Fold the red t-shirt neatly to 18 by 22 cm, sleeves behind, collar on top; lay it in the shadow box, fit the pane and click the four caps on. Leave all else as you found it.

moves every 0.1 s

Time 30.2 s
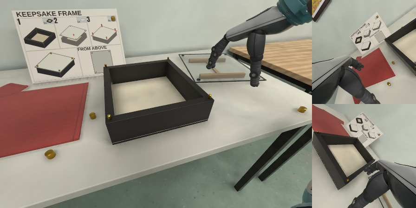C539 R547537327500600500443500582096t515488623i521606624m504606625e615538302 L439514283500600500557500418096t515512623i521394624m504394625e405493214 E465538

hold
E509499
E532498
E564496
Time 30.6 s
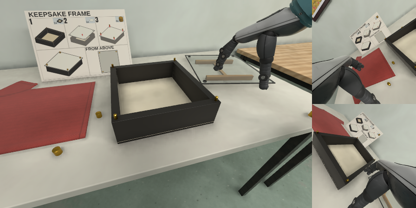C538 R551537325500600500446500584096t515488623i521606624m504606625e618538297 L441514285500600500554500416096t515512623i521394624m504394625e405493218 E468538

E597494
E623492
E637490
E639490
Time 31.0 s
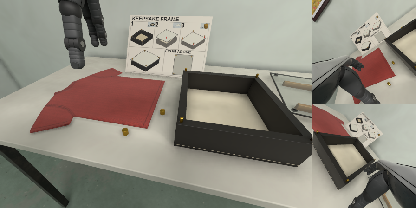C537 R591538291500600500491500600096t515488623i521606624m504606625e636538235 L475514306500600500509500400096t515512623i521394624m504394625e411494263 E495537

E627491
E602493
E568496
hold
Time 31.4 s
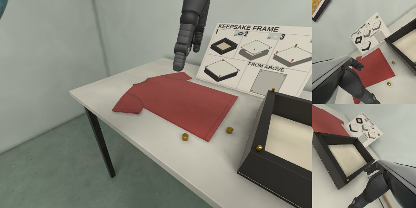C535 R610539239500600500540500591096t515488623i521606624m504606625e623539168 L516515309500600500460500409096t515512623i521394624m504394625e440495302 E524535

hold
hold
hold
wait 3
R500498499 L500497499
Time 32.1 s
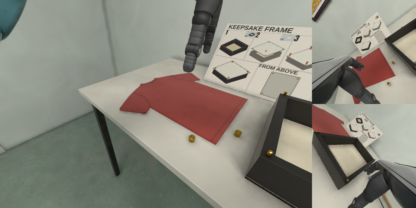C535 R611539236500600500543500590096t515488623i521606624m504606625e622539165 L518515308500600500457500410096t515512623i521394624m504394625e442495304 E526534

R499492499e499492497 L499492498e505500503
R499484498501500500500e497482494 L499484498501500500500e507498504
R499477498e495474490 L499478498e507492501
R499475498e494467489 L499474498e507488498
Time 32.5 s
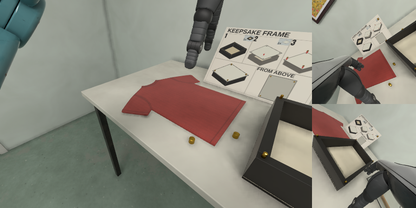C535 R612538238500600501543499590096t515488623i521606624m504606625e622538165 L520514310500600501457501410096t515512623i521394624m504394625e446498307 E526534

R500472500e493462488 L499472499500500500500e507486497
R500473500e492463488 L500473500e505485496
R500477500e493467489 L500477500e503485495
R500480500e494472490 L500481500e502486496
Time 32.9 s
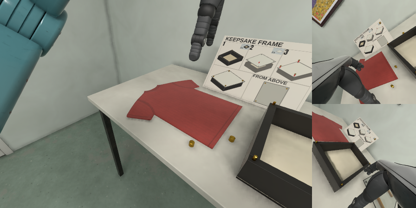C535 R614537243500600501543499590096t515488623i521606624m504606625e621532165 L522513315500600501457501410096t515512623i521394624m504394625e451502311 E526534

R500479500e494470490 L500480501e503486495
R500480500e494470490 L500480500e502486495
R500480500e493469490 L501480500e503486495
R501482501e493470491 L501482501e503487496
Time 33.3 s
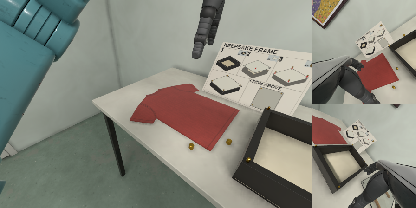C535 R616538248500600501543499590096t515488623i521606624m504606625e620528166 L524514319500600501457501410096t515512623i521394624m504394625e454505313 E526534

R501482501e493470491 L501482501e503488496
R500482501e493469492 L500482501e504489496
R500483501e493468492 L501484502e505490497
R501487501500500500500e495472493 L501488502499500500500e504492498
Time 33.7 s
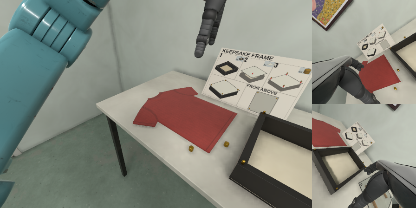C535 R618539252500600501543500590096t515488623i521606624m504606625e619522165 L526514323500600501457501410096t515512623i521394624m504394625e457508315 E526534

R501494502e497482496 L501495502e503497499
hold
hold
R500499500500500500500
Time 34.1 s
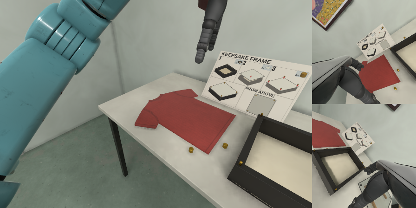C535 R619542254500600500543500590096t515488623i521606624m504606625e619523166 L527518326500600499457499410096t515512623i521394624m504394625e459512317 E526534

hold
R500499499
B500501500
B503505497
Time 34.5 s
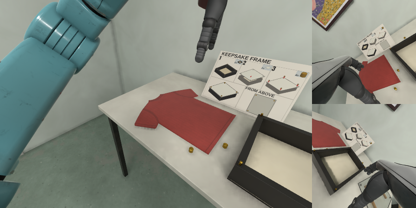C535 R619541254500600500543500590096t515488623i521606624m504606625e619523166 L527518326500600500457500410096t515512623i521394624m504394625e459512317 E526534

B507513494
B512522490
B516530486
B521537482
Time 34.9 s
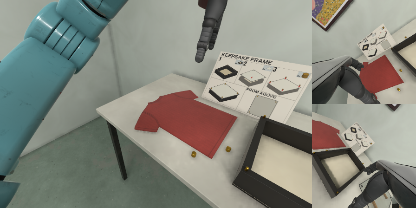C535 R619541254500600500543500590096t515488623i521606624m504606625e619523167 L527518326500600500457500410096t515512623i521394624m504394625e459512317 E526534

B524543480
B527548478
B529552475
B531556473
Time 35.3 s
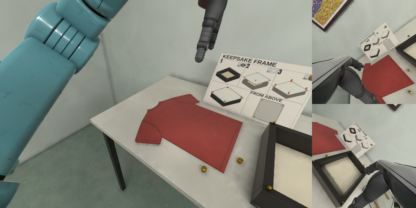C535 R619541254500600500543500590096t515488623i521606624m504606625e619523166 L527517326500600500457500410096t515512623i521394624m504394625e459512317 E526534

B533558472
B534559472
B534559472
B532558473
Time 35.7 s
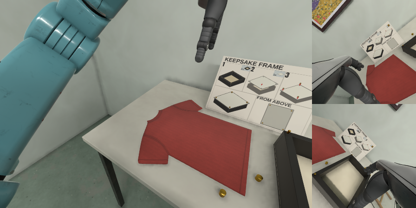C535 R619541254500600500543500590096t515488623i521606624m504606625e617523168 L527518326500600500457500410096t515512623i521394624m504394625e458512320 E526534

B531555474
B529551475
L501500500 B526547477
B523541480
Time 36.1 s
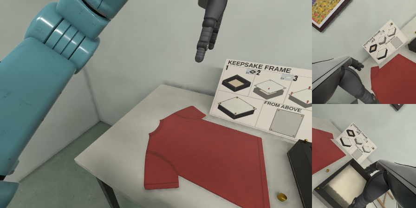C535 R619541254500600500543500590096t515488623i521606624m504606625e619523166 L527518326500600500457500410096t515512623i521394624m504394625e459512317 E526534

B520535484
B516528487
B511521490
B506513494
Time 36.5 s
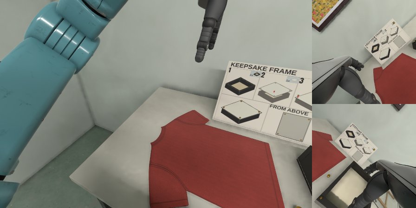C535 R619541254500600500543500590096t515488623i521606624m504606625e619523166 L527518326500600499457500410096t515512623i521394624m504394625e459512317 E526534

hold
hold
hold
hold
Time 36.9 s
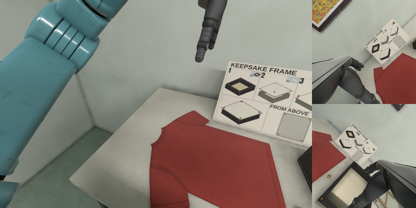C535 R619541254500600500543500590096t515488623i521606624m504606625e619523167 L527517326500600500457500410096t515512623i521394624m504394625e459512317 E526534

hold
hold
hold
E497500
E478501
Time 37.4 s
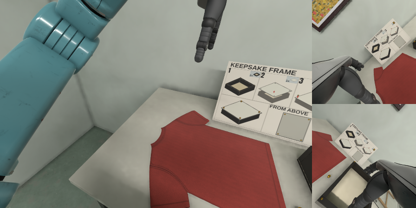C535 R619541255500600500543500590096t515488623i521606624m504606625e619523167 L527518326500600500457500410096t515512623i521394624m504394625e459512317 E526534

E449502
E422503
E411503
E422503
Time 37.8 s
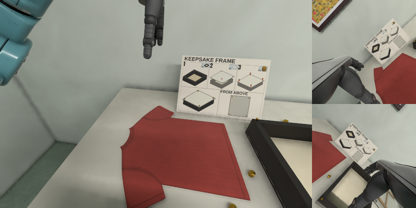C535 R604541291500600500512500599096t515488623i521606624m504606625e632522207 L494517329500600500488500401096t515512623i521394624m504394625e433512299 E507535

E450502
hold
hold
hold
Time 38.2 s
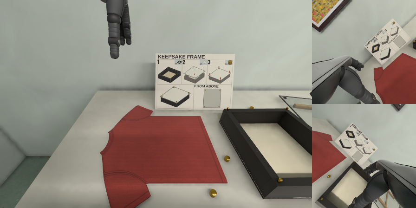C536 R596541303500600500500500600096t515488623i521606624m504606625e634522224 L482517328500600500500500400096t515512623i521394624m504394625e424512290 E500535

hold
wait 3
R500502500500499500500
R501506500499497500500
R502512499498494501500e502509500
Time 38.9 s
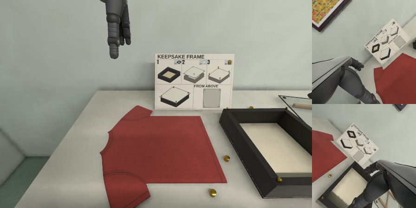C536 R596543303500600499496501600096t515488623i521606624m504606625e634524224 L481517328500600500500500400096t515512623i521394624m504394625e424512290 E500535

R501517499497491502500e503513501
R499522500496488502500e504518504
R496527501496484502500e504523508
R492532502496480503500e504527509
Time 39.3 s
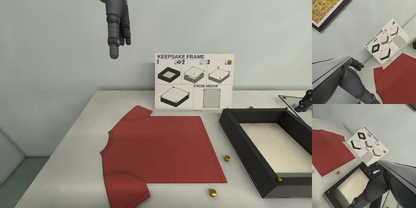C536 R595551303498600494480505598096t515488623i521606624m504606625e636531226 L481517328500600500500500400096t515512623i521394624m504394625e424512290 E500535

R486534502497477503500e504529512
R479535502498474503500e501528518
R473535503499471503500e499529522
R467534504500468503500e497527525
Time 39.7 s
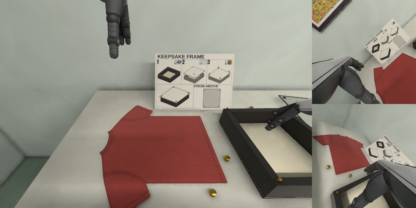C536 R585567304496599489440506580096t515488623i521606624m504606625e636543232 L481517328500600500500500400096t515512623i521394624m504394625e424512290 E500535

R463530504502467503500e494524529
R460527502503467502500e492520531
R459525500503467501500e491516531
R460521499504469501500e489511531
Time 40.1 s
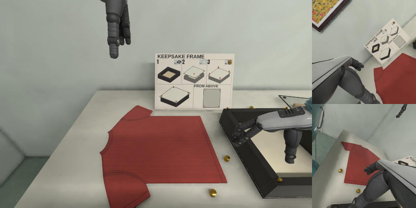C536 R570577305499600492412503548096t515488623i521606624m504606625e633552245 L481517328500600500500500400096t515512623i521394624m504394625e424512290 E500535

R463517498505471501500e489506528
R468514497504474501500e490504524
R474512497504478501500e490502521
R480510497503483500500e492501516
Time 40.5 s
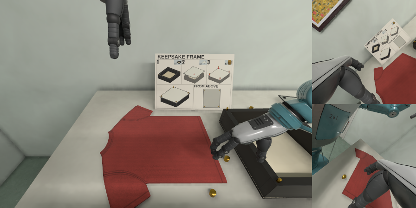C536 R557584304500600498401500511096t515488623i521606624m504606625e629555256 L481517328500600500500500400096t515512623i521394624m504394625e424512290 E500535

R485506497502488500500e494500512
R491503498501493500500e497499507
hold
hold
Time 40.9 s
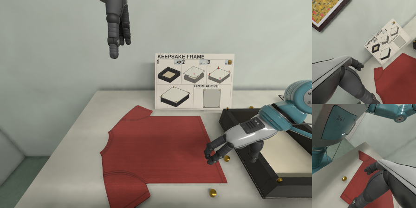C536 R552586303500600500400500499096t515488623i521606624m504606625e627554260 L481517328500600500500500400096t515512623i521394624m504394625e424512290 E500535

hold
R500501500t500505501i500495501m500495500 L499502498500502500500t500496501i500505501m500505500
R500502500t500510501i500490501m500489500 L498505497500504500500t500490501i500510501m500511500e491501498
R500503500t500511501i500488501m500488500 L497509496500506500500t500489501i500512501m500512500e486502497
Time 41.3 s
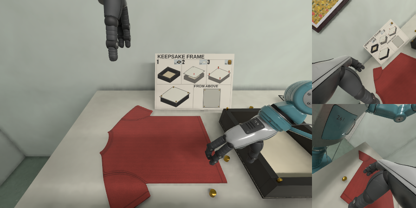C536 R552586303500600500400500500088t515495624i521597626m504598625e627554259 L481518327500600500496500400088t515505624i521403626m504402625e422512290 E500535

R500504500t500513500i500488500m500488500 L497511494500508500500t500487500i500512500m500512500e484504497
R500505500t500512500i500489500m500488500 L496514492500510500500t500488500i500511500m500512500e480506496
R500506500t500512500i500489500m500488500 L495517491500512500500t500488500i500511500m500512500e476507494
R500506499t500513500i500489500m500488500 L494521489500514500500t500488500i500511500m500512500e475508493
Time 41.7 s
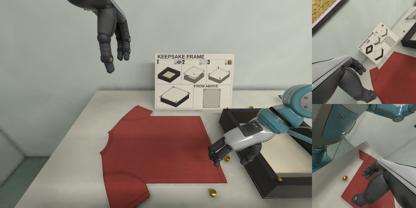C536 R552588303500600500400500500058t515510624i521583626m504583625e627555259 L479525323500600500481500402058t515490624i521417626m504417625e414514288 E500535

R500507500t500511500i500489500m500488500 L494524487500515500500t500489500i500511500m500512500e473510492
R500507500501500500500t500510500i500488500m500488500 L494526486499516500500t500490500i500512500m500512500e474516494
R500508500t500509500i500488500m500488500 L495527485499516500500t500491500i500512500m500512500e477520495
R500509500t500509500i500494500m500495500 L495529486499516500500t500490500i500506500m500505500
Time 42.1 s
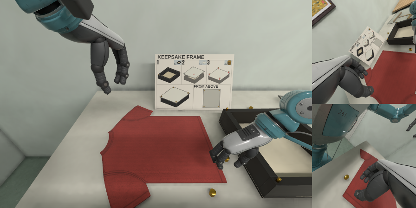C536 R552591303500600500400500500034t515521625i521570626m504570625e627556259 L477535319499600500461500408034t515479625i521430626m504430625e404521286 E500535

R500508501t500503500i500496500m500495500 L496528486500516499500t500497500i500504500m500504500
R500507500t500504500m500498500 L496528484500516499500t500496500i500502500m500502500
R500507499t500503499i500496499m500498499 L496529484499516500500t500497499i500504499
R500508500t501512497i500492497m500496498 L497531485499517500500t501488497i500509498m500505499e487527495
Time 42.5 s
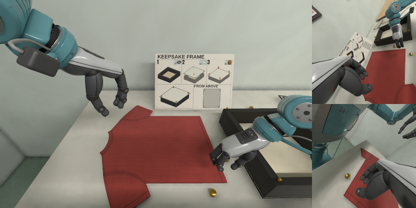C536 R552595303500600500400500500022t515528624i521564625m504565625e627557258 L475548311500600500438500421022t515472624i521436625m504434625e396531283 E500535

R500508500t500501500i500500499m500499500 L497532485500517500500t500498500i500501500m500501500
R500508500i500503501m500501501 L497532484500516500500i500497501
R500507500 L498532483500516500500m500498500
R500507500 L499533483499516500500i500498500
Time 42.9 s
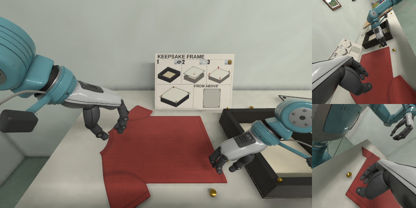C536 R552597303500600500400500500021t515529624i521565625m504565625e627558257 L474560305500600501423500436020t515470624i521435626m504435625e390541279 E500535

R500508500 L499533483499516500500t500501500
R500508500 L499533483500516500500
R500508500 L499534482500516500500
R500507500 L500536482500516500500
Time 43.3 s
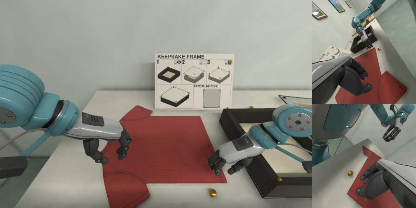C536 R552601303500600500400500500022t515529624i521566625m504565625e627559257 L474576297500600500409500458022t515471624i521435625m504435625e385550274 E500535

R500507500 L500537482500516500500
R500508500 L501538481500516500500
R500508500 L501539480499516500500
R500507500 L501537482499515500500e497514491
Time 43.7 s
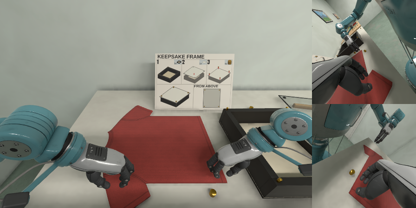C536 R552604303500600500400500500022t515529624i521566625m504565625e627560257 L474593288500600500402500481022t515471624i521435625m504435625e383559269 E500535

R500506500 L501534484500513500500
R500505500 L501529486500511500500
R500504500 L501524488500509500500
R500503500 L501518491500507500500
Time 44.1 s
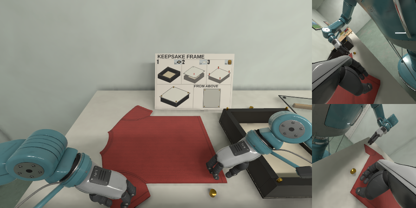C536 R552606303500600500400500500022t515529624i521566625m504565625e627561256 L475604283500600500400500496022t515471624i521435625m504435625e382564266 E500535

R500503500 L501513493500505500500
L501507496
hold
hold
R500502500 L500502501
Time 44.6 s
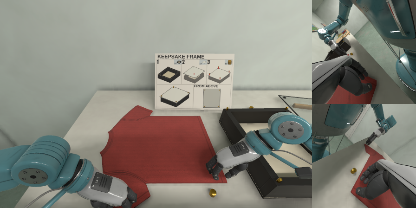C536 R552607303500600500400500500022t515529624i521566625m504565625e627561256 L475607281500600500400500499022t515471624i521435625m504435625e382566266 E500535

R500504500 L500504502
R500506500 L499507502
R500507500 L499508502
R500508501 L499508503
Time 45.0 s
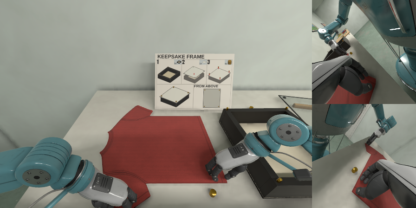C536 R552609303500600500400500500022t515529624i521566625m504565625e627562256 L475609282500600500400500499022t515471624i521435625m504435625e382567265 E500535

R500508501 L500508503
R499507500 L500507502
R499506500 L500506501
hold
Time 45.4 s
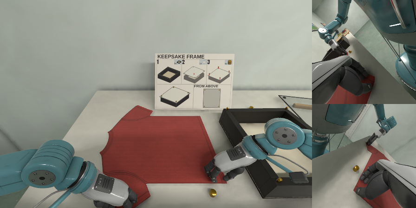C536 R552612303500600500400500500022t515528624i521566625m504565625e627563256 L475612283500600500400500499022t515471624i521435625m504435625e382568265 E500535

hold
hold
Rt500505500i500495500m500495500 Lt500495500i500504500m500504500
hold
Rt500505500i500494500m500495500 Li500505500m500504500
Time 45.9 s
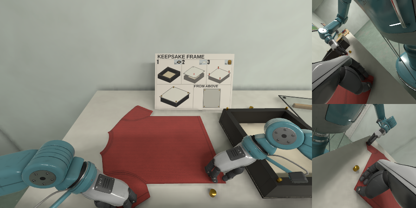C536 R552612303500600500400500500016t515531624i521562626m504562625e627563256 L475612283500600500400500499016t515468624i521438625m504437625e382568265 E500535

Rt500505500i500494500m500495500 Lt500496500i500505500m500504500
Rt500505500i500494500m500495500 Lt500496500i500505500m500504500
Rt500505500i500494500m500495500 Lt500496500i500505500m500505500
Rt500505500i500493500m500495500 Lt500496500i500505500m500505500
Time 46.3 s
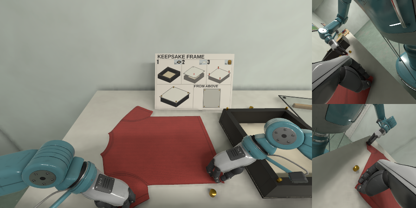C536 R552612303500600501400500500004t515537625i521555626m504556626e627563256 L475612283500600500400500499005t516463624i521444626m504443625e382568265 E500535

Rt500505500i500493499m500495500 Lt500496500i500505500m500505500
Rt500506500i500492498m500494500 Lt500496500i500506500m500505500
Rt500507499m500494499 Lt500495500i500506499m500505500
Rt500504499i500497499m500496499 Lt500493499i500507498m500506499
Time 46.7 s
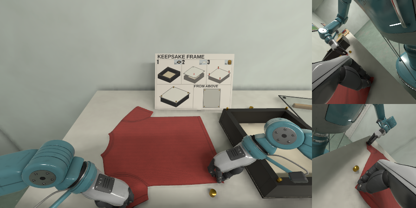C536 R552612303500600501400500500000t515538626i522551626m504551626e627563256 L475612283500600500400500499000t515462626i521448626m504447626e382568265 E500535

Rt502518493i498488495m500495497 Lt500495499m500507499
Rt504532485i497479490m501491494 Lt500489496i499507497m500503498
Rt506542477i496473485m501487492 Lt502474489i498516493m501507495
Rm501488493 Lt504462481i497525488m501512493
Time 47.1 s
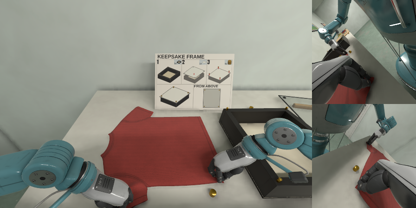C536 R552612303500600501400500500000t515539625i521549625m505549625e627563256 L475612283500600500400500499000t516462625i522448626m504449625e382568265 E500535

Lt505459477i496528485m501513492
hold
Lt505458477
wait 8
R501500500 L499497501
R501497500499500500500 L499491502
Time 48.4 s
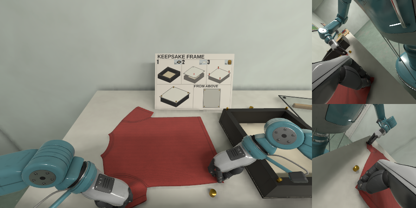C536 R552612303500600500400500500000t515540625i522549625m504549625e627563256 L475612283500600500400500499000t516461625i522449626m504451624e382568265 E500535

R500493502498500500500 L500484504
R500490503497500500500 L500478506499500500500
R500489505497500500500 L500476509
R500489506497500500500 L500476511m501508495
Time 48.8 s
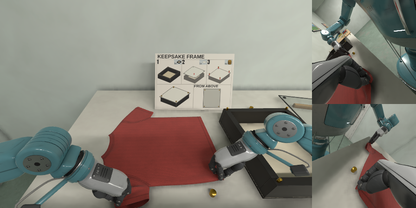C536 R552609304500600497400500499000t515540625i522549625m504549625e626562258 L475605285500600499400500499000t514455624i522450626m504454622e383565267 E500535

R500489506497500500500 L501477513t506466480
R500490507497500500500 L500478515499500500500
R500491508497500500500 L500479517m502507496
R500491509497500500500 L500480519499500500500
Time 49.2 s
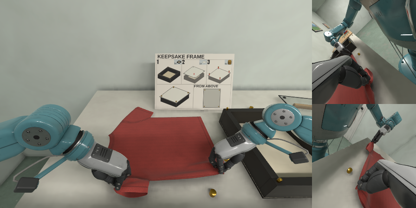C536 R552604307500600492400500499000t515540625i522549625m504549625e624562262 L475594292500600498400500499000t513454623i522450626m503454622e385561271 E500535

R500491510497500500500 L500482521
R500493511 L500484521499500501500m501508496
R500495509498500500500 L500488517
R500496506 L501493512e504494506
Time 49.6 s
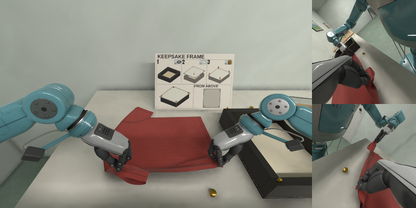C536 R552601311500599489400500499000t515540625i522549625m504549625e621562266 L475587300499600497400499499000t515454623i523450626m505454623e388558276 E500535

L501497506
L500499503
hold
hold
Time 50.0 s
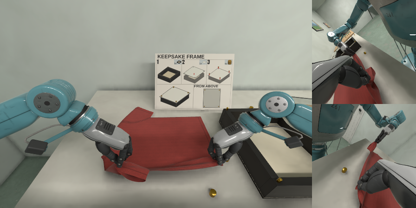C536 R552600312500599489400500499000t515540625i522549625m504549625e621562266 L475587302499600497400499499000t515454623i523450626m505454623e389557277 E500535

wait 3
R501497502499500500500 L500495504
R501495505 L500491509
R500494508498500500500 L500490517499500499500
R500495510497500500500 L500491522
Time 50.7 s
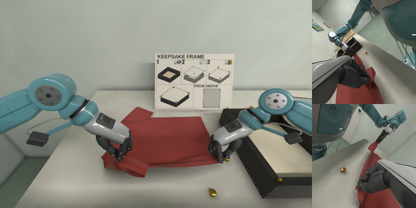C536 R552599313500599487400500499000t515540625i522549625m504549625e620562268 L475584306500600497400500499000t515454623i523450626m505454623e390556278 E500535

R500496513497500500500 L500493527
R500497514497500500500 L500495529
R500498515497500500500e491496512 L501498531499500501500
R500500515497500500500 L500500531
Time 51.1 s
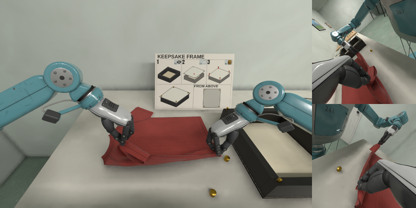C536 R552597318500598483400500499000t515540625i522549625m504549625e616561273 L475581316500600496400500500000t515454623i523450626m505454623e396555283 E500535

R501502515497501500500 L500503531
R500503514497500500500 L500507530500500500500t505467480
R500504514497500500500 L500510528
R500505513497500500500 L500513527e515500508
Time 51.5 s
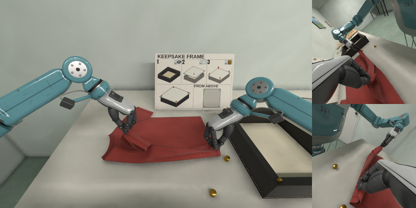C536 R552598324500598478400500499000t515540625i522549625m504549625e611561278 L475583329500600494400500500000t515454623i523450626m505454623e403555288 E500535

R500506512497500500500 L500516526499499500500e515500508
R500507511497500499500 L501517524
R500509510 L500519521
R500508508498500500500 L500518517500500500500
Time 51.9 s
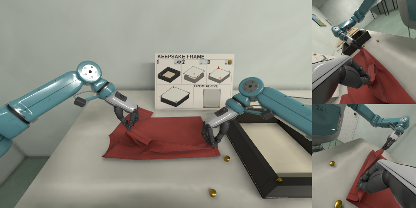C536 R552601329500596474400500499000t515540625i522549625m504549625e606562282 L475590339500600493400500499000t515454623i523450626m505454623e410557291 E500535

R501507505498500500500 L500515512
R500505504 L500511508
L500505504
R500501500500500500500
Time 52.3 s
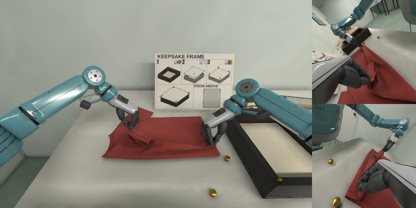C536 R552604331500596472400500499000t515540625i522549625m504549625e604562283 L475596344500600493400500499000t515454623i523450626m505454623e413558292 E500535

R501500500 L500500500
hold
hold
hold
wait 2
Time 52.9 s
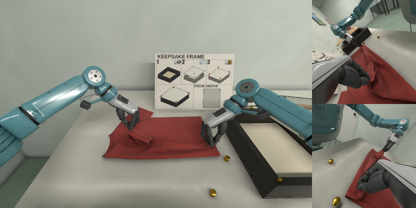C536 R553604331500596472400500499000t515540625i522549625m504549625e604562283 L475596344500600493400500499000t515454623i523450626m505454623e413558292 E500535

R500499498 L500497497
R500498497 L500493494
R500497495 L500489490
R500496493 L500487486
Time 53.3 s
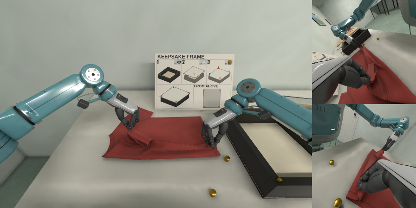C536 R553603330500596472400500499000t515540625i522549625m504549625e605562283 L475593341500600493400500499000t515454623i523450626m505454623e411558291 E500535

R500496490 L500486482
R500497489 L500486479
R500498489 L499489477
R500499489 L499493477
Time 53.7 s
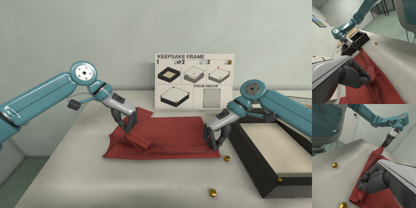C536 R553602326500596472400500500000t515540625i522549625m504549625e608562280 L475588333500600493400500499000t515454623i523450626m505454623e405557288 E500535

R500500488499500500500 L500495475
R500500488 L500496474e485498491
R500500488 L500498474
R500500489 L499499474
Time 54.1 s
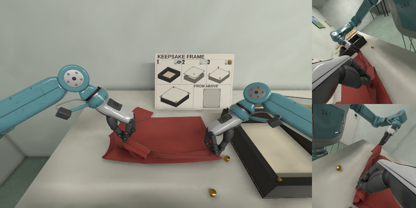C536 R553601320500596471400500500000t515540625i522549625m504549625e611563277 L475586321500600493400500499000t515454623i523450626m505454623e398557285 E500535

R500502489 L499502475
R500503489 L500504476
R500504489 L500507476
R500504490 L500511477
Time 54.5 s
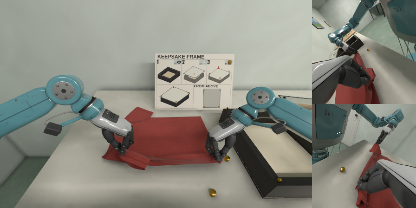C536 R552603315500596471400500500000t515540625i522549625m504549625e614564274 L475588311500600493400500499000t515454623i523450626m505454623e393558280 E500535

R500505491 L500513480
R500506493 L500513483
R500505495 L500511487
R500503496 L499508491
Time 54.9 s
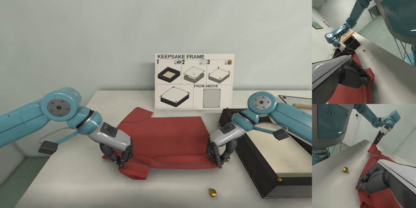C536 R553605313500596471400500500000t515540625i522549625m504549625e616565272 L475593304500600493400500499000t515454623i523450626m505454623e390561277 E500535

L500504495
R500501499
hold
hold
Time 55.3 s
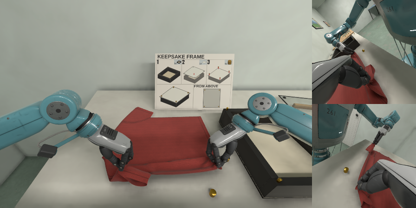C536 R553605312500596471400500500000t515540625i522549625m504549625e616565271 L475594303500600493400500499000t515454623i523450626m505454623e390561276 E500535

hold
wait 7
R500499501499500500500 L500499503
R500499503498500500500 L500497506499500500500
R500499505497500500500 L500494510497500500500
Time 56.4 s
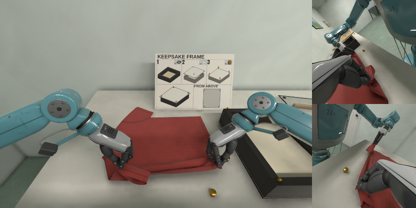C536 R553605312500595470400500500000t515540625i522549625m504549625e616565272 L475594304500600493400500499000t515454623i523450626m505454623e390561277 E500535

R500499506495500500500 L500493514496500500500
R500499507494500500500 L500493517496500500500
R500499508493500500500 L500494519496500500500e510494510
R500499509493500500500 L500495520496500500500
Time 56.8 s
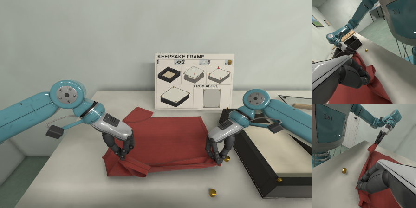C536 R553604315500592462400500499000t515540625i522549625m504549625e612565276 L475591311500599487400500499000t515454623i523450626m505454623e394560281 E500535

R500500509493500500500 L500497521495500500500
R500500509493500500500 L499501521495500500500
R500500509493500500500 L500503521496500500500
R500501508493500500500 L500505521496500500500
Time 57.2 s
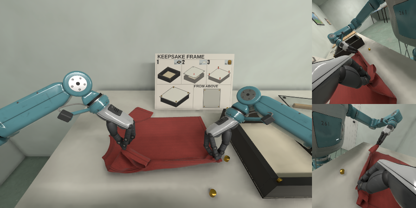C536 R553604319500588452400500499000t515540625i522549625m504549625e606565281 L474591320500598480400500499000t515454623i523450626m505454623e400559285 E500535

R500502508493500500500 L500507521495500500500
R500503509493500500500 L500509520495500500500
R500503509493500499500t506540478 L500510519496500500500
R500503508492500499500 L500511517497500501500
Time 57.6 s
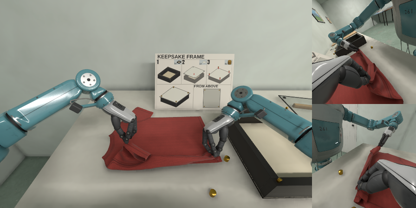C536 R553605321500583444400500499000t515540625i522549625m504549625e599565286 L474593327500596474400500500000t515453623i523450626m505454623e407560289 E500535

R500503508492500500500 L500512516497499501500
R500505508493500500500 L500514515497499500500
R500506507493500500500 L500516515497500500500
R500506506494500500500 L500515512497500500500
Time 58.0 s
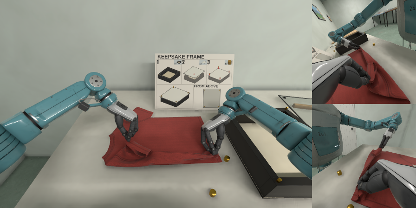C536 R553607325500575434400500500000t514541625i522549625m504549625e589565291 L474600334500595468400500499000t515453623i523449626m505454623e414561292 E500535

R500506505495500500500 L500513510
R500504504496500499500 L500510507499500500500
R499503502 L500508504
R500502501499500500500 L500504502499500501500
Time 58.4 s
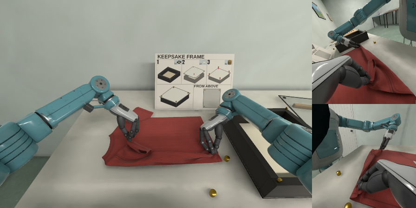C536 R553608326500571430400500500000t514541625i522549625m504549625e580564294 L474604337501594466400500499000t515453623i523449626m505454623e419562293 E500535

hold
hold
hold
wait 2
Rt506539478 L500501501t505468481i495526486
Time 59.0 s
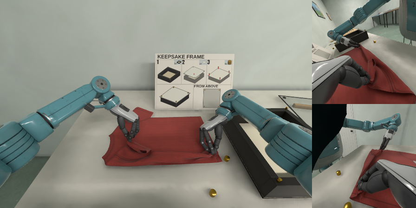C536 R553609326500571430400500500000t514541625i522549625m504549625e579564294 L474604337500594466400499499000t515453623i523449626m505454623e420562294 E500535

R500500501501500500500t504528486i498484491m501495496 L500502502t503479488i496518491m500502498
Rt502505496i499502498m500508499 L500502503t501502498i498500497m500490501
R500500501501500500500t501489499i500515500m500514500 Lt500518502i500487500m499481503
R500500501501500500500t501485500i500518501m499516501 L500501502t500521502i499486500m499484503
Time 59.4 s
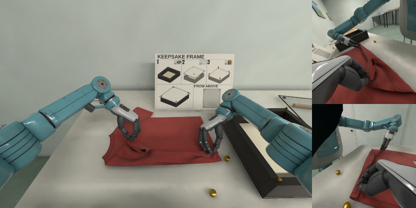C536 R553609327500572431400500500007t515537623i521558625m504559624e579563294 L474605338500594466400499499004t515461623i522442625m505441625e421562294 E500535

R500500501501500500500t502485501i500515500 L500501502t501524503i498485499m499488502
R500500501501500500500t500493501i500505500m500505501 L500501503t500509500i498493499
R500499502502500500500t500499500 L500501503t500501500i499498500
R500499503504500500500 L500500504502500500500i500501501
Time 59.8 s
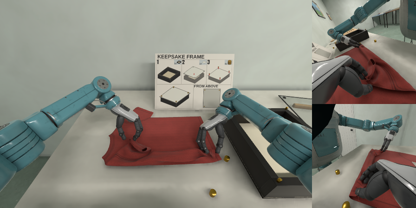C536 R553609327500573432400500500026t515526624i521567625m504567625e580563294 L474606339500594466400500499027t515475624i521432625m504434625e422562294 E500535

R500499504506500500500t500501500i500499500 L500499506504500500500
R500498506510500500500 L499497509506500500500i500501500
R500495508513500500500e524496492 L499495511508500500500
R500493508516500500500e527494491 L498493510509499500500
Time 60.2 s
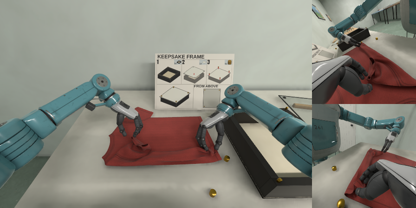C536 R553607331500584445400500499025t515527624i521566625m504567625e587563292 L474604344500597475400500499025t515473624i521433625m504434625e422560295 E500535

R500492508517501500500e528495489 L498492506508497500500
R500491507516503500500 L499491503507495500500
R500490506515505499500 L499490501507494501500e480496495
R500488505515507498500 L499488501506493501500e480494494
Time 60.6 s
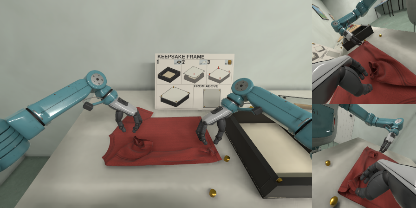C536 R552604334500594466400501504025t515527624i521566625m504567625e598561287 L473600345500599486400499492025t515473624i521433625m504434625e415559293 E500535

R500485504515509498500 L499487500506492500500e482495494
R499483504514509499500 L499486500506492500500
R498482503514508499500 L499485500506493501500
R498481503514508499500 L498485500506493501500
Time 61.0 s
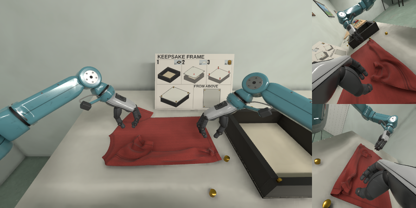C536 R552598337499599484401502516025t515527624i521566625m504567625e608559281 L473595346500600493402499482025t515473624i521433625m504434625e409557291 E500535

R499480502513508499500 L498485499505493500500
R499483501510506499500 L499487499504495500500
R498489500507504499500 L500491500503497500500
R499495500 L500495500501498500500
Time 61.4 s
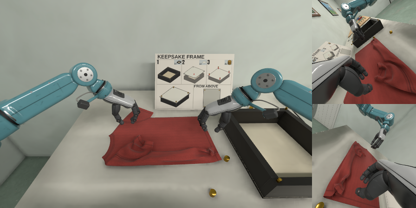C536 R551591338500600500403500525025t515527624i521566625m504567625e614556277 L473590346500600500403500474025t515473624i521433625m504434625e405555289 E500535

R500498500
L500500500
hold
hold
R499502494500501500500t500505500i500496500m500495500 L500502494t500496500i500505500m500505500
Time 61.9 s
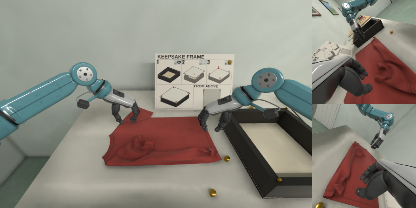C536 R551591338500600500403500525024t515527624i521566625m504567625e614556276 L473589346500600500404500473024t515473624i521434625m504434625e404555289 E500535

R497504488 L500504488500499500500
R496507482500501500500t500505500i500495500m500494500 L501508480500497500500t500496500i500505500m500505500
R495510478500502500500t500504500i500495500m500495500 L503511476500496500500t500496500i500505500m500504500
R496513477500503500500t500502499i500498499m500498499 L504514475500496500500m500503500
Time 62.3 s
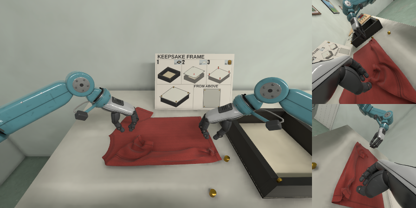C536 R550594330500600501404500528012t515533624i521560625m504559626e618557272 L473593337500600500405500469013t515468624i521440625m504440625e399557285 E500535

R497515478t501514496i500491497m500495498 L505515476500497500500t500496500
R498516481500502501500t500501500i500499500m500499500 L504517479500497500500t500493498i500505498m500503499e489505491
R499517483t501510497i500493498m500496499e509501488 L505518481500497500500t500499500i501500500m500501500
R500520485t502518492i499488495m500493497 L506520483i500499500
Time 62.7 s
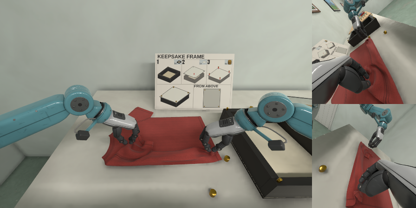C536 R549600322500600501405499530002t516540623i521556624m504557625e622559266 L475599329500600500406500465005t515463623i521444624m504443625e395560281 E500535

R500521487t500498501i500502501m500500501 L506521485t500502501i500498501m500499500
R499519491t499491503i500505502m500504502 L505519489
R500515495 L505514493
R503510501 L505510500
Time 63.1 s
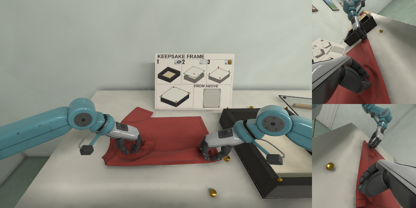C536 R549608318499600501405499530007t515536624i521558625m504558625e624561263 L478607324500600500406500465008t515465624i521442625m504442625e394563279 E500535

R506506506 L506506507
R507504510 L507505512
R507504512 L508504513
R508503513 L509503514
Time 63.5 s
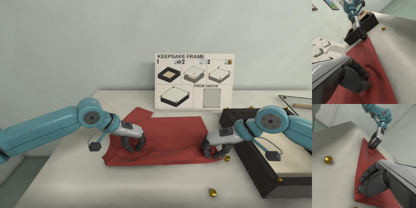C536 R551610322499600501405499530008t515535624i521558625m504558625e623561264 L480609328500600500406500465008t515465624i521442625m504442625e398565282 E500535

R509502513 L509502514
R510501513 L508502515
R510500514 L508501515
R510500514 L509500516
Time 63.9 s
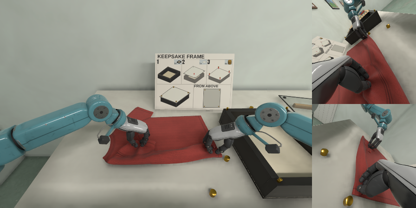C536 R556610328499600500405499530008t515535624i521558625m504558625e622562265 L484610335500600500406500465008t515465624i521442625m504442625e404565286 E500535

R510500514 L508500516
R509501513 L508501515
R507500513 L507501515
R506499513 L507500515
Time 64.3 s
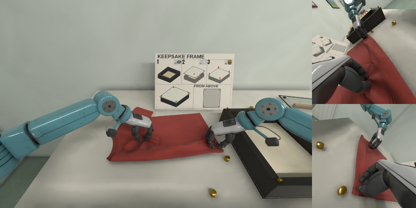C536 R559610334499600500405499530008t515535624i521558625m504558625e620562268 L488610342500600500406500465008t515465624i521442625m504442625e410565289 E500535

R505498512 L506498514
R504495511 L506494513e511493506
R504491511 L505490512
R502489510 L504489511
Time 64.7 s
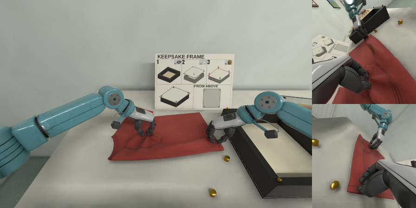C536 R561608339499600500405499530008t515535624i521558625m504558625e618562271 L490608347500600500406500465008t515465624i521442625m504442625e415563292 E500535

R501489508500501499500 L503490509500499500500
R498487506500504499500 L499488507500496500500
R495484504500508500500 L495484505500493500500
R493480504500511500500 L491479505500489500500
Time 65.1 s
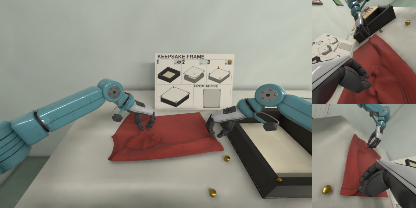C536 R560602341500600500407500538008t515535624i521558625m504558625e617560272 L489602350500600500409500459008t515465624i521442625m504442625e416560293 E500535

R492477505500513500500 L489477505500486500500
R491475505500514500500e502486502 L488476505500486500500
R491475505500514500500 L488476506500486500500
R493478504500513500500 L490478506500487500500
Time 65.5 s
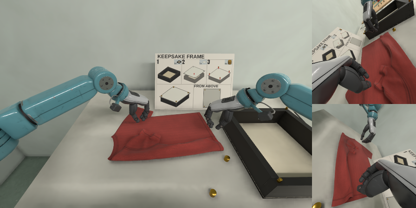C536 R556591343500600500417500555008t515535624i521558625m504558625e617555273 L484591353500600500420500441008t515465624i521442625m504442625e412555292 E500535

R494483504500510500500 L493483504500490500500
R497491502500506500500 L495490502500495500500
hold
R500500500 L500500500
L501500500500500500500
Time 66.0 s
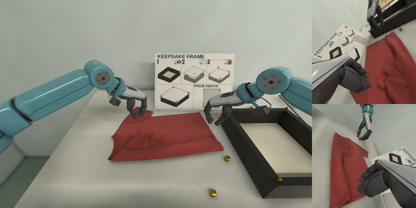C536 R555588344500600500421500562008t515535624i521558625m504558625e617553274 L482588353500600500424500435008t515465624i521442625m504442625e410553292 E500535

hold
hold
R500500500500502500500t500494500i500506500m500506500 L499501499500498500500t500506500i500494500m500494500
R500500501500504500500t500488500i500512500m500512500 L497501497500495500500t500511500i500488500m500489500e495496498
R500500501500506500500t500484500i500516500m500516500 L495501496499491500500t500516500i500484500m500484500
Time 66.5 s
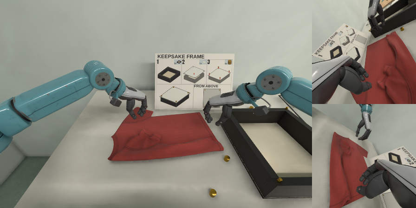C536 R555588344500600500423500564019t515530624i521564625m504564625e617553274 L482588353500600500426500433019t515470624i521436625m504436625e410552292 E500535

R499501501499508500500t500487500i500513500m500513500 L494500494499489500500t500517500i500483500m500483500
R499502502499511500500 L492502493499486501500
R499502503499513500500 L492503493499484501500
R500503502499513500500 L492504492499483500500
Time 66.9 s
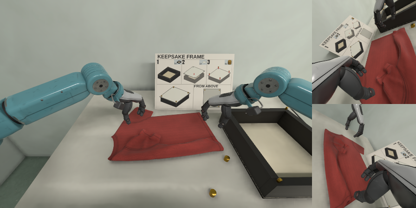C536 R555589345500600499433501574044t515518624i521577625m504577625e617553274 L479589350499600498441498420051t515486624i521420625m504420625e406552290 E500535

R500504502499513500500 L492505492499484500500
R500505502499513499500 L492506492499484501500
R499506502499513499500 L493506492498484501500
R499506502499513500500 L495507492498484500500
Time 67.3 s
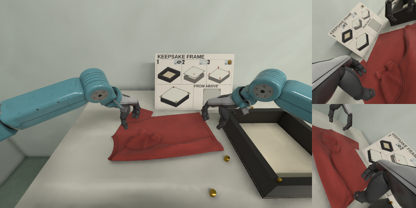C536 R555591346500600497449503586045t515517624i521577625m504577625e616553274 L476591347500600497461497408053t515487624i521420625m504419625e404553289 E500535

R500507502499513500500 L495508492499484500500
R500508502499513499500 L495509492499483501500
R500509502499513499500 L495509492499483501500e502500501
R500512502499513499500 L496513492499484501500
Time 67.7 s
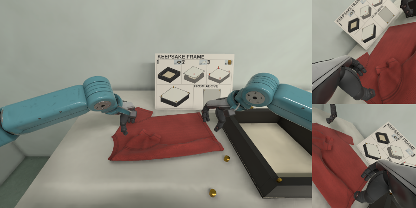C536 R555594347500600495466504594045t515517624i521577625m504577625e615554276 L474595343500600495485495401053t515487624i521420625m504419625e404554289 E500535

R500515502499513499500 L497516492499484501500
R499518502499511499500 L498518493498485500500
R500519502499510499500 L497517495499487500500
R500517501499508499500 L498514496499491501500
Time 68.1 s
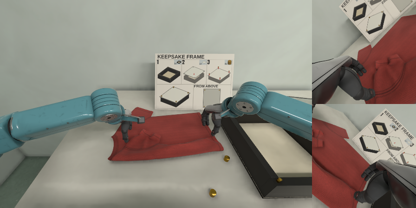C536 R555601347500600494483506598045t515517624i521577625m504577625e613557277 L472602340501600494507494400053t515487624i521420625m504419625e406557289 E500535

R500512500499505499500 L499510496499494501500
R500506500 L500505498500496500500
R500502500500501500500
L500500500500500500500
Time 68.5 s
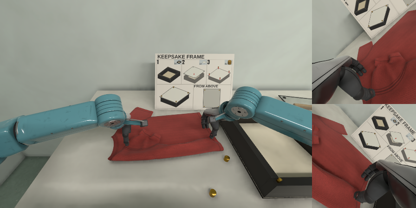C536 R555604347501600493487507599045t515517624i521577625m504577625e612559278 L472604340501600493513493401053t515487624i521420625m504419625e407559289 E500535

hold
hold
R500503500e501497500 L500503500
R500506500 L500506500
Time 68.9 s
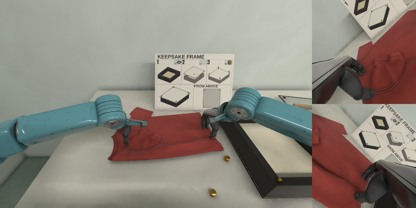C536 R554605347501600493488507599045t515517624i521577625m504577625e612558278 L472605339501600493513493401053t515487624i521420625m504419625e407559289 E500535

R501508501 L500509500
R500510500 L500510500
R500511500 L500511500
R500511500 L500511500
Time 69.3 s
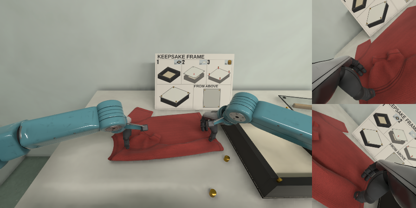C536 R555609347501600493488507599045t515517624i521577625m504577625e612560277 L472609339501600493513493401053t515487624i521420625m504419625e407561289 E500535

R500510500 L500509500
R500508500 L500507500
L500504500
R500501500
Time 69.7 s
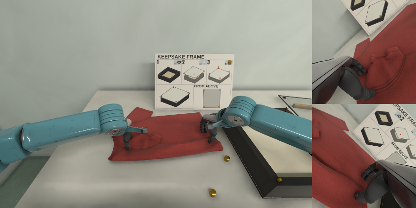C536 R555612348501600493488507599045t515517624i521577625m504577625e612561277 L472612340501600493513493401053t515487624i521420625m504419625e407563289 E500535

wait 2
Ri500500501
R500501499t500494500i500506501m500506500 L500501499t500505500i500494500m500494500
R500501498t500489500i500513500m500513500 L500501498t500511500i500487500m500487500
R500501497500500500500i500514499m500514499 L500501497t500516500i500479499m501480500
R501501497i501512499m500512499 L500501497t500517500i500478498m501475499
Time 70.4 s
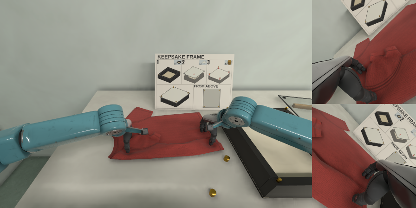C536 R555612347501600493488507599060t515510624i521584626m504585625e612561277 L472612339501600493513493401069t515494625i521411626m504411625e407563288 E500535

R501501497501500500500 L500501497500500500500i500483497m501479498
R500501497 L500501497i500493498m500486498
R500501497i500501500m500501501 L500501497500500500500i500503502
R500501497500500500500t500503500i500499500m500501501 L500500497t500494501i500507502m499504501
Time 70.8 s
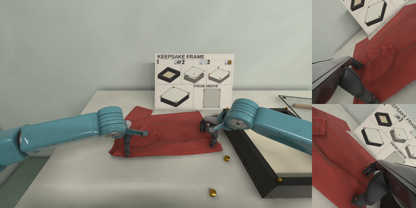C536 R555612345501600494487506599072t515506624i522593625m504594624e613561276 L472612337501600494513494401096t515508624i521392623m505387623e407563288 E500535

R501501497t501509500i499493501m500497501 L501500497t500485503i500511504m499511503
Rt501516499i499488501m500493500 L501500497501500500500t500478502i500513503m500514502
Rt501521498i499484500m500490500 L501501497t500486502i500507502e499497500
Rt501513499i500489500m500492500 L500501496t500496500i500503501
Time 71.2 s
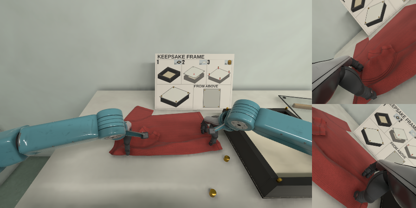C536 R555612345501600495488505599049t516521623i521582626m504588625e614561275 L473612336501600495513495401072t515489627i521406627m504399625e406563288 E500535

Rt500506499i500493499m500493500 L500501496t500504499i500499500
Rt500501500i500496499m500494500 L500501496t500507498i500498499m499500500
Rt499499501 L501501497t500508499i500496499m500499500
Rt499498501i500499500m500497500 L501501497500500500500t500506499i500497499
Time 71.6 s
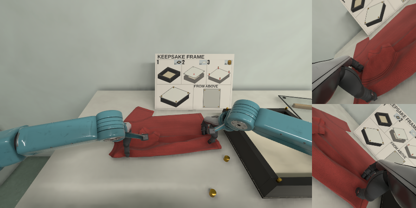C536 R555612345501600495487505599036t516527623i521575625m504580625e614561275 L473612335501600495513495401078t515495626i521404627m504400625e406563288 E500535

Rm500498500 L501501497t500504499
Rt500498500 Lt500503499i500497499
hold
Lt500502500
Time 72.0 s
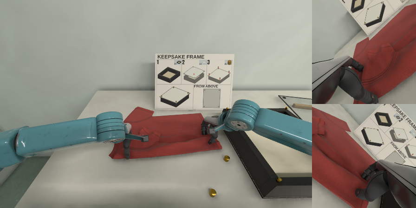C536 R555612345501600494488506599038t515524624i521575625m504579625e614561275 L473612334501600496513496401085t515501625i521404627m505399625e406563288 E500535

hold
Rt500499500 Lt500501500
Ri500501501 Lt500501500
R500499500t500500501i500500501m500499500 L500499500t500498500i500498499
R499492500t500505500i500497500m500498500 L499490501499500500500t501485501i500506501m500505501
R499484501499499500500t500506499i500496499m500497500 L499481502498501500500t501470499i500516501m500511500
R500477501499497500500 L500475504499505500500t502462495i500521500m500514500
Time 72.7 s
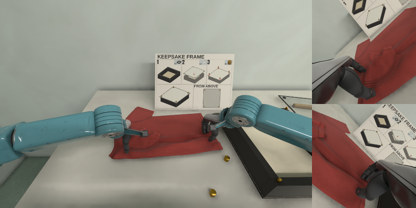C536 R555608345501600494486506599031t515529623i521572625m504576625e614560275 L473607334501600494511494401053t516480625i520418629m505407626e406561288 E500535

R500475501500494500500t500492500i500501500m500498500 L500475505500510500500t499509499i501487497m500501500
R501477500501491500500t500490501 L500477506501514500500t499517500i501485496m500501500
R501480500501488501500 L501481506501516500500t499513501i500491497m500506500
R501483499501487501500 L501484506501516499500t500497499i500504498m500512499
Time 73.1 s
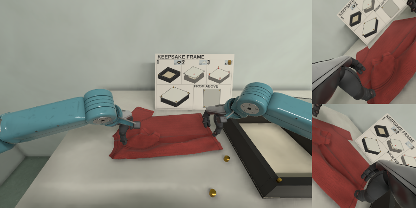C536 R555598345501600495472505596039t515520624i521574625m504575625e615556275 L473598337500600495491495401060t515487625i521410626m505414626e403556288 E500535

R502485500502487501500 L501486507502517499500t500495500i500509500m500512500
R503487499502486501500 L502488507502517499500t500495500i500511500m499505500
R503490499502486501500 L503491507502517500500i500512500m499505500e494493498
R504492499502487501500e506495494 L503493507502517500500t500493499i500504499m500504499e495494498
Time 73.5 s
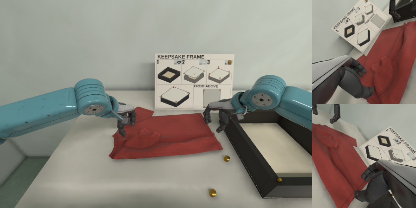C536 R556593344500600498454502589040t515520624i521574625m504575625e618554273 L474593340499600498466498406043t515481625i521423626m504423625e400553286 E500535

R503496499501492500500 L502496505501511500500t502477495i500511498m500510498e497497499
R501498500501497500500 Lt500498500i500503500m500501500
Lt499507501i500501501m500499501
Li500497501
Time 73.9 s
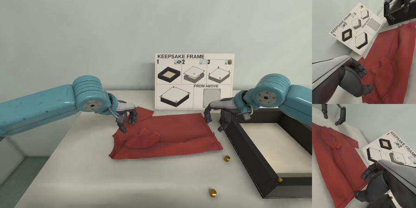C536 R557592344500600500449501586040t515520624i521574625m504575625e619553272 L474592341499600499460499408033t516474624i521427625m504427625e400552286 E500535

Rt500501500 Lt500505500i500500501m500501500
R499500500t500505500i500496500m500495500 L501500501500501500500t500503500i500499500m500499500
R498500500500501500500m500491500 L502500503500504500500t500502500
R497501499499503500500t500504500i500496500m500496500 L504500505500507500500
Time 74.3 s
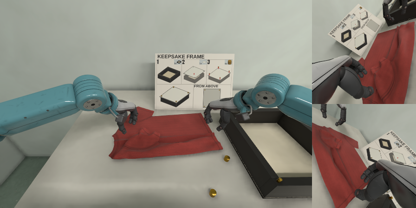C536 R556592344500600499450501587031t515524624i521570625m504569625e619553272 L475592341499600499457499410040t515481624i521426626m504425625e400552286 E500535

R496501499499505500500t500503500i500496500m500496500 L506501507500509500500m500499500
R494502499499506499500t500503500i500496500m500497500 L508502509500511500500i500499500
R493504499499506499500t500503500i500496500 L509502510501513500500
R493505499498507499500i500499500m499500500 L509502510501515499500
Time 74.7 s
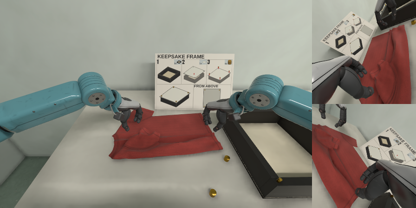C536 R554593344501600498458503591024t516527624i521566625m504565625e617553274 L478593345499600499442499419042t515481624i521425626m504425625e402553288 E500535

R494506499498507499500t500507499i500496499m500499500 L509503510500515499500
R495507499498507499500t499500500i501500500m500500501 L508504510500515499500
R495509499498507500500t500503499i500498500m500498500 L508505510501515500500
R496510499498507500500t500498500i500502500m500501500 L508506510501515500500
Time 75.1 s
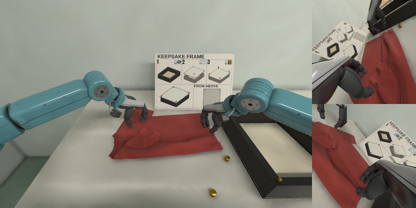C536 R552597343501600494468506595020t515530624i521564625m504565625e615555276 L482595349500600500425500434042t515481624i521425626m504425625e406554290 E500535

R496510499499507499500t500499501i500501501m500501500 L508507509500515500500
R496510499499507499500m500501500 L507508508500514500500
R496511499498507499500 L507508508500514499500
R497513499498505500500 L507509508501515499500
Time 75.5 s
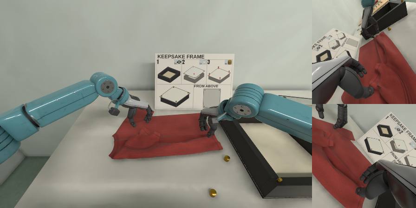C536 R550601343502600492478509597022t515528625i521566626m504566625e613556278 L485598353500600499413500451042t515481624i521425626m504425625e412556292 E500535

R498516499 L506511508501515500500
R499517499 L505516506500512500500
R498517499 L504524505500509500500
R499515500 L503526504501506500500
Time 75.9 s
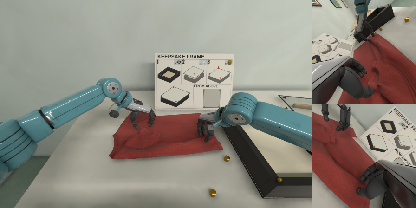C536 R549608342502600491479509597022t515528625i521566626m504566625e612560277 L487606356501600500406500466042t515481624i521425626m504425625e419560294 E500535

R499512500 L502523503501504500500e508507501
R500507499 L501514502
R500503499 L501506501
R500501500
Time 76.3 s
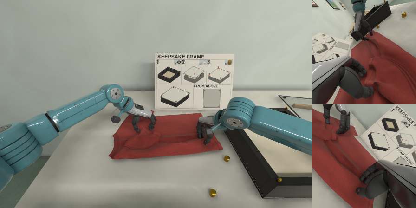C536 R549611342502600491478509597022t515528625i521566626m504566625e612561277 L488611356501600500405501468042t515481624i521425626m504425625e421562294 E500535

hold
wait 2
Rt500505499i500495499m500497500 Lt500497500i500504500m500503500
Rt500506499i500493499m500495500 Lt500495500i500506500m500505500
Rt500506500 Li500506500m500505500
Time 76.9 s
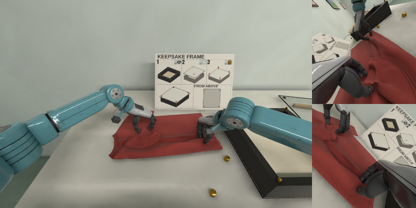C536 R549611342502600491478509597014t515533624i521560625m504562625e612561277 L488611356501600500405501468034t515478624i521429626m504428625e421562294 E500535

Ri500496500m500495500 Lt500496500i500506500m500505500
Rt500503500i500496500m500495500 Lt500496500i500506500m500505500
Rt500505500i500496500m500495500 Li500506500m500505500
Ri500495500m500495500 Lt500496500i500506500m500505500
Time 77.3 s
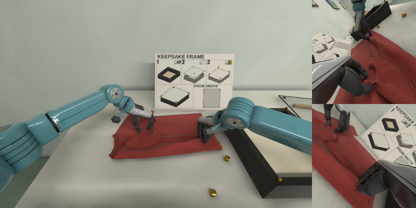C536 R549611342502600491478509597004t515537625i521556625m504556625e612561277 L488611356501600500405501468024t515474624i521436626m504434625e421562294 E500535

Rt500505500i500496500m500495500 Lt500496500i500506500m500505500
Rt500505500i500495500m500495500 Lt500496500i500506500m500505500
Rt500506500i500495500m500495500 Lt500496500i500507500m500505500
Rt500508499i500494499m500494500 Lt500496500i500507500m500505500
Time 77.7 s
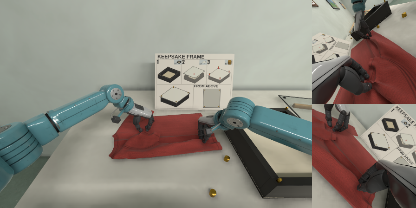C536 R549611342502600491478509597000t515538626i521553626m504552626e612561277 L488611356501600500405501468014t515470624i521443626m504440625e421562294 E500535

Rt500505498i500496499m500498499 Lt500496500i500507499m500505500
Rt500511497i499493498m500496498 Lt500495500i500507499m500506500
Rt501516495i499490496m501495497 Lt500495500i500506499m500506500
Rt501518494i499490496 Lt500495500m500506500
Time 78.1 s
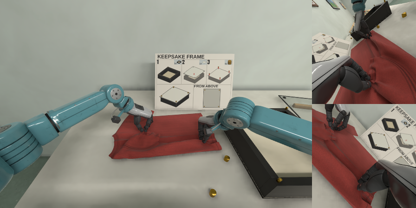C536 R549611342502600491478509597000t515539626i522552626m504550626e612561277 L488611356501600500405501468002t515465625i521450625m504447626e421562294 E500535

Rt501517495 Lt500495500m500506500
Lt500493499m500505499
Lt500496499i500503499m500502499
Lt501491497i499505498m500503498
Lt501487496i499508497m501504498
Lt501486495i498509496
hold
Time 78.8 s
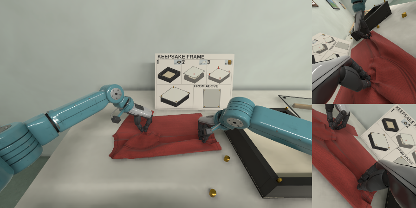C536 R549611342502600491478509597000t516540626i522552626m505550626e612561277 L488611356501600500405501468000t515464625i521451625m505452626e421562294 E500535

Lm500504498
hold
hold
Lt502486496
hold
L500501500
R500501500
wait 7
R500499499 L499498499
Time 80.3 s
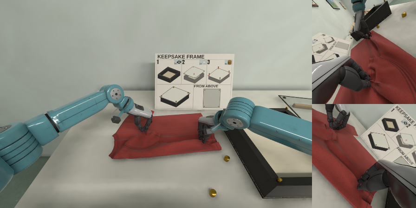C536 R549611342502600491478509597000t516540626i522552626m505550626e612561277 L488611356501600500405501468000t514463625i520451625m504452626e421563294 E500535

R500497499 L499495498
R500494498 L499492497
R500493497 L499490497
R501492497 L499489496
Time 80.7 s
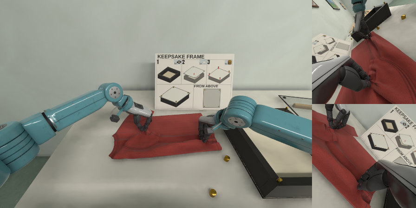C536 R549609341502600491478509597000t516540626i522552626m505550626e612560277 L487608355501600500405501468000t514463625i520451625m504452626e419561294 E500535

R501492498 L499489496
R500492497 L499489496
R500493497 L499489496
R500494498 L500491497
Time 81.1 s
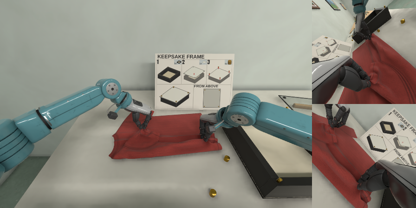C536 R550606340502600491479509597000t516540626i522552626m505550626e613559276 L487604353501600501405501468000t514463625i520451625m504452626e417560293 E500535

R500495498e501494501 L500493498
R500497499 L500496499
hold
hold
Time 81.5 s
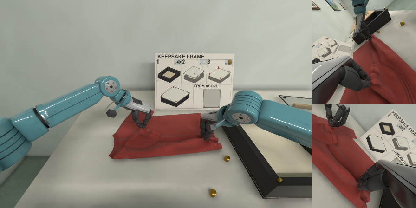C536 R549604340502600491478509597000t516540626i522552626m505550626e614558276 L487602353501600500405501468000t514463625i520451625m504452626e417559293 E500535

hold
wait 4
R499498499 L499497498
R499495499 L499493497500501500500
R499492498 L498488496
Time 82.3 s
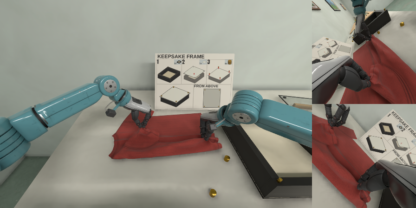C536 R549603339501600491478509597000t516540626i522552626m505550626e614557277 L487600352501600501405501469000t514463625i520451625m504452626e416558293 E500535

R499491498 L497485494499501501500
R498489496 L496483491499501501500
R497488495499500501500 L496480490500502500500
R497487494 L495478487
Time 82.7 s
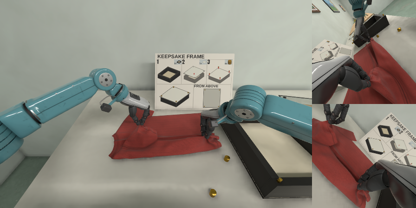C536 R548599338501600491478509597000t516540626i522552626m505550626e614556277 L485593349500600500404500471000t514463625i520451625m504452626e413555293 E500535

R497488493 L495478485500502500500
R497491491499500500500 L495480483e487489496
R497494490498500501500 L495482483499502500500e487489495
R497497489 L494486482499503500500
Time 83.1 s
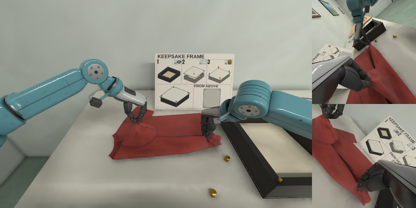C536 R547595334500599489478510597000t516540626i522552626m505550626e614554276 L483585342500600500404500473000t514463625i520451625m504452626e408551291 E500535

R496498487499500500500 L494489480
R496499485498501500500 L494493479500502500500
R495499485498500500500 L494495478500503500500
R495499484 L495496476
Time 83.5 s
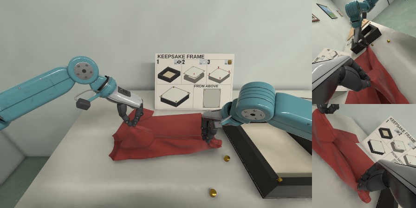C536 R545594328500599487479512597000t516540626i522552626m505550626e615554276 L480581333500600501403500477000t514463625i520451625m504452626e402550288 E500535

R496499484499500500500 L494496474499502500500
R496499484498500500500 L494497473499503500500
R496499484 L494497473
R496499485498500500500 L495498473500502500500
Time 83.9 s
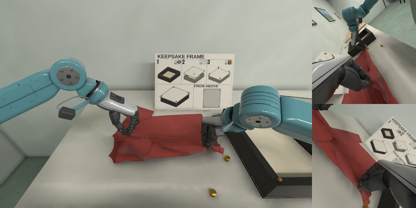C536 R544594322500599486479514597000t516540626i522552626m505550626e616554275 L478580323500600500402500480000t514463625i520451625m504452626e396551284 E500535

R496499485497500500500 L495499473500503500500
R496499485 L495500473e486497489
R496499485498500500500 L495501473
R497498485498500500500e500496500 L495501474
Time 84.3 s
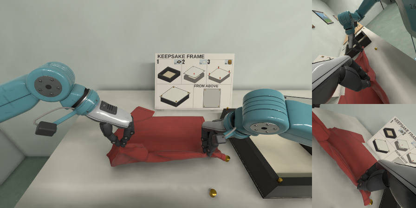C536 R542593315500599483479517596000t516540626i523552626m505550626e616554275 L476579310500600501402500482000t514463625i520451625m504452626e390550279 E500535

R496498485498500500500e500495500 L495501474
R496499485498500500500 L495502474
R496499486498500500500 L496503474
R497499487498500500500 L496503476
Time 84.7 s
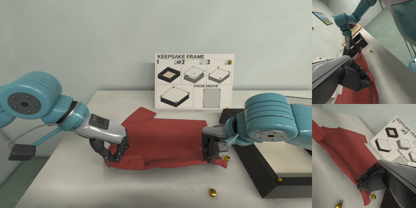C536 R541593309500598481479519596000t516540626i523552626m505550626e616553275 L474580301500600501402500482000t514463625i520451625m504452626e385550274 E500535

R497499488498500500500 L497503479
R498499490498500500500 L497503482
R498499492 L498503485
R499499494499500500500 L498502489499500500500
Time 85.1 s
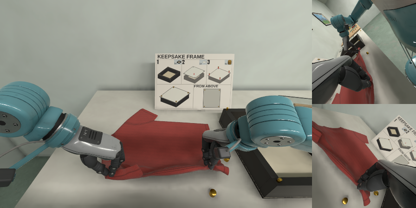C536 R540592304500598478479521595000t516540626i523552626m505550626e616553275 L473581292500600501402500482000t514463625i520451625m504452626e382550270 E500535

R499500495 L499501492
hold
R500500499
hold
hold
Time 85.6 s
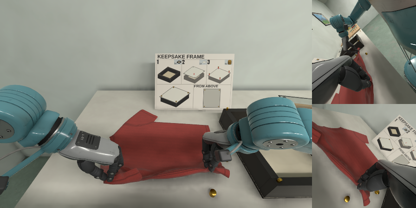C536 R540592303500597477479522595000t516540626i523552626m505550626e616553275 L472582290500600500402500482000t514463625i520451625m504452626e381550269 E500535

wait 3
L500501497
L499502495499500500500
L499502493498500500500
L499502492497500500500
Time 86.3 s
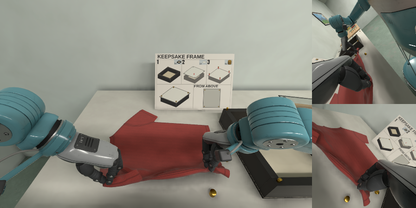C536 R540592303500597477479522595000t516540626i523552626m505550626e616553275 L472582288500600498402500482000t514463625i520451625m504452626e381550269 E500535

L499502491497500500500
L499503491497500500500
L499502492497500500500
L499502494
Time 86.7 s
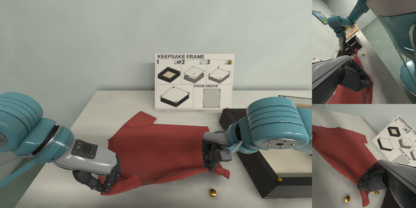C536 R540592303500597477479522595000t516540626i523552626m505550626e616553275 L472583284500600495402499482000t514463625i520451625m504452626e380551268 E500535

R500502499 L500502499499500500500
R500504497500501499500 L500503504
R501507496499501499500 L501505508
R501509495499501500500 L501506510501500500500
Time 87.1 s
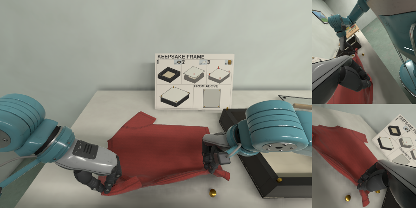C536 R540594302500597477480523595000t516540626i523552626m505550626e616553275 L472585285500600493402499482000t514463625i520451625m504452626e380552268 E500535

R501510495499502500500 L501506511
R501510496499502500500 L501505512502500500500
R501511497499502499500 L501505512502500500500
R502511498499502499500 L501504512502500500500
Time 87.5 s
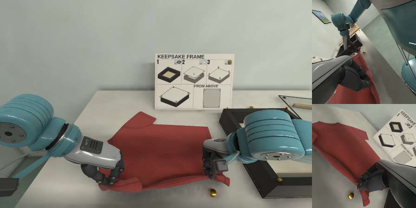C536 R540598300500597476482524595000t516540626i523552626m505550626e616556274 L472587289500600495402499482000t514463625i520451625m504452626e381553269 E500535

R502511499499502499500 L500504512503500500500
R502511500499502500500 L500503512503500500500
R501509499 L501502510503500500500
R501507500500501500500 L501501507
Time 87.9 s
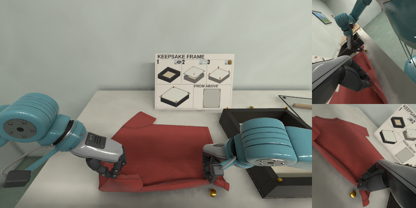C536 R541603299500597474485526595000t516540626i523552626m505550626e617558273 L473588295500600499402500482000t514463625i520451625m504452626e382554270 E500535

hold
L500500501
hold
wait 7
L500500503
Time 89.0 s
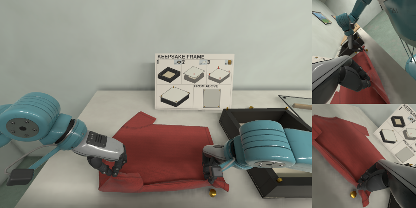C536 R541603300500597474485525596000t516540626i523552626m505550626e617558273 L473588296500600500402500482000t514463625i520451625m504452626e382554270 E500535

R500500501499501499500 L500500507
R501501503499502499500 L501499512
R501501504 L500499516
R501501504500502500500 L500499520e505497507
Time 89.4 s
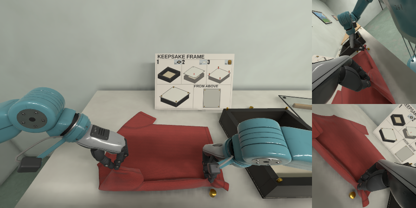C536 R541604301500596474488526596000t516540626i523552626m505550626e616558274 L473588301500600500402500482000t514463625i520451625m504452626e384554272 E500535

R501501505499503499500 L501499522
R501501506499503499500 L501500523
R501501506499503499500 L501501523501499500500
R501501506499503499500 L501503523
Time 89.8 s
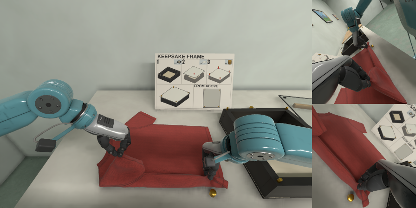C536 R542604303500596472492528596000t516540626i523552626m505550626e615558275 L473588311500600500402500481000t514463625i520451625m504452626e387554275 E500535

R501502506499503499500 L501506523500499500500
R501503506 L501510522500498500500
R501503506499502499500 L502513521
R501503506499503499500 L502514520
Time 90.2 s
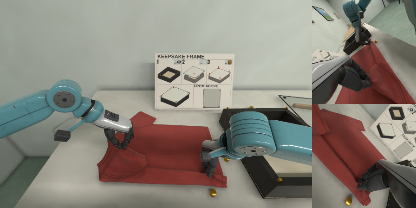C536 R542605305500596471495529596000t516540626i523552626m505550626e614559276 L474592319500600500402500480000t514463625i520451625m504452626e391556279 E500535

R501503507499503499500 L501515520500499500500
R502504507499503499500e498498502 L501515518501498500500
R501504506499503499500e498497503 L501516517
R501504505500503500500 L501517516500499500500
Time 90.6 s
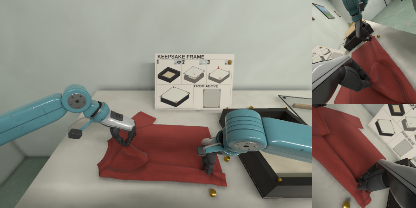C536 R543607308500595469501531595000t516540626i523552626m505550626e613558277 L474599328500600500402500478000t514463625i520451625m504452626e394559281 E500535

R501505505500502500500 L501518516500499500500
R501505505500502499500 L501516513
R500504503500502499500 L501514510
R500503502500502499500 L501511508
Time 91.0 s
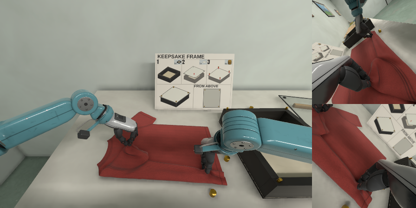C536 R543609310500595469504531595000t516540626i523552626m505550626e612559278 L475606333500600500403500477000t514463625i520451625m504452626e398562282 E500535

R501503502 L501508505
L500504502
hold
L500500500500499500500
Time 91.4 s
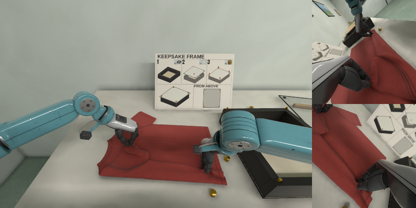C536 R543609310500595469505531595000t516540626i523552626m505550626e612559278 L475607334500600500403500477000t514463625i520451625m504452626e398563283 E500535

hold
hold
R500500501 L500501501
R500501502501500500500 L500503503
R500501503502500500500 L500504504
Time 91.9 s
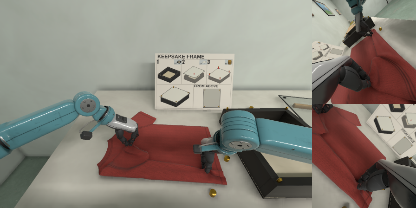C536 R543609311500595470505530595000t516540626i523552626m505550626e612559278 L475608335500600500403500477000t514463625i520451625m504452626e399564283 E500535

R500501503502500500500 L500503505
R501501503 L501503504
R501501503501500500500 L501503504
Le501497502
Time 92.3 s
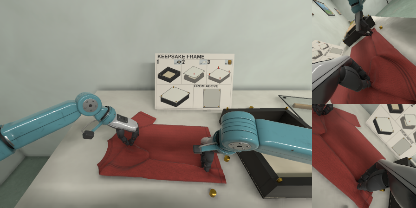C536 R543610312500596471505529596000t516540626i523552626m505550626e612560278 L475609336500600500403500477000t514463625i520451625m504452626e400564284 E500535

R500501501501500500500
hold
hold
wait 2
Rt500513495i498491497m500497498 Lt502488496i500508497m500502498
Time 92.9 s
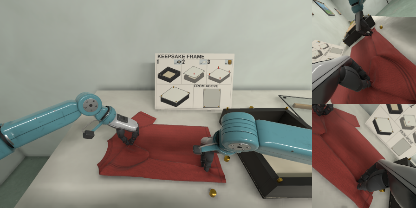C536 R543610312500596472504527596000t516540626i522552626m504550626e612560278 L475609336500600500403500477000t514463625i520451625m504452626e400563284 E500535

R500499501501500500500t500503498i498499499m500504499 L500499501t501496498i501499499m500495499
R501499502t499493498i499508499m500511499 Lt501505499i500489500m500487500
R501499503501500500500t500490498m500513500 Lt500508500i500486500m500486500
R500500503501500500500t500489499i500514499m500510501 Lt500509500i500486500m500489500
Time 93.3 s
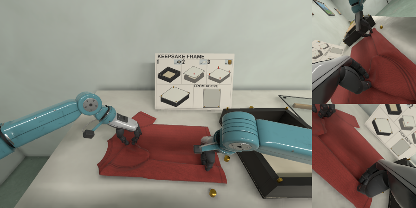C536 R543609313500596474504526596012t515533624i521558625m504561625e612560277 L475609337500600500403500477014t515468624i521440625m504439625e400563284 E500535

R500499502502500500500t500494500i500509500 L500499501t500505500i500493500m500495500
R500499502i500504500 Li500498500
R501499502501500500500 L500498501
R500495503502500500500 L500492502500497500500
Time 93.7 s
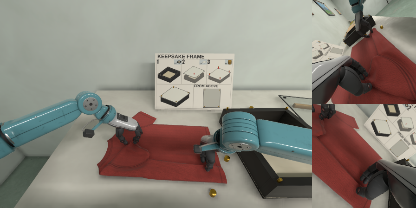C536 R543609314500597475504525597021t515529624i521565625m504564625e612560277 L475609337500600500403500477021t515471624i521435625m504436625e400563284 E500535

R501489503503500500500 L500484504500494500500
R501483505505500500500 L500478506500490500500
R502480507506500500500 L500477508500486500500
R502481510507499500500 L500480510500485500500
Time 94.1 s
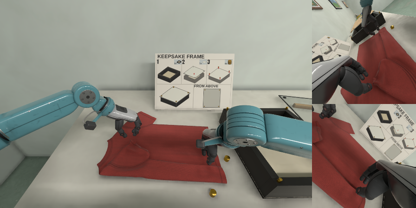C536 R544603316500598482505518598021t515529624i521565625m504564625e613557277 L475601340500600500407500463021t515471624i521436625m504436625e399559285 E500535

R504484513507499500500 L500484511500485500500
R505486516506498501500 L500487512500485500500
R506487519506498501500 L500489512500485500500
R507489521507498500500 L500491513500485500500
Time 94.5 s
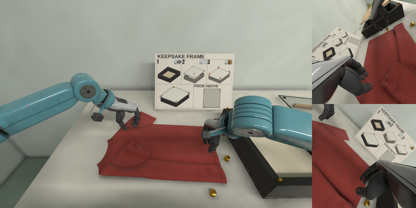C536 R546596324500600492502508600021t515529624i521565625m504564625e614555276 L475594345500600500419500442021t515471624i521436625m504436625e400556286 E500535

R508491522507498500500 L500494513500485500500
R507494520506498500500 L500496511500488500500
R505497515504499500500 L500498508500491500500
R503499509 L500500505
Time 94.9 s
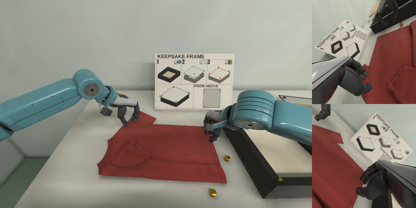C536 R549594332500600499500501600021t515529624i521565625m504564625e615555276 L475593349500600500429500430021t515471624i521436625m504436625e402554287 E500535

hold
L500500500501500500500
hold
hold
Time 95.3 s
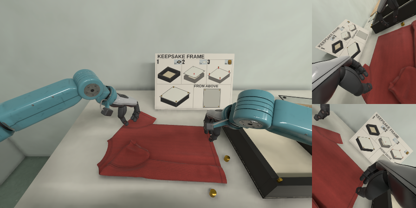C536 R549594333500600500500500600021t515529624i521565625m504564625e615555276 L475593349500600500430501429021t515471624i521436625m504436625e402554287 E500535

R500501503t500502500i500499500m500499500e501497500 L500501503500498500500t500499500
R501501507t500506499i500496499m500498499 L501501505500496500500t500495499i500502499m500501499
R502500511t500502500i500499500m500499500 L501500509500494500500t500499500i500499500m501500500
R503501514500501500500t500504499i500498499m500498499 L501500512500492500500t500497500i500502500m500501500e507495505
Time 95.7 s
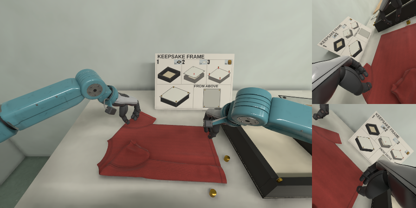C536 R550594336500600500500500600015t515533624i521563625m504563625e615554276 L475593352500600500435500424018t515469624i521436625m504436625e403554288 E500535

R504502517t500499500i500501500m499500500 L501501516500490500500t501494499i500504500m500502500
R505503519500501500500t500498500 L502502518500488500500t501492498i500506499
R505504519500502500500t500497501i500501501m500501501 L502503520500487500500t500502501i500500501m500500501
R504505518 L503504521500488500500
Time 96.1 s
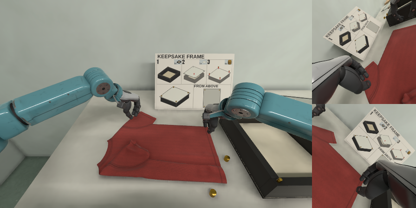C536 R551596344500600499502501600018t515531624i521563625m504563625e612554278 L476594360500600500449500414012t516465624i521439625m504437625e408553291 E500535

R504505517501501500500 L503504521500488500500i500497501
R504506517501501500500 L503505521501488500500
R503507516 L502506522501487500500
R503507516500501500500 L502507522500487500500
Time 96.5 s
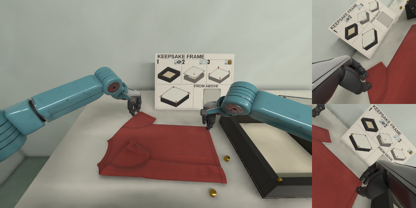C536 R553598350500600500503500600018t515530624i521563625m504563626e610556280 L477596368501600500463500407017t515468625i521437626m504437626e416553294 E500535

R503507515500502500500 L503507522500488500500
R503508514 L503507523501488501500
R503510513501501500500 L503509524501488501500
R503511512501501500500 L503511524501489500500
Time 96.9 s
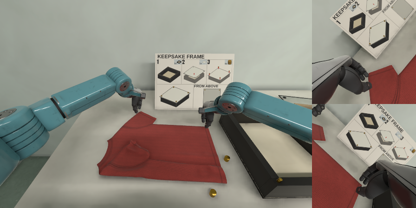C536 R554602357500600500505500600018t515530624i521563625m504563626e607557282 L478600379500600500482500402017t515469625i521437626m504437626e427554297 E500535

R503513510500501500500e495502503 L503515523501491500500
R502513509500501500500e496501503 L502517520501492500500
R501509507 L502515516500494500500
R501507504500501500500 L502512511500497500500
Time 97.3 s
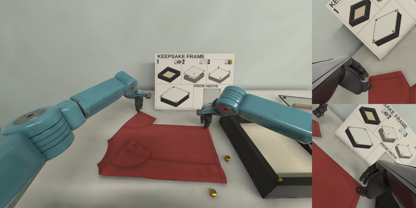C536 R555607360500600500506500600018t515530624i521563625m504563626e605558283 L479606387501600499492499400017t515469625i521437626m504437626e441554298 E500535

L501506506
R500501500 L500503502501499500500
hold
hold
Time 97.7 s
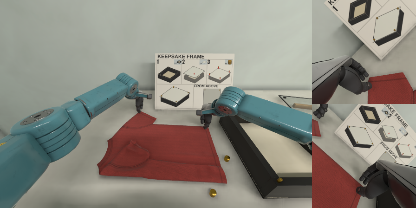C536 R555607360500600500507500600018t515530624i521563625m504563626e605559283 L479607388501600500493500400017t515469625i521437626m504437626e445555298 E500535

hold
R500502500 L500502499
R500504500 L500504499
R500506501 L500506500
R500507501 L500506500
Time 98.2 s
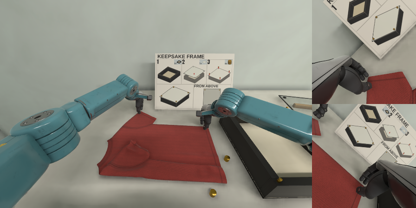C536 R555608360500600500507500600018t515530624i521563625m504563626e605559283 L479608387501600500493500400017t515469625i521437626m504437626e445556298 E500535

R500507500 L500507500
R500507500 L500507500
R500506500 L500506500
R500505500 L500505500
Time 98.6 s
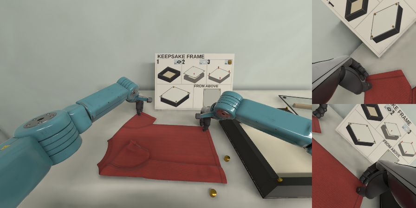C536 R555611361500600500507500600018t515530624i521563625m504563626e605561283 L479611387501600500493500400017t515469625i521437626m504437626e445557298 E500535

R500503500
hold
hold
R500501499t500503500i500497500m500496500 L500501499t500496500i500504500m500504500
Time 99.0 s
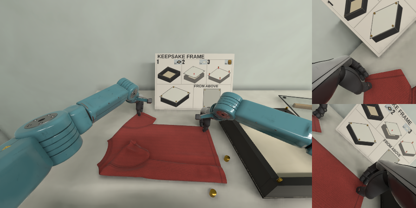C536 R555612361500600500507500600018t515531624i521563625m504563626e605561283 L479612387501600500493500400016t515468625i521437626m504437626e445557298 E500535

R500501498t500505500i500495500m500494500 L500501498t500494500i500506500m500506500
R500501498t500505500i500494500m500494500 L499501497i500506500m500506500
R500501498t500505500i500494500m500494500 L499501497t500494500i500507500m500506500
R500501498t500505500i500494500m500494500 L499501498t500495500i500506500m500506500
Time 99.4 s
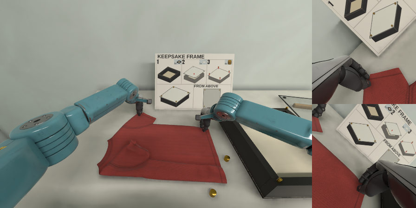C536 R555612360500600500507500600006t515536625i521556626m504556626e605561283 L479612386501600500493500400002t516462625i521445626m504445626e443558298 E500535

R500501498t500505500i500494500m500494500 L500501498t499495499i500507499m500506499
R500501498t500506499i500493499m500494499 L500501498t500493499i500507498m500506499
R500501498t500506499i500493498m500493499 L500501498t500494500i500506499m500506500
Rt500506499
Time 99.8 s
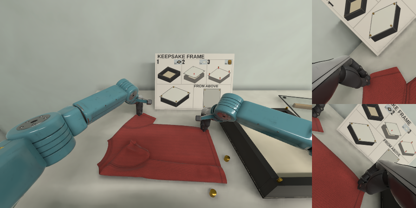C536 R555612359500600500507500600000t515540625i521549625m504549626e606561282 L479612385501600500493500400000t514458625i522450626m504451626e441558298 E500535

R500501499 Lt500495499i499502499m500501499
Rt500506499 Lt501493498i499504499m500502499
Lt501488496i499509497m501505498
Rt501507499 L500500500t502486495i499510496
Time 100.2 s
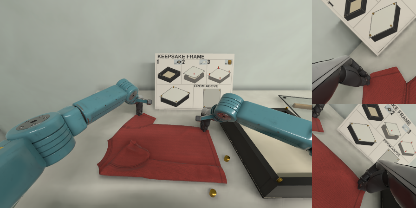C536 R555612359500600500507500600000t514540625i522550625m504549626e606561282 L479612385501600500493500400000t514457625i522450626m504452626e441558298 E500535

Rt501504499i499499500 Lm501505497
Rt501508497i499496499m500496498
Rt502512495i499493497m501495497
Rt502513495i499492497m501495497
hold
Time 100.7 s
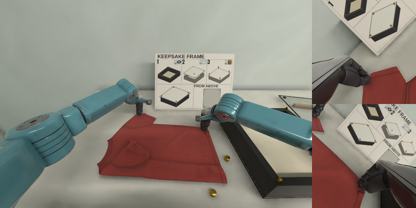C536 R555612359500600500507500600000t514542624i521549625m504547625e606561282 L479612385501600500493500400000t514456625i522451625m505452626e441558298 E500535

hold
hold
hold
R500499499501500500500 L500496498
R500497497502500500500 L500491495501500500500e486494500
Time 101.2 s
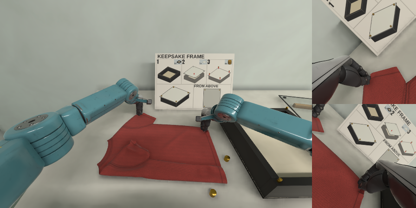C536 R555612358500600501507499600000t514543624i521550626m505546625e606561282 L479611385501600500493500400000t514456625i523450625m505452626e440558298 E500535

R500494495503500500500 L499485491503500500500
R500492494504500500500 L499482487503500500500m500505498
R500492493504500500500 L499481485503500500500
R499492493503500500500 L499481485503500500500
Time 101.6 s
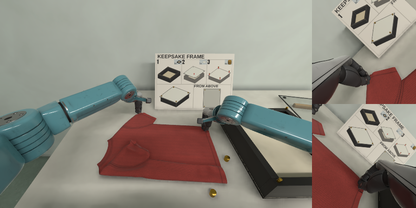C536 R555609356500600506507494600000t515543624i521550626m505546625e609561280 L479603380500600506493506400000t514456625i523450625m504452626e430556297 E500535

R499493493503500499500 L499481484503500500500t501501500i499499500m500498499
R499493493504500499500 L499482483504500499500
R500494493504500500500 L499483482504500499500
R500495493504500500500 L498485482503500500500t501498499i499502499
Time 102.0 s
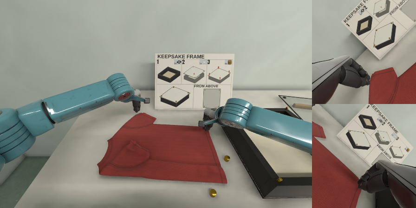C536 R555606353501599512507488599000t515543624i521550626m505546625e611560278 L478596373501599512493512401000t514457625i522448626m504450625e420554295 E500535

R499496494t501503499i499498499m500503500 L499488485502500500500t501497499i499503499
R499498496502500500500t500501500i500500499m499504501 L500492489502500500500m500501500
Rm499503500 L499496495t501497499
Rt500502499i500498499 Lt501498499
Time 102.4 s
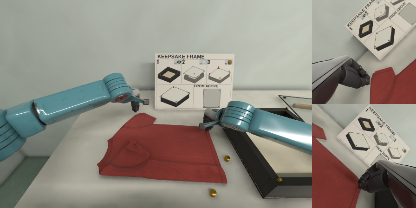C536 R554605352501599514507486599000t515543624i522552625m504550625e612561277 L478593369501599514493514401000t514457625i521448626m504450625e416553294 E500535

R500500500t500503498i500497499 L500500500i500502499
Rm500499499
Rm500499500 Li500502499
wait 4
Lt500497498
hold
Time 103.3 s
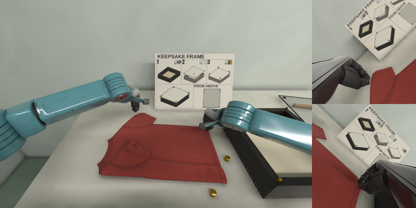C536 R554605352501599514507486599000t514543623i522552625m504549625e612561277 L478593369501599514493514401000t514457624i522448625m504450625e416553294 E500535

hold
R500501501499500500500t501502500i499498500m500501500 L500502504499500500500t500498499i500501499m500500499
R500502503498500500500t500496500i500504500m500506500 L500505508498500500500t500505500i501495501m500494500
R500502505497500500500t500487500i500513501m499514501 L500508513497500500500t500514501i501486502m500490501
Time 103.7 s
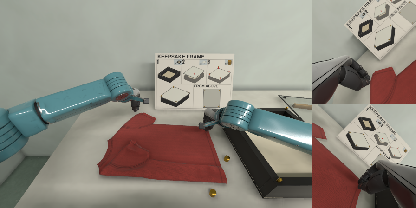C536 R554605352501599513507487599000t514542624i522552626m504551625e612561277 L478594370501599512493513401000t514458623i522448625m504449625e418553295 E500535

R500503505497500500500t500484500i500515500m500514500 L500510516496500500500t500518501i501484501m500486501
R500503505497500500500m501511500 L500512517496500500500i499488499m500487500
R500504506496500500500 L501514516496500500500i499494499
R501504507496500500500t501498500 L501515514496500500500t501502500
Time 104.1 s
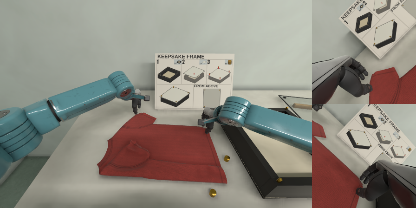C536 R554607354501600508507492599025t514527624i522567626m504566625e610560279 L478599377501600506493506400027t514475624i522432626m504434625e425554297 E500535

R500504506496500501500t501500500i499500499 L501516512496500500500
R500503506496500501500 L500517510497500501500
R501503506497500500500t500501501 L500517509498500501500t500499500i499501500
R501503505497500500500 L500515507
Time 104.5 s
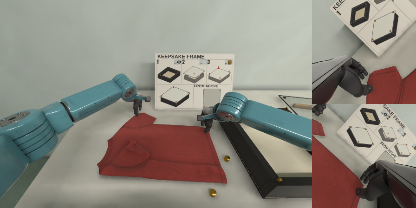C536 R554608357500600502507498600025t515527624i521567625m504567625e607560281 L478606381500600501493501400029t515475624i522431626m504432625e432556297 E500535

R500502503 L501511505499500500500t500499500
hold
hold
hold
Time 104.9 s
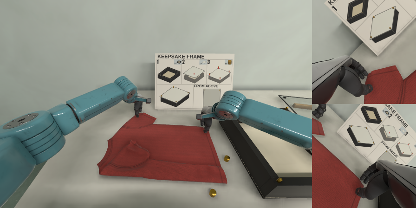C536 R554609357500600500507500600024t515527625i521567625m504567625e606560282 L478609382500600500493500400027t515474624i521432626m504432625e435557298 E500535

hold
hold
R499502500 L500502500
R498503500 L500503499
R496505500 L501504499e499499500
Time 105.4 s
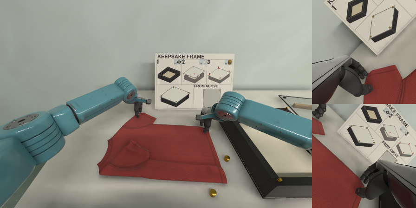C536 R554609357500600500507500600024t515527625i521567625m504567625e606561282 L478610382500600500493500400027t515474624i521432626m504432625e435557297 E500535

R496505500 L501505499e499499500
R496505500 L501505499
R496505500e497498503 L501505499
R496504500e497498502 L501504499
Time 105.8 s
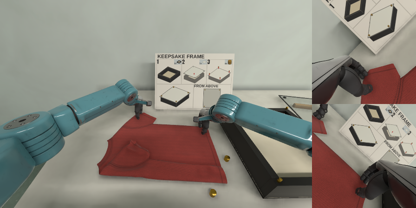C536 R552612357500600500507500600024t515527625i521567625m504567625e605561283 L479612382500600500493500400027t515474624i521432626m504432625e435558297 E500535

R497503501500500500500 L501503499
R498502500
L500501500
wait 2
Rt501506500i500497501m500495500 Lt500495500i500506500m500505500
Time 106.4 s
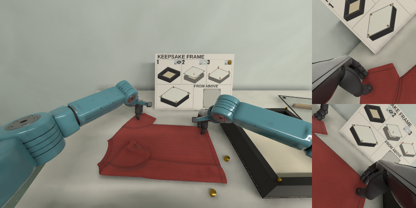C536 R552612358500600500507500600024t514528625i521567625m504567625e604561283 L479612382500600500493500400027t515474624i521432626m504432625e435558297 E500535

hold
Rt501506500i500495500m500495500 Lt500495500i500506500m500505500
Rt500506500i500493500m500495500 Lt500496500i500506500m500505500
Rt500505500i500494500m500495500 Lt500496500i500506500m500505500
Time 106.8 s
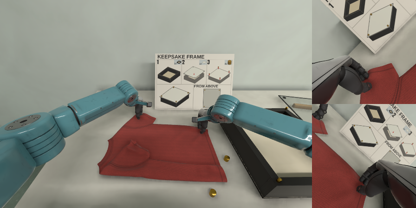C536 R551612358500600500507500600013t515533625i521561626m504560625e604561283 L479612382500600500493500400015t515469624i521439626m504438625e435558297 E500535

Rt500506500i500494500m500495500 Lt500496500i500507500m500505500
Rt500507499i500493499m500495500 Lt500495500i500507500m500505500
Rt500507499i500493499m500495500 Lt500495500i500507499m500505500
Rt500508500i500494500m500495500 Lt500495500i500508499m500505500
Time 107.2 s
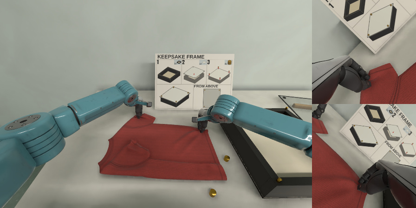C536 R551612358500600500507500600001t515539625i521554626m504555626e604561283 L479612382500600500493500400003t515464625i521447626m504445626e435558297 E500535

Rt500505500i500494500m500494500 Lt500494500m500506500
Rt500502498i500493498m500493499 Lt500493500m500506500
Rt501512497i500490497m500494498 Lt500494499i500502499m500506499
Rt503530490i498483493m501490495 Lt501482493i498512495m500505497
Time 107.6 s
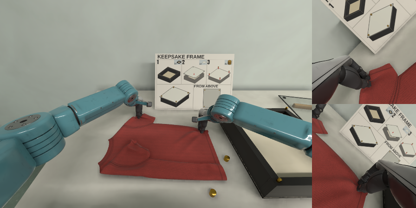C536 R551612358500600500507500600000t515536626i521550625m504550626e604561283 L479612382500600500493500400000t515463626i521449626m504450626e435558298 E500535

Rt505545480i497476487m501487492 Lt503467485i497521490m501510494
Rt506548476i495473485m501484491 Lt506457477i496528485m501513492
Rt506546476i495478487
hold
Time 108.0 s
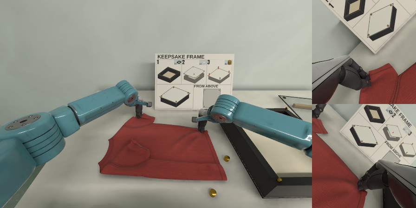C536 R551612358500600500507500600000t514541626i521545624m504551627e604561283 L479612382500600500493500400000t515462625i522451625m504452625e435558298 E500535

hold
hold
hold
Lt506458477
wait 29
R501501499 L500497498501500500500
R501498498502500500500 L500492496502500500500
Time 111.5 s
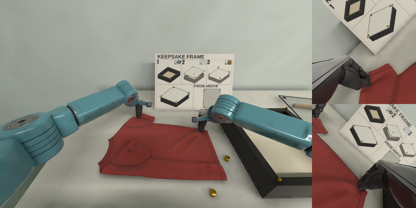C536 R551612357500600500507500600000t513541626i522545624m504551627e604561283 L479611381500600501493501400000t514462625i522452625m504452625e434558297 E500535

R500495496503500500500 L499485493503500500500
R500493495504499500500i496478487 L499479490504500499500
R500492495505499499500 L499478488504499499500
R500492495505499499500 L499479486504499500500
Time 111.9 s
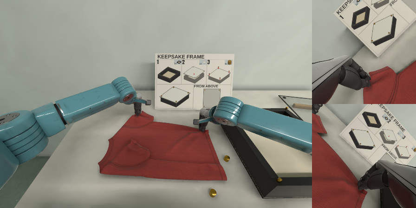C536 R551609356500600506506494600000t513542626i521545624m504552627e607561281 L479604378501600506494506400000t514462625i522452625m504452625e426556297 E500535

R500493494505500500500 L499480485504499500500
R499494494505500500500 L499482484505500500500
R499495494505500499500 L499483483505500500500
R500496494504500499500 L499484482504500500500
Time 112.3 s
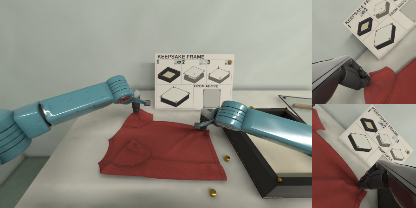C536 R551606353501599514506486599000t513542626i521545624m504552627e609561279 L478595370501599514494514401000t514462625i522452625m504452625e418554295 E500535

R500497494504500500500 L499484480504500499500e482493495
R499497494505500500500 L499486480505500499500
R500498495504500500500 L499489484504500500500
R500499496502500500500 L499493488
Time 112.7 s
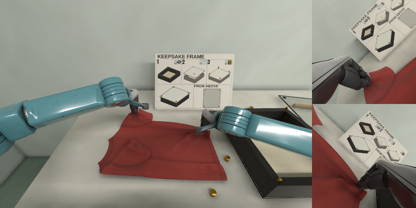C536 R551605351501598520506480598000t513542626i521545624m504552627e611562277 L478590363501598521495521402000t514462625i522452625m504452625e412552293 E500535

R500500498501500500500 L500497494
L500499498500500500500
L500500500
hold
hold
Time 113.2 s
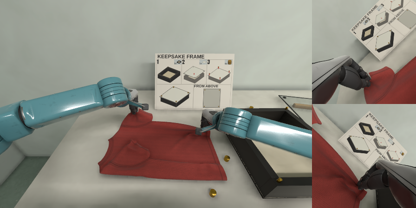C536 R551605351501598521506479598000t513542626i521545624m504552627e612562277 L478589362501598521494521402000t514462625i522452625m504452625e411552292 E500535

hold
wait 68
R500500499501500500500 L499498497501500500500
R500499498502500500500 L498497494502500500500
R500499496503500500500 L497495490503500500500
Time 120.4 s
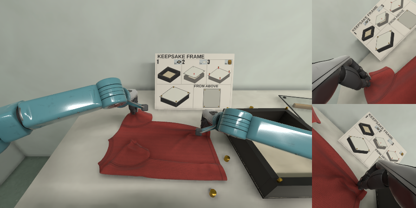C536 R551605351501598522506478597000t513542626i521544624m504552627e612562277 L477588361501597522494522403000t514462625i522452625m504451625e410552292 E500535

R501499495504500499500 L497495486503500500500
R501499494506500499500 L495495482504500499500
R501499493507500499500 L495495480505500499500
R501499493507500499500 L495496479506500500500
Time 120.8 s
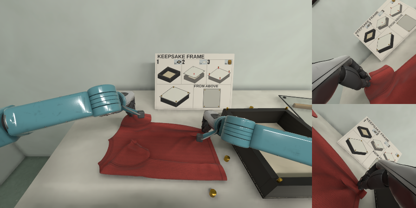C536 R551604348502595530505470595000t513542626i521544624m504552627e614564274 L476586354502596528495528404000t514462625i522452625m504451625e405553289 E500535

R501500493506500500500 L497499479506500500500e489501493
R500501493506500500500 L498502478506500500500e490502494
R500501493507500499500 L498505478506500500500e491505494
R501501493507500499500 L497509478506500500500
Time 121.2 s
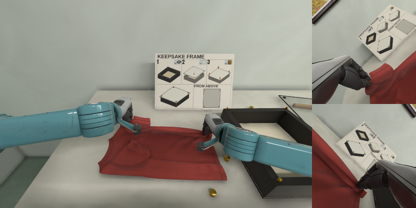C536 R551604346502592539505461592000t513542626i521544624m504552627e615566272 L474586345502593537494537407000t514462625i522453625m504451625e400554286 E500535

R501501493507500500500 L498510479506500500500
R501503493507500500500 L499511479506500500500
R500503494507500499500e502503496 L499512480506499500500
R500503494507500499500 L500513481506500499500
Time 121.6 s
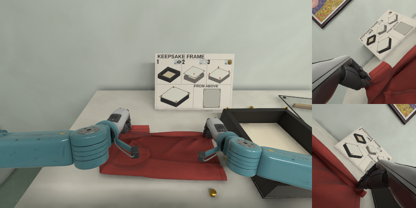C536 R552605343503588548505452588000t513542626i521544624m504552627e617568269 L474591337503589545495546411000t514462625i522453625m504451625e398559284 E500535

R500502494507500499500 L501513482505500499500
R500504493506500500500 L501515483505500500500
R500505493506500500500 L502516485505500500500e501512497
R500505494506500499500 L502515487504500500500
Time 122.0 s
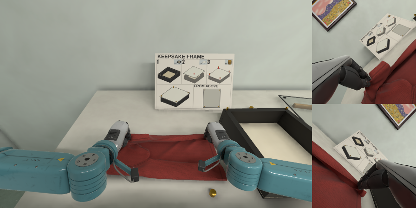C536 R552606341503583555505445583000t513542626i521544624m504552627e617570267 L474596330503586552495552415000t514462625i522453625m504451625e398565282 E500535

R500504495505500499500 L502513489503500500500
R499503496504500500500 L502511492502500500500
R499502498503500500500 L502508495502500500500
R500502499
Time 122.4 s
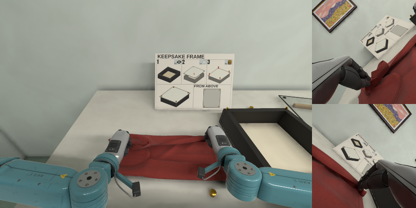C536 R551607339503579561505439579000t513542626i521544623m504552627e617572265 L475601326504583556495556417000t514462625i522453625m504451625e399569281 E500535

L500501499
hold
R500500500
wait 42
R500500499t508543478i497480488m501483491
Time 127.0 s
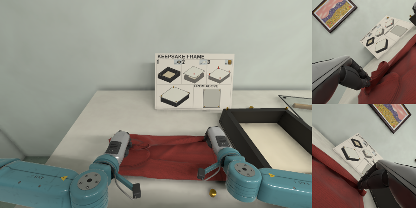C536 R552607339504579561504439579000t513542626i521544623m504552627e617573265 L475601326504583556495556417000t513462625i522453625m504451626e399570281 E500535

R500500498t505528487i498490494m501491493
R501499497t503503497i501510502m500506498
R501499497t502486499i500519502m499514499
R500499497t502483499i500519501m500512499
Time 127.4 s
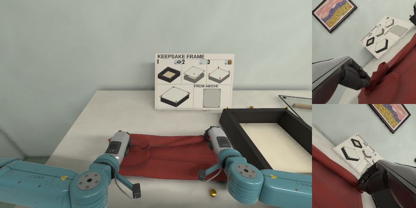C536 R552607338504579561504439579000t514541624i522553625m504559625e618572265 L475601326504583556495556417000t513462625i522453625m504451626e399570281 E500535

Ri499515500
R500499498t500494500i499506500
R500499497
R500495494497500500500
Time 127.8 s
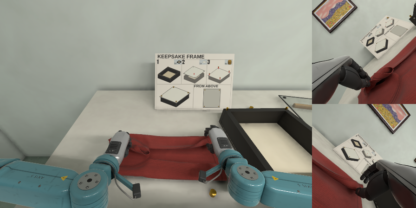C536 R552607337504579561504439579025t515527624i521567625m504567625e618572264 L475601326503583556495556417000t513462625i522453625m504451626e399570281 E500535

R501490492494500500500i500499500m500499500
R501484490490499501500
R502482490487497500500
R502484493487494498500
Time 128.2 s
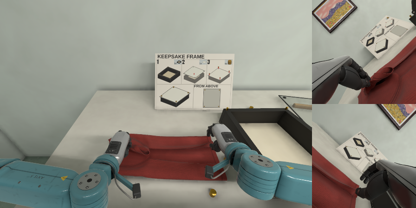C536 R552600332502587548502452587024t515527624i521566625m504566625e621567264 L475601326504583556495556417000t513462625i522453625m504451626e399570281 E500535

R502487497489490497500
R502489500490488496500
R503490500489488496500
R503491500489488497500
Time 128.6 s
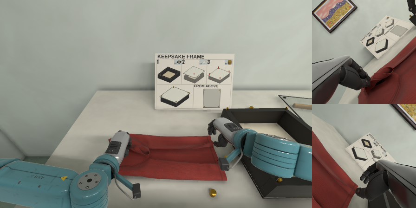C536 R553597332501593536486464592024t515527624i521566625m504566625e624559262 L475601326503583556495556417000t513462625i522453625m504451626e399570281 E500535

R503493500490488497500e505481497
R504495501490488497500
R504496501490489497500
R503497501492491497500
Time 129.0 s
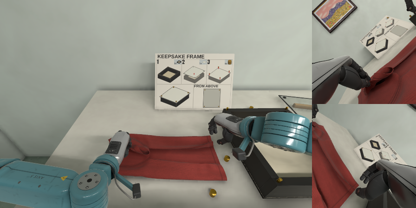C536 R555594331501598521467480592024t515527624i521566625m504566625e626552261 L475601326503583556495556417000t513462625i522453625m504451626e399570281 E500535

R502498501494494498500
R501499501497497499500
R500500500
hold
hold
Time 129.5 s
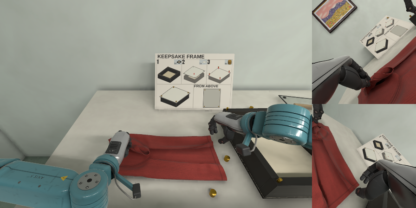C536 R555594331501598517463484592024t515527624i521566625m504566625e626551262 L475601326503583556495556417000t513462625i522453625m504451626e399570281 E500535

hold
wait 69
R499500504498500501500t500503500i500497500m500497500 L501501500
R499501508497501501500t500505500i500495500m500496500 L501503499
R498502512495502500500i500495500m500495500 L502504499
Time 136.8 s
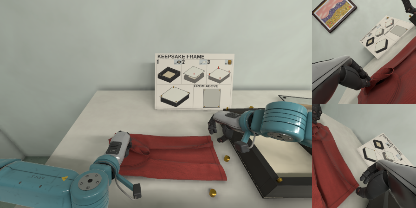C536 R555594332501599516464486592021t515529624i521565625m504565625e625551263 L475602326504583556495556417000t513461625i522453625m504451626e399570281 E500535

R498503515493503500500t500504500i500495500m500495500 L502505499
R498505515493504501500t500504500 L502505499
R498508514493504501500t501508498i500494498m500498499 L503505499
R498509512494503501500t500501500i500499500m500499500 L503504499
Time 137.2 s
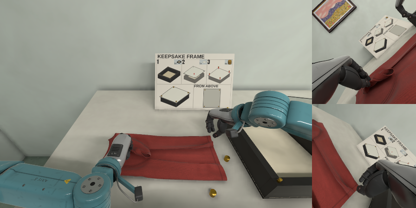C536 R554597338500600505469495595008t515535624i521558625m504559625e621551269 L476604325503583556495556417000t513461625i522453625m504451626e400571281 E500535

R498511511495503500500t500506498i500496498m500498499 L502503499
R498516509497502500500t501514495i500490497m500495498
R498520507t500501500i500499500m499500500
R499519505t500504499i500498500m500499500
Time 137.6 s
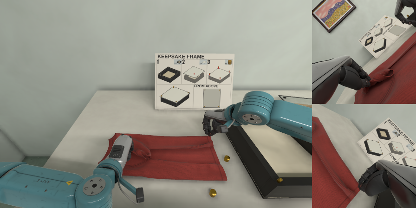C536 R553603342500600500471500596000t516542622i521553624m504556624e618554273 L477605325503583556495556417000t513461625i522453625m504451626e401572281 E500535

R499515503t500493503i500505502m500503502
R500508502t500494502
Ri500504501
R500500500
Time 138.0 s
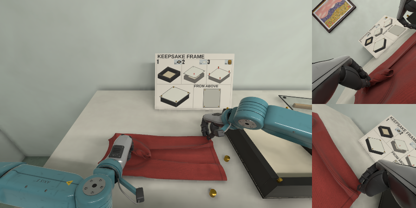C536 R553607343500600500471500596006t515537624i521557626m504558625e617556273 L477605325503583556495556417000t513461625i522453625m504451626e401572281 E500535

hold
hold
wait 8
R500501495 L500500499t507462480i496522488m501511493
R500502490 L500499498t504479490i498507495m500501496
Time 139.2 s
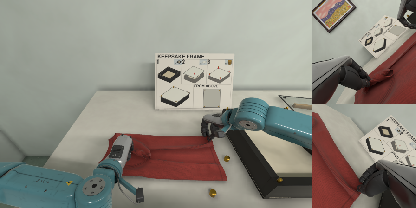C536 R553607342500600500471500596008t515535624i521558625m504558625e617556273 L477605325504583556495556417000t513461625i522453625m503450626e401572281 E500535

R501502487e506497494 Lt503502498i500488501m501488499
R500502486 L500499498t503513500i500481501m501486500
R501502486 Lt503516501i500481501m501484501
R501503485 L501499498t501512501i500488500m500491501
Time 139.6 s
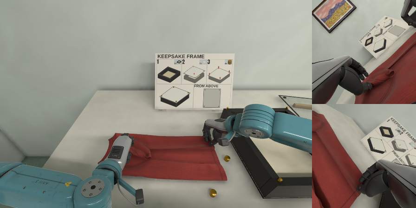C536 R553608336500600500471500596008t515535624i521558625m504558625e620555270 L477604324504583556495556417024t515472624i521433626m504434625e401572281 E500535

R501503486 L501499498t500504500i500497500
R501502486 L500498497
R501500488500499500500 L500495494498500500500e500494503
R500499490500498500500 L499490491495500501500m500501500
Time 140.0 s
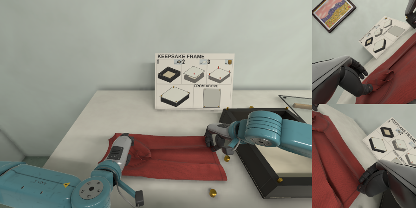C536 R554608330500600501470499596008t515535624i521558625m504558625e622555267 L477602322504584554495554416027t515474624i521433626m504432625e401572281 E500535

R500496492499496500500 L499485488492501501500
R500493493499495500500 L498483487490503502500
R500489496500495500500 L497483489491507503500
R500489497500496500500 L497486493492509503500
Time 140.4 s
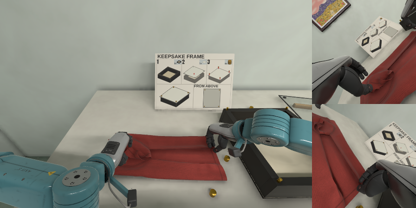C536 R554605328500600500464500593008t515535624i521558625m504558625e624554265 L476596317504590543488543411027t515474624i521433626m504433625e399566282 E500535

R499490497500495500500 L498491497495507502500
R498492498500494500500 L499496499498503501500
R499496499 L500500500
hold
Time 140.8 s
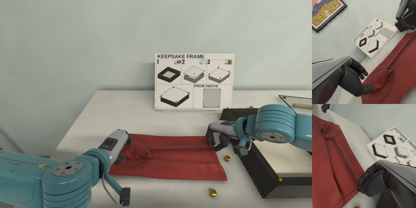C536 R553602327500600500459500591008t515535624i521558625m504558625e624553264 L476595316504592540483540410027t515474624i521433626m504433625e396563281 E500535

R500500500
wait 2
B504500500
B515499501
B527497502
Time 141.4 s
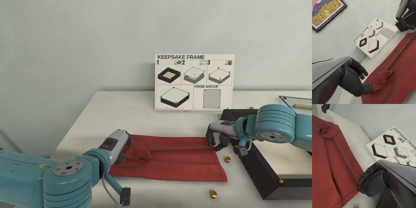C536 R553602327500600500459500591008t515535624i521558625m504558625e625553266 L476594317504591540483540410027t515474624i521433626m504433625e396563283 E500535

B529497502
B519498501
hold
hold
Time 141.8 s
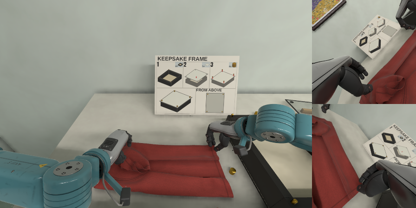C536 R553602327500600500459500591008t515535624i521558625m504558625e624552264 L476595316504592540483540410027t515474624i521433626m504433625e396563281 E500535

hold
hold
hold
hold
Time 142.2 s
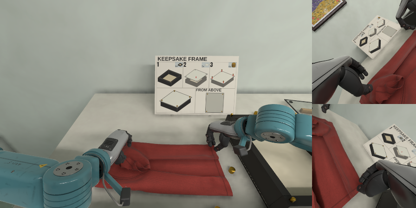C536 R553603327500600500459500591008t515535624i521558625m504558625e624553264 L476595316504592540483540410027t515474624i521433626m504433625e396563281 E500535

R500498498500499500500t500497500i500503500m500503500 L500498501499502501500i500499500m500499500
R499497497500497500500t500491500i500509500m500508500 L500496502498504501500
R498495495500495500500t500490500i500509500m500509500 L501494503498506502500
R498493493500493500500t500493500i500507500 L502492505497508503500
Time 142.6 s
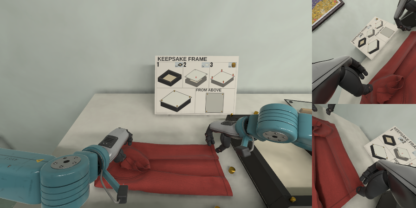C536 R553601326500600500455500589022t515528624i521565625m504565625e625552264 L476593317505593538478538410027t515474624i521432626m504432625e395561281 E500535

R498491491500491500500 L504491506495511504500
R497491490500489500500 L507490507494513505500
R497491489500488500500 L510491507494515505500
R497491488500488500500 L513491508493516505500
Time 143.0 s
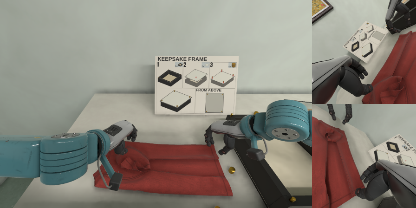C536 R552598322500600500442500582028t515526624i521568625m504568625e627550261 L479590319504595529459528413027t515474624i521432626m504432625e393554281 E500535

R498493487499488500500 L515492508493516505500
R498495487499488500500 L516493508493516505500e510483509
R498498487500487500500 L518495508493516505500e511484510
R499499488500487500500 L520497508494516505500
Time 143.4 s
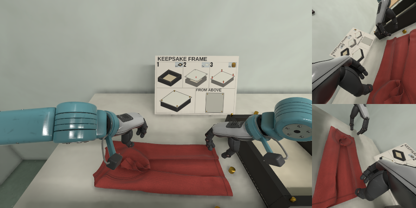C536 R551595316500600500428500570028t515525624i521568625m504568625e628549259 L485587322502598518438516423027t515474624i521432626m504432625e396547284 E500535

R500500488500487500500 L523499508494516504500
R500501488500488501500 L526500509495517503500
R499502488499488501500 L532501509496517502500
R499502488499487500500 L539503509496517501500
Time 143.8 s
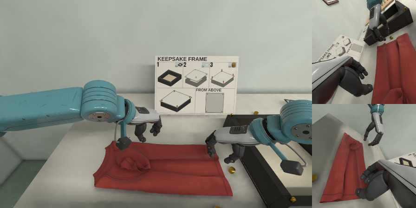C536 R551595312500600501418499558028t515525624i521568625m504568625e629549256 L495587325500599511423507437027t515474624i521432626m504432625e406545290 E500535

R500502488500487500500 L545505509495518501500
R500503488500488500500 L548507508495518501500
R500503487500488500500 L550507507496517501500e549503513
R500503487500487500500 L550508507497517500500e552504510
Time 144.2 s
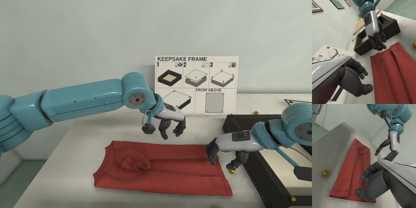C536 R550596307500600500409500542028t515525624i521568625m504568625e630549254 L514589328500600503409502459027t515474624i521432626m504432625e425547297 E500535

R500503487499487500500 L548510506498514500500
R500505487499488500500 L546514505499511500500
R500507487500488500500 L544517504500509500500
R500509488500489500500 L541519503500507500500
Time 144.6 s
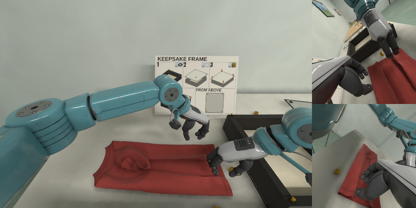C536 R551599300500600500402500522028t515525624i521568625m504568625e631550253 L536595331500600499402500479027t515474624i521432626m504432625e447550298 E500535

R499511489500491500500 L535519502501505500500
R499511491500492500500 L528518502501503500500
R500508493500494500500 L521514501501502500500
R500506495499496500500 L516510501501502500500
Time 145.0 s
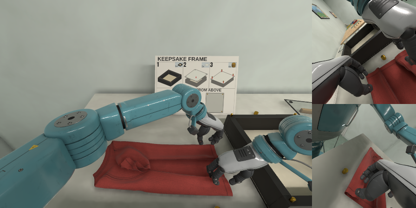C536 R550602297500600501401500511028t515525624i521568625m504568625e631551253 L548602331500600499401500485027t515474624i521432626m504432625e463554295 E500535

R500504497 L508506500
R500502499500499500500 L503502500
R500500500
L500500500
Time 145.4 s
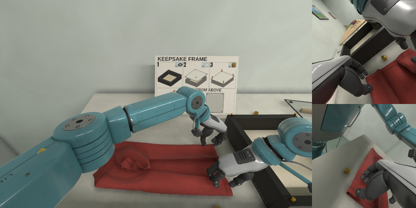C536 R550604296500600500400500508028t515525624i521568625m504568625e631552253 L551604331500600500401500486027t515474624i521432626m504432625e466555294 E500535

hold
R500501501 L499501500
R500503500 L500503500
R500506500 L500506500500501500500
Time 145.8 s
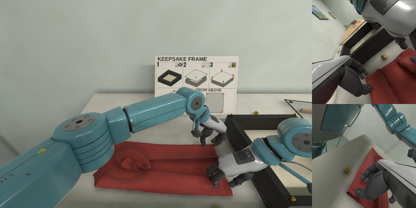C536 R550604296500600500400500508028t515525624i521568625m504568625e631552253 L551604331500600500401500486027t515474624i521432626m504432625e466555294 E500535

R499508499 L500508500
R499509500500499500500 L500508500500501499500
R499509499 L500509500500501500500
R500509500 L500509500500501500500
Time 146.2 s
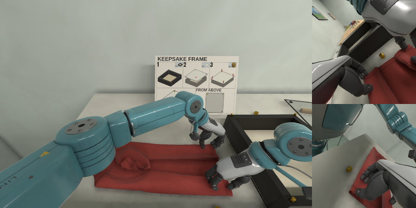C536 R550608295500600500400500507028t515525624i521568625m504568625e630553253 L551608331500600500401500488027t515474624i521432626m504432625e466557293 E500535

R500509500 L501509499500502500500
R499508500e499499502 L500508499
R499507500500499500500 L500507500
R500504500 L500505500
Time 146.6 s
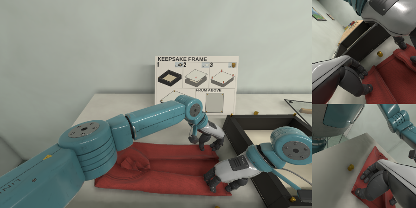C536 R550611296500600500400500507028t515525624i521568625m504568625e630553254 L551611331500600500401500489027t515474624i521432626m504432625e467559293 E500535

hold
Lm500499500
Rm500501500 Lt500501500
hold
Rt500503500i500497500m500498500 Lt500497500i500503500m500503500
Rt500505500i500495500m500496500 Lt500495500i500506500m500505500
Rm500496500
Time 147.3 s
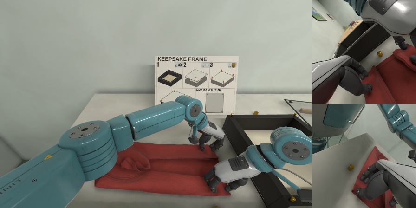C536 R550611296500600500400500507022t515528624i521565625m504565625e630554254 L552612331500600500401500489021t515472624i521435626m504435625e467559293 E500535

Rt500505500i500495500m500495500 Lt500495500i500506500m500505500
Rt500504500i500495500m500495500 Lt500496500i500506500m500505500
Rt500505500i500494500m500495500 Lt500496500i500506500m500505500
Rt500505500i500494500m500495500 Lt500495500i500507499m500505500
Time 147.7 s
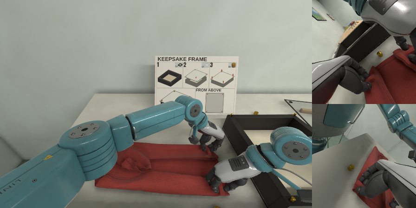C536 R550611296500600500400500506015t515531625i521561626m504561625e630554254 L552612331500600500401500489012t515468625i521441626m504440625e467559293 E500535

Rt500506500i500494500m500495500 Lt500495500i500507499m500505500
Rt500506500i500493500m500495500 Lt500494500i500506500m500505500
Rt500507499i500492499m500495500 Lt500494500i500505500m500505500
Rt500508499i500491498m500495500 Lt500493500i500507499m500505500
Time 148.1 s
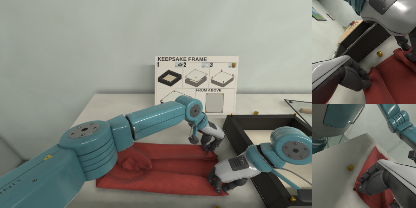C536 R550611296500600500400500506005t515535625i521555627m504555626e630554254 L551612331500600500401500489003t515464625i522447626m504446626e467559293 E500535

Rt500505499i500492498m500494500 Lt500492499m500506499
Rt500503499i500496499m500494499 Lt500495499i499506498m500506499
Ri499498499m500493499 Lt500487496i499508497m500504498
Rt501519494i498489496m501494497 Lt502472489i497517493m501508496
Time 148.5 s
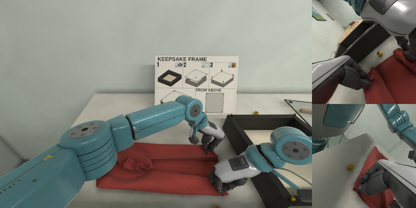C536 R550611296500600500400500506002t515535625i521552626m504550626e630554254 L552611331500600500401500489000t515463626i522451625m504450626e467559293 E500535

Rt503533486i497480491m501491494 Lt505459480i496525487m501512493
Rt505543477i497473485m501488491 Lt506456476i495526485m501513492
Rt505542478 Li495525486
Rt505541478 Lt506457477
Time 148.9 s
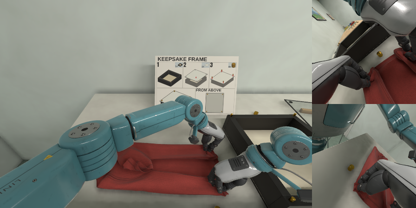C536 R550611296500600500400500506000t515538625i522551626m505552625e630554254 L551611331500600500401500489000t514462626i522451625m506450625e467559293 E500535

R501503500
L499502501
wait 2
L500502501
Rm500486493
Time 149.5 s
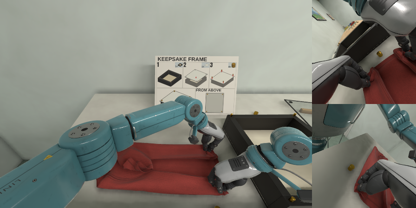C536 R550612296500600500400500506000t514537625i521550625m505552625e630554254 L551612331500600500401500489000t514462626i522451625m506450625e467559293 E500535

hold
hold
hold
hold
R499499500 L498499501
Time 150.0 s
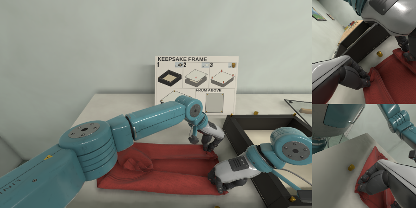C536 R550612296500600500400500506000t513537625i521549625m501551624e630554254 L551611331500600500401500489000t514462626i522451625m506450625e467559293 E500535

R497494501 L497495501
R495489501500500499500 L495489501500500499500e490493505
R494485500 L494484500e488491506
R494484500500500499500t508542478i497476487 L494483500500500498500e488491506
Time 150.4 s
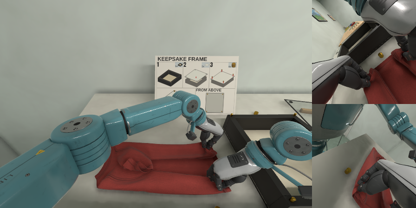C536 R548606296501600500400501507000t513538625i521548625m501550625e629553255 L549606331501600500401501489000t514462626i522451625m506450625e464557294 E500535

R494483500500500499500 L494483500e489489505
R494483501500500498500 L494484501e490486505
R494484501i497475486m503488494 L494484500500501499500e491488504
R495487500t508541478 L495487501499500499500e492492503
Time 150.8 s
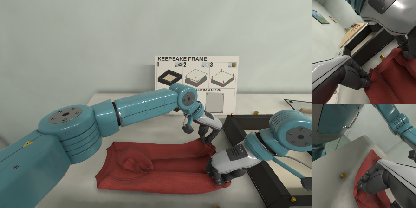C536 R546600296503600500400503506000t513539625i521548625m503549624e628551258 L547601331503600500401503490000t514462626i522451625m506450625e459552296 E500535

R496490500 L496489500499500499500
R498495500 L498495500
hold
R500500500 L500500500
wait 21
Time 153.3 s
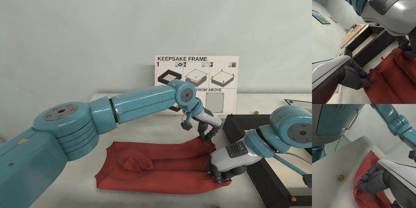C536 R545597296503600500400503506000t513539625i521548625m506550625e628550259 L546597331503600500401503490000t514462626i522451625m506450625e458550297 E500535

R498497500500501499500 L498497500
R496494500 L496494500500500499500
R494491500500500499500 L494490501
R492489500 L493488501500500499500
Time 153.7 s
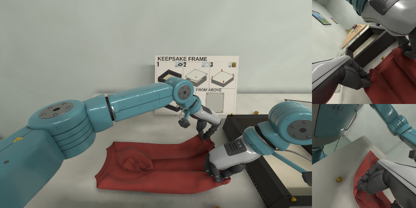C536 R543595296504600500400504507000t513539625i521548625m506550625e627549261 L545595331504600500401504490000t514462626i522451625m506450625e456550297 E500535

R489486501500500499500 L490486501500500498500
R487484501500500498500 L487484501500501498500e484490503
R484482501500500498500 L484482501500501498500
R482481500500500498500 L482481500500501498500
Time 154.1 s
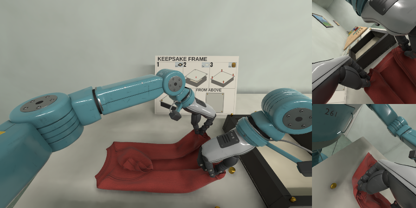C536 R537588296507600500400507507000t513539625i521548625m506550625e623547267 L539588332507600500401507491000t514462626i522451625m506450625e449546299 E500535

R479482501500500497500 L480482501500500497500
R477483501500500497500 L478483502500500497500
R475484502500500497500e476485525 L475484501500501497500
R474484502500500497500 L474485501499501497500
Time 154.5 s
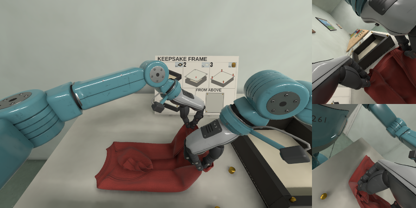C536 R527581297512599500401512507000t513539625i521548625m506550625e615543277 L529580332512599500401512491000t514462626i522451625m506450625e438545299 E500535

R472487501500500496500 L472488501499501497500
R472490501500500496500 L472490502500501496500
R471492501500500497500 L471492502500501496500e471501496
R471494501500500497500 L471494502500501496500
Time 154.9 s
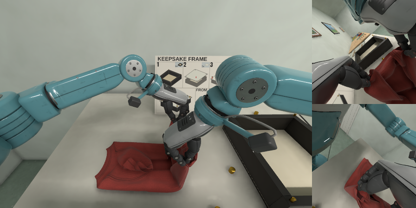C536 R516576297517599500402517507000t513539625i521548625m506550625e603538286 L517576333517598500402517492000t514462626i522451625m506450625e427545298 E500535

R470495501501500496500 L471496502500501496500
R472497502501500496500 L472497501500501497500
R482498501 L482498501500500498500
L494500500
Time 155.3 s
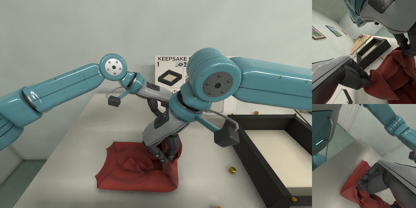C536 R507575297521598500403521507000t513539625i521548625m506550625e591534293 L508575333522598500403522493000t514462625i522451625m506450625e417548295 E500535

hold
hold
hold
hold
hold
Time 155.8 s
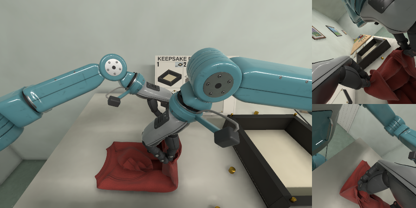C536 R507575297521598501402521507000t513539625i521548625m506550625e591534293 L508575333521598500403521493000t514462625i522451625m506450625e417548295 E500535

R488501500500500498500 L488501501500501498500
R475502501500500496500 L476502502500501496500
R468504502500500495500e465490510 L468505502500500495500
R470507502500500495500e466492508 L469508502500500496500
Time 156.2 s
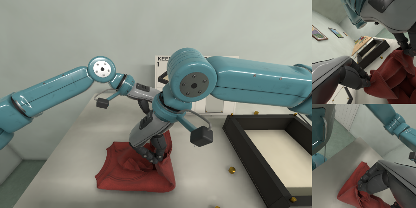C536 R499576298526597500404525506000t513539625i521548625m506550625e581532296 L500576334526597500404526494000t514462625i522451625m506450625e410551292 E500535

R472510501500500496500 L472510501500501496500
R473513501500500496500 L473512502500501496500
R473514501500500496500 L474514502500501496500e482511488
R475515501500500496500 L475515501500501496500e483510488
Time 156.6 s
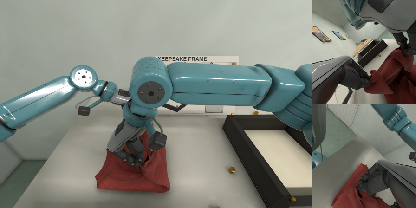C536 R487581298532595500405532506000t513539625i521548625m506550625e566532298 L489581334532595500405532495000t514462625i522451625m506450625e402556287 E500535

R476517501501500497500 L476518501500501496500
R477519501501500497500 L477520502500500497500
R479520501500500497500 L479521501500500497500
R480520501500500497500 L480519501500500497500
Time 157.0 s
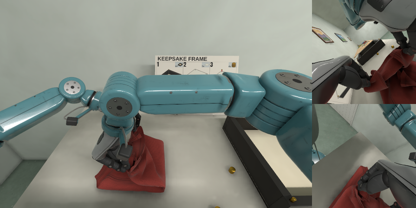C536 R478589298537593500407537506000t513539625i521548625m506550625e554535298 L479589335537593500407537496000t514462625i522451625m506450625e396562281 E500535

R483519501501500497500 L482518501500501497500
R485517501501500497500 L486517501500501497500
R489514501 L489515501500500498500
R491512500500500499500 L491513501500500498500
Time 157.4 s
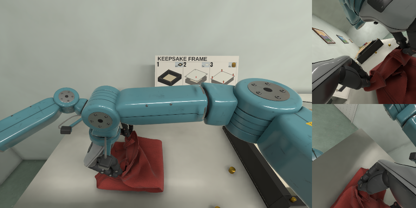C536 R471596299541591500409541507000t513539625i521548625m506550625e546539297 L473596335540591500409540496000t514462625i522451625m506450625e394566278 E500535

R493509500500500499500 L493509500
R495507500 L495507500500500499500
R498504500500500499500 L497504500
hold
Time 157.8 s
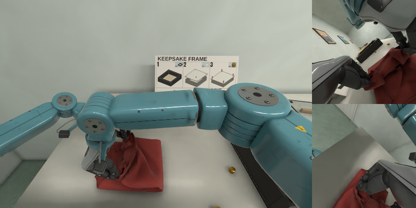C536 R469599299542591500409542507000t513539625i521548625m506550625e543540297 L471599335542591500409542496000t514462625i522451625m506450625e393568277 E500535

hold
hold
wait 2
R498501500 L499501501500500499500
R497503499500500499500 L497503501
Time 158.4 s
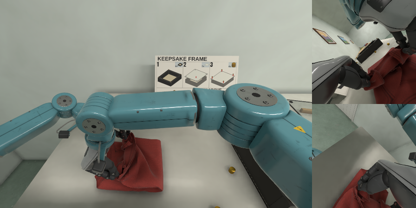C536 R469599299542591500410542507000t513539625i521548625m506550625e542540297 L471599335543590500410543496000t514462625i522451625m506450625e393568277 E500535

R495505498500500498500e492507498 L495505500500500498500
R495505498500500498500e491510498 L494505501500500498500
R495505498500500498500 L494505501500500498500
R495506498501500497500 L495505501500500498500
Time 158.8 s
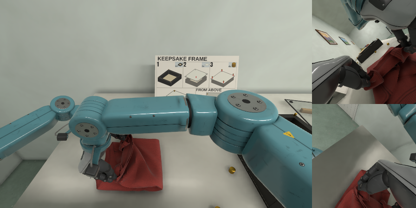C536 R467601298545589500411545506000t513539625i521548625m506550625e539543296 L468601336545589500411545497000t514462625i522451625m506450625e393570275 E500535

R495505498 L495505500500500498500
R496504498500500499500 L496504500
L498503501500500499500
L499501501
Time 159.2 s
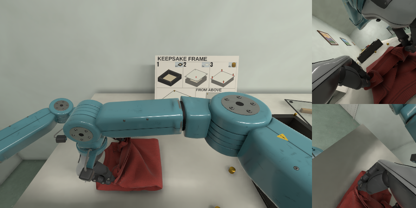C536 R466603297547588500412547507000t513539625i521548625m506550625e536544295 L467603336547588500412547497000t514462625i522451625m506450625e393571275 E500535

hold
hold
hold
R499500501t506536481i497479488m499489493 L499500500t506462480i496523488m499511494
R498500500t504518492i499495497m499499497 Lt504480491i498507496m499500497
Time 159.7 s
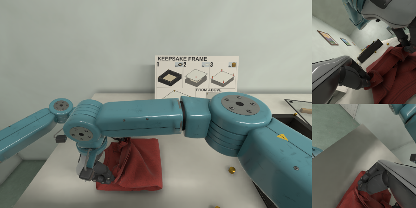C536 R465603297547588500412546507000t513540625i521548625m503551625e536544295 L467603336547588500412547497000t514462625i522451625m506449625e393571275 E500535

R498500500t502496498i500512500m499511499 L498499500t502503498i499488501m498488500
R498500500t502487500i500518501m501514500 L498499500t502511499i500483501m499486500
R498500500t503485501i500517500m501515501 L498500500t502514500i500482500m499486501
R498500499t501489501i500510500m500508501 L498500500t500510500i500491499m499493500
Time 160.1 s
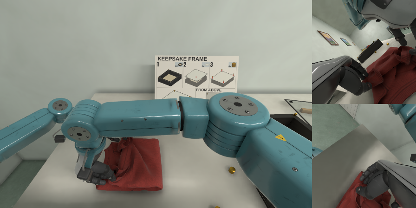C536 R465603297547588500412547507023t515528624i521566625m504566625e535544295 L466603336547588500412547497023t515471624i521433626m504434625e392571274 E500535

R498499500t500497500i500502500m500502501 L498500500t500504500i500498499m500498500
R497499500m500499500 L497499500i500501500
R494497500500500501500 L494497500500500501500e497493499
R491494500500500503500 L491494500500500503500t500499500
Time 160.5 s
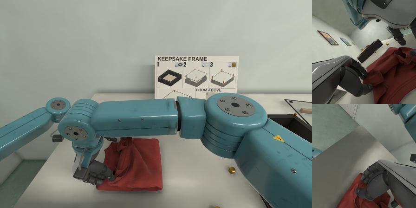C536 R463602297546589500411546507025t515527624i521567625m504566625e534544294 L464602336546589500411546497025t515474624i521433625m504433625e392571274 E500535

R488489500500500505500 L487490500500500505500
R486486500500500507500 L485488501500500507500
R489484500500501508500 L488485502500500507500
R496484500501502508500 L494485501500500508500
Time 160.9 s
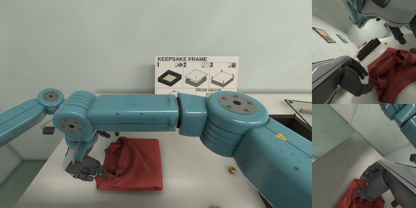C536 R458596297537593500407537507025t515527624i521567625m504566625e534543294 L459597337538593500407538497024t515473624i521433625m504433625e390566275 E500535

R501484500501502508500 L499485501500501508500
R503484500501503508500 L501486501500501509500
R504485500500503508500 L502487501500501509500
R506485499500503508500e521490505 L502487501500501508500
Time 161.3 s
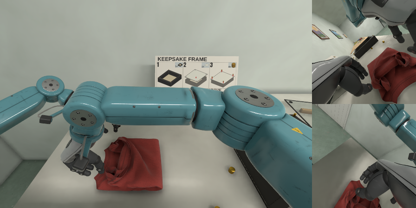C536 R458591297527596500404527511025t515527624i521567625m504566625e541541296 L458592337527596500404527498024t515473624i521433625m504433625e390560277 E500535

R509485499501503508500e524484505 L503487502500501508500
R512485499501503508500e526488505 L503487501500501508500
R515487498500502508500e528495504 L503488501500501508500
R516488498500502507500 L503489501500501508500
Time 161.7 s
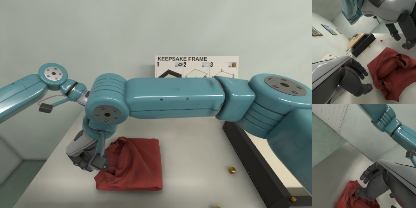C536 R462584297515599500402515515025t515527624i521567625m504566625e551536298 L459586337516599499401516499024t515473624i521433625m504433625e393555280 E500535

R515491499500502506500 L502492501501501506500
R512495500500501504500 L502496501501500504500
R506498500 L501498501500500502500
R502499499
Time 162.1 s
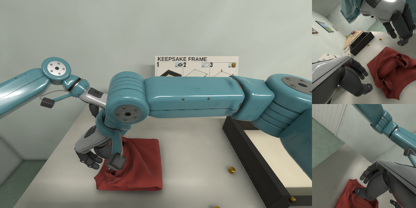C536 R467582297509600500402509517025t515527624i521567625m504566625e559537299 L460584338509600500400509500024t515473624i521433625m504433625e394552282 E500535

hold
R500500500
hold
R502500501500501501500t500504500i500495500m500495500 L501500499t500507500i500494500m500494500
R506500502 L502501496500500501500t500512500i500488500m500488500
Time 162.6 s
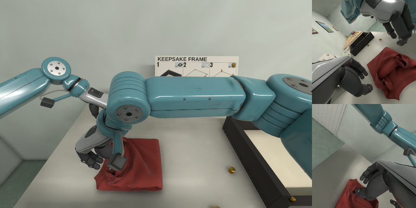C536 R467582296509600500402508517023t515528624i521565626m504565625e559537299 L460584338509600500400509500027t515474624i521432625m504432625e394552282 E500535

R512501503500500502500t500504500i500494500m500495500 L503502493500500502500t500516500i500484500m500484500
R517501504500500503500t500504500i500495500m500496500 L505502491500500503500t500512500i500488500m500488500
R522501506500500505500m500497500 L507502489500500503500
R525502508500500506500t500499500i500499500m499500500 L508503487500500504500
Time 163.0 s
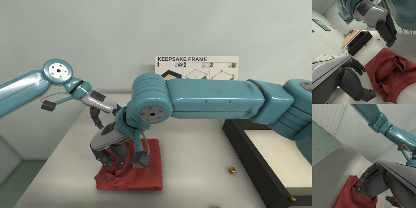C536 R475582299503600500402503517011t515533624i521558626m504559625e568539299 L462585333505600500400505500059t515490624i521416626m504416625e394552282 E500535

R527504509500500506500t500507498i500494498m500497499 L509505485500500505500e497496499
R527505509500500506500t500501500i500500499m500499500e535510493 L509505485500500505500e498495499
R525506510500500506500t500504499i500497499m500499499 L509506486500500504500
R523506510500500506500t501510497i499494498m500497499 L510506486500500504500
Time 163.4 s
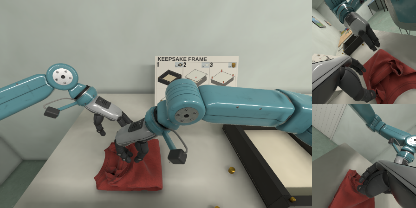C536 R486584303493600501402493518005t515537623i521556624m504558624e583544296 L466588327498600500400498500060t515490624i521416626m504416625e393551281 E500535

R521507510499500506500t502518493i499488495m500494497 L511508486499500505500
R519507511500500506500t502514494i499491496m500495498 L512508486499500505500
R518509511500500506500t499493503i500506502m500503502 L512509486500500504500
R517512512500500507500t500491504 L512510486500500504500
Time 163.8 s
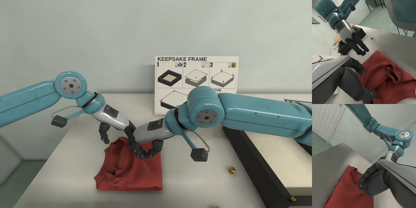C536 R493588307484599500403485518000t515541622i521555624m504555624e594550292 L470591321491600500400491500060t515490624i521416626m504416625e394551282 E500535

R516515514500500509500t500492503i501506502 L512512487500500504500
R514518515500500509500t500497501i500502501 L511512489500500505500
R512521514500500509500m500501500 L508513492500500504500
R510522511500500509500 L505514495500501503500
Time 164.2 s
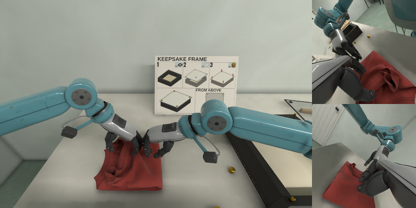C536 R498594313473596500405473517008t515535624i521558626m504558625e601559286 L474596317485599500401485500060t515490624i521416626m504416625e396552284 E500535

R507523507500500507500 L503515498500500502500
R503524503500500504500 L501516499
R500523501e500510497 L500516500
R499521500 L499514500
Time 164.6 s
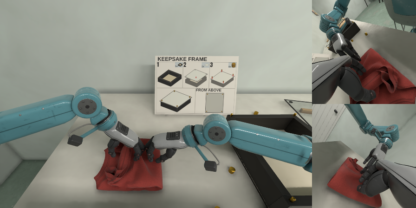C536 R500605315466594500407467518008t515535624i521558626m504558625e604566282 L474603317483599500401483500059t515490624i521416626m504416625e397555284 E500535

R500516500 L500511500e500501500
R500513499 L501508500
R500509500 L501505500
R499504500m500501500 Lm500498500
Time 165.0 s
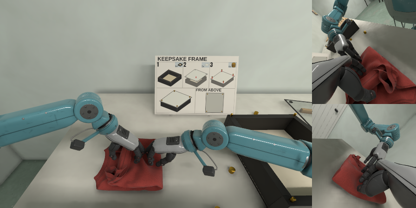C536 R500609315466594500407466518008t515536624i521558626m504558625e603568281 L474606317483599500401483499059t515490624i521416626m504417625e397555284 E500535

L500500500
Lm499497500
hold
Rm500502501
R498501500500499499500 Lm500497500
R498502500500499497500
R497503499500500496500 Lm500496500
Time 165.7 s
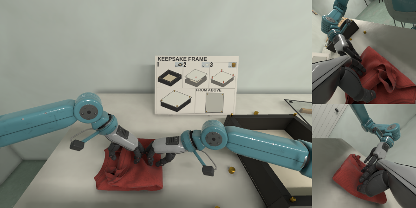C536 R499609315466594500407467517008t515536624i521558626m504558625e603568282 L474606317483599500401483499059t515491624i521416626m504417625e397555284 E500535

R497504499500500496500
L500498500
Rm500503501 L497498500500501500500m500495500
Rm500504501 L493499500
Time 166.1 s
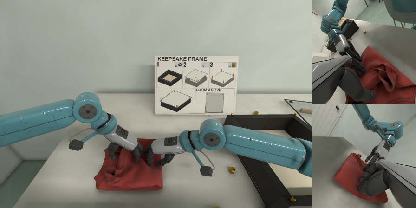C536 R499610315470595500406470517007t515536624i521558626m504558625e602568283 L473606317483599500401483500060t515491624i521416626m504415626e396555283 E500535

Rt500499500 L490500500
R500501500500500499500m500501500 L488500500m501500500
Rm500498499 L488500501m500503500
L488500501
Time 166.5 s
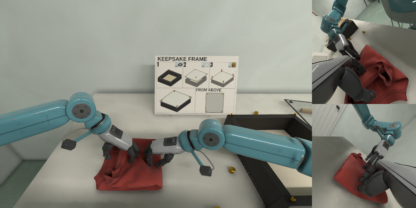C536 R499610315471596500406471517008t515536624i521558626m504560626e602567283 L469606317483599500401483500061t515491624i521416626m504413626e393555281 E500535

Rt501498501 L488500501
L487500500
L488500500
L488501500
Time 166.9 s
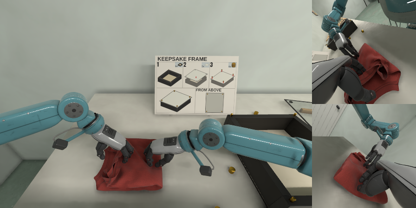C536 R499610315471596500406471517007t515536624i521558626m504559625e602567283 L464606317483599500401483500060t515491624i521416626m504415626e390555278 E500535

L488501501
Rt500497500 L487500501
L487500501
L488500500
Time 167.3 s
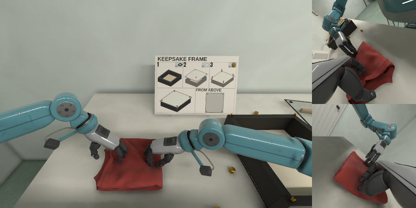C536 R499610315471596500406471517008t515536624i521558626m504559625e602567283 L458606317483599500401483500060t515491624i521416626m504415626e388555276 E500535

L488500501
L488500501
L488500501
L489498500
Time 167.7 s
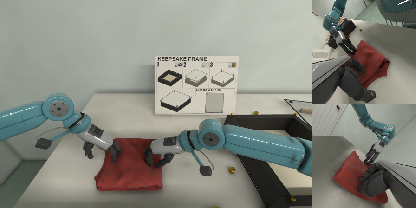C536 R499610315471596500406471517008t515535624i521558626m504559625e602567283 L453606317483599500401483500060t515491624i521416626m504415626e385555273 E500535

Rt500497501 L489497500
L489495501
L490494501
L492494501
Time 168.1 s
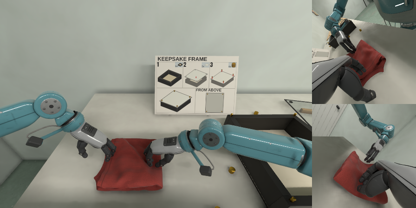C536 R499610315471596500406471517008t515535624i521558626m504558625e602567283 L449604318483599500401483500060t515491624i521416626m504415626e383554271 E500535

L495496501
L498498500
hold
L500500500
Rt501497501
hold
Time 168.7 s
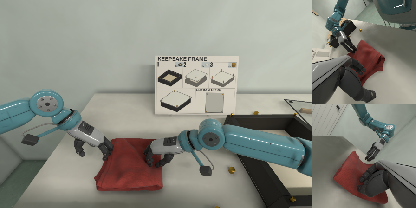C536 R499610315471596500406471517008t515535624i521558626m504558625e602567283 L447603318483599500401483500060t515491624i521416626m504415626e382554270 E500535

R500498500499501499500t501491501i500506500m500506500 L500499500t500494500i500505500m500506500
R500494500499502499500t501483501i500512500m500511500 L501498501t500488500i500511500m500511500
R500488499499504498500t500481500i500512500m500512500 L502496502500501500500t500488500i500512500m500512500
R501483499499506498500t500484500 L503495503500502499500t500495500i500503500m500502500
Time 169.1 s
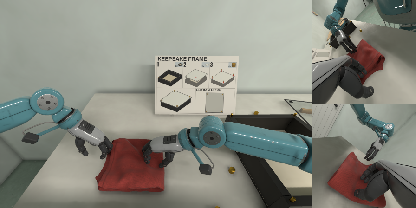C536 R499608314472596500406473520032t516522625i521568626m504568625e602565284 L448602318483599500401483501041t515481624i521425626m504425626e383553271 E500535

R502481500498508497500t499494499 L503494503t501484497i500510498m500505498
R502483500498509497500t499504500 L504492504499502498500t500499500i500502500m500503500e503496504
R502487498497511497500t499507500 L505490505499503498500t500494499i500507499m500505499e505493507
R502491497497513496500t500506500 L506490505500503498500t499506502i500498501m500500501e505495507
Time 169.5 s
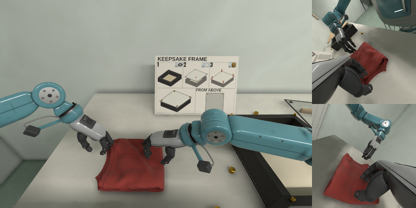C536 R500601314477597500409479536036t515520625i521571626m504572625e603561285 L450598320486599500401486505028t515473623i521432625m504430625e384552273 E500535

R502493496497514496500 L507490505500503498500t500504501
R501492496497516496500 L508488506500504498500
R502492495497517496500 L509489506499504498500
R502493494497518496500e494494505 L509492506499504497500
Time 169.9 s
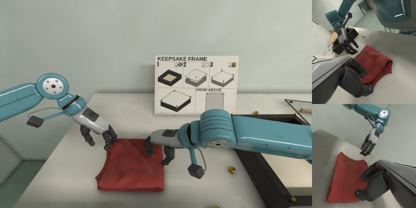C536 R501598312483599501419486557035t515522625i521571626m504572625e602559286 L453594322489599500401489510034t515478624i521429626m504428626e387551276 E500535

R502494494496518496500 L510494505499504497500
R502494494496518495500 L510497505500504499500
R502495493496518495500 L511499505500503500500
R501496493497518495500 L511500504501503500500
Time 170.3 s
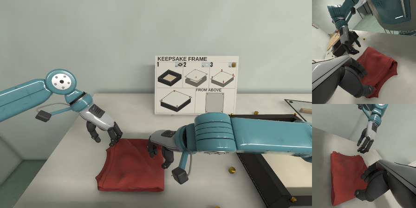C536 R503595309490599499436494577035t515522625i521571626m504572625e597557289 L458593324491600500402491515034t515478624i521429626m504428626e391551280 E500535

R501496494497518495500 L512500504501503500500
R501497494497518496500 L512500504501503501500
R501498494497518496500 L513500504500503501500
R501498494496518495500 L513500504500503501500
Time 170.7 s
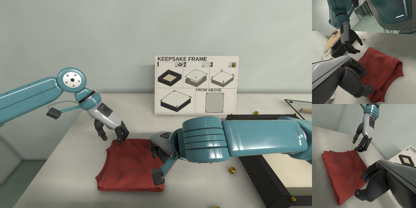C536 R503594306495600496459501591035t515522625i521571626m504572625e590556292 L463593326490599501403490520034t515478624i521429626m504428626e395551283 E500535

R500498495496518495500 L513500504500503501500
R500499496496518495500e477493508 L513501504501503501500
R500500497497518496500e479490507 L513501503501503501500
R500500497498518498500e482487506 L514501503501503500500
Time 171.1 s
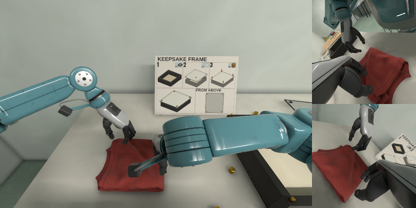C536 R503594305499600492485508598035t515522625i521571626m504572625e581554296 L469593328488599502404488524034t515478624i521429626m504428626e401551287 E500535

R500500498498518499500e485485506 L514501503500503500500
R500501498498518500500e486484505 L515501504500503501500
R500501498498518500500e486484504 L515501503501503501500
R500500497499519500500e485485503 L515501503501503501500
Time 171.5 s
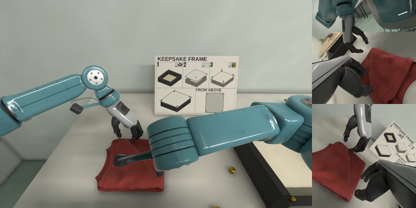C536 R503594304497599489511511599035t515522625i521571626m504572625e575547298 L475594329488599503405487528034t515478624i521429626m504428626e406551290 E500535

R499500497499519500500e485485503 L515502503500503501500
R499501498499518500500e486485502 L516502503500503501500
R500502499498518500500e488486502 L516502502501503501500
R499501499498519501500e487486501 L516502502501503500500
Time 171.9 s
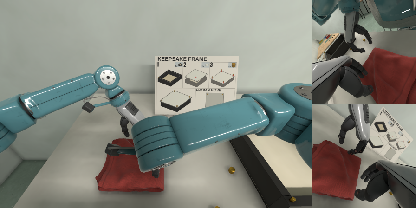C536 R503595303493599489538513592035t515522625i521571626m504572625e569541299 L481594330486599504407486532034t515478624i521429626m504428626e413550293 E500535

R499502498499519501500e486487500 L517503502501503500500
R499503498499518500500e487488500 L517503502501503501500
R499503498499518500500e488487500 L518503501500503501500
R498503499498518500500e487487499 L518504502500503501500
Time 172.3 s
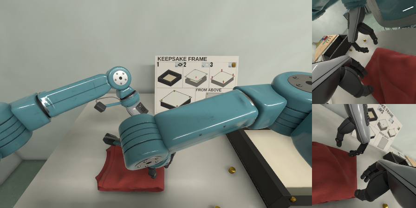C536 R503596302490599489558514580035t515522625i521571626m504572625e563536299 L488595331486599505408485536034t515478624i521429626m504428626e420551296 E500535

R498503499499518500500e486485498 L517504502
R498503499499516501500e489487498 L515503500501502500500
R498503499499514501500 L514504500501502500500
R499503500499512500500e493495499 L513503501501502501500
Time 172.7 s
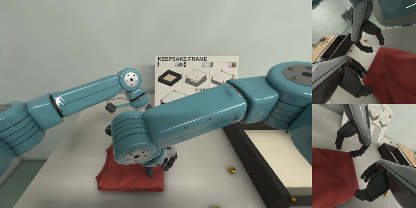C536 R502597302487599490577516562035t515522625i521571626m504572625e559531298 L495597332485599506409484539034t515478624i521429626m504428626e426551297 E500535

R499503499499511500500e492492498 L511503500500502501500
R498502500499509500500e493491498 L509502500
R499502500499507500500 L508503500500501500500
R499502500499506500500 L506502500
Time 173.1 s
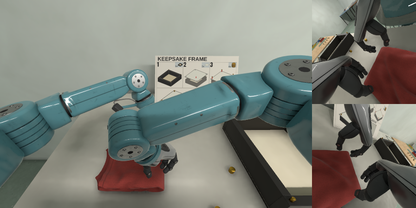C536 R501598302486599491584517552035t515522625i521571626m504572625e556529298 L499598332484599507410483541034t515478624i521429626m504428626e431551298 E500535

R500501500500504500500 L504501500501501500500
L502500500
hold
hold
R501502500 L502501500
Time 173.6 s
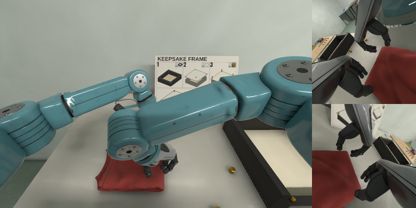C536 R501599302485599491585517549035t515522625i521571626m504572625e555529298 L500599332484598508411483542034t515478624i521429626m504428626e432551298 E500535

R502504500 L504503500
R504506501 L506506500
R505508501 L507508501
R505510500 L507509501
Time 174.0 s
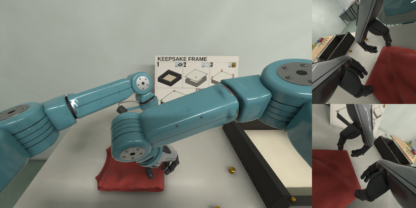C536 R503601302485599491585517549035t515522625i521571626m504572625e557531298 L502601332484598508411483542034t515478624i521429626m504428626e434552298 E500535

R504510500 L506510500
R502510501 L504510500
R501510501 L503510500
R500510500 L502510500
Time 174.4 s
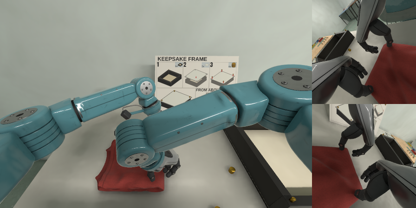C536 R504605302485599491585517549035t515522625i521571626m504572625e557533298 L504605332484598507411483542034t515478624i521429626m504428626e436554298 E500535

R500510500e498502500 L501511500
R500510500 L500512500
R500510500 L499511500
R500509500 L500509500
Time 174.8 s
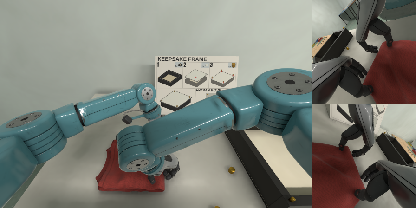C536 R504610302485599491585517549035t515522625i521571626m504572625e556535299 L504610332484598508411483542034t515478624i521429626m504428626e436557298 E500535

R500506500 L500506500
hold
R500501500
hold
Ri501500500
L500501500
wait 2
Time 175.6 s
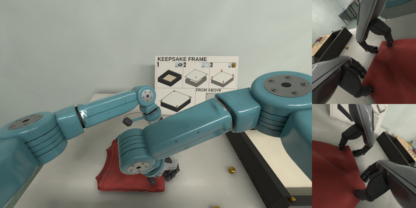C536 R504611302485599491585517549034t515522625i522571626m504572625e556536299 L504611332484598508411482541034t515478624i521429626m504428626e436558298 E500535

L500501500
hold
Lt499500500
Ri500501499
hold
Ri499501500
Rt500501499
hold
Rt500505500i500496500m500495500 L499501501t501495500i500506500m500506500
R499500500t500504500
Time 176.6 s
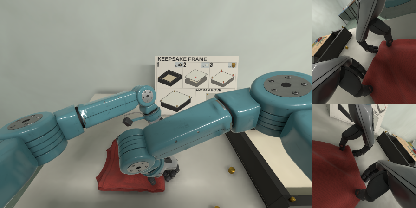C536 R504611302485599491585517549033t515523624i521571625m504571625e556536299 L504611332484598508411482542032t515477624i521430626m504430626e436558298 E500535

R498500499i500496500m500495500 L498501501t500495500i500507500m500506500
R498500499t500504500i500496500m500495500 L498500501t500495500i500507500m500506500
R498500499i500496500m500495500 L498500501t500495500i500507500m500506500
R498500499t500503500i500495500m500495500 L498500501t500495500i500507500m500506500
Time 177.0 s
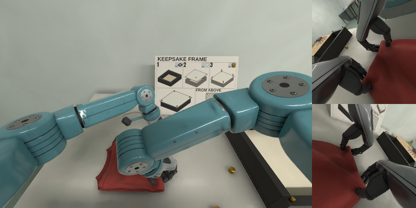C536 R503611302485599491585517549023t515528624i521566625m504564625e555536299 L503611333484598508411482542019t515472625i521439626m504438626e436558298 E500535

R498500499t500504500i500495500m500495500 L498500501t500495499i500508499m500506499
R498500499t500504500i500495500m500495500 L498500501t500494499i500508499m500506499
R498500499t500504500i500494500m500495500 Lt500494500i500508499m500506500
R498500499t499505500i500494500m500495500 L498501501i500508499m500505500
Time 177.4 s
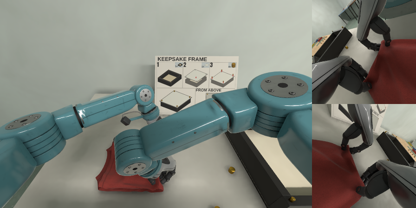C536 R502611301485599491585517549013t516531624i521561626m504558626e555536299 L502611333484598508411483542009t515469625i522445627m504445626e436558298 E500535

R498500499t499505500i500493500m500494500 L498501501t500499500i500508498m500506500
R498500499t499505500i500493500m500494500 L497501502i499504499m500507499
R498500499t500506500i500492499m500493499 Lm501508499
Rt500507499i500490498m500493499 Lt501485496i498509496m501504497
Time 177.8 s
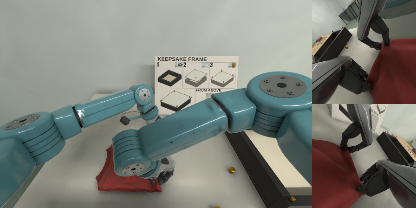C536 R501611301485599492585517549006t516534625i521556627m504553626e554536299 L502611333484598508411483542008t515471625i521447627m504449627e435558298 E500535

Ri500490498m500493499 Lt502474492i498517493m501506495
Rt500510497m501496498 Lt503467488i498521491m501508494
Rt501521493i498486494m501492495
Rt502531488i497481492m501490494
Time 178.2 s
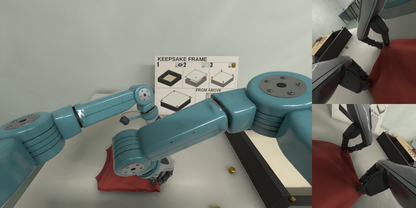C536 R501611301485599492585517549002t516534626i521551626m504550626e554536299 L502611333484598508411483542003t516467625i521449626m505449625e435558298 E500535

Rt503533487i497480491m501489494 Lm500510495
hold
Rm501488494 Li498520491
hold
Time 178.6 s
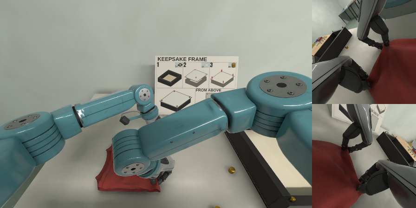C536 R501611301485599492585517549002t517535626i523552626m507551627e554536299 L502611333484598508411482542003t516467625i521450626m505449625e435558298 E500535

L500500501
R500498500 L499497500
R499493500 L498493500t503469487e498494502
R498487500 L498488500e497490502
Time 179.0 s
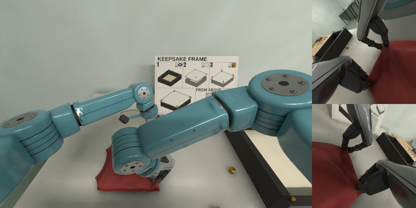C536 R501608301485599491585517549002t517535626i523551626m509551627e554535298 L501609333484598507411483542003t516467625i521450626m505449625e434557298 E500535

R497483500 L497483500
R497481500 L497481500
R497481500 L497480500
R497482500 L497480500
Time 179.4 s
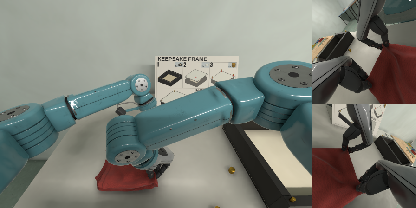C536 R500601301485599492585517549002t517535626i523551626m509551627e554531298 L500601333484598508411483541003t516467625i521450626m505449625e433552298 E500535

R497481501 L497481500
R497481501e498482496 L497481500
R497482500e497476494 L497481500
R498485500e499481495 L498485499
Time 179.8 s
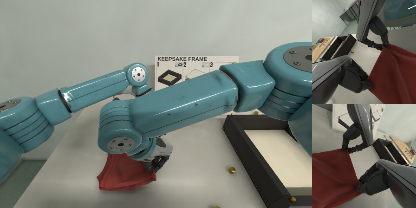C536 R499593301485599492585517549002t517535626i523551626m509551627e553524296 L499593332484598508411483541003t516467625i521450626m505449625e432549298 E500535

R498489500e499490497 L499489499
L499495500
R500498500
hold
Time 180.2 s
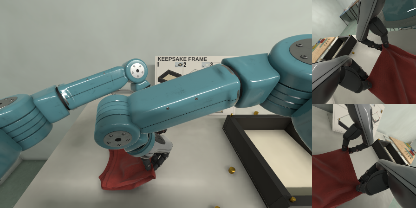C536 R498591301485599491585517549002t517535626i523551626m509551627e553521295 L498591332484598508411483541003t516467625i521450626m505449626e431547298 E500535

hold
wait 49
R498498500 L499497500
R497495500 L497494500
R495492500 L494492500
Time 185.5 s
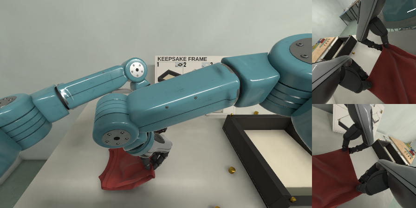C536 R498590301485599491585517549002t517535626i523551626m509551627e552521295 L498590332484598508411483542003t516467625i521450626m505449626e431547298 E500535

R494490500e497501500 L493490500
R493488500 L492488500499499499500
R492486500500499500500 L492486500
R490484500 L490484500
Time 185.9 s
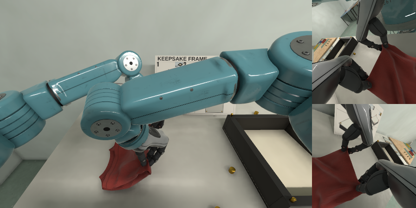C536 R495585301485599491585517550002t517535626i523551626m509551627e551520295 L495585332485599507410484541003t516467625i521450626m505449626e428545298 E500535

R490482500500499499500 L489482500500499500500
R491480500501498499500 L488480501500498499500e490487498
R491478499501497499500 L488478500499498499500
R491476499501497499500 L488476500499497499500
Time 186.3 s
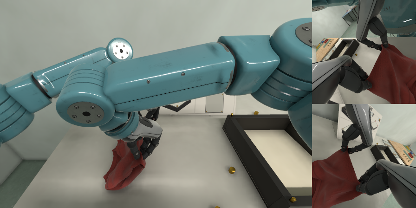C536 R491578301487599492584516552002t517535626i523551626m509551627e547516293 L491578332486599506409484539003t516467625i521450626m505449626e424540297 E500535

R491475500500496499500e493483491 L487475500500495499500
R492475500500494499500e495481490 L486474500500494499500
R493474500501493499500e496480489 L486474500499493499500
R496476500501492499500e500477487 L488476500499492499500
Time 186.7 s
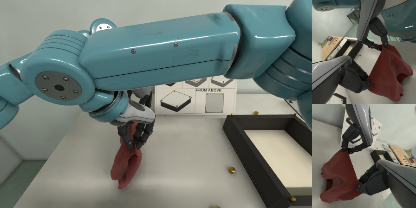C536 R488567302489599491581514557002t517535626i523551626m509551627e544509289 L485567332487599505407486533003t515467625i521450626m505449626e419536295 E500535

R498478501501491499500 L489478500499491499500
R502481501501490499500 L491481499499491498500
R505484501501490499500 L494484499500490498500
R507486501502489499500e511486493 L495486499500489498500
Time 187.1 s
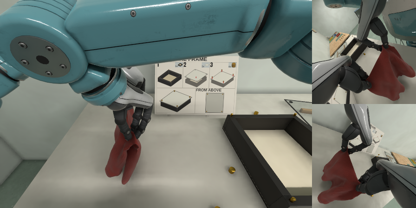C536 R488558302492599492571512569001t518535626i523551626m509550627e546503286 L481558332489599502402489519003t515467625i521450626m505449626e415532293 E500535

R508487501502488498500e512482490 L496487498500488498500
R509488501502487498500e514485492 L496488497499488498500
R510489501501487499500e517486492 L497489496499487498500
R511490502502486499500e518486491 L497491496500486498500t504469488
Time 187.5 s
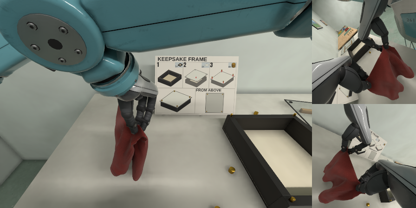C536 R491553302495600493559508580001t518535626i523551626m509550627e552496282 L479553331491600500400491503003t514467625i521450626m505449626e410530291 E500535

R511490502502486499500e520489493 L497491495500485498500
R511490502502485499500e521494496 L497490494500485497500
R512491502502485499500 L499491494500485497500
R512491503502485499500 L499492494501486497500
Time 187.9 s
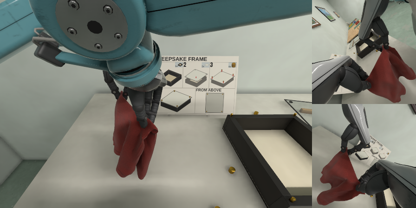C536 R497548303498600496539505592001t518535626i523552626m508550627e561493280 L478549328496600499402495479003t513467625i521450625m505448626e404528288 E500535

R512491503502486499500 L499491493501486498500
R511492503502486499500 L499491493501486498500
R510492503502486499500 L499492493500486498500
R510492504502486500500 L500492493500486498500
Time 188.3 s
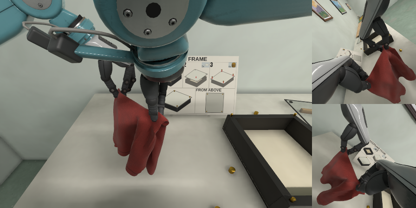C536 R501545305500600498521502598001t519535626i523552626m508550626e570494280 L478546326498600500408498462003t513467625i521450625m505448626e400526285 E500535

R510491504502486500500 L500492493501486498500e491491491
R510492504502487500500 L501491492502486498500e492490491
R510492504503487500500e523509501 L501491492501487498500e494490492
R510492505502486500500 L502492492501487498500
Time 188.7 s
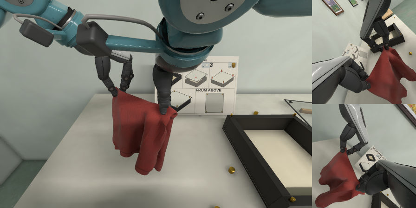C536 R506542307500600502499498600001t519535626i523552626m508549626e580496280 L479542322502600501419502442002t512467625i521451625m505448626e397522281 E500535

R510493506502486500500 L503493492501486498500i498519491
R510492505502486500500 L503492491501486498500
R510492504502487500500 L503492491502487498500
R509493504502487501500 L504493491502487499500m500512494
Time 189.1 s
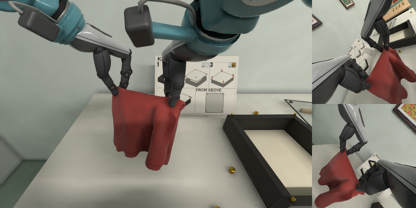C536 R510538309499600505479495598000t519535626i523552626m508549626e589500279 L480538318504600504432506427002t512467625i521451625m505448626e396518279 E500535

R508494505502488501500 L505494492501487499500
R508495505502489501500 L505495492501489499500m499512494
R507495504502489501500 L504495493501490499500
R506496503501490500500 L503495493501491499500
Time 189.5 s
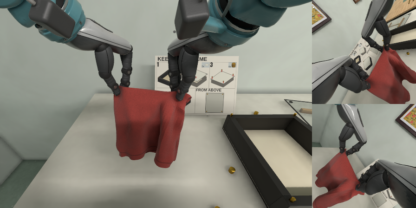C536 R513536311497600508462492592000t519535626i523552626m508549626e596505278 L482536315505600507446508416002t511466625i521451625m505448627e398514278 E500535

R506496503501492500500 L504496494501492499500
R505497503501494501500m497490494 L503497495501493500500
R504498503501494501500 L503498496501494500500
R503498502501495500500 L503498497501495500500
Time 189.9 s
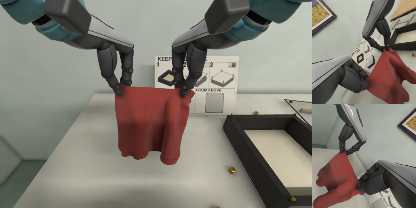C536 R515535312496600509453490588000t519535626i523552626m508549626e599507278 L484535313505600509455510411002t511466625i521451625m504448627e400511278 E500535

R502498501500497500500 L501498497
R501499501500498500500 L500499498500498500500
hold
hold
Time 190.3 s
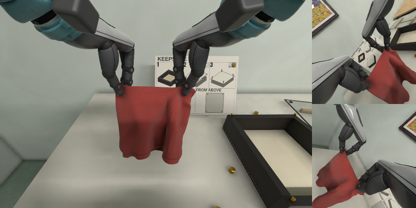C536 R515534313495599509450490586000t519535626i523552626m508549626e600508278 L484534312504599509458510410002t511466625i521451625m504448627e401510278 E500535

hold
hold
hold
hold
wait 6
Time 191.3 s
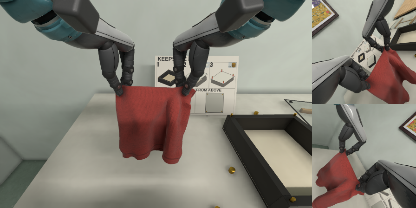C536 R515534313495599509450490586000t519535626i523552626m508549626e600508278 L484534312504599509458510410002t511466625i521451625m504448627e401510278 E500535

B500498500
B499491500
B498482500
B498473500
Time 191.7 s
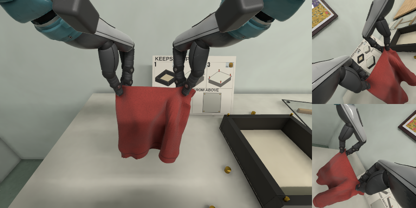C536 R515534313495599509450490586000t519535626i523552626m508549626e599508278 L484534312505599509458510410002t511466625i521451625m504448627e400510278 E500535

B498465500
R501500500 B497457500
B496450500
B496445500
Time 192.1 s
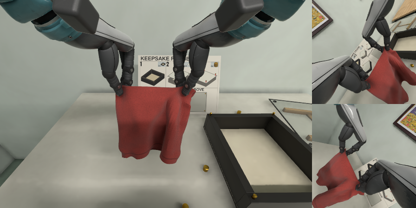C536 R515534313495599509450490586000t519535626i523552626m508549626e597508278 L484534312504599509458510410002t511466625i521451625m504448627e398510278 E500535

B496440500
B495436500
B495433500
B495432500
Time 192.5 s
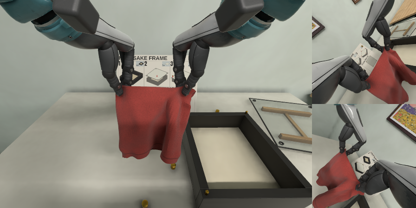C536 R515534313495599509450490586000t519535626i523552626m508549626e596508278 L484534312504599509458510410002t511466625i521451625m504448627e397510278 E500535

B495432500
B495433500
B495434500
B495437500
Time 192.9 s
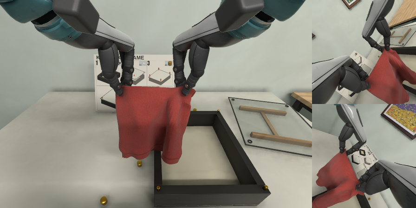C536 R515534313495599509450490586000t519535626i523552626m508549626e597508278 L484534312504599509458510410002t511466625i521451625m504448627e398510278 E500535

B496442500
B496447500
B496453500
B497460500
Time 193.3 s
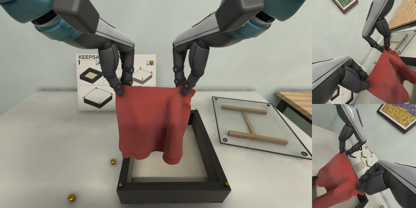C536 R515534313495599509450490586000t519535626i523552626m508549626e598508278 L484534312504599509458510410002t511466625i521451625m504448627e399510278 E500535

B498468500
B499477500
B499485500
R499500500500500500500
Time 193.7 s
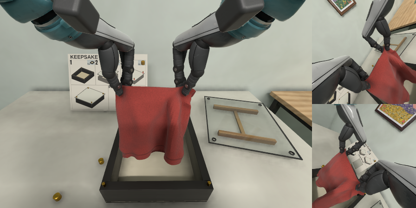C536 R515534313495599509450490586000t519535626i523552626m508549626e600508278 L484534312504599509458510410002t511466625i521451625m504448627e401510278 E500535

hold
hold
hold
hold
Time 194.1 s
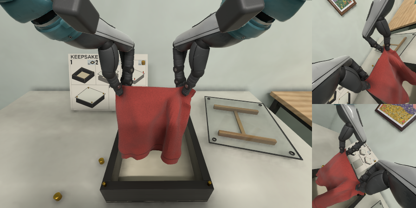C536 R515534313495599509450490586000t519535626i523552626m508549626e600508278 L484534312504599509458510410002t511466625i521451625m504448627e401510278 E500535

hold
hold
hold
hold
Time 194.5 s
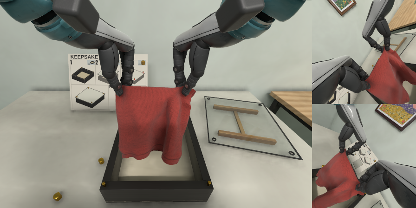C536 R515534313495599509450490586000t519535626i523552626m508549626e600508278 L484534312504599509458510410002t511466625i521451625m504448627e401510278 E500535

hold
hold
R500500500
E500502
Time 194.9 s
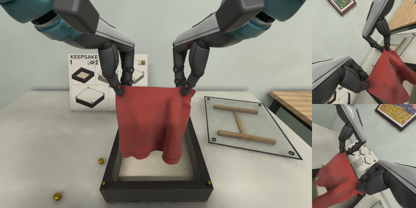C536 R515534313495599509450490586000t519535626i523552626m508549626e600508278 L484534312504599509458510410002t511466625i521451625m504448627e401510278 E500535

E500515
E500533
E500544
E500536
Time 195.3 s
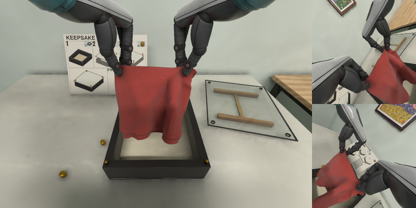C543 R515531314495599509450490586000t519535626i523552626m508549626e600505279 L484531314504599509458510410002t511466625i521451625m504448627e401507279 E500543

hold
hold
hold
hold
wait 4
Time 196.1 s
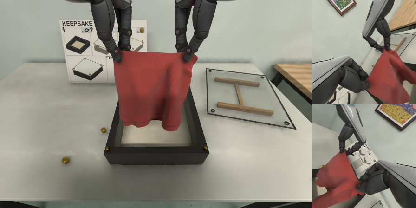C546 R515530314495599509450490586000t519535626i523552626m508549626e600504279 L484530314504599509458510410002t511466625i521451625m504448627e401506280 E500546

R501500504 L500499505501500500500
R501499510501500501500 L500498510
R502499516502500501500 L501498517502500499500
R502498522503500501500 L501497522503500498500
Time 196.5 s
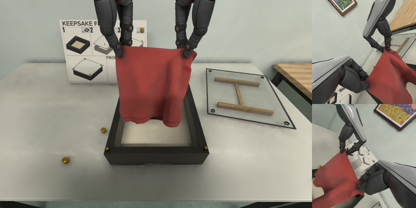C546 R516530319494599511450488586000t519535626i523552626m508549626e600505280 L484530319505599511458513410002t511466625i521451625m504448627e402506281 E500546

R502496528503500502500 L501497528503500498500
R502496533504500503500 L501496532504500498500
R502497535504500503500 L501497535505500498500
R502498536505500502500e495505506 L501497536505500498500
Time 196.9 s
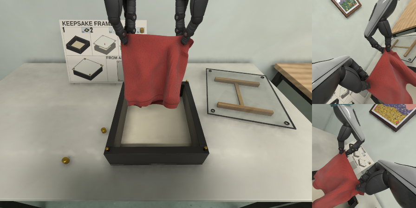C546 R516528333491598515451482585000t519535626i523552626m508549626e599509283 L485528333508598517459518411002t511466625i521451625m504448627e404509284 E500546

R502498535505500502500e497506505 L500498536505500498500
R502498536505500503500e495506506 L500498536505500498500e505504505
R502499536505500503500 L500499536506500497500t507469488
R501499536506500503500 L500499536506500497500
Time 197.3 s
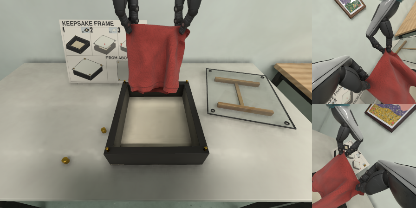C546 R517528348487597522452475584000t519535626i523552626m508549626e597511285 L485528348511597523459526412002t511466625i521451625m504447627e407511286 E500546

R500500536506500503500 L499500536506500497500
R501501536506500503500 L499500537506500497500
R501502536506500503500 L499501536506500497500i497519491
R501502536506500503500 L499502536506500497500
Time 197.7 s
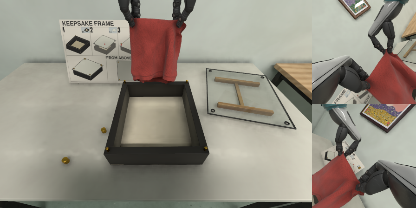C546 R517528364483594529453466582000t519535626i523552626m508549626e593515289 L485528364515594530460534415002t511466625i522451625m504447627e410515290 E500546

R500503535506500504500e490508508 L499503536507500497500e510507507
R501503535507500504500e490507507 L499504536507500497500m501513493
R501504535507500503500 L500504535507500497500
R501505535507500503500 L499504535507500497500
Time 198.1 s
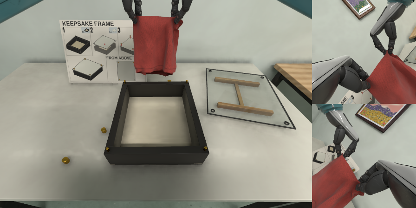C546 R517530379479591537455458578000t519535626i523552626m508549626e588519293 L485530379518591538462543418002t512466625i522451625m508447627e415519293 E500546

R500505531506500503500 L499504531507500497500
R500504525505500503500 L499504525506499498500
R501502519504500503500 L500502518504499498500
R501502513503500502500 L500501513503500498500
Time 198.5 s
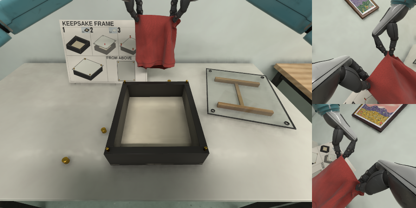C546 R517531388476588542456452576000t519535626i523552626m508549626e582523296 L485531388520587544463548421002t512466625i522451625m508447627e420522296 E500546

R501501507 L499501508
hold
hold
R500500500
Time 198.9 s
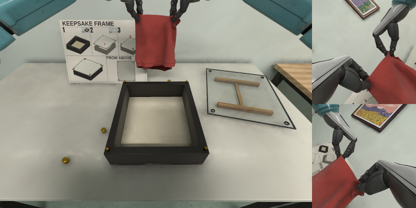C546 R517531390475587543457450575000t519535626i523552626m508549626e581523296 L485531390521587545464550421001t512466625i522451625m508447627e421523296 E500546

hold
hold
hold
hold
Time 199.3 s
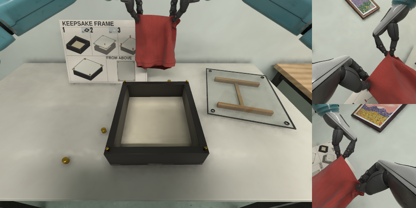C546 R517532390475587543457450575000t519535626i523552626m508549626e581523296 L485531390521587545464550421001t512466625i522451625m508447627e421523296 E500546

hold
hold
hold
hold
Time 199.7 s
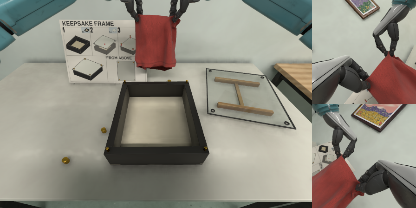C546 R517531390475587543457450575000t519535626i523552626m508549626e581523296 L485531390521587545464550421001t512466625i522451625m508447627e421523296 E500546

hold
hold
hold
hold
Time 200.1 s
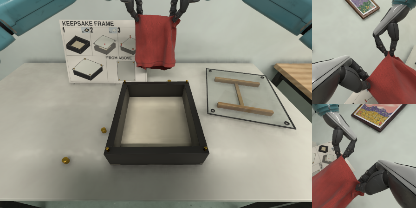C546 R517531390475587543457450575000t519535626i523552626m508549626e581523296 L485531390521587545464550421001t512466625i522451625m508447627e421523296 E500546

hold
hold
hold
hold
hold
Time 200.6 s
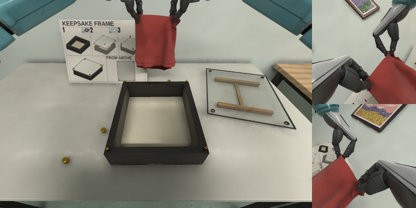C546 R517531390475587543457450575000t519535626i523552626m508549626e581523296 L485531390521587545464550421001t512466625i522451625m508447627e421523296 E500546

hold
hold
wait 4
R500503500 L500503500
R500506500 L500506500
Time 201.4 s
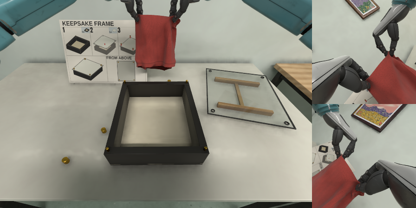C546 R517532390475587543457450575000t519535626i523552626m508549626e581524296 L485531390521587545464550421001t512466625i522451625m508447627e421523296 E500546

R501510500 L500510500
R501513500 L500513499
R500517500 L500517499
R500520500 L499520500
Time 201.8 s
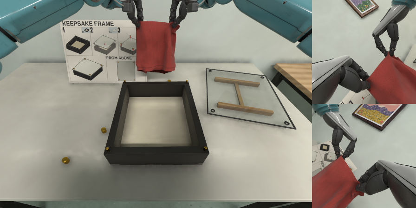C546 R517537390475587543457450575000t519535626i523552626m508549626e583526296 L485537390521587545464550421001t512466625i522451625m508447627e419526296 E500546

R500522500e507508499 L500522500e495508499
R501522499 L500522499
R501523497 L500522497
R500524494499500499500 L499523495499500501500
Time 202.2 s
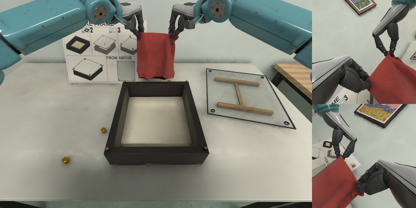C546 R517545390475587543457450575000t519535626i523552626m508549626e586530296 L485545390521587545464550421001t512466625i522451625m508447627e417530296 E500546

R500521491498500499500 L500521490498500501500
R500518487498500499500 L500518486497500501500
R500513483498500499500 L499513483497500501500
R500509481497500498500 L500509482497501501500
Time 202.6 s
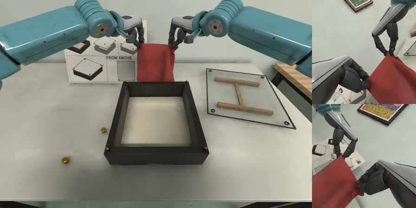C546 R517554384476588541456453576000t519535626i523552626m508549626e590534295 L485554384520588542463547420001t512466625i522451625m508447627e413534295 E500546

R500506479497500498500 L500506479498500501500
R500504477497500498500e513496494 L500504476497500502500e488496494
R500504475497500499500e513495493 L500503475497500502500e488495494
R500503475497500499500 L500503475497501501500e488497494
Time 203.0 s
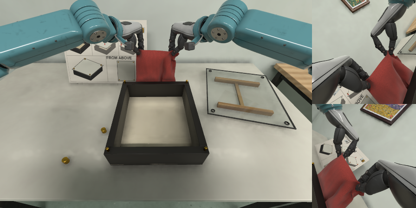C546 R517557375479590537455457578000t519535626i523552626m508549626e595533293 L485556375518590539462543418002t512466625i522451625m508447627e408533293 E500546

R500504476497500498500 L500505476497501501500
R500505477497500498500 L500506477497500501500
R500505477497499498500 L500505477496500502500
R500506477496499498500 L500506477496500502500
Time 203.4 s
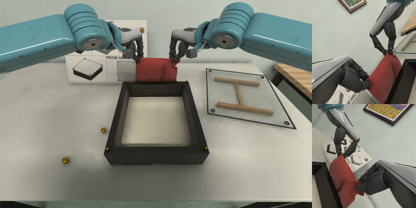C546 R517559364481592534454461580000t519535626i523552626m508549626e599533290 L485559364516592535461539416002t512466625i522451625m508447627e404533291 E500546

R500506479496500498500 L500506479497500501500
R499506481 L500507481497500501500
R500505484498500499500 L499506484497500501500
R500505486497500499500 L500505486497500501500
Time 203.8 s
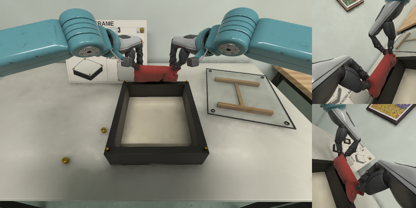C546 R517561356483594531453465581000t519535626i523552626m508549626e602533289 L485561356515594532461535415002t512466625i522451625m508447627e402534290 E500546

R500504489498500499500 L500503489498501501500
R500503493499500499500 L500502492e498496498
R500501496 L500501496499500501500
L500500499
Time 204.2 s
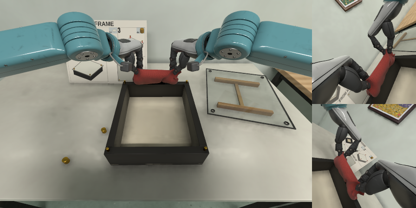C546 R517563353484594529453467582000t519535626i523552626m508549626e603533288 L485563353514594530460533415002t512466625i522451625m508447627e401533289 E500546

hold
hold
hold
hold
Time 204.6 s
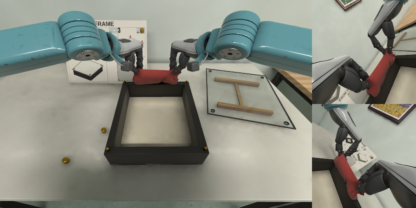C546 R517563353484594529453467582000t519535626i523552626m508549626e603533288 L485563353513595530460532414002t512466625i522451625m508447627e401533289 E500546

hold
hold
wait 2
R500502498499500500500 L500502498
R500504496499500499500 L500503496
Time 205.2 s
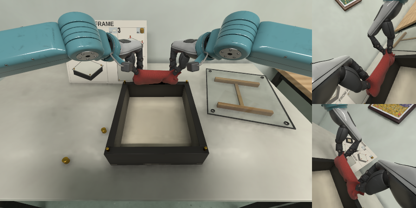C546 R516563352484595528453468582000t519535626i523552626m508549626e603533288 L485563352513595530460532414002t512466625i522452625m508447627e401533289 E500546

R500505493499500499500 L499505493499500500500
R500507491498500499500 L499507491498500501500
R500509489498500499500 L500509489497500501500
R501511488498500499500 L500511487497500501500
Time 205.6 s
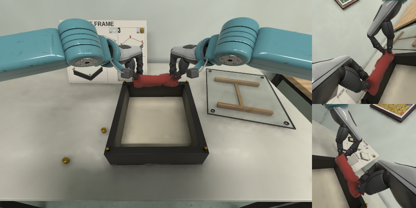C546 R517566349485595526453470583000t519535626i523552626m508549626e603534288 L485566349513595527460530414002t512466625i522452625m508448627e401534289 E500546

R500513486498499499500e503500498 L500513486498500501500
R500514485497499498500 L500514485498500501500
R500514485497500498500 L500514485497500501500
R500514485497500498500 L500514485497500501500
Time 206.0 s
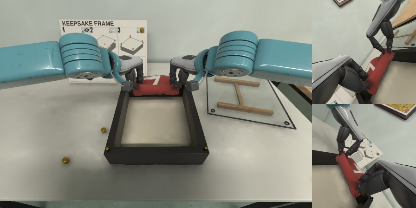C546 R517572342487597522452474584000t519535626i523552626m508549626e605534287 L485572342511596524460526412002t512466625i522452625m508448627e399536288 E500546

R500514486497500499500 L500515486497500502500
R500515487497500499500 L500515486497501502500
R500516487498500498500 L500515487497501501500e499502499
R500516486498500498500 L499515487497500501500
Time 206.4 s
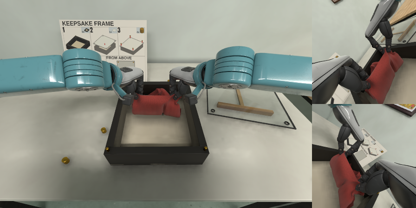C546 R517578336489598519451478584000t519535626i523552626m508549626e605537287 L485578336509598520459522412002t512466625i522452625m508448627e399538288 E500546

R500516487497500499500 L499516487497500501500
R500516487497500499500 L500516487497500501500
R500516488498500498500 L500516487498500501500
R500516487498500498500 L500516487498500501500
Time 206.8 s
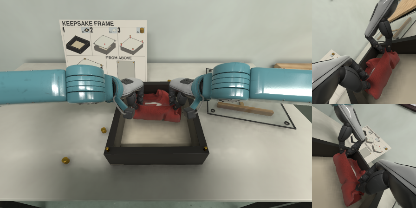C546 R517585330491598516451482585000t519535626i523551626m508548626e605540287 L485585330508598517459518411002t512466625i522452625m508448627e398541288 E500546

R500516487498500499500 L500517487497500502500
R500516487497500499500 L500516487
R500516487 L500516486498500501500
R500516486498500498500e500505500 L500515487497500501500
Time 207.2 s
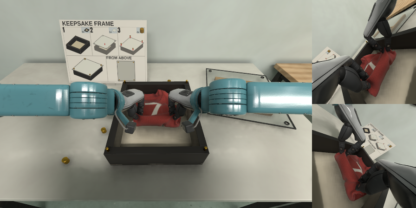C546 R516591325492599513451485586000t519535626i523551626m508548626e605544286 L485591325506599514459515410002t512466625i522452625m508448627e399544288 E500546

R500515487498500498500e498503501 L500515487
R500513489498500499500 L500513488498501501500t506469487
R500512490498500499500 L499511490498500501500
R500509491 L500509492
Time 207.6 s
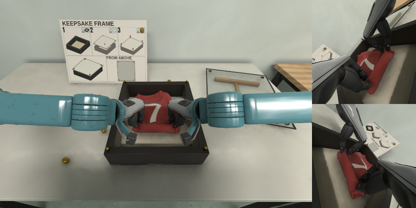C546 R517597320494599510451489586000t519535626i523551626m508548626e605546287 L485597320505599511458512410002t512466625i522452625m508448627e399547288 E500546

R500507493 L500508493e501501500
R500505496499499500500 L500505495499500500500
R501503498 L500502497
L500501499
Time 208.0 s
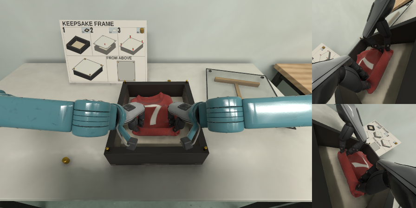C546 R516599318494599509450489586000t519535626i523551626m508548626e605547286 L486599318505599510459511410002t512466625i522452625m508448627e399548288 E500546

hold
hold
R500501498 L500501499
R500502497 L500502497
R500503495499500499500 L499503494499501501500
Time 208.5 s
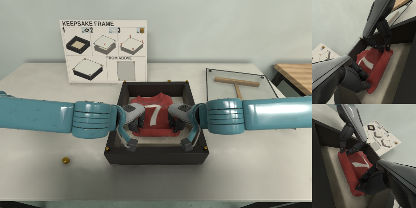C546 R517600317495599509450489586000t519535626i523551626m508548626e605547286 L486600317505599510458511410002t512466625i522452625m508448627e399548288 E500546

R500503493 L499503493
R500504492 L500504493
R501505493 L500504493499500500500
R501505494499500499500 L500505493
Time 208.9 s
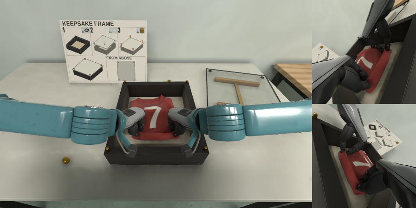C546 R517602314495600508450490586000t519535626i523551626m508548626e605548286 L485601314504600508458509410002t512466625i522452625m508448627e399549288 E500546

R500505493 L500505493499500501500
R500505493 L500505493499500501500
R500506494499500500500 L500505494
R500505495 L500505495499500500500
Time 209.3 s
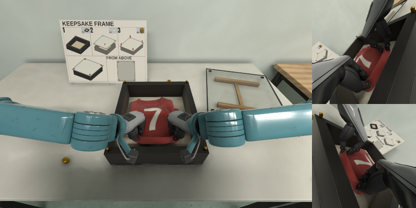C546 R516603312496600507450492586000t519535626i523551626m508548626e605550286 L486603312503600508458508410002t512466625i522452625m508448627e400551288 E500546

R500504497499500499500 L499505496
R501503498
hold
hold
hold
R500503500
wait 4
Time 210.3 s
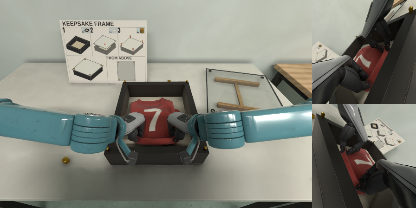C546 R516604311496600507450492586000t519535626i523551626m508548625e604550287 L485604311504600508458508410002t512466625i522452625m508448626e400551288 E500546

R501500500t499531487i496481491m497491495 L500500499499500501500m497512494
R501498499499500500500t498522491i497489495m497496497 L500499499498500501500t505478492i498509496m497507496
Rt497506497i499505500m497507499 L500498499t504493497i499493501m498497498
R500499500499500499500t497496498i499510499m499514500 Lt504502499i499491499m499489499
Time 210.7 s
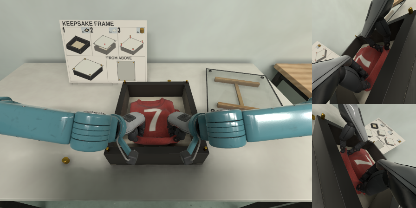C546 R517603311496600506450493586001t518536625i521554626m505551625e604550286 L485603311503600506458506410003t512466625i522448626m505447626e400551288 E500546

R500498500t497494499i500511499m499514500 L499498500t503505499i499487499m499489499
Rt498492500i500509499m499511501 Li500489499m499491500
R500498500t499496500i500506499m500505500 L500498500499500500500i500491499
R500498499499500500500t500499500i500504499m500501500 L501498499i500499500m500499500
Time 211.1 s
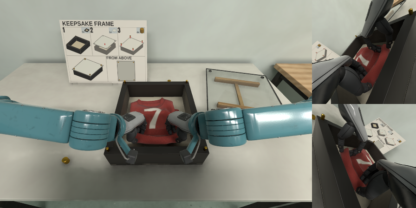C546 R517603311497600505450494586020t515530624i521565625m504565625e604549287 L485603310503600505458506409020t515470624i521435625m504435625e400550288 E500546

R500495497i499501500m500499500 L501495497499500501500t500498500i500499500
R500492495499500499500t501507499i500499500m500498500 L500492494t501489498i500506499m500503499
R500490495499500499500t501516496i500492499m500496499e498489503 L500489495499500501500t502480494i500511497m500506498
R499489496498500499500t500499501i500499501m500499500 L500489497498500500500t502477491i499514495m500508497
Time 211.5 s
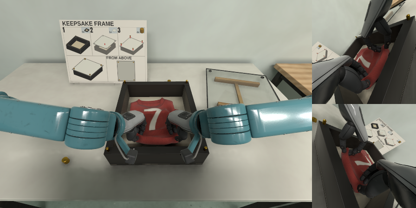C546 R517599309498600504450496586012t516536623i521564624m504563625e604546287 L485599309501600504458504409007t516461622i521440623m504438624e400548289 E500546

R499489499t500497501i500502501 L500489500498500500500t501486494i499509497e501490501
R499488500t500503499i500498499m500497499 L500488500t500493498i500505499m500503500e501488501
R500488500499500499500t500496500i500499500m500501500 L500488500499500501500t500497499i500503500m500501500
R500488500498500499500t499495501 L500488500t500499500i500502500m500501500
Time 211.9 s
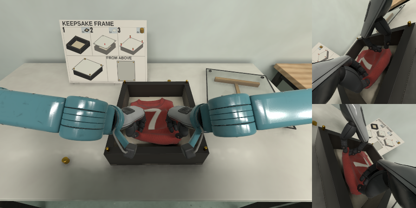C546 R517594308500600502450498587012t516535623i521563625m504562625e603542288 L485594308501600502458502409003t516458622i521441624m504440624e401544289 E500546

R500488501 L500488501498500501500t499501501i500501500m500501500
R500487501499500500500t500497501 L500487501t499502501i500500501m500500501
R502485502499498500500 L498485502499503500500t499503501i500499501
R506482503500496500500 L495482502500505500500
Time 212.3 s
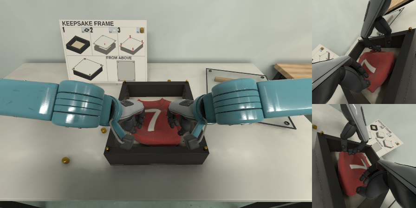C546 R517588309500600500448500586018t515531624i521563625m504563625e604539288 L485588309500600500456500410007t516461623i521440625m504440625e400540289 E500546

R511476503500493500500 L490477503500508500500t499508502i500497501m500497501
R516472503500491500500 L485472504500511500500t500508501
R519474504500491500500 L481474504500512500500t500506501m500497500
R522478505500492500500 L478479505500510500500
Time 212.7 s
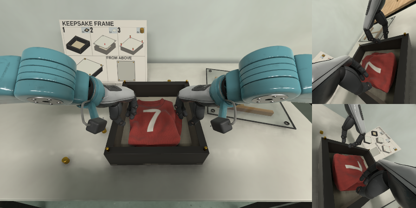C546 R524577310500600500438499579018t515531624i521563625m504563625e611534282 L478577310500600500443500418017t515469624i521437626m504437625e392535283 E500546

R526482506499494500500 L474482506500509500500
R529484506499494500500 L471484506500508500500
R533488505500494499500e522497473 L467487505500508500500e475496471
R534490506500495500500e521497472 L466490506500507500500
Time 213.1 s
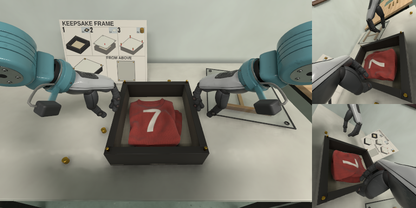C546 R537571313500600500432500573018t515531624i521563625m504563625e621532271 L465571313500600500433501426018t515470624i521437626m504436625e382534272 E500546

R530494505500496500500e516502477 L470494505500506500500
R522498504500497500500e511505484 L477498504500504500500
R512500502e506502491 L488500503
L496500501499501501500
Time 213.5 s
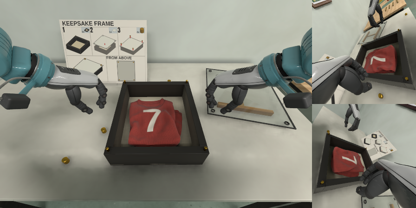C546 R545570314500600500429499571018t515531624i521563625m504563625e626533264 L458570314501600501430501429018t515470624i521437626m504436625e376534264 E500546

R501500500
L500501500500500500500
hold
L500500500
R499500501t500494500i500506500m500506500 Lt500505500i500495500m500495500
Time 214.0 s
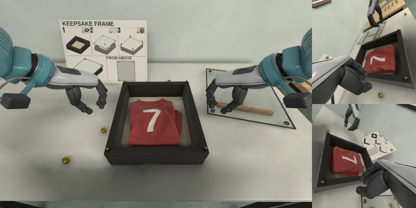C546 R545570314500600500429500571018t515531624i521563625m504563625e626533264 L457570314500600500429500429018t515470624i521437626m504436625e376534264 E500546

R499500502500499500500t500488500i500511500m500512500 L501500500500501500500t500511500i500489500m500490500
R498500504500497500500t500484500i500516500m500516500 L502500500500503500500t500515500i500485500m500485500
R496500505500496501500t500483500i500517500m500517500 L503500500500504500500t500517500i500483500m500483500
R495500506500495501500t500482500i500517500m500517500 L504500500500505500500t500518500i500482500m500483500
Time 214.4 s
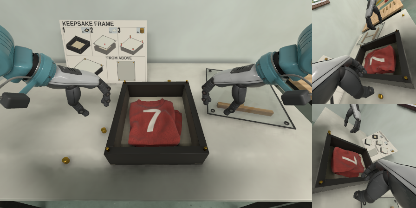C546 R544570316499600500427499568050t515515625i521580625m504580625e625533265 L458570314500600500427500432048t515484625i521422626m504421625e376534265 E500546

R494500508501494501500t500482500i500517500m500517500 L505500500500506500500t500518500i500482500m500483500
R492501509501493501500t500483500i500517500m500517500 L507501500500507500500t500518500i500483500m500483500
R491501510500493501500t500484498i500512499m500515500 L508501500500508500500t500516498i500485498m500484500
R491501511500492502500i500508499m500510500 L509501501500509500500
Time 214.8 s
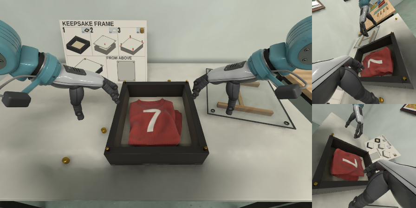C546 R541570319498600500421498561094t515492624i521601625m504602625e623534269 L461570314500600500421500439093t515507624i521398625m504399626e378535267 E500546

R490501511501492502500i500505499 L510502501500509500500
R490502510501492501500t500499500 L512502500500508500500
R490502510501492501500 L512502500500508500500
R489502509500492502500 L512502500500509500500
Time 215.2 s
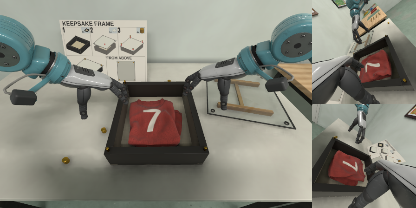C546 R536571324496600501414496551096t515488623i521606624m504606625e619535273 L465571314500600500414500450096t515512623i521395624m504394625e381535271 E500546

R489503509500492502500 L512502500500509500500
R488503509501492502500 L513503500500509500500
R488503509501492501500 L514503500500508500500
R488503509501492501500 L514503501500508500500
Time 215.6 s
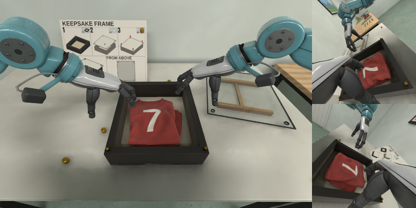C546 R531572328493600501409494540096t515488623i521606624m504606625e615537278 L471572314500600500408500461096t515512623i521395624m504394625e384536276 E500546

R488504508500492502500 L514503501500509500500
R488504508500492502500 L514504501500509500500
R488504508501492501500 L515505501500508500500
R488504508501491501500 L516506501500508500500
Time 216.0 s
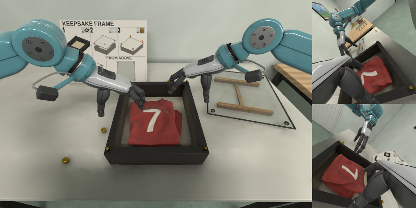C546 R526574331491600500405491529096t515488623i521606624m504606625e610539283 L477574315500600500404500473096t515512623i521395624m504394625e389538280 E500546

R487505507501491502500 L517507501500507500500e512501511
R487506507501492502500e488503509 L518509503500507500500e513501511
R487508506501493503500 L519510504501507500500
R486512506501493503500 L520513504500507500500
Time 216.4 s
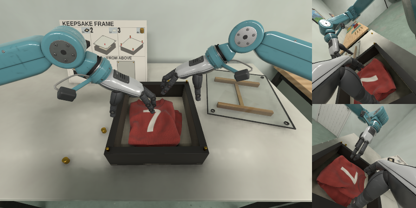C546 R521576334489599500402489518096t515488623i521606624m504606625e605541287 L483577316500600500402500483096t515512623i521395624m504394625e396539286 E500546

R486516506501492503500 L521515505500507499500
R486517506501493503500 L520515506500507499500
R487516505501494503500 L519514506501506500500
R489515503501494503500 L517513505501505500500
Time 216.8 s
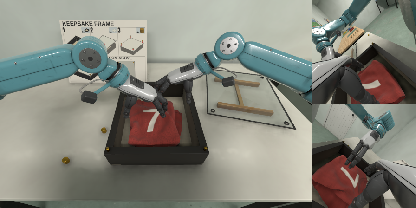C546 R515583336484599500402484507096t515488623i521606624m504606625e599547290 L493584318500600500400500494096t515512623i521395624m504394625e404542291 E500546

R490513502501495502500 L514511504500504500500
R492511502501497501500 L511509503500504500500
R494508502501498501500 L509507502500503500500
R497505502501498501500 L506504501
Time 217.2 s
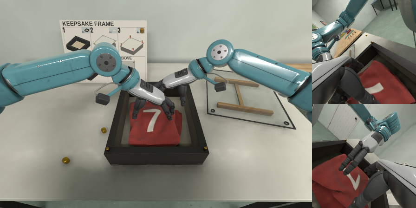C546 R511588337482598500402482501096t515488623i521606624m504606625e596551292 L498588320500600500400500500096t515512623i521395624m504394625e409545294 E500546

hold
hold
hold
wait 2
L499499501
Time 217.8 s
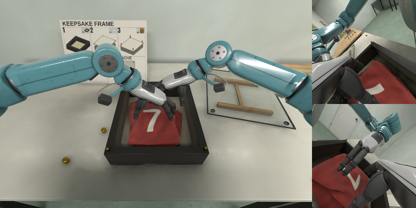C546 R511588337481598500402481500096t515488623i521606624m504606625e595551292 L499588320500600500400500500096t515512623i521395624m504394625e409545294 E500546

hold
hold
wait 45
R500503500 L500503500
R500507500 L500506500
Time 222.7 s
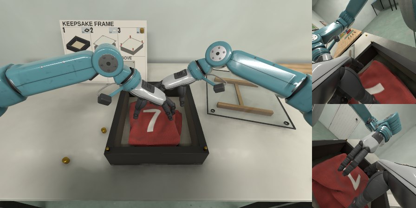C546 R511589337481598500402481500096t515488623i521606624m504606625e595551292 L499589320500600500400500500096t515512623i521395624m504394625e409545294 E500546

R500511500 L500511501
R500513500 L500514502500500499500
R500515500 L500515502
R500515500e500504500 L500515502e499505499
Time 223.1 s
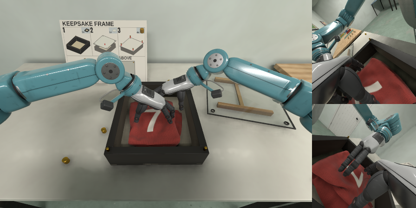C546 R511595337481598500402481500096t515488623i521606624m504606625e595554291 L499594320501600500400501500096t515512623i521395624m504394625e409548293 E500546

R500515500 L500515501500500499500
R500515500 L500514501
R500516499 L500515501
R500514500 L500515502
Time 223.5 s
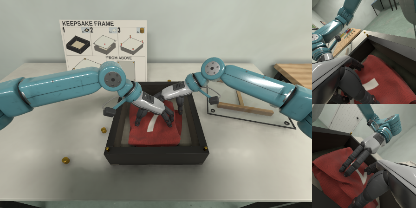C546 R511601337481598500402481500096t515488623i521606624m504606625e595556291 L499600321502600500400502500096t515512623i521395624m504394625e409551293 E500546

R500512500 L500512501
R500508500 L500508501
R500504500
R500502500 L500502500500500499500
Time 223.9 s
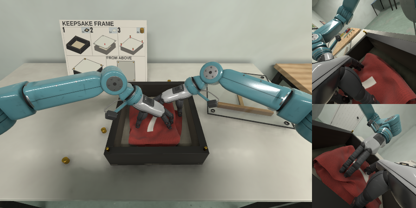C546 R510604337481598500402481500096t515488623i521606624m504606625e594558291 L499603321502600500400502500096t515512623i521394624m504394625e410553293 E500546

hold
hold
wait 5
Rt501499500
hold
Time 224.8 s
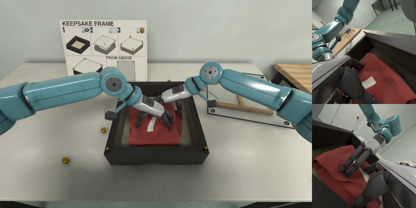C546 R510604337481598500402481500096t515488623i521606624m504606625e594558291 L499603321503600500400503500096t515512623i521394624m504394625e409554293 E500546

hold
hold
hold
Rt501500500
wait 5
Rt500501500
hold
hold
hold
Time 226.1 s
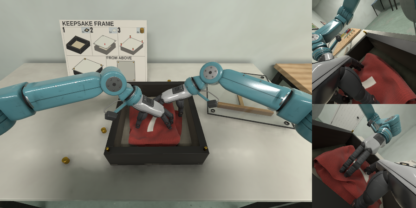C546 R511604337481598500402481500096t515488623i521606624m504606625e594558291 L499603321503600500400503500096t515512623i521394624m504394625e409554292 E500546

hold
L500500499
L500500498
L500500496
L500500494
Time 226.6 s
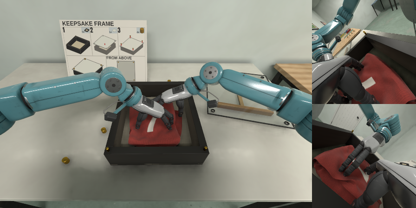C546 R511604337481598500402481500096t515488623i521606624m504606625e594558291 L499603320503600500400503500096t515512623i521394624m504394625e409553292 E500546

L500500492
L500501492
Rt501501500 L500501492
Rt501502500 L500500492
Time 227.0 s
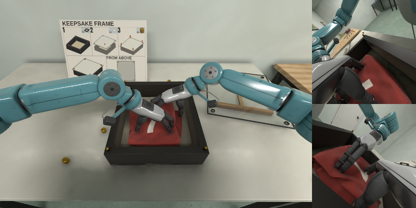C546 R511604337481598500402481500096t516488623i521606624m504606625e594558291 L499603317503600500400503500096t515512623i521394624m504394625e408554292 E500546

L500500492
Rt500502500 L500500493m501499500
Rt500503500 L500501493t501501500
L500501492
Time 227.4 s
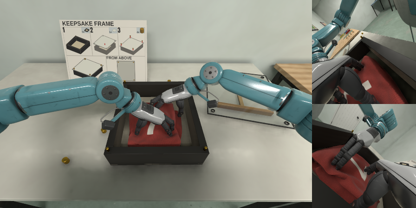C546 R511604337481598500402481500096t516491623i521606624m504606625e594558291 L499603314503600500400503500096t515513623i521394624m504394625e407554291 E500546

L500500492t501500500
Rt499499501 L500500493i501500500e498496500
Rt499497501 L500500495
Rt499496500 L500500496
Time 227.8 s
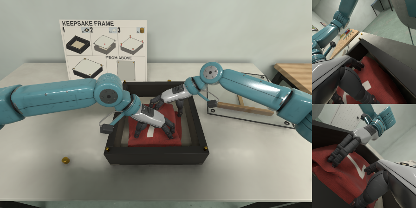C546 R510604337481598500402481500096t516491624i521606624m504606625e594558291 L499603311503600500400503500096t515512623i521394624m504393625e406552291 E500546

hold
Rt499497499
hold
Rt499498499
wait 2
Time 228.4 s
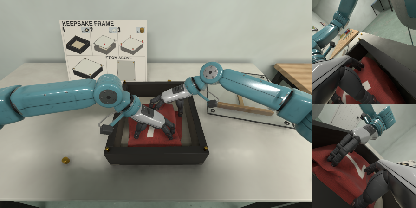C546 R511604337481598500402481500096t515487623i521606624m504606625e594558291 L499603311503600500400503500096t515512623i521394624m504393625e405552291 E500546

hold
hold
Rt500501500 Li500500499
hold
Rt500502500
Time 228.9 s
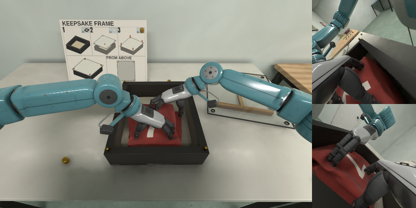C546 R511604337481598500402481500096t515488622i521606624m504606625e594558291 L499603311503600500400503500096t515512623i521395623m504393625e405552291 E500546

Li500500501
Rt500502500 Lt500499499i500500501
Rt500502500
Rt500503501 Lt500499499
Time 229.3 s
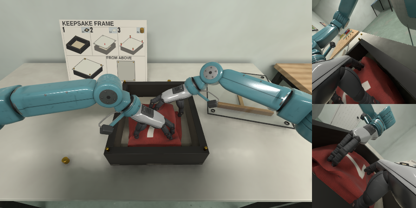C546 R511604337481598500402481500096t516490623i521606624m504606625e594558291 L499603311503600500400503500096t515511622i521395625m504393625e405552291 E500546

Rt500500501 Lt500500501
Rt500498501
Rt499497500 Li500498499
Lt500501500
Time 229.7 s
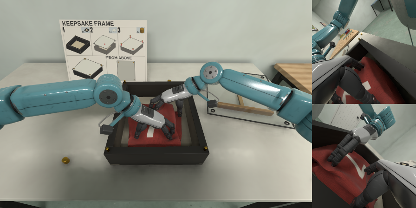C546 R510604337481598500402481500096t516489623i521606624m504606625e594558291 L499603311503600500400503500096t515511623i521396625m504393625e405552291 E500546

Rt499498499 Lt500501500i500497499
hold
hold
Rt500498499 Li500499500
hold
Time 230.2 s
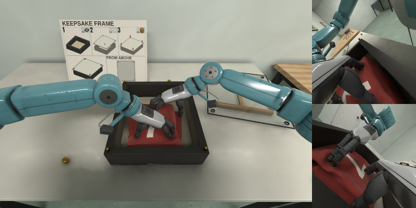C546 R510604337481598500402481500096t515488623i521606624m504606625e594558291 L499603311503600500400503500096t515512623i521394624m504393625e405552291 E500546

Rt500499499
Rt500500499
Rt500501500
Rt500502501
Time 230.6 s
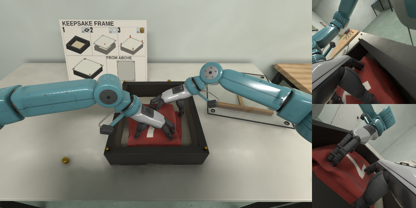C546 R511604337481598500402481500096t515488622i521606624m504606625e594558291 L499603311503600500400503500096t515512623i521394624m504393625e405552291 E500546

hold
Rt500500501
hold
hold
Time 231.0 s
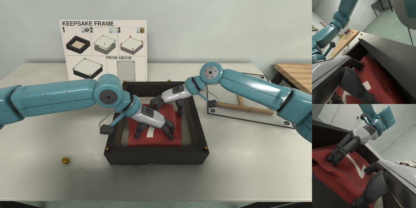C546 R511604337481598500402481500096t515488623i521606624m504606625e594558291 L499603311503600500400503500096t515512623i521394624m504393625e405552291 E500546

hold
L500497500
Rt500499499 L500493501
L500489502
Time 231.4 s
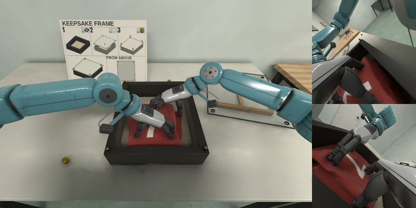C546 R511604337481598500402481500096t515489623i521606624m504606625e594558291 L499602311503600500400503500096t515512623i521394624m505393625e405552291 E500546

L500488503
L500491505
L500496508
Rt500501500 L500500513
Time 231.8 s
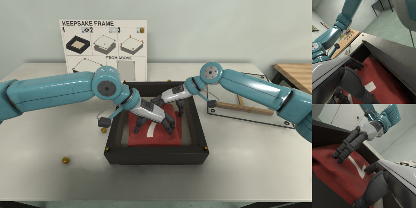C546 R511604337481598500402481500096t515488622i521606624m504606625e594558291 L499598313503600500400503500096t515512623i521394624m505393625e406550291 E500546

Rt500502501 L501501516
Rt500502501 L501501518
Rt500503501 L500501517
Rt500503501 L500502512
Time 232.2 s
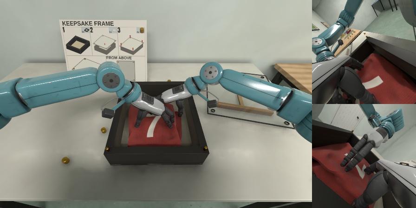C546 R511604337481598500402481500096t515489623i521606624m504606625e594558291 L499599320503600500400503500096t515512623i521394624m505393625e409551293 E500546

Rt500503500 L500504507
L500508504
R500501500 L500512502
R500502500 L500512501
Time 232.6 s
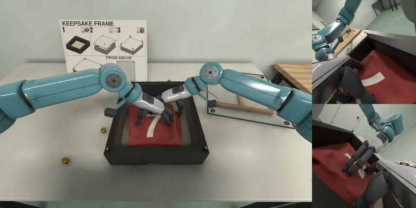C546 R511604337481598500402481500096t515492623i521606624m504606625e594558291 L499602322503600500400503500096t515512623i521394624m505393625e410553293 E500546

L500509500
Rt501500500
Lm499500500
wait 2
Rt501501500
L500501501m500501500
hold
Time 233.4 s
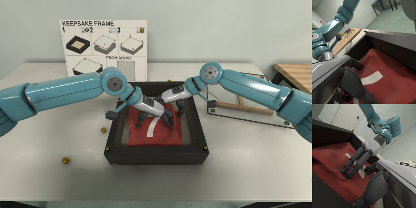C546 R511604337481598500402481500096t516492623i521606624m504606625e594558291 L499604322503600500400503500096t515512623i521394624m504393625e410554293 E500546

hold
Rt501501501
hold
hold
R500501502t501500500 L500500501
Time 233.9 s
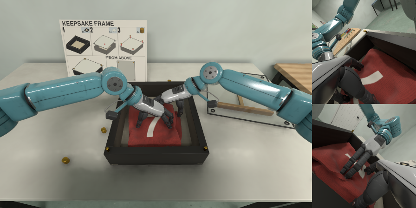C546 R511604337481598500402481500096t516492624i521606624m504606625e594558291 L499604322503600500400503500096t515512623i521394624m504394625e410554293 E500546

R500501503 L500500503t501499500
R500501505 L500501506
R500501507 L500501507
R500501508t499500500 L500501508
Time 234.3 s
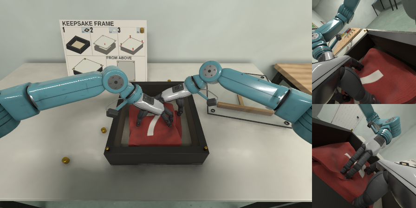C546 R511604339482598500402482500096t517492623i521606624m504606625e593559291 L499604324503600500400503500096t516512623i521394624m504394625e411554293 E500546

R500501508 L500500508t499500500e504496502
R500501509t498500500 L500500508m500499500
R499501508 L500500508
R499501508 L500501508t499500500
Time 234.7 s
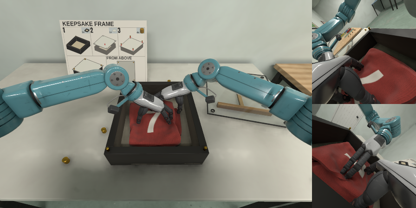C546 R511604342481598500402481500096t517492623i521606624m504606625e590559293 L499604327503600500400503500096t516512623i521394624m504393625e412554294 E500546

R500501509t498501500 L500501508
R500501509t498501500 L500500508t499500499
R500501508 L500500508
R500501506t498500500 L500501507
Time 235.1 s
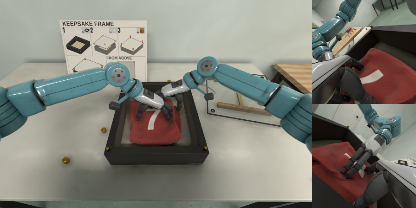C546 R511604346481598500402481500096t516493623i521606624m504606625e588559294 L499604331503600500400503500096t515512622i521394624m504393625e414554294 E500546

R500501505 L500501505t499499500m500501500
Lt499498501
Lt500496501
Lt500495501
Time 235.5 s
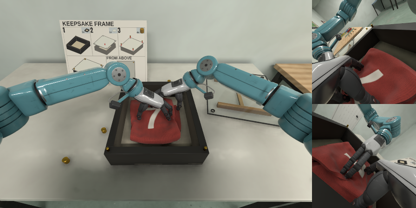C546 R511604347482598500402482500096t516492623i521606624m504606625e587559294 L499604332503600500400503500096t515510623i521394624m504394625e415554295 E500546

hold
Lt500498500
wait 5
Lt500500501
hold
hold
Lt500499500m499500500
hold
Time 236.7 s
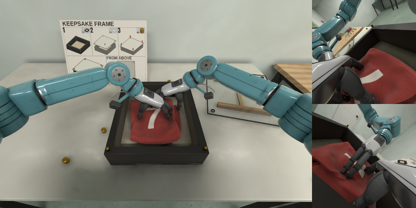C546 R511604347482598500402482500096t516492623i521606624m504606625e587559294 L499604332503600500400503500096t515507624i521394624m504394625e415554295 E500546

hold
hold
Lt501500500
hold
hold
Lm501500500
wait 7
Lm499500500
hold
hold
hold
hold
Lm500499500
Lt500500499
hold
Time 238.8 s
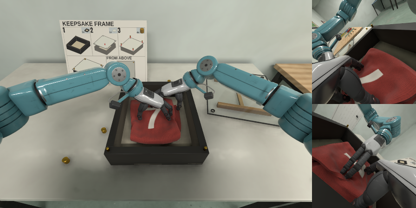C546 R511604347482598500402482500096t516492623i521606624m504606625e587559294 L499604332503600500400503500096t516507623i521394624m504393625e415554295 E500546

hold
Lt500499501
hold
hold
Lm501500500
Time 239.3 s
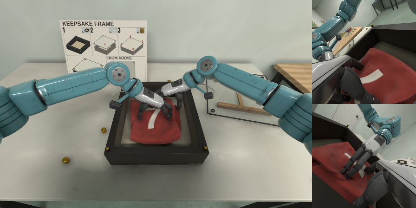C546 R511604347482598500402482500096t516492623i521606624m504606625e587559294 L499604332503600500400503500096t516507624i521394624m505393625e415554295 E500546

hold
Lt500500499m500501500
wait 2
Lt500499501
hold
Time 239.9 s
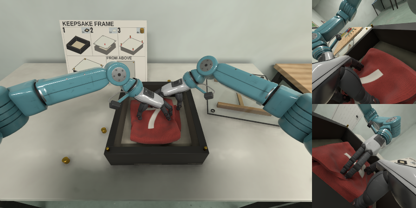C546 R511604347482598500402482500096t516492623i521606624m504606625e587559294 L499604332503600500400503500096t516508623i521394624m504394625e415554295 E500546

hold
hold
Lt500500499
hold
hold
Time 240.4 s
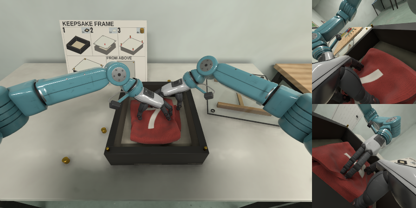C546 R511604347482598500402482500096t516492623i521606624m504606625e587559294 L499604332503600500400503500096t516507623i521394624m504394625e415554295 E500546

Lt501499500
Lt501499501
L500499499
hold
L500498497
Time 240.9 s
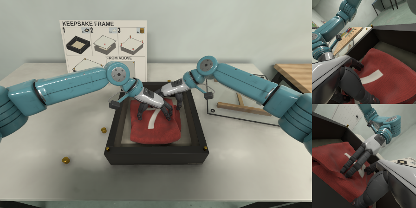C546 R511604347482598500402482500096t516492623i521606624m504606625e587559294 L499604331503600500400503500096t516507623i521394624m504394625e414554295 E500546

L500498495
L500499494t500501500
L499500493t499504500
L500500491t499505499
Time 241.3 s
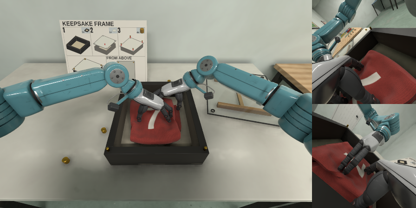C546 R511604347482598500402482500096t516492623i521606624m504606625e587559294 L499604328503600500400503500096t516509624i521394624m504394625e413554294 E500546

L500500491
L500501491t500502500
L500501492
Rt499500500 L500500492
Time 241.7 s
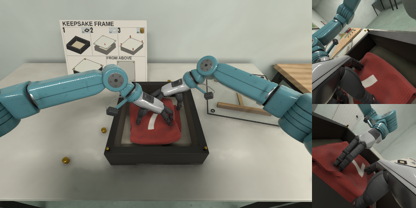C546 R511604347482598500402482500096t516492623i521606624m504606625e587559294 L499604325503600500400503500096t515512623i521394624m504394625e411554293 E500546

L500500491
L500500491
L500501491
L500501492
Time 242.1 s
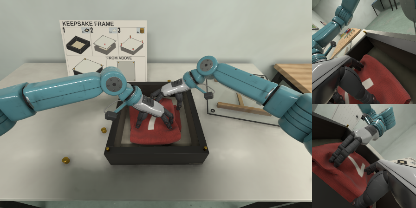C546 R511604347482598500402482500096t516492623i521606624m504606625e587559294 L499604321503600500400503500096t515512623i521394624m504394625e409554293 E500546

L500500492
L500500492
L500500492e497496500
L500500492t501501500
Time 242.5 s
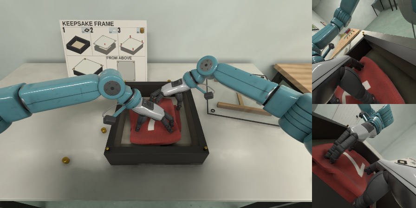C546 R511604347482598500402482500096t516492623i521606624m504606625e587559294 L499603317503600500400503500096t515512623i521394624m504394625e408553292 E500546

L500500494
L500501495
L500501497
hold
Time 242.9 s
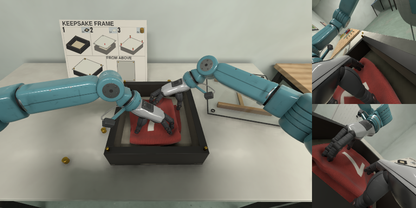C546 R511604347482598500402482500096t516492623i521606624m504606625e587559294 L499603316503600500400503500096t515513623i521394624m504394625e407553292 E500546

Lt500499500
hold
hold
Lm500499500
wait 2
Rt500500499
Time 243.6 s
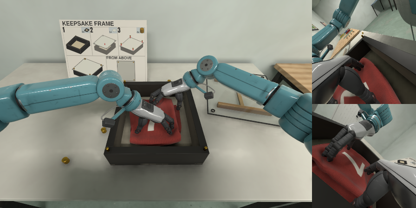C546 R511604347482598500402482500096t516492623i521606624m504606625e587559294 L499603316503600500400503500096t515512623i521394624m504393625e407553292 E500546

hold
hold
Rt500501500
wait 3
Lm501500500
Rt499501501
Lt501501499
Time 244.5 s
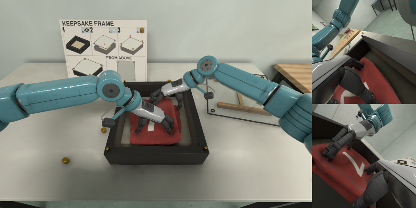C546 R511604347481598500402481500096t516492623i521606624m504606625e587559294 L499603316503600500400503500096t515512623i521394624m505393625e407553292 E500546

Lt500502499
Lt500503498m500501500
Lt500502499
Lt500499501m499501500
Lm499500500
hold
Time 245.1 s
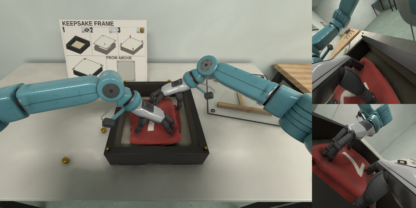C546 R511604347481598500402481500096t516492623i521606624m504606625e587559294 L499603316503600500400503500096t515514622i521394624m504394625e407553292 E500546

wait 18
Rt500501500
hold
hold
hold
hold
hold
hold
hold
hold
hold
L500497500
L500493500
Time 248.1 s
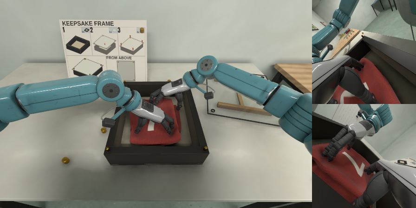C546 R511604347481598500402481500096t516492623i521606624m504606625e587559294 L499603316503600500400503500096t515513623i521394624m504394625e407552292 E500546

L500489502
L500487504
L500491508
L500497512
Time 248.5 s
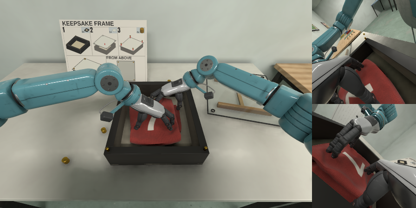C546 R511604347481598500402481500096t516492623i521606624m504606625e587559294 L499599317503600500400503500096t515513623i521394624m504394625e407550292 E500546

L500500517
L500501521
L501501522
L500501521
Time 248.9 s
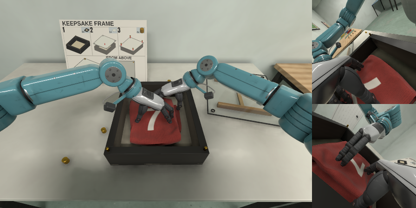C546 R511604347481598500402481500096t516492623i521606624m504606625e587559294 L499599325503600500400503500096t515513623i521394624m504394625e411551294 E500546

L500501516
L500502512
L500507507
L500512504
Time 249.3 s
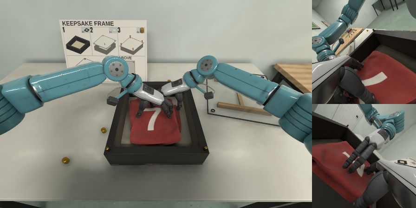C546 R511604347481598500402481500096t516492623i521606624m504606625e587559294 L499599330503600500400503500096t515513623i521394624m504394625e414552295 E500546

L500513502e501502500
L500511501e501501500
hold
hold
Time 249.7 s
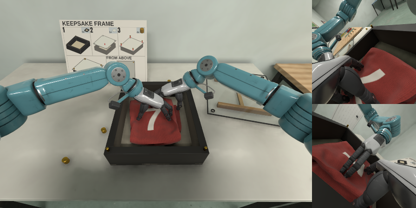C546 R511604347481598500402481500096t516492623i521606624m504606625e587559294 L499604331503600500400503500096t515513623i521394624m504394625e414554295 E500546

Lt500499500
hold
hold
L500501500
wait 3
Lt500499500
Lm501500500
Lt500501499
Lt500503498
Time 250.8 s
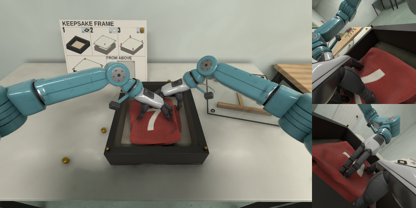C546 R511604347481598500402481500096t516492623i521606624m504606625e587559294 L499604331503600500400503500096t515513622i521394624m504394625e414554295 E500546

R500501501 L500500501t500504498
R500501502 L500500502
R500501503 L500500503
R500501504 L500500504t500499502
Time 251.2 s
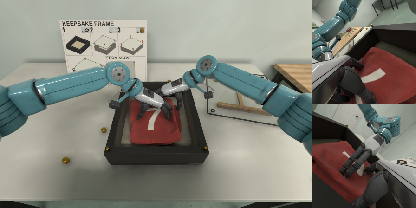C546 R511604347481598500402481500096t516492623i521606624m504606625e586559294 L499604332503600500400503500096t515516620i521394624m505394625e415554295 E500546

R500501504 L500501504t500497502m499500500
R500501504 L500501503t500497502
R500501503t499501500 L500500502
R499501502500500501500 Lt500498501
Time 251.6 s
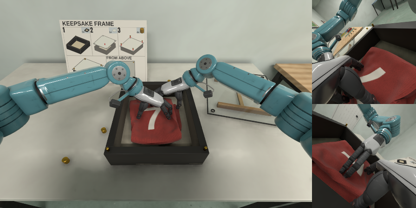C546 R511604349481598500402481500096t517493623i521606624m504606625e585559295 L499604333503600500400503500096t515513623i521394624m504394625e415554295 E500546

R498501501
R496501501t498501500
R495501501500500501500
R495501501500500502500
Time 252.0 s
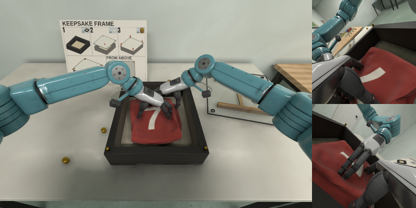C546 R509604349481598500402481500096t515492623i521606624m504606625e584559295 L499604333503600500400503500096t515512623i521394624m504394625e415554295 E500546

R496501501
R496501501500500502500
R495501501
R495501500t500502501
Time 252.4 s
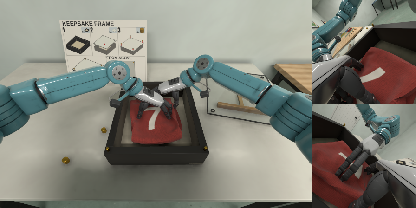C546 R507604349479598500402479500096t515492623i521606624m504606625e583559295 L499604333503600500400503500096t515512623i521394624m504394625e415554295 E500546

R496502500500500501500
R497502500t501502501
R498502500t501502500
R498502500500500501500t501502500
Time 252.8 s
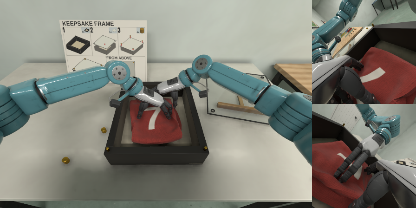C546 R506604349479598500402479500096t515491623i521606624m504606625e582559295 L499604333503600500400503500096t515512623i521394624m504394625e415554295 E500546

R499502500
hold
hold
hold
Lt499500500
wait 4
Lt500499500
hold
Rt501501500
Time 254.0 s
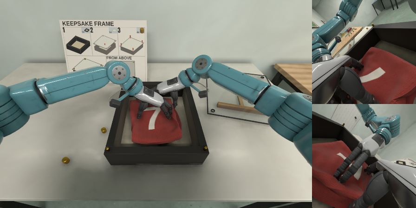C546 R506604349478598500402478500096t515491622i521606624m504606625e582559295 L499604333503600500400503500096t515512623i521394624m504394625e415554295 E500546

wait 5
Lt500500499
hold
Lt500499499
Lt501498500
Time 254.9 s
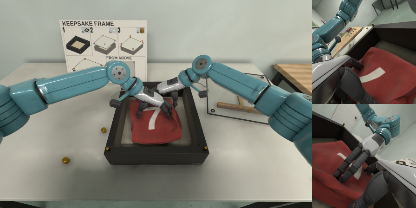C546 R506604349478598500402478500096t516491622i521606624m504606625e582559295 L499604333503600500400503500096t515512622i521394624m504394625e415554295 E500546

Lt501496501
Lt501495502
hold
hold
Lt500499500
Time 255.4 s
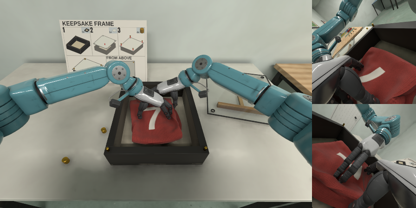C546 R506604349478598500402478500096t516491622i521606624m504606625e582559295 L499604333503600500400503500096t516507623i521394624m504394625e415554295 E500546

hold
hold
hold
hold
hold
Rt501501501
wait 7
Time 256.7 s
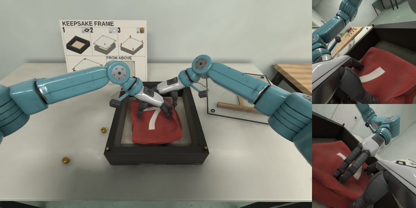C546 R506604349478598500402478500096t516491623i521606624m504606625e582559295 L499604333503600500400503500096t516508623i521394624m504394625e415554295 E500546

hold
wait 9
R501495500t500509503i500497501m500497500e502494501 L500494500500500501500t499491503i500507501m500503500
R501488500499501500500t500514502i500492501m500492500 L500486500500499501500t499486502i500513501m500509500
R502478500500502499500t499515501i500488501m500488500 L500478499500498501500t499485501i500515501m500512500
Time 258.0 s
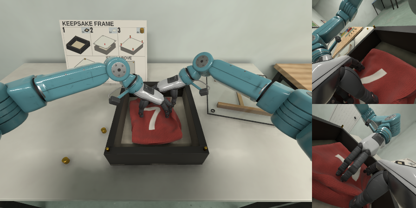C546 R506601349479598500402479501083t516502625i521598626m504601625e582557296 L499601333502600500400502499080t515497625i521404625m504400625e415552295 E500546

R502473500500503498500t499509499m500488500 L499474499500497501500t500492499i500513500m500512500
R505472499499507497500t499507499i500495498m500488500 L496473498500493501500t500494499i500513500m500512500
R508475497498511496500t500510500i500493499m500488500 L494476496500489501500t500491499i500512500m500512500
R511477493498513496500t500512500i500489500m500488500 L491480494500486500500t500489500i500512500m500512500
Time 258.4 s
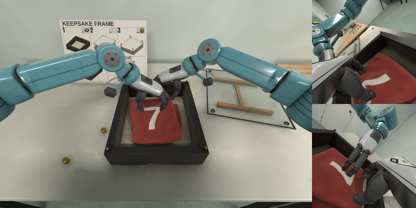C546 R508591349483599501402483510062t515511625i521590625m504587625e587551295 L497591332500600500401500489058t515489624i521419625m504414625e412546295 E500546

R514478489498514497500t500511500i500488500m500488500 L488482493500484500500t500490500i500507500m500512500
R516481485498515497500t500503500i500488500m500488500e529479489 L484484493500484500500t500498500i500505500m500511500
R518484483498515496500t500502500i500490500m500495500 L483486492500485500500t500498500i500504500m500505500e478485489
R518486481498515496500t500502500i500495500m500496500 L482488491499485500500t500498500m500504500
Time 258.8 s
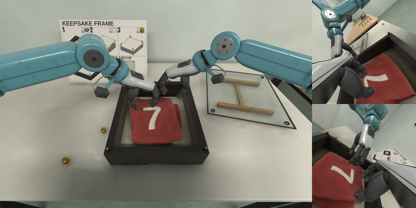C546 R515582343489599501406489531039t515520625i521575626m504573625e599542291 L491584329500600501406500467039t515481624i521427625m504427625e403540291 E500546

R517488481498515496500t500502500 L481489491499484500500t500497500
R515493481498515496500t501510498i500494499m500495499 L482492491500484500500t501492499i500506499m500504499
R513496482498515497500t500503499i500497499m500499499 L483494491500484500500t500499500i501500500m500501500
R511498483498515498500t500499500i500499500m500501500 L485496491499485500500i500499500m500499500
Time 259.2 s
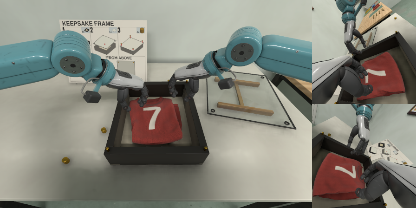C546 R522579334494600501416495554029t515526624i521569625m504570625e607536285 L483580325500600501417501444031t515476624i521431625m504430625e395537286 E500546

R510499483498515498500i500502501m500502501 L487497491499485500500t500502500
R509499483499515498500 L488498491500484500500t500501500
R508500483499516498500 L489498491500484500500i500499500
R507500483499516498500 L489499491500485500500
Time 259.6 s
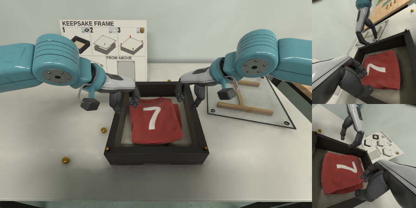C546 R526579327497600501430498571034t515523624i521571626m504572626e612533281 L478579321500600500432501426034t515478624i521429625m504428625e391535282 E500546

R506500483499515498500e504491495 L490499491500485500500
R505500484500513498500 L491499491499487500500
R503500487500511499500 L493499493499489501500
R502500490499508499500 L495500495500492501500
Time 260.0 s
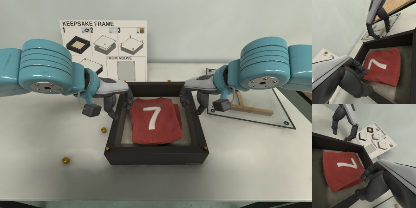C546 R528579321499600501444499583034t515523624i521571626m504572626e613531280 L474579318500600500447500415035t515478624i521429625m504428625e389535280 E500546

R502500493499505499500 L497500497500494500500
L498500498e499496499
R500500499500501500500
hold
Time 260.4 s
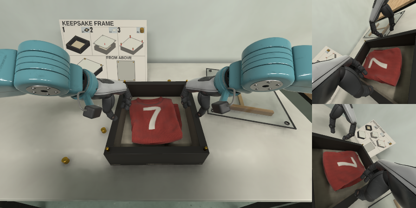C546 R529578319500600500447500585034t515523624i521571626m504572626e613530279 L473578317500600500450500413035t515478624i521429625m504428625e389533280 E500546

hold
hold
R498502501t500501500i500499500m500499500 L502501500500499500500t500498500i500501500
R496503502 L504502501t500491498i500505499m500503499
R493504502500501500500 L505503502500498500500t500497500i500502500m500501500
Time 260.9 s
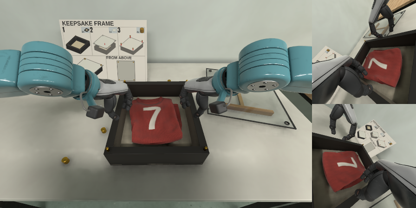C546 R527579320500600500447500585033t515523624i521570626m504571626e612531280 L474579317500600500451500413028t515473623i521431625m504430625e390533280 E500546

R491505503 L506504502500496500500t501491498i500505499m500503499
R489507505500502500500 L508505502500495500500t500504501i500498501m500500501
R488508506 L510507503500495500500
R488509505500502500500 L510508503500495500500
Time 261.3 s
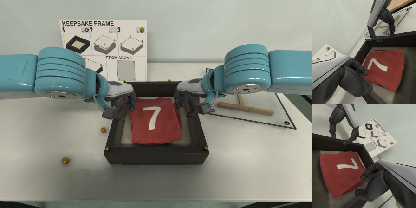C546 R523582322500600500449500586032t515524624i521570626m504571626e608532284 L478581318500600500457500410030t515475624i521430626m504430625e394534284 E500546

R489510504 L509508503500494500500i500499500
R490511504500502500500 L509509503500494500500
R492511503500502500500 L508510502500494500500
R494511502500502500500 L506511501500494500500
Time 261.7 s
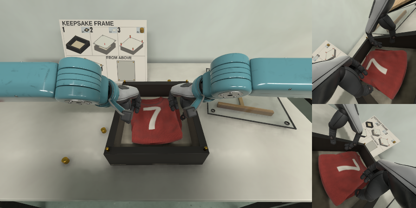C546 R519587323500600500452500587032t515524624i521570626m504571626e604534287 L482585319500600500465500406031t515476624i521430625m504430626e399536288 E500546

R495511501 L504511501500494501500
R497512501500501500500e495503503 L503511501500495500500
R499513500 L503512500500496500500
R499513500 L501513500
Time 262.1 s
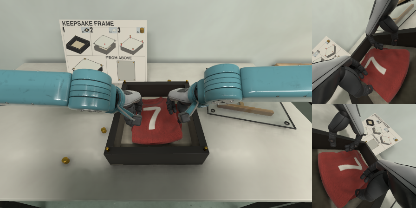C546 R518592323500600500453501588032t515524624i521570626m504571626e602536289 L483590319500600500472500404031t515476624i521430625m504430626e402538290 E500546

R499514500 L501514500
R499514500 L501515501
R500514500 L501516500
R500515500 L500517500e501507500
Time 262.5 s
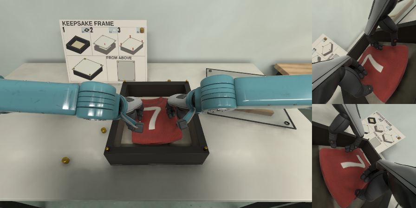C546 R518598323500600500453501588032t515524624i521570626m504571626e601540289 L483597319500600500472500404031t515476624i521430625m504430626e403542290 E500546

R500515500 L500517500e501506500
R500513500 L500516500
R500511500 L500514499
R500509500 L500510500
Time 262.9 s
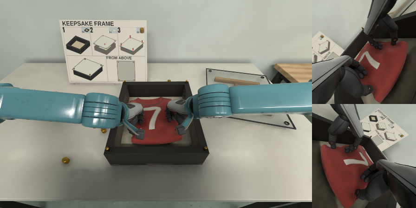C546 R517603323500600500453500588032t515524624i521570626m504571626e601543289 L483603319500600500472500404031t515476624i521430625m504430625e403545290 E500546

R500506500 L500507500
R500504500 L500504500
Lt500501500
Rt500499500 Lm500499500
hold
Ri500501499
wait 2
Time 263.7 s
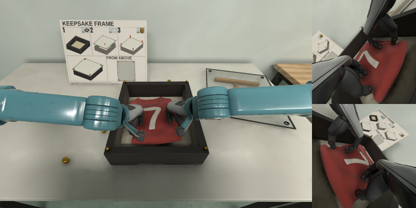C546 R517604324500600500453500588033t515523624i521570625m504570625e601544289 L483604320500600500472500404032t515477624i521430625m504430625e403547290 E500546

Rt501500500
hold
Ri500501501 Lm501499500
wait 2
Ri501500501 Lt500501501i500499500
Rt501500501
Rm500500499 Lm499499501
Ri500501500
R500503500 L500503500t501500500
R500504500 L500504500
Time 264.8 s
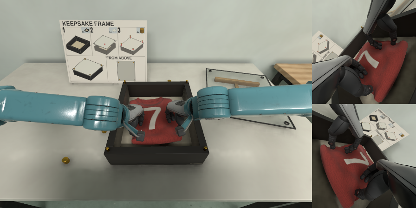C546 R517604324500600500453500588032t515523625i521570626m504570624e601544290 L483604320500600500472500404033t515477625i521429625m504430625e403547290 E500546

Rm501500501
Rt501500500i500502500
Rt501500499
Rm500500501 Lt501500499
Ri500502500
hold
Rt500501500i500499500m499498500 Lt500499500i500501500m500501500
Rt500504500i500496500m499495500 Lt500497500i500505500m500505500
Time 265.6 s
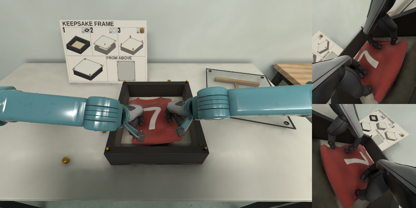C546 R517604324500600500453500588032t515523624i521570625m504569625e601544290 L483605320500600500472500404032t515476624i521430625m504430625e403547290 E500546

Rm500495500
Rt500504500i500496500m500494500 Lt500496500i500505500m500505500
Rt500504500i500496500m500494500 Li500505500m500505500
Ri500496500m500494499 Lt500496500i500505500m500505500
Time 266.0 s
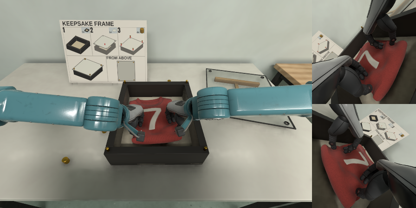C546 R517604324500600500453500588022t515527624i521565625m504563626e601544290 L483605320500600500472500404024t515474624i521435626m504435625e403547290 E500546

Rt500504500i500495500m500494499 Lt500496500i500506500m500505500
Rt500504500i500495500m500495500 Lt500496500i500506500m500505500
Rt500504500i500495500m500495500 Lt500496500i500507499m500506499
Rt500505500i500494500m500495500 Lt501495500i500507499m500506499
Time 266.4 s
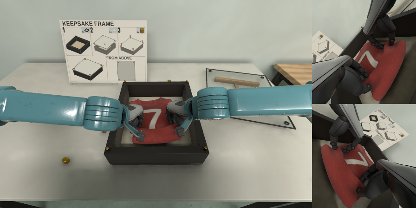C546 R517604324500600500453500588014t515530624i521561626m504558625e601544290 L483605320500600500472500404016t514471624i521440626m504440626e403547290 E500546

Rt500505500i500494500m500495500 Lt501495500i500507500m500506500
Rt500505500i500493500m500495500 Lt501494500i500506500m500505500
R501503499t500506500i500492500m500494500 Lt500493500i500507499m500506500
Rt500507500i500491499m500494500 Lt500493499i500508498m500507499
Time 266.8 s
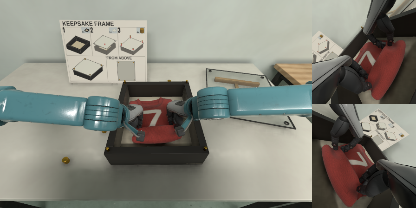C546 R517604324500600500453500588007t515533625i521557627m504553626e601544290 L483604320500600500472500404009t515468625i521445626m504444626e403547290 E500546

Rt500507499i500491497m500494499 Lt500497499i500507498m500507499
Rt500509499 Lt501488497i499507498m501504498
Rt501513496i499492497m501494497 Lt502478493i498512495m501506496
Rt502524492i498487495m501491496 Lt503469488i498517492m501509495
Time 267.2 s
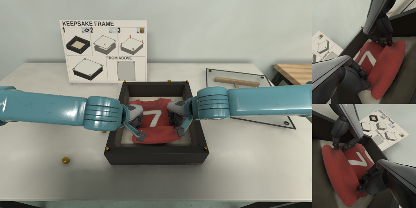C546 R517604324500600500453500588000t515535626i522549625m504550626e601544290 L483605320500600500472500404001t515465625i521450625m504448625e403547290 E500546

Rt504533486i497481491m501488494
Li499518492
hold
Rt504532486
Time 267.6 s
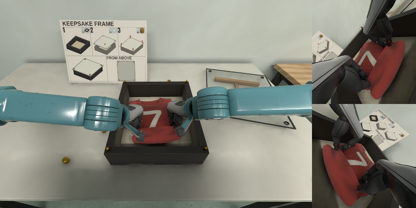C546 R517604324500600500453500588000t514536626i521549625m504548626e601544290 L483605320500600500472500404000t515465625i520450625m504449625e403547290 E500546

Lt504470487i499518491m501510495
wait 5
L500502501
hold
R501502500
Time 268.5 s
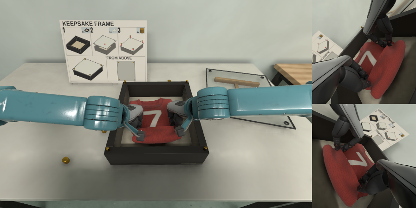C546 R517604324500600500453500588000t514536626i521549625m504548626e601544290 L483604320500600500472500404000t515464625i521450626m503450625e403547291 E500546

hold
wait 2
R501501500 L499500500
R501498500 L499498500
R501495500 L500495500t503471488
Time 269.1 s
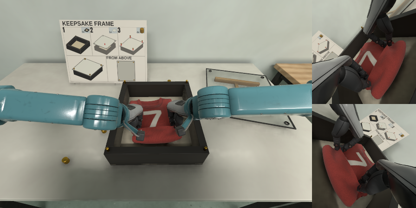C546 R517603323500600500453500588000t514536626i521549625m504548626e601544289 L483604319500600500472500404000t516464625i522450626m503451625e403546290 E500546

R500494499 L500493500
R500493499500501500500 L500493499
R500493498 L500493499500501500500
R501493496500502500500 L500494498500502500500
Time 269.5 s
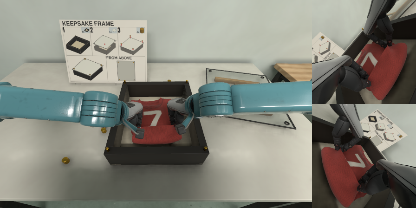C546 R518601323500600500454500589000t514536626i521549625m504548626e601542289 L483601319500600500471500404000t516463625i522449626m504451624e403545290 E500546

R501494495500503500500 L501494497500503500500
R501496495 L501496497
R501497495500502500500e500495500 L501497498500502500500
hold
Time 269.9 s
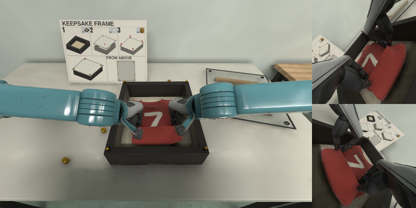C546 R518599320500600500457500590000t514536626i521549625m504548626e602541289 L484599318500600500468500405000t516463625i522449626m504451624e402544290 E500546

hold
hold
R500500499 L500500500
R500499497 L500499499
R501499496500501500500 L501499497500501500500
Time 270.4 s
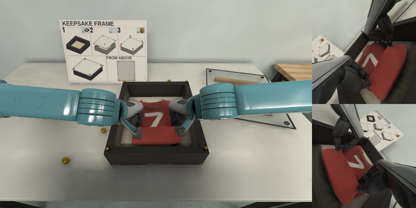C546 R518599320500600500457500590000t514536626i521549625m504548626e602541289 L484599318500600500468500405000t516463625i522449626m504452624e402544290 E500546

R501499495 L501499496500502500500
R501499494500502500500 L501500496500502500500
R501500493 L500500496500502500500
R501500493500502500500 L500500496
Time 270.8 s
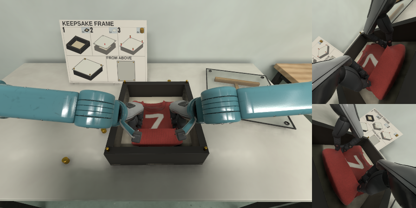C546 R518598317500600500459500591000t514536626i521549625m504548626e602541289 L484599316500600500465500406000t516463625i522449626m504452624e402544290 E500546

R501500494 L501500496500501500500
R501501494500501499500 L501501496500502500500
R501502494500502500500 L501501496
R501502493 L500502496500502500500
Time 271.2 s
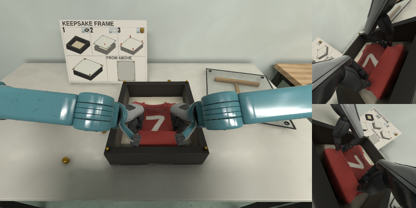C546 R519599315500600500462500592000t514536626i521549625m504548626e602541289 L484599314500600500463500407000t516463625i522449626m504452624e402544290 E500546

R501502494500502500500 L501502496
R501502495 L501502497500501500500
L500501499500501500500
R501501499
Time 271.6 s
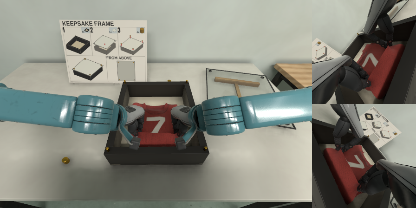C546 R519599313500600500463500593000t514536626i521549625m504548626e602542289 L485599313500600500462500408000t516463625i522449626m504452624e401545289 E500546

L500500500
hold
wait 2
R500499499499500500500 L500499499499500500500
R500498498498500500500 L500498498e500494501
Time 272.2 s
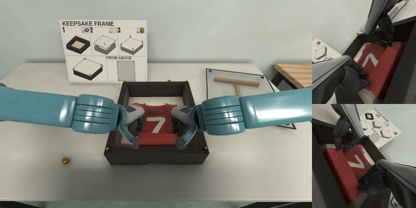C546 R519599312500600499463501593000t514536626i521549625m504548626e602542289 L485599313500600499462499408000t516463625i522449626m504452624e401544289 E500546

R500496498497500500500 L500497498498500500500
R500496497497500500500 L500496497496500500500
R500496497496500500500 L500496497495500500500
R500497496495500500500 L500497497496500500500
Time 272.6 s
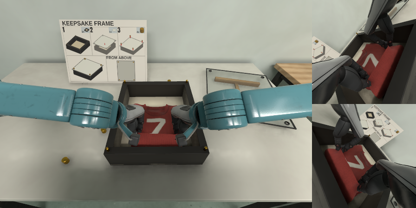C546 R519597311500600494463506593000t514536626i521549625m504548626e602541289 L485597311500600494462494408000t516463625i522449626m504452624e401542290 E500546

R501498497495500500500 L500498497496500500500
R501498497496500500500 L500499497496500500500
R500499497496500500500 L500500497495500500500
R500501496496500500500 L500501496495500500500
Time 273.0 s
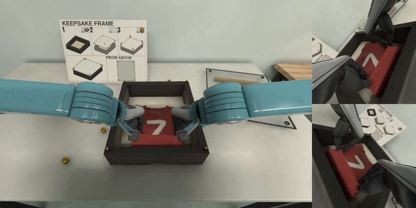C546 R519597309500599488463511592000t514536626i521549625m504548626e602540289 L485597310500599489462489408000t516463625i522449626m504452624e401541290 E500546

R500502496496500500500 L500502496496500500500
R500503496495500500500e499497500 L500502497496500500500
R500504497495500500500 L500503497496500500500
R500504497496500500500 L500504497496500500500
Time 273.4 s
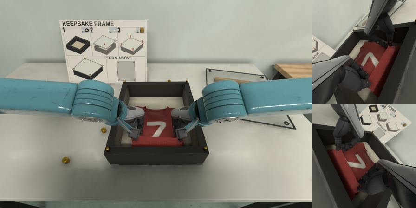C546 R519598308500598482463517591000t514536626i521549625m504548626e602539289 L485598309500598483462484409000t516463625i522449626m504452624e402542290 E500546

R501504497497500500500 L500504497497500500500
R501503498 L500503498498500500500
R500501499499500500500
hold
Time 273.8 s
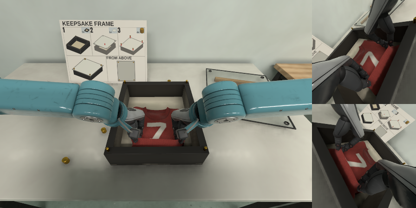C546 R519599307500598479463520591000t514536626i521549625m504548626e602540289 L485600308500598479462481410000t516463625i522449626m504452624e402542290 E500546

hold
hold
L500500500499500500500
R500500499499500500500 L500500499
R500501498498500500500 L500500498498500500500
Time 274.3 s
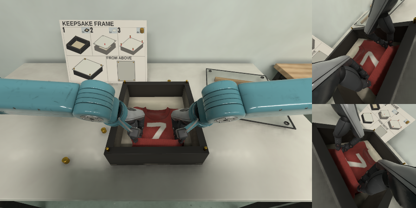C546 R519599307500598478463520591000t514536626i521549625m504548626e602540289 L485600307500598478462480410000t516463625i522449626m504452624e402542290 E500546

R500501497497500500500 L500500497497500500500
R500501497497500500500 L500501497497500500500
R500501497497500500500 L500502497497500500500
R500501498497500500500 L500502497497501500500
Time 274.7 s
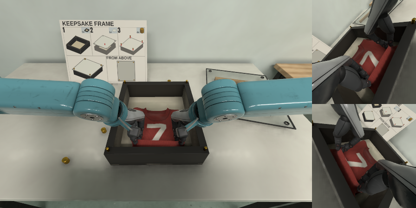C546 R519600306500597475463524590000t514536626i521549625m504547626e602540289 L485600306500597475462477410000t516463625i522449626m504452624e402543290 E500546

R500501498497500500500 L500501498497501500500
R500502498497500500500 L500502498497500500500
R500503499497500500500 L500503499497500500500
R500504500497500500500 L500504499497500501500
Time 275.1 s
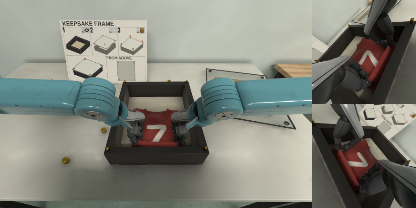C546 R519600305500596471463527589000t514536626i521549625m504547626e602541289 L485601305500596471461473412000t516463625i522449626m504452624e402543290 E500546

R500505499497500500500 L500505499497500501500
R501507499497500500500 L500507499497500500500
R501509499 L499508500
R500508500499500500500 L499508500499500500500
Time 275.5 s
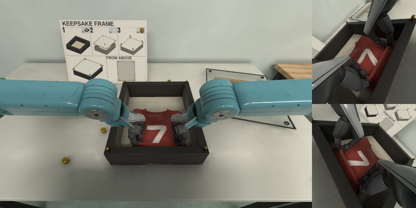C546 R520603304500594466463531588000t514536626i521549625m504547626e602542289 L485603305500594467461469413000t516463625i522449626m504452624e402545290 E500546

R500506500499500500500 L500506500499500500500
hold
L500502500
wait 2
R500502501 L500502501
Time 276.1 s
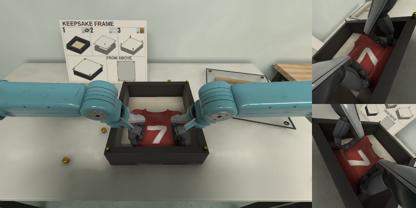C546 R519604304500594466463532587000t514536626i521549625m504547626e602543289 L485605305500594466461469413000t516463625i522449626m504452624e402545290 E500546

R500502502 L500502502
R501502504 L500502504
R501502505502500500500 L500502505501500500500
R500502506 L500502506502500500500
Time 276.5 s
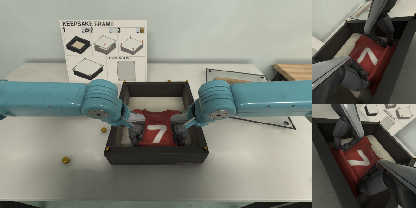C546 R519605306500594466463531588000t514536626i521549625m504547626e601543289 L485605306500594466461469413000t516463625i522449626m504452624e403545290 E500546

R500502506503501499500 L499502507503500500500
R500502507503501499500 L499502507503500500500
R500501507503500500500 L499502507503500500500
R501502507503500500500 L499502507503500500500
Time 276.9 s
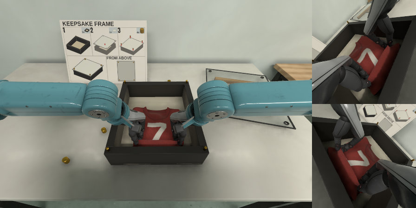C546 R519605308500595470464528589000t514536626i521549625m504547626e601543290 L485605309500595470461472412000t516463625i522449626m504452624e402546290 E500546

R501502506503501500500 L499502507503500500500
R500502505503501500500 L499502507503501500500
R500502505503500500500 L499502506503501500500
R500502505503500500500 L498502506503500500500
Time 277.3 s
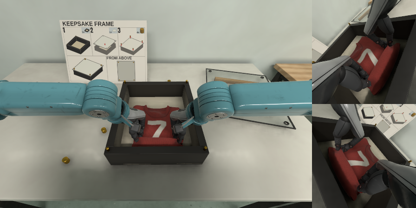C546 R519605310500597474464524590000t514536626i521549625m504547626e601544290 L485605311500597474460476411000t516463625i522449626m504452624e402546290 E500546

R500502505503500500500 L498502505503500500500
R499502504502501499500 L499502505503500500500
R499502503502501499500 L499502504503500500500
R500502503502500500500 L499502504
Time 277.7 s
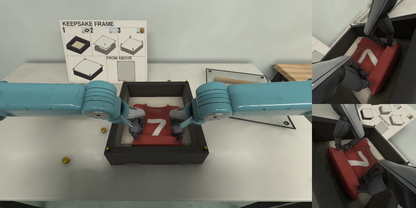C546 R519605312500597477465521591000t514536626i521549625m504547626e600544290 L484605313500598478460480411000t516463625i522449626m504452624e402546290 E500546

L499502503501500501500
R501502501501500500500 L499502502
L499502501501500500500
hold
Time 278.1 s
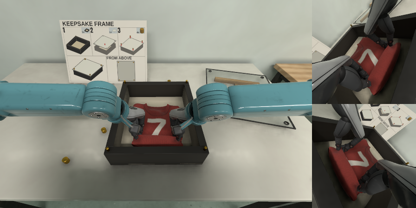C546 R519604312500598479464520591000t514536626i521549625m504547626e600544290 L484605313500598479460480410000t516463625i522449626m504452624e402546290 E500546

hold
R500501501 L499503501
R500499501
R500498501 L499503501
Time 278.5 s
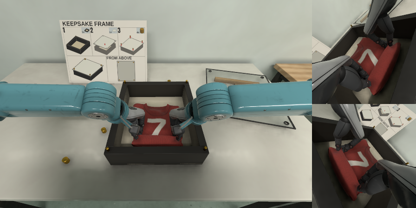C546 R519604312500598479464520591000t514536626i521549625m504547626e600544290 L484605313500598479460481410000t516463625i522449626m504452624e402546290 E500546

R500496501
R500494500500501500500e499493501
R500493500 Le501497501
R499492499
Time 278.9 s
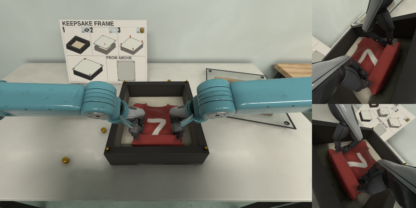C546 R518601312500598479465520592000t514536626i521549625m504547626e600541290 L484604313500598479460481410000t516463625i522449626m504452624e402545290 E500546

R499492499
R498492498500501499500
R498492497500503499500 L499503501
R498493497500503499500
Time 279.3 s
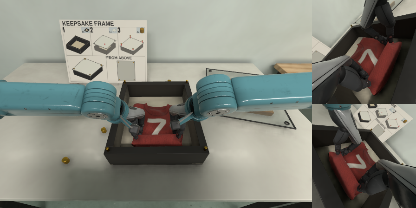C546 R518598311500598479468520593000t514536626i521549625m504547626e599539291 L484604313500598479460481410000t516463625i522449626m504452624e402545290 E500546

R498495496500503500500
R499499495500503500500
R500503495500503499500
R501507496
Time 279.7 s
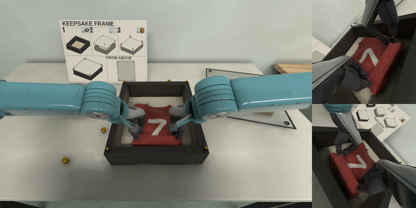C546 R517597309500598479471520594000t514536626i521549625m504547626e598539291 L484604313500598479460481410000t516463625i522449626m504452624e402545290 E500546

R501509496499502499500
R501509498
R500508500500501500500
R500508500
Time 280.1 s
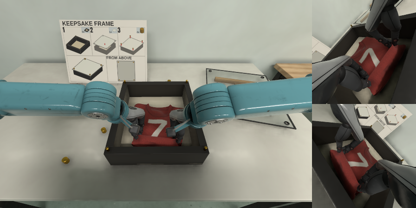C546 R518601308500598479474520594000t514536626i521549625m504547626e598541291 L484604313500598479460481410000t516463625i522449626m504452624e402545290 E500546

R501508500
R501508500
R501507501
R501505500
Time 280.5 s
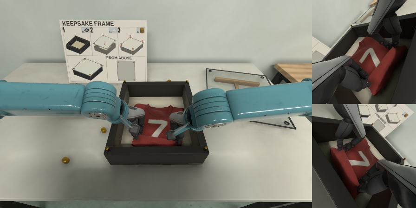C546 R518604308500598479473520594000t514536626i521549625m504547626e598543291 L484605313500598479460481410000t516463625i522449626m504452624e402545290 E500546

R501504500
hold
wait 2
R501502501
R501502502 L499503502
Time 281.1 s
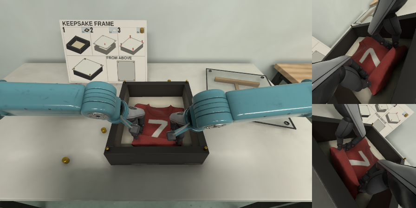C546 R518604308500598479473520594000t514536626i521549625m504547626e598543291 L484605313500598479460481410000t516463625i522449626m504452624e402545290 E500546

R500502504501499500500 L499503503501499501500
R500502505 L499503504501498501500
R501502506501498500500 L499503504501498501500
R501502507 L499502505501498500500
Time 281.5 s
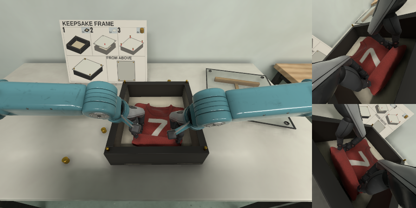C546 R518604310500598480471519594000t514536626i521549625m504547626e598543291 L484605315500598481462482409000t516463625i522449626m504452624e402545290 E500546

R501502507501498500500 L499502505501498500500
R500502506 L499503504501498501500
R500502506501498501500 L500503504
R500502507501498501500 L500502504501498501500
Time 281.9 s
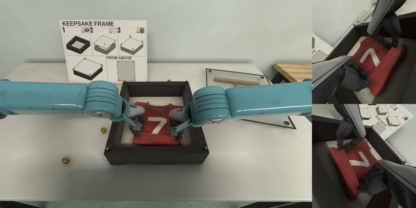C546 R518604312500598482469517593000t514536626i521549625m504547626e599543291 L484604316500598482464483408000t516463625i522449626m504452624e403545291 E500546

R501502507501498500500e502498499 L499502505502498500500
R501502506501498500500e500497500 L499502505
R500502506 L499502504501498500500
R501502506501499500500 L499502504501498501500
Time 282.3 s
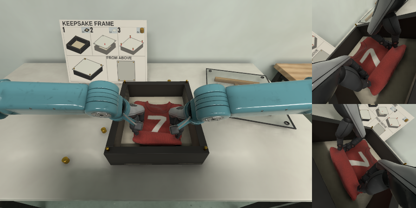C546 R518604314500598483467516593000t514536626i521549625m504547626e599542291 L484604317500599483466484407000t516463625i522449626m504452624e403545291 E500546

R501502505501499500500
R501502503501499500500 L499502502
R500502502
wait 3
R500502500t504528488i498484492m501494495 Lt502475490i498516493m501504498
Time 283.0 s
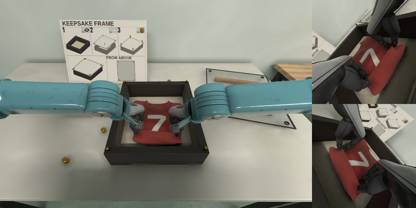C546 R518604316501599484465515593000t514536626i521549625m504547626e599542291 L484604318500599484467485407000t516463625i522449626m504452624e403545291 E500546

R501502499t502512494i500500499m500505498 L499502500t501490495i499502498m500493500
R501501499t501494498i500514500m500518500 Lt500507499i501485501m500486500
R501501499t501486500i499519500m500521501 L498502499t501514500i502482501m500483501
R501501499t501483501i499520500m501519501 L498501499t500517501i501480500m501480502
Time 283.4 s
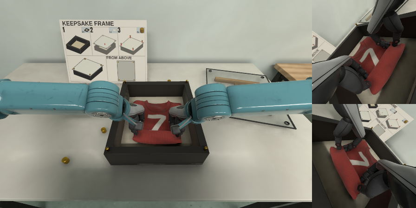C546 R519604315501599484465515593012t515533624i521559625m504561625e600542290 L484604318500599484467485407012t515468624i521441625m504440624e403545291 E500546

R501501499t500489500i499518499m501515500 L499501499500499500500t500510500i501482499m501484501
R501502499t500497500i499514500m501511500 L499502499t500503500i501486499m501487501
R501502499i500510500 L499502499i500490499
R501501499t500504500i500507501m500505501 L499501499i500494500m500495501
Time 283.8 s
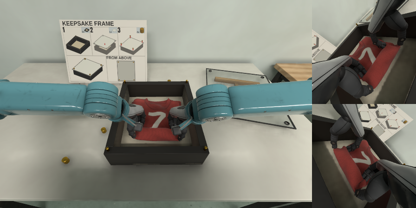C546 R519604314500599484465515593037t515523624i520574624m505575624e600542290 L483604317500599484467485407037t515477624i522426624m505426625e403545290 E500546

R501501499t501512498i500497500m500498500 Lt500491499i499500501m499500500
Rt502521495i500489499m500493499 L499501499t501482496i499509500m499505499
R500502499t502524492i500484498m500490499 Lt502474492i499515498m500509498
R501501498 L499501498i500514498
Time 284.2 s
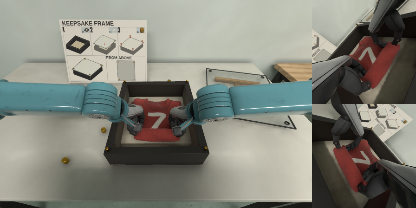C546 R519604314500599484465515593017t517538621i521568624m504571624e600542290 L483604316500599484467485407021t516465622i521429624m504428624e402545290 E500546

R501500497t500504499i500495499 Lt501492498i500508499m500505500
Rt499496502i500499500 L499500498t499503502i500501500m500501501
R501499499t499494503i500501501m500500501 L499499498t499506503i500499500
R500497499t499493503i500502501 L499497499t499507503i500498501m500500501
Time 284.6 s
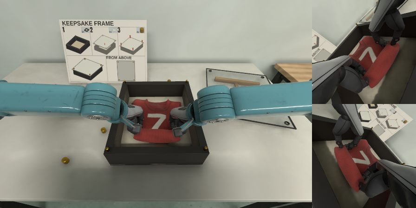C546 R519604313501599484465515593008t516542620i521563624m504566624e601542290 L483604316500599484468485407006t516456620i521437623m504434624e402545290 E500546

R500494499t499494503i500502501 L500493500t499506503i500497502
R500489500i500502501 L500488500t499505502i500497501m500500501
R500485500t500497502 L500484500
R500482500501498501500t500498501 L500482500501502500500t500511502i500499501
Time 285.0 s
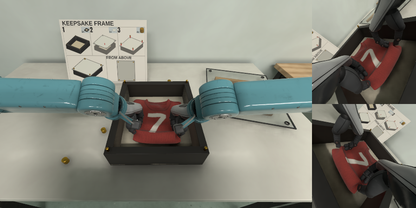C546 R520599313501599484465515593015t515536623i521566625m504566624e601540289 L483599315500599484467485407015t515463623i521433625m504433625e402542290 E500546

R500482500502496501500t500491501m500501501 L500482501502504500500t500514502i500496501m500496501
R501482501503495500500t500488501i500504501m500504501 L498482501503506500500t500511501m500496500
R502482503503495500500t500490500i500504500 L497482501504506499500t500506500m500497500
R504483504503494501500e507488494 L496482502504506499500e492489494
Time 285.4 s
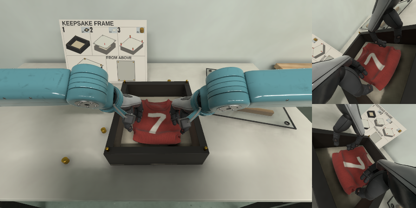C546 R520592314501599488459511591029t515525625i521569626m504569625e603536288 L482591316499599488461489409031t515476625i521430626m504430625e399539288 E500546

R505483505504494501500 L496483504503507499500e492489494
R506484506504494500500 L495484504503507500500
R506484507503494500500 L493485505504506500500
R508484508503494501500 L492485506504506499500
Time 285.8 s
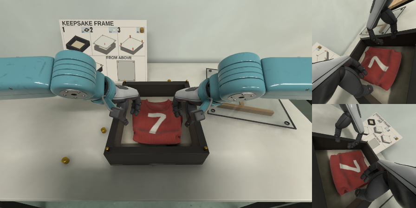C546 R522585316501600493451506587032t515524624i521570625m504570625e607532285 L480584318499600494452494412032t515477624i521429626m504430625e396535286 E500546

R509485508504494501500 L491485506503506499500
R508487509504494500500 L491487506503506500500
R508489509503495500500 L492489506503505500500
R506492507502496500500 L494492505502504499500
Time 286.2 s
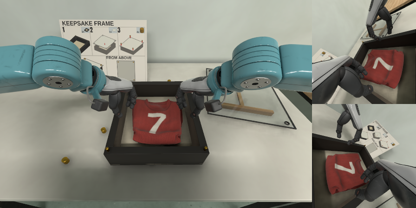C546 R526579320500600499444501583032t515524624i521570625m504570625e611531282 L476579320499600499445498417032t515477624i521429626m504430625e392533282 E500546

R505494505 L495495503502503500500
R502497503501499500500 L497497502
R501499501
hold
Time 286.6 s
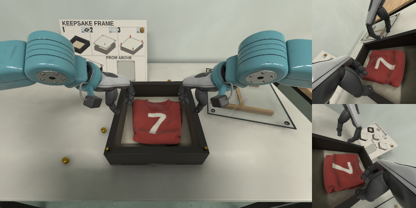C546 R527577321501600500442500582032t515524624i521570625m504570625e612531281 L475577322499600500442500418032t515477624i521429626m504430625e390533281 E500546

hold
hold
Lt504498500i500496500m500499500
Lt529484497i501477500m500486503
Lt548464485i503455492m499459502
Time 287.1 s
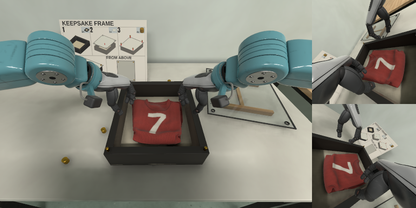C546 R527577321501600500442500582032t515524624i521570625m504570625e612531281 L475577322499600500443500418036t534469624i522414626m504421628e390533281 E500546

Lt546447468i505439475m500441492
Lt519440457i504456476m500440479
Lt492451462m501463481
Lt486473480i501491491
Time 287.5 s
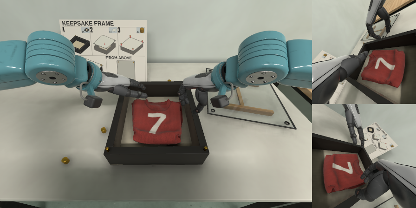C546 R527577321501600500442500582032t515524624i521570625m504570625e612531281 L475577322499600500443500418029t564402578i526362602m504354610e390533281 E500546

Lt491492496i499499500m500498498
Lt499507506i494523518m499522513
Lt494521513i491554529m499569513
Lt483535511i492579521m501595480
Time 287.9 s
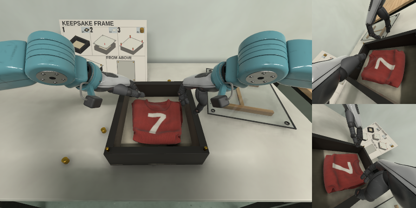C546 R527577321501600500442500582032t515524624i521570625m504570625e612531281 L475577322499600500443500418000t555411586i518396625m503404626e390533281 E500546

Lt470543501i497564507m503573453
Lt471538493i501535498m502532455
Lt481525495i501512498m501506479
Lt490511496i500504499m500501493
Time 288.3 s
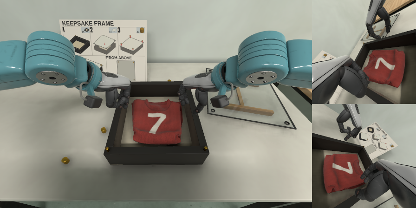C546 R527577321501600500442500582032t515524624i521570625m504570625e612531281 L475577322499600500443500418000t524454583i517447626m506456576e390533281 E500546

Li500504499
Rt504501501i500504501m500501500 Lt498501498i500505499
Rt528515498i501519501m500512503
Rt547535485i503545492m499543501
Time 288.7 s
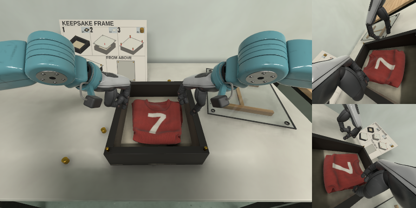C546 R527577321501600500442500582034t524527625i521577626m504574626e612531281 L475577322499600500443500418000t521455581i517452625m506456574e390533281 E500546

Rt546553468i505562475m500563490
Rt520560457i504548475m500560478
Rt492550462i503523484m501535481
Rt484528479i501509492m500515489
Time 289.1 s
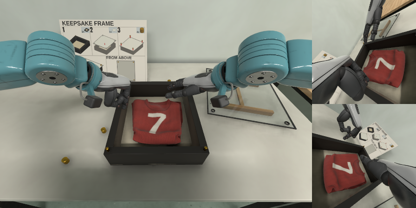C546 R527577321501600500442500582029t564599577i526639602m504646609e612531281 L475577322499600500443500418000t521456581i517452624m506456574e390533281 E500546

Rt490508496i499500500m500503498
Rt497494506i493479517m499478513
Rt495479512i491445528m499430514
Rt485466512i493421521m501404480
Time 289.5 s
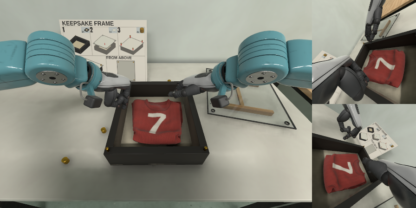C546 R527577321501600500442500582000t554590585i518604625m503596625e612531281 L475577322499600500443500418000t521456581i517452624m506456574e390533281 E500546

Rt473457502i497436507m503426454
Rt473463494i500464498m502468456
hold
Rt491490496i500495499m500499493
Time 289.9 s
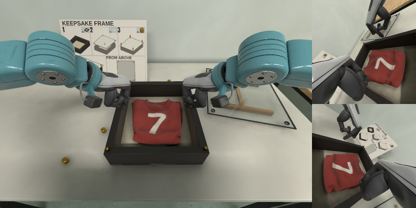C546 R527577321500600500442500582000t525548582i517554626m506543576e612531281 L475577322499600500443500418000t521456581i517452624m506456574e390533281 E500546

Rt497496499i500498499m500500497
R500500502t498498499i500497499 L500500502
R499500505i501496499 L501500505
R498500509500501500500t498498499 L502501509500499500500
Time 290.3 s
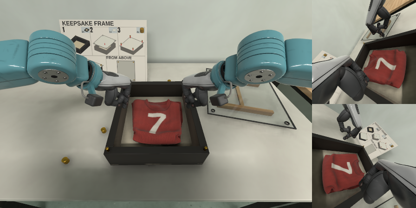C546 R527577323501600500443500582000t523545580i517549625m506543574e611531281 L475577323499600500443500418000t521456581i517452624m506456574e391533281 E500546

R498500513501502500500 L502501513501498500500
R497501517501502500500 L503500517501498500500
R497501521501502500500t499500500 L503500520501498500500
R497501524502503500500 L504501523502497500500e509499507
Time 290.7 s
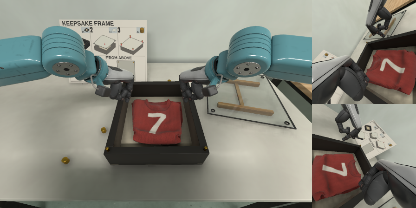C546 R526578331501600501445499584000t521544580i518548625m506543574e608531284 L476578330499600501445501416000t521456581i517452624m506456574e394534284 E500546

R496501526503504500500 L504501526503496500500e511498508
R496501526502504500500 L505501527503496500500e513499509
R496502526502504500500 L504502526502496500500
R496502525503503500500 L504502525502496500500
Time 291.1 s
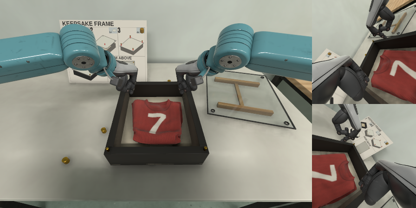C546 R524578341501600504450497586000t521544580i518548625m506543574e603532288 L478578340499600504450503414000t521456581i517452624m506456574e399534288 E500546

R497502523503503500500 L504502523502497500500
R498502522502504499500e489499507 L504502521503497500500
R497503520502504499500e488498507 L503503519503496501500
R497503517503504500500 L503503517503496501500
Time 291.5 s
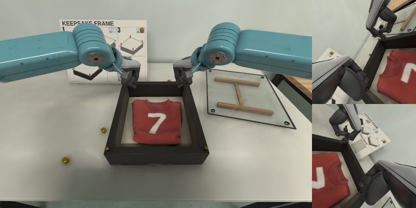C546 R523579351502600507454495589000t521544580i518548625m506543574e598532291 L480579351498600507455506411000t521456581i517452624m506456574e404535291 E500546

R498503514503504500500 L502503515502496500500
R498504512503504500500 L502504512502496500500
R498504510502504500500 L502504510502496500500
R499504507502503500500 L502504507503497500500
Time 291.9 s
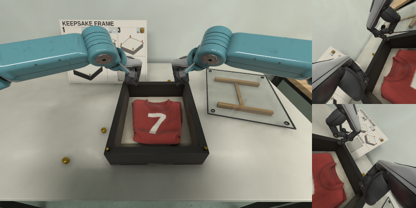C546 R522581356502599510460492591000t521544580i518548625m506543574e595533292 L481581356497599510460508409000t521456581i517452624m506456574e407536293 E500546

R499504504502503499500 L501505505502497500500
R499506502502503500500 L500507503501497500500
R500510501 L500511502
R501515501500500500500 L500516501
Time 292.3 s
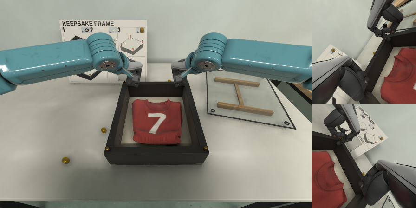C546 R522584357503599512462490592000t521544580i518548625m506543574e594535293 L481585357497599511463509408000t521456581i517452624m506456574e408538293 E500546

R500520500 L500520501e500507500
R500522500 L500523501
R500524500 L500524501
R500525501 L500525500
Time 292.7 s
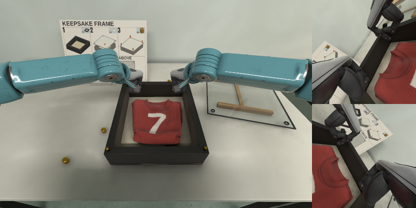C546 R522594357503599512462491592000t521544580i518548625m506543574e594540293 L481595357497599511463509408000t521456581i517452624m506456574e409542294 E500546

R500524500e498510501 L500524500
R500521499e498508501 L500521499
R500518499e499508500 L500517498
R500515498 L500514497
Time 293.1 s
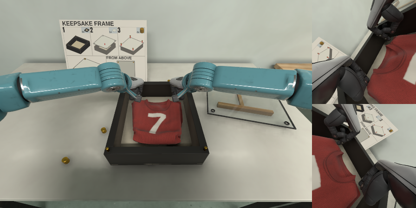C546 R522602357503599512462490592000t521544580i518548625m506543574e593544294 L481603357497599511463509408000t521456581i517452624m506457574e409547293 E500546

R499510497 L500510496
R500507496 L500507495
R500505495 L500505494
R500504496 L500503495
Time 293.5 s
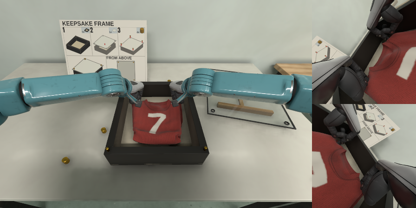C546 R522605355503599512462490592000t521544580i518548625m506543574e594546293 L481606355497599512463510408000t521456581i517452624m506457574e408549293 E500546

R500502498
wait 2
R500500499 L500500499
R500501498 L500501498
R500502499 L500502499
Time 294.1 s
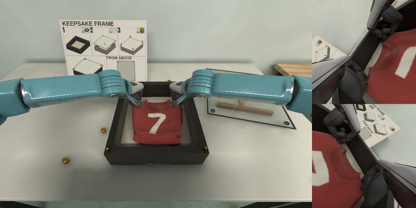C546 R522606354503599512462490592000t521544580i518548625m506543574e594546293 L481606354497599512463510408000t521456581i517452624m506457574e408549293 E500546

R500503500 L500502500
L500502500
hold
Ri499500500
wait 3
R500501500i500499500 L500501500500501500500
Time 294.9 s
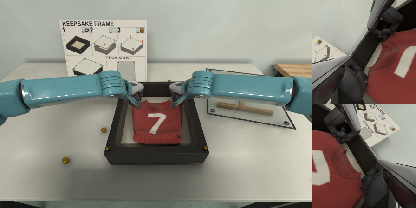C546 R522606354503599512462490592000t521544580i517548625m506543574e594547293 L481606354497599512462510408000t521456581i517452624m506457574e408549293 E500546

R499501500500499500500 L501501500500502500500
R498501500500498500500 L502501499500502500500i500500499
R498501500500497501500 L503501499500503499500i500501499
R498501500500496501500 L503501499500504499500i501504499
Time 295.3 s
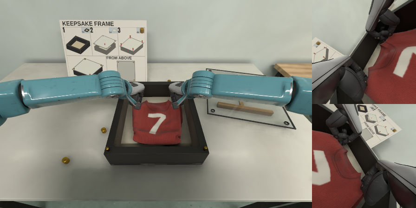C546 R521607354502599512459490591000t521544580i517547624m506543574e594547293 L482606354498599512459510409000t521456581i517453623m506457574e408549293 E500546

R497501500501495501500i499501500 L503501500500504499500i501505499
R496501500501495501500 L504501500500504499500i501506498
R496500500500495501500i499502501 L504501500500505499500i500502498
R497500500500496501500 L504501500500505499500
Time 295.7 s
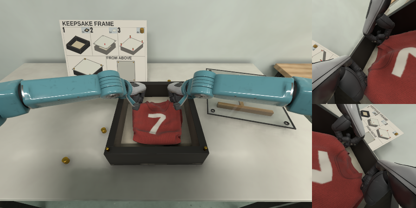C546 R519607354500599512453489587000t521544580i517548624m506543574e595547293 L483606354500599512453511412000t521456581i518458622m506457574e408549292 E500546

R497500500500496502500i500501500 L503500500500505499500i500501500
R497501500500495502500 L503500500500505499500e499497500
R496501500500495501500 L504500500501504499500i500502499
R496501500500495501500i500499500 L504500500500504499500i500501499
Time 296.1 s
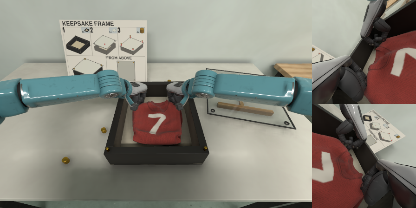C546 R518607354497599513447488584000t521544580i517547624m506543574e595547293 L485606353502599513448512416000t521456581i518459622m506457574e407549292 E500546

R496500499500495501500i499501501 L504500499500505498500
R497500499500495501500i499500500 L504500500500505498500
R497501500500495501500i499501500 L504500500500505499500
R496501500500496501500 L504500500500505499500
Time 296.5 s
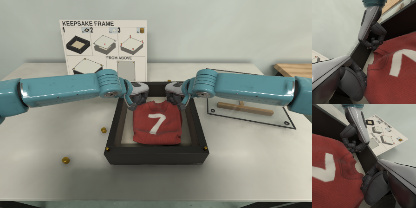C546 R516607354495599512442487580000t521544580i517547624m506543574e595547292 L486606353505599512442513419000t521456581i518459621m506457574e407549292 E500546

R496501500500496501500i500501500 L504500500501505499500
R496500500500495501500i499502500 L503501500501504499500
R497500500500495501500i500501500e499496501 L504501500500504499500
R497500500500496501500i500499500 L504500500500504499500
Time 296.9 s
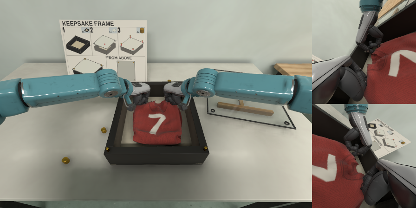C546 R515607354493599512437486576000t521544580i517548624m506543574e595546293 L488607353507599512437514423000t521456581i518459621m506457574e408549292 E500546

R497500500500497501500 L503500500500504499500
R498501500500497501500i500498500
L501500500500502499500i500501500
Ri500499499
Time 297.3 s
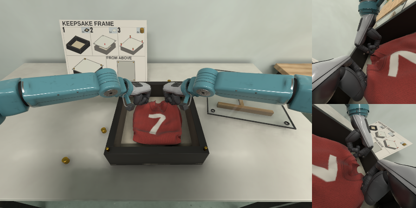C546 R514607354491599512434485574000t521544580i517546624m506543574e595546293 L489606353509599512434515426000t521456581i518459622m506457574e408549292 E500546

L500501500
Ri500501500
Ri500500501 Li500499500
Ri500501501
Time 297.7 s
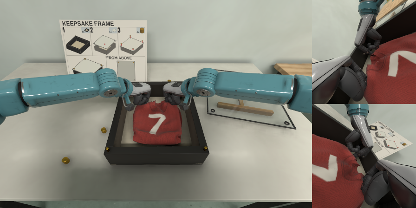C546 R514607354491599512434485574000t521544580i518546623m506543574e595546293 L489607353509599512434515426000t521456581i519460621m506457574e408549292 E500546

R500499500 L500499500
R500498501 L500498501i500499501
R500496503i499502500 L500496503
R500495506 L500495506i499498501
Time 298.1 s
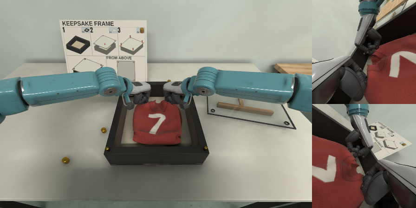C546 R514606354491599512434486574000t521544580i518546624m506543574e595546293 L489606354509599512434515426000t521456581i518457623m506457574e408548293 E500546

R501494508 L499495508i499496501
R503494508i500498500 L497495510
R504492506 L497493508i499496501
R503489503 L497490504e500490501
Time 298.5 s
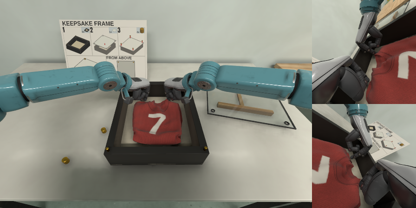C546 R515603357491599512434485574000t521544580i517546624m506543574e594544293 L488603357509599512434515426000t521456581i517453624m506457574e409547293 E500546

R503487501i500501500 L497487501i500499501
R503485500 L497484500
R503485501 L497484500
R503485500i500499500 L497484500
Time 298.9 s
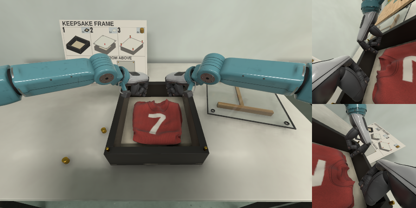C546 R516597358491599512434485574000t521544580i517547624m506543574e595541293 L487596357509599512434515426000t521456581i517452625m506457574e407543293 E500546

R503486499e504489498 L496486499499499501500
R504486499499501499500i500499500 L496486499499498501500
R505487499499502498500i500501500 L495487498499498501500
R505487498499503499500 L495487498499498502500
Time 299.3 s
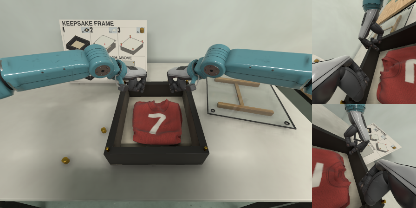C546 R518591357493599511435487575000t521544580i517546624m506543574e596537292 L485591357508599511435514425000t521456581i517452625m506457574e406540292 E500546

R505488496499503499500 L494488497499498502500
R506488495499502498500 L494488495499498502500
R506488494499502498500 L493488494499497501500
R506488493498502499500i500502501 L493489494498497501500
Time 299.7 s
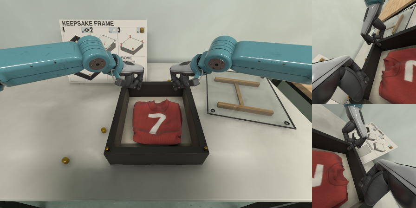C546 R520586355495599510438489577000t521544580i518545624m506543574e598534291 L482586355505599510438511422000t521456581i517452625m506457574e404536291 E500546

R507489493498503498500 L493489493498498502500
R507489492 L492489492499498502500
R506490491499502499500 L492490491499498502500
R507491491499502499500 L492491491499498501500
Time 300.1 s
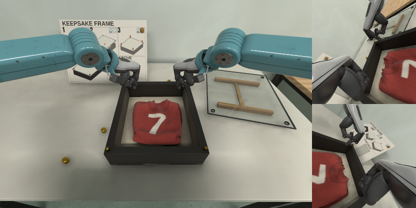C546 R524581351497600508440492580000t521544580i518547624m506543574e601531289 L479581351502600508440508420000t521456581i517452625m506457574e402533289 E500546

R507492492499502498500 L493492492499498501500
R506493493499502498500 L493493492499498501500
R504495494 L494495494499498501500
R503496495499501500500 L496496496499499501500e497493497
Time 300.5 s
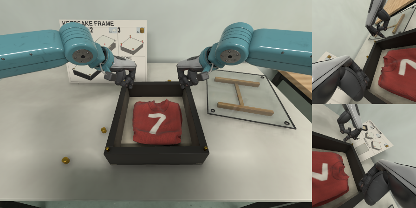C546 R526579348500600507442494581000t521544580i518547624m506543574e603529287 L476578348501600507443506418000t521456581i517452625m506457574e399532288 E500546

R502497497 L498498498
L499499499
hold
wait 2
Lt500500502i499497501m500500501
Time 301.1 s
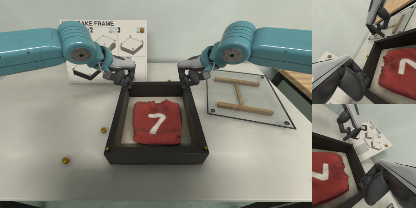C546 R526578348499600507442494582000t521544580i518547624m506543574e604528287 L475578348500600507443506418000t521456581i517452625m506457574e399530287 E500546

Lt499501515i499483504m500499512
Lt497517537i500468505m499489532
Lt495545540i501452499m498461546
Lt496551525i504463497m499441536
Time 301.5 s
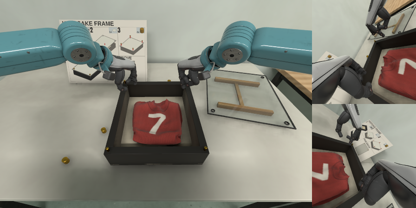C546 R526578348499600507442494582000t521544580i518547624m506543574e604528287 L475578348500600507443506418024t518472617i517421629m505445609e399530287 E500546

Lm499450517
Lt499519498i503486496m500474502
Lm500491499
hold
hold
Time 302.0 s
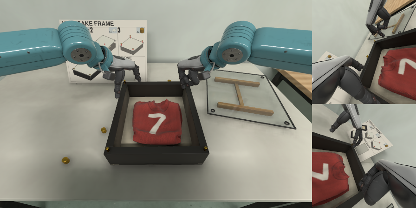C546 R526578348499600507442494582000t521544580i518547624m506543574e604528287 L475578348500600507443506418096t515512623i521399626m504394625e399530287 E500546

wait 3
Rt500500502i499503501
Rt499499516i498516504m500501510
Rt497483536i500536504m499508529
Rt495455540i501546500m498535546
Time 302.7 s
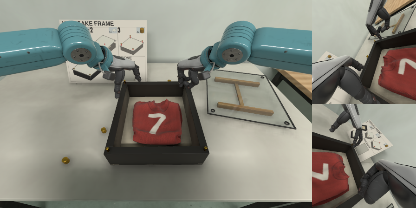C546 R526578348499600507442494582007t519537608i516571629m505547596e604528287 L475578348500600507443506418096t515512623i521399626m504394625e399530287 E500546

Rt496450526i504540497m499554538
Rt498462507i504525496m499548519
Rt499481498i503514496
Rm500514500
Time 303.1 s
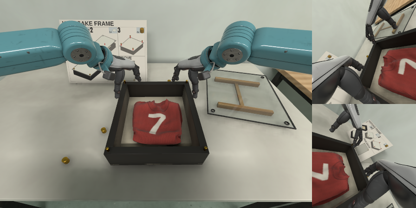C546 R526578348499600507442494582096t515490624i521602625m504600625e604528287 L475578348500600507443506418096t515512623i521399626m504394625e399530287 E500546

hold
hold
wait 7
R500500499500499500500t500508502i501500500m500497500 L501500500500501500500t500492501i500501500m500503500
R499500498500498500500t500514502i500494500m500491500 L502500500500502500500t500487501i500506500m500509500
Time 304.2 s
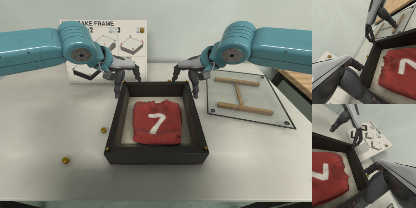C546 R526578348499600507442494581096t515489623i521601626m504605626e604528287 L476578348500600507442506419096t515510623i521400626m504395625e399530287 E500546

R498500497500497500500t500514501i500492500m500489500 L503500500500503500500t500487501i501508500m500512500
R497500496500496500500t500504500i500492499m500489500 L503500500500504500500t500494500i501506499m500512500
R496500495500495500500t500502499i500499499m500496500 L503500500500505500500t500497500i500501499m500505500
R495500494499494500500t500502500i500498500m500496500 L504500500500506499500i500502499m500504500
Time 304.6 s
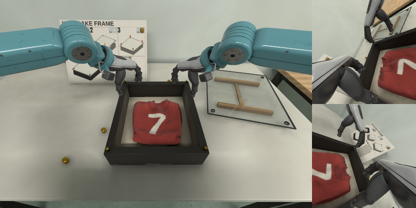C546 R525578346499600507438494578076t515501625i521592626m504593626e604529287 L477578348500600507438506422075t515498624i521408626m504408625e399531288 E500546

R495501494499493500500t500507500i500498500m500499499 L505500500499507499500t500493500i500502500m500501500
R495501494500492500500t500501500i500499500m500498500e501498499 L506501500499508500500t500499500m500501500
R495501493500491500500t500507500i500497500m500498500 L506501500500509500500
R494500492500490500500t500498500i500500499m500499500 L506501500500510500500
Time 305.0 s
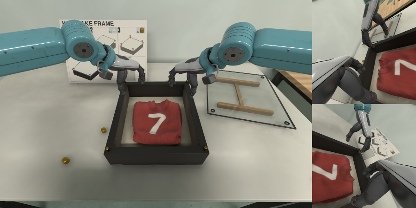C546 R523578343499600506429495570070t515506625i521590626m504591625e604528287 L479578348502600506429505430071t515495624i521410626m504409625e400532288 E500546

R494501492499490501500i500501500 L506501500500510500500
R494502493499490501500i500501500 L506501500500510500500
R495502493499490500500 L506502500500509500500
R495502493500490500500 L505502500499509500500
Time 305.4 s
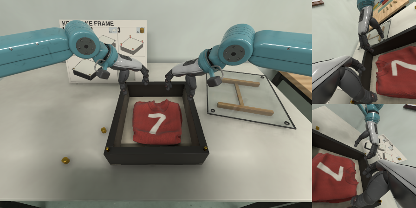C546 R521579340497600505419495559072t515504625i521590625m504590625e604530287 L482579348503600505420505441072t515496624i521410626m504409625e402534290 E500546

R495502493500490501500 L505502500499510499500
R495502494499491501500 L505502500500510499500
R496502495499491500500 L504503500500510500500
R496503495500490500500 L504503500500510500500
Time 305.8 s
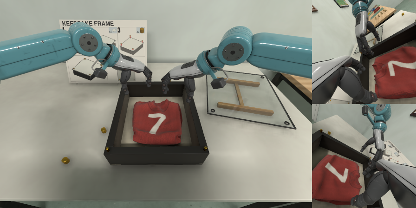C546 R519580337496600504413494549072t515504625i521590625m504590625e604532287 L484580348504600504413506451072t515496624i521410626m504409625e404536291 E500546

R496503495500490500500 L505503500499510500500
R496504495499490500500 L504503500499509500500
R497504496499490500500 L503503501500509500500
R497503496500490501500 L503504500500510500500
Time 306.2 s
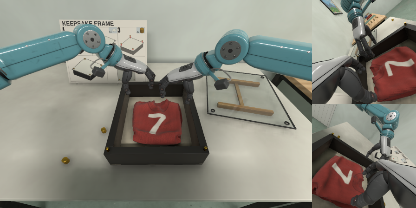C546 R517581335495600503406495534072t515504625i521590625m504590625e603535288 L485581348504600503406505466072t515496624i521410626m504409625e407539293 E500546

R497504496500490501500 L504504500500510499500e507503503
R498504497500491500500 L503504500500510499500
R498505498499491500500 L502505500500510500500
R498505498499490500500 L502506500499509500500
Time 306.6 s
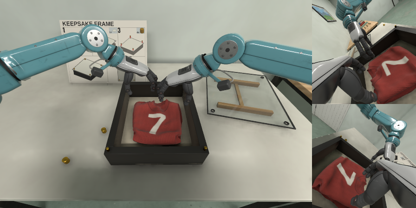C546 R516583334494600502402494520072t515504625i521590625m504590625e601538290 L487583348506600502402506480072t515496624i521410626m504409625e410541294 E500546

R499505499500490500500 L502506501499509500500
R499506498500490500500 L502505500500510500500
R500506499499490500500e495504503 L501505500500510500500
R499507499499491500500e495504503 L502507500500509500500
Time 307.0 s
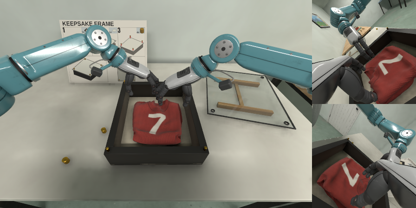C546 R516585333494600500400494506072t515504625i521590625m504590625e599540291 L488585348506600500400506494072t515496624i521410626m504409625e414543296 E500546

R499511500500494500500e496506502 L501512500500506500500
R500518500e499509500 L501518500
R501523500e499511500 L500524500
R500527500e500513499 L500527500
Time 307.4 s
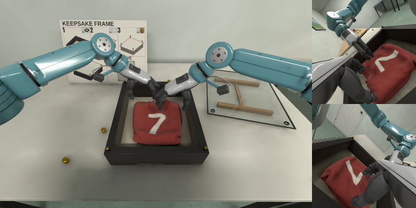C546 R516592333494600500400494500072t515504625i521590625m504590625e598544291 L488593348506600500400506500072t515496624i521410626m504409625e416547296 E500546

R500526500e499512500 L500525500
R500522500 L501522500
R499517500 L501517500
R499514500 L502514500
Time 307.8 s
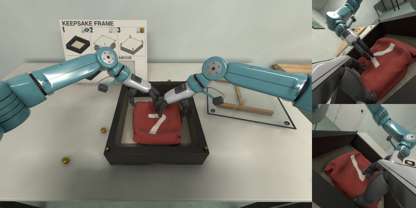C546 R515601333494600500400494500072t515504625i521590625m504590625e597548291 L488602347506600500400506500072t515496624i521410626m504409625e416552296 E500546

R499510500 L501510500
R499508500 L501508500
hold
R500502500 L501502500
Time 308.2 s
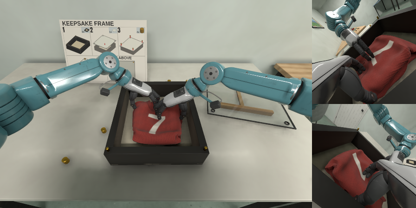C546 R515605333494600500400494500072t515504625i521590625m504590625e597550291 L489605347506600500400506500072t515496624i521410626m504409625e417554296 E500546

hold
Lt500501500
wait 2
R500501500500500501500i501501500m500500501 L500501500500500499500i500500499
L501501500
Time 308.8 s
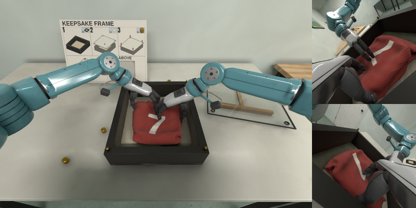C546 R515605333493600500400493500072t515504625i521590625m504590625e597550291 L489605347507600500400507500073t515497624i521410625m504409625e417554296 E500546

hold
R499501500 Lt500499500
hold
Li499500501
Rt500502500i500498500m500497500 Lt500496501i500505501m500503500
R499501500t500507500i500492500m500492500 L501501500500500499500t500491500i500511500m500508500
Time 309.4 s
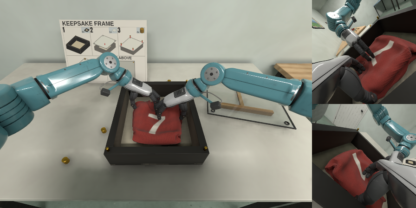C546 R515605333493600500400493500071t515504625i522590625m504590626e597551291 L489605347507600500400507500072t515497624i521411625m504410625e417554296 E500546

R497501500500500501500t500511500i500488500m500488500 L502501500t500487500i500512500m500512500
R497501500t500511500m500493500 L503501500i500505500m500510500
R498501500t500509500i499494500m500497499 L504501501500500499500t500496500i500504500m500505500
R498501500t501518497i499488498m500493498 L503501501t500497500i500502500m500502500
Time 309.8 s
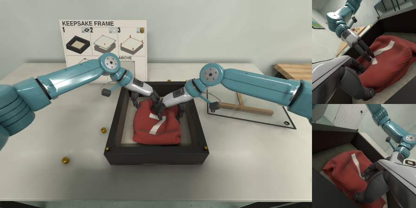C546 R514605333491600500400491500050t515515625i521580625m504580625e597551291 L490605347508600500400508500050t515486624i521421625m504421625e418554296 E500546

R497501501500500501500t502525494i499482497m500490498 L503501500500500499500t501492499i500507499m500503499
R497501501t502522495i500483497m500489499 L503500500500500499500t501482497i500513498m500507498
R497500500t500508498i500492499m500492499 L503500500t502477495i500516497m500509498
R497500500500500501500t499498501i500497500m500495500 L503500500500500498500t501487498i500510499
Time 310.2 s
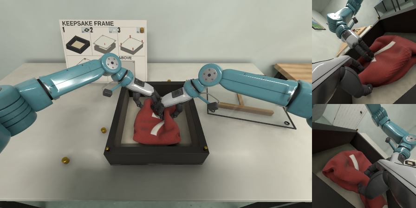C546 R512605333490600500400490500014t517537620i521564623m504569624e596552291 L491605347509600500400509500025t516470622i521433624m504428624e418555296 E500546

Rt499495502i500499501m500497501 L503500500t500497500i500504500m500505500
R499501500t499495502i500500501 Lt499503502i500501501m500503501
R499500500t500496502 Lt499504501
Rm500499500 Lt499503501m500502501
Rt500498501i500501501
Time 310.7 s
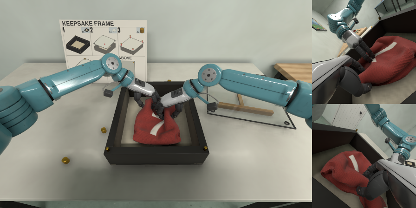C546 R512605333490599500401490500020t516530623i521563624m504566625e596552291 L492605347510599500401510500021t515471623i521436625m504433625e419555296 E500546

Rt500498501 Lt500502501
Li500500501
Rm500499500
hold
Lm500501500
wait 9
Rt500499500
Ri501502500 Lt500501501i500499500
R501500500t500492501i501508501m500506501 L499499500t500507501i500493501m500493501
R502498500t500482501i500519501m500517501 L498498500t500517501i500482501m500482501
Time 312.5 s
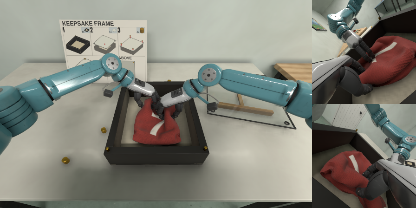C546 R512605333490599500401490500025t515526624i521565625m504567625e596552291 L492605347510599500401510500027t515475625i521434626m504433625e418555296 E500546

R504496500t500478500i500524500m500523500 L496496500t500521500i500477500m500481501
R505495500t500483499i500521499m500520499 L495495500i500482499m500483500
R506494500i500515498m500510499 L494494500t500509499m500490499
R506493500i500505500m500503500 L494493500m500495499e496493500
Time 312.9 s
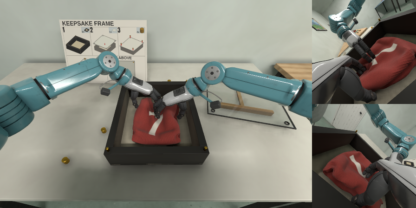C546 R514603333490599500401490500071t515505624i521592625m504591625e597551291 L490603347510599500401510500069t515495625i521411626m504411626e417554295 E500546

R504490500i500499500 L495491500
R503488500i500497501 L497488501
R502486500 L498486500
R502484501 L499484500
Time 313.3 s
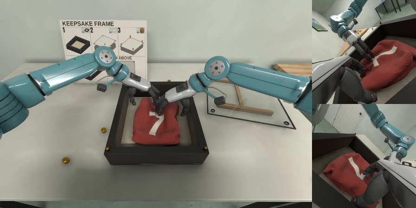C546 R515598333490599500401490500073t515503624i521591625m504591625e599549290 L489599348510599500401510500072t515496624i521410626m504410625e415551295 E500546

R501483500e501489501 L499483500
R501485500e502489500 L499484500
R502486500 L498486500
R502488500 L498488500499499500500
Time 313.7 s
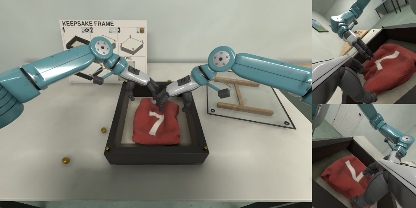C546 R516592333490599500401490501072t515503624i521591626m504591625e600545290 L488592348510599500401510500072t515496624i521410626m504410625e415548296 E500546

R502489500500502500500 L498490500499498500500
R502491500499504500500 L497491500500496501500
R502491501499505499500 L497491499500495501500
R503491502500505499500 L497491498499495501500
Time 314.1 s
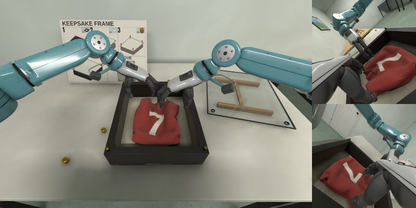C546 R517588333490599500401490504072t515503624i521591626m504591625e601543290 L487588347509600500401509496072t515496624i521410626m504410625e413546295 E500546

R503491502500505499500 L497491498499495500500
R503492502499505499500 L497492499500495500500
R503492503499505499500 L496492498500495501500
R503492503500505499500 L496492497499495501500e492490497
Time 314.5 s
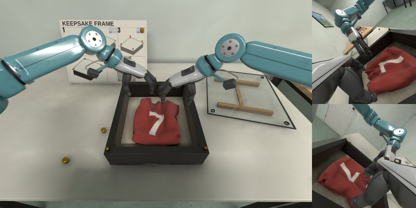C546 R518584334492600500401492513072t515503624i521591626m504591625e602540289 L485584347509600500401508487072t515496624i521410626m504410625e410544294 E500546

R503492503500505500500 L496492497499495501500
R504492504500505500500 L495492497500495501500
R504493505500505499500 L495493497500495500500
R504494504499505499500 L495494496499495500500
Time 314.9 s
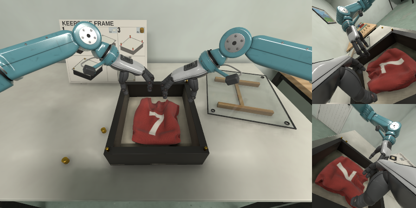C546 R520581336492600500402492519072t515503624i521591626m504591625e603538288 L484581345507600500402507481072t515496624i521410626m504410625e406540292 E500546

R504495504499505499500 L495495496499495501500
R505495505500505499500 L495495496500495501500
R504496505500505499500e501492499 L495495496500495501500
R504497505500505499500 L495497496499496501500
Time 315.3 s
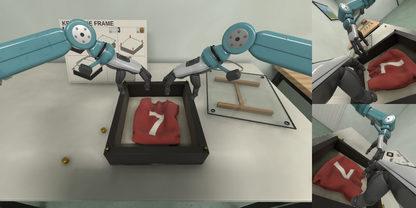C546 R522578338494600500404494527072t515503624i521591626m504591625e603535288 L481578343506600500404506473072t515496624i521410626m504410625e403538291 E500546

R504497505500504499500 L495498497499496500500
R504498504499503499500 L496498497500497500500
R503499503499503500500 L496498497500497501500
R502499503500503500500 L497499497
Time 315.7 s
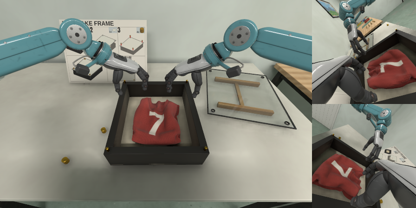C546 R523577339495600499405495532072t515503624i521591626m504591625e603534288 L479577342505600500405505468072t515496624i521410626m504410625e401537289 E500546

R502500503 L498500498500498500500
R501500502500501499500 L498500499
L499500499500499500500
hold
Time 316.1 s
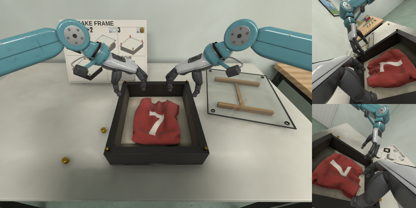C546 R524577340495600500406496534072t515503624i521591626m504591625e603534288 L479577341505600500406505466072t515496624i521410626m504410625e399537288 E500546

hold
L500500501t500498500m500501500
R502499500500501500500 L502500501500501500500t500493500i500505500m500506500
R504499499500503500500 L505500502t500487500i500511500m500512500
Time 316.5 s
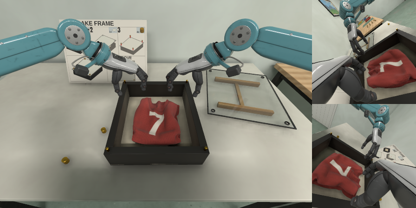C546 R524577340496600500406496535072t515503624i521591626m504591625e604534288 L479577342505600500406505466064t515492624i521413626m504413625e400537289 E500546

R506499498500504500500 L507500503500502500500t500488500i500511500m500512500
R507499497500505500500 L509500503500503500500t500489500i500511500m500512500
R509498497500506499500 L511501504500503500500t500490500i500512500m500512500
R510498497500507499500 L513502505500504500500t500491500i500513500m500512500
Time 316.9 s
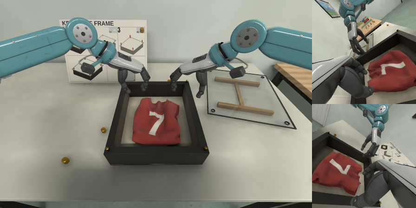C546 R527576339496600500409497542072t515503624i521591626m504591625e607533285 L483578343505600500405505470034t515478624i521428626m504429625e403537291 E500546

R511498497500507499500 L514503506500505501500t500491500i500512500m500510500
R511498496500507499500 L515504506500505501500t500492500i500506500m500505500
R511498496500507499500 L515504506501505500500t500497500i500503500m500503500
R511498496500507499500 L514505505501505500500i500502500m500501500
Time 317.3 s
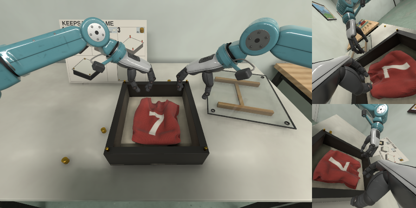C546 R532576337498600501414498552072t515503624i521591626m504591625e610531282 L489579346505600500403504477019t515471624i521437626m504437625e411539294 E500546

R511497496499507499500 L513505505500505500500t500495498i500505498m500503499e516500506
R511497497499507499500 L513505505500505500500t500498500i500501500m500501500
R511498496500507499500 L512506506501505501500t500496499i500502499m500501499
R511499496500507499500 L512508505501506501500t501492498i500505499m500503499
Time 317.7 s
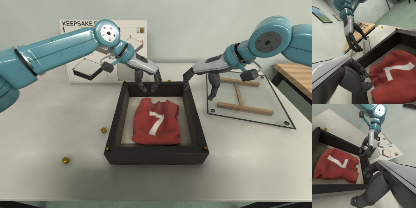C546 R537575336499600500420499560072t515503624i521591626m504591625e614530279 L495582348504600500401504485013t515467624i521440625m504439625e418539297 E500546

R511498497500508499500 L511507504500506500500t500501500i500498500m500499500
R511497497500507500500 L509507503500505500500
R510498497500506499500e507496492 L508508503501504500500t499505502
R508498497500506499500e504494494 L509509503501504500500
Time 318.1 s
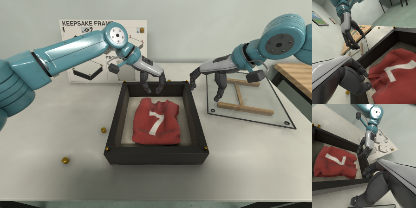C546 R541574335500600500426499567072t515503624i521591626m504591625e617529275 L498585349504600500400504492016t515468624i521438625m504438625e424542299 E500546

R506499498500505499500 L508510504500504501500
R505499498499503500500 L508511503500503501500
L507515502500503500500
L506516503500503500500
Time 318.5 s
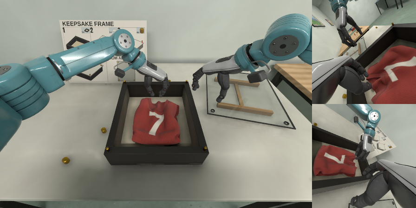C546 R543574334500600500429500571072t515503624i521591626m504591625e618528274 L501590351503600499400503497017t515469625i521437625m504438625e429545300 E500546

L504516502
L503515501501502501500
L501515500
L500515500
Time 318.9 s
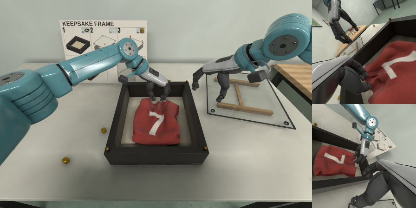C546 R543574334500600500429500571072t515503624i521591626m504591625e618528274 L503597351502600500400502500017t515469625i521437625m504438625e432548300 E500546

L500514500
L500513500
L500511500
L500508500
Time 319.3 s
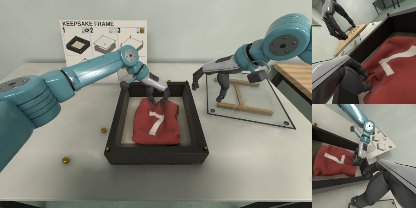C546 R543574334500600500429500571072t515503624i521591626m504591625e618528274 L503602351502600500400502500017t515469625i521437625m504438625e433551299 E500546

L500506500
L500505500
hold
hold
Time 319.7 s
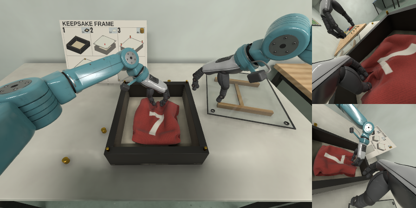C546 R543574334500600500429500571072t515503624i521591626m504591625e618528274 L503604351502600500400502500017t515469625i521437625m504438625e433552299 E500546

L500500500
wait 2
L500501500
L500502499
L500502499
L500502499
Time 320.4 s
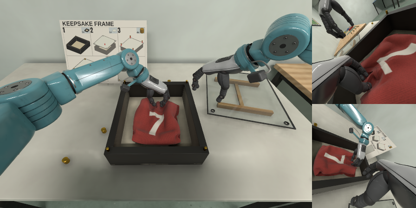C546 R543574334500600500429500571072t515503624i521591626m504591625e618528274 L503605351502600500400502500017t515469625i521437625m504438625e433553299 E500546

hold
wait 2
L499500500t500505499i500495500m500494500
L498500500t500511499i500489500m500489500
L498500500t500516500i500485500m500485500
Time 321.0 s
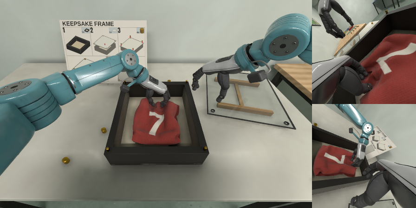C546 R543574334500600500429500571072t515503624i521591626m504591625e618528274 L503605351502600500400502500022t515471624i521435625m504434625e432553299 E500546

L498500500t500513500i500487500m500487500
L498500500
L498501500
L498501500t500502500e498497501
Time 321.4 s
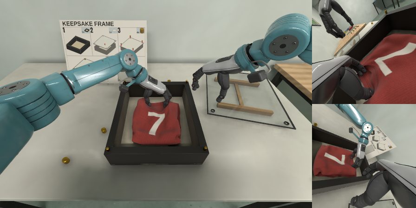C546 R543574334500600500429500571072t515503624i521591626m504591625e618528274 L502605351502600500400502500051t515485624i521420625m504420625e432553299 E500546

L498500500t500502500
hold
L499500500
L498500500
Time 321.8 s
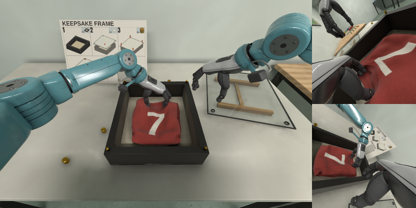C546 R543574334500600500429500571072t515503624i521591626m504591625e618528274 L501605351502600500400502500052t515486624i521420625m504419625e431552299 E500546

Lt500502501
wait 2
Lt501501500
L499499500t501500500
L499496500
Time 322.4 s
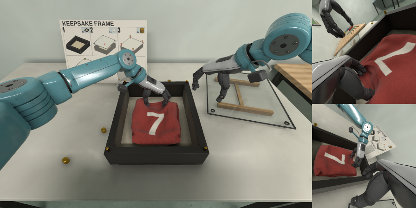C546 R543574334500600500429500571072t515503624i521591626m504591625e618528274 L500605351502600500400502500053t515487625i521420625m504419625e431552299 E500546

L500492500
L500488500
L500485500
L500481500500499499500t499499499
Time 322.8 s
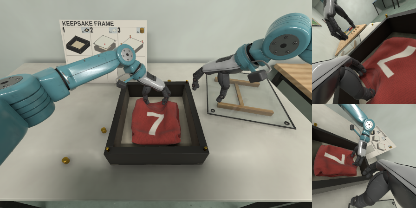C546 R543574334500600500429500571072t515503624i521591626m504591625e618528274 L500600351502600500400502500053t516487625i521420625m504419625e430550299 E500546

L498478499500497499500
L495476498499494500500
L492475497499492500500
L489476496500492499500e478484496
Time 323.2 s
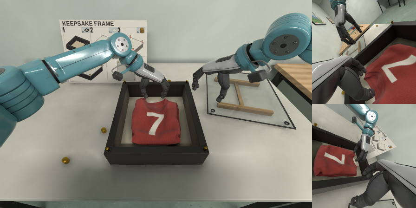C546 R543574334500600500429500571072t515503624i521591626m504591625e618528274 L499592350503600500400503494052t515486624i521420625m504419625e425545299 E500546

L488479495500492499500
L487484494499492500500
L487489494499492500500
L487491495500492500500
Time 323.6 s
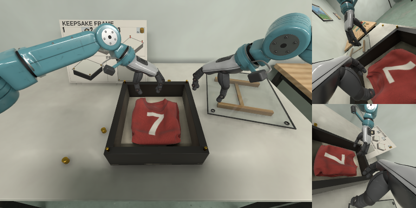C546 R543574334500600500429500571072t515503624i521591626m504591625e618528274 L494584348503600500402503482052t515486624i521420625m504419625e416540297 E500546

L487492495500492500500
L487492494499492500500
L486493493499492500500
L485494493499492500500
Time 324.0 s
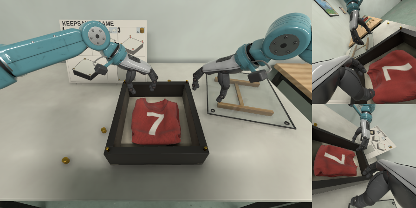C546 R543574334500600500429500571072t515503624i521591626m504591625e618528274 L488580345503600500405503469052t515486624i521420625m504419625e408537293 E500546

L484494493500492500500
L484495492500492500500
L483496492499491500500
L483496492499491500500
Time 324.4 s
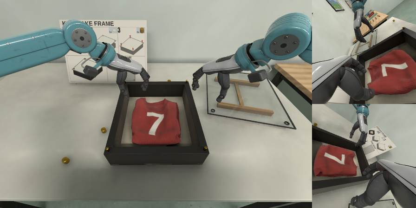C546 R543574334500600500429500571072t515503624i521591626m504591625e618528274 L482578342503600500409503459052t515486624i521420625m504419625e401535289 E500546

L483496492500492500500e482492487
L483498492500493500500
L484499492499493500500
L486499493499494500500
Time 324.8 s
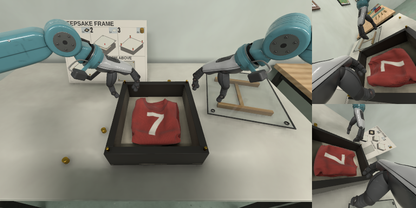C546 R543574334500600500429500571072t515503624i521591626m504591625e618528274 L474577339504600500415503448052t515486624i521420625m504419625e394533284 E500546

L490499495500496500500
L492500496500497500500
L495500497
hold
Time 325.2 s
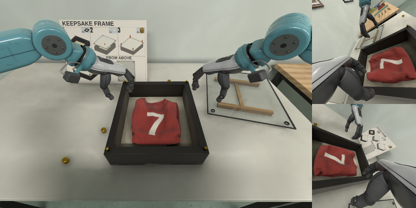C546 R543574334500600500429500571072t515503624i521591626m504591625e618528274 L470577337504600500418503443052t515486624i521420625m504419625e390533281 E500546

hold
hold
B500498500
B500490500
B501478500
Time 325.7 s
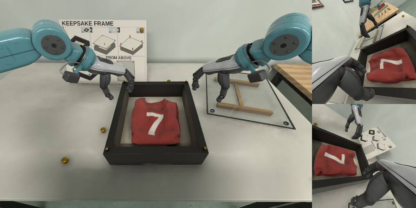C546 R543574334500600500429501571072t515503624i521591626m504591625e619528274 L470576337504600500418503443052t515486624i521420625m504419625e392533281 E500546

B501467500
B501457500
B502449500
B502442500
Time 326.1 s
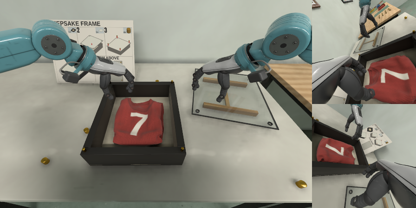C546 R543574334500600500429501571072t515503624i521591626m504591625e621528274 L470576337504600500418503443052t515486624i521420625m504419625e394533281 E500546

B502438500
B502435500
B502435500
B502437500
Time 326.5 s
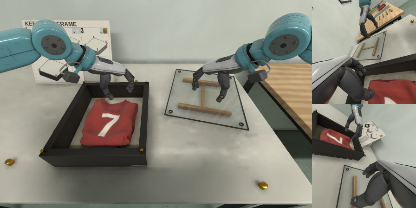C546 R543574334500600500429500571072t515503624i521591626m504591625e618528274 L470576337504600500418503443052t515486624i521420625m504419625e390533281 E500546

B502440500
B502446500
B501453500
B501462500
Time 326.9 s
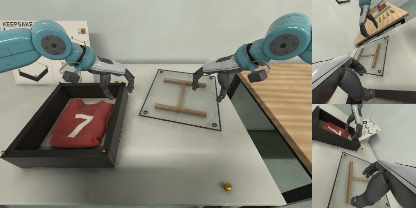C546 R543574334500600500429500571072t515503624i521591626m504591625e620528274 L470576337503600500418503443052t515486624i521420625m504419625e392533281 E500546

B501472501
B501483500
hold
hold
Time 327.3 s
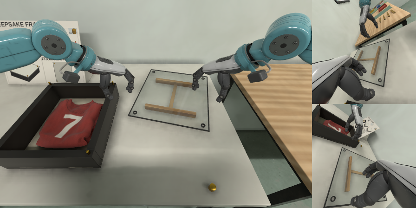C546 R543574334500600500429500571072t515503624i521591626m504591625e618528274 L470576337503600500418503443052t515486624i521420625m504419625e390533281 E500546

B500500500
Lt500501501i499498501m500502500
Lt500507501i498492501m500513495
Lt500516501i496483500m501531477
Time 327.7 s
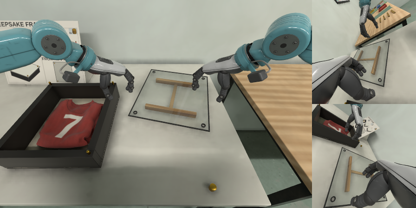C546 R543574334500600500429500571072t515503624i521591626m504591625e618528274 L470576337504600500418503443054t515489625i520416626m504424624e390533281 E500546

Lt500521499i495480498m501531463
Lt500518498i496484498m501521462
Lm500507474
Lm501503490
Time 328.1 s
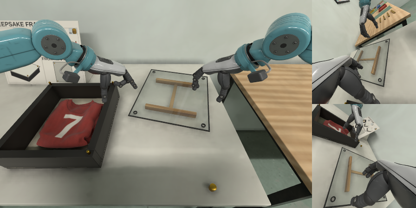C546 R543574334500600500429500571072t515503624i521591626m504591625e618528274 L470576337504600500418503443070t515510624i516395624m505456583e390533281 E500546

Lm501501494
Lm501500497
Rt500499500i500501500m500498500
Rt500496500i498505500m500486497
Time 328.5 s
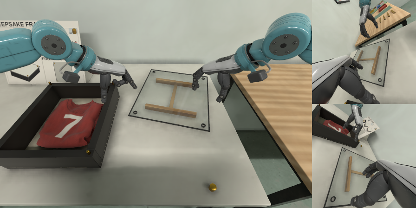C546 R543574334500600500429500571073t515503624i521591626m504590625e618528274 L470576337504600500418503443071t515512623i515396624m506457575e390533281 E500546

Rt500490500i496510499m501465481
Rt500487499i495512498m501460462
Rt500489499i496510498m501471460
Ri498505499
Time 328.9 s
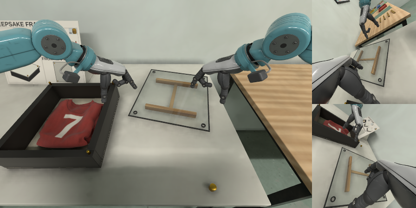C546 R543574334500600500429500571070t515492624i517602624m505550596e618528274 L470576337504600500418503443071t515512623i515396624m506456575e390533281 E500546

hold
Rm501498493
Rm501500494
hold
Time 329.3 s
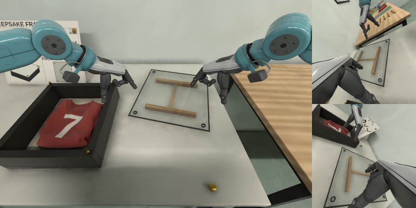C546 R543574334500600500429500571072t515488623i516606624m506543576e618528274 L470576337504600500418503443071t515512623i515396624m506456575e390533281 E500546

hold
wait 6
R502500500500502501500 L501500503500499500500
R504500500500504502500 L502500506499497499500
R506500501499506502500 L503500509498495498500
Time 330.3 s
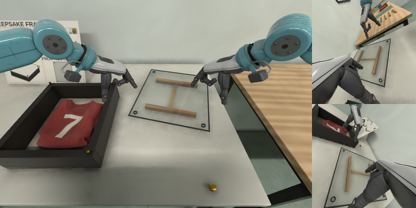C546 R543574334499600500431500572072t515488623i516606624m506544574e619528273 L470576337504600500419503442071t515512623i515396624m506456575e391533282 E500546

R508501501499507503500 L504500511498494498500
R510501502499509504500 L504501514498493498500
R511501503498511505500 L505501516498491497500
R512502504498513505500 L506501519498490497500
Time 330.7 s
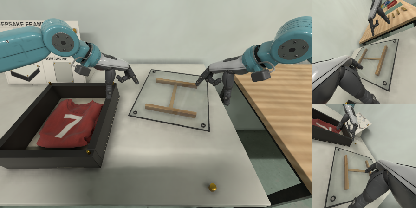C546 R547574335493600498441498581072t515488623i516606624m506544574e621530270 L472577343508600497426504433071t515512623i515396624m506456575e394533284 E500546

R512503505499514505500 L506502520497489497500
R512503506499514506500 L505503520497489496500
R512503507498514506500 L505502519497489496500
R512504508498514506500 L504502519497489496500
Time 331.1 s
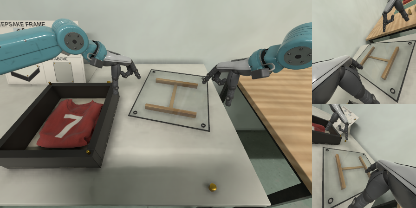C546 R552575337484599498459496591072t515488623i516606624m506544574e624531267 L475577351514599494437504422071t515512623i515396624m506456575e399534288 E500546

R511505508498514506500 L505503519497489496500
R511506509498514506500 L504504518497489496500e510500506
R511506510499514505500 L503505518498489497500e510499506
R510507510499514505500e501500498 L503505518498489497500e511500506
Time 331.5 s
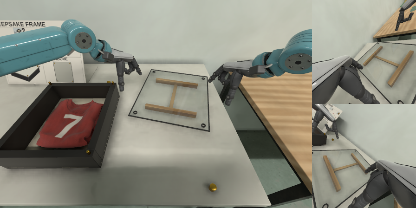C546 R556577341476597499479495598072t515488623i516606624m506544574e625533266 L477579359520598492451503413071t515512623i515396624m506456575e404534291 E500546

R509508510498515506500 L502505518497489497500e511502506
R509507511498515506500 L502505517497489496500e511502506
R509509512498514505500 L501507517497489496500
R508510512499514505500 L501507517497489496500
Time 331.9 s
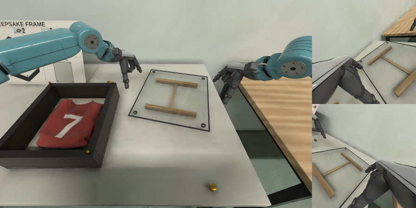C546 R560580346468595502501498600072t515488623i516606624m506544574e625534266 L478581366527596491466501406071t515512623i515396624m506456575e408535293 E500546

R507511512499514506500 L501508516497489497500
R508511513499514506500 L500508516498490497500
R508512513499513505500 L500510516498492496500
R506514512499511504500 L499516515498495495500
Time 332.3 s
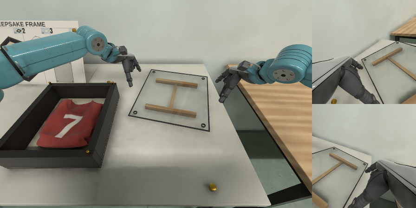C546 R563585352461592508521500598072t515488623i516606624m506544574e624536267 L478585373533594491479498402071t515512623i515396624m506456575e413538295 E500546

R505516512499508503500 L500522514499498495500
R504520512 L499525512499499496500
R503523511 L499523509499500497500
R502522508500501500500 L499518507500500497500
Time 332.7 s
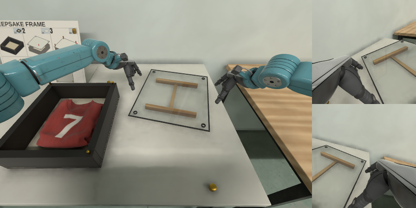C546 R564593357459591510528502596072t515488623i516606624m506544574e622540270 L478594378539591490481497402071t515512623i515396624m506456575e417545297 E500546

R502516506 L500513505
R501508504 L500507502500500499500
hold
hold
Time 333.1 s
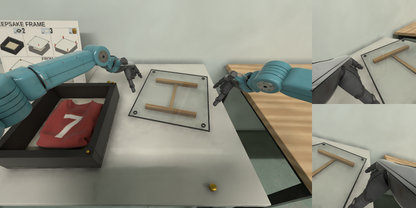C546 R565598358459591510528502596072t515488623i516606624m506544574e621542272 L478598379541591490481497402071t515512623i515396624m506456575e419548297 E500546

hold
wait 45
R500501500 L500501500
R500502500 L500502500
R500504500500499500500e500498500 L500503500
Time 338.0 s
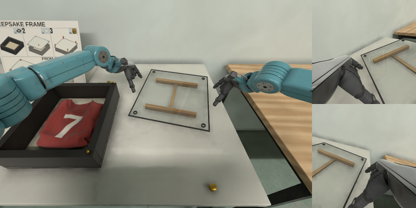C546 R565598358459591510528502596072t515488623i516606624m506544574e621542272 L478598379541591490481498402071t515512623i515396624m506456575e419548297 E500546

R500504500 L500504501
R500504500501499501500 L500505500501501499500
R500506500 L500506500
R500507500 L500507500500501499500
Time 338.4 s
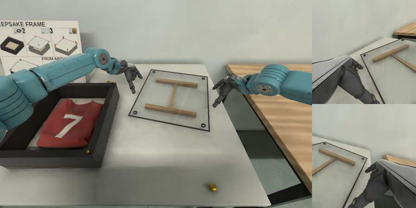C546 R565600358458590510527502596072t515488623i516606624m506544574e621542272 L478600379542590490480499402071t515512623i515396624m506456575e419550297 E500546

R499506500500499500500 L501506500
R499506500501499501500 L501506500
R500506500 L501506500500501499500
R500506500 L501506500
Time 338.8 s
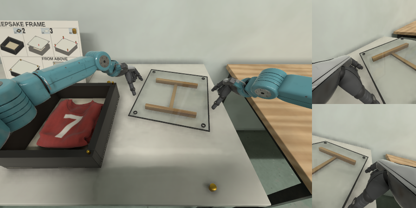C546 R564602358457590510526501596072t515488623i516606624m506544574e621544272 L479602379542590490479498402071t515512623i515396624m506456575e420552297 E500546

R499506501500499500500 L500506500
R499505501 L500505500501501500500
R499505500501499501500 L501505500501501499500
R499505500501499501500 L501505500
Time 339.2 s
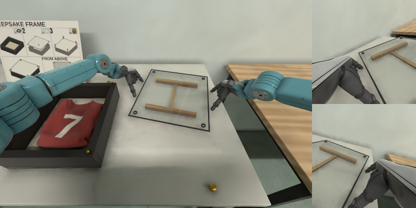C546 R564605359457590510525501597072t515488623i516606624m506544574e621545272 L479605379543590490477500403071t515512623i515396624m506456575e420554297 E500546

R499505500 L501506499
R499505501500499500500 L501505500500501500500
R499505501 L502505500500501499500
R498505501 L503504500
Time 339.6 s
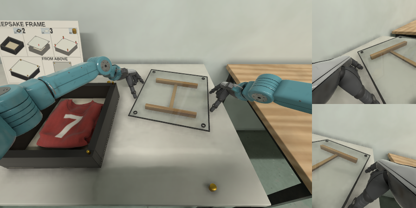C546 R564607359456589510524501597072t515488623i516606624m506544574e620546272 L480607379544589489477500403071t515512623i515396624m506456575e421555297 E500546

R496504500 L504504499
R496502501 L504502499
R496500501 L504501499
R497500501 L503500499
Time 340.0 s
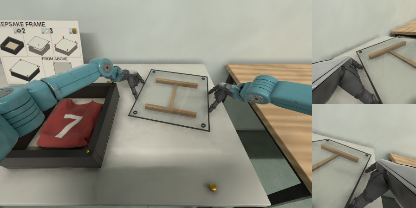C546 R562608359456589510524501597072t515488623i516606624m506544574e619546273 L481608379544589489477500403071t515512623i515396624m506456575e422556297 E500546

R497500500 L502500499
hold
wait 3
Li500498499
hold
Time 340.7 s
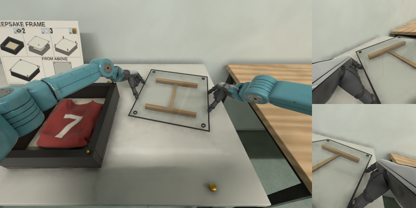C546 R561608359456589510524501597072t515488623i516606624m506544574e619546273 L482608379544589489477500403071t515512623i515396624m506456575e422556297 E500546

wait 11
Li500495498
hold
Li501494498
Li500496499
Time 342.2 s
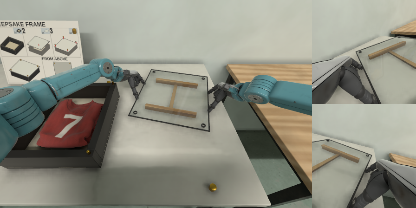C546 R561608359456589510524501597072t515488623i516606624m506544574e619546273 L482608379544589489477500403071t515512623i515396624m506456575e422556297 E500546

hold
hold
hold
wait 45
L501500500e500496501
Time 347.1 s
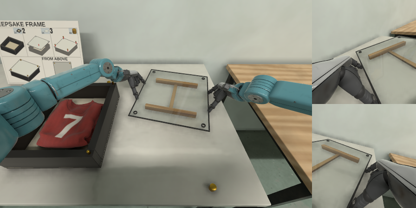C546 R561608359456589510524501597072t515488623i516606624m506544574e619546273 L482608379544589489477500403072t515512623i515394624m506456575e422556297 E500546

R499500500
R498500501 L502499500
L502499499t501500500
R498500500 L502500499i501501500
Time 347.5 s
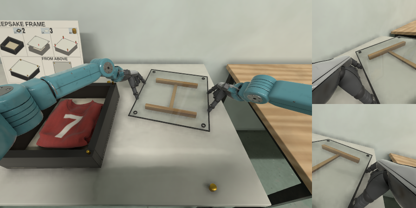C546 R561608359456589510524501597072t514488623i515605624m506544574e619546274 L482608379544589489477500403072t514512623i514394623m506456575e422554297 E500546

L502500499t502501500
hold
Rt502500500 Lt503501500
hold
Rt503500500
Lt504500500
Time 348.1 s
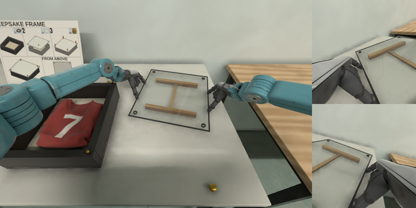C546 R561608359456589510524501597072t514488623i515606624m506544574e619547274 L482608379544589489477500403072t514512623i515395623m506456575e422554297 E500546

Li502499500
Rt503499500 Li502500500
Li502502500
Li501503501
Rt504500500 Li501504501
Li501505502
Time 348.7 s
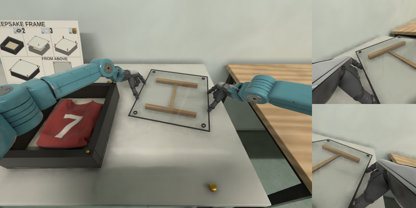C546 R561608359456589510524501597072t514488623i515606624m506544574e619547274 L482608379544589489477500403070t515512623i515397624m506456575e422555297 E500546

Ri501500499 Li501506502
Li501507502
Rt504500500i501500500 Lt503500500i501507502
Ri500499501
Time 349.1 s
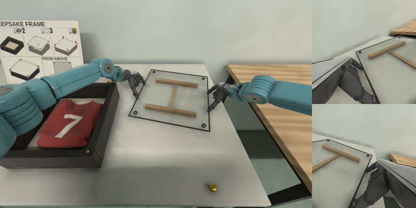C546 R561608359456589510524501597072t515488623i516605623m506544574e619547274 L482608379544589489477500403068t515513623i515402626m506456575e422555297 E500546

Ri500496502 Li501505501
R498499501i500495501 Lt503500500
Rt504500499i501495501
Ri500496501 Lt503499500
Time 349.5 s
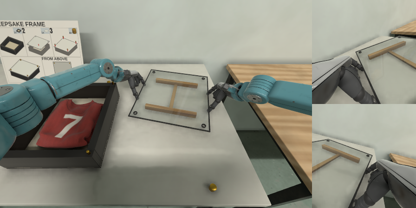C546 R561608359456589510524501597070t515487622i515600625m506544574e619547274 L482608379544589489477500403067t515513622i516406626m506456575e422555297 E500546

Rt507501500i501496501 Lt503498500
Rt504503500i501496501 Lt503497500
Rt503505501i501496501 Lt503496501
Rt505505501 Lt503496501
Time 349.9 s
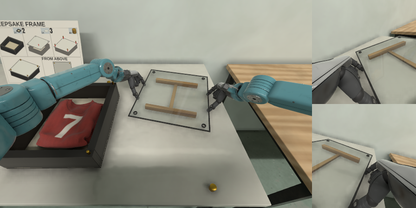C546 R561608359456589510524500597067t515489622i515597625m506544574e619547274 L482608379544589489477500403064t516510623i516406626m506456575e422555297 E500546

Rt502504501i501496501 Lt505496501
Rt504503501 Lt503497501i501501501
Rt503502501 L503499500
Rt500502500i501497501 Lt503499500
Rt504502500 Lt503499499i502501500
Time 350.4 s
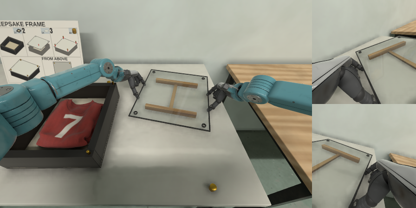C546 R561608359456589510524501597064t514491623i515595626m506544574e619547274 L482608379544589489477500403063t516508623i515405627m506456575e422555297 E500546

Rt503501500
Lt503500500i502499500
Rt504501500 Lt504500500
Rt506501500 Lt503500500i501499500
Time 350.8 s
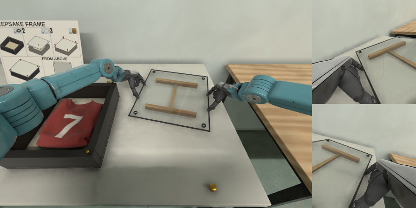C546 R561608359456589510524500597062t515492622i516595626m506544574e619547274 L482608379544589489477500403063t516508622i516403626m506456575e422555297 E500546

Rt505501500i501499500
Lt503500500
Ri501500500 Li501499499
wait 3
Li500500501
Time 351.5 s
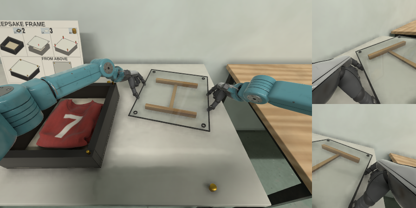C546 R561608359456589510524500597062t515493622i516595626m506544574e619547274 L482608379544589489477500403063t516507622i516403625m506456575e422555297 E500546

Li500501501
Li501502501
hold
hold
Li501501500
hold
Li501500500
hold
hold
hold
Ri500499500
Li501501500
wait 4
Li501501501
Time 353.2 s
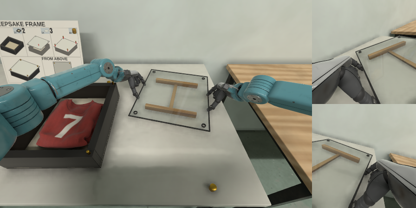C546 R561608359456589510524500597062t515493622i515595626m506544574e619547274 L482608379544589489477500403063t516508622i515404626m506456575e422555297 E500546

Ri501499501
R498497500 L502498499i501502501
R498496500 L502497499
R498495500i501498500 L503496499i501501500
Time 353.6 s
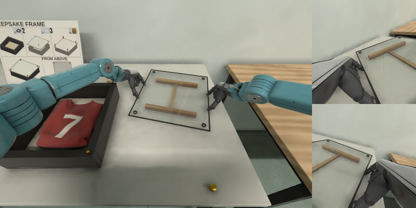C546 R561608359456589510524501597062t515493622i515596626m506544574e619546274 L482608379544589489477500403063t516508622i515404626m506456575e422554297 E500546

R498495500i501499500 L503495499
R498495501i501500500 L503494499i501499500
R498494501i501501500 L503495499
L503496499i502499500
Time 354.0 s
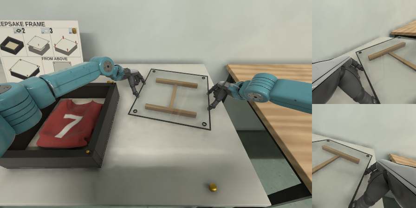C546 R561606359456589510524501597062t516493622i515596626m506544574e619546273 L482606379544589489477500403063t516508622i515403626m506456575e422554297 E500546

R498495500 L503496499
hold
R497497501501500501500 Li502499499
Ri502501500
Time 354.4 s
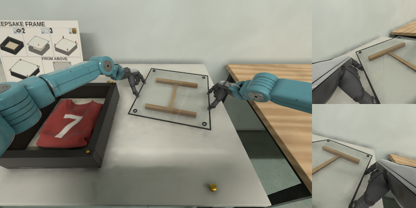C546 R561606359456589510524500597063t515493622i515596626m506544574e619546273 L482606379544589489477500403063t516508622i516403626m506456575e422553297 E500546

hold
R498497500i501501500 Li501499500
R498497500500500500500i501500500 Li501500501
Li501501501
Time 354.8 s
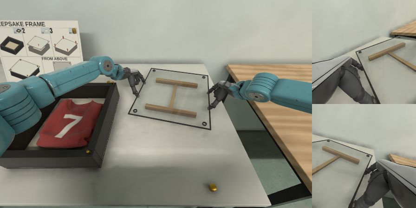C546 R561606359456589510524500597063t516493622i516597626m506544574e619546273 L482606379544589489477500403063t516508622i516403626m506456575e421553297 E500546

Ri501500500 Li501502501
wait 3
Li502501500
hold
Li502500500
hold
Ri501500500
hold
hold
Li501501500
hold
Ri501500500
Ri501499500
Li501501501
hold
Li501502501
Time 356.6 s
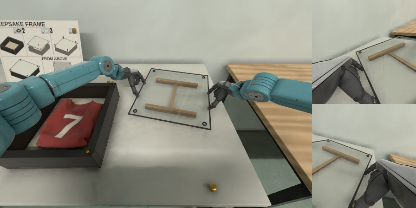C546 R561606359456589510524500597062t516493622i516596626m506544574e619546273 L482606379544589489477500403063t516508622i515405626m506456575e421553297 E500546

Li502502500
Ri501499501
Li502501500
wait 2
Ri500499500
hold
Ri501500500
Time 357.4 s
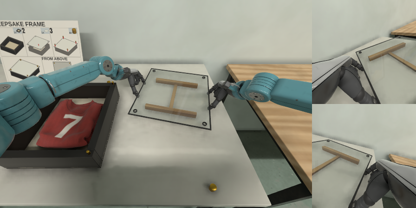C546 R561606359456589510524500597062t516493622i515595626m506544574e619546273 L482606379544589489477500403062t516508622i516406626m506456575e421553297 E500546

hold
Ri501501500
hold
hold
Li501502501
Ri501501500
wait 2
Li502501500
Ri502501500 Li502500500
hold
Ri501501499
Ri501501499
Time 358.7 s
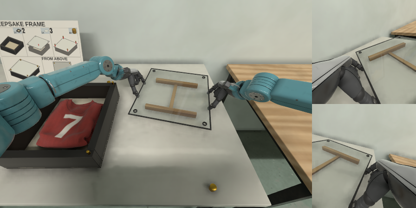C546 R561606359456589510524500597063t515493622i516598626m506544574e619546273 L482606379544589489477500403062t516508622i516405626m506456575e421553297 E500546

Ri501502499
Ri501502500 Li501500500
Ri501501500
Ri501499501
Li502500500
Ri501499500
hold
Ri501499500
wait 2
Ri501499501 Li501501501
hold
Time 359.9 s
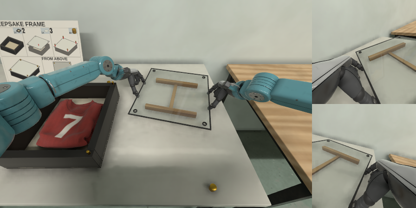C546 R561606359456589510524500597062t515493622i516597626m506544574e619546273 L482606379544589489477500403063t516508622i516404626m506456575e421553297 E500546

Ri501498500
hold
Ri501499500
Li501500500
hold
Li501499499
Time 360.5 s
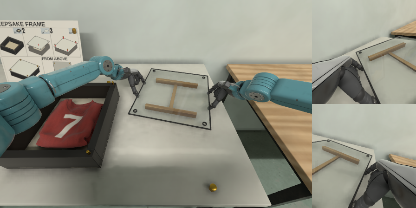C546 R561606359456589510524501597062t515493622i516596626m506544574e619546273 L482606379544589489477500403063t516508622i515404626m506456575e421553297 E500546

hold
Li502498499
Li502498500
Li501499500
Li501501501
hold
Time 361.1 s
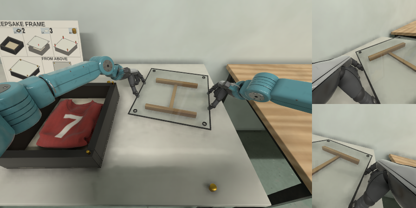C546 R561606359456589510524500597062t516493622i516596626m506544574e619546273 L482606379544589489477500403063t516508622i516403626m506456575e422553297 E500546

hold
Li501501500
Ri501499501
Li502501500
Ri501498500
Ri501498500
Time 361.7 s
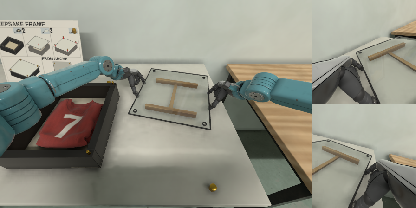C546 R561606359456589510524500597062t516493622i515596626m506544574e619546273 L482606379544589489477500403062t516508622i516405626m506456575e422553297 E500546

Ri501500500
Ri501501500
hold
Li501501501
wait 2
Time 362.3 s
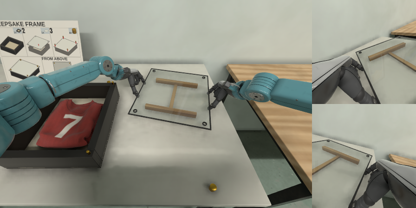C546 R561606359456589510524500597063t515493622i515596626m506544574e619546273 L482606379544589489477500403063t516508622i515404626m506456575e422553297 E500546

R497497501i501500500 L503497499
R497496501 Li502501500
L502497499i502500500
hold
Li502499500
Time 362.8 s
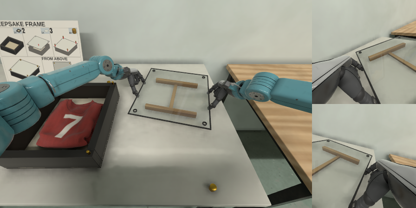C546 R561606359456589510524500597063t515493622i515596626m506544574e619546273 L482605379544589489477500403063t516508622i516403626m506456575e421553297 E500546

L503498499
hold
hold
hold
hold
Li501499500
Ri501499500
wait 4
Ri501499501
Li502499500
Ri501498501
hold
Ri502499500
hold
Ri502501500
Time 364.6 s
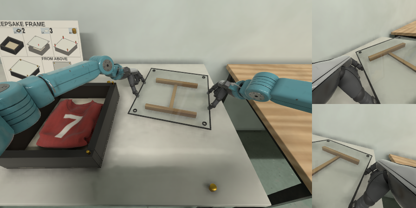C546 R561606359456589510524500597063t516493622i516596626m506544574e619546273 L482605379544589489477499403063t516508622i516402626m506456575e421553297 E500546

Ri501501500
Li502499499
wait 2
Li501499500
Li501500501
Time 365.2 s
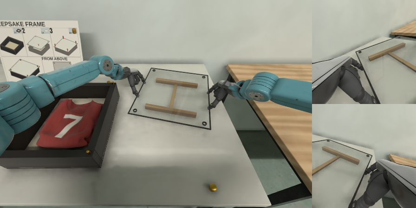C546 R561606359456589510524500597063t515493622i516597626m506544574e619546273 L482605378544589489477499403063t516507622i516402625m506456575e421553297 E500546

Li501501501
Li501502501
hold
Ri501500500
Li502501500
hold
Li502500500
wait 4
Li502501500
hold
R498496500i501500500 L503497499i502501501
R498495500i501500500 L503496499
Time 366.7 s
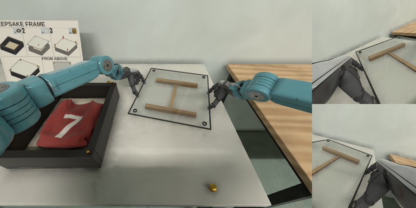C546 R561606359456589510524500597063t515493622i516597626m506544574e619546273 L482605379544589489477499403062t516508622i516405626m506456575e421553297 E500546

R498493501i501500500 L503494499i501502501
R497492501i501500500 L502493499
R497491501i500499500e499493502 L502492499i501501500
R497490500 L503491498i502500500
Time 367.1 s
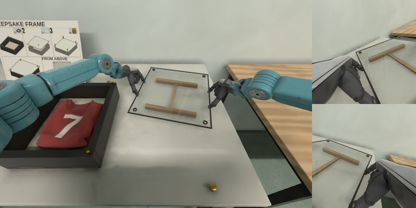C546 R561603359456589510524500597062t515493622i516596626m506544574e619544273 L482603378544589489477500403062t516508622i515405626m506456575e421552297 E500546

R497490499 L503490498
R497489499 L502490497i502500500
R497488499 L502489497
R497487499 L502488496
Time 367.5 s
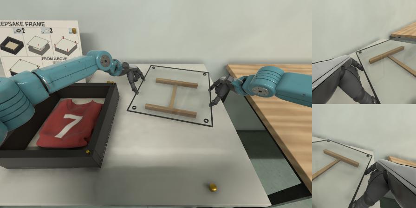C546 R561600359456589510523500597062t515493622i515596626m506544574e620542273 L482600378544589489477500403063t516508622i516404626m506456575e419550297 E500546

R497487499 L502488496
R497488498i501499501 L502489495
R497488497500499500500 L501489494500500500500
R496488496i502499501 L500488492500499500500
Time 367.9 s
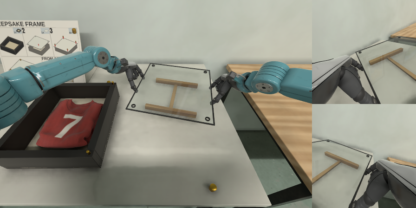C546 R560596358456589510523500597062t515493622i515596626m506544574e621541272 L482596376544589489477499403063t516508622i516404626m506456575e416548296 E500546

R494487495500499500500i502499500 L498487489
R493487493500498501500 L497488487501499499500
R493488492i501500500 L497489486501499500500e484488494
R493489492501498500500 L497489485500499500500
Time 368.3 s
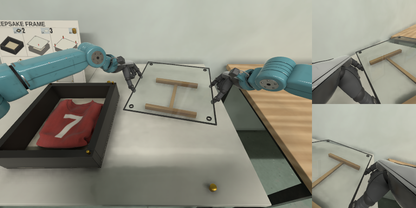C546 R559592355456589509521501598062t515493622i516595626m506544574e622540270 L480592372544589491479500402063t516508622i516404626m506456575e410544294 E500546

R492489492501497500500 L497489484500498499500i501501500
R492489492500497500500i501500500 L496490483500498499500
R491490491500498500500i502500500 L495491483500498500500
R491491490500498500500i502501500 L495491483500498500500i502501501
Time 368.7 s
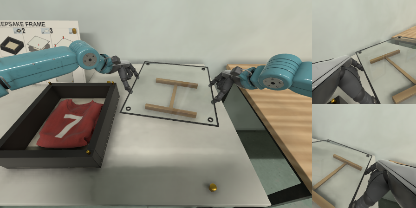C546 R556589351456589508518500598063t515493622i515596626m506544574e623539269 L477588365544589493483500401062t516508622i515405626m506456575e403541290 E500546

R491492490500497501500 L495492482
R491492491500497501500 L495492482500498499500i502502501
R492493491500498500500 L496493483500498500500
R492494491500498500500 L496494484500499500500i502501500
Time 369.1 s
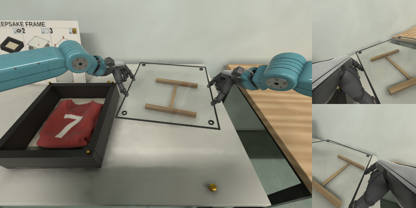C546 R554586347455589506514500599063t515493622i516597626m506544574e624538268 L474586359545589494487500401062t516508622i515405626m506456575e396539286 E500546

R492495492500498500500 L496495484500499500500
R491495492500497500500 L496496484500498499500i502500500
R492495491 L496496484e489495491
R492495491501498501500e501496498 L497496484500499500500
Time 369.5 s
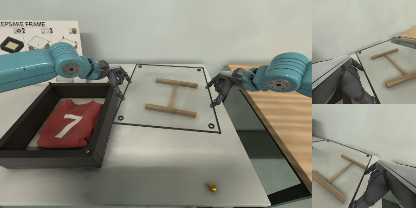C546 R551585344455589505511501599063t515493622i516597626m506544574e624538267 L471585353545589495489500401063t516508622i515405626m506456575e391538282 E500546

R492496491501498501500 L497496484500498500500
R492496491500497500500 L496496483
R491497491i501501500 L496497483500499500500
R491496491500498500500 L496496484500498500500
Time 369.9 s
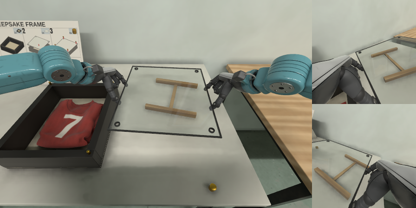C546 R549585340455589503508500600063t515493622i516597626m506544574e625537266 L468584346545589497492500400063t516508622i515405626m506456575e387537278 E500546

R491496490500498500500 L496496484
R491496490500497500500 L496496483500499499500
R491496491 L496497483500498500500
R491497491500498501500 L496498484500498500500
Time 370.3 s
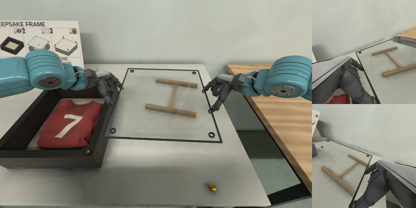C546 R546584336455589502505500600063t515493622i516598626m506544574e625537265 L465584340545589498496500400063t516508622i515405626m506456575e383537273 E500546

R492497491500498501500 L497497485
R492497492500498500500i501501499 L497497486500499500500i502501501
R492497493501498500500 L498498487i503501501
R493497493501498500500 L498498488500499500500
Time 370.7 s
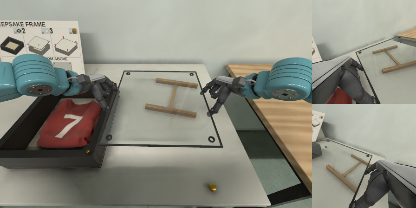C546 R544583333455589501502500600063t515493622i515597625m506544574e625537265 L463583334545589499499500400063t516508622i515404626m506456575e380538269 E500546

R494498493 L499498488
R494498494500499501500i501501500 L499498489500500499500
R494498495500499501500i501500501 L499499491500500499500i502500500
R495498496500499500500i501499501 L500499492500500500500
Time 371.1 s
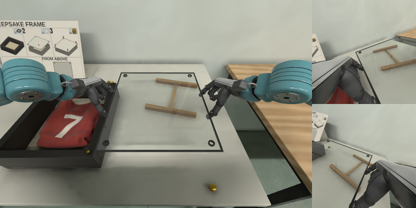C546 R542583330454589500500500600063t515493622i515597625m506544574e626537264 L461583330545589500500500400063t516508622i516404626m506456575e377538266 E500546

R495498497i502498501 L500499494500500500500
R495498497500499500500 L501498495i502500500
L502498496i502499500
hold
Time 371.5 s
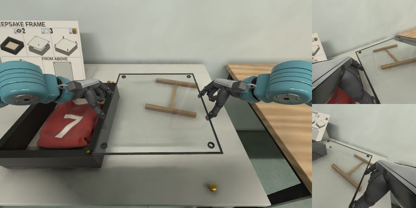C546 R542583329455589499499500600062t515493622i515596626m506544574e626537265 L461583328545589500501499400063t516508622i516403626m506456575e376538265 E500546

hold
Ri502500500
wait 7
Ri503499501
hold
hold
hold
Ri502499500
Ri502500500
hold
hold
hold
Ri502500500
hold
hold
hold
hold
hold
Ri501500500
hold
hold
Ri502499500
hold
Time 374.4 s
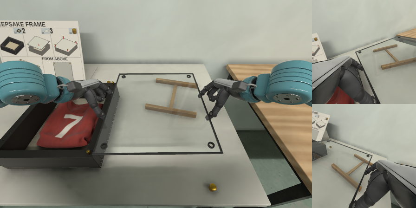C546 R542583329455589499499501600062t515493622i515596625m506544574e626537265 L461583328545589500501499400063t516508622i515403626m506456575e376538265 E500546

hold
Ri502499501
hold
Ri502498501
hold
hold
hold
Ri502499500
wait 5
Ri502499501
hold
Ri502498501
hold
hold
Ri502499500
hold
Ri502500500
hold
hold
Li503501500
hold
hold
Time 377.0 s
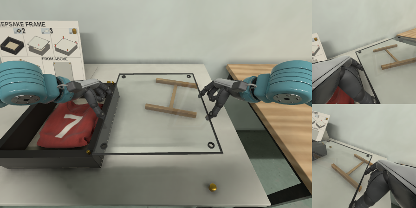C546 R542583329455589499499500600062t515493622i515596626m506544574e626537265 L461583328545589500501499400063t516508622i516403626m506456575e376538265 E500546

hold
hold
Li502501501
Li502502501
hold
Ri503499501
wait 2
Ri502499500
hold
Ri502500500 B500501500
Ri502501500 B500503500
B500505500
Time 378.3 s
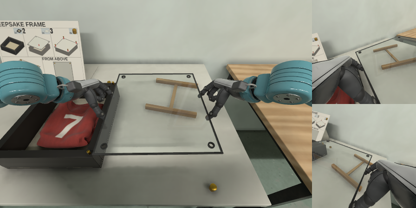C546 R542583329455589499500501600063t515493622i516596626m506544574e626537265 L461583328545589500501499400063t516508622i515404626m506456575e376538265 E500546

L502499499 B500507500
Li503501500 B500508500
B500508500
B500509500
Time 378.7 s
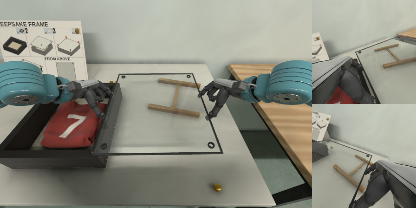C546 R542583329455589499500501600063t515493622i516597626m506544574e626537265 L461583328545589500501499400062t516508622i516405626m506456575e376538265 E500546

Ri501500500 B500510500
Li503501501 B500510500
B500510500
Ri501499500 B500510500
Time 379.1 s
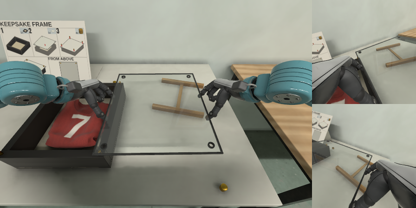C546 R542583329455589499499501600063t515493622i516597626m506544574e626537265 L461583328545589500501499400063t516508622i516404626m506456575e376538265 E500546

Li502502501 B500509500
B500508500
B500507500
B500506500
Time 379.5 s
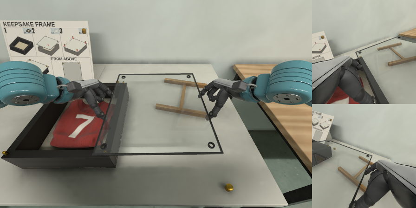C546 R542583329455589499499501600062t515493622i515596626m506544574e626537265 L461583328545589500501499400063t516508622i516404626m506456575e376538265 E500546

Ri502499501 Li503501500 B500505500
B500503500
Ri502498501 Li503500500
B500501500
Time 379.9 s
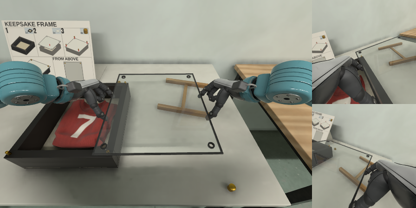C546 R542583329455589499499501600062t515493622i515596626m506544574e626537265 L461583328545589500501499400063t516508622i516404626m506456575e376538265 E500546

Ri502499500 B500502500
Li502500500 B500504500
Ri502500500 B500505500
B500506500
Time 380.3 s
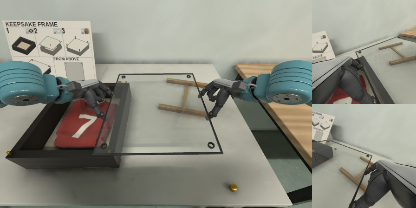C546 R542583329455589499499500600062t515493622i516595626m506544574e626537265 L461583328545589500501499400063t516508622i516404626m506456575e376538265 E500546

B500507500
Li502501501 B500509500
B500510500
Li502502501 B500510500
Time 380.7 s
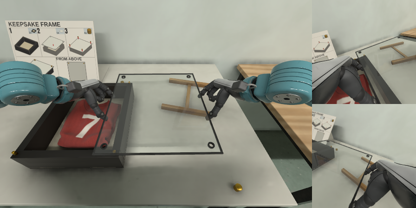C546 R542583329455589499499501600062t515493622i516596626m506544574e626537265 L461583328545589500501499400063t516508622i516404626m506456575e376538265 E500546

B500510500
B500510500
Li502501500 B500509500
B500509500
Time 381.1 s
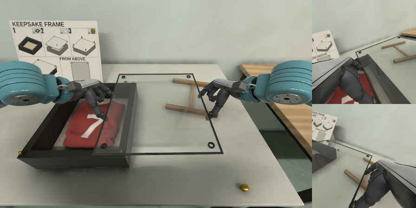C546 R542583329455589499499501600062t515493622i516596626m506544574e626537265 L461583328545589500501499400063t516508622i515404626m506456575e377538265 E500546

Ri502499501 Li503500500 B500508500
B500507500
B500506500
B500505500
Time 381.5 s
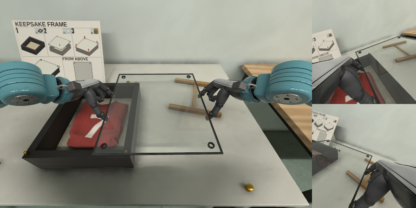C546 R542583329455589499499501600063t515493622i515596626m506544574e625537265 L461583328545589500501499400063t516508622i516404626m506456575e376538265 E500546

Ri502499500 B500503500
Ri502500500
Ri502501500 B500501500
Ri502501500 B500502500
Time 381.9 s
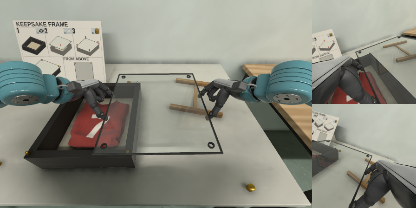C546 R542583329455589499499500600063t515493622i516597626m506544574e625537265 L460583328545589500501499400063t516508622i516404626m506456575e376538265 E500546

B500504500
Ri502501500 B500505500
Li502501501 B500506500
B500508500
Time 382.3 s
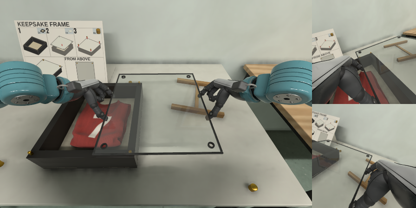C546 R542583329455589499499501600063t515493622i516598626m506544574e626537265 L461583328545589500501499400063t516508622i516404626m506456575e376538265 E500546

B500509500
B500509500
Ri502501500 B500510500
Li503500500 B500510500
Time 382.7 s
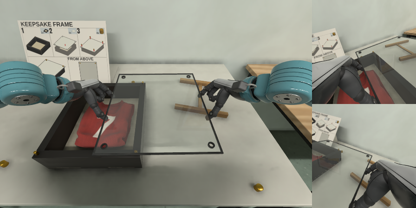C546 R542583329455589499499501600063t515493622i516598626m506544574e625537265 L460583328545589500501499400063t516508622i515403626m506456575e376538265 E500546

B500510500
Li503499500 B500510500
B500509500
Ri502501499 B500508500
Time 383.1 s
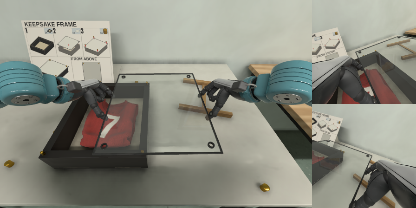C546 R542583329455589499499501600063t515493622i516598626m506544574e625537265 L461583328545589500501499400063t516508622i516403626m506456575e376538265 E500546

Li502500500 B500507500
B500506500
Ri502502500 Li502499500 B500504500
Ri502501501 B500503500
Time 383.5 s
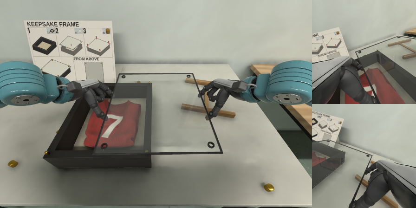C546 R542583329455589499499501600063t515493622i516598625m506544574e626537265 L461583328545589500501499400063t516507622i516402626m506456575e377538265 E500546

Ri502499501
hold
Ri502498500 B500502500
B500504500
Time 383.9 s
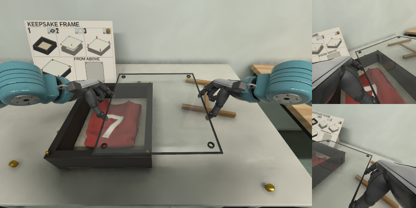C546 R542583329455589499500501600062t515493622i516597626m506544574e625537265 L460583328545589500501499400063t516507622i515401626m506456575e376538265 E500546

B500505500
B500507500
Ri501499501 B500508500
B500509500
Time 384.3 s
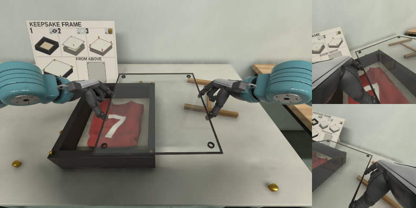C546 R542583329455589499499501600062t515493622i516596626m506544574e626537265 L461583328545589500501499400063t516507622i515401626m506456575e376538265 E500546

Ri501498501 B500509500
B500510500
B500510500
Ri502499500 B500510500
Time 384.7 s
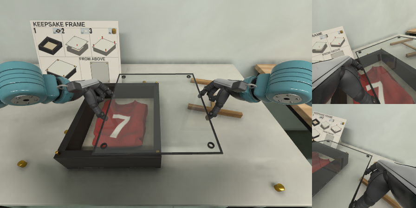C546 R542583329455589499499500600062t515493622i515596626m506544574e626537265 L461583328545589500501499400063t516507622i515402626m506456575e376538265 E500546

Ri502500500 B500510500
B500509500
B500508500
B500506500
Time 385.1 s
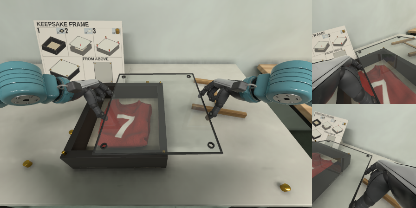C546 R542583329455589499499500600062t515493622i515596626m506544574e626537265 L461583328545589500501499400063t516507622i515402626m506456575e376538265 E500546

Li503500500 B500505500
B500504500
B499503500
hold
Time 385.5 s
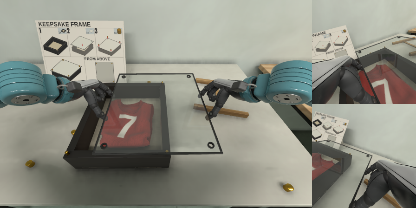C546 R542583329455589499499501600062t515493622i515596626m506544574e626537264 L461583328545589500501499400063t516507622i516402625m506456575e376538265 E500546

Li502500500 B500501500
Li502501500 B501502500
B500504500
B500506500
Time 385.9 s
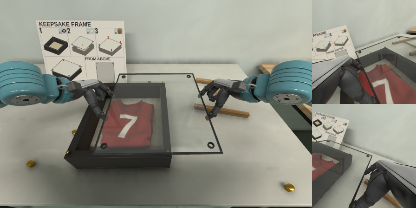C546 R542583329455589499499500600062t515493622i515596626m506544574e625537264 L461583328545589500501499400063t516507622i516403625m506456575e376538264 E500546

Ri502500500 Li502501501 B500507500
Ri503500500 Li502502501 B500508500
B500509500
B500510500
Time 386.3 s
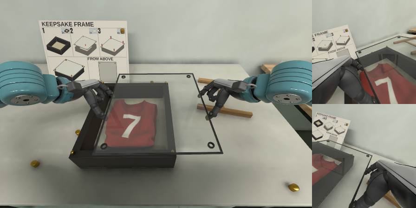C546 R542583329455589499499501600062t515493622i516596626m506544574e625537264 L461583328545589500501499400062t516507622i515404626m506456575e376538265 E500546

Ri502499501 B500510500
B500510500
Li502502501 B500510500
B500509500
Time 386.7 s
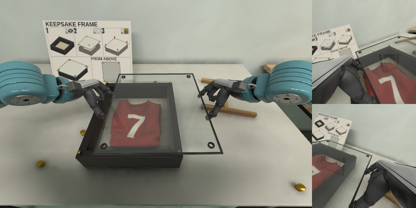C546 R542583329455589499500501600063t515493622i516596626m506544574e626537265 L461583328545589500501499400062t516508622i515404626m506456575e376538265 E500546

Li503502501 B500509500
B500508500
Ri501500500 Li503501500 B500507500
Li503500500 B500506500
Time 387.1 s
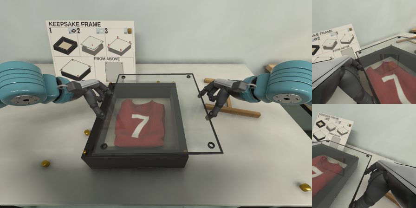C546 R542583329455589499500501600063t515493622i516596626m506544574e625537265 L461583328545589500501499400063t516508622i515404626m506456575e376538265 E500546

Ri501501500 B500504500
B500502500
hold
B500501500
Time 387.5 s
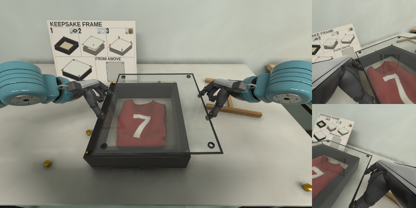C546 R542583329455589499499501600063t515493622i515598626m506544574e626537265 L461583328545589500501499400063t516508622i516404626m506456575e376538265 E500546

Ri502501499 B500503500
B500504500
Ri502502499 B500505500
B500507500
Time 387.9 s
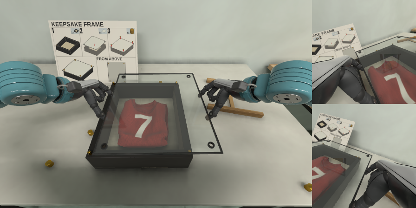C546 R542583329455589499499501600063t515493622i516598625m506544574e626537265 L460583328545589500501499400063t516508622i516404626m506456575e377538265 E500546

Ri501501500 B500508500
Ri501500501 B500509500
Ri501499501 B500510500
Ri502498501 B500510500
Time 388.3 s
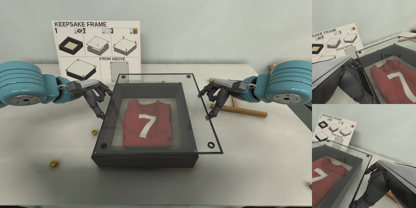C546 R542583329455589499499501600063t515493622i515598626m506544574e626537265 L461583328545589500501499400063t516508622i516404626m506456575e376538265 E500546

B500510500
B500510500
B500509500
B500508500
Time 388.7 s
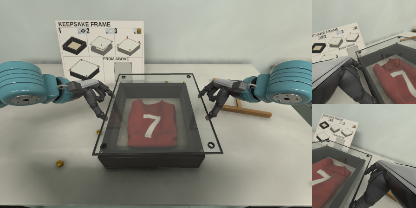C546 R542583329455589499499500600063t515493622i515597626m506544574e626537265 L461583328545589500501499400063t516508622i516404626m506456575e377538265 E500546

Ri502500500 B500507500
B500506500
B500505500
B500504500
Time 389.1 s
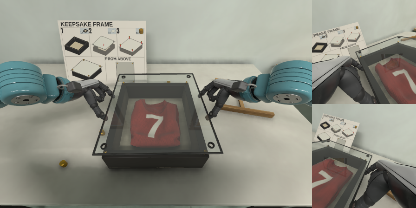C546 R542583329455589499499501600063t515493622i516597626m506544574e626537265 L461583328545589500501499400063t516508622i516404626m506456575e377538265 E500546

hold
hold
hold
hold
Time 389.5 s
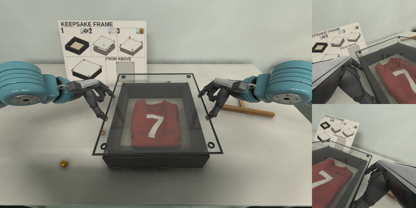C546 R542583329455589499499501600063t515493622i516597626m506544574e626537265 L461583328545589500501499400063t516508622i516404626m506456575e376538265 E500546

hold
hold
Ri502499500
Li502501500
hold
hold
Ri502499501 Li502501501
hold
Ri502498501 Li502502501
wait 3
Ri501499500 Li502501500
hold
Ri501500500 Li502500500
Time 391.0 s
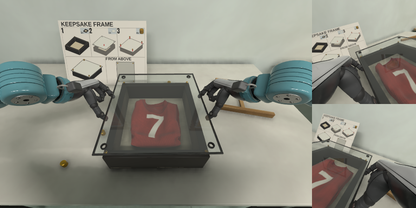C546 R542583329455589499499501600062t515493622i515596626m506544574e626537265 L461583328545589500501499400063t516508622i515404626m506456575e376538265 E500546

Ri502500500
Li503500500
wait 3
Li502501501
Ri502499501 Li502502501
hold
hold
Li503502501
hold
Ri502499500
Ri502500500
Li502501500
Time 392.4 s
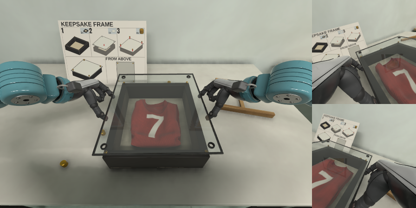C546 R542583329455589499499501600062t515493622i516596626m506544574e626537265 L461583328545589500501499400062t516508622i516405626m506456575e376538265 E500546

hold
Ri502500500 Li502500500
hold
Ri502500500 Li503500500
hold
hold
hold
Li502501501
Ri502499501 Li502502501
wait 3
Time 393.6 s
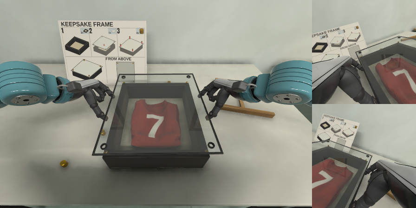C546 R542583329455589499500501600062t515493622i516596626m506544574e626537265 L461583328545589500501499400062t516508622i516405626m506456575e376538265 E500546

Ri502499500
Ri502500500
hold
Li502501500
hold
Ri501501500
hold
Li503501501
Ri502500500
hold
Ri502501500
hold
hold
Ri502500500
Li502501500
hold
Li502500500
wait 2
Ri502500500
Li503501501
Ri502500500
Ri502500500
Ri502499501
hold
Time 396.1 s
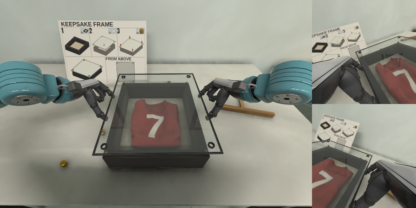C546 R542583329455589499499501600063t515493622i516597626m506544574e626537265 L461583328545589500501499400063t516508622i516404626m506456575e376538265 E500546

R497500500 L503500500i502501500
R497501500 L503501500i502500500
R497501499 L503501499501501500500
R497502499501500500500 L502502499
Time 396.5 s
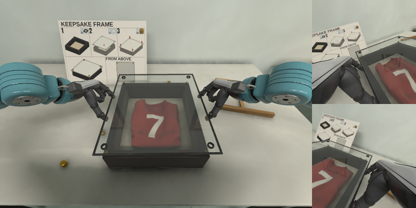C546 R542584329455589499500500600063t515493622i516597626m506544574e626537265 L461584328545589500501500400063t516508622i515404626m506456575e376538265 E500546

R497503499 L502503499
R497503499i501500500 L502503500
R496503499 L502503500i503500500
R496503499i501501500 L502503499501501500500
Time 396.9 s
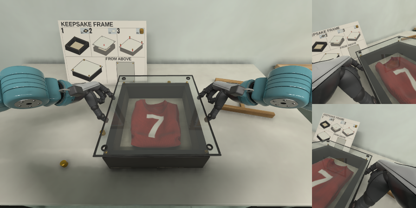C546 R541586329455589500500500600063t515493622i515597626m506544574e626538265 L460586328545589500501500400063t516508622i515404626m506456575e376539264 E500546

R497503500501500500500i502501500 L502503499
R497502500 L502503499
R497502499i502501500 L502503500501501499500
R497502499 L502502500i502501501
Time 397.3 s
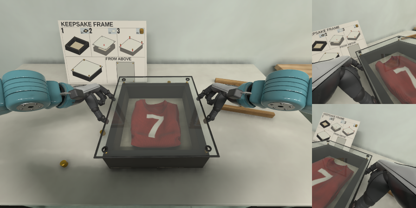C546 R541587329455589501500499600063t515493622i515598626m506544574e625539265 L460588328545589501501501400063t516508622i516403626m506456575e376540264 E500546

R497502500501500500500 L502502500
R497502500 L502502499501500500500
Ri502501499
L502500499
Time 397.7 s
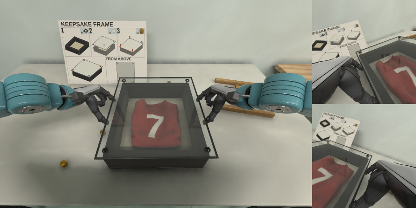C546 R541589329455589501500498600063t515493622i516598626m506544574e625540265 L460589328545589502501502400063t516508622i516403626m506456575e376541264 E500546

Ri502502499
Ri502502500 Li502500500
Ri501501500
Ri501499501 Li502499500
Ri501498501
Li502499500
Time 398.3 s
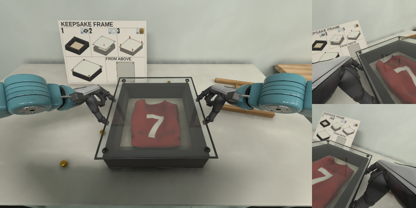C546 R541589329455589501500499600063t515493622i516597626m506544574e625540265 L460589328545589502501502400063t516508622i516402626m506456575e376541264 E500546

hold
Ri502499500
hold
Li502499500
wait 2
Ri501499501
hold
Ri501498501
Li502499499
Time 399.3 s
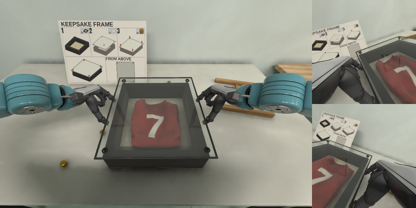C546 R541589329455589501500498600063t515493622i515596626m506544574e625540265 L460589328545589502501502400063t516508622i516402626m506456575e376541264 E500546

hold
R497499500i502500500
hold
Ri502501500 Li502500501
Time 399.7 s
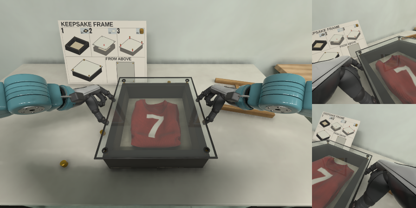C546 R541589329455589502500498600063t515493622i516597626m506544574e625540265 L460589328545589502501501400063t516507622i516402625m506456575e376541264 E500546

Li502501501
Li502502501
hold
Ri501500500 Li502502501
Ri501501500
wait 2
Ri502501499 Li502501500
hold
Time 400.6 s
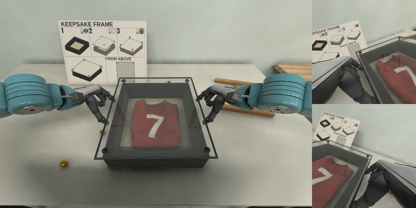C546 R541589329455589501500498600063t515493622i515598626m506544574e625540265 L460589328545589502501502400063t516508622i516404626m506456575e376541264 E500546

Ri502502499 Li502500500
hold
Ri502501500
Ri501500501
Ri501499501
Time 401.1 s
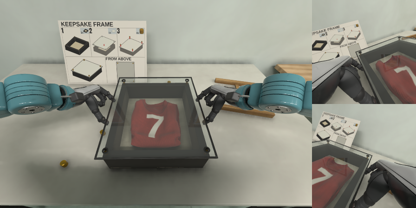C546 R541589329455589501500498600063t515493622i516598625m506544574e625540265 L460589328545589502501502400063t516508622i516404626m506456575e376541264 E500546

Ri501498501
hold
Ri502499500 Li501501500
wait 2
Li502501501
hold
Li502502501
hold
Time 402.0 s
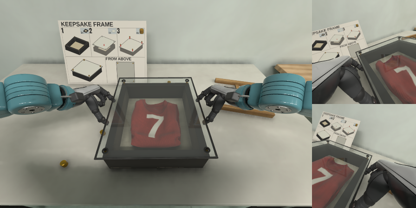C546 R541589329455589501500498600062t515493622i516596626m506544574e625540265 L460589328545589502501502400063t516508622i515404626m506456575e376541264 E500546

Ri501499501
Li503501500
Li503500500
hold
Ri502499500
Ri502500500
hold
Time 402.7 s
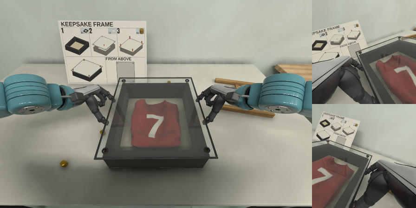C546 R541589329455589501500498600063t515493622i516597626m506544574e625540265 L460589328545589502501502400063t516508622i516404626m506456575e376541264 E500546

Ri502501500
hold
hold
Ri502501500
hold
Li502501500
hold
Ri501501500
Li502501501
hold
Li502502501
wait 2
Ri502501499
Li502501500
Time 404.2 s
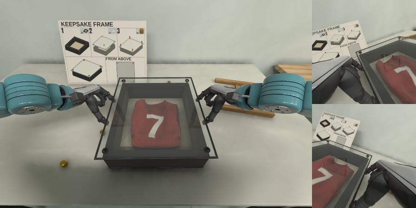C546 R541589329455589501500498600063t515493622i515598626m506544574e625540265 L460589328545589502501502400063t516508622i516405626m506456575e376541264 E500546

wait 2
Ri501501500
Ri501500501
Ri501499501
Ri501498501
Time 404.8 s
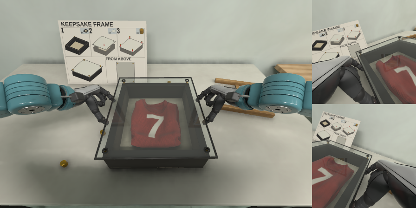C546 R541589329455589501500498600063t515493622i516598626m506544574e625540265 L460589328545589502501502400062t516508622i516405626m506456575e376541264 E500546

hold
hold
Li502502501
hold
hold
hold
Ri502500500 Li502501500
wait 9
Ri502499500
hold
hold
Li501502501
Ri501499501
Li502502501
Ri501498501
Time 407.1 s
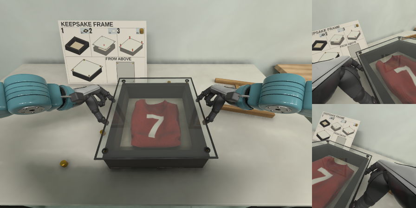C546 R541589329455589501500498600062t515493622i515596626m506544574e625540265 L460589328545589502501502400062t516508622i515405626m506456575e376541264 E500546

Li502501500
hold
Ri502499500 Li502500500
Ri502500500 L503499499
R498499499
R498500499 L503500499i503500500
R497501500i502500500 L503500499
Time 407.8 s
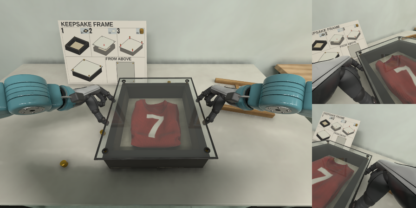C546 R541589329455589501500498600062t515493622i516596626m506544574e625540265 L460589328545589502501502400063t516508622i515405626m506456575e376541264 E500546

R497501500 L503501499
R497501500500499501500 L503501499
L503501499i502501501
R498501500 L503501499
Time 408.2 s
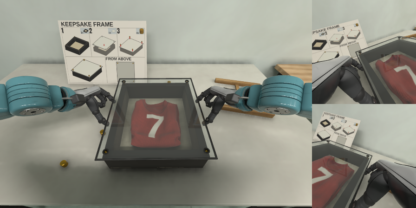C546 R541590329455589501499498600063t515493622i516596626m506544574e625540265 L460590328545589502501501400063t516508622i516404626m506456575e376542264 E500546

R497501499500500500500 L503501500i502502501
R497501499 L503501500
R497501500i501499501 L503501499
R497501500 L503502499i502501500
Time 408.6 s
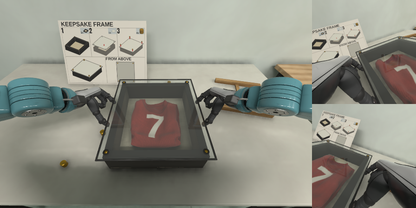C546 R541591329455589501500499600063t515493622i516597626m506544574e625541265 L460591328545589502501502400063t516508622i516405626m506456575e376542264 E500546

R497501500 Li502500500
R497501500 L503501500
R497501500i502499500 L503501499
R497501499i502500500 L503502499i503500500
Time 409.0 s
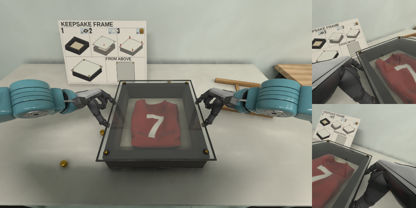C546 R541592329455589501500499600063t515493622i515596626m506544574e625541265 L460592328545589502501501400063t516508622i515404626m506456575e376543264 E500546

R497501499i502501500
R497501499i502501500 L503501500
R497501500i502501500
L503501500i502501501
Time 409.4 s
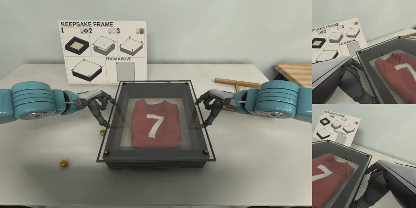C546 R541593329455589501500499600063t515493622i515598626m506544574e625542265 L460593328545589502501501400063t516508622i516404626m506456575e376543264 E500546

R497501500
L502501499
Ri502501500
hold
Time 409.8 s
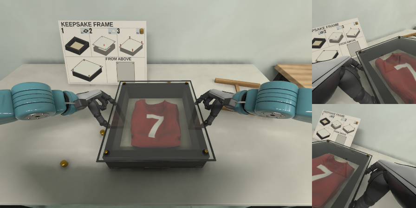C546 R541593329455589501500498600064t516493622i516598626m506544574e625542266 L460593328546589502501502400063t517508622i516404626m506456575e376543264 E500546

hold
Li502501500
Ri502501499
Li502500500
hold
Ri501502500
Ri501501500
Ri501499501 Li501501500
hold
Ri501498501
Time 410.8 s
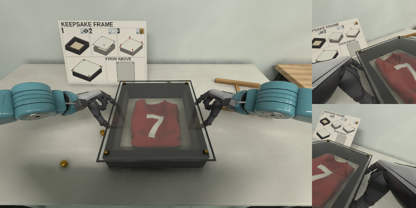C546 R541593329455589501500498600063t516493622i516597626m506544574e625542266 L460594328546589502501502400063t517508622i516404626m506456575e376543264 E500546

Li501502501
hold
hold
Ri501499500
hold
hold
Ri501500500
hold
Ri501499500
Li502501500
hold
Ri501499501
Ri501498501
hold
hold
Li501502501
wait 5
Ri502499500
Li502501500
hold
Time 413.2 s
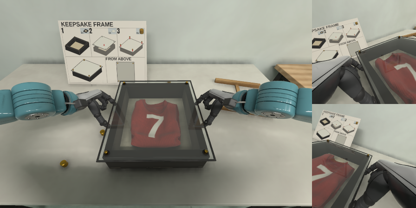C546 R541593329455589501500498600062t516493622i516595626m506544574e625542266 L460593328546589502501502400063t517508622i516404626m506456575e376543264 E500546

hold
Ri501499501 Li501500500
hold
Ri501498501 Li501501500
hold
hold
Ri501498500 Li502502501
Ri501499500
Ri501500500 Li502503501
Li501503501
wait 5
Li502502500
Li502501500
hold
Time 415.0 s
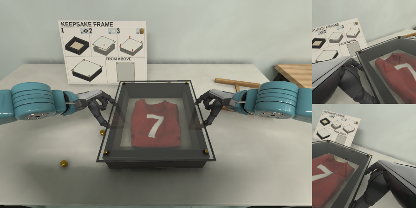C546 R541593329455589501500498600063t516493622i516597626m506544574e625542266 L460594328545589502501502400063t517508622i516405626m506456575e376543264 E500546

hold
Li501501501
hold
Li501502501
hold
hold
Li502501500
hold
Li502500500
Li501500500
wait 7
Li502501500
hold
hold
Li501501501
Li501502501
hold
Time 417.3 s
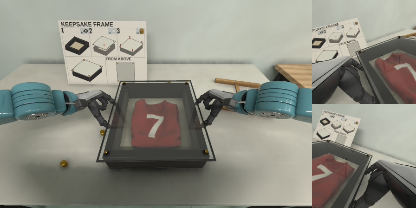C546 R541593329455589501500498600063t516493622i516597626m506544574e625542266 L460594328546589502501502400063t517508622i516404626m506456575e376543264 E500546

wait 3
R500501500 L501500500
R503501500 L499500500
R507500500 L496500499
R510500500 L494501499
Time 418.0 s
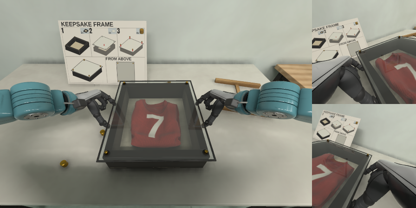C546 R542594329454589501499498600063t519493622i516596626m506544574e626542264 L459593328546589502501502400062t518508622i516405626m506456575e376543263 E500546

R510499500500500499500t498498501i499507498 L493500500t499502501i500496499
R508498500500500498500t497496501i499509498 L492500501t497503501i499490498
R506493500499500496500t497496501i499508498 L492500501500500501500t497503501i499490498
R505487500499500494500 L494499500500500502500t498502500i499494498
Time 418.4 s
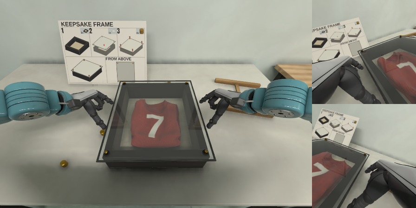C546 R546592329457590501499499600071t516488623i516605624m506544574e627541262 L456594328545589502501502400070t516511623i516397625m506456575e374543261 E500546

R503482500499500493500t499499500 L496495500499500503500
R501479500499500493500e495485507 L497490500499500504500
R499479502499500493500 L498487500499500504500i500499500
R496480505500500494500 L499486499500500505500
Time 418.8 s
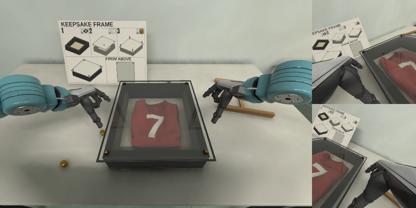C546 R547584329466594500499500600072t515488623i515605624m506544574e625536265 L454590328541591501501501400072t515512623i515394624m506456575e374541261 E500546

R494482510500500494500 L499486500500500505500
R491483514500500494500 L499487500499500504500
R489485518500501494500 L498491500499500504500
R488488519500501494500 L498494500499500505500e502492504
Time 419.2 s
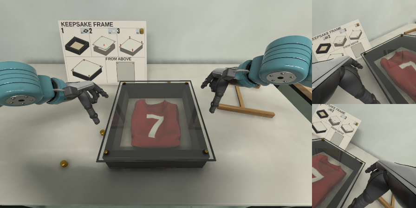C546 R544578334473596500499500600072t515488623i515605624m506544574e620531272 L454585328536593500501500400072t515512623i515394624m506456575e375538263 E500546

R489492519500500495500 L498496499500500505500e503493504
R490497518501500496500 L498497497500499504500e502495502
R491499517501500496500 L498499495500499504500
R491500517501500497500 L498498495500500504500
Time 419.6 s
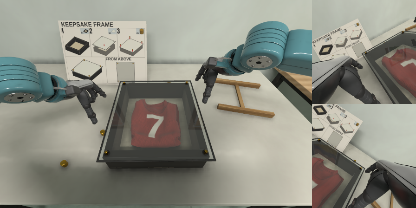C546 R540576341480598500500500600072t515488623i515605624m506544574e612528280 L453584327529596500501500400072t515512623i515394624m506456575e376536264 E500546

R491500517502500497500 L497499494500500505500
R490500517502500497500 L497498493500499505500
R490500517501500497500 L497499492500499505500
R490500518501500497500e483496512 L498499492500500504500
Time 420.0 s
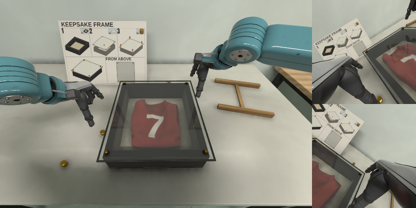C546 R536576350485599502500498600072t515488623i515605624m506544574e606528285 L451584324522598501502500400072t515512623i515394624m506456575e376535264 E500546

R491500518502501497500e483495511 L498499491499500504500
R491500518502501497500 L498498491499500504500
R490500519502500498500 L498499491500499505500
R490501519502500497500 L498500491500499505500
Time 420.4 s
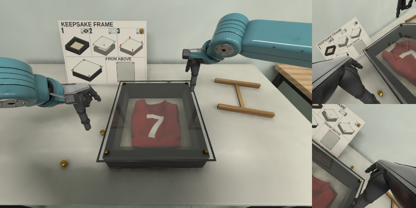C546 R532575357489599504500496600072t515488623i515605624m506544574e598527290 L450583320516599500503500400072t515512623i515394624m506456575e376534264 E500546

R490501520502500497500 L499500491500500505500
R490501520501500497500 L499499491500500504500
R489501520501500497500 L500499492499499504500
R489501520502500497500 L500500492499499504500
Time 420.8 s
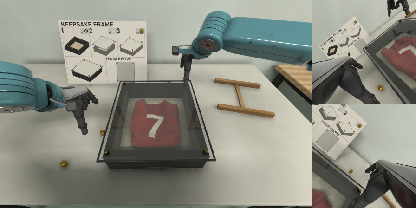C546 R528576365493600505500495600072t515488623i515605624m506544574e589527294 L449583317510599501503500400072t515512623i515394624m506456575e377533265 E500546

R490501519502500498500 L500502493500500505500
R491501518502500498500 L501503494500500504500
R492501516501500498500 L502505495500499503500
R493501515501500498500 L501506495500499503500
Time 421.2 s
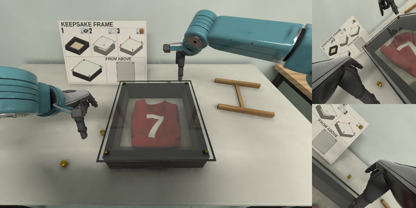C546 R524576374497600507500493600072t515488623i515605624m506544574e581528297 L449584314504600500505500400072t515512623i515394624m506456575e378533267 E500546

R493500513501500498500e484498503 L501506496500500503500
R494500510 L501505496500500502500
R496500508501501499500 L501504497500499501500
R498502506501501499500 L501503498499499501500
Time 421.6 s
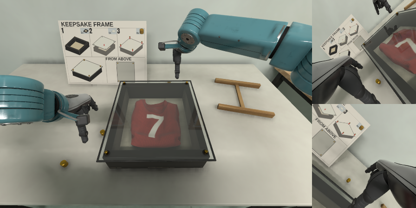C546 R521576378499600508500492600072t515488623i515605624m506544574e575528299 L450586312501600501505500400072t515512623i515394624m506456575e379534269 E500546

R498501504
hold
hold
L500500500
hold
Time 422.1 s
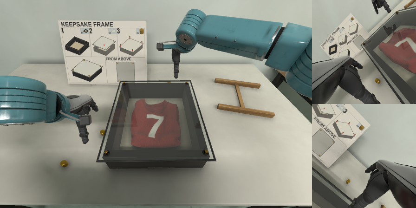C546 R521577379500600508500492600072t515488623i515605624m506544574e574529299 L450586312500600500506500400072t515512623i515394624m506456575e380534269 E500546

B503500500
B512501500
B520501500
L500502502500500500500 B518501500
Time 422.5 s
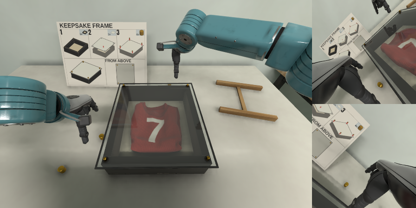C546 R521577379500600508500492600072t515488623i515605624m506544574e574528297 L450587312500600500506500400072t515512623i515394624m506456575e380534268 E500546

hold
L500498497
hold
hold
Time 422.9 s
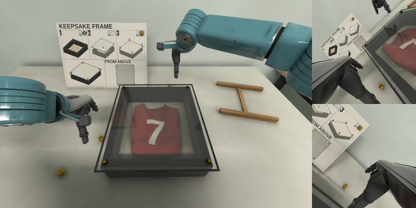C546 R521577379500600509500491600072t515488623i515605624m506544574e574528299 L450586312500600500506500400072t515512623i515394624m506456575e380534269 E500546

hold
hold
hold
hold
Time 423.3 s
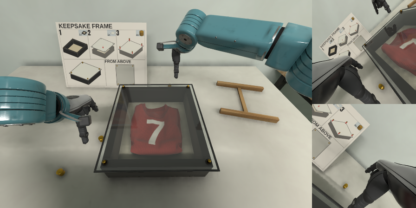C546 R521577379500600509500491600072t515488623i515605624m506544574e574529299 L450586312500600500506500400072t515512623i515394624m506456575e380534269 E500546

hold
Lm500500502
Li502500500m499498517
Li504500500m498479539
Li505499500m498456544
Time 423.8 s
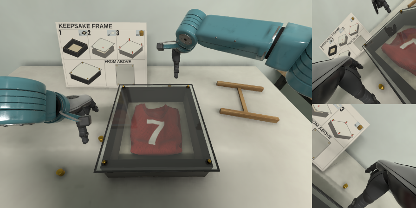C546 R521577379500600509500491600072t515488623i515605624m506544574e574529299 L450586312500600500506500400071t515512623i517396624m506456586e380534269 E500546

Lm499447531
Li502497499m500464512
Lm500479501
Lm500489499
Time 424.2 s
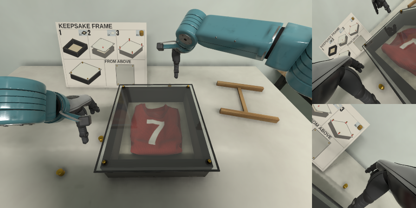C546 R521577379500600509500491600072t515488623i515605624m506544574e574529299 L450586312500600500506500400096t515512623i521397625m504403626e380534269 E500546

hold
Rm500500502
Ri502500500m499502517
Ri504500500m498520540
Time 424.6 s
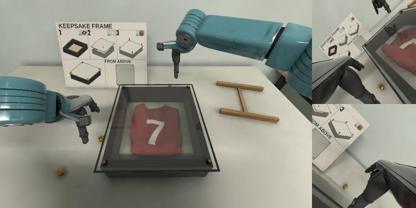C546 R521577379500600509500491600072t515488623i516605624m506543580e574529299 L450586312500600500506500400096t515512623i521397625m504394625e380534269 E500546

Ri505501500m498544545
Rm499554531
Rm500542511
Ri501503499m500523501
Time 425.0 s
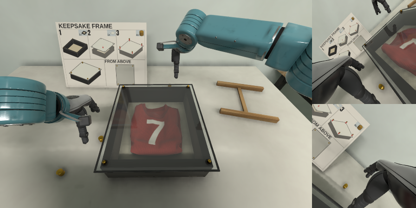C546 R521577379500600508500492600095t516487623i520603625m504591626e574529299 L450586312500600500506500400096t515512623i521397625m504394625e380534269 E500546

hold
hold
R499501501t500506502i500498501m500499500 L500501500t500498500i500501500m500502500
R499502503t500512502i500493501m500493500 L501502500t500493501i500506500m500507500
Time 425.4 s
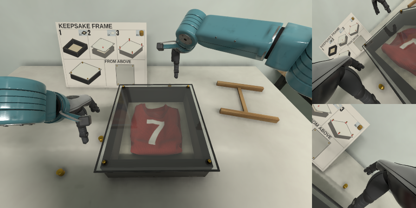C546 R521577379500600509500491600096t515489623i521604625m504606625e573529299 L450587312500600500506500400096t515512623i521398626m504395625e380534269 E500546

R498504504t500515501i500488501m500488500 L501503500t500488501i500509500m500512500
R497506505t500511500i500489500m500489500 L501504500500501500500t500485501i500508499m500512500
R497507507t500509499i500491499m500488500 L501506499t500487500i500509499m500512500
R496509508499500500500t499510500i500491500m500488500 L501507499501501500500t500487500i500511500m500512500
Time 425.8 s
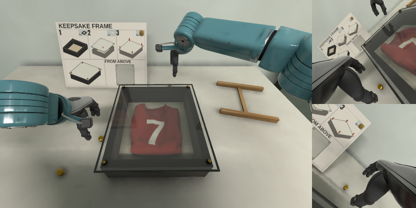C546 R520579382500600508500492600071t516505625i521589626m504592625e571530300 L450588312500600500505500400072t516496624i521410625m504409625e380535269 E500546

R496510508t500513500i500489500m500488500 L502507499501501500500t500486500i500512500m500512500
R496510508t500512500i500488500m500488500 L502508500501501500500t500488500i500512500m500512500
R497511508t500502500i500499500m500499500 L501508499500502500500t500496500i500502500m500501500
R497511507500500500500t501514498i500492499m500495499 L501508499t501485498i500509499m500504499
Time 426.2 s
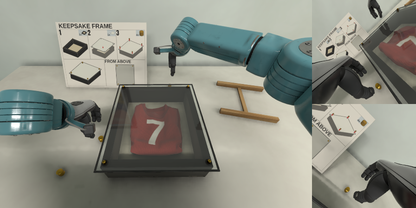C546 R518583385500600507500493600046t515517625i521578626m504579626e565534301 L451592312500600501503501400045t516482624i521423625m504422625e380536270 E500546

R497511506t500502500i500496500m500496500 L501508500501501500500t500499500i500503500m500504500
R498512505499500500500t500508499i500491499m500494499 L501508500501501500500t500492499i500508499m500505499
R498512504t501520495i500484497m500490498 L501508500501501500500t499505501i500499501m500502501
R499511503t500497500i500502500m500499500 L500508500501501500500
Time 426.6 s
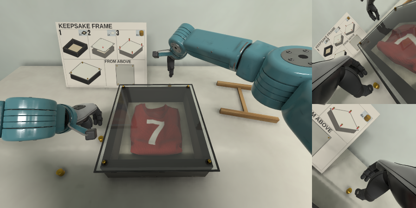C546 R517588387500600506500494600033t515524624i521571625m504574625e561537301 L451594312500600502501502400034t516476624i521429625m504425625e380538270 E500546

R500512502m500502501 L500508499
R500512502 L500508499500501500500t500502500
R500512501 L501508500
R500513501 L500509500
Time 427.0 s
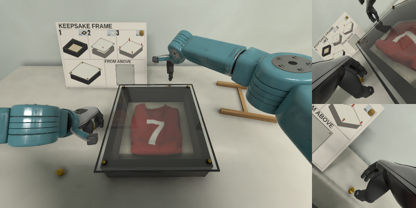C546 R517593388500600506500494600039t515520624i521574625m504574625e560540301 L451598312500600502500502400040t515481624i521426626m504425626e380540270 E500546

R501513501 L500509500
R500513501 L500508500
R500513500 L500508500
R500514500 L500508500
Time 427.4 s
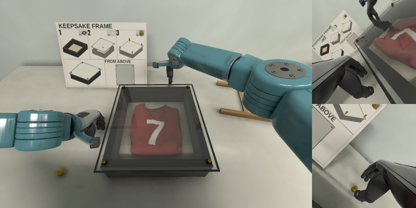C546 R517598388500600506500494600040t515520624i521574625m504574625e559543301 L451601312500600503500503400040t515481624i521426626m504425626e380542270 E500546

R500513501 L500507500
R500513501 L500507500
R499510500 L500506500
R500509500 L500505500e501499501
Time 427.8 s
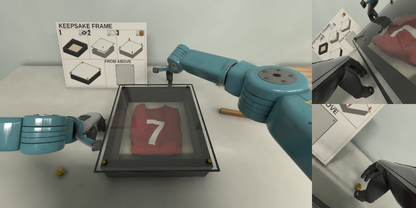C546 R517604388500600506500494600040t515520624i521574625m504574625e558546300 L451605312500600502500502400040t515481624i521426626m504425626e380544270 E500546

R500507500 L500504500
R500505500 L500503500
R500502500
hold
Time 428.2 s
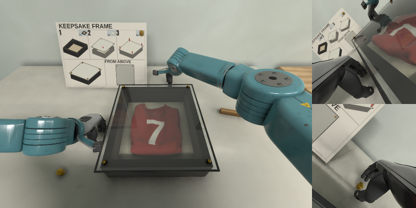C546 R517606388500600506500494600040t515520624i521574625m504574625e557548300 L451606312500600502500502400040t515481624i521426626m504425626e381544271 E500546

hold
R500500500 L500497500
R500501500 L500494500
R500502500 L500490500
R500502500 L500487500
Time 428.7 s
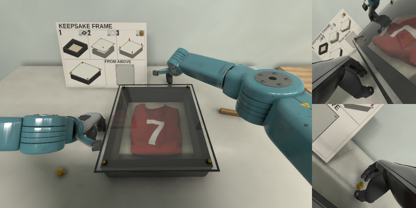C546 R517607388500600506500494600040t515520624i521574625m504574625e557548300 L451604312500600502500502400040t515481624i521426626m504425626e380543270 E500546

R501502500 L500484500
R501503500 L500483500
R500503500 L500482500
R500503500 L499482500i500500499
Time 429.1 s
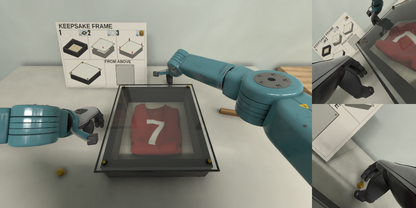C546 R517608388500600506500494600040t515520624i521574625m504574625e557549300 L451597312500600503500503400040t515481624i521426626m504425626e380540270 E500546

L499483501
L498484502499500500500
R500501500 L497484504
L495484505
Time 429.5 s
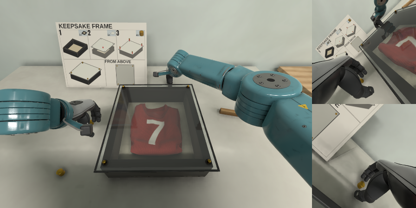C546 R517608388500600506500494600040t515520624i521574625m504574625e557549300 L451591312500600502500502400040t515481624i521426625m504425626e379536269 E500546

L494484507499500500500e497489495
L493485508
L492485509
Rt500499501 L491485509
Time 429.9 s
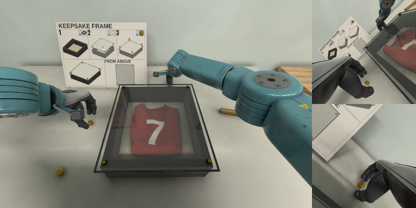C546 R517608388500600506500494600039t515520624i521574625m504574625e557549300 L448584315500600501500501400040t515481624i521426625m504425626e378533266 E500546

L491487509499500500500
L492489509
Rt500498500 L494492507
L496494505
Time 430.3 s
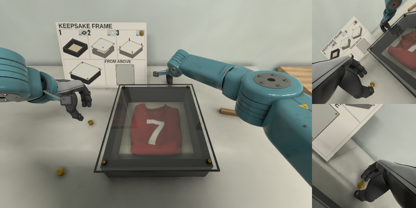C546 R517608388500600506500494600039t515520625i521574625m504574625e557549300 L444578319500600500500500400040t515481624i521426625m504425626e377531264 E500546

L498497503
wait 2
L500500500
Rt499498500
Rt500504500i500495500m500495500 L499501501
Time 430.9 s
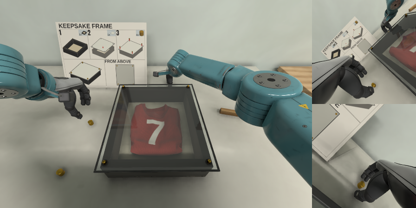C546 R517608388500600506500494600039t515520624i521574625m504574625e557549300 L444578320500600500500500400040t515481624i521426625m504425626e376531264 E500546

L498502502
Rt500505500i500495500m500495500 L497504504
Rt500505500i500495500m500495500 L496506505
Rt500505500i500495500m500495500 L495508507
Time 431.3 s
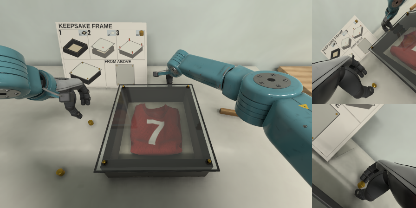C546 R517608388500600506500494600030t515523625i521568625m504568625e557549300 L443579321500600500500500400040t515481624i521426625m504425626e376532264 E500546

Rt500505500i500495500m500495500 L493509508
Rt500505500i500495500m500495500 L493511509501500500500
Rt500505500i500495500m500495500 L493512509
Rt500505500i500495500m500495500 L493512509
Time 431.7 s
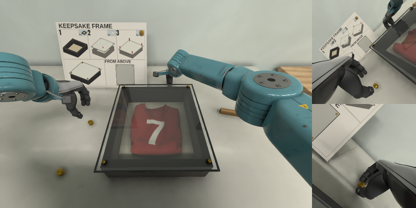C546 R517608388500600506500494600017t515529625i521561625m504561625e557549300 L439584325500600501500501400040t515481624i521426625m504425626e375534263 E500546

Rt500505500i500495500m500495500 L493512508
Rt500506500i500495500m500495500 L494513507501500500500
Rt500502500i500498500m500499500 L495513506
Rt501514496i500493497m500496498 L495513506
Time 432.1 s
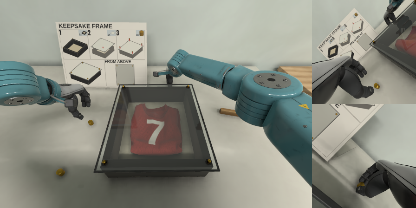C546 R517608388500600506500494600012t515531625i521558626m504558626e557549300 L437589328500600501500501400040t515481624i521426625m504425626e375537262 E500546

Rt502525490i499486494m500493496 L496514505
Rt503533484i499480490m500489494 L497514504501500500500
Rt503531486 L498514503
Ri498479490m501488494 L498513502e500501500
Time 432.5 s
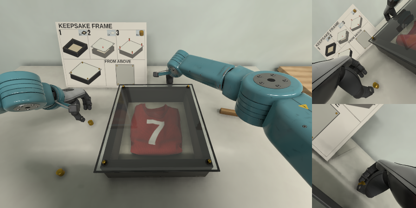C546 R517608388500600506500494600006t516536624i522556625m503557625e557549300 L436595329500600502500502400040t515481624i521426625m504425626e375539262 E500546

Rt501522491i498484493m502490495 L499514500
Rt501520493i497487495m502491496 L500514500
Rt501518493i497491496m502488495 L500515500
Ri498490496m502486494 L500514500
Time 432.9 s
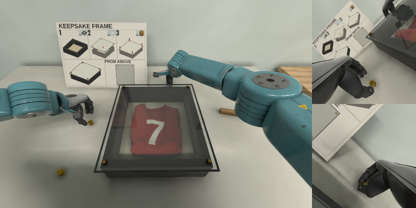C546 R517608388500600506500494600005t514537623i522553624m503560627e557549300 L435601330500600502500502400040t515481624i521426625m504425626e375541263 E500546

L501514500
L501513500
Rt504518493m501484492 L500512500
L499509500
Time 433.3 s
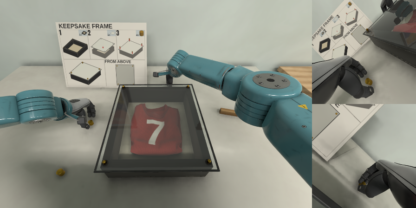C546 R517608388500600506500494600006t514537623i522553624m504561627e557549300 L436606330500600502500502400040t515481624i521426625m504425626e376543264 E500546

L500507500
L500504500
L500502500
hold
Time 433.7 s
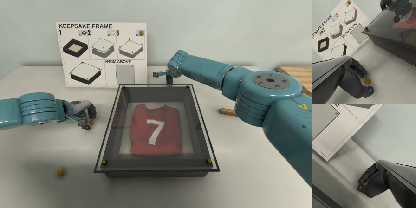C546 R517608388500600506500494600005t514537623i521553624m503560627e557549300 L436608330500600502500502400040t515481624i521426625m504425626e376544264 E500546

hold
hold
Lt502485500i501507501m500509501
Rt505518493m502484492 Lt501486501
Lt501486500i501507501m500510500
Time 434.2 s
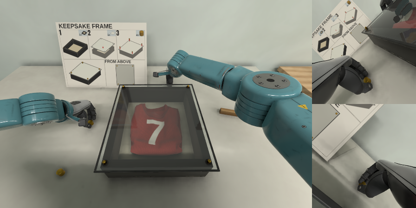C546 R517608388500600506500494600005t514537623i521553624m502560626e557549300 L435608330500600502500502400021t516469625i522432626m504433627e376544264 E500546

Lt501490500i500509500m500508499
hold
Li499506499
Lt500494498i499508498m500504498
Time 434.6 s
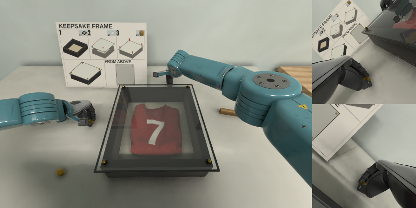C546 R517608388500600506500494600005t515536623i521553624m502559626e557549300 L435608330500600502500502400012t517464626i522437627m504439626e376544264 E500546

Lt499492497m500506497
Lm500507497
Rm503484491 Lt499488496
Lt499485495
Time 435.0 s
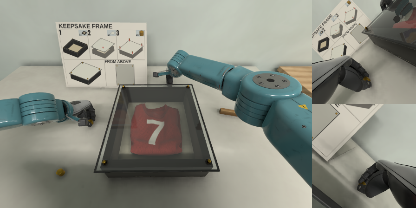C546 R517608388500600506500494600005t516536624i521553624m504559626e557549300 L435608330500600502500502400010t516465625i521439626m504441625e376544264 E500546

Lt499482494
Rt500519493i499493497m499486493
Rt495486499i500507500m500508499
Ri499508500
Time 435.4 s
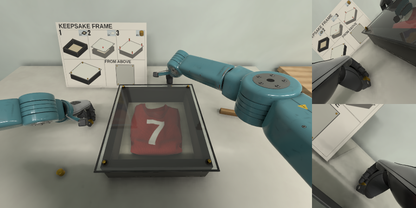C546 R517608388500600506500494600012t516531623i521555623m504560624e557549300 L435608330500600502500502400010t515463625i521438626m504440626e376544264 E500546

Rt496485499i498508500m503508499
Rt498490500i499508500m502510500
Rt499498501i501511501m500509501
Rt499502501i502512501m498506501
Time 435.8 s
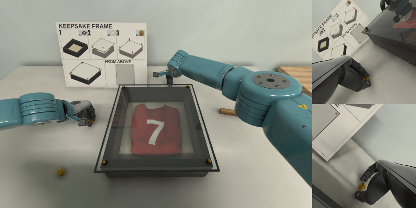C546 R517608388500600506500494600036t513519623i520567624m506572624e557549300 L435608330500600502500502400010t515463625i521437627m504440626e376544264 E500546

Rt500504501i501508501
Rt501506501i501503501m499500501
Rt502507501
Rt502507501
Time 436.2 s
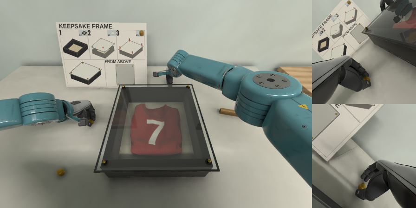C546 R517608388500600506500494600033t514525625i521572625m505573625e557549300 L435608330500600502500502400010t515463625i521437627m504439626e376544264 E500546

Rt502504500
Rt502500499
Rt502495498
Rt501491498
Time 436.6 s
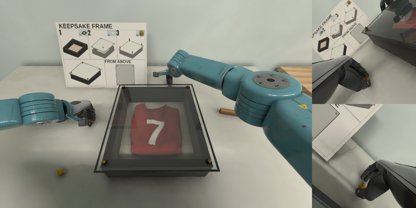C546 R517608388500600506500494600033t516525624i521572625m505573626e557549300 L435608330500600502500502400010t515463625i521437627m504439626e376544264 E500546

R501500500t500488498
R501500499t498495500
R502500498t497502501
R503500498t498505502m499500500
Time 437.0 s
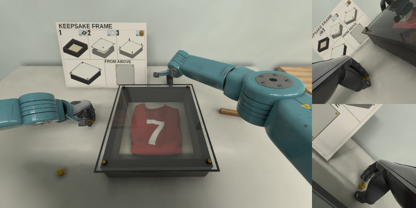C546 R518608388500600506500494600039t514519623i521572625m505573626e558549300 L436608330500600502500502400010t515463625i521437627m504439626e376544264 E500546

R503500499t499507502
R502501499t500508501e503496501
R501501499t500508501
Rt500507500
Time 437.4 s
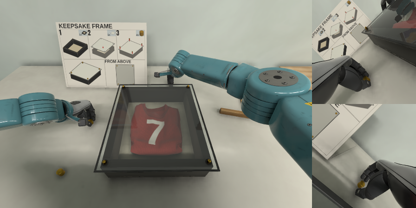C546 R519608387500600506500494600032t514526625i521572625m504573625e560547301 L435608330500600502500502400009t515463625i521437627m504439626e376544264 E500546

Rt500503499
Rt500498497
Rt500493497
Rt500500499i500493501m500491501
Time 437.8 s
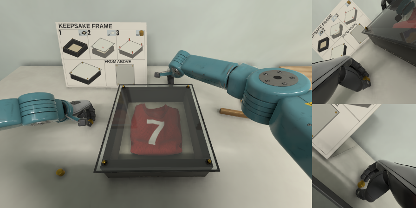C546 R519608387500600506500494600032t514526623i521572625m504573625e560547300 L435608329500600502500502400010t515463625i521437627m504439626e376544264 E500546

Rt500511501
Rt499509502i500492500m500490500
Rt500511501i500492499m500493499
Rt501512500
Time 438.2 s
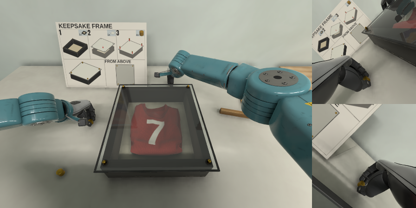C546 R519608387500600506500494600014t514534625i521563626m504562626e560547301 L435608329500600502500502400010t515463625i521437627m504439626e376544264 E500546

Rt501514498
Rt502519496i499494499m501496499
Rt503521493i499491498m501494497
Rt501515495i499487497m501491496
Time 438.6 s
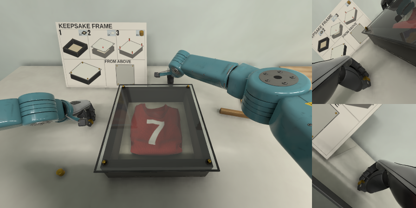C546 R519608387500600506500494600010t514539626i521564627m504563627e560547301 L435608329500600502500502400010t515463625i521437627m504439626e376544264 E500546

Rt499508497i499485496m501489494
Rt498503498m501486494
Rt498501498m500485493
Rt499502498
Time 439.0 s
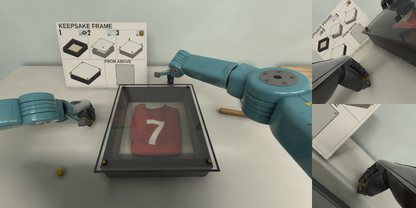C546 R519608387500600506500494600010t511531626i521555625m504556624e560547301 L435608329500600502500502400010t515463625i521437627m504439626e376544264 E500546

hold
R500500500t503517496m500507503 L500498500
R500499500t505523495m501513505 L500496500
R500496500t505524494m502516505 L500494500
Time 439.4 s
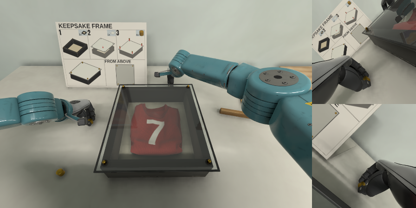C546 R519608387500600506500494600010t510536625i521558626m504564627e560547300 L435607329500600502500502400010t515463625i521437627m504439626e376543263 E500546

R500493500t507524492m502511503 L500492500
R500491500t509525491m500498499 L500491500
R500490500t511523491m499491497 L500490500
R500489500t503504499m498484495 L500488500
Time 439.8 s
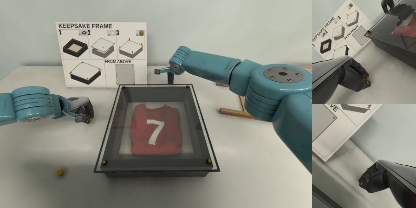C546 R519604387500600506500494600001t515548622i521556625m504572629e561545301 L435603329500600502500502400010t515463625i521437627m504439626e375542263 E500546

R500488500t499496501m498484494 L501487501
R500486499t498494501m500484494 L502486502e501492502
R500485499t496493501m501486494 L504485503e501490503
R500483498t496494500m502488495 L505484505
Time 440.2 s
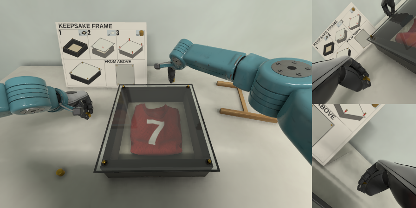C546 R519598387500600506500494600004t514536625i520549623m502561625e562542301 L437597330500600502500502400010t515463625i521437627m504439626e376539263 E500546

R501483498t496497500 L506485506
R501484497t497504499m501490495 L508485508
R501484497t499512498 L509486509
R501485496t501518497 L510486509
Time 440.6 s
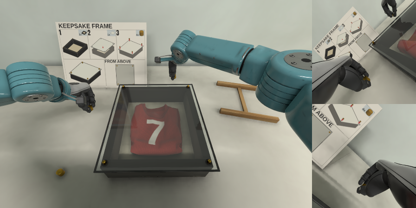C546 R519592386500600506500494600006t512532626i520549623m502557623e565538301 L439592333500600502500502400009t515463625i521437627m504439626e378537267 E500546

R501485496 L510487510
R502487495 L511488510
R502489495t498507497 L511489510
R503491495t497505496 L511491510
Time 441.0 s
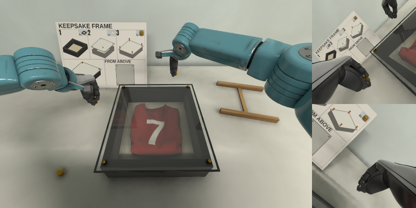C546 R520586384500600506500494600003t515536626i520549623m501560624e568535300 L444586337500600502500502400009t515463625i521437627m504439626e382535272 E500546

R503492494t496503496e508491498 L510492510501500500500
R503493492t497507495 L511493509
R506493491t498513495 L511494509
R507494490t499519495 L511495510
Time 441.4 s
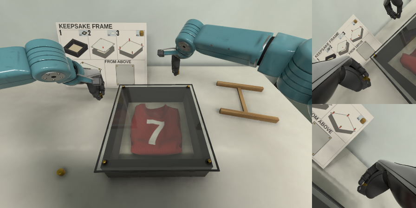C546 R522583381500600507500493600004t514535623i520549623m502559624e572532300 L449584342500600503500503400009t515463625i521437627m504439626e386533277 E500546

R508494489 L512495511
R508494487 L512495511
R509494487 L513495511
R510495487 L513495511
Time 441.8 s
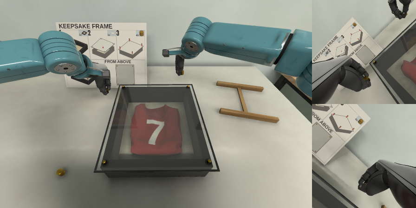C546 R526581375500600507500493600000t514540624i521551623m501559624e579530298 L454581347500600503500503400009t515463625i521437627m504439626e391532281 E500546

R510496486 L513496512
R509497486 L512497512
R509498486 L513498512e514495510
R508499487 L513498511
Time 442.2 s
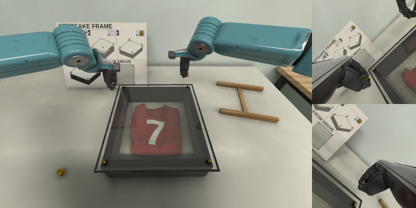C546 R530580369500600507500493600000t514540624i521551623m501560624e586529296 L460580352500600503500503400009t515463625i521437627m504439626e397531286 E500546

R508500487 L512498511
R507501488e511496495 L511499511
R506502490 L510500510
R505503491 L509502509
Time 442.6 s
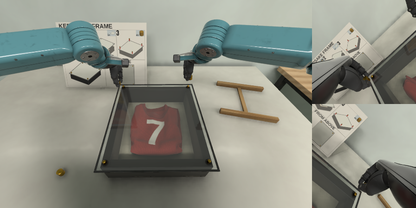C546 R532580365500600507500493600000t514540624i521551623m501560624e591528294 L464580356500600503500503400009t515463625i521437627m504439626e402531289 E500546

R504504492 L507504508
R503504493 L506504506
R503504494 L505504505
R502503495 L504503504
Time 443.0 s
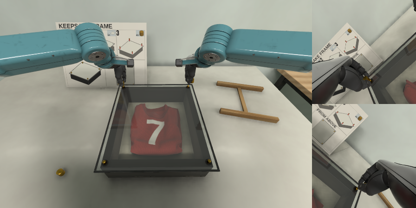C546 R534582362500600506500494600000t514540624i521551623m501560624e594528292 L467582359500600503500503400009t515463625i521437627m504439626e405532291 E500546

R502502497 L502502504
R501501498
hold
hold
hold
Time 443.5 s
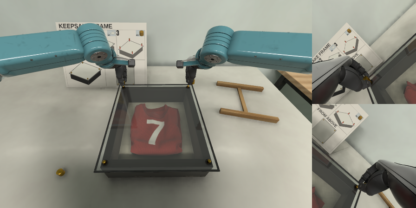C546 R534582361500600506500494600000t514540624i521551623m501560624e595529292 L467582360500600503500503400009t515463625i521437627m504439626e406532292 E500546

R498500499 L501500500
R497500498
R495500497 L500501500
R494500496 L500502500
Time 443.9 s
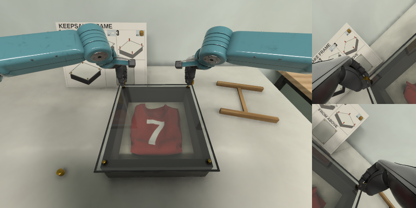C546 R533582360500600506500494600000t514540624i521551623m501560624e595529292 L467582360500600503500503400009t515463625i521437627m504439626e406532292 E500546

R492501494 L500502500
R492501494 L501502500
R492501494
R492501494 L500502500
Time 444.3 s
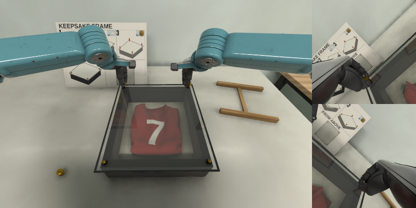C546 R530582358500600506500494600000t514540624i521551623m501560624e593529293 L467583360500600503500503400009t515463625i521437627m504439626e406532292 E500546

R492502494 L500502500
R492502494 L500502500
R492502494 L500502500
R492503494e495497502 L500502500
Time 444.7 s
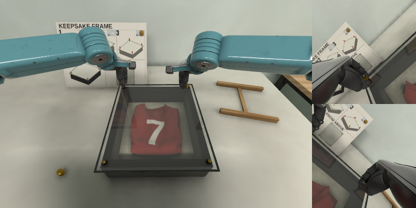C546 R527583356500600506500494600000t514540624i521551623m501560624e592529294 L467584360500600503500503400009t515463625i521437627m504439626e406533292 E500546

R491504495 L500502500
R492505495
R495505496 L500501500
R498506498
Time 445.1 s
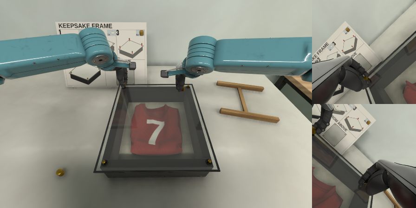C546 R523585353500600506500494600000t514540624i521551623m501560624e590528294 L467584360500600503500503400009t515463625i521437627m504439626e406533292 E500546

R499506499 L500502500
R500505500 Lt498497499m501501499
Lt497495499m501502499
Lt498492498m501504499
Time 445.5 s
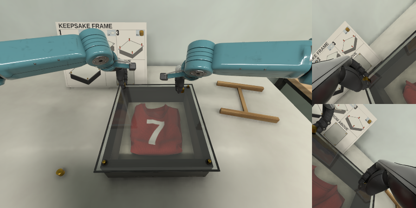C546 R523587353500600506500494600000t514540624i521551623m501560624e590529295 L467584360500600503500503400011t513464625i521439626m504438626e406533292 E500546

Lt500488497m501506499
Lt502485496m500508498
Lt503483494m500511496
hold
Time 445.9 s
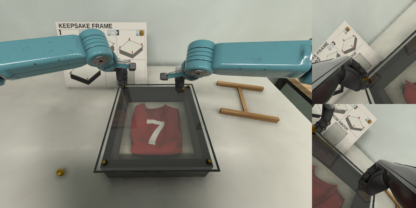C546 R523587353500600506500494600000t514540624i521551623m501560624e590529295 L467585360500600503500503400009t512463625i521439626m504438627e406533292 E500546

hold
L501500500
hold
hold
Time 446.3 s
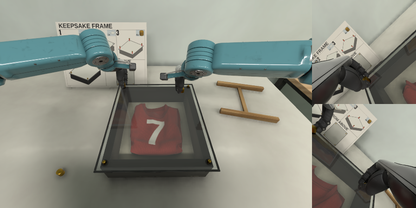C546 R523587353500600506500494600000t514540624i521551623m501560624e590529295 L467585360500600503500503400009t512462625i521439626m504438627e406533292 E500546

Rt499506498i500499500m501495498
R500500500t499500500i500499500m500499500
Rt500499500i500501500m500501500 L501501500
Rt500498500i500502500m500501500
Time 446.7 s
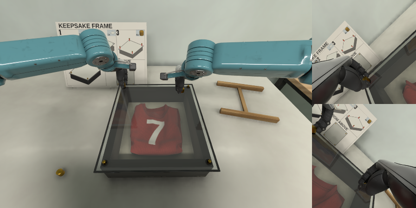C546 R523586353500600506500494600002t514539624i521551624m501561625e590529294 L467585360500600503500503400009t512462625i521439626m504438627e406533292 E500546

Rt500498500i500503500m500501499 L501501500t501496499m500504497
Rt500497500i500503500m500502499 L501502500t501494498m500506496
Rt500488500i500511501m501508500 Lt502492498m501508495
Rt501479500i500517501m502514501 L500502499t503488497m501510496
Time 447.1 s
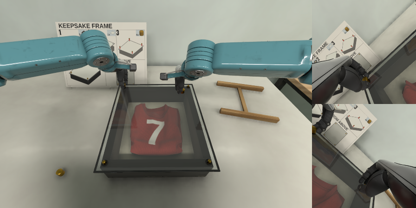C546 R523587353500600506500494600010t514536623i521556624m501565624e590529295 L468585360500600503500503400010t512464625i521440626m504439625e407534292 E500546

Rt501473499i500519501m502515501 L500502499t504485495m501511496
Rt501477499i500514501m502509501 Lt505481494m501511498
Rt500483499m501502500 L501502500
Rt500491500 L501502500
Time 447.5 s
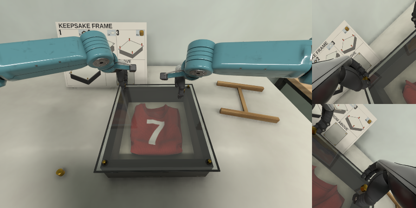C546 R523586353500600506500494600053t516509623i521576625m504578625e590529295 L467586360500600503500503400009t515463625i521439626m505439627e407534292 E500546

Rt500497500 L501502499t499497499m499502498
Rt500501501 L501502499t499496498m499504496
Rt500503501 L501502500t499494498
Rt500505501 L501502500t501490497m500507496
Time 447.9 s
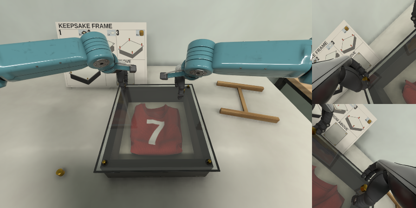C546 R523586353500600506500494600055t516507623i521576626m504578625e590529295 L468586360500600503500503400010t513464625i521439626m503438625e406534292 E500546

Rt499506501 Lt501487496m501509496
Rt499508501 Lt502485495m501510497
Rt499508500
Rt500508500
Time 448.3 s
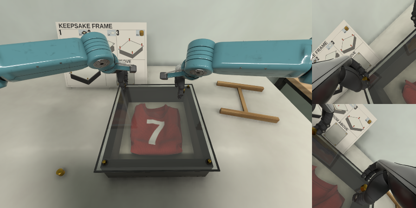C546 R523586353500600506500494600050t515512624i521576626m504578625e590529295 L468586360500600503500503400009t513463625i521439626m503439625e407534292 E500546

Rt500507500
R500501501t500506500
R500499501
R501496501
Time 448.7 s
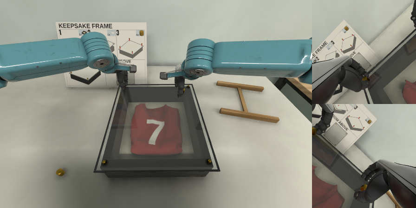C546 R523586353500600506500494600043t515519624i521576626m504578625e590529295 L468586360500600503500503400009t514463625i521439626m503439625e407534292 E500546

R501493500t500501500 L501500500t500496500m502503500
R500492500t500498500 Lt500493499m502504500
R500492500t500497500 L501500499t501490498m503506499
R500492501 L500500499t503487496m501508497
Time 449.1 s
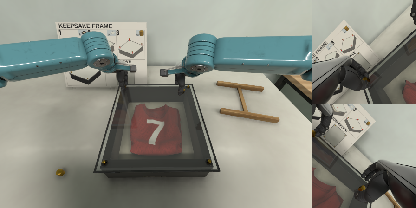C546 R523584353500600506500494600043t515519624i521576626m504578625e590528294 L468586360500600503500503400010t513464625i521440626m505438627e407534292 E500546

R501493501499500500500 Lt503485495m500510495
R503494500498500500500 L501499499m499512494
R504495500497500500500
R506495500497500500500 L501498500
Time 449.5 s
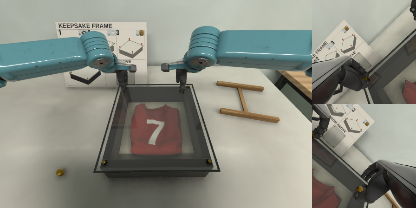C546 R524580353500600504500496600045t515517624i521577626m504578625e590526294 L467586359500600503500503400009t514463625i521439626m505438626e406534292 E500546

R508495500497500500500
R508496500
R506497500499500500500
R504498500499500500500
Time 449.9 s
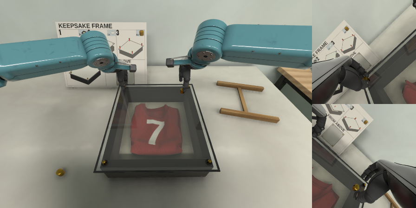C546 R527579353500600501500499600045t515517624i521577626m504578625e592526293 L468586360500600503500503400009t514463625i521439626m505438626e406534292 E500546

L501498499
hold
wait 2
Rt500499500i500502500m500499500
Rt500493501i499509501m500490497
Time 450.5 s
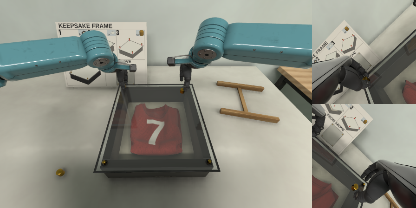C546 R527579353500600500500500600045t515517624i521577626m504577625e592526293 L468586359500600503500503400009t514463625i521439626m505438626e406534292 E500546

Rt500483501i497519501m501472478
Rt500476499i495524498m502471463
Rt501478498i496519497m503480459
Rm501493476
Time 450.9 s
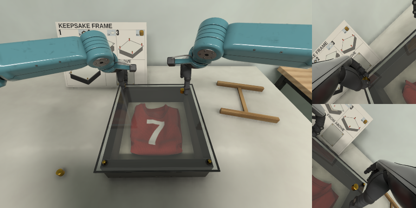C546 R527579353500600500500500600066t515493624i516602625m506546588e592526293 L468586359500600503500503400009t514463625i521439626m505438626e406534292 E500546

R500500500t500494499m500499488
Rm500499494
hold
Rt500506502i499495502 L501500500t500499499i500503499m500501499
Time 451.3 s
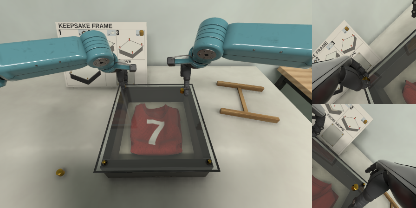C546 R527579353500600500500500600073t515487623i516606624m506544576e592526293 L468586359500600503500503400009t514463625i521439626m505438626e406534292 E500546

R500501500t500511502i499489502m500500499 Lt499500500i500501500m500501500
Rt500513501i500489501 Lt500501500i500499500m500499500
R500502500t500511500i500488500 L500500499i500498500m500499500
R500502500t500509500i500489500 Lt501501500i500497500m500498500
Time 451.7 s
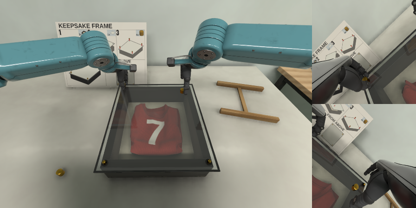C546 R527579353500600500500500600052t515501625i515592625m506543574e592526293 L468586359500600503500503400013t514465625i521438626m504436627e406534292 E500546

R500502499t500510500i500488500 Lt501502500i500497500m500498500
R500502500t500511500i500488500 L500500500t501509499i500493499m500493499
R501503500t500510500i500489500 L500499500i500496499
R500503500t500509500i500495500 L500497501t500505499i500499499m500497499
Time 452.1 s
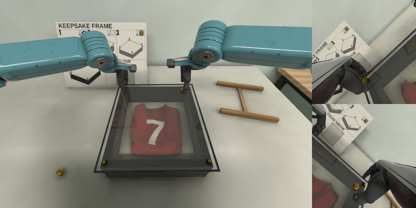C546 R527580353500600500500500600032t515513625i515577626m506543574e592527293 L468586359500600503500503400025t515471625i521432625m504430626e406534292 E500546

R500502500t500498500 L500496501i500501500m500502500
R500502500t500506499i501490499m500500499 L500495500m500504500e501494500
R500503500t500501500i500498500m500500501 L500495500i500501500
Rt500504500m500500501 L500495501
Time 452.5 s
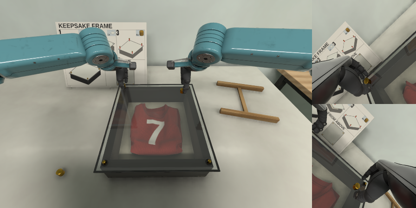C546 R527581353500600500500500600023t515518624i516570625m506543574e592527293 L468584360500600503500503400025t515473624i521433625m504433626e407532292 E500546

R500502500t500502500 L500496501499500500500
R500502500 L499495501
R500502500 L499495501498500500500
R500502500 L499496502
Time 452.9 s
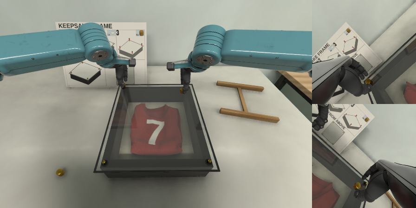C546 R527582353500600500500500600023t515520625i515573626m506543575e592528293 L467582360500600501500501400024t515473624i521434625m504433625e407531292 E500546

Re499498500 L500498502499500500500
R500501500 L499499501
hold
hold
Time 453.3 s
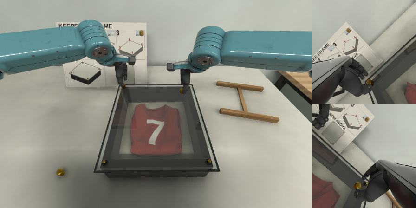C546 R527583353500600500500500600023t515520625i515573626m506543575e592527293 L467581360500600500500500400024t515473624i521434625m504433625e407531292 E500546

hold
R500501500 Lt500496500i500504500m500505500
R500502500
R500503500 Lt500496500i500504500m500506500
R500504500 Lt500496500i500505500m500506500
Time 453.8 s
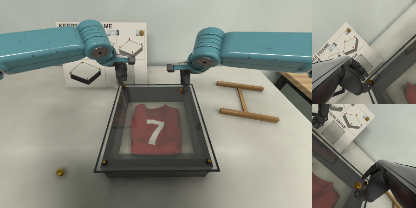C546 R527583353500600500500500600023t515520625i515573626m506543575e592528293 L467581360500600500500500400016t515469624i521437625m504438626e407531292 E500546

R500504500 Lm500506500
R500504500 Lt500496500i500505500m500506500
R500504500 Lt500496500i500505500m500506499
R500505500 Lt500496500i500505500m500506499
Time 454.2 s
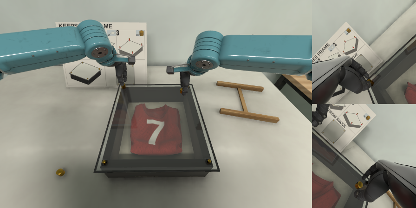C546 R527585353500600500500500600023t515520625i515573626m506543575e592529293 L467581360500600500500500400005t515465624i521443625m504446625e407531292 E500546

R500504500 Lt500496500i500505500m500504500
R500503500 Lt500496500i500505500
Lt500496500
Lt500496500
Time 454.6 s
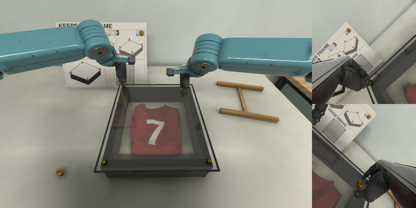C546 R527586353500600500500500600023t515520625i515573626m506543575e592529294 L467581360500600500500500400000t515460624i522448626m504450625e407531292 E500546

Lt500497499i499504499m500501499
Lt501491497i499507497m500503498
hold
Lt501497499i500503499m500501500
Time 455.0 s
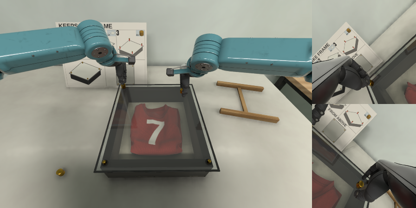C546 R527586353500600500500500600023t515520625i515573626m506543575e592529294 L467581360500600500500500400000t515459624i521450625m504451625e407531292 E500546

Rt500505500i500495500 Lt501497499
hold
Rt500505500i500494500
Rt500505500i500494500
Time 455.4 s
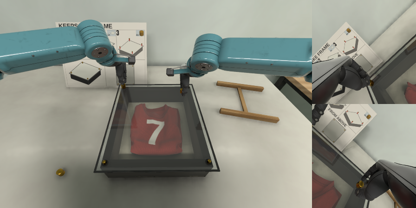C546 R527586353500600500500500600015t516525625i515568626m506543575e592529294 L467581360500600500500500400000t515459624i522449626m504451625e407531292 E500546

Ri500494500
Rt500504500i500494500
Rt499505500i500494500
Ri500494500 Li499502499
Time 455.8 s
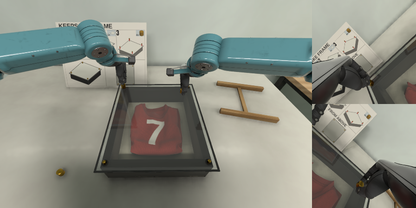C546 R527586353500600500500500600008t516530625i516561626m506543575e592529294 L467581360500600500500500400000t515459624i522450626m504451625e407531292 E500546

Rt500505500i501493500
Rt501504499i501495498m500500499
Rt501509497i501491496m500500497 Lt501497499i500503499
Rt501514495i502487494
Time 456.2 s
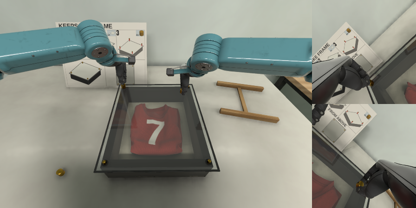C546 R527586353500600500500500600005t515531625i516558625m506544573e592529294 L467581360500600500500500400000t515459624i521449626m504451625e407531292 E500546

Ri502488496m500500497 L500501500
Rt501514496i502488496m500500497
Rm500500497 L500502500
Rm500500497 L500502500
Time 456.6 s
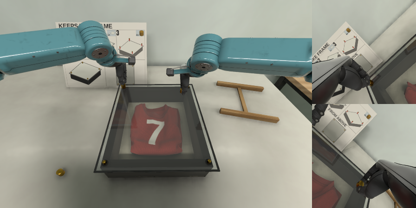C546 R527586353500600500500500600004t515532624i516559625m506544569e592529294 L467582360500600500500500400000t515459624i521449626m504451625e407531292 E500546

L500502500
Rt502513496m500500497 L500502500
L500502500
Rm500500497 L500502500
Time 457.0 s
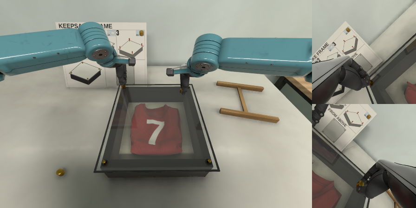C546 R527586353500600500500500600004t515532624i516559625m506544566e592529294 L467582361500600500500500400000t515459624i521449626m504451625e407532293 E500546

L500503500
Rm500500497
L500504499
hold
L500505499
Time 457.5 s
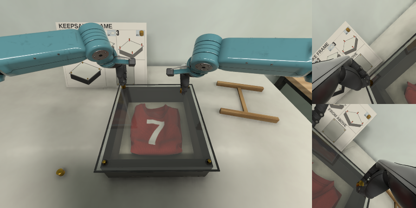C546 R527586353500600500500500600004t515532624i516559625m506544563e592529294 L467583361500600501500501400000t515459624i521449626m504452624e407532293 E500546

hold
Lt501495498i500504498
Lt501489496i499507497m500501499
Lt502487495i499509496m500502499
hold
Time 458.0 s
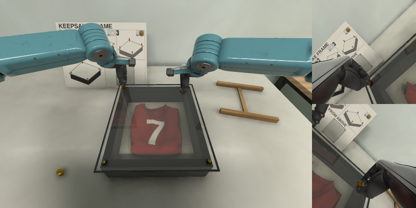C546 R527586353500600500500500600004t515532624i516559625m506544563e592529294 L467583361500600501500501400000t515458623i522450625m504452624e407532293 E500546

Lt501493498i499507498m500503500
Lt501495499i499506498m500502500
R500498500 Li499504498m500500501
R500497500 L500505499m500499500
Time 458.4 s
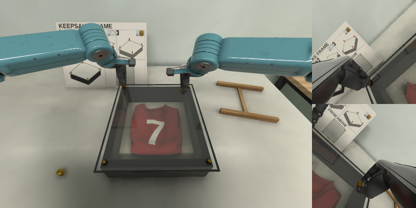C546 R527586353500600500500500600004t515532624i516559625m506544563e592529294 L467583361500600501500501400000t514460624i521452625m504453624e407532293 E500546

R500496501 Lt501494498
R500495501 L500506499t502493498
R501494501 Lt502491497i499503498
R502494502 L499507499t502489496i499504498m500501500
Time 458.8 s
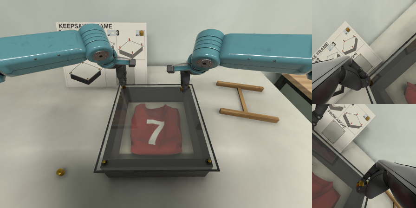C546 R527584353500600500500500600004t515532624i516559625m506544563e592528294 L467583361500600501500501400000t514460624i521452625m504452623e407532293 E500546

R502495503 Lt502488496i499505498
R502496503 L499507499t503487495i499507497
R503498504 Lm500504500
R504498505 Lt502492498i500504499m500502501
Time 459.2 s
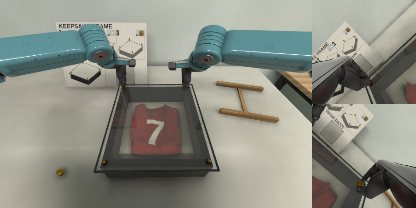C546 R529582355500600500500500600004t515532624i516559625m506544563e592528293 L467583361500600501500501400000t514459624i520452625m504453624e407533293 E500546

R504498505 L499507499i500502499m500499501
R504498506 Lt502492498
R505499506 Lt502493498
R506500507 L499505499t502495498i500501499
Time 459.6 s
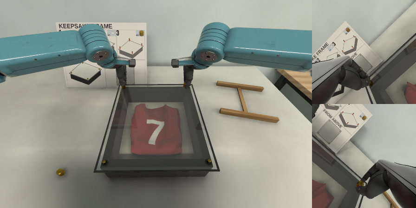C546 R530582357500600500500500600004t515532624i516559625m506544563e593528293 L467583361500600501500501400000t514459624i521452625m504452623e407533293 E500546

R505500507 L499504499t502493498i500504499m500502501
R505500506 L499502499i500502499m500499501
R505500505e501497499 L499500499i500503499
R505501505 L499499499t502492498i499504498
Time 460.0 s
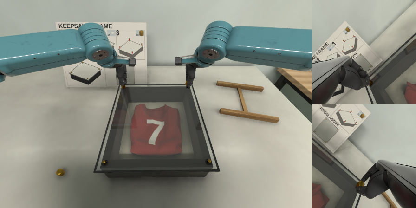C546 R533582359500600500500500600004t515532624i516559625m506544563e593528293 L467583360500600500500500400000t514458624i522450626m504451625e407532292 E500546

R503501505 L499498500t502491497i499506497m500501499
R503502504 L500497500
R503502503 L500496500t502489496i499508497m500503499
L500497500t502488496i499509497
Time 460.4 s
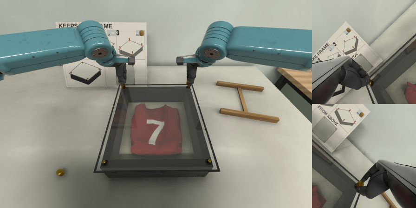C546 R534582361500600500500500600004t515532624i516559625m506544563e594528293 L467582360500600500500500400000t514457624i521449625m504451625e407532292 E500546

Lm501503499
Lt502492497i499507497m501502499
Lt501499499i499503499m501500500
Lt501500499i500501499m500499500
Li500502499
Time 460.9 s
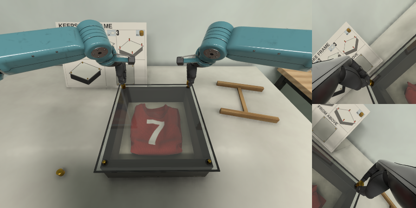C546 R534582361500600500500500600004t515532624i516559625m506544563e594528293 L467581360500600500500500400000t514459624i521450626m505451625e407532292 E500546

Lt501497499m499500500
Lt501499500i499500500m500499500
Lt501506501i500493501m500492501
R500501500 Lt500514501i501483502m500488501
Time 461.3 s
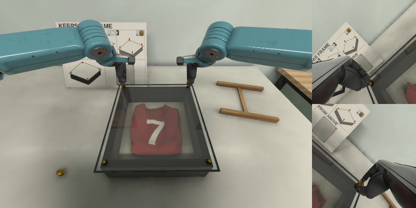C546 R534582361500600500500500600004t515532624i516559625m506544563e594528293 L467581360500600500500500400000t514460624i521448626m504448625e407532292 E500546

Lt500516500i500481501m500484500
Lt500511500i500489499
Li499497498m500493500
hold
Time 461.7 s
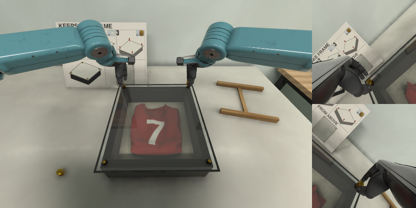C546 R534583361500600500500500600004t515532624i516559625m506544563e594528293 L467581360500600500500500400027t515474624i522432626m504433625e407532292 E500546

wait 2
R501501500
hold
R500502500
R500502500
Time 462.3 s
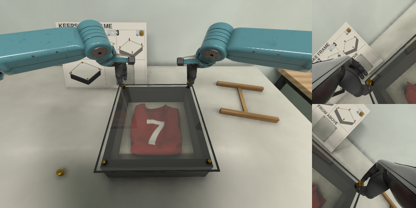C546 R535583361500600500500500600004t515532624i516559625m506544563e594529293 L467581360500600500500500400029t515475624i521432625m504432625e407532292 E500546

R500503500
hold
R500502500 L500501500
R500502500 L500502500
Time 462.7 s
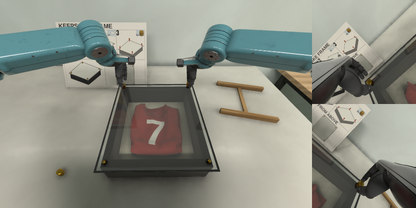C546 R535584361500600500500500600004t515532624i516559625m506544563e594529293 L467581360500600500500500400029t515475624i521432625m504432625e407532292 E500546

R500503500 L500504500
R500503500 L501505500
R500503500 L501505500
R500504500 L500505500
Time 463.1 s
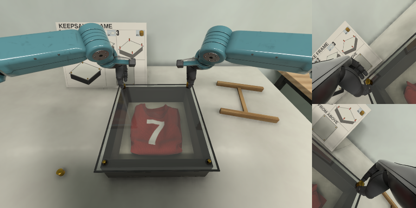C546 R534584361500600500500500600004t515532624i516559625m506544563e594529293 L467583360500600500500500400029t515475624i521432625m504432625e407533293 E500546

R500505500 L500505500
R500505500t503513496m500501499 L500505500
R500506500 L500505501
L500504501
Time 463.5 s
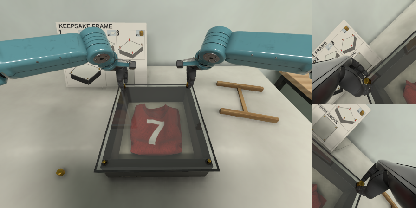C546 R534585361500600501500499600005t516532624i516558625m506545562e594530293 L467585360500600500500500400029t515475624i521432625m504432625e407534293 E500546

R500506500 L500503501
hold
hold
hold
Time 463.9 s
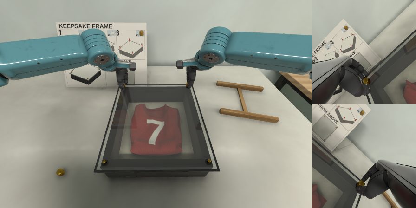C546 R534585361500600501500499600005t516532624i516558625m506545562e594530293 L467586360500600500500500400029t515475624i521432625m504432625e407534293 E500546

hold
hold
L499501501
hold
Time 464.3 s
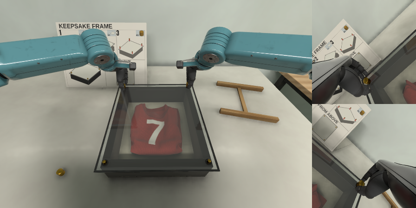C546 R534585361500600501500499600005t516532624i516558625m506545562e594530293 L467586361500600500500500400029t515475624i521432625m504432625e407534293 E500546

hold
hold
Rt502518494i503483494 Lt500494500i500504500m500505500
R501504500t502519493i503482493
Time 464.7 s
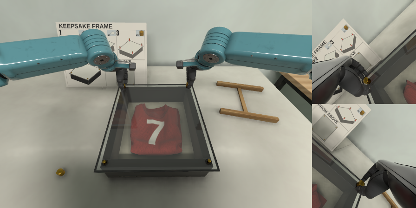C546 R534585361500600501500499600005t516532624i516558625m506545562e594530293 L467586361500600500500500400026t515474624i521433625m504433625e407534293 E500546

R501503500t502520493 Lt500494500i500504500m500505500
R500502500 Lt500495500i500504500m500505500
R500501500 Lt500495500i500504500m500505500
R500500500 Lt500495500i500504500m500505500
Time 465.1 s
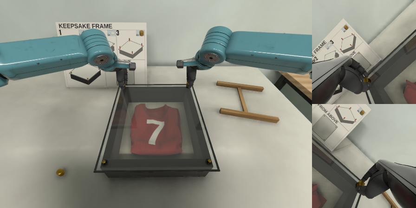C546 R535585361500600500500500600004t516533624i516558625m506545562e594530293 L467586360500600500500500400015t515468625i521438625m504439626e407534293 E500546

Lt500501500i500504500
Lt500497499i500501500m500501499
Lt501490497i500504498m500503498
Lt502482494i499508497m500505497
Lt502478492i499511496m500507497
Rt501510497i502491497 Lt502480493
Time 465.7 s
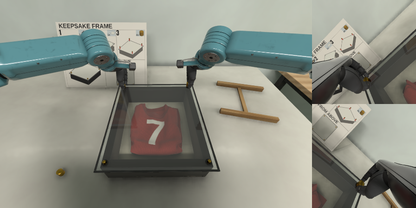C546 R535585361500600500500500600004t516533624i516558625m506545562e594530293 L467586360500600500500500400010t515466624i521440625m504441625e407534293 E500546

Rt500499500i500499500
Ri500501500
Rt500499500i499501500
Rt500499500i499502500
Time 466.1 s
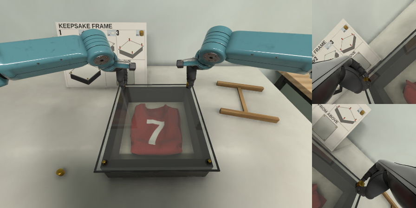C546 R535585361500600500500500600007t516530624i516560626m506545562e594530293 L467586360500600500500500400009t515465624i521441625m503442625e407534293 E500546

Rt500498500i500502500
Rt500494500i500507500m500499504
Ri500506500
Rt499497500m500499508
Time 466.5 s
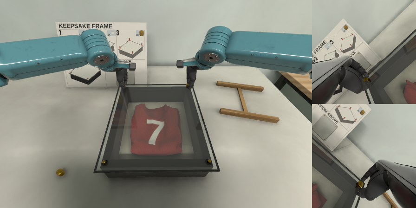C546 R535585361500600500500500600014t516526624i515566626m506544565e594530293 L467586360500600500500500400009t515465624i521441625m503442625e407534293 E500546

Rt499501500m500500504
L500499501
Rm500500502
hold
Rm500500502 L500498500
Rm500500502
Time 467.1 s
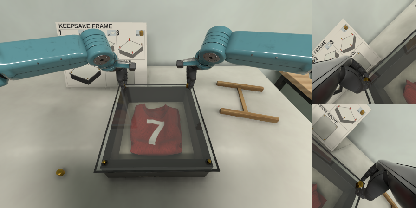C546 R535585361500600500500500600014t515527624i515568626m507543572e594530293 L467586360500600500500500400009t515465624i521441625m503442625e407534293 E500546

Rm500500502 L500498501
Rm500500502
Rm500500502
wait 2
R500501500 Lt500490497i500506498m501503499
L500500501t500501500i500501500m500501500
R500502500 Li500499500m500499500
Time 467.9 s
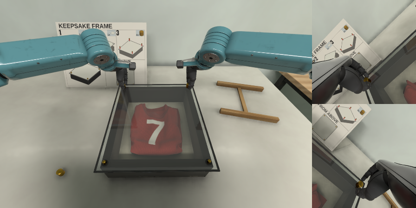C546 R535585361500600500500500600014t515527624i515568626m507543574e594530293 L467586361500600500500500400012t515468625i521440625m503441625e407534293 E500546

R500502500 L500500500t500501500i500498500m500498500
R500502501 Lt500501500i500497500m500497500
R500502501 Lt500502500i500497500m500497500
Lt500508499i500491500m500491500
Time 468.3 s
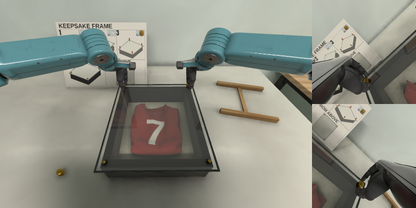C546 R535586361500600500500500600014t515527624i515568626m507543574e594530293 L467586361500600500500500400018t515470625i521437625m503438625e407534293 E500546

R500501499 Lt500512499i500487500m500487499
Lt500510500i500491500m500490500
hold
Li500499500m501498500
hold
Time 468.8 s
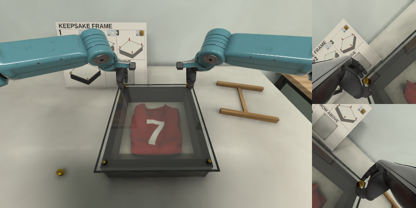C546 R535586361500600500500500600014t515527624i515568626m507543574e594530293 L467586361500600500500500400040t515481624i521426625m503426625e407534293 E500546

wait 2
Rt500502500i500496500 L500498500
Rt500505500i500494500 L500495500
Ri500494500 L500492500
Rt500504500i501493500 L500490500
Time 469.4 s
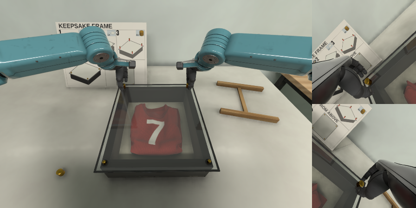C546 R535586361500600500500500600008t515530624i515563626m507543574e594530293 L467584360500600500500500400041t515481625i521426625m504426625e407533293 E500546

Rt500504500 L500488500e500491499
Rt500504500i500499499 L500487500
R500500500t500506498i501491497 L500490500
Rt501517494i503479492m500500497 L500493499
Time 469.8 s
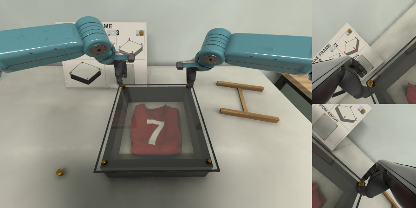C546 R535586361500600500500500600005t515532625i516561626m507543574e594530293 L467579361500600500500500400041t515481625i521426625m504426625e407530292 E500546

Rt503528488i506469486 L498495498500501500500
Rt503530486i506468484m500500497 L496495497500502500500
R500500499t503525490i505473488m500500497 L495496496
R500501499m500500497 L494496495500502500500
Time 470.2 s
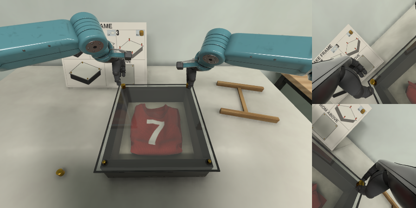C546 R535586361500600500500500600002t515534624i516559626m507543570e594530293 L466577359500600500498500400041t515481625i521426625m504426625e405530291 E500546

R500502500m500500497 L492496493
R500503500t503525489i505471486m500500497 L491497492500502500500
R500503499t503527488i505470485m500500497 L490498491
R500504499t504529487i506469484m500500497 L488498491499501500500
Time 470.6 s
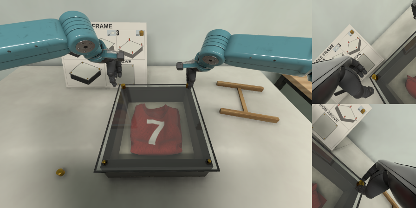C546 R535586361500600501500499600002t515534624i516559626m507544567e594531293 L462576356500600501495501400041t515481625i521426625m504426625e401529289 E500546

R500505500m500500497 L486498490499501500500
R500505500 L486498489500502500500
R500506499 L485499488500502500500
Rm500501499 L485499488
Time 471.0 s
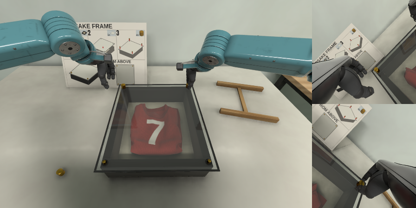C546 R535587361500600501500499600002t515534624i516559625m507544564e594531293 L456575352500600500493500400041t515481625i521426625m504426625e394530284 E500546

L486500489499501500500
L488500490
L490500493500501500500
L493500495500501500500e493497493
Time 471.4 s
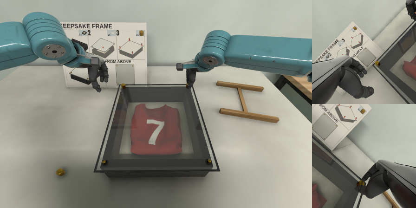C546 R535587361500600501500499600003t515534624i516559625m507545563e594531293 L451575347500600500492500400041t515481625i521426625m504426625e389530280 E500546

hold
hold
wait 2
R500505500
R500503500
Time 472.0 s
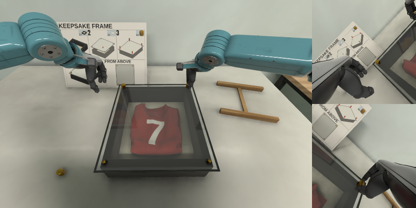C546 R535587361500600501500499600003t515534624i516559625m507545563e594531293 L450575346500600500491500400041t515481625i521426625m504426625e388529279 E500546

R500502499
R500501499
R500500499 L500500500
R500499500
R500498500
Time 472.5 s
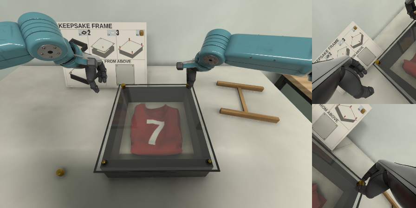C546 R535586361500600500500500600003t516534624i516559625m507545563e594531293 L450575346500600500491500400041t515481625i521426625m504426625e388529278 E500546

R500497499
hold
hold
hold
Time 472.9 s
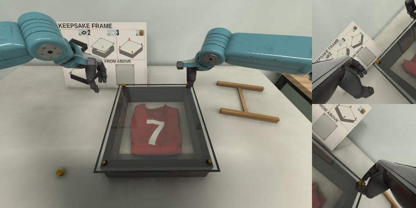C546 R535586361500600500500500600003t516534624i516559626m507545563e594530293 L450575346500600500491500400041t515481625i521426625m504426625e388529278 E500546

Rt501515495i503483494
R500500500t499500500i500499500
Rt500499500i500501500
R500501500t500499500i500501500
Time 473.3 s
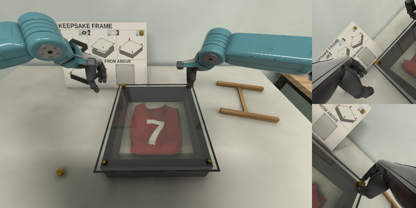C546 R535586361500600500500500600006t516532624i515561626m507545563e594530293 L450575346500600500491500400041t515481625i521426625m504426625e388529279 E500546

Rt500499499i500501499
Rt501498499i500502499
R500499500t500495500i499506499m500500502
R500498500m500499507
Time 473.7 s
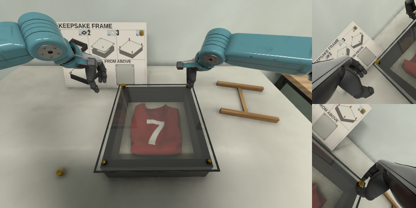C546 R535586361500600500500500600012t516529624i515565625m507544564e594531293 L450575346500600500491500400041t515481625i521426625m504426625e388529279 E500546

R500497500t499498501i500503500m499500505
R500496500m499500503
R500495500i500499500m500500502
R500495500m500500502e500495499
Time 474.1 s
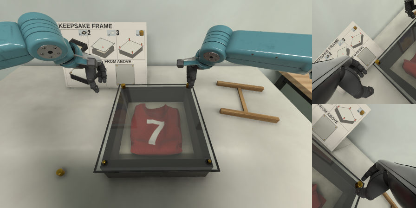C546 R535584361500600500500500600013t515527624i515567625m506544569e594530293 L450575346500600500491500400041t515481625i521426625m504426625e388529279 E500546

R500495500m500500502e500495499
R500496500m500500502e499496500
R500497500m500500502
R500496500m500500502
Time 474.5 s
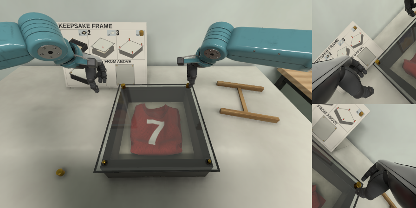C546 R535582361500600500500500600013t515527624i515567625m506544572e594528292 L450575346500600500491500400041t515481625i521426625m504426625e388529278 E500546

R500496500m500500502
R500497500m500500502
Rm500500502
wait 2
Rt500505500i500496500
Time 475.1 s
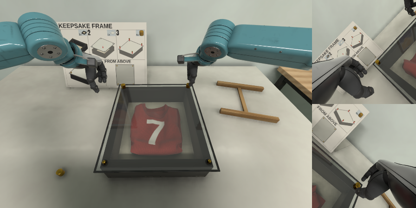C546 R535581361500600500500500600013t515527624i515567625m507543574e594528292 L450575346500600500491500400041t515481625i521426625m504426625e388529279 E500546

hold
Rt500505500i500496500
Rt500505500i501496500
Rt500504500i501496500
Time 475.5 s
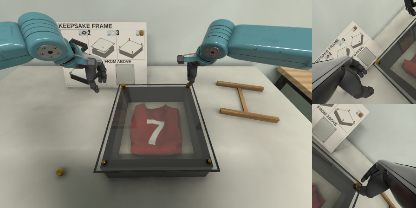C546 R535581361500600500500500600006t515533624i515563625m506543574e594528292 L450575346500600500491500400041t515481625i521426625m504426625e388529279 E500546

Rt500505500i501496500
Rt500505500i500496500
Rt500505500i500496500
Rt500505500i500496500
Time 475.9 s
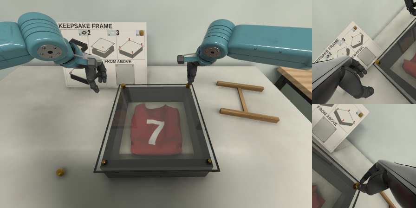C546 R535581361500600500500500600000t515539625i516557625m506543574e594528292 L450575346500600500491500400041t515481625i521426625m504426625e388529279 E500546

Rt500504500i501496500
Ri501495500
hold
Rt500506498i500495498m500500499
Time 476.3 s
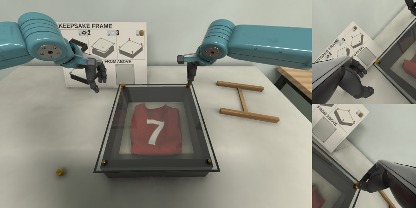C546 R535581361500600500500500600000t515541625i517554626m506543574e594528292 L450575346500600500491500400041t515481625i521426625m504426625e388529279 E500546

Ri500495498m500500497
hold
Rm500500497
R500501500m500500497
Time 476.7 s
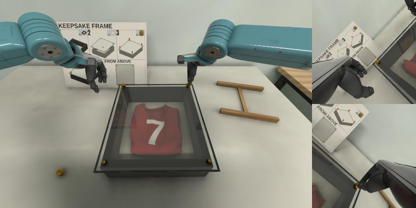C546 R535581361500600500500500600000t515543625i516554626m507544571e594528292 L450575346500600500491500400041t515481625i521426625m504426625e388529279 E500546

R500502500i501496499
R500503500t500504499m500500498
hold
Rt500504498
hold
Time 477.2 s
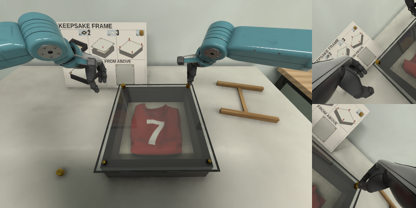C546 R535582361500600500500500600000t515543625i517554626m507544568e594528292 L450575346500600500491500400041t515481625i521426625m504426625e388529279 E500546

hold
hold
R500501500t500504499i500497499
R500502500
R500503500
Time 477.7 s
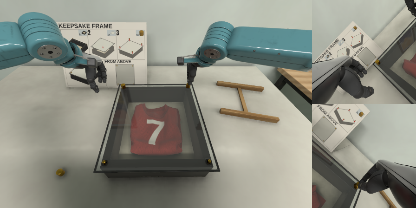C546 R535582361500600500500500600000t515542624i516554626m507544568e594528292 L450575346500600500491500400041t515481625i521426625m504426625e388529279 E500546

R500504500t501507498i501494498
R500504500
R500506500t501508498
R500507500i501494498
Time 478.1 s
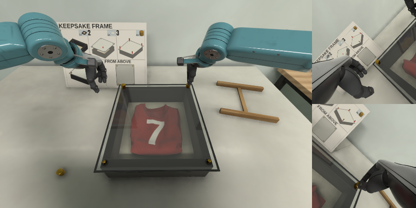C546 R535583361500600501500499600000t515542625i516553626m507544568e594529293 L450575346500600500491500400041t515481625i521426625m504426625e388529279 E500546

Ri501493498
R500507500
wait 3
R500506500
R500504500
R500502500
R500501500
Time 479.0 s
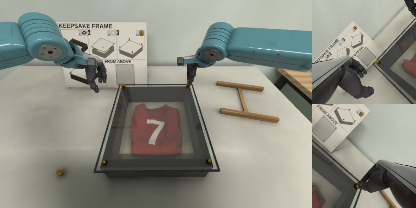C546 R535583361500600500500500600000t515543625i516553626m507544568e594529293 L450575346500600500491500400041t515481625i521426625m504426625e388529279 E500546

R500499500
R500498500
R500498500t501509497i501492497
Rt501510497i501491497
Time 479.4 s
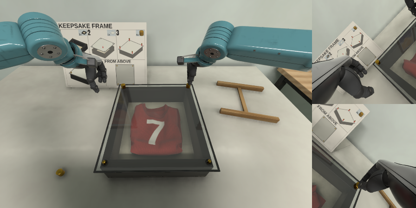C546 R535582361500600500500500600000t515543625i516553626m507544568e594528292 L450575346500600500491500400041t515481625i521426625m504426625e388529279 E500546

Rt501511496i502490496m500500499
Rt501512496i502489496m500501498
Rt501512495i502488495
Rt502510496i502490496
Rt501499499i500500499m500499503
Rt501486500i499511500m500499507
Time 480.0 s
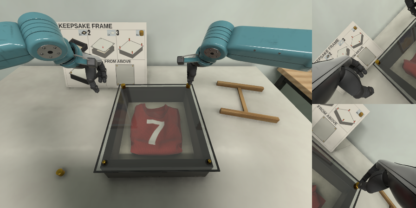C546 R535582361500600500500500600000t515542624i517554625m507544568e594528292 L450575346500600500491500400041t515481625i521426625m504426625e388529279 E500546

Rt500482500i498515500m500499507
Rt500485500m500500502
Rt500493500m500500502
hold
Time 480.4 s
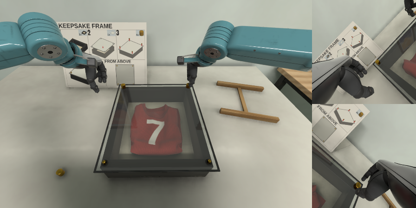C546 R535582361500600500500500600015t515526624i515568625m507543573e594528292 L450575346500600500491500400041t515481625i521426625m504426625e388529279 E500546

hold
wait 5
R500501500
R500503500
R500504500
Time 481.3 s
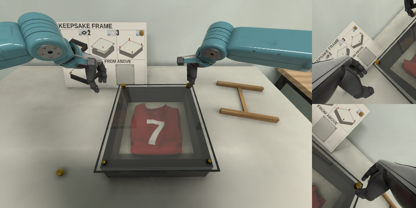C546 R535583361500600500500500600015t515526624i515568626m507543574e594529293 L450575346500600500491500400041t515481625i521426625m504426625e388529279 E500546

R500505500
R500505500
R500505500
R500504500
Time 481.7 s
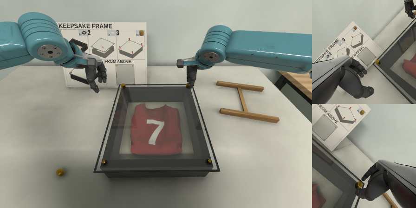C546 R535585361500600500500500600015t515526624i515568626m507543574e594530293 L450575346500600500491500400041t515481625i521426625m504426625e388529279 E500546

R500504500
R500503500
R500502500
hold
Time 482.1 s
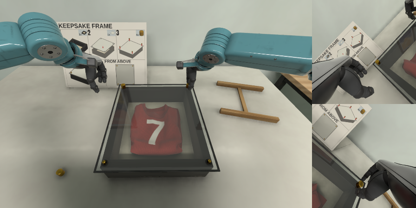C546 R535586361500600500500500600015t515526624i515568626m507543574e594530293 L450575346500600500491500400041t515481625i521426625m504426625e388529279 E500546

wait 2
Rt500505500i500495500
hold
Rt500505500
Rt500504500i501495500
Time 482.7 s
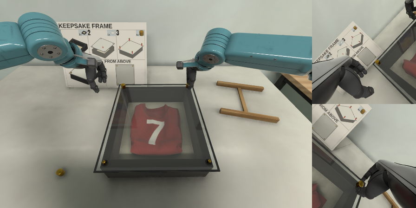C546 R535586361500600500500500600008t515530624i515564626m507543574e594530293 L450575346500600500491500400041t515481625i521426625m504426625e388529279 E500546

Rt500504500i501495500
Rt500504500i501495500
Rt500504499i500496499m500500499
Rt501511496i502489496m500500497
Rt502518493i503482492
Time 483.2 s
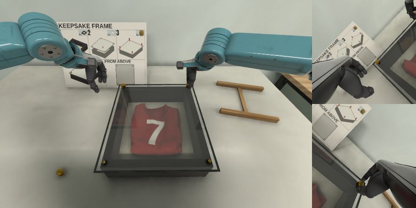C546 R535586361500600500500500600005t515533624i516561626m507543573e594530293 L450575346500600500491500400041t515481625i521426625m504426625e388529279 E500546

Rt502518493i503481492m500500497
Rt502519494i503481493m500500497
Rm500500497
Rm500500497
Rm500500497
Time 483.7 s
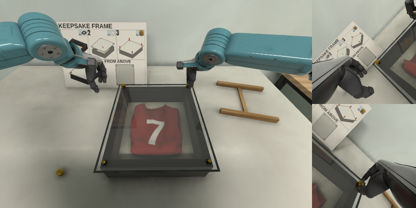C546 R535586361500600500500500600003t515534624i516560625m507544569e594530293 L450575346500600500491500400041t515481625i521426625m504426625e388529279 E500546

hold
Rm500500497
hold
Rm500500497
hold
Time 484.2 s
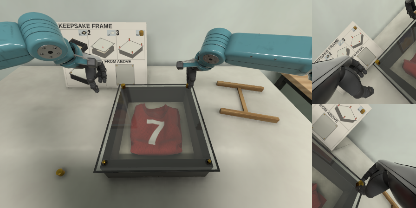C546 R535586361500600500500500600003t515534624i516560625m507544564e594530293 L450575346500600500491500400041t515481625i521426625m504426625e388529279 E500546

hold
Rm500501499
hold
R499499500
hold
R500498500
hold
R499497500
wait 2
R500499500t502514495i502485495
R500500500t501505499i501495499
Rt500499500i500501500
Rt500499500i500501500
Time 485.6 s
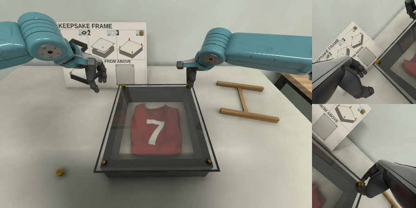C546 R535586361500600500500500600007t515532625i516562626m507545563e594530293 L450575346500600500491500400041t515481625i521426625m504426625e388529279 E500546

Rt500499500i500502500
Rt500498500i500502500
R500498500t500494500i500505500m500500502 L499500498
R500494500t500489500i499510500m500499506 L497501496
R500489499t500490500i499510500 L495501494500501500500
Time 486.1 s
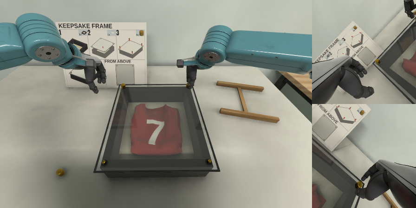C546 R535584361500600500500500600016t515526625i516568626m507544565e594530293 L450575346500600500491500400041t515481625i521426625m504426625e388529278 E500546

R500485499m499500506 L494501492
R500486500m499500506e500490498 L493501490500501500500
R501489500500499500500 L491502488500501500500
R502492499 L490503487
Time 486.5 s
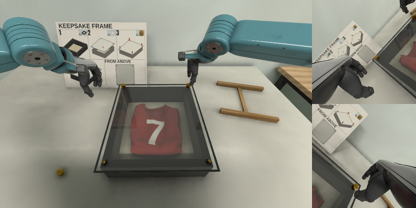C546 R535578361500600500499500600025t515520625i515575626m506543573e594526292 L446576341500600500490500401041t515481625i521426625m504426625e384530274 E500546

R504495497500499500500 L490503487500501500500
R506496496500499500500m500500501 L490502487500502500500
R508496494500498500500 L490502487
R510497492 L490502487499501500500
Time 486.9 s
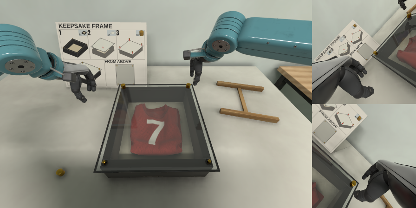C546 R537577359500600500498500600025t515519625i515575626m506543574e597526290 L442577336500600501488501401041t515481625i521426625m504426625e379532268 E500546

R512497491500499500500 L490503487499501500500
R514498490499499500500 L490503487
R516498488499498500500 L490503487500501500500
R519498486 L490502487500501500500
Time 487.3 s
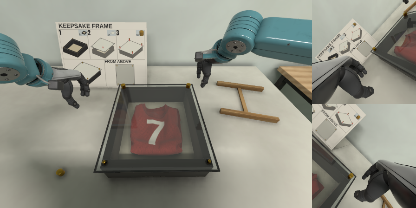C546 R544576354500600500495500600025t515519625i515575626m506543574e603526286 L437578330500600500486500401041t515481625i521426625m504426625e375533262 E500546

R520498485500499500500 L491502486500502500500
R522499484500499500500 L491502486
R523499483500498500500 L490503487
R525499482e522499478 L490503487500501500500
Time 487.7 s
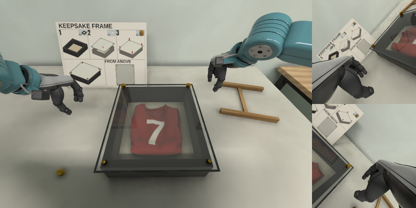C546 R553575347500600501493499600025t515519625i515575626m506543574e613527279 L433579324500600500485500401041t515481625i521426625m504426625e372535256 E500546

R526499481499499500500 L491502488
R524500482499499500500 L492502489499501500500
R520501485 L493502491499501500500
R515500489500499500500 L494501494
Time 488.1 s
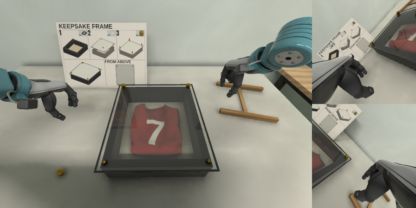C546 R563576341500600500492500600025t515519625i515575626m506543574e621528270 L430580320500600500483500401041t515481625i521426625m504426625e369536250 E500546

R511499492 L496500495
R506500496
hold
hold
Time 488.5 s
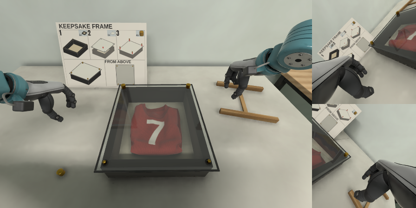C546 R565575339500600500492500600025t515519625i515575626m506543574e624529267 L429580319500600500483500401041t515481625i521426625m504426625e369536248 E500546

R500500500
L500500500
B496500500
B484500500
B469500500
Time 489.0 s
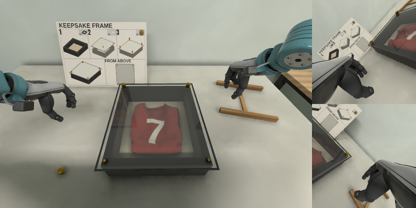C546 R565576339500600500492500600025t515519625i515575626m506543574e623529265 L429581319500600500483500401041t515481625i521426625m504426625e369536246 E500546

B455500500
B448500500
B448500499
B455500499
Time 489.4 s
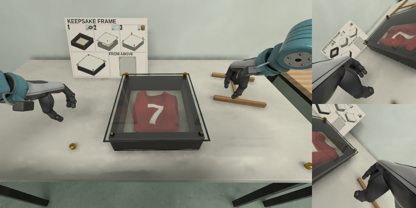C546 R565575339500600500492500600025t515519625i515575626m506543574e624529267 L429580319500600500483500401041t515481625i521426625m504426625e369536248 E500546

B467500500
B483500500
hold
hold
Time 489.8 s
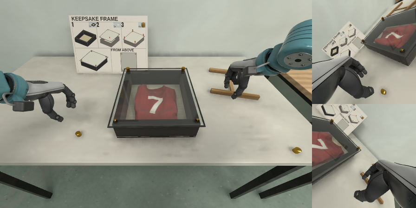C546 R565575339500600500492500600025t515519625i515575626m506543574e624529267 L429580319500600500483500401041t515481625i521426625m504426625e369536248 E500546

hold
hold
hold
hold
hold
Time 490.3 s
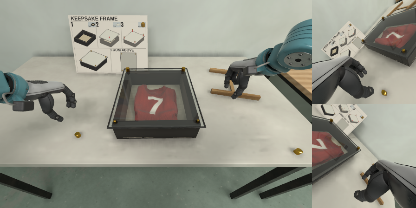C546 R565575339500600500492500600025t515519625i515575626m506543574e624529267 L429580319500600500483500401041t515481625i521426625m504426625e369536248 E500546

Lt500504501i499494502m500505498
Lt500513501i497484502m500517487
Lt501523500i496475500m501528468
Lt501526498i496477497m502524460
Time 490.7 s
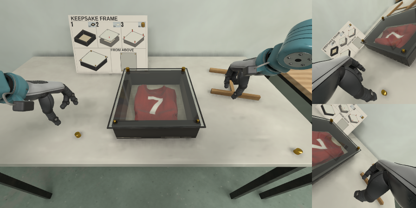C546 R565575339500600500492500600025t515519625i515575626m506543574e623529267 L429580319500600500483500401057t515499626i518404627m505450601e369536248 E500546

Li497486496m502512466
Li498494498m501503485
Lm500501494
Lm500500497
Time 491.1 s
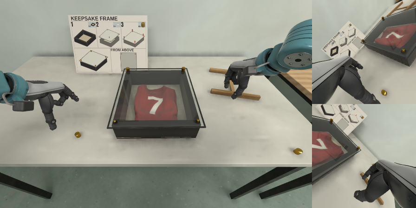C546 R565575339500600500492500600025t515519625i515575626m506543574e623529267 L429580319500600500483500401071t515511623i515395624m506457577e369536248 E500546

Lt500501500
hold
R501500499t500501500i500498500 Lt500492501i500503501m500500499
R506500496 L500501499t500488502i500509502
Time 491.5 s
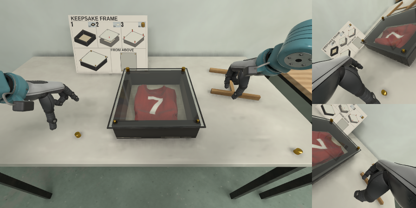C546 R565576339500600500492500600024t515520625i515574626m506543574e624529267 L429580319500600500483500401068t515509624i515396624m506457575e369536248 E500546

R512500491 L499503499t500487501i500511501
R518500486 L499504498t500490500i500512500
R523501482 L499506498t500494500i500511500
R529502478 L498508498i500512500
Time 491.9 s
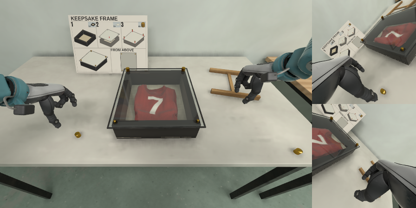C546 R574576333500600501492499600023t515520625i515573626m506543574e628531259 L429582318500600500483500401046t516495625i515412625m506457574e368537247 E500546

R534503475 L498509497t500498498i500513500
R535503474 L498509497t500492499i500512500
R533504475 L498509497t500489500i500505500
R532506477 L498509498t500489500i500504500
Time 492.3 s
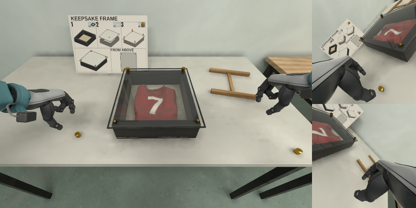C546 R586577323500600501492499600023t515520625i515573626m506543574e635536242 L428586317500600500483500401033t515489624i515425625m506457574e368538245 E500546

R531507478 L498509498t499500500
R529508479 L498509498t500493499i501511498m500500498
R528509480 L499510498t500499500i500501500m500499500
R527509481 L499510499t500496500m500500501
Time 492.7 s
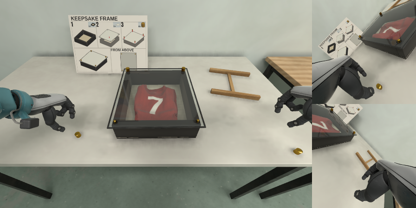C546 R600581313500600501492499600023t515520625i515573626m506543574e637540226 L428590316500600500483500401025t515483624i516430625m506456574e368539244 E500546

R526509482 L500510499t500494500i500503500m500500501
R524510483e498511474 L500510499t501483497i501516496m500500497
R523512484e497511476 L500510500t500498500i500501500m499500500e500501500
R522513486 L500509501t500504501i499492501m500500501
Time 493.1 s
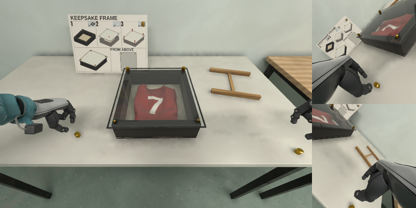C546 R609584307500600500492500600023t515520625i515573626m506543574e636544214 L427594316500600500483500401010t516472623i516438623m506456572e368540244 E500546

R521513487500499500500 L500508500
R519519487 L500511499
R517522490 L500510501
R514524491 L500508500
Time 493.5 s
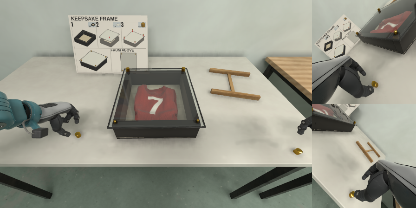C546 R618593302500600500491500600023t515520625i515573626m506543574e634546207 L427599316500600500483500401023t515479625i515427625m506456574e368541245 E500546

R511523493 L500506500
R508519496 L500505500
R505513498e500505497 L500504500
R502506499e499504499
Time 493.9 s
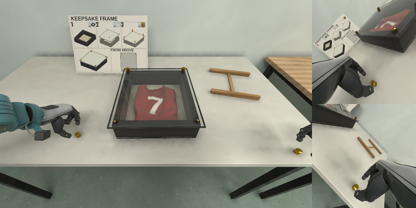C546 R621600300500600500491500600023t515520625i515573626m506543574e634547204 L427600316500600500483500401023t515480625i515427625m506456574e368541245 E500546

hold
hold
R500500500
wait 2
R500502500 L500501500
R500503500 L500503500
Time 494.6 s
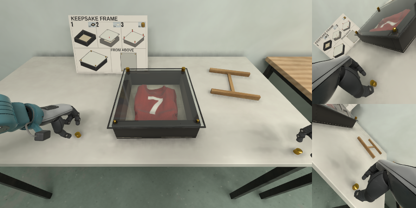C546 R621601300500600500491500600023t515520625i515573626m506543574e634547204 L427601316500600500483500401023t515480625i515427625m506456574e368541245 E500546

R500505500 L500506500
R500507500 L500507500
R500508501 L500507500
R500507501 L500508500
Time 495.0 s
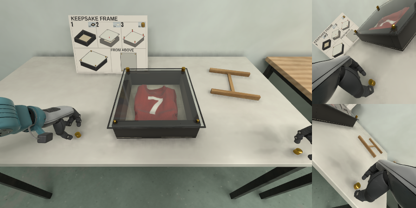C546 R621603300500600500491500600023t515520625i515573626m506543574e634547205 L427603316500600500483500401023t515480625i515427625m506456574e368542245 E500546

R500507500 L500508500
R500508500 L500507500
R500508501 L500507500
R500507501 L500508500
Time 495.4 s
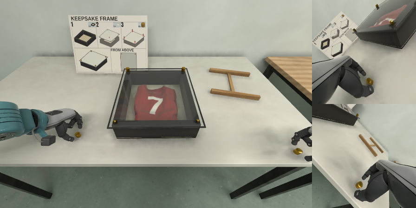C546 R621606300500600500491500600023t515520625i515573626m506543574e634547206 L427606316500600500483500401023t515480625i515427625m506456574e368543246 E500546

R500506500 L500506500
R501504500 L500504500
R501502500
L500501500
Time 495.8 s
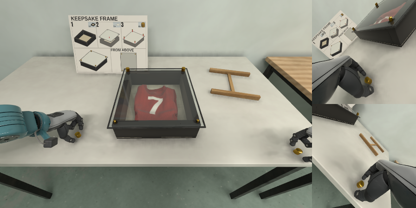C546 R621608300500600500491500600023t515520625i515573626m506543574e634547206 L427608316500600500483500401023t515480625i515427625m506456574e368543246 E500546

hold
hold
Rt500503500i500495500 Lt500495500i500502500
Rt500506500i500493500 Lt500493500i500504500
Ri500493500 Lt500493500i500504500
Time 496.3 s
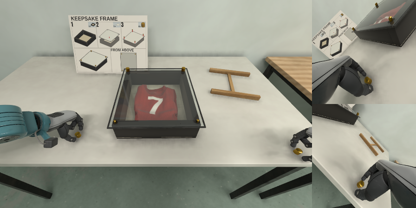C546 R621608300500600500491500600017t515524625i515568626m506543574e634547206 L427608316500600500483500401017t515475625i515430625m506456574e368543246 E500546

Rt500505500i500493500 Lt500494500i500504500
Rt500505500i500493500 Lt500495500i500504500
Rt500505500i500492500 Lt500495500i500504500
Rt500505500i501492500 Lt500495500i500504500
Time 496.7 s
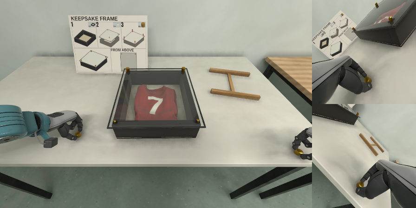C546 R621608300500600500491500600008t515529625i515560626m506543574e634547206 L427608316500600500483500401008t516468625i515434625m506456574e368543246 E500546

Rt500505499i501492499 Lt500495500i500504500
Rt500503499i501494498 Lt500495499i500504500
Rt501509497i502491496m500500498 Lt500499499i500501500
Rt501514496i502487495m500500497 Lt500494498i501505498m500500499
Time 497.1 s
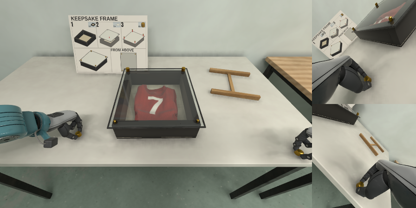C546 R621608300500600500491500600006t515530624i516557626m506544573e634547206 L427608316500600500483500401005t516466624i515436626m506456574e368543246 E500546

Rt502515495i502487495m500500497 Lt500490497i501510497m500500497
Rt502514496m500500497 Lt501487496i502512496
Rm500500497 Lm500500497
Rm500500497 Lm500500497
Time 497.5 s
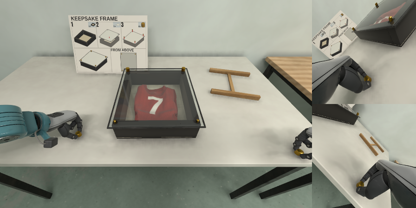C546 R621608300500600500491500600005t515531624i516557626m506544569e634547206 L427608316500600500483500401003t515464624i516438625m507456571e368543246 E500546

Lt501488496m500500497
Rm500500497 Lm500500497
Lm500500497
hold
Rm500500497 Lm500500497
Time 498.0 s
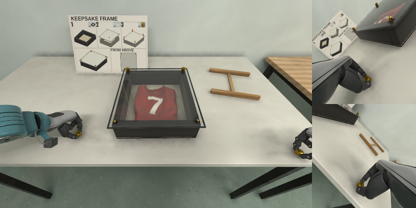C546 R621608300500600500491500600005t515531624i516557626m506544566e634547206 L427608316500600500483500401002t515464624i516437625m507456567e368543246 E500546

hold
Lm500500497
R500498500m500501498 L500499500
R500495500 L500497500
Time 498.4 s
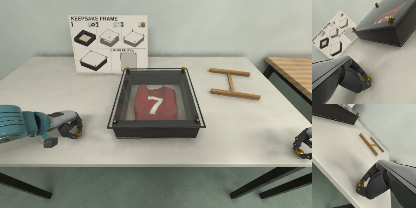C546 R621608300500600500491500600005t515531624i516557626m506544564e634547206 L427608316500600500483500401002t515464624i516437625m507456563e368543246 E500546

R500492500 L500495500t502488496m500499499
R500489500 L500494500
R499486500 L500492500
R499485500 L500490500
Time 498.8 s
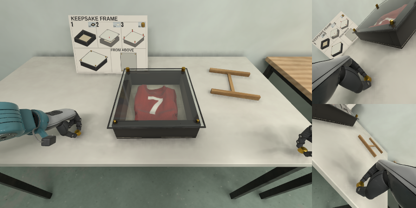C546 R621604300500600500491500600006t515531624i516557626m506545563e634546205 L427606316500600500483500401003t516464624i516437625m507455562e368543246 E500546

R497484500e500503499 L500489500
R493482501e501504501 L500487500
R487480503 L501486500
R481480504 L502484500
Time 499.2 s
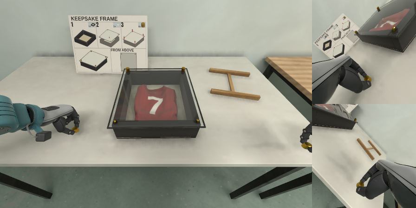C546 R618596301500600500491500600006t515531624i516557626m506545563e634547205 L428601316500600500483500401003t516464624i516437625m507455562e368542245 E500546

R476481506 L504483500
R472482506 L506483499
R471484506 L508484499
R471486506 L508485499
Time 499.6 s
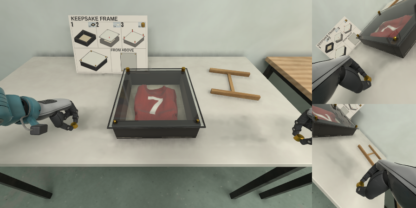C546 R607589303500600500491500600006t515531624i516557626m506545563e635545211 L430594316500600500483500401003t516464624i516437625m507455562e368540246 E500546

R471489506 L509486500
R473491506 L509487500
R474493506 L510488499
R474494506 L511489499
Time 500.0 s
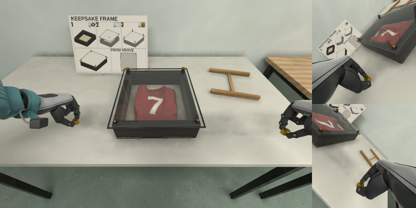C546 R597585305500600500491500600006t515531624i516557626m506545563e637543219 L433589316500600500483500401003t516464624i516437625m507455562e369539249 E500546

R472494506 L512489500
R472494506 L513490499e506492513
R472494506 L514490499
R472495506 L515491499
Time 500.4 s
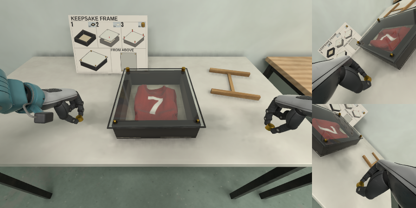C546 R586582308500600500491500600006t515531624i516557626m506545563e637540230 L438584315500600500483500401003t516464624i516437625m507455562e371536254 E500546

R471495506 L516492499
R471496507 L517493499
R471496506 L517494500
R471497506e491487533 L517496500
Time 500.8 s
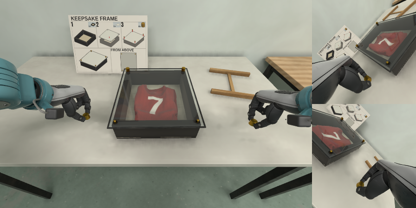C546 R572580311500600500491500600006t515531624i516557626m506545563e635536243 L446580315500600500483500401003t516464624i516437625m507455562e374534261 E500546

R471497506t503514496 L516498500
R471497506 L516499499
R471499505 L517499499
R471500505 L518500499
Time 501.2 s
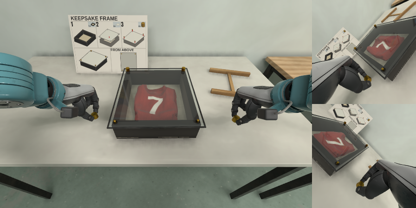C546 R560579313500600500491500600006t516531624i516557626m506545563e629531257 L453580315500600500483500401003t516464624i516437625m507455562e379533268 E500546

R470500506 L519501500
R469500507 L519501500e514495517
R470500506 L517500500e514494515
R472501505 L515500500
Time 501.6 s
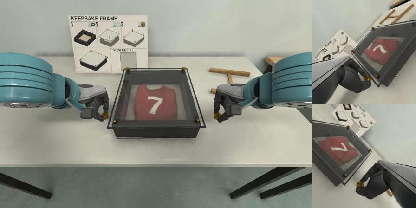C546 R547579315500600500491500600006t516531624i516557626m506545563e620528271 L461580315500600500483500401003t516464624i516437625m507455562e384531275 E500546

R475501504 L513501499
R480501503 L510501499
R484502502e486496513 L508501500
R488502501e490496509 L506503500
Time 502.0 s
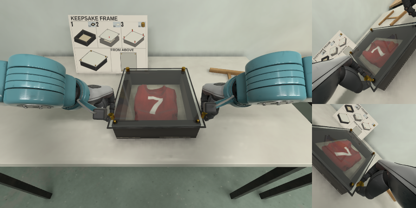C546 R538580317500600500491500600006t516531624i516557626m506545563e613526279 L465580315500600500483500401003t516464624i516437625m507455562e388531279 E500546

R492503501 L504504500
R495506500 L503504500
R497506500 L502503500
hold
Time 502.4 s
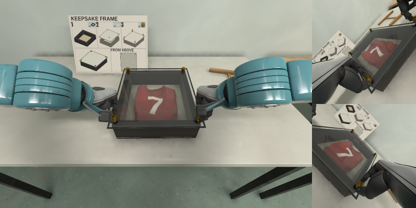C546 R535582317500600500491500600006t516531624i516557626m506545563e610527281 L467582315500600500483500401003t516464624i516437625m507455562e389532280 E500546

hold
hold
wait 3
R500500501
hold
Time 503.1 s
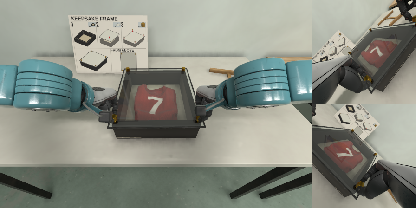C546 R535582317500600500491500600006t516531624i516557626m506545563e611527281 L467582315500600500483500401003t516464624i516437625m507455562e389532280 E500546

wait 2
L500501500
L499501501
R500501499 L499502501
R500502499 L499502500
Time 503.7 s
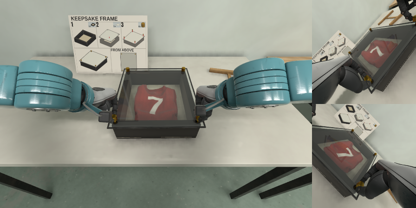C546 R535582317500600500491500600006t516531624i516557626m506545563e610527281 L467583315500600500483500401003t516464624i516437625m507455562e389532280 E500546

R500503499 L499502500
L499502500
R500502500 L499502501
R500502500 L500502500
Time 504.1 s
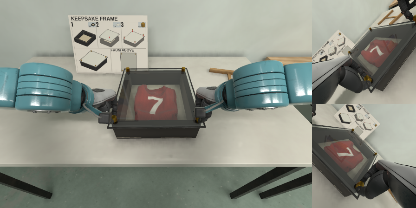C546 R535583317500600500491500600006t516531624i516557626m506545563e610527281 L466584315500600500483500401003t516464624i516437625m507455562e389533280 E500546

R500503500 L500502500
L500503500
R500502500 L500503500
R500502500 L500502500
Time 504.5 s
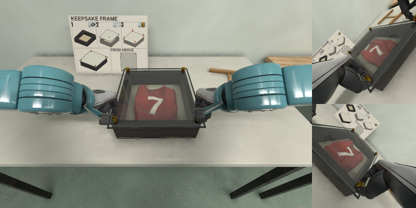C546 R535584317500600500491500600006t516531624i516557626m506545563e610528281 L466585315500600500483500401003t516464624i516437625m507455562e389534280 E500546

R500502500 L500502500
hold
Lt502489497i501512497
Rt501514496
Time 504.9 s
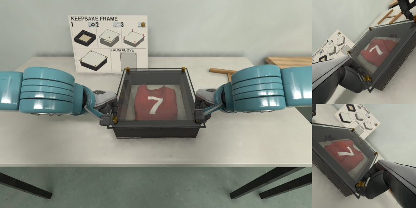C546 R535585317500600500491500600006t516531624i516557626m506545563e610528282 L466585315500600500483500401003t516464624i516437625m507455562e389534280 E500546

hold
hold
hold
R500501500
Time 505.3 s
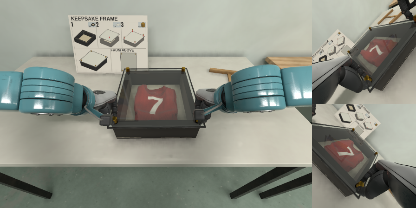C546 R535585317500600500491500600006t516531624i516557626m506545563e610528282 L466585315500600500483500401003t517464624i515437625m507455562e389534280 E500546

hold
R500502500
hold
hold
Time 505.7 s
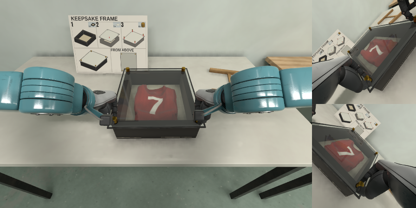C546 R535586317500600500491500600006t516531624i516557626m506545563e610529282 L466585315500600500483500401003t517464624i515437625m507455562e389534280 E500546

Lt500489496i502512496
hold
hold
Rt501507498i501494498 Lt500494498i501506498
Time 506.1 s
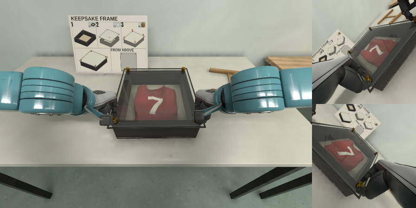C546 R535586317500600500491500600006t516531624i516557626m506545563e610529282 L466585315500600500483500401003t516464624i515438625m507455562e389534280 E500546

Rt500501500i500499500 Lt501500500i500499500
Rt500499500i500501500 Lt501501500i500499500
Rt500498500i500501500 Lt500501500i500499500
Rt500498500i500502500 Lt500502500i500498500
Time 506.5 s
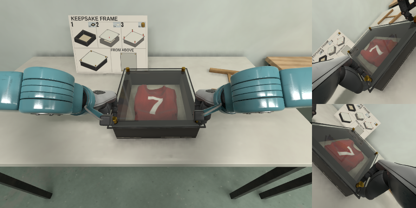C546 R535586317500600500491500600009t515529624i516559626m506545563e610529282 L466585315500600500483500401006t517466624i515436625m507455562e389534280 E500546

Rt500498500i499502500 Lt500502500i500497500
Rt500495500i499508499m500499504 Lt499507500i500496500m500501504
Rt500496500 Lm500501506
Rt500499500m500499508 Li500500501m500500507
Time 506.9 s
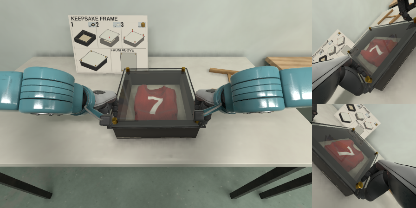C546 R535586317500600500491500600016t515524624i515567625m506544566e610529282 L466585315500600500483500401014t516473624i515431625m507456567e389534280 E500546

Rt500502500i500502500m500500505 Lt499502500i500501500m500500506
Rm500501504 Lm499500505
Rm500500502 Lm499501503
Rm500500502 Lm500500502
Rm500500502 Lm500500502
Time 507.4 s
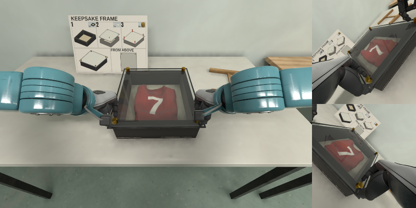C546 R535586317500600500491500600015t515526624i515568625m506544572e610529282 L466585315500600500483500401014t515474624i515432625m506457573e389534280 E500546

Rm500500502
Rm500500502
hold
R500498499 L501498500
R500496499 L501497500
R500495499 L501496501
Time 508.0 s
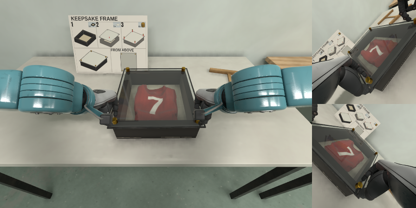C546 R535585317500600500491500600015t515526624i515568625m506544574e610528281 L466585315500600500483500401014t515474624i515432625m506457574e389533280 E500546

R500495499 L501496501
R500494499 L501495501
R500495499 L501495501
R500496499 L501496501
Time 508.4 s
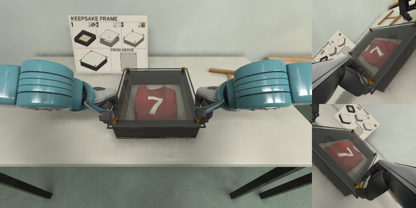C546 R535582316500600500491500600015t515526624i515568625m506544574e611527281 L467582316500600500483500401014t515474624i515432625m506457574e389533280 E500546

R500497500 L501497501
hold
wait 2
Rt500505500i500496500 Lt500495500i500504500
hold
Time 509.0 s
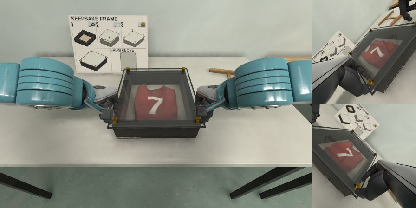C546 R535582316500600500491500600013t515527624i515567625m506544574e611527281 L467582316500600500483500401013t515473624i515433625m506457574e390532280 E500546

Rt500505500i500496500 Lt500495500i500504500
Rt499504500i500496500 Lt500496500i500505500
Rt499504500i500496500 Lt500496500
Rt500504500i501496500 Lt499496500i500505500
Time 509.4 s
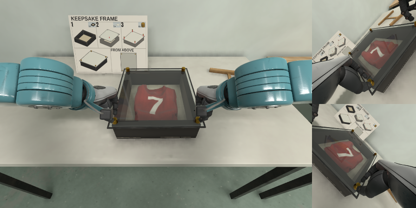C546 R535582316500600500491500600005t515533624i515562625m506544574e611527281 L467582316500600500483500401004t516467624i516439625m506457574e390532280 E500546

Rt500505500i500495500 Lt500496500i501505500
Rt500505500i500496500 Lt500495500i501505500
Rt500505500i500495500 Lt500495500i501505500
Rt500505500i501495500 Lt500495500i500505500
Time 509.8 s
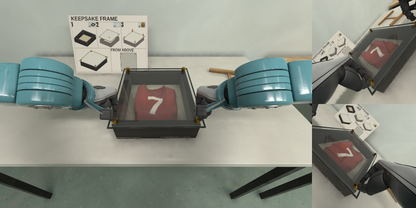C546 R535582316500600500491500600000t515539625i516557626m506544574e611527281 L467582316500600500483500401000t515461625i516444626m506457574e390532280 E500546

Rt500504500i501495500 Li500504500
Lt500495498i501506498m500500499
Rt501506498i501494498m500500499 Lt501489496i502512496m500500497
Rt501513496i502488496m500500497 Lt501489496i502511496
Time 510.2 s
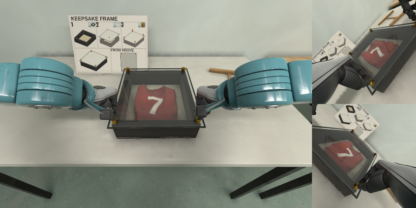C546 R535582316500600500491500600000t515542625i517553626m506544574e611527281 L467582316500600500483500401000t515459624i517448626m506457573e390532280 E500546

Rt500506498i500496498 Lt500495499i500504499m500500497
Rm500500497 Lt500496499m500500497
Rm500500497 Li501504499m500500497
Rt501504499i501496499m500500497 Lm500500497
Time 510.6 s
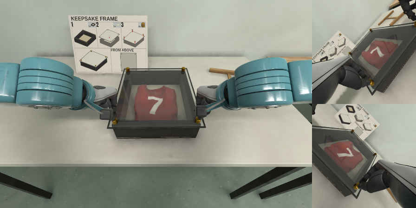C546 R535582316500600500491500600000t515543624i516554625m506544570e611527281 L467582316500600500483500401000t515459624i516448626m506457569e390532280 E500546

Lm500500499
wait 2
Rt500503498 Li500503499
hold
Lt501496498i501503499
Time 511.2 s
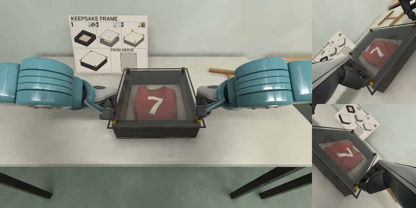C546 R535582316500600500491500600000t515542624i517553626m507544568e611527281 L467582316500600500483500401000t515459625i517449626m506457568e390532280 E500546

hold
Lt500496498m500500501
Lt500496499i500501500
Lm500500502
Lt500495498
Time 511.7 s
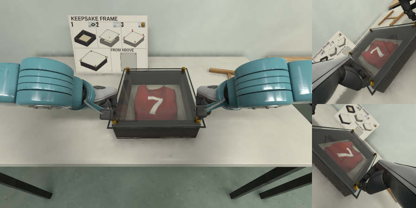C546 R535582316500600500491500600000t515542624i517553626m507544568e611527281 L467582316500600500483500401000t515460624i517448626m506457570e390532280 E500546

R500501500i501497499 L500501500i500502499m500499500
R500502500 L500502500m500500499
R500503500i500497499 L500503499
R500503500 L500503499t500496499i501500500
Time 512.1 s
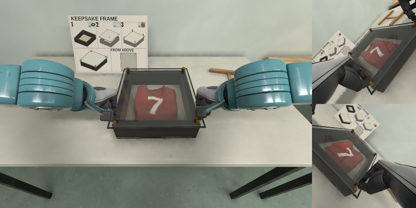C546 R535583316500600500491500600000t515542624i517553626m507544568e611527281 L467583316500600500483500401000t515461624i517450625m506456569e390533280 E500546

R500503500 L500502500t500496499i500499500
R500503500 L500502501i500499500m500500501
R500503499 L500503500t500496499
R500504499t501508497i501493497 L500504500t500493498i500502499
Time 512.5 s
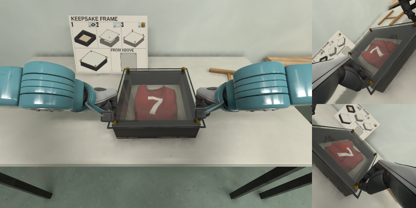C546 R535583316499600501491499600000t515542624i516553626m507544568e611528281 L467583316500600500483500401000t515461624i518450625m506456570e390533281 E500546

R500505500t501507498i501494498 L500505500t501491497i501504498
R500506500m500500501
R500507500 L499506500m500500499
Ri501493498 L499506499t501490498i500504498
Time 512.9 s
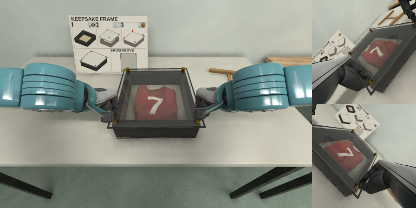C546 R535584317499600501491499600000t515542624i516553626m506544569e610528282 L467584316501600501483501401000t515461624i518451625m506456569e389534281 E500546

R500507499 L499507499
Rt501508498 Li500505498
hold
hold
R500505500 L499505499t502490497
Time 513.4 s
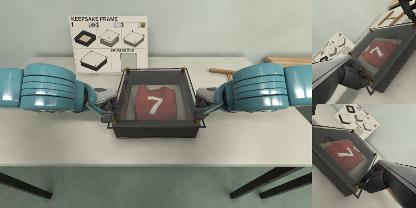C546 R535583317499600501491499600000t514543624i516553626m506544569e610528282 L467584316501600501483501401000t514460625i517451625m506456569e389534281 E500546

R500503500 L499503499499500501500
R500501500 L499500499
R500498500 L499498499
R500496500 L499497500
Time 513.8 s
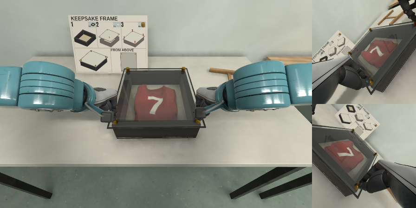C546 R535583316500600500491500600000t514543624i516553626m506544569e611528281 L467583315500600500483500401000t514460625i517451625m506456569e390533280 E500546

R500495500i501492497 L500495500t501496499i499499500m500500502
Rt502509497i502491497m500500499 Lm500500503
Rt502510496i502490496m500500498 Lm500500504
Rt502511496i502489496
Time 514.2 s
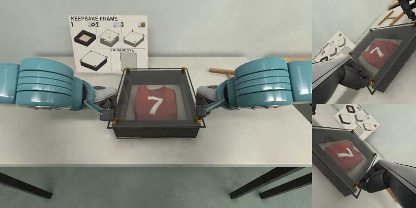C546 R535582316500600500491500600000t515543624i517553626m507544568e611527281 L467582316500600500483500401000t514461625i517450625m506457573e390532280 E500546

Rt502512496i502488495m500500498 Lm500500502
Rt502513495i502487495m500501498
Rt502514495i502486494m500501498
Rt501505498i500495498m500500497
Rt501502499i500497499m500500499 Lt501497499i500499500
Ri501497499m500500501
Ri501497499m500500503
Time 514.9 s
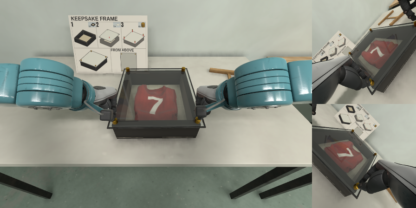C546 R535582316500600500491500600000t515542624i517553626m507545565e611527281 L467582316500600500483500401000t514461625i517450625m506457574e390533280 E500546

hold
Li500498500
Ri500497499m500499501
Rt500502498i500498499 Lt501497499
Rt500496499i499503500m500499503 Lt500502500i499493502
Rt500487500i499511500m500500505 Lt501510499i498483502
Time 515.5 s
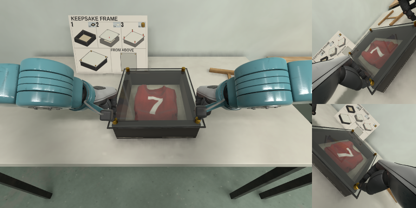C546 R535582316500600500491500600000t515541623i517554625m507543568e611527281 L467582316500600500483500401000t514462625i517449626m506457574e390533280 E500546

Rt500483501i498515501m500500506 Lt501513499i499485500
Rm500500502 Li499488499
Rt500494500i499506500m500500502 Lt500506500
Li499496499
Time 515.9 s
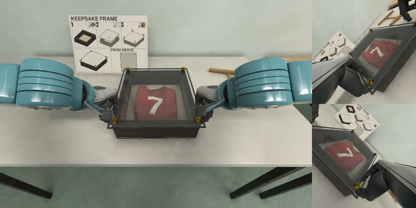C546 R535582316500600500491500600015t515526624i515568626m507543573e611527281 L467582316500600500483500401014t515474624i516433626m506457574e390533280 E500546

hold
Ri500501500
Lt500499500
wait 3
R500501500e499497500 L500501500
R500503500t500501500 L500503500
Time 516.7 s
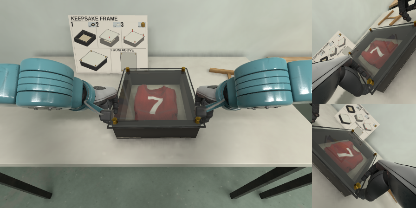C546 R535582316500600500491500600016t515526624i515569626m507543574e610526281 L467582315500600500483500401014t515474624i515432625m506457574e390532280 E500546

R500505500 L500504500
R500505500 L500505500e501499500
R500505500 L500505500
R500505500 L500505501
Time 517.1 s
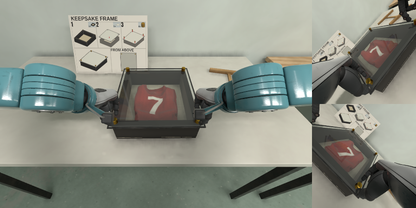C546 R535584316500600500491500600015t515526624i515569626m507543574e610527282 L467584316500600500483500401014t515474624i515432625m506457574e390533281 E500546

R500506500 L500506500
R500505500 L500505500
R500504499 L500504500
R500503500 L500503500
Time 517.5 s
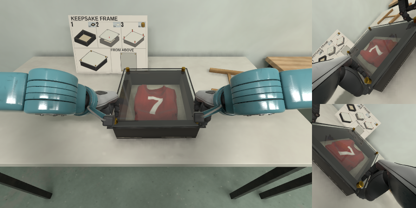C546 R535586316500600500491500600015t515526624i515569626m507543574e610528282 L467586316500600500483500401014t515474624i515432625m506457574e390534281 E500546

hold
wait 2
Rt500502500i500496500 Lt500497500i500503500
Rt500503500i500495500 Lt500495500i500504500
Rt500503500i500495500 Li500504500
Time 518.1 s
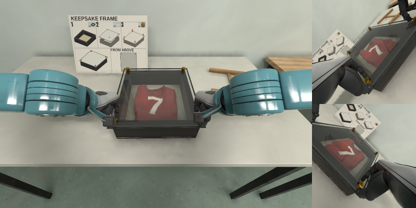C546 R535586316500600500491500600012t515528624i515566626m507543574e610529282 L467586316500600500483500401011t515471624i515434626m506457574e390534281 E500546

Rt500503500i500495500 Lt500496500i500505500
Rt500503500i500495500 Lt500496500i500505500
Ri501495500 Lt500496500i501505500
Rt500503501i500499500 Lt500499499i501503499
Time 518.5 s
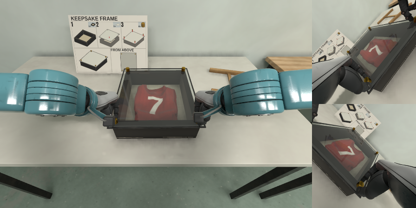C546 R535586316500600500491500600007t515531624i516562626m507543574e610529282 L467586316500600500483500401006t515468625i516438626m506457574e390534281 E500546

Rt500499500i500497499 Lt501491497i502510496m500500498
Rt501506498i502489497m500500499 Lt501484494i502517493m500500497
Rt501514495i503482494m500500497 Lt502481494i503519493m500500497
Rt502518494i504478492 Lm500500497
R500500499m500500497 Lt502482494m500500497
Rt502518494m500500497 Lm500500497
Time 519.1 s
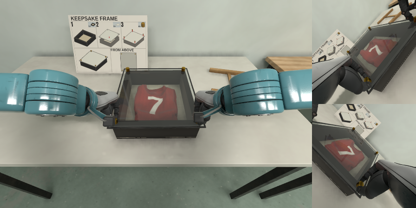C546 R535586316500600500491500600004t516533624i518559626m507543571e610529282 L467586316500600500483500401004t515467624i516440625m506456569e390534281 E500546

R499500499500500500500m500500497 Lm500500497
Ri501479491m500500497
Lm500500497
R500500499m500500497
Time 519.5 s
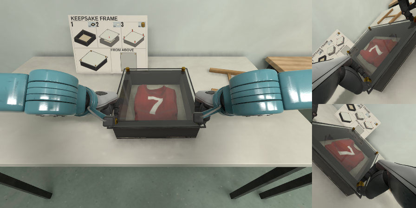C546 R535586316500600500491500600004t515533624i515559626m507544567e610529282 L467586316500600500483500401004t515467624i517440625m506456566e390534280 E500546

Lm500500497
Ri504479492m500500497
hold
Lm500499499
Rm500501498
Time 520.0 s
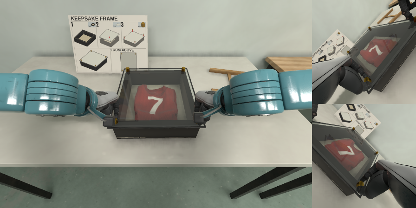C546 R535586316500600500491500600004t515533624i517559626m507544564e610529282 L467586316500600500483500401004t515467624i517440625m506456563e390534281 E500546

L500499500
hold
L500498500
hold
L500498500
L500497500
hold
Rt503518494 Lt503482493
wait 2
L500499500
R500499499
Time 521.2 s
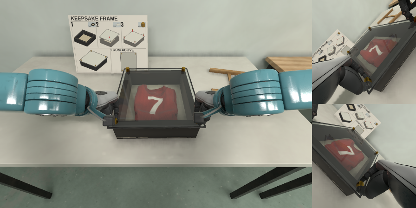C546 R535586316500600500491500600004t516533624i517560626m507545562e610529282 L467586316500600500483500401004t516467624i517440625m506455563e390534280 E500546

L500500500
R500498499 Lt502488496i501512496
Rt504517494 L500500499t502492498i500507498
hold
R499497499 Lt501492498
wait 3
R500498499t502509497i501489496 Lt501496499i501504499
R500499499t500501500i500499500 Lt501500500i500501500
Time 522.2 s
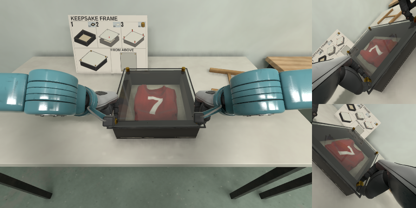C546 R535586316500600500491500600005t516533624i517561626m507545562e610529282 L467586316500600500483500401006t516468624i516439626m506455563e390534280 E500546

R500500499t500499500i500501500 Lt500501500i500499500
R500501500t500498500i500501500 Lt500502500i500499500
Rt500498500i500501500 Lt500502500i500498500
Rt500497500i500502500 Lt500503500i500498500
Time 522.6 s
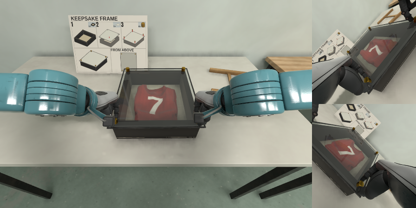C546 R535586316500600500491500600008t516531624i517563627m507545562e610529282 L467586316500600500483500401009t516470624i516436626m506455563e390534281 E500546

Rt500492500i499510499m500499504 Lt500508500i500491499m500501504
R500499500t500486500i499513498m500499506 Lt499513500i499487499
R500495500t500483500i499516499m500500506 L500496500t499517500i499483500m500501508
R500491500t500484500i499514499m499500506 L500491500t499514500i499487500m500501507
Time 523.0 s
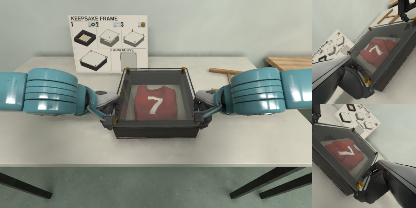C546 R535585316500600500491500600031t516515624i516578625m507544569e610529282 L467585315500600500483500401031t515485624i515421625m506457569e390534281 E500546

R500486500t499491500m499500506 L500485500i500492500m500500506
R500482500i499504500 L500482500
R501480500 L499481500
R504481499 L496481499m500500501
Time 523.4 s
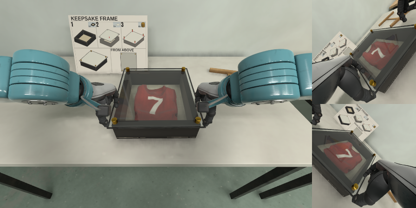C546 R535578316500600500491500600041t515509624i515585625m506544574e611525281 L467578315500600500483500401040t515491624i515416625m506457574e389531280 E500546

R512483497 L488483498
R520485495e516493481 L480485496
R527487494 L473487494e478495474
R530489493 L470489493
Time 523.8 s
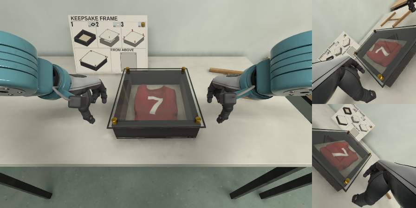C546 R544572314500600500491500600041t515509624i515585625m506544574e617523273 L457572314500600500483500401040t515491624i515416625m506457574e383528273 E500546

R530492493 L471493494
R528495495 L472495495
R526497496 L473497496
R526497496 L473497496
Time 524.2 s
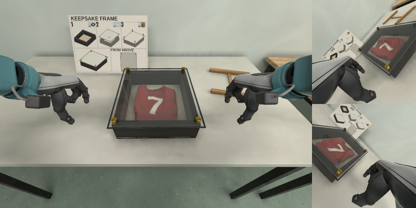C546 R555570312500600500491500600041t515509624i515585625m506544574e626526261 L447570312500600500483500401040t515491624i515416625m506457574e375530260 E500546

R527497496 L474497496
R527497496 L473497496
R527497496 L473498496
R528498496 L472498496
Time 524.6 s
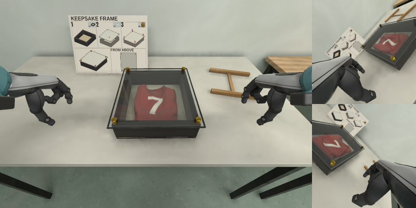C546 R568568310500600500491500600041t515509624i515585625m506544574e632530249 L434569310500600500483500401040t515491624i515416625m506457574e369533248 E500546

R528499496 L472498497
R527499497 L473499497
R524499497 L476499497
R520499498 L480499498
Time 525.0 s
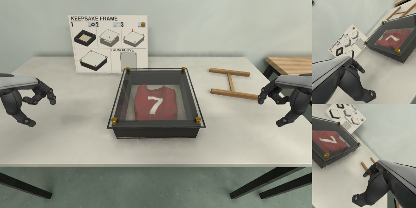C546 R578568309500600500491500600041t515509624i515585625m506544574e636535238 L424568308500600500483500401040t515491624i515416625m506457574e366536237 E500546

R515500498 L485500499
R511500499 L489500499
R506500500
R502500500
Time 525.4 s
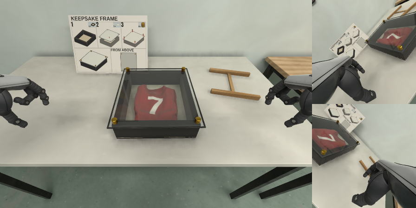C546 R582568309500600500491500600041t515509624i515585625m506544574e636536234 L420568308500600500483500401040t515491624i515416625m506457574e366537233 E500546

hold
hold
L500500500
hold
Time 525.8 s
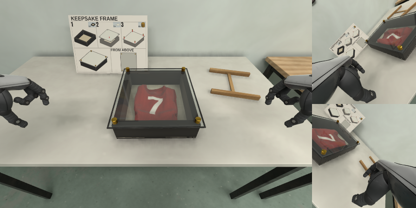C546 R582568309500600500491500600041t515509624i515585625m506544574e636536234 L420568308500600500483500401040t515491624i515416625m506457574e366537233 E500546

hold
hold
hold
hold
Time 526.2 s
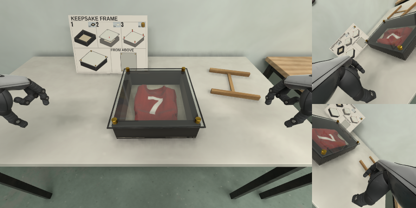C546 R582568309500600500491500600041t515509624i515585625m506544574e636536234 L420568308500600500483500401040t515491624i515416625m506457574e366537233 E500546

done
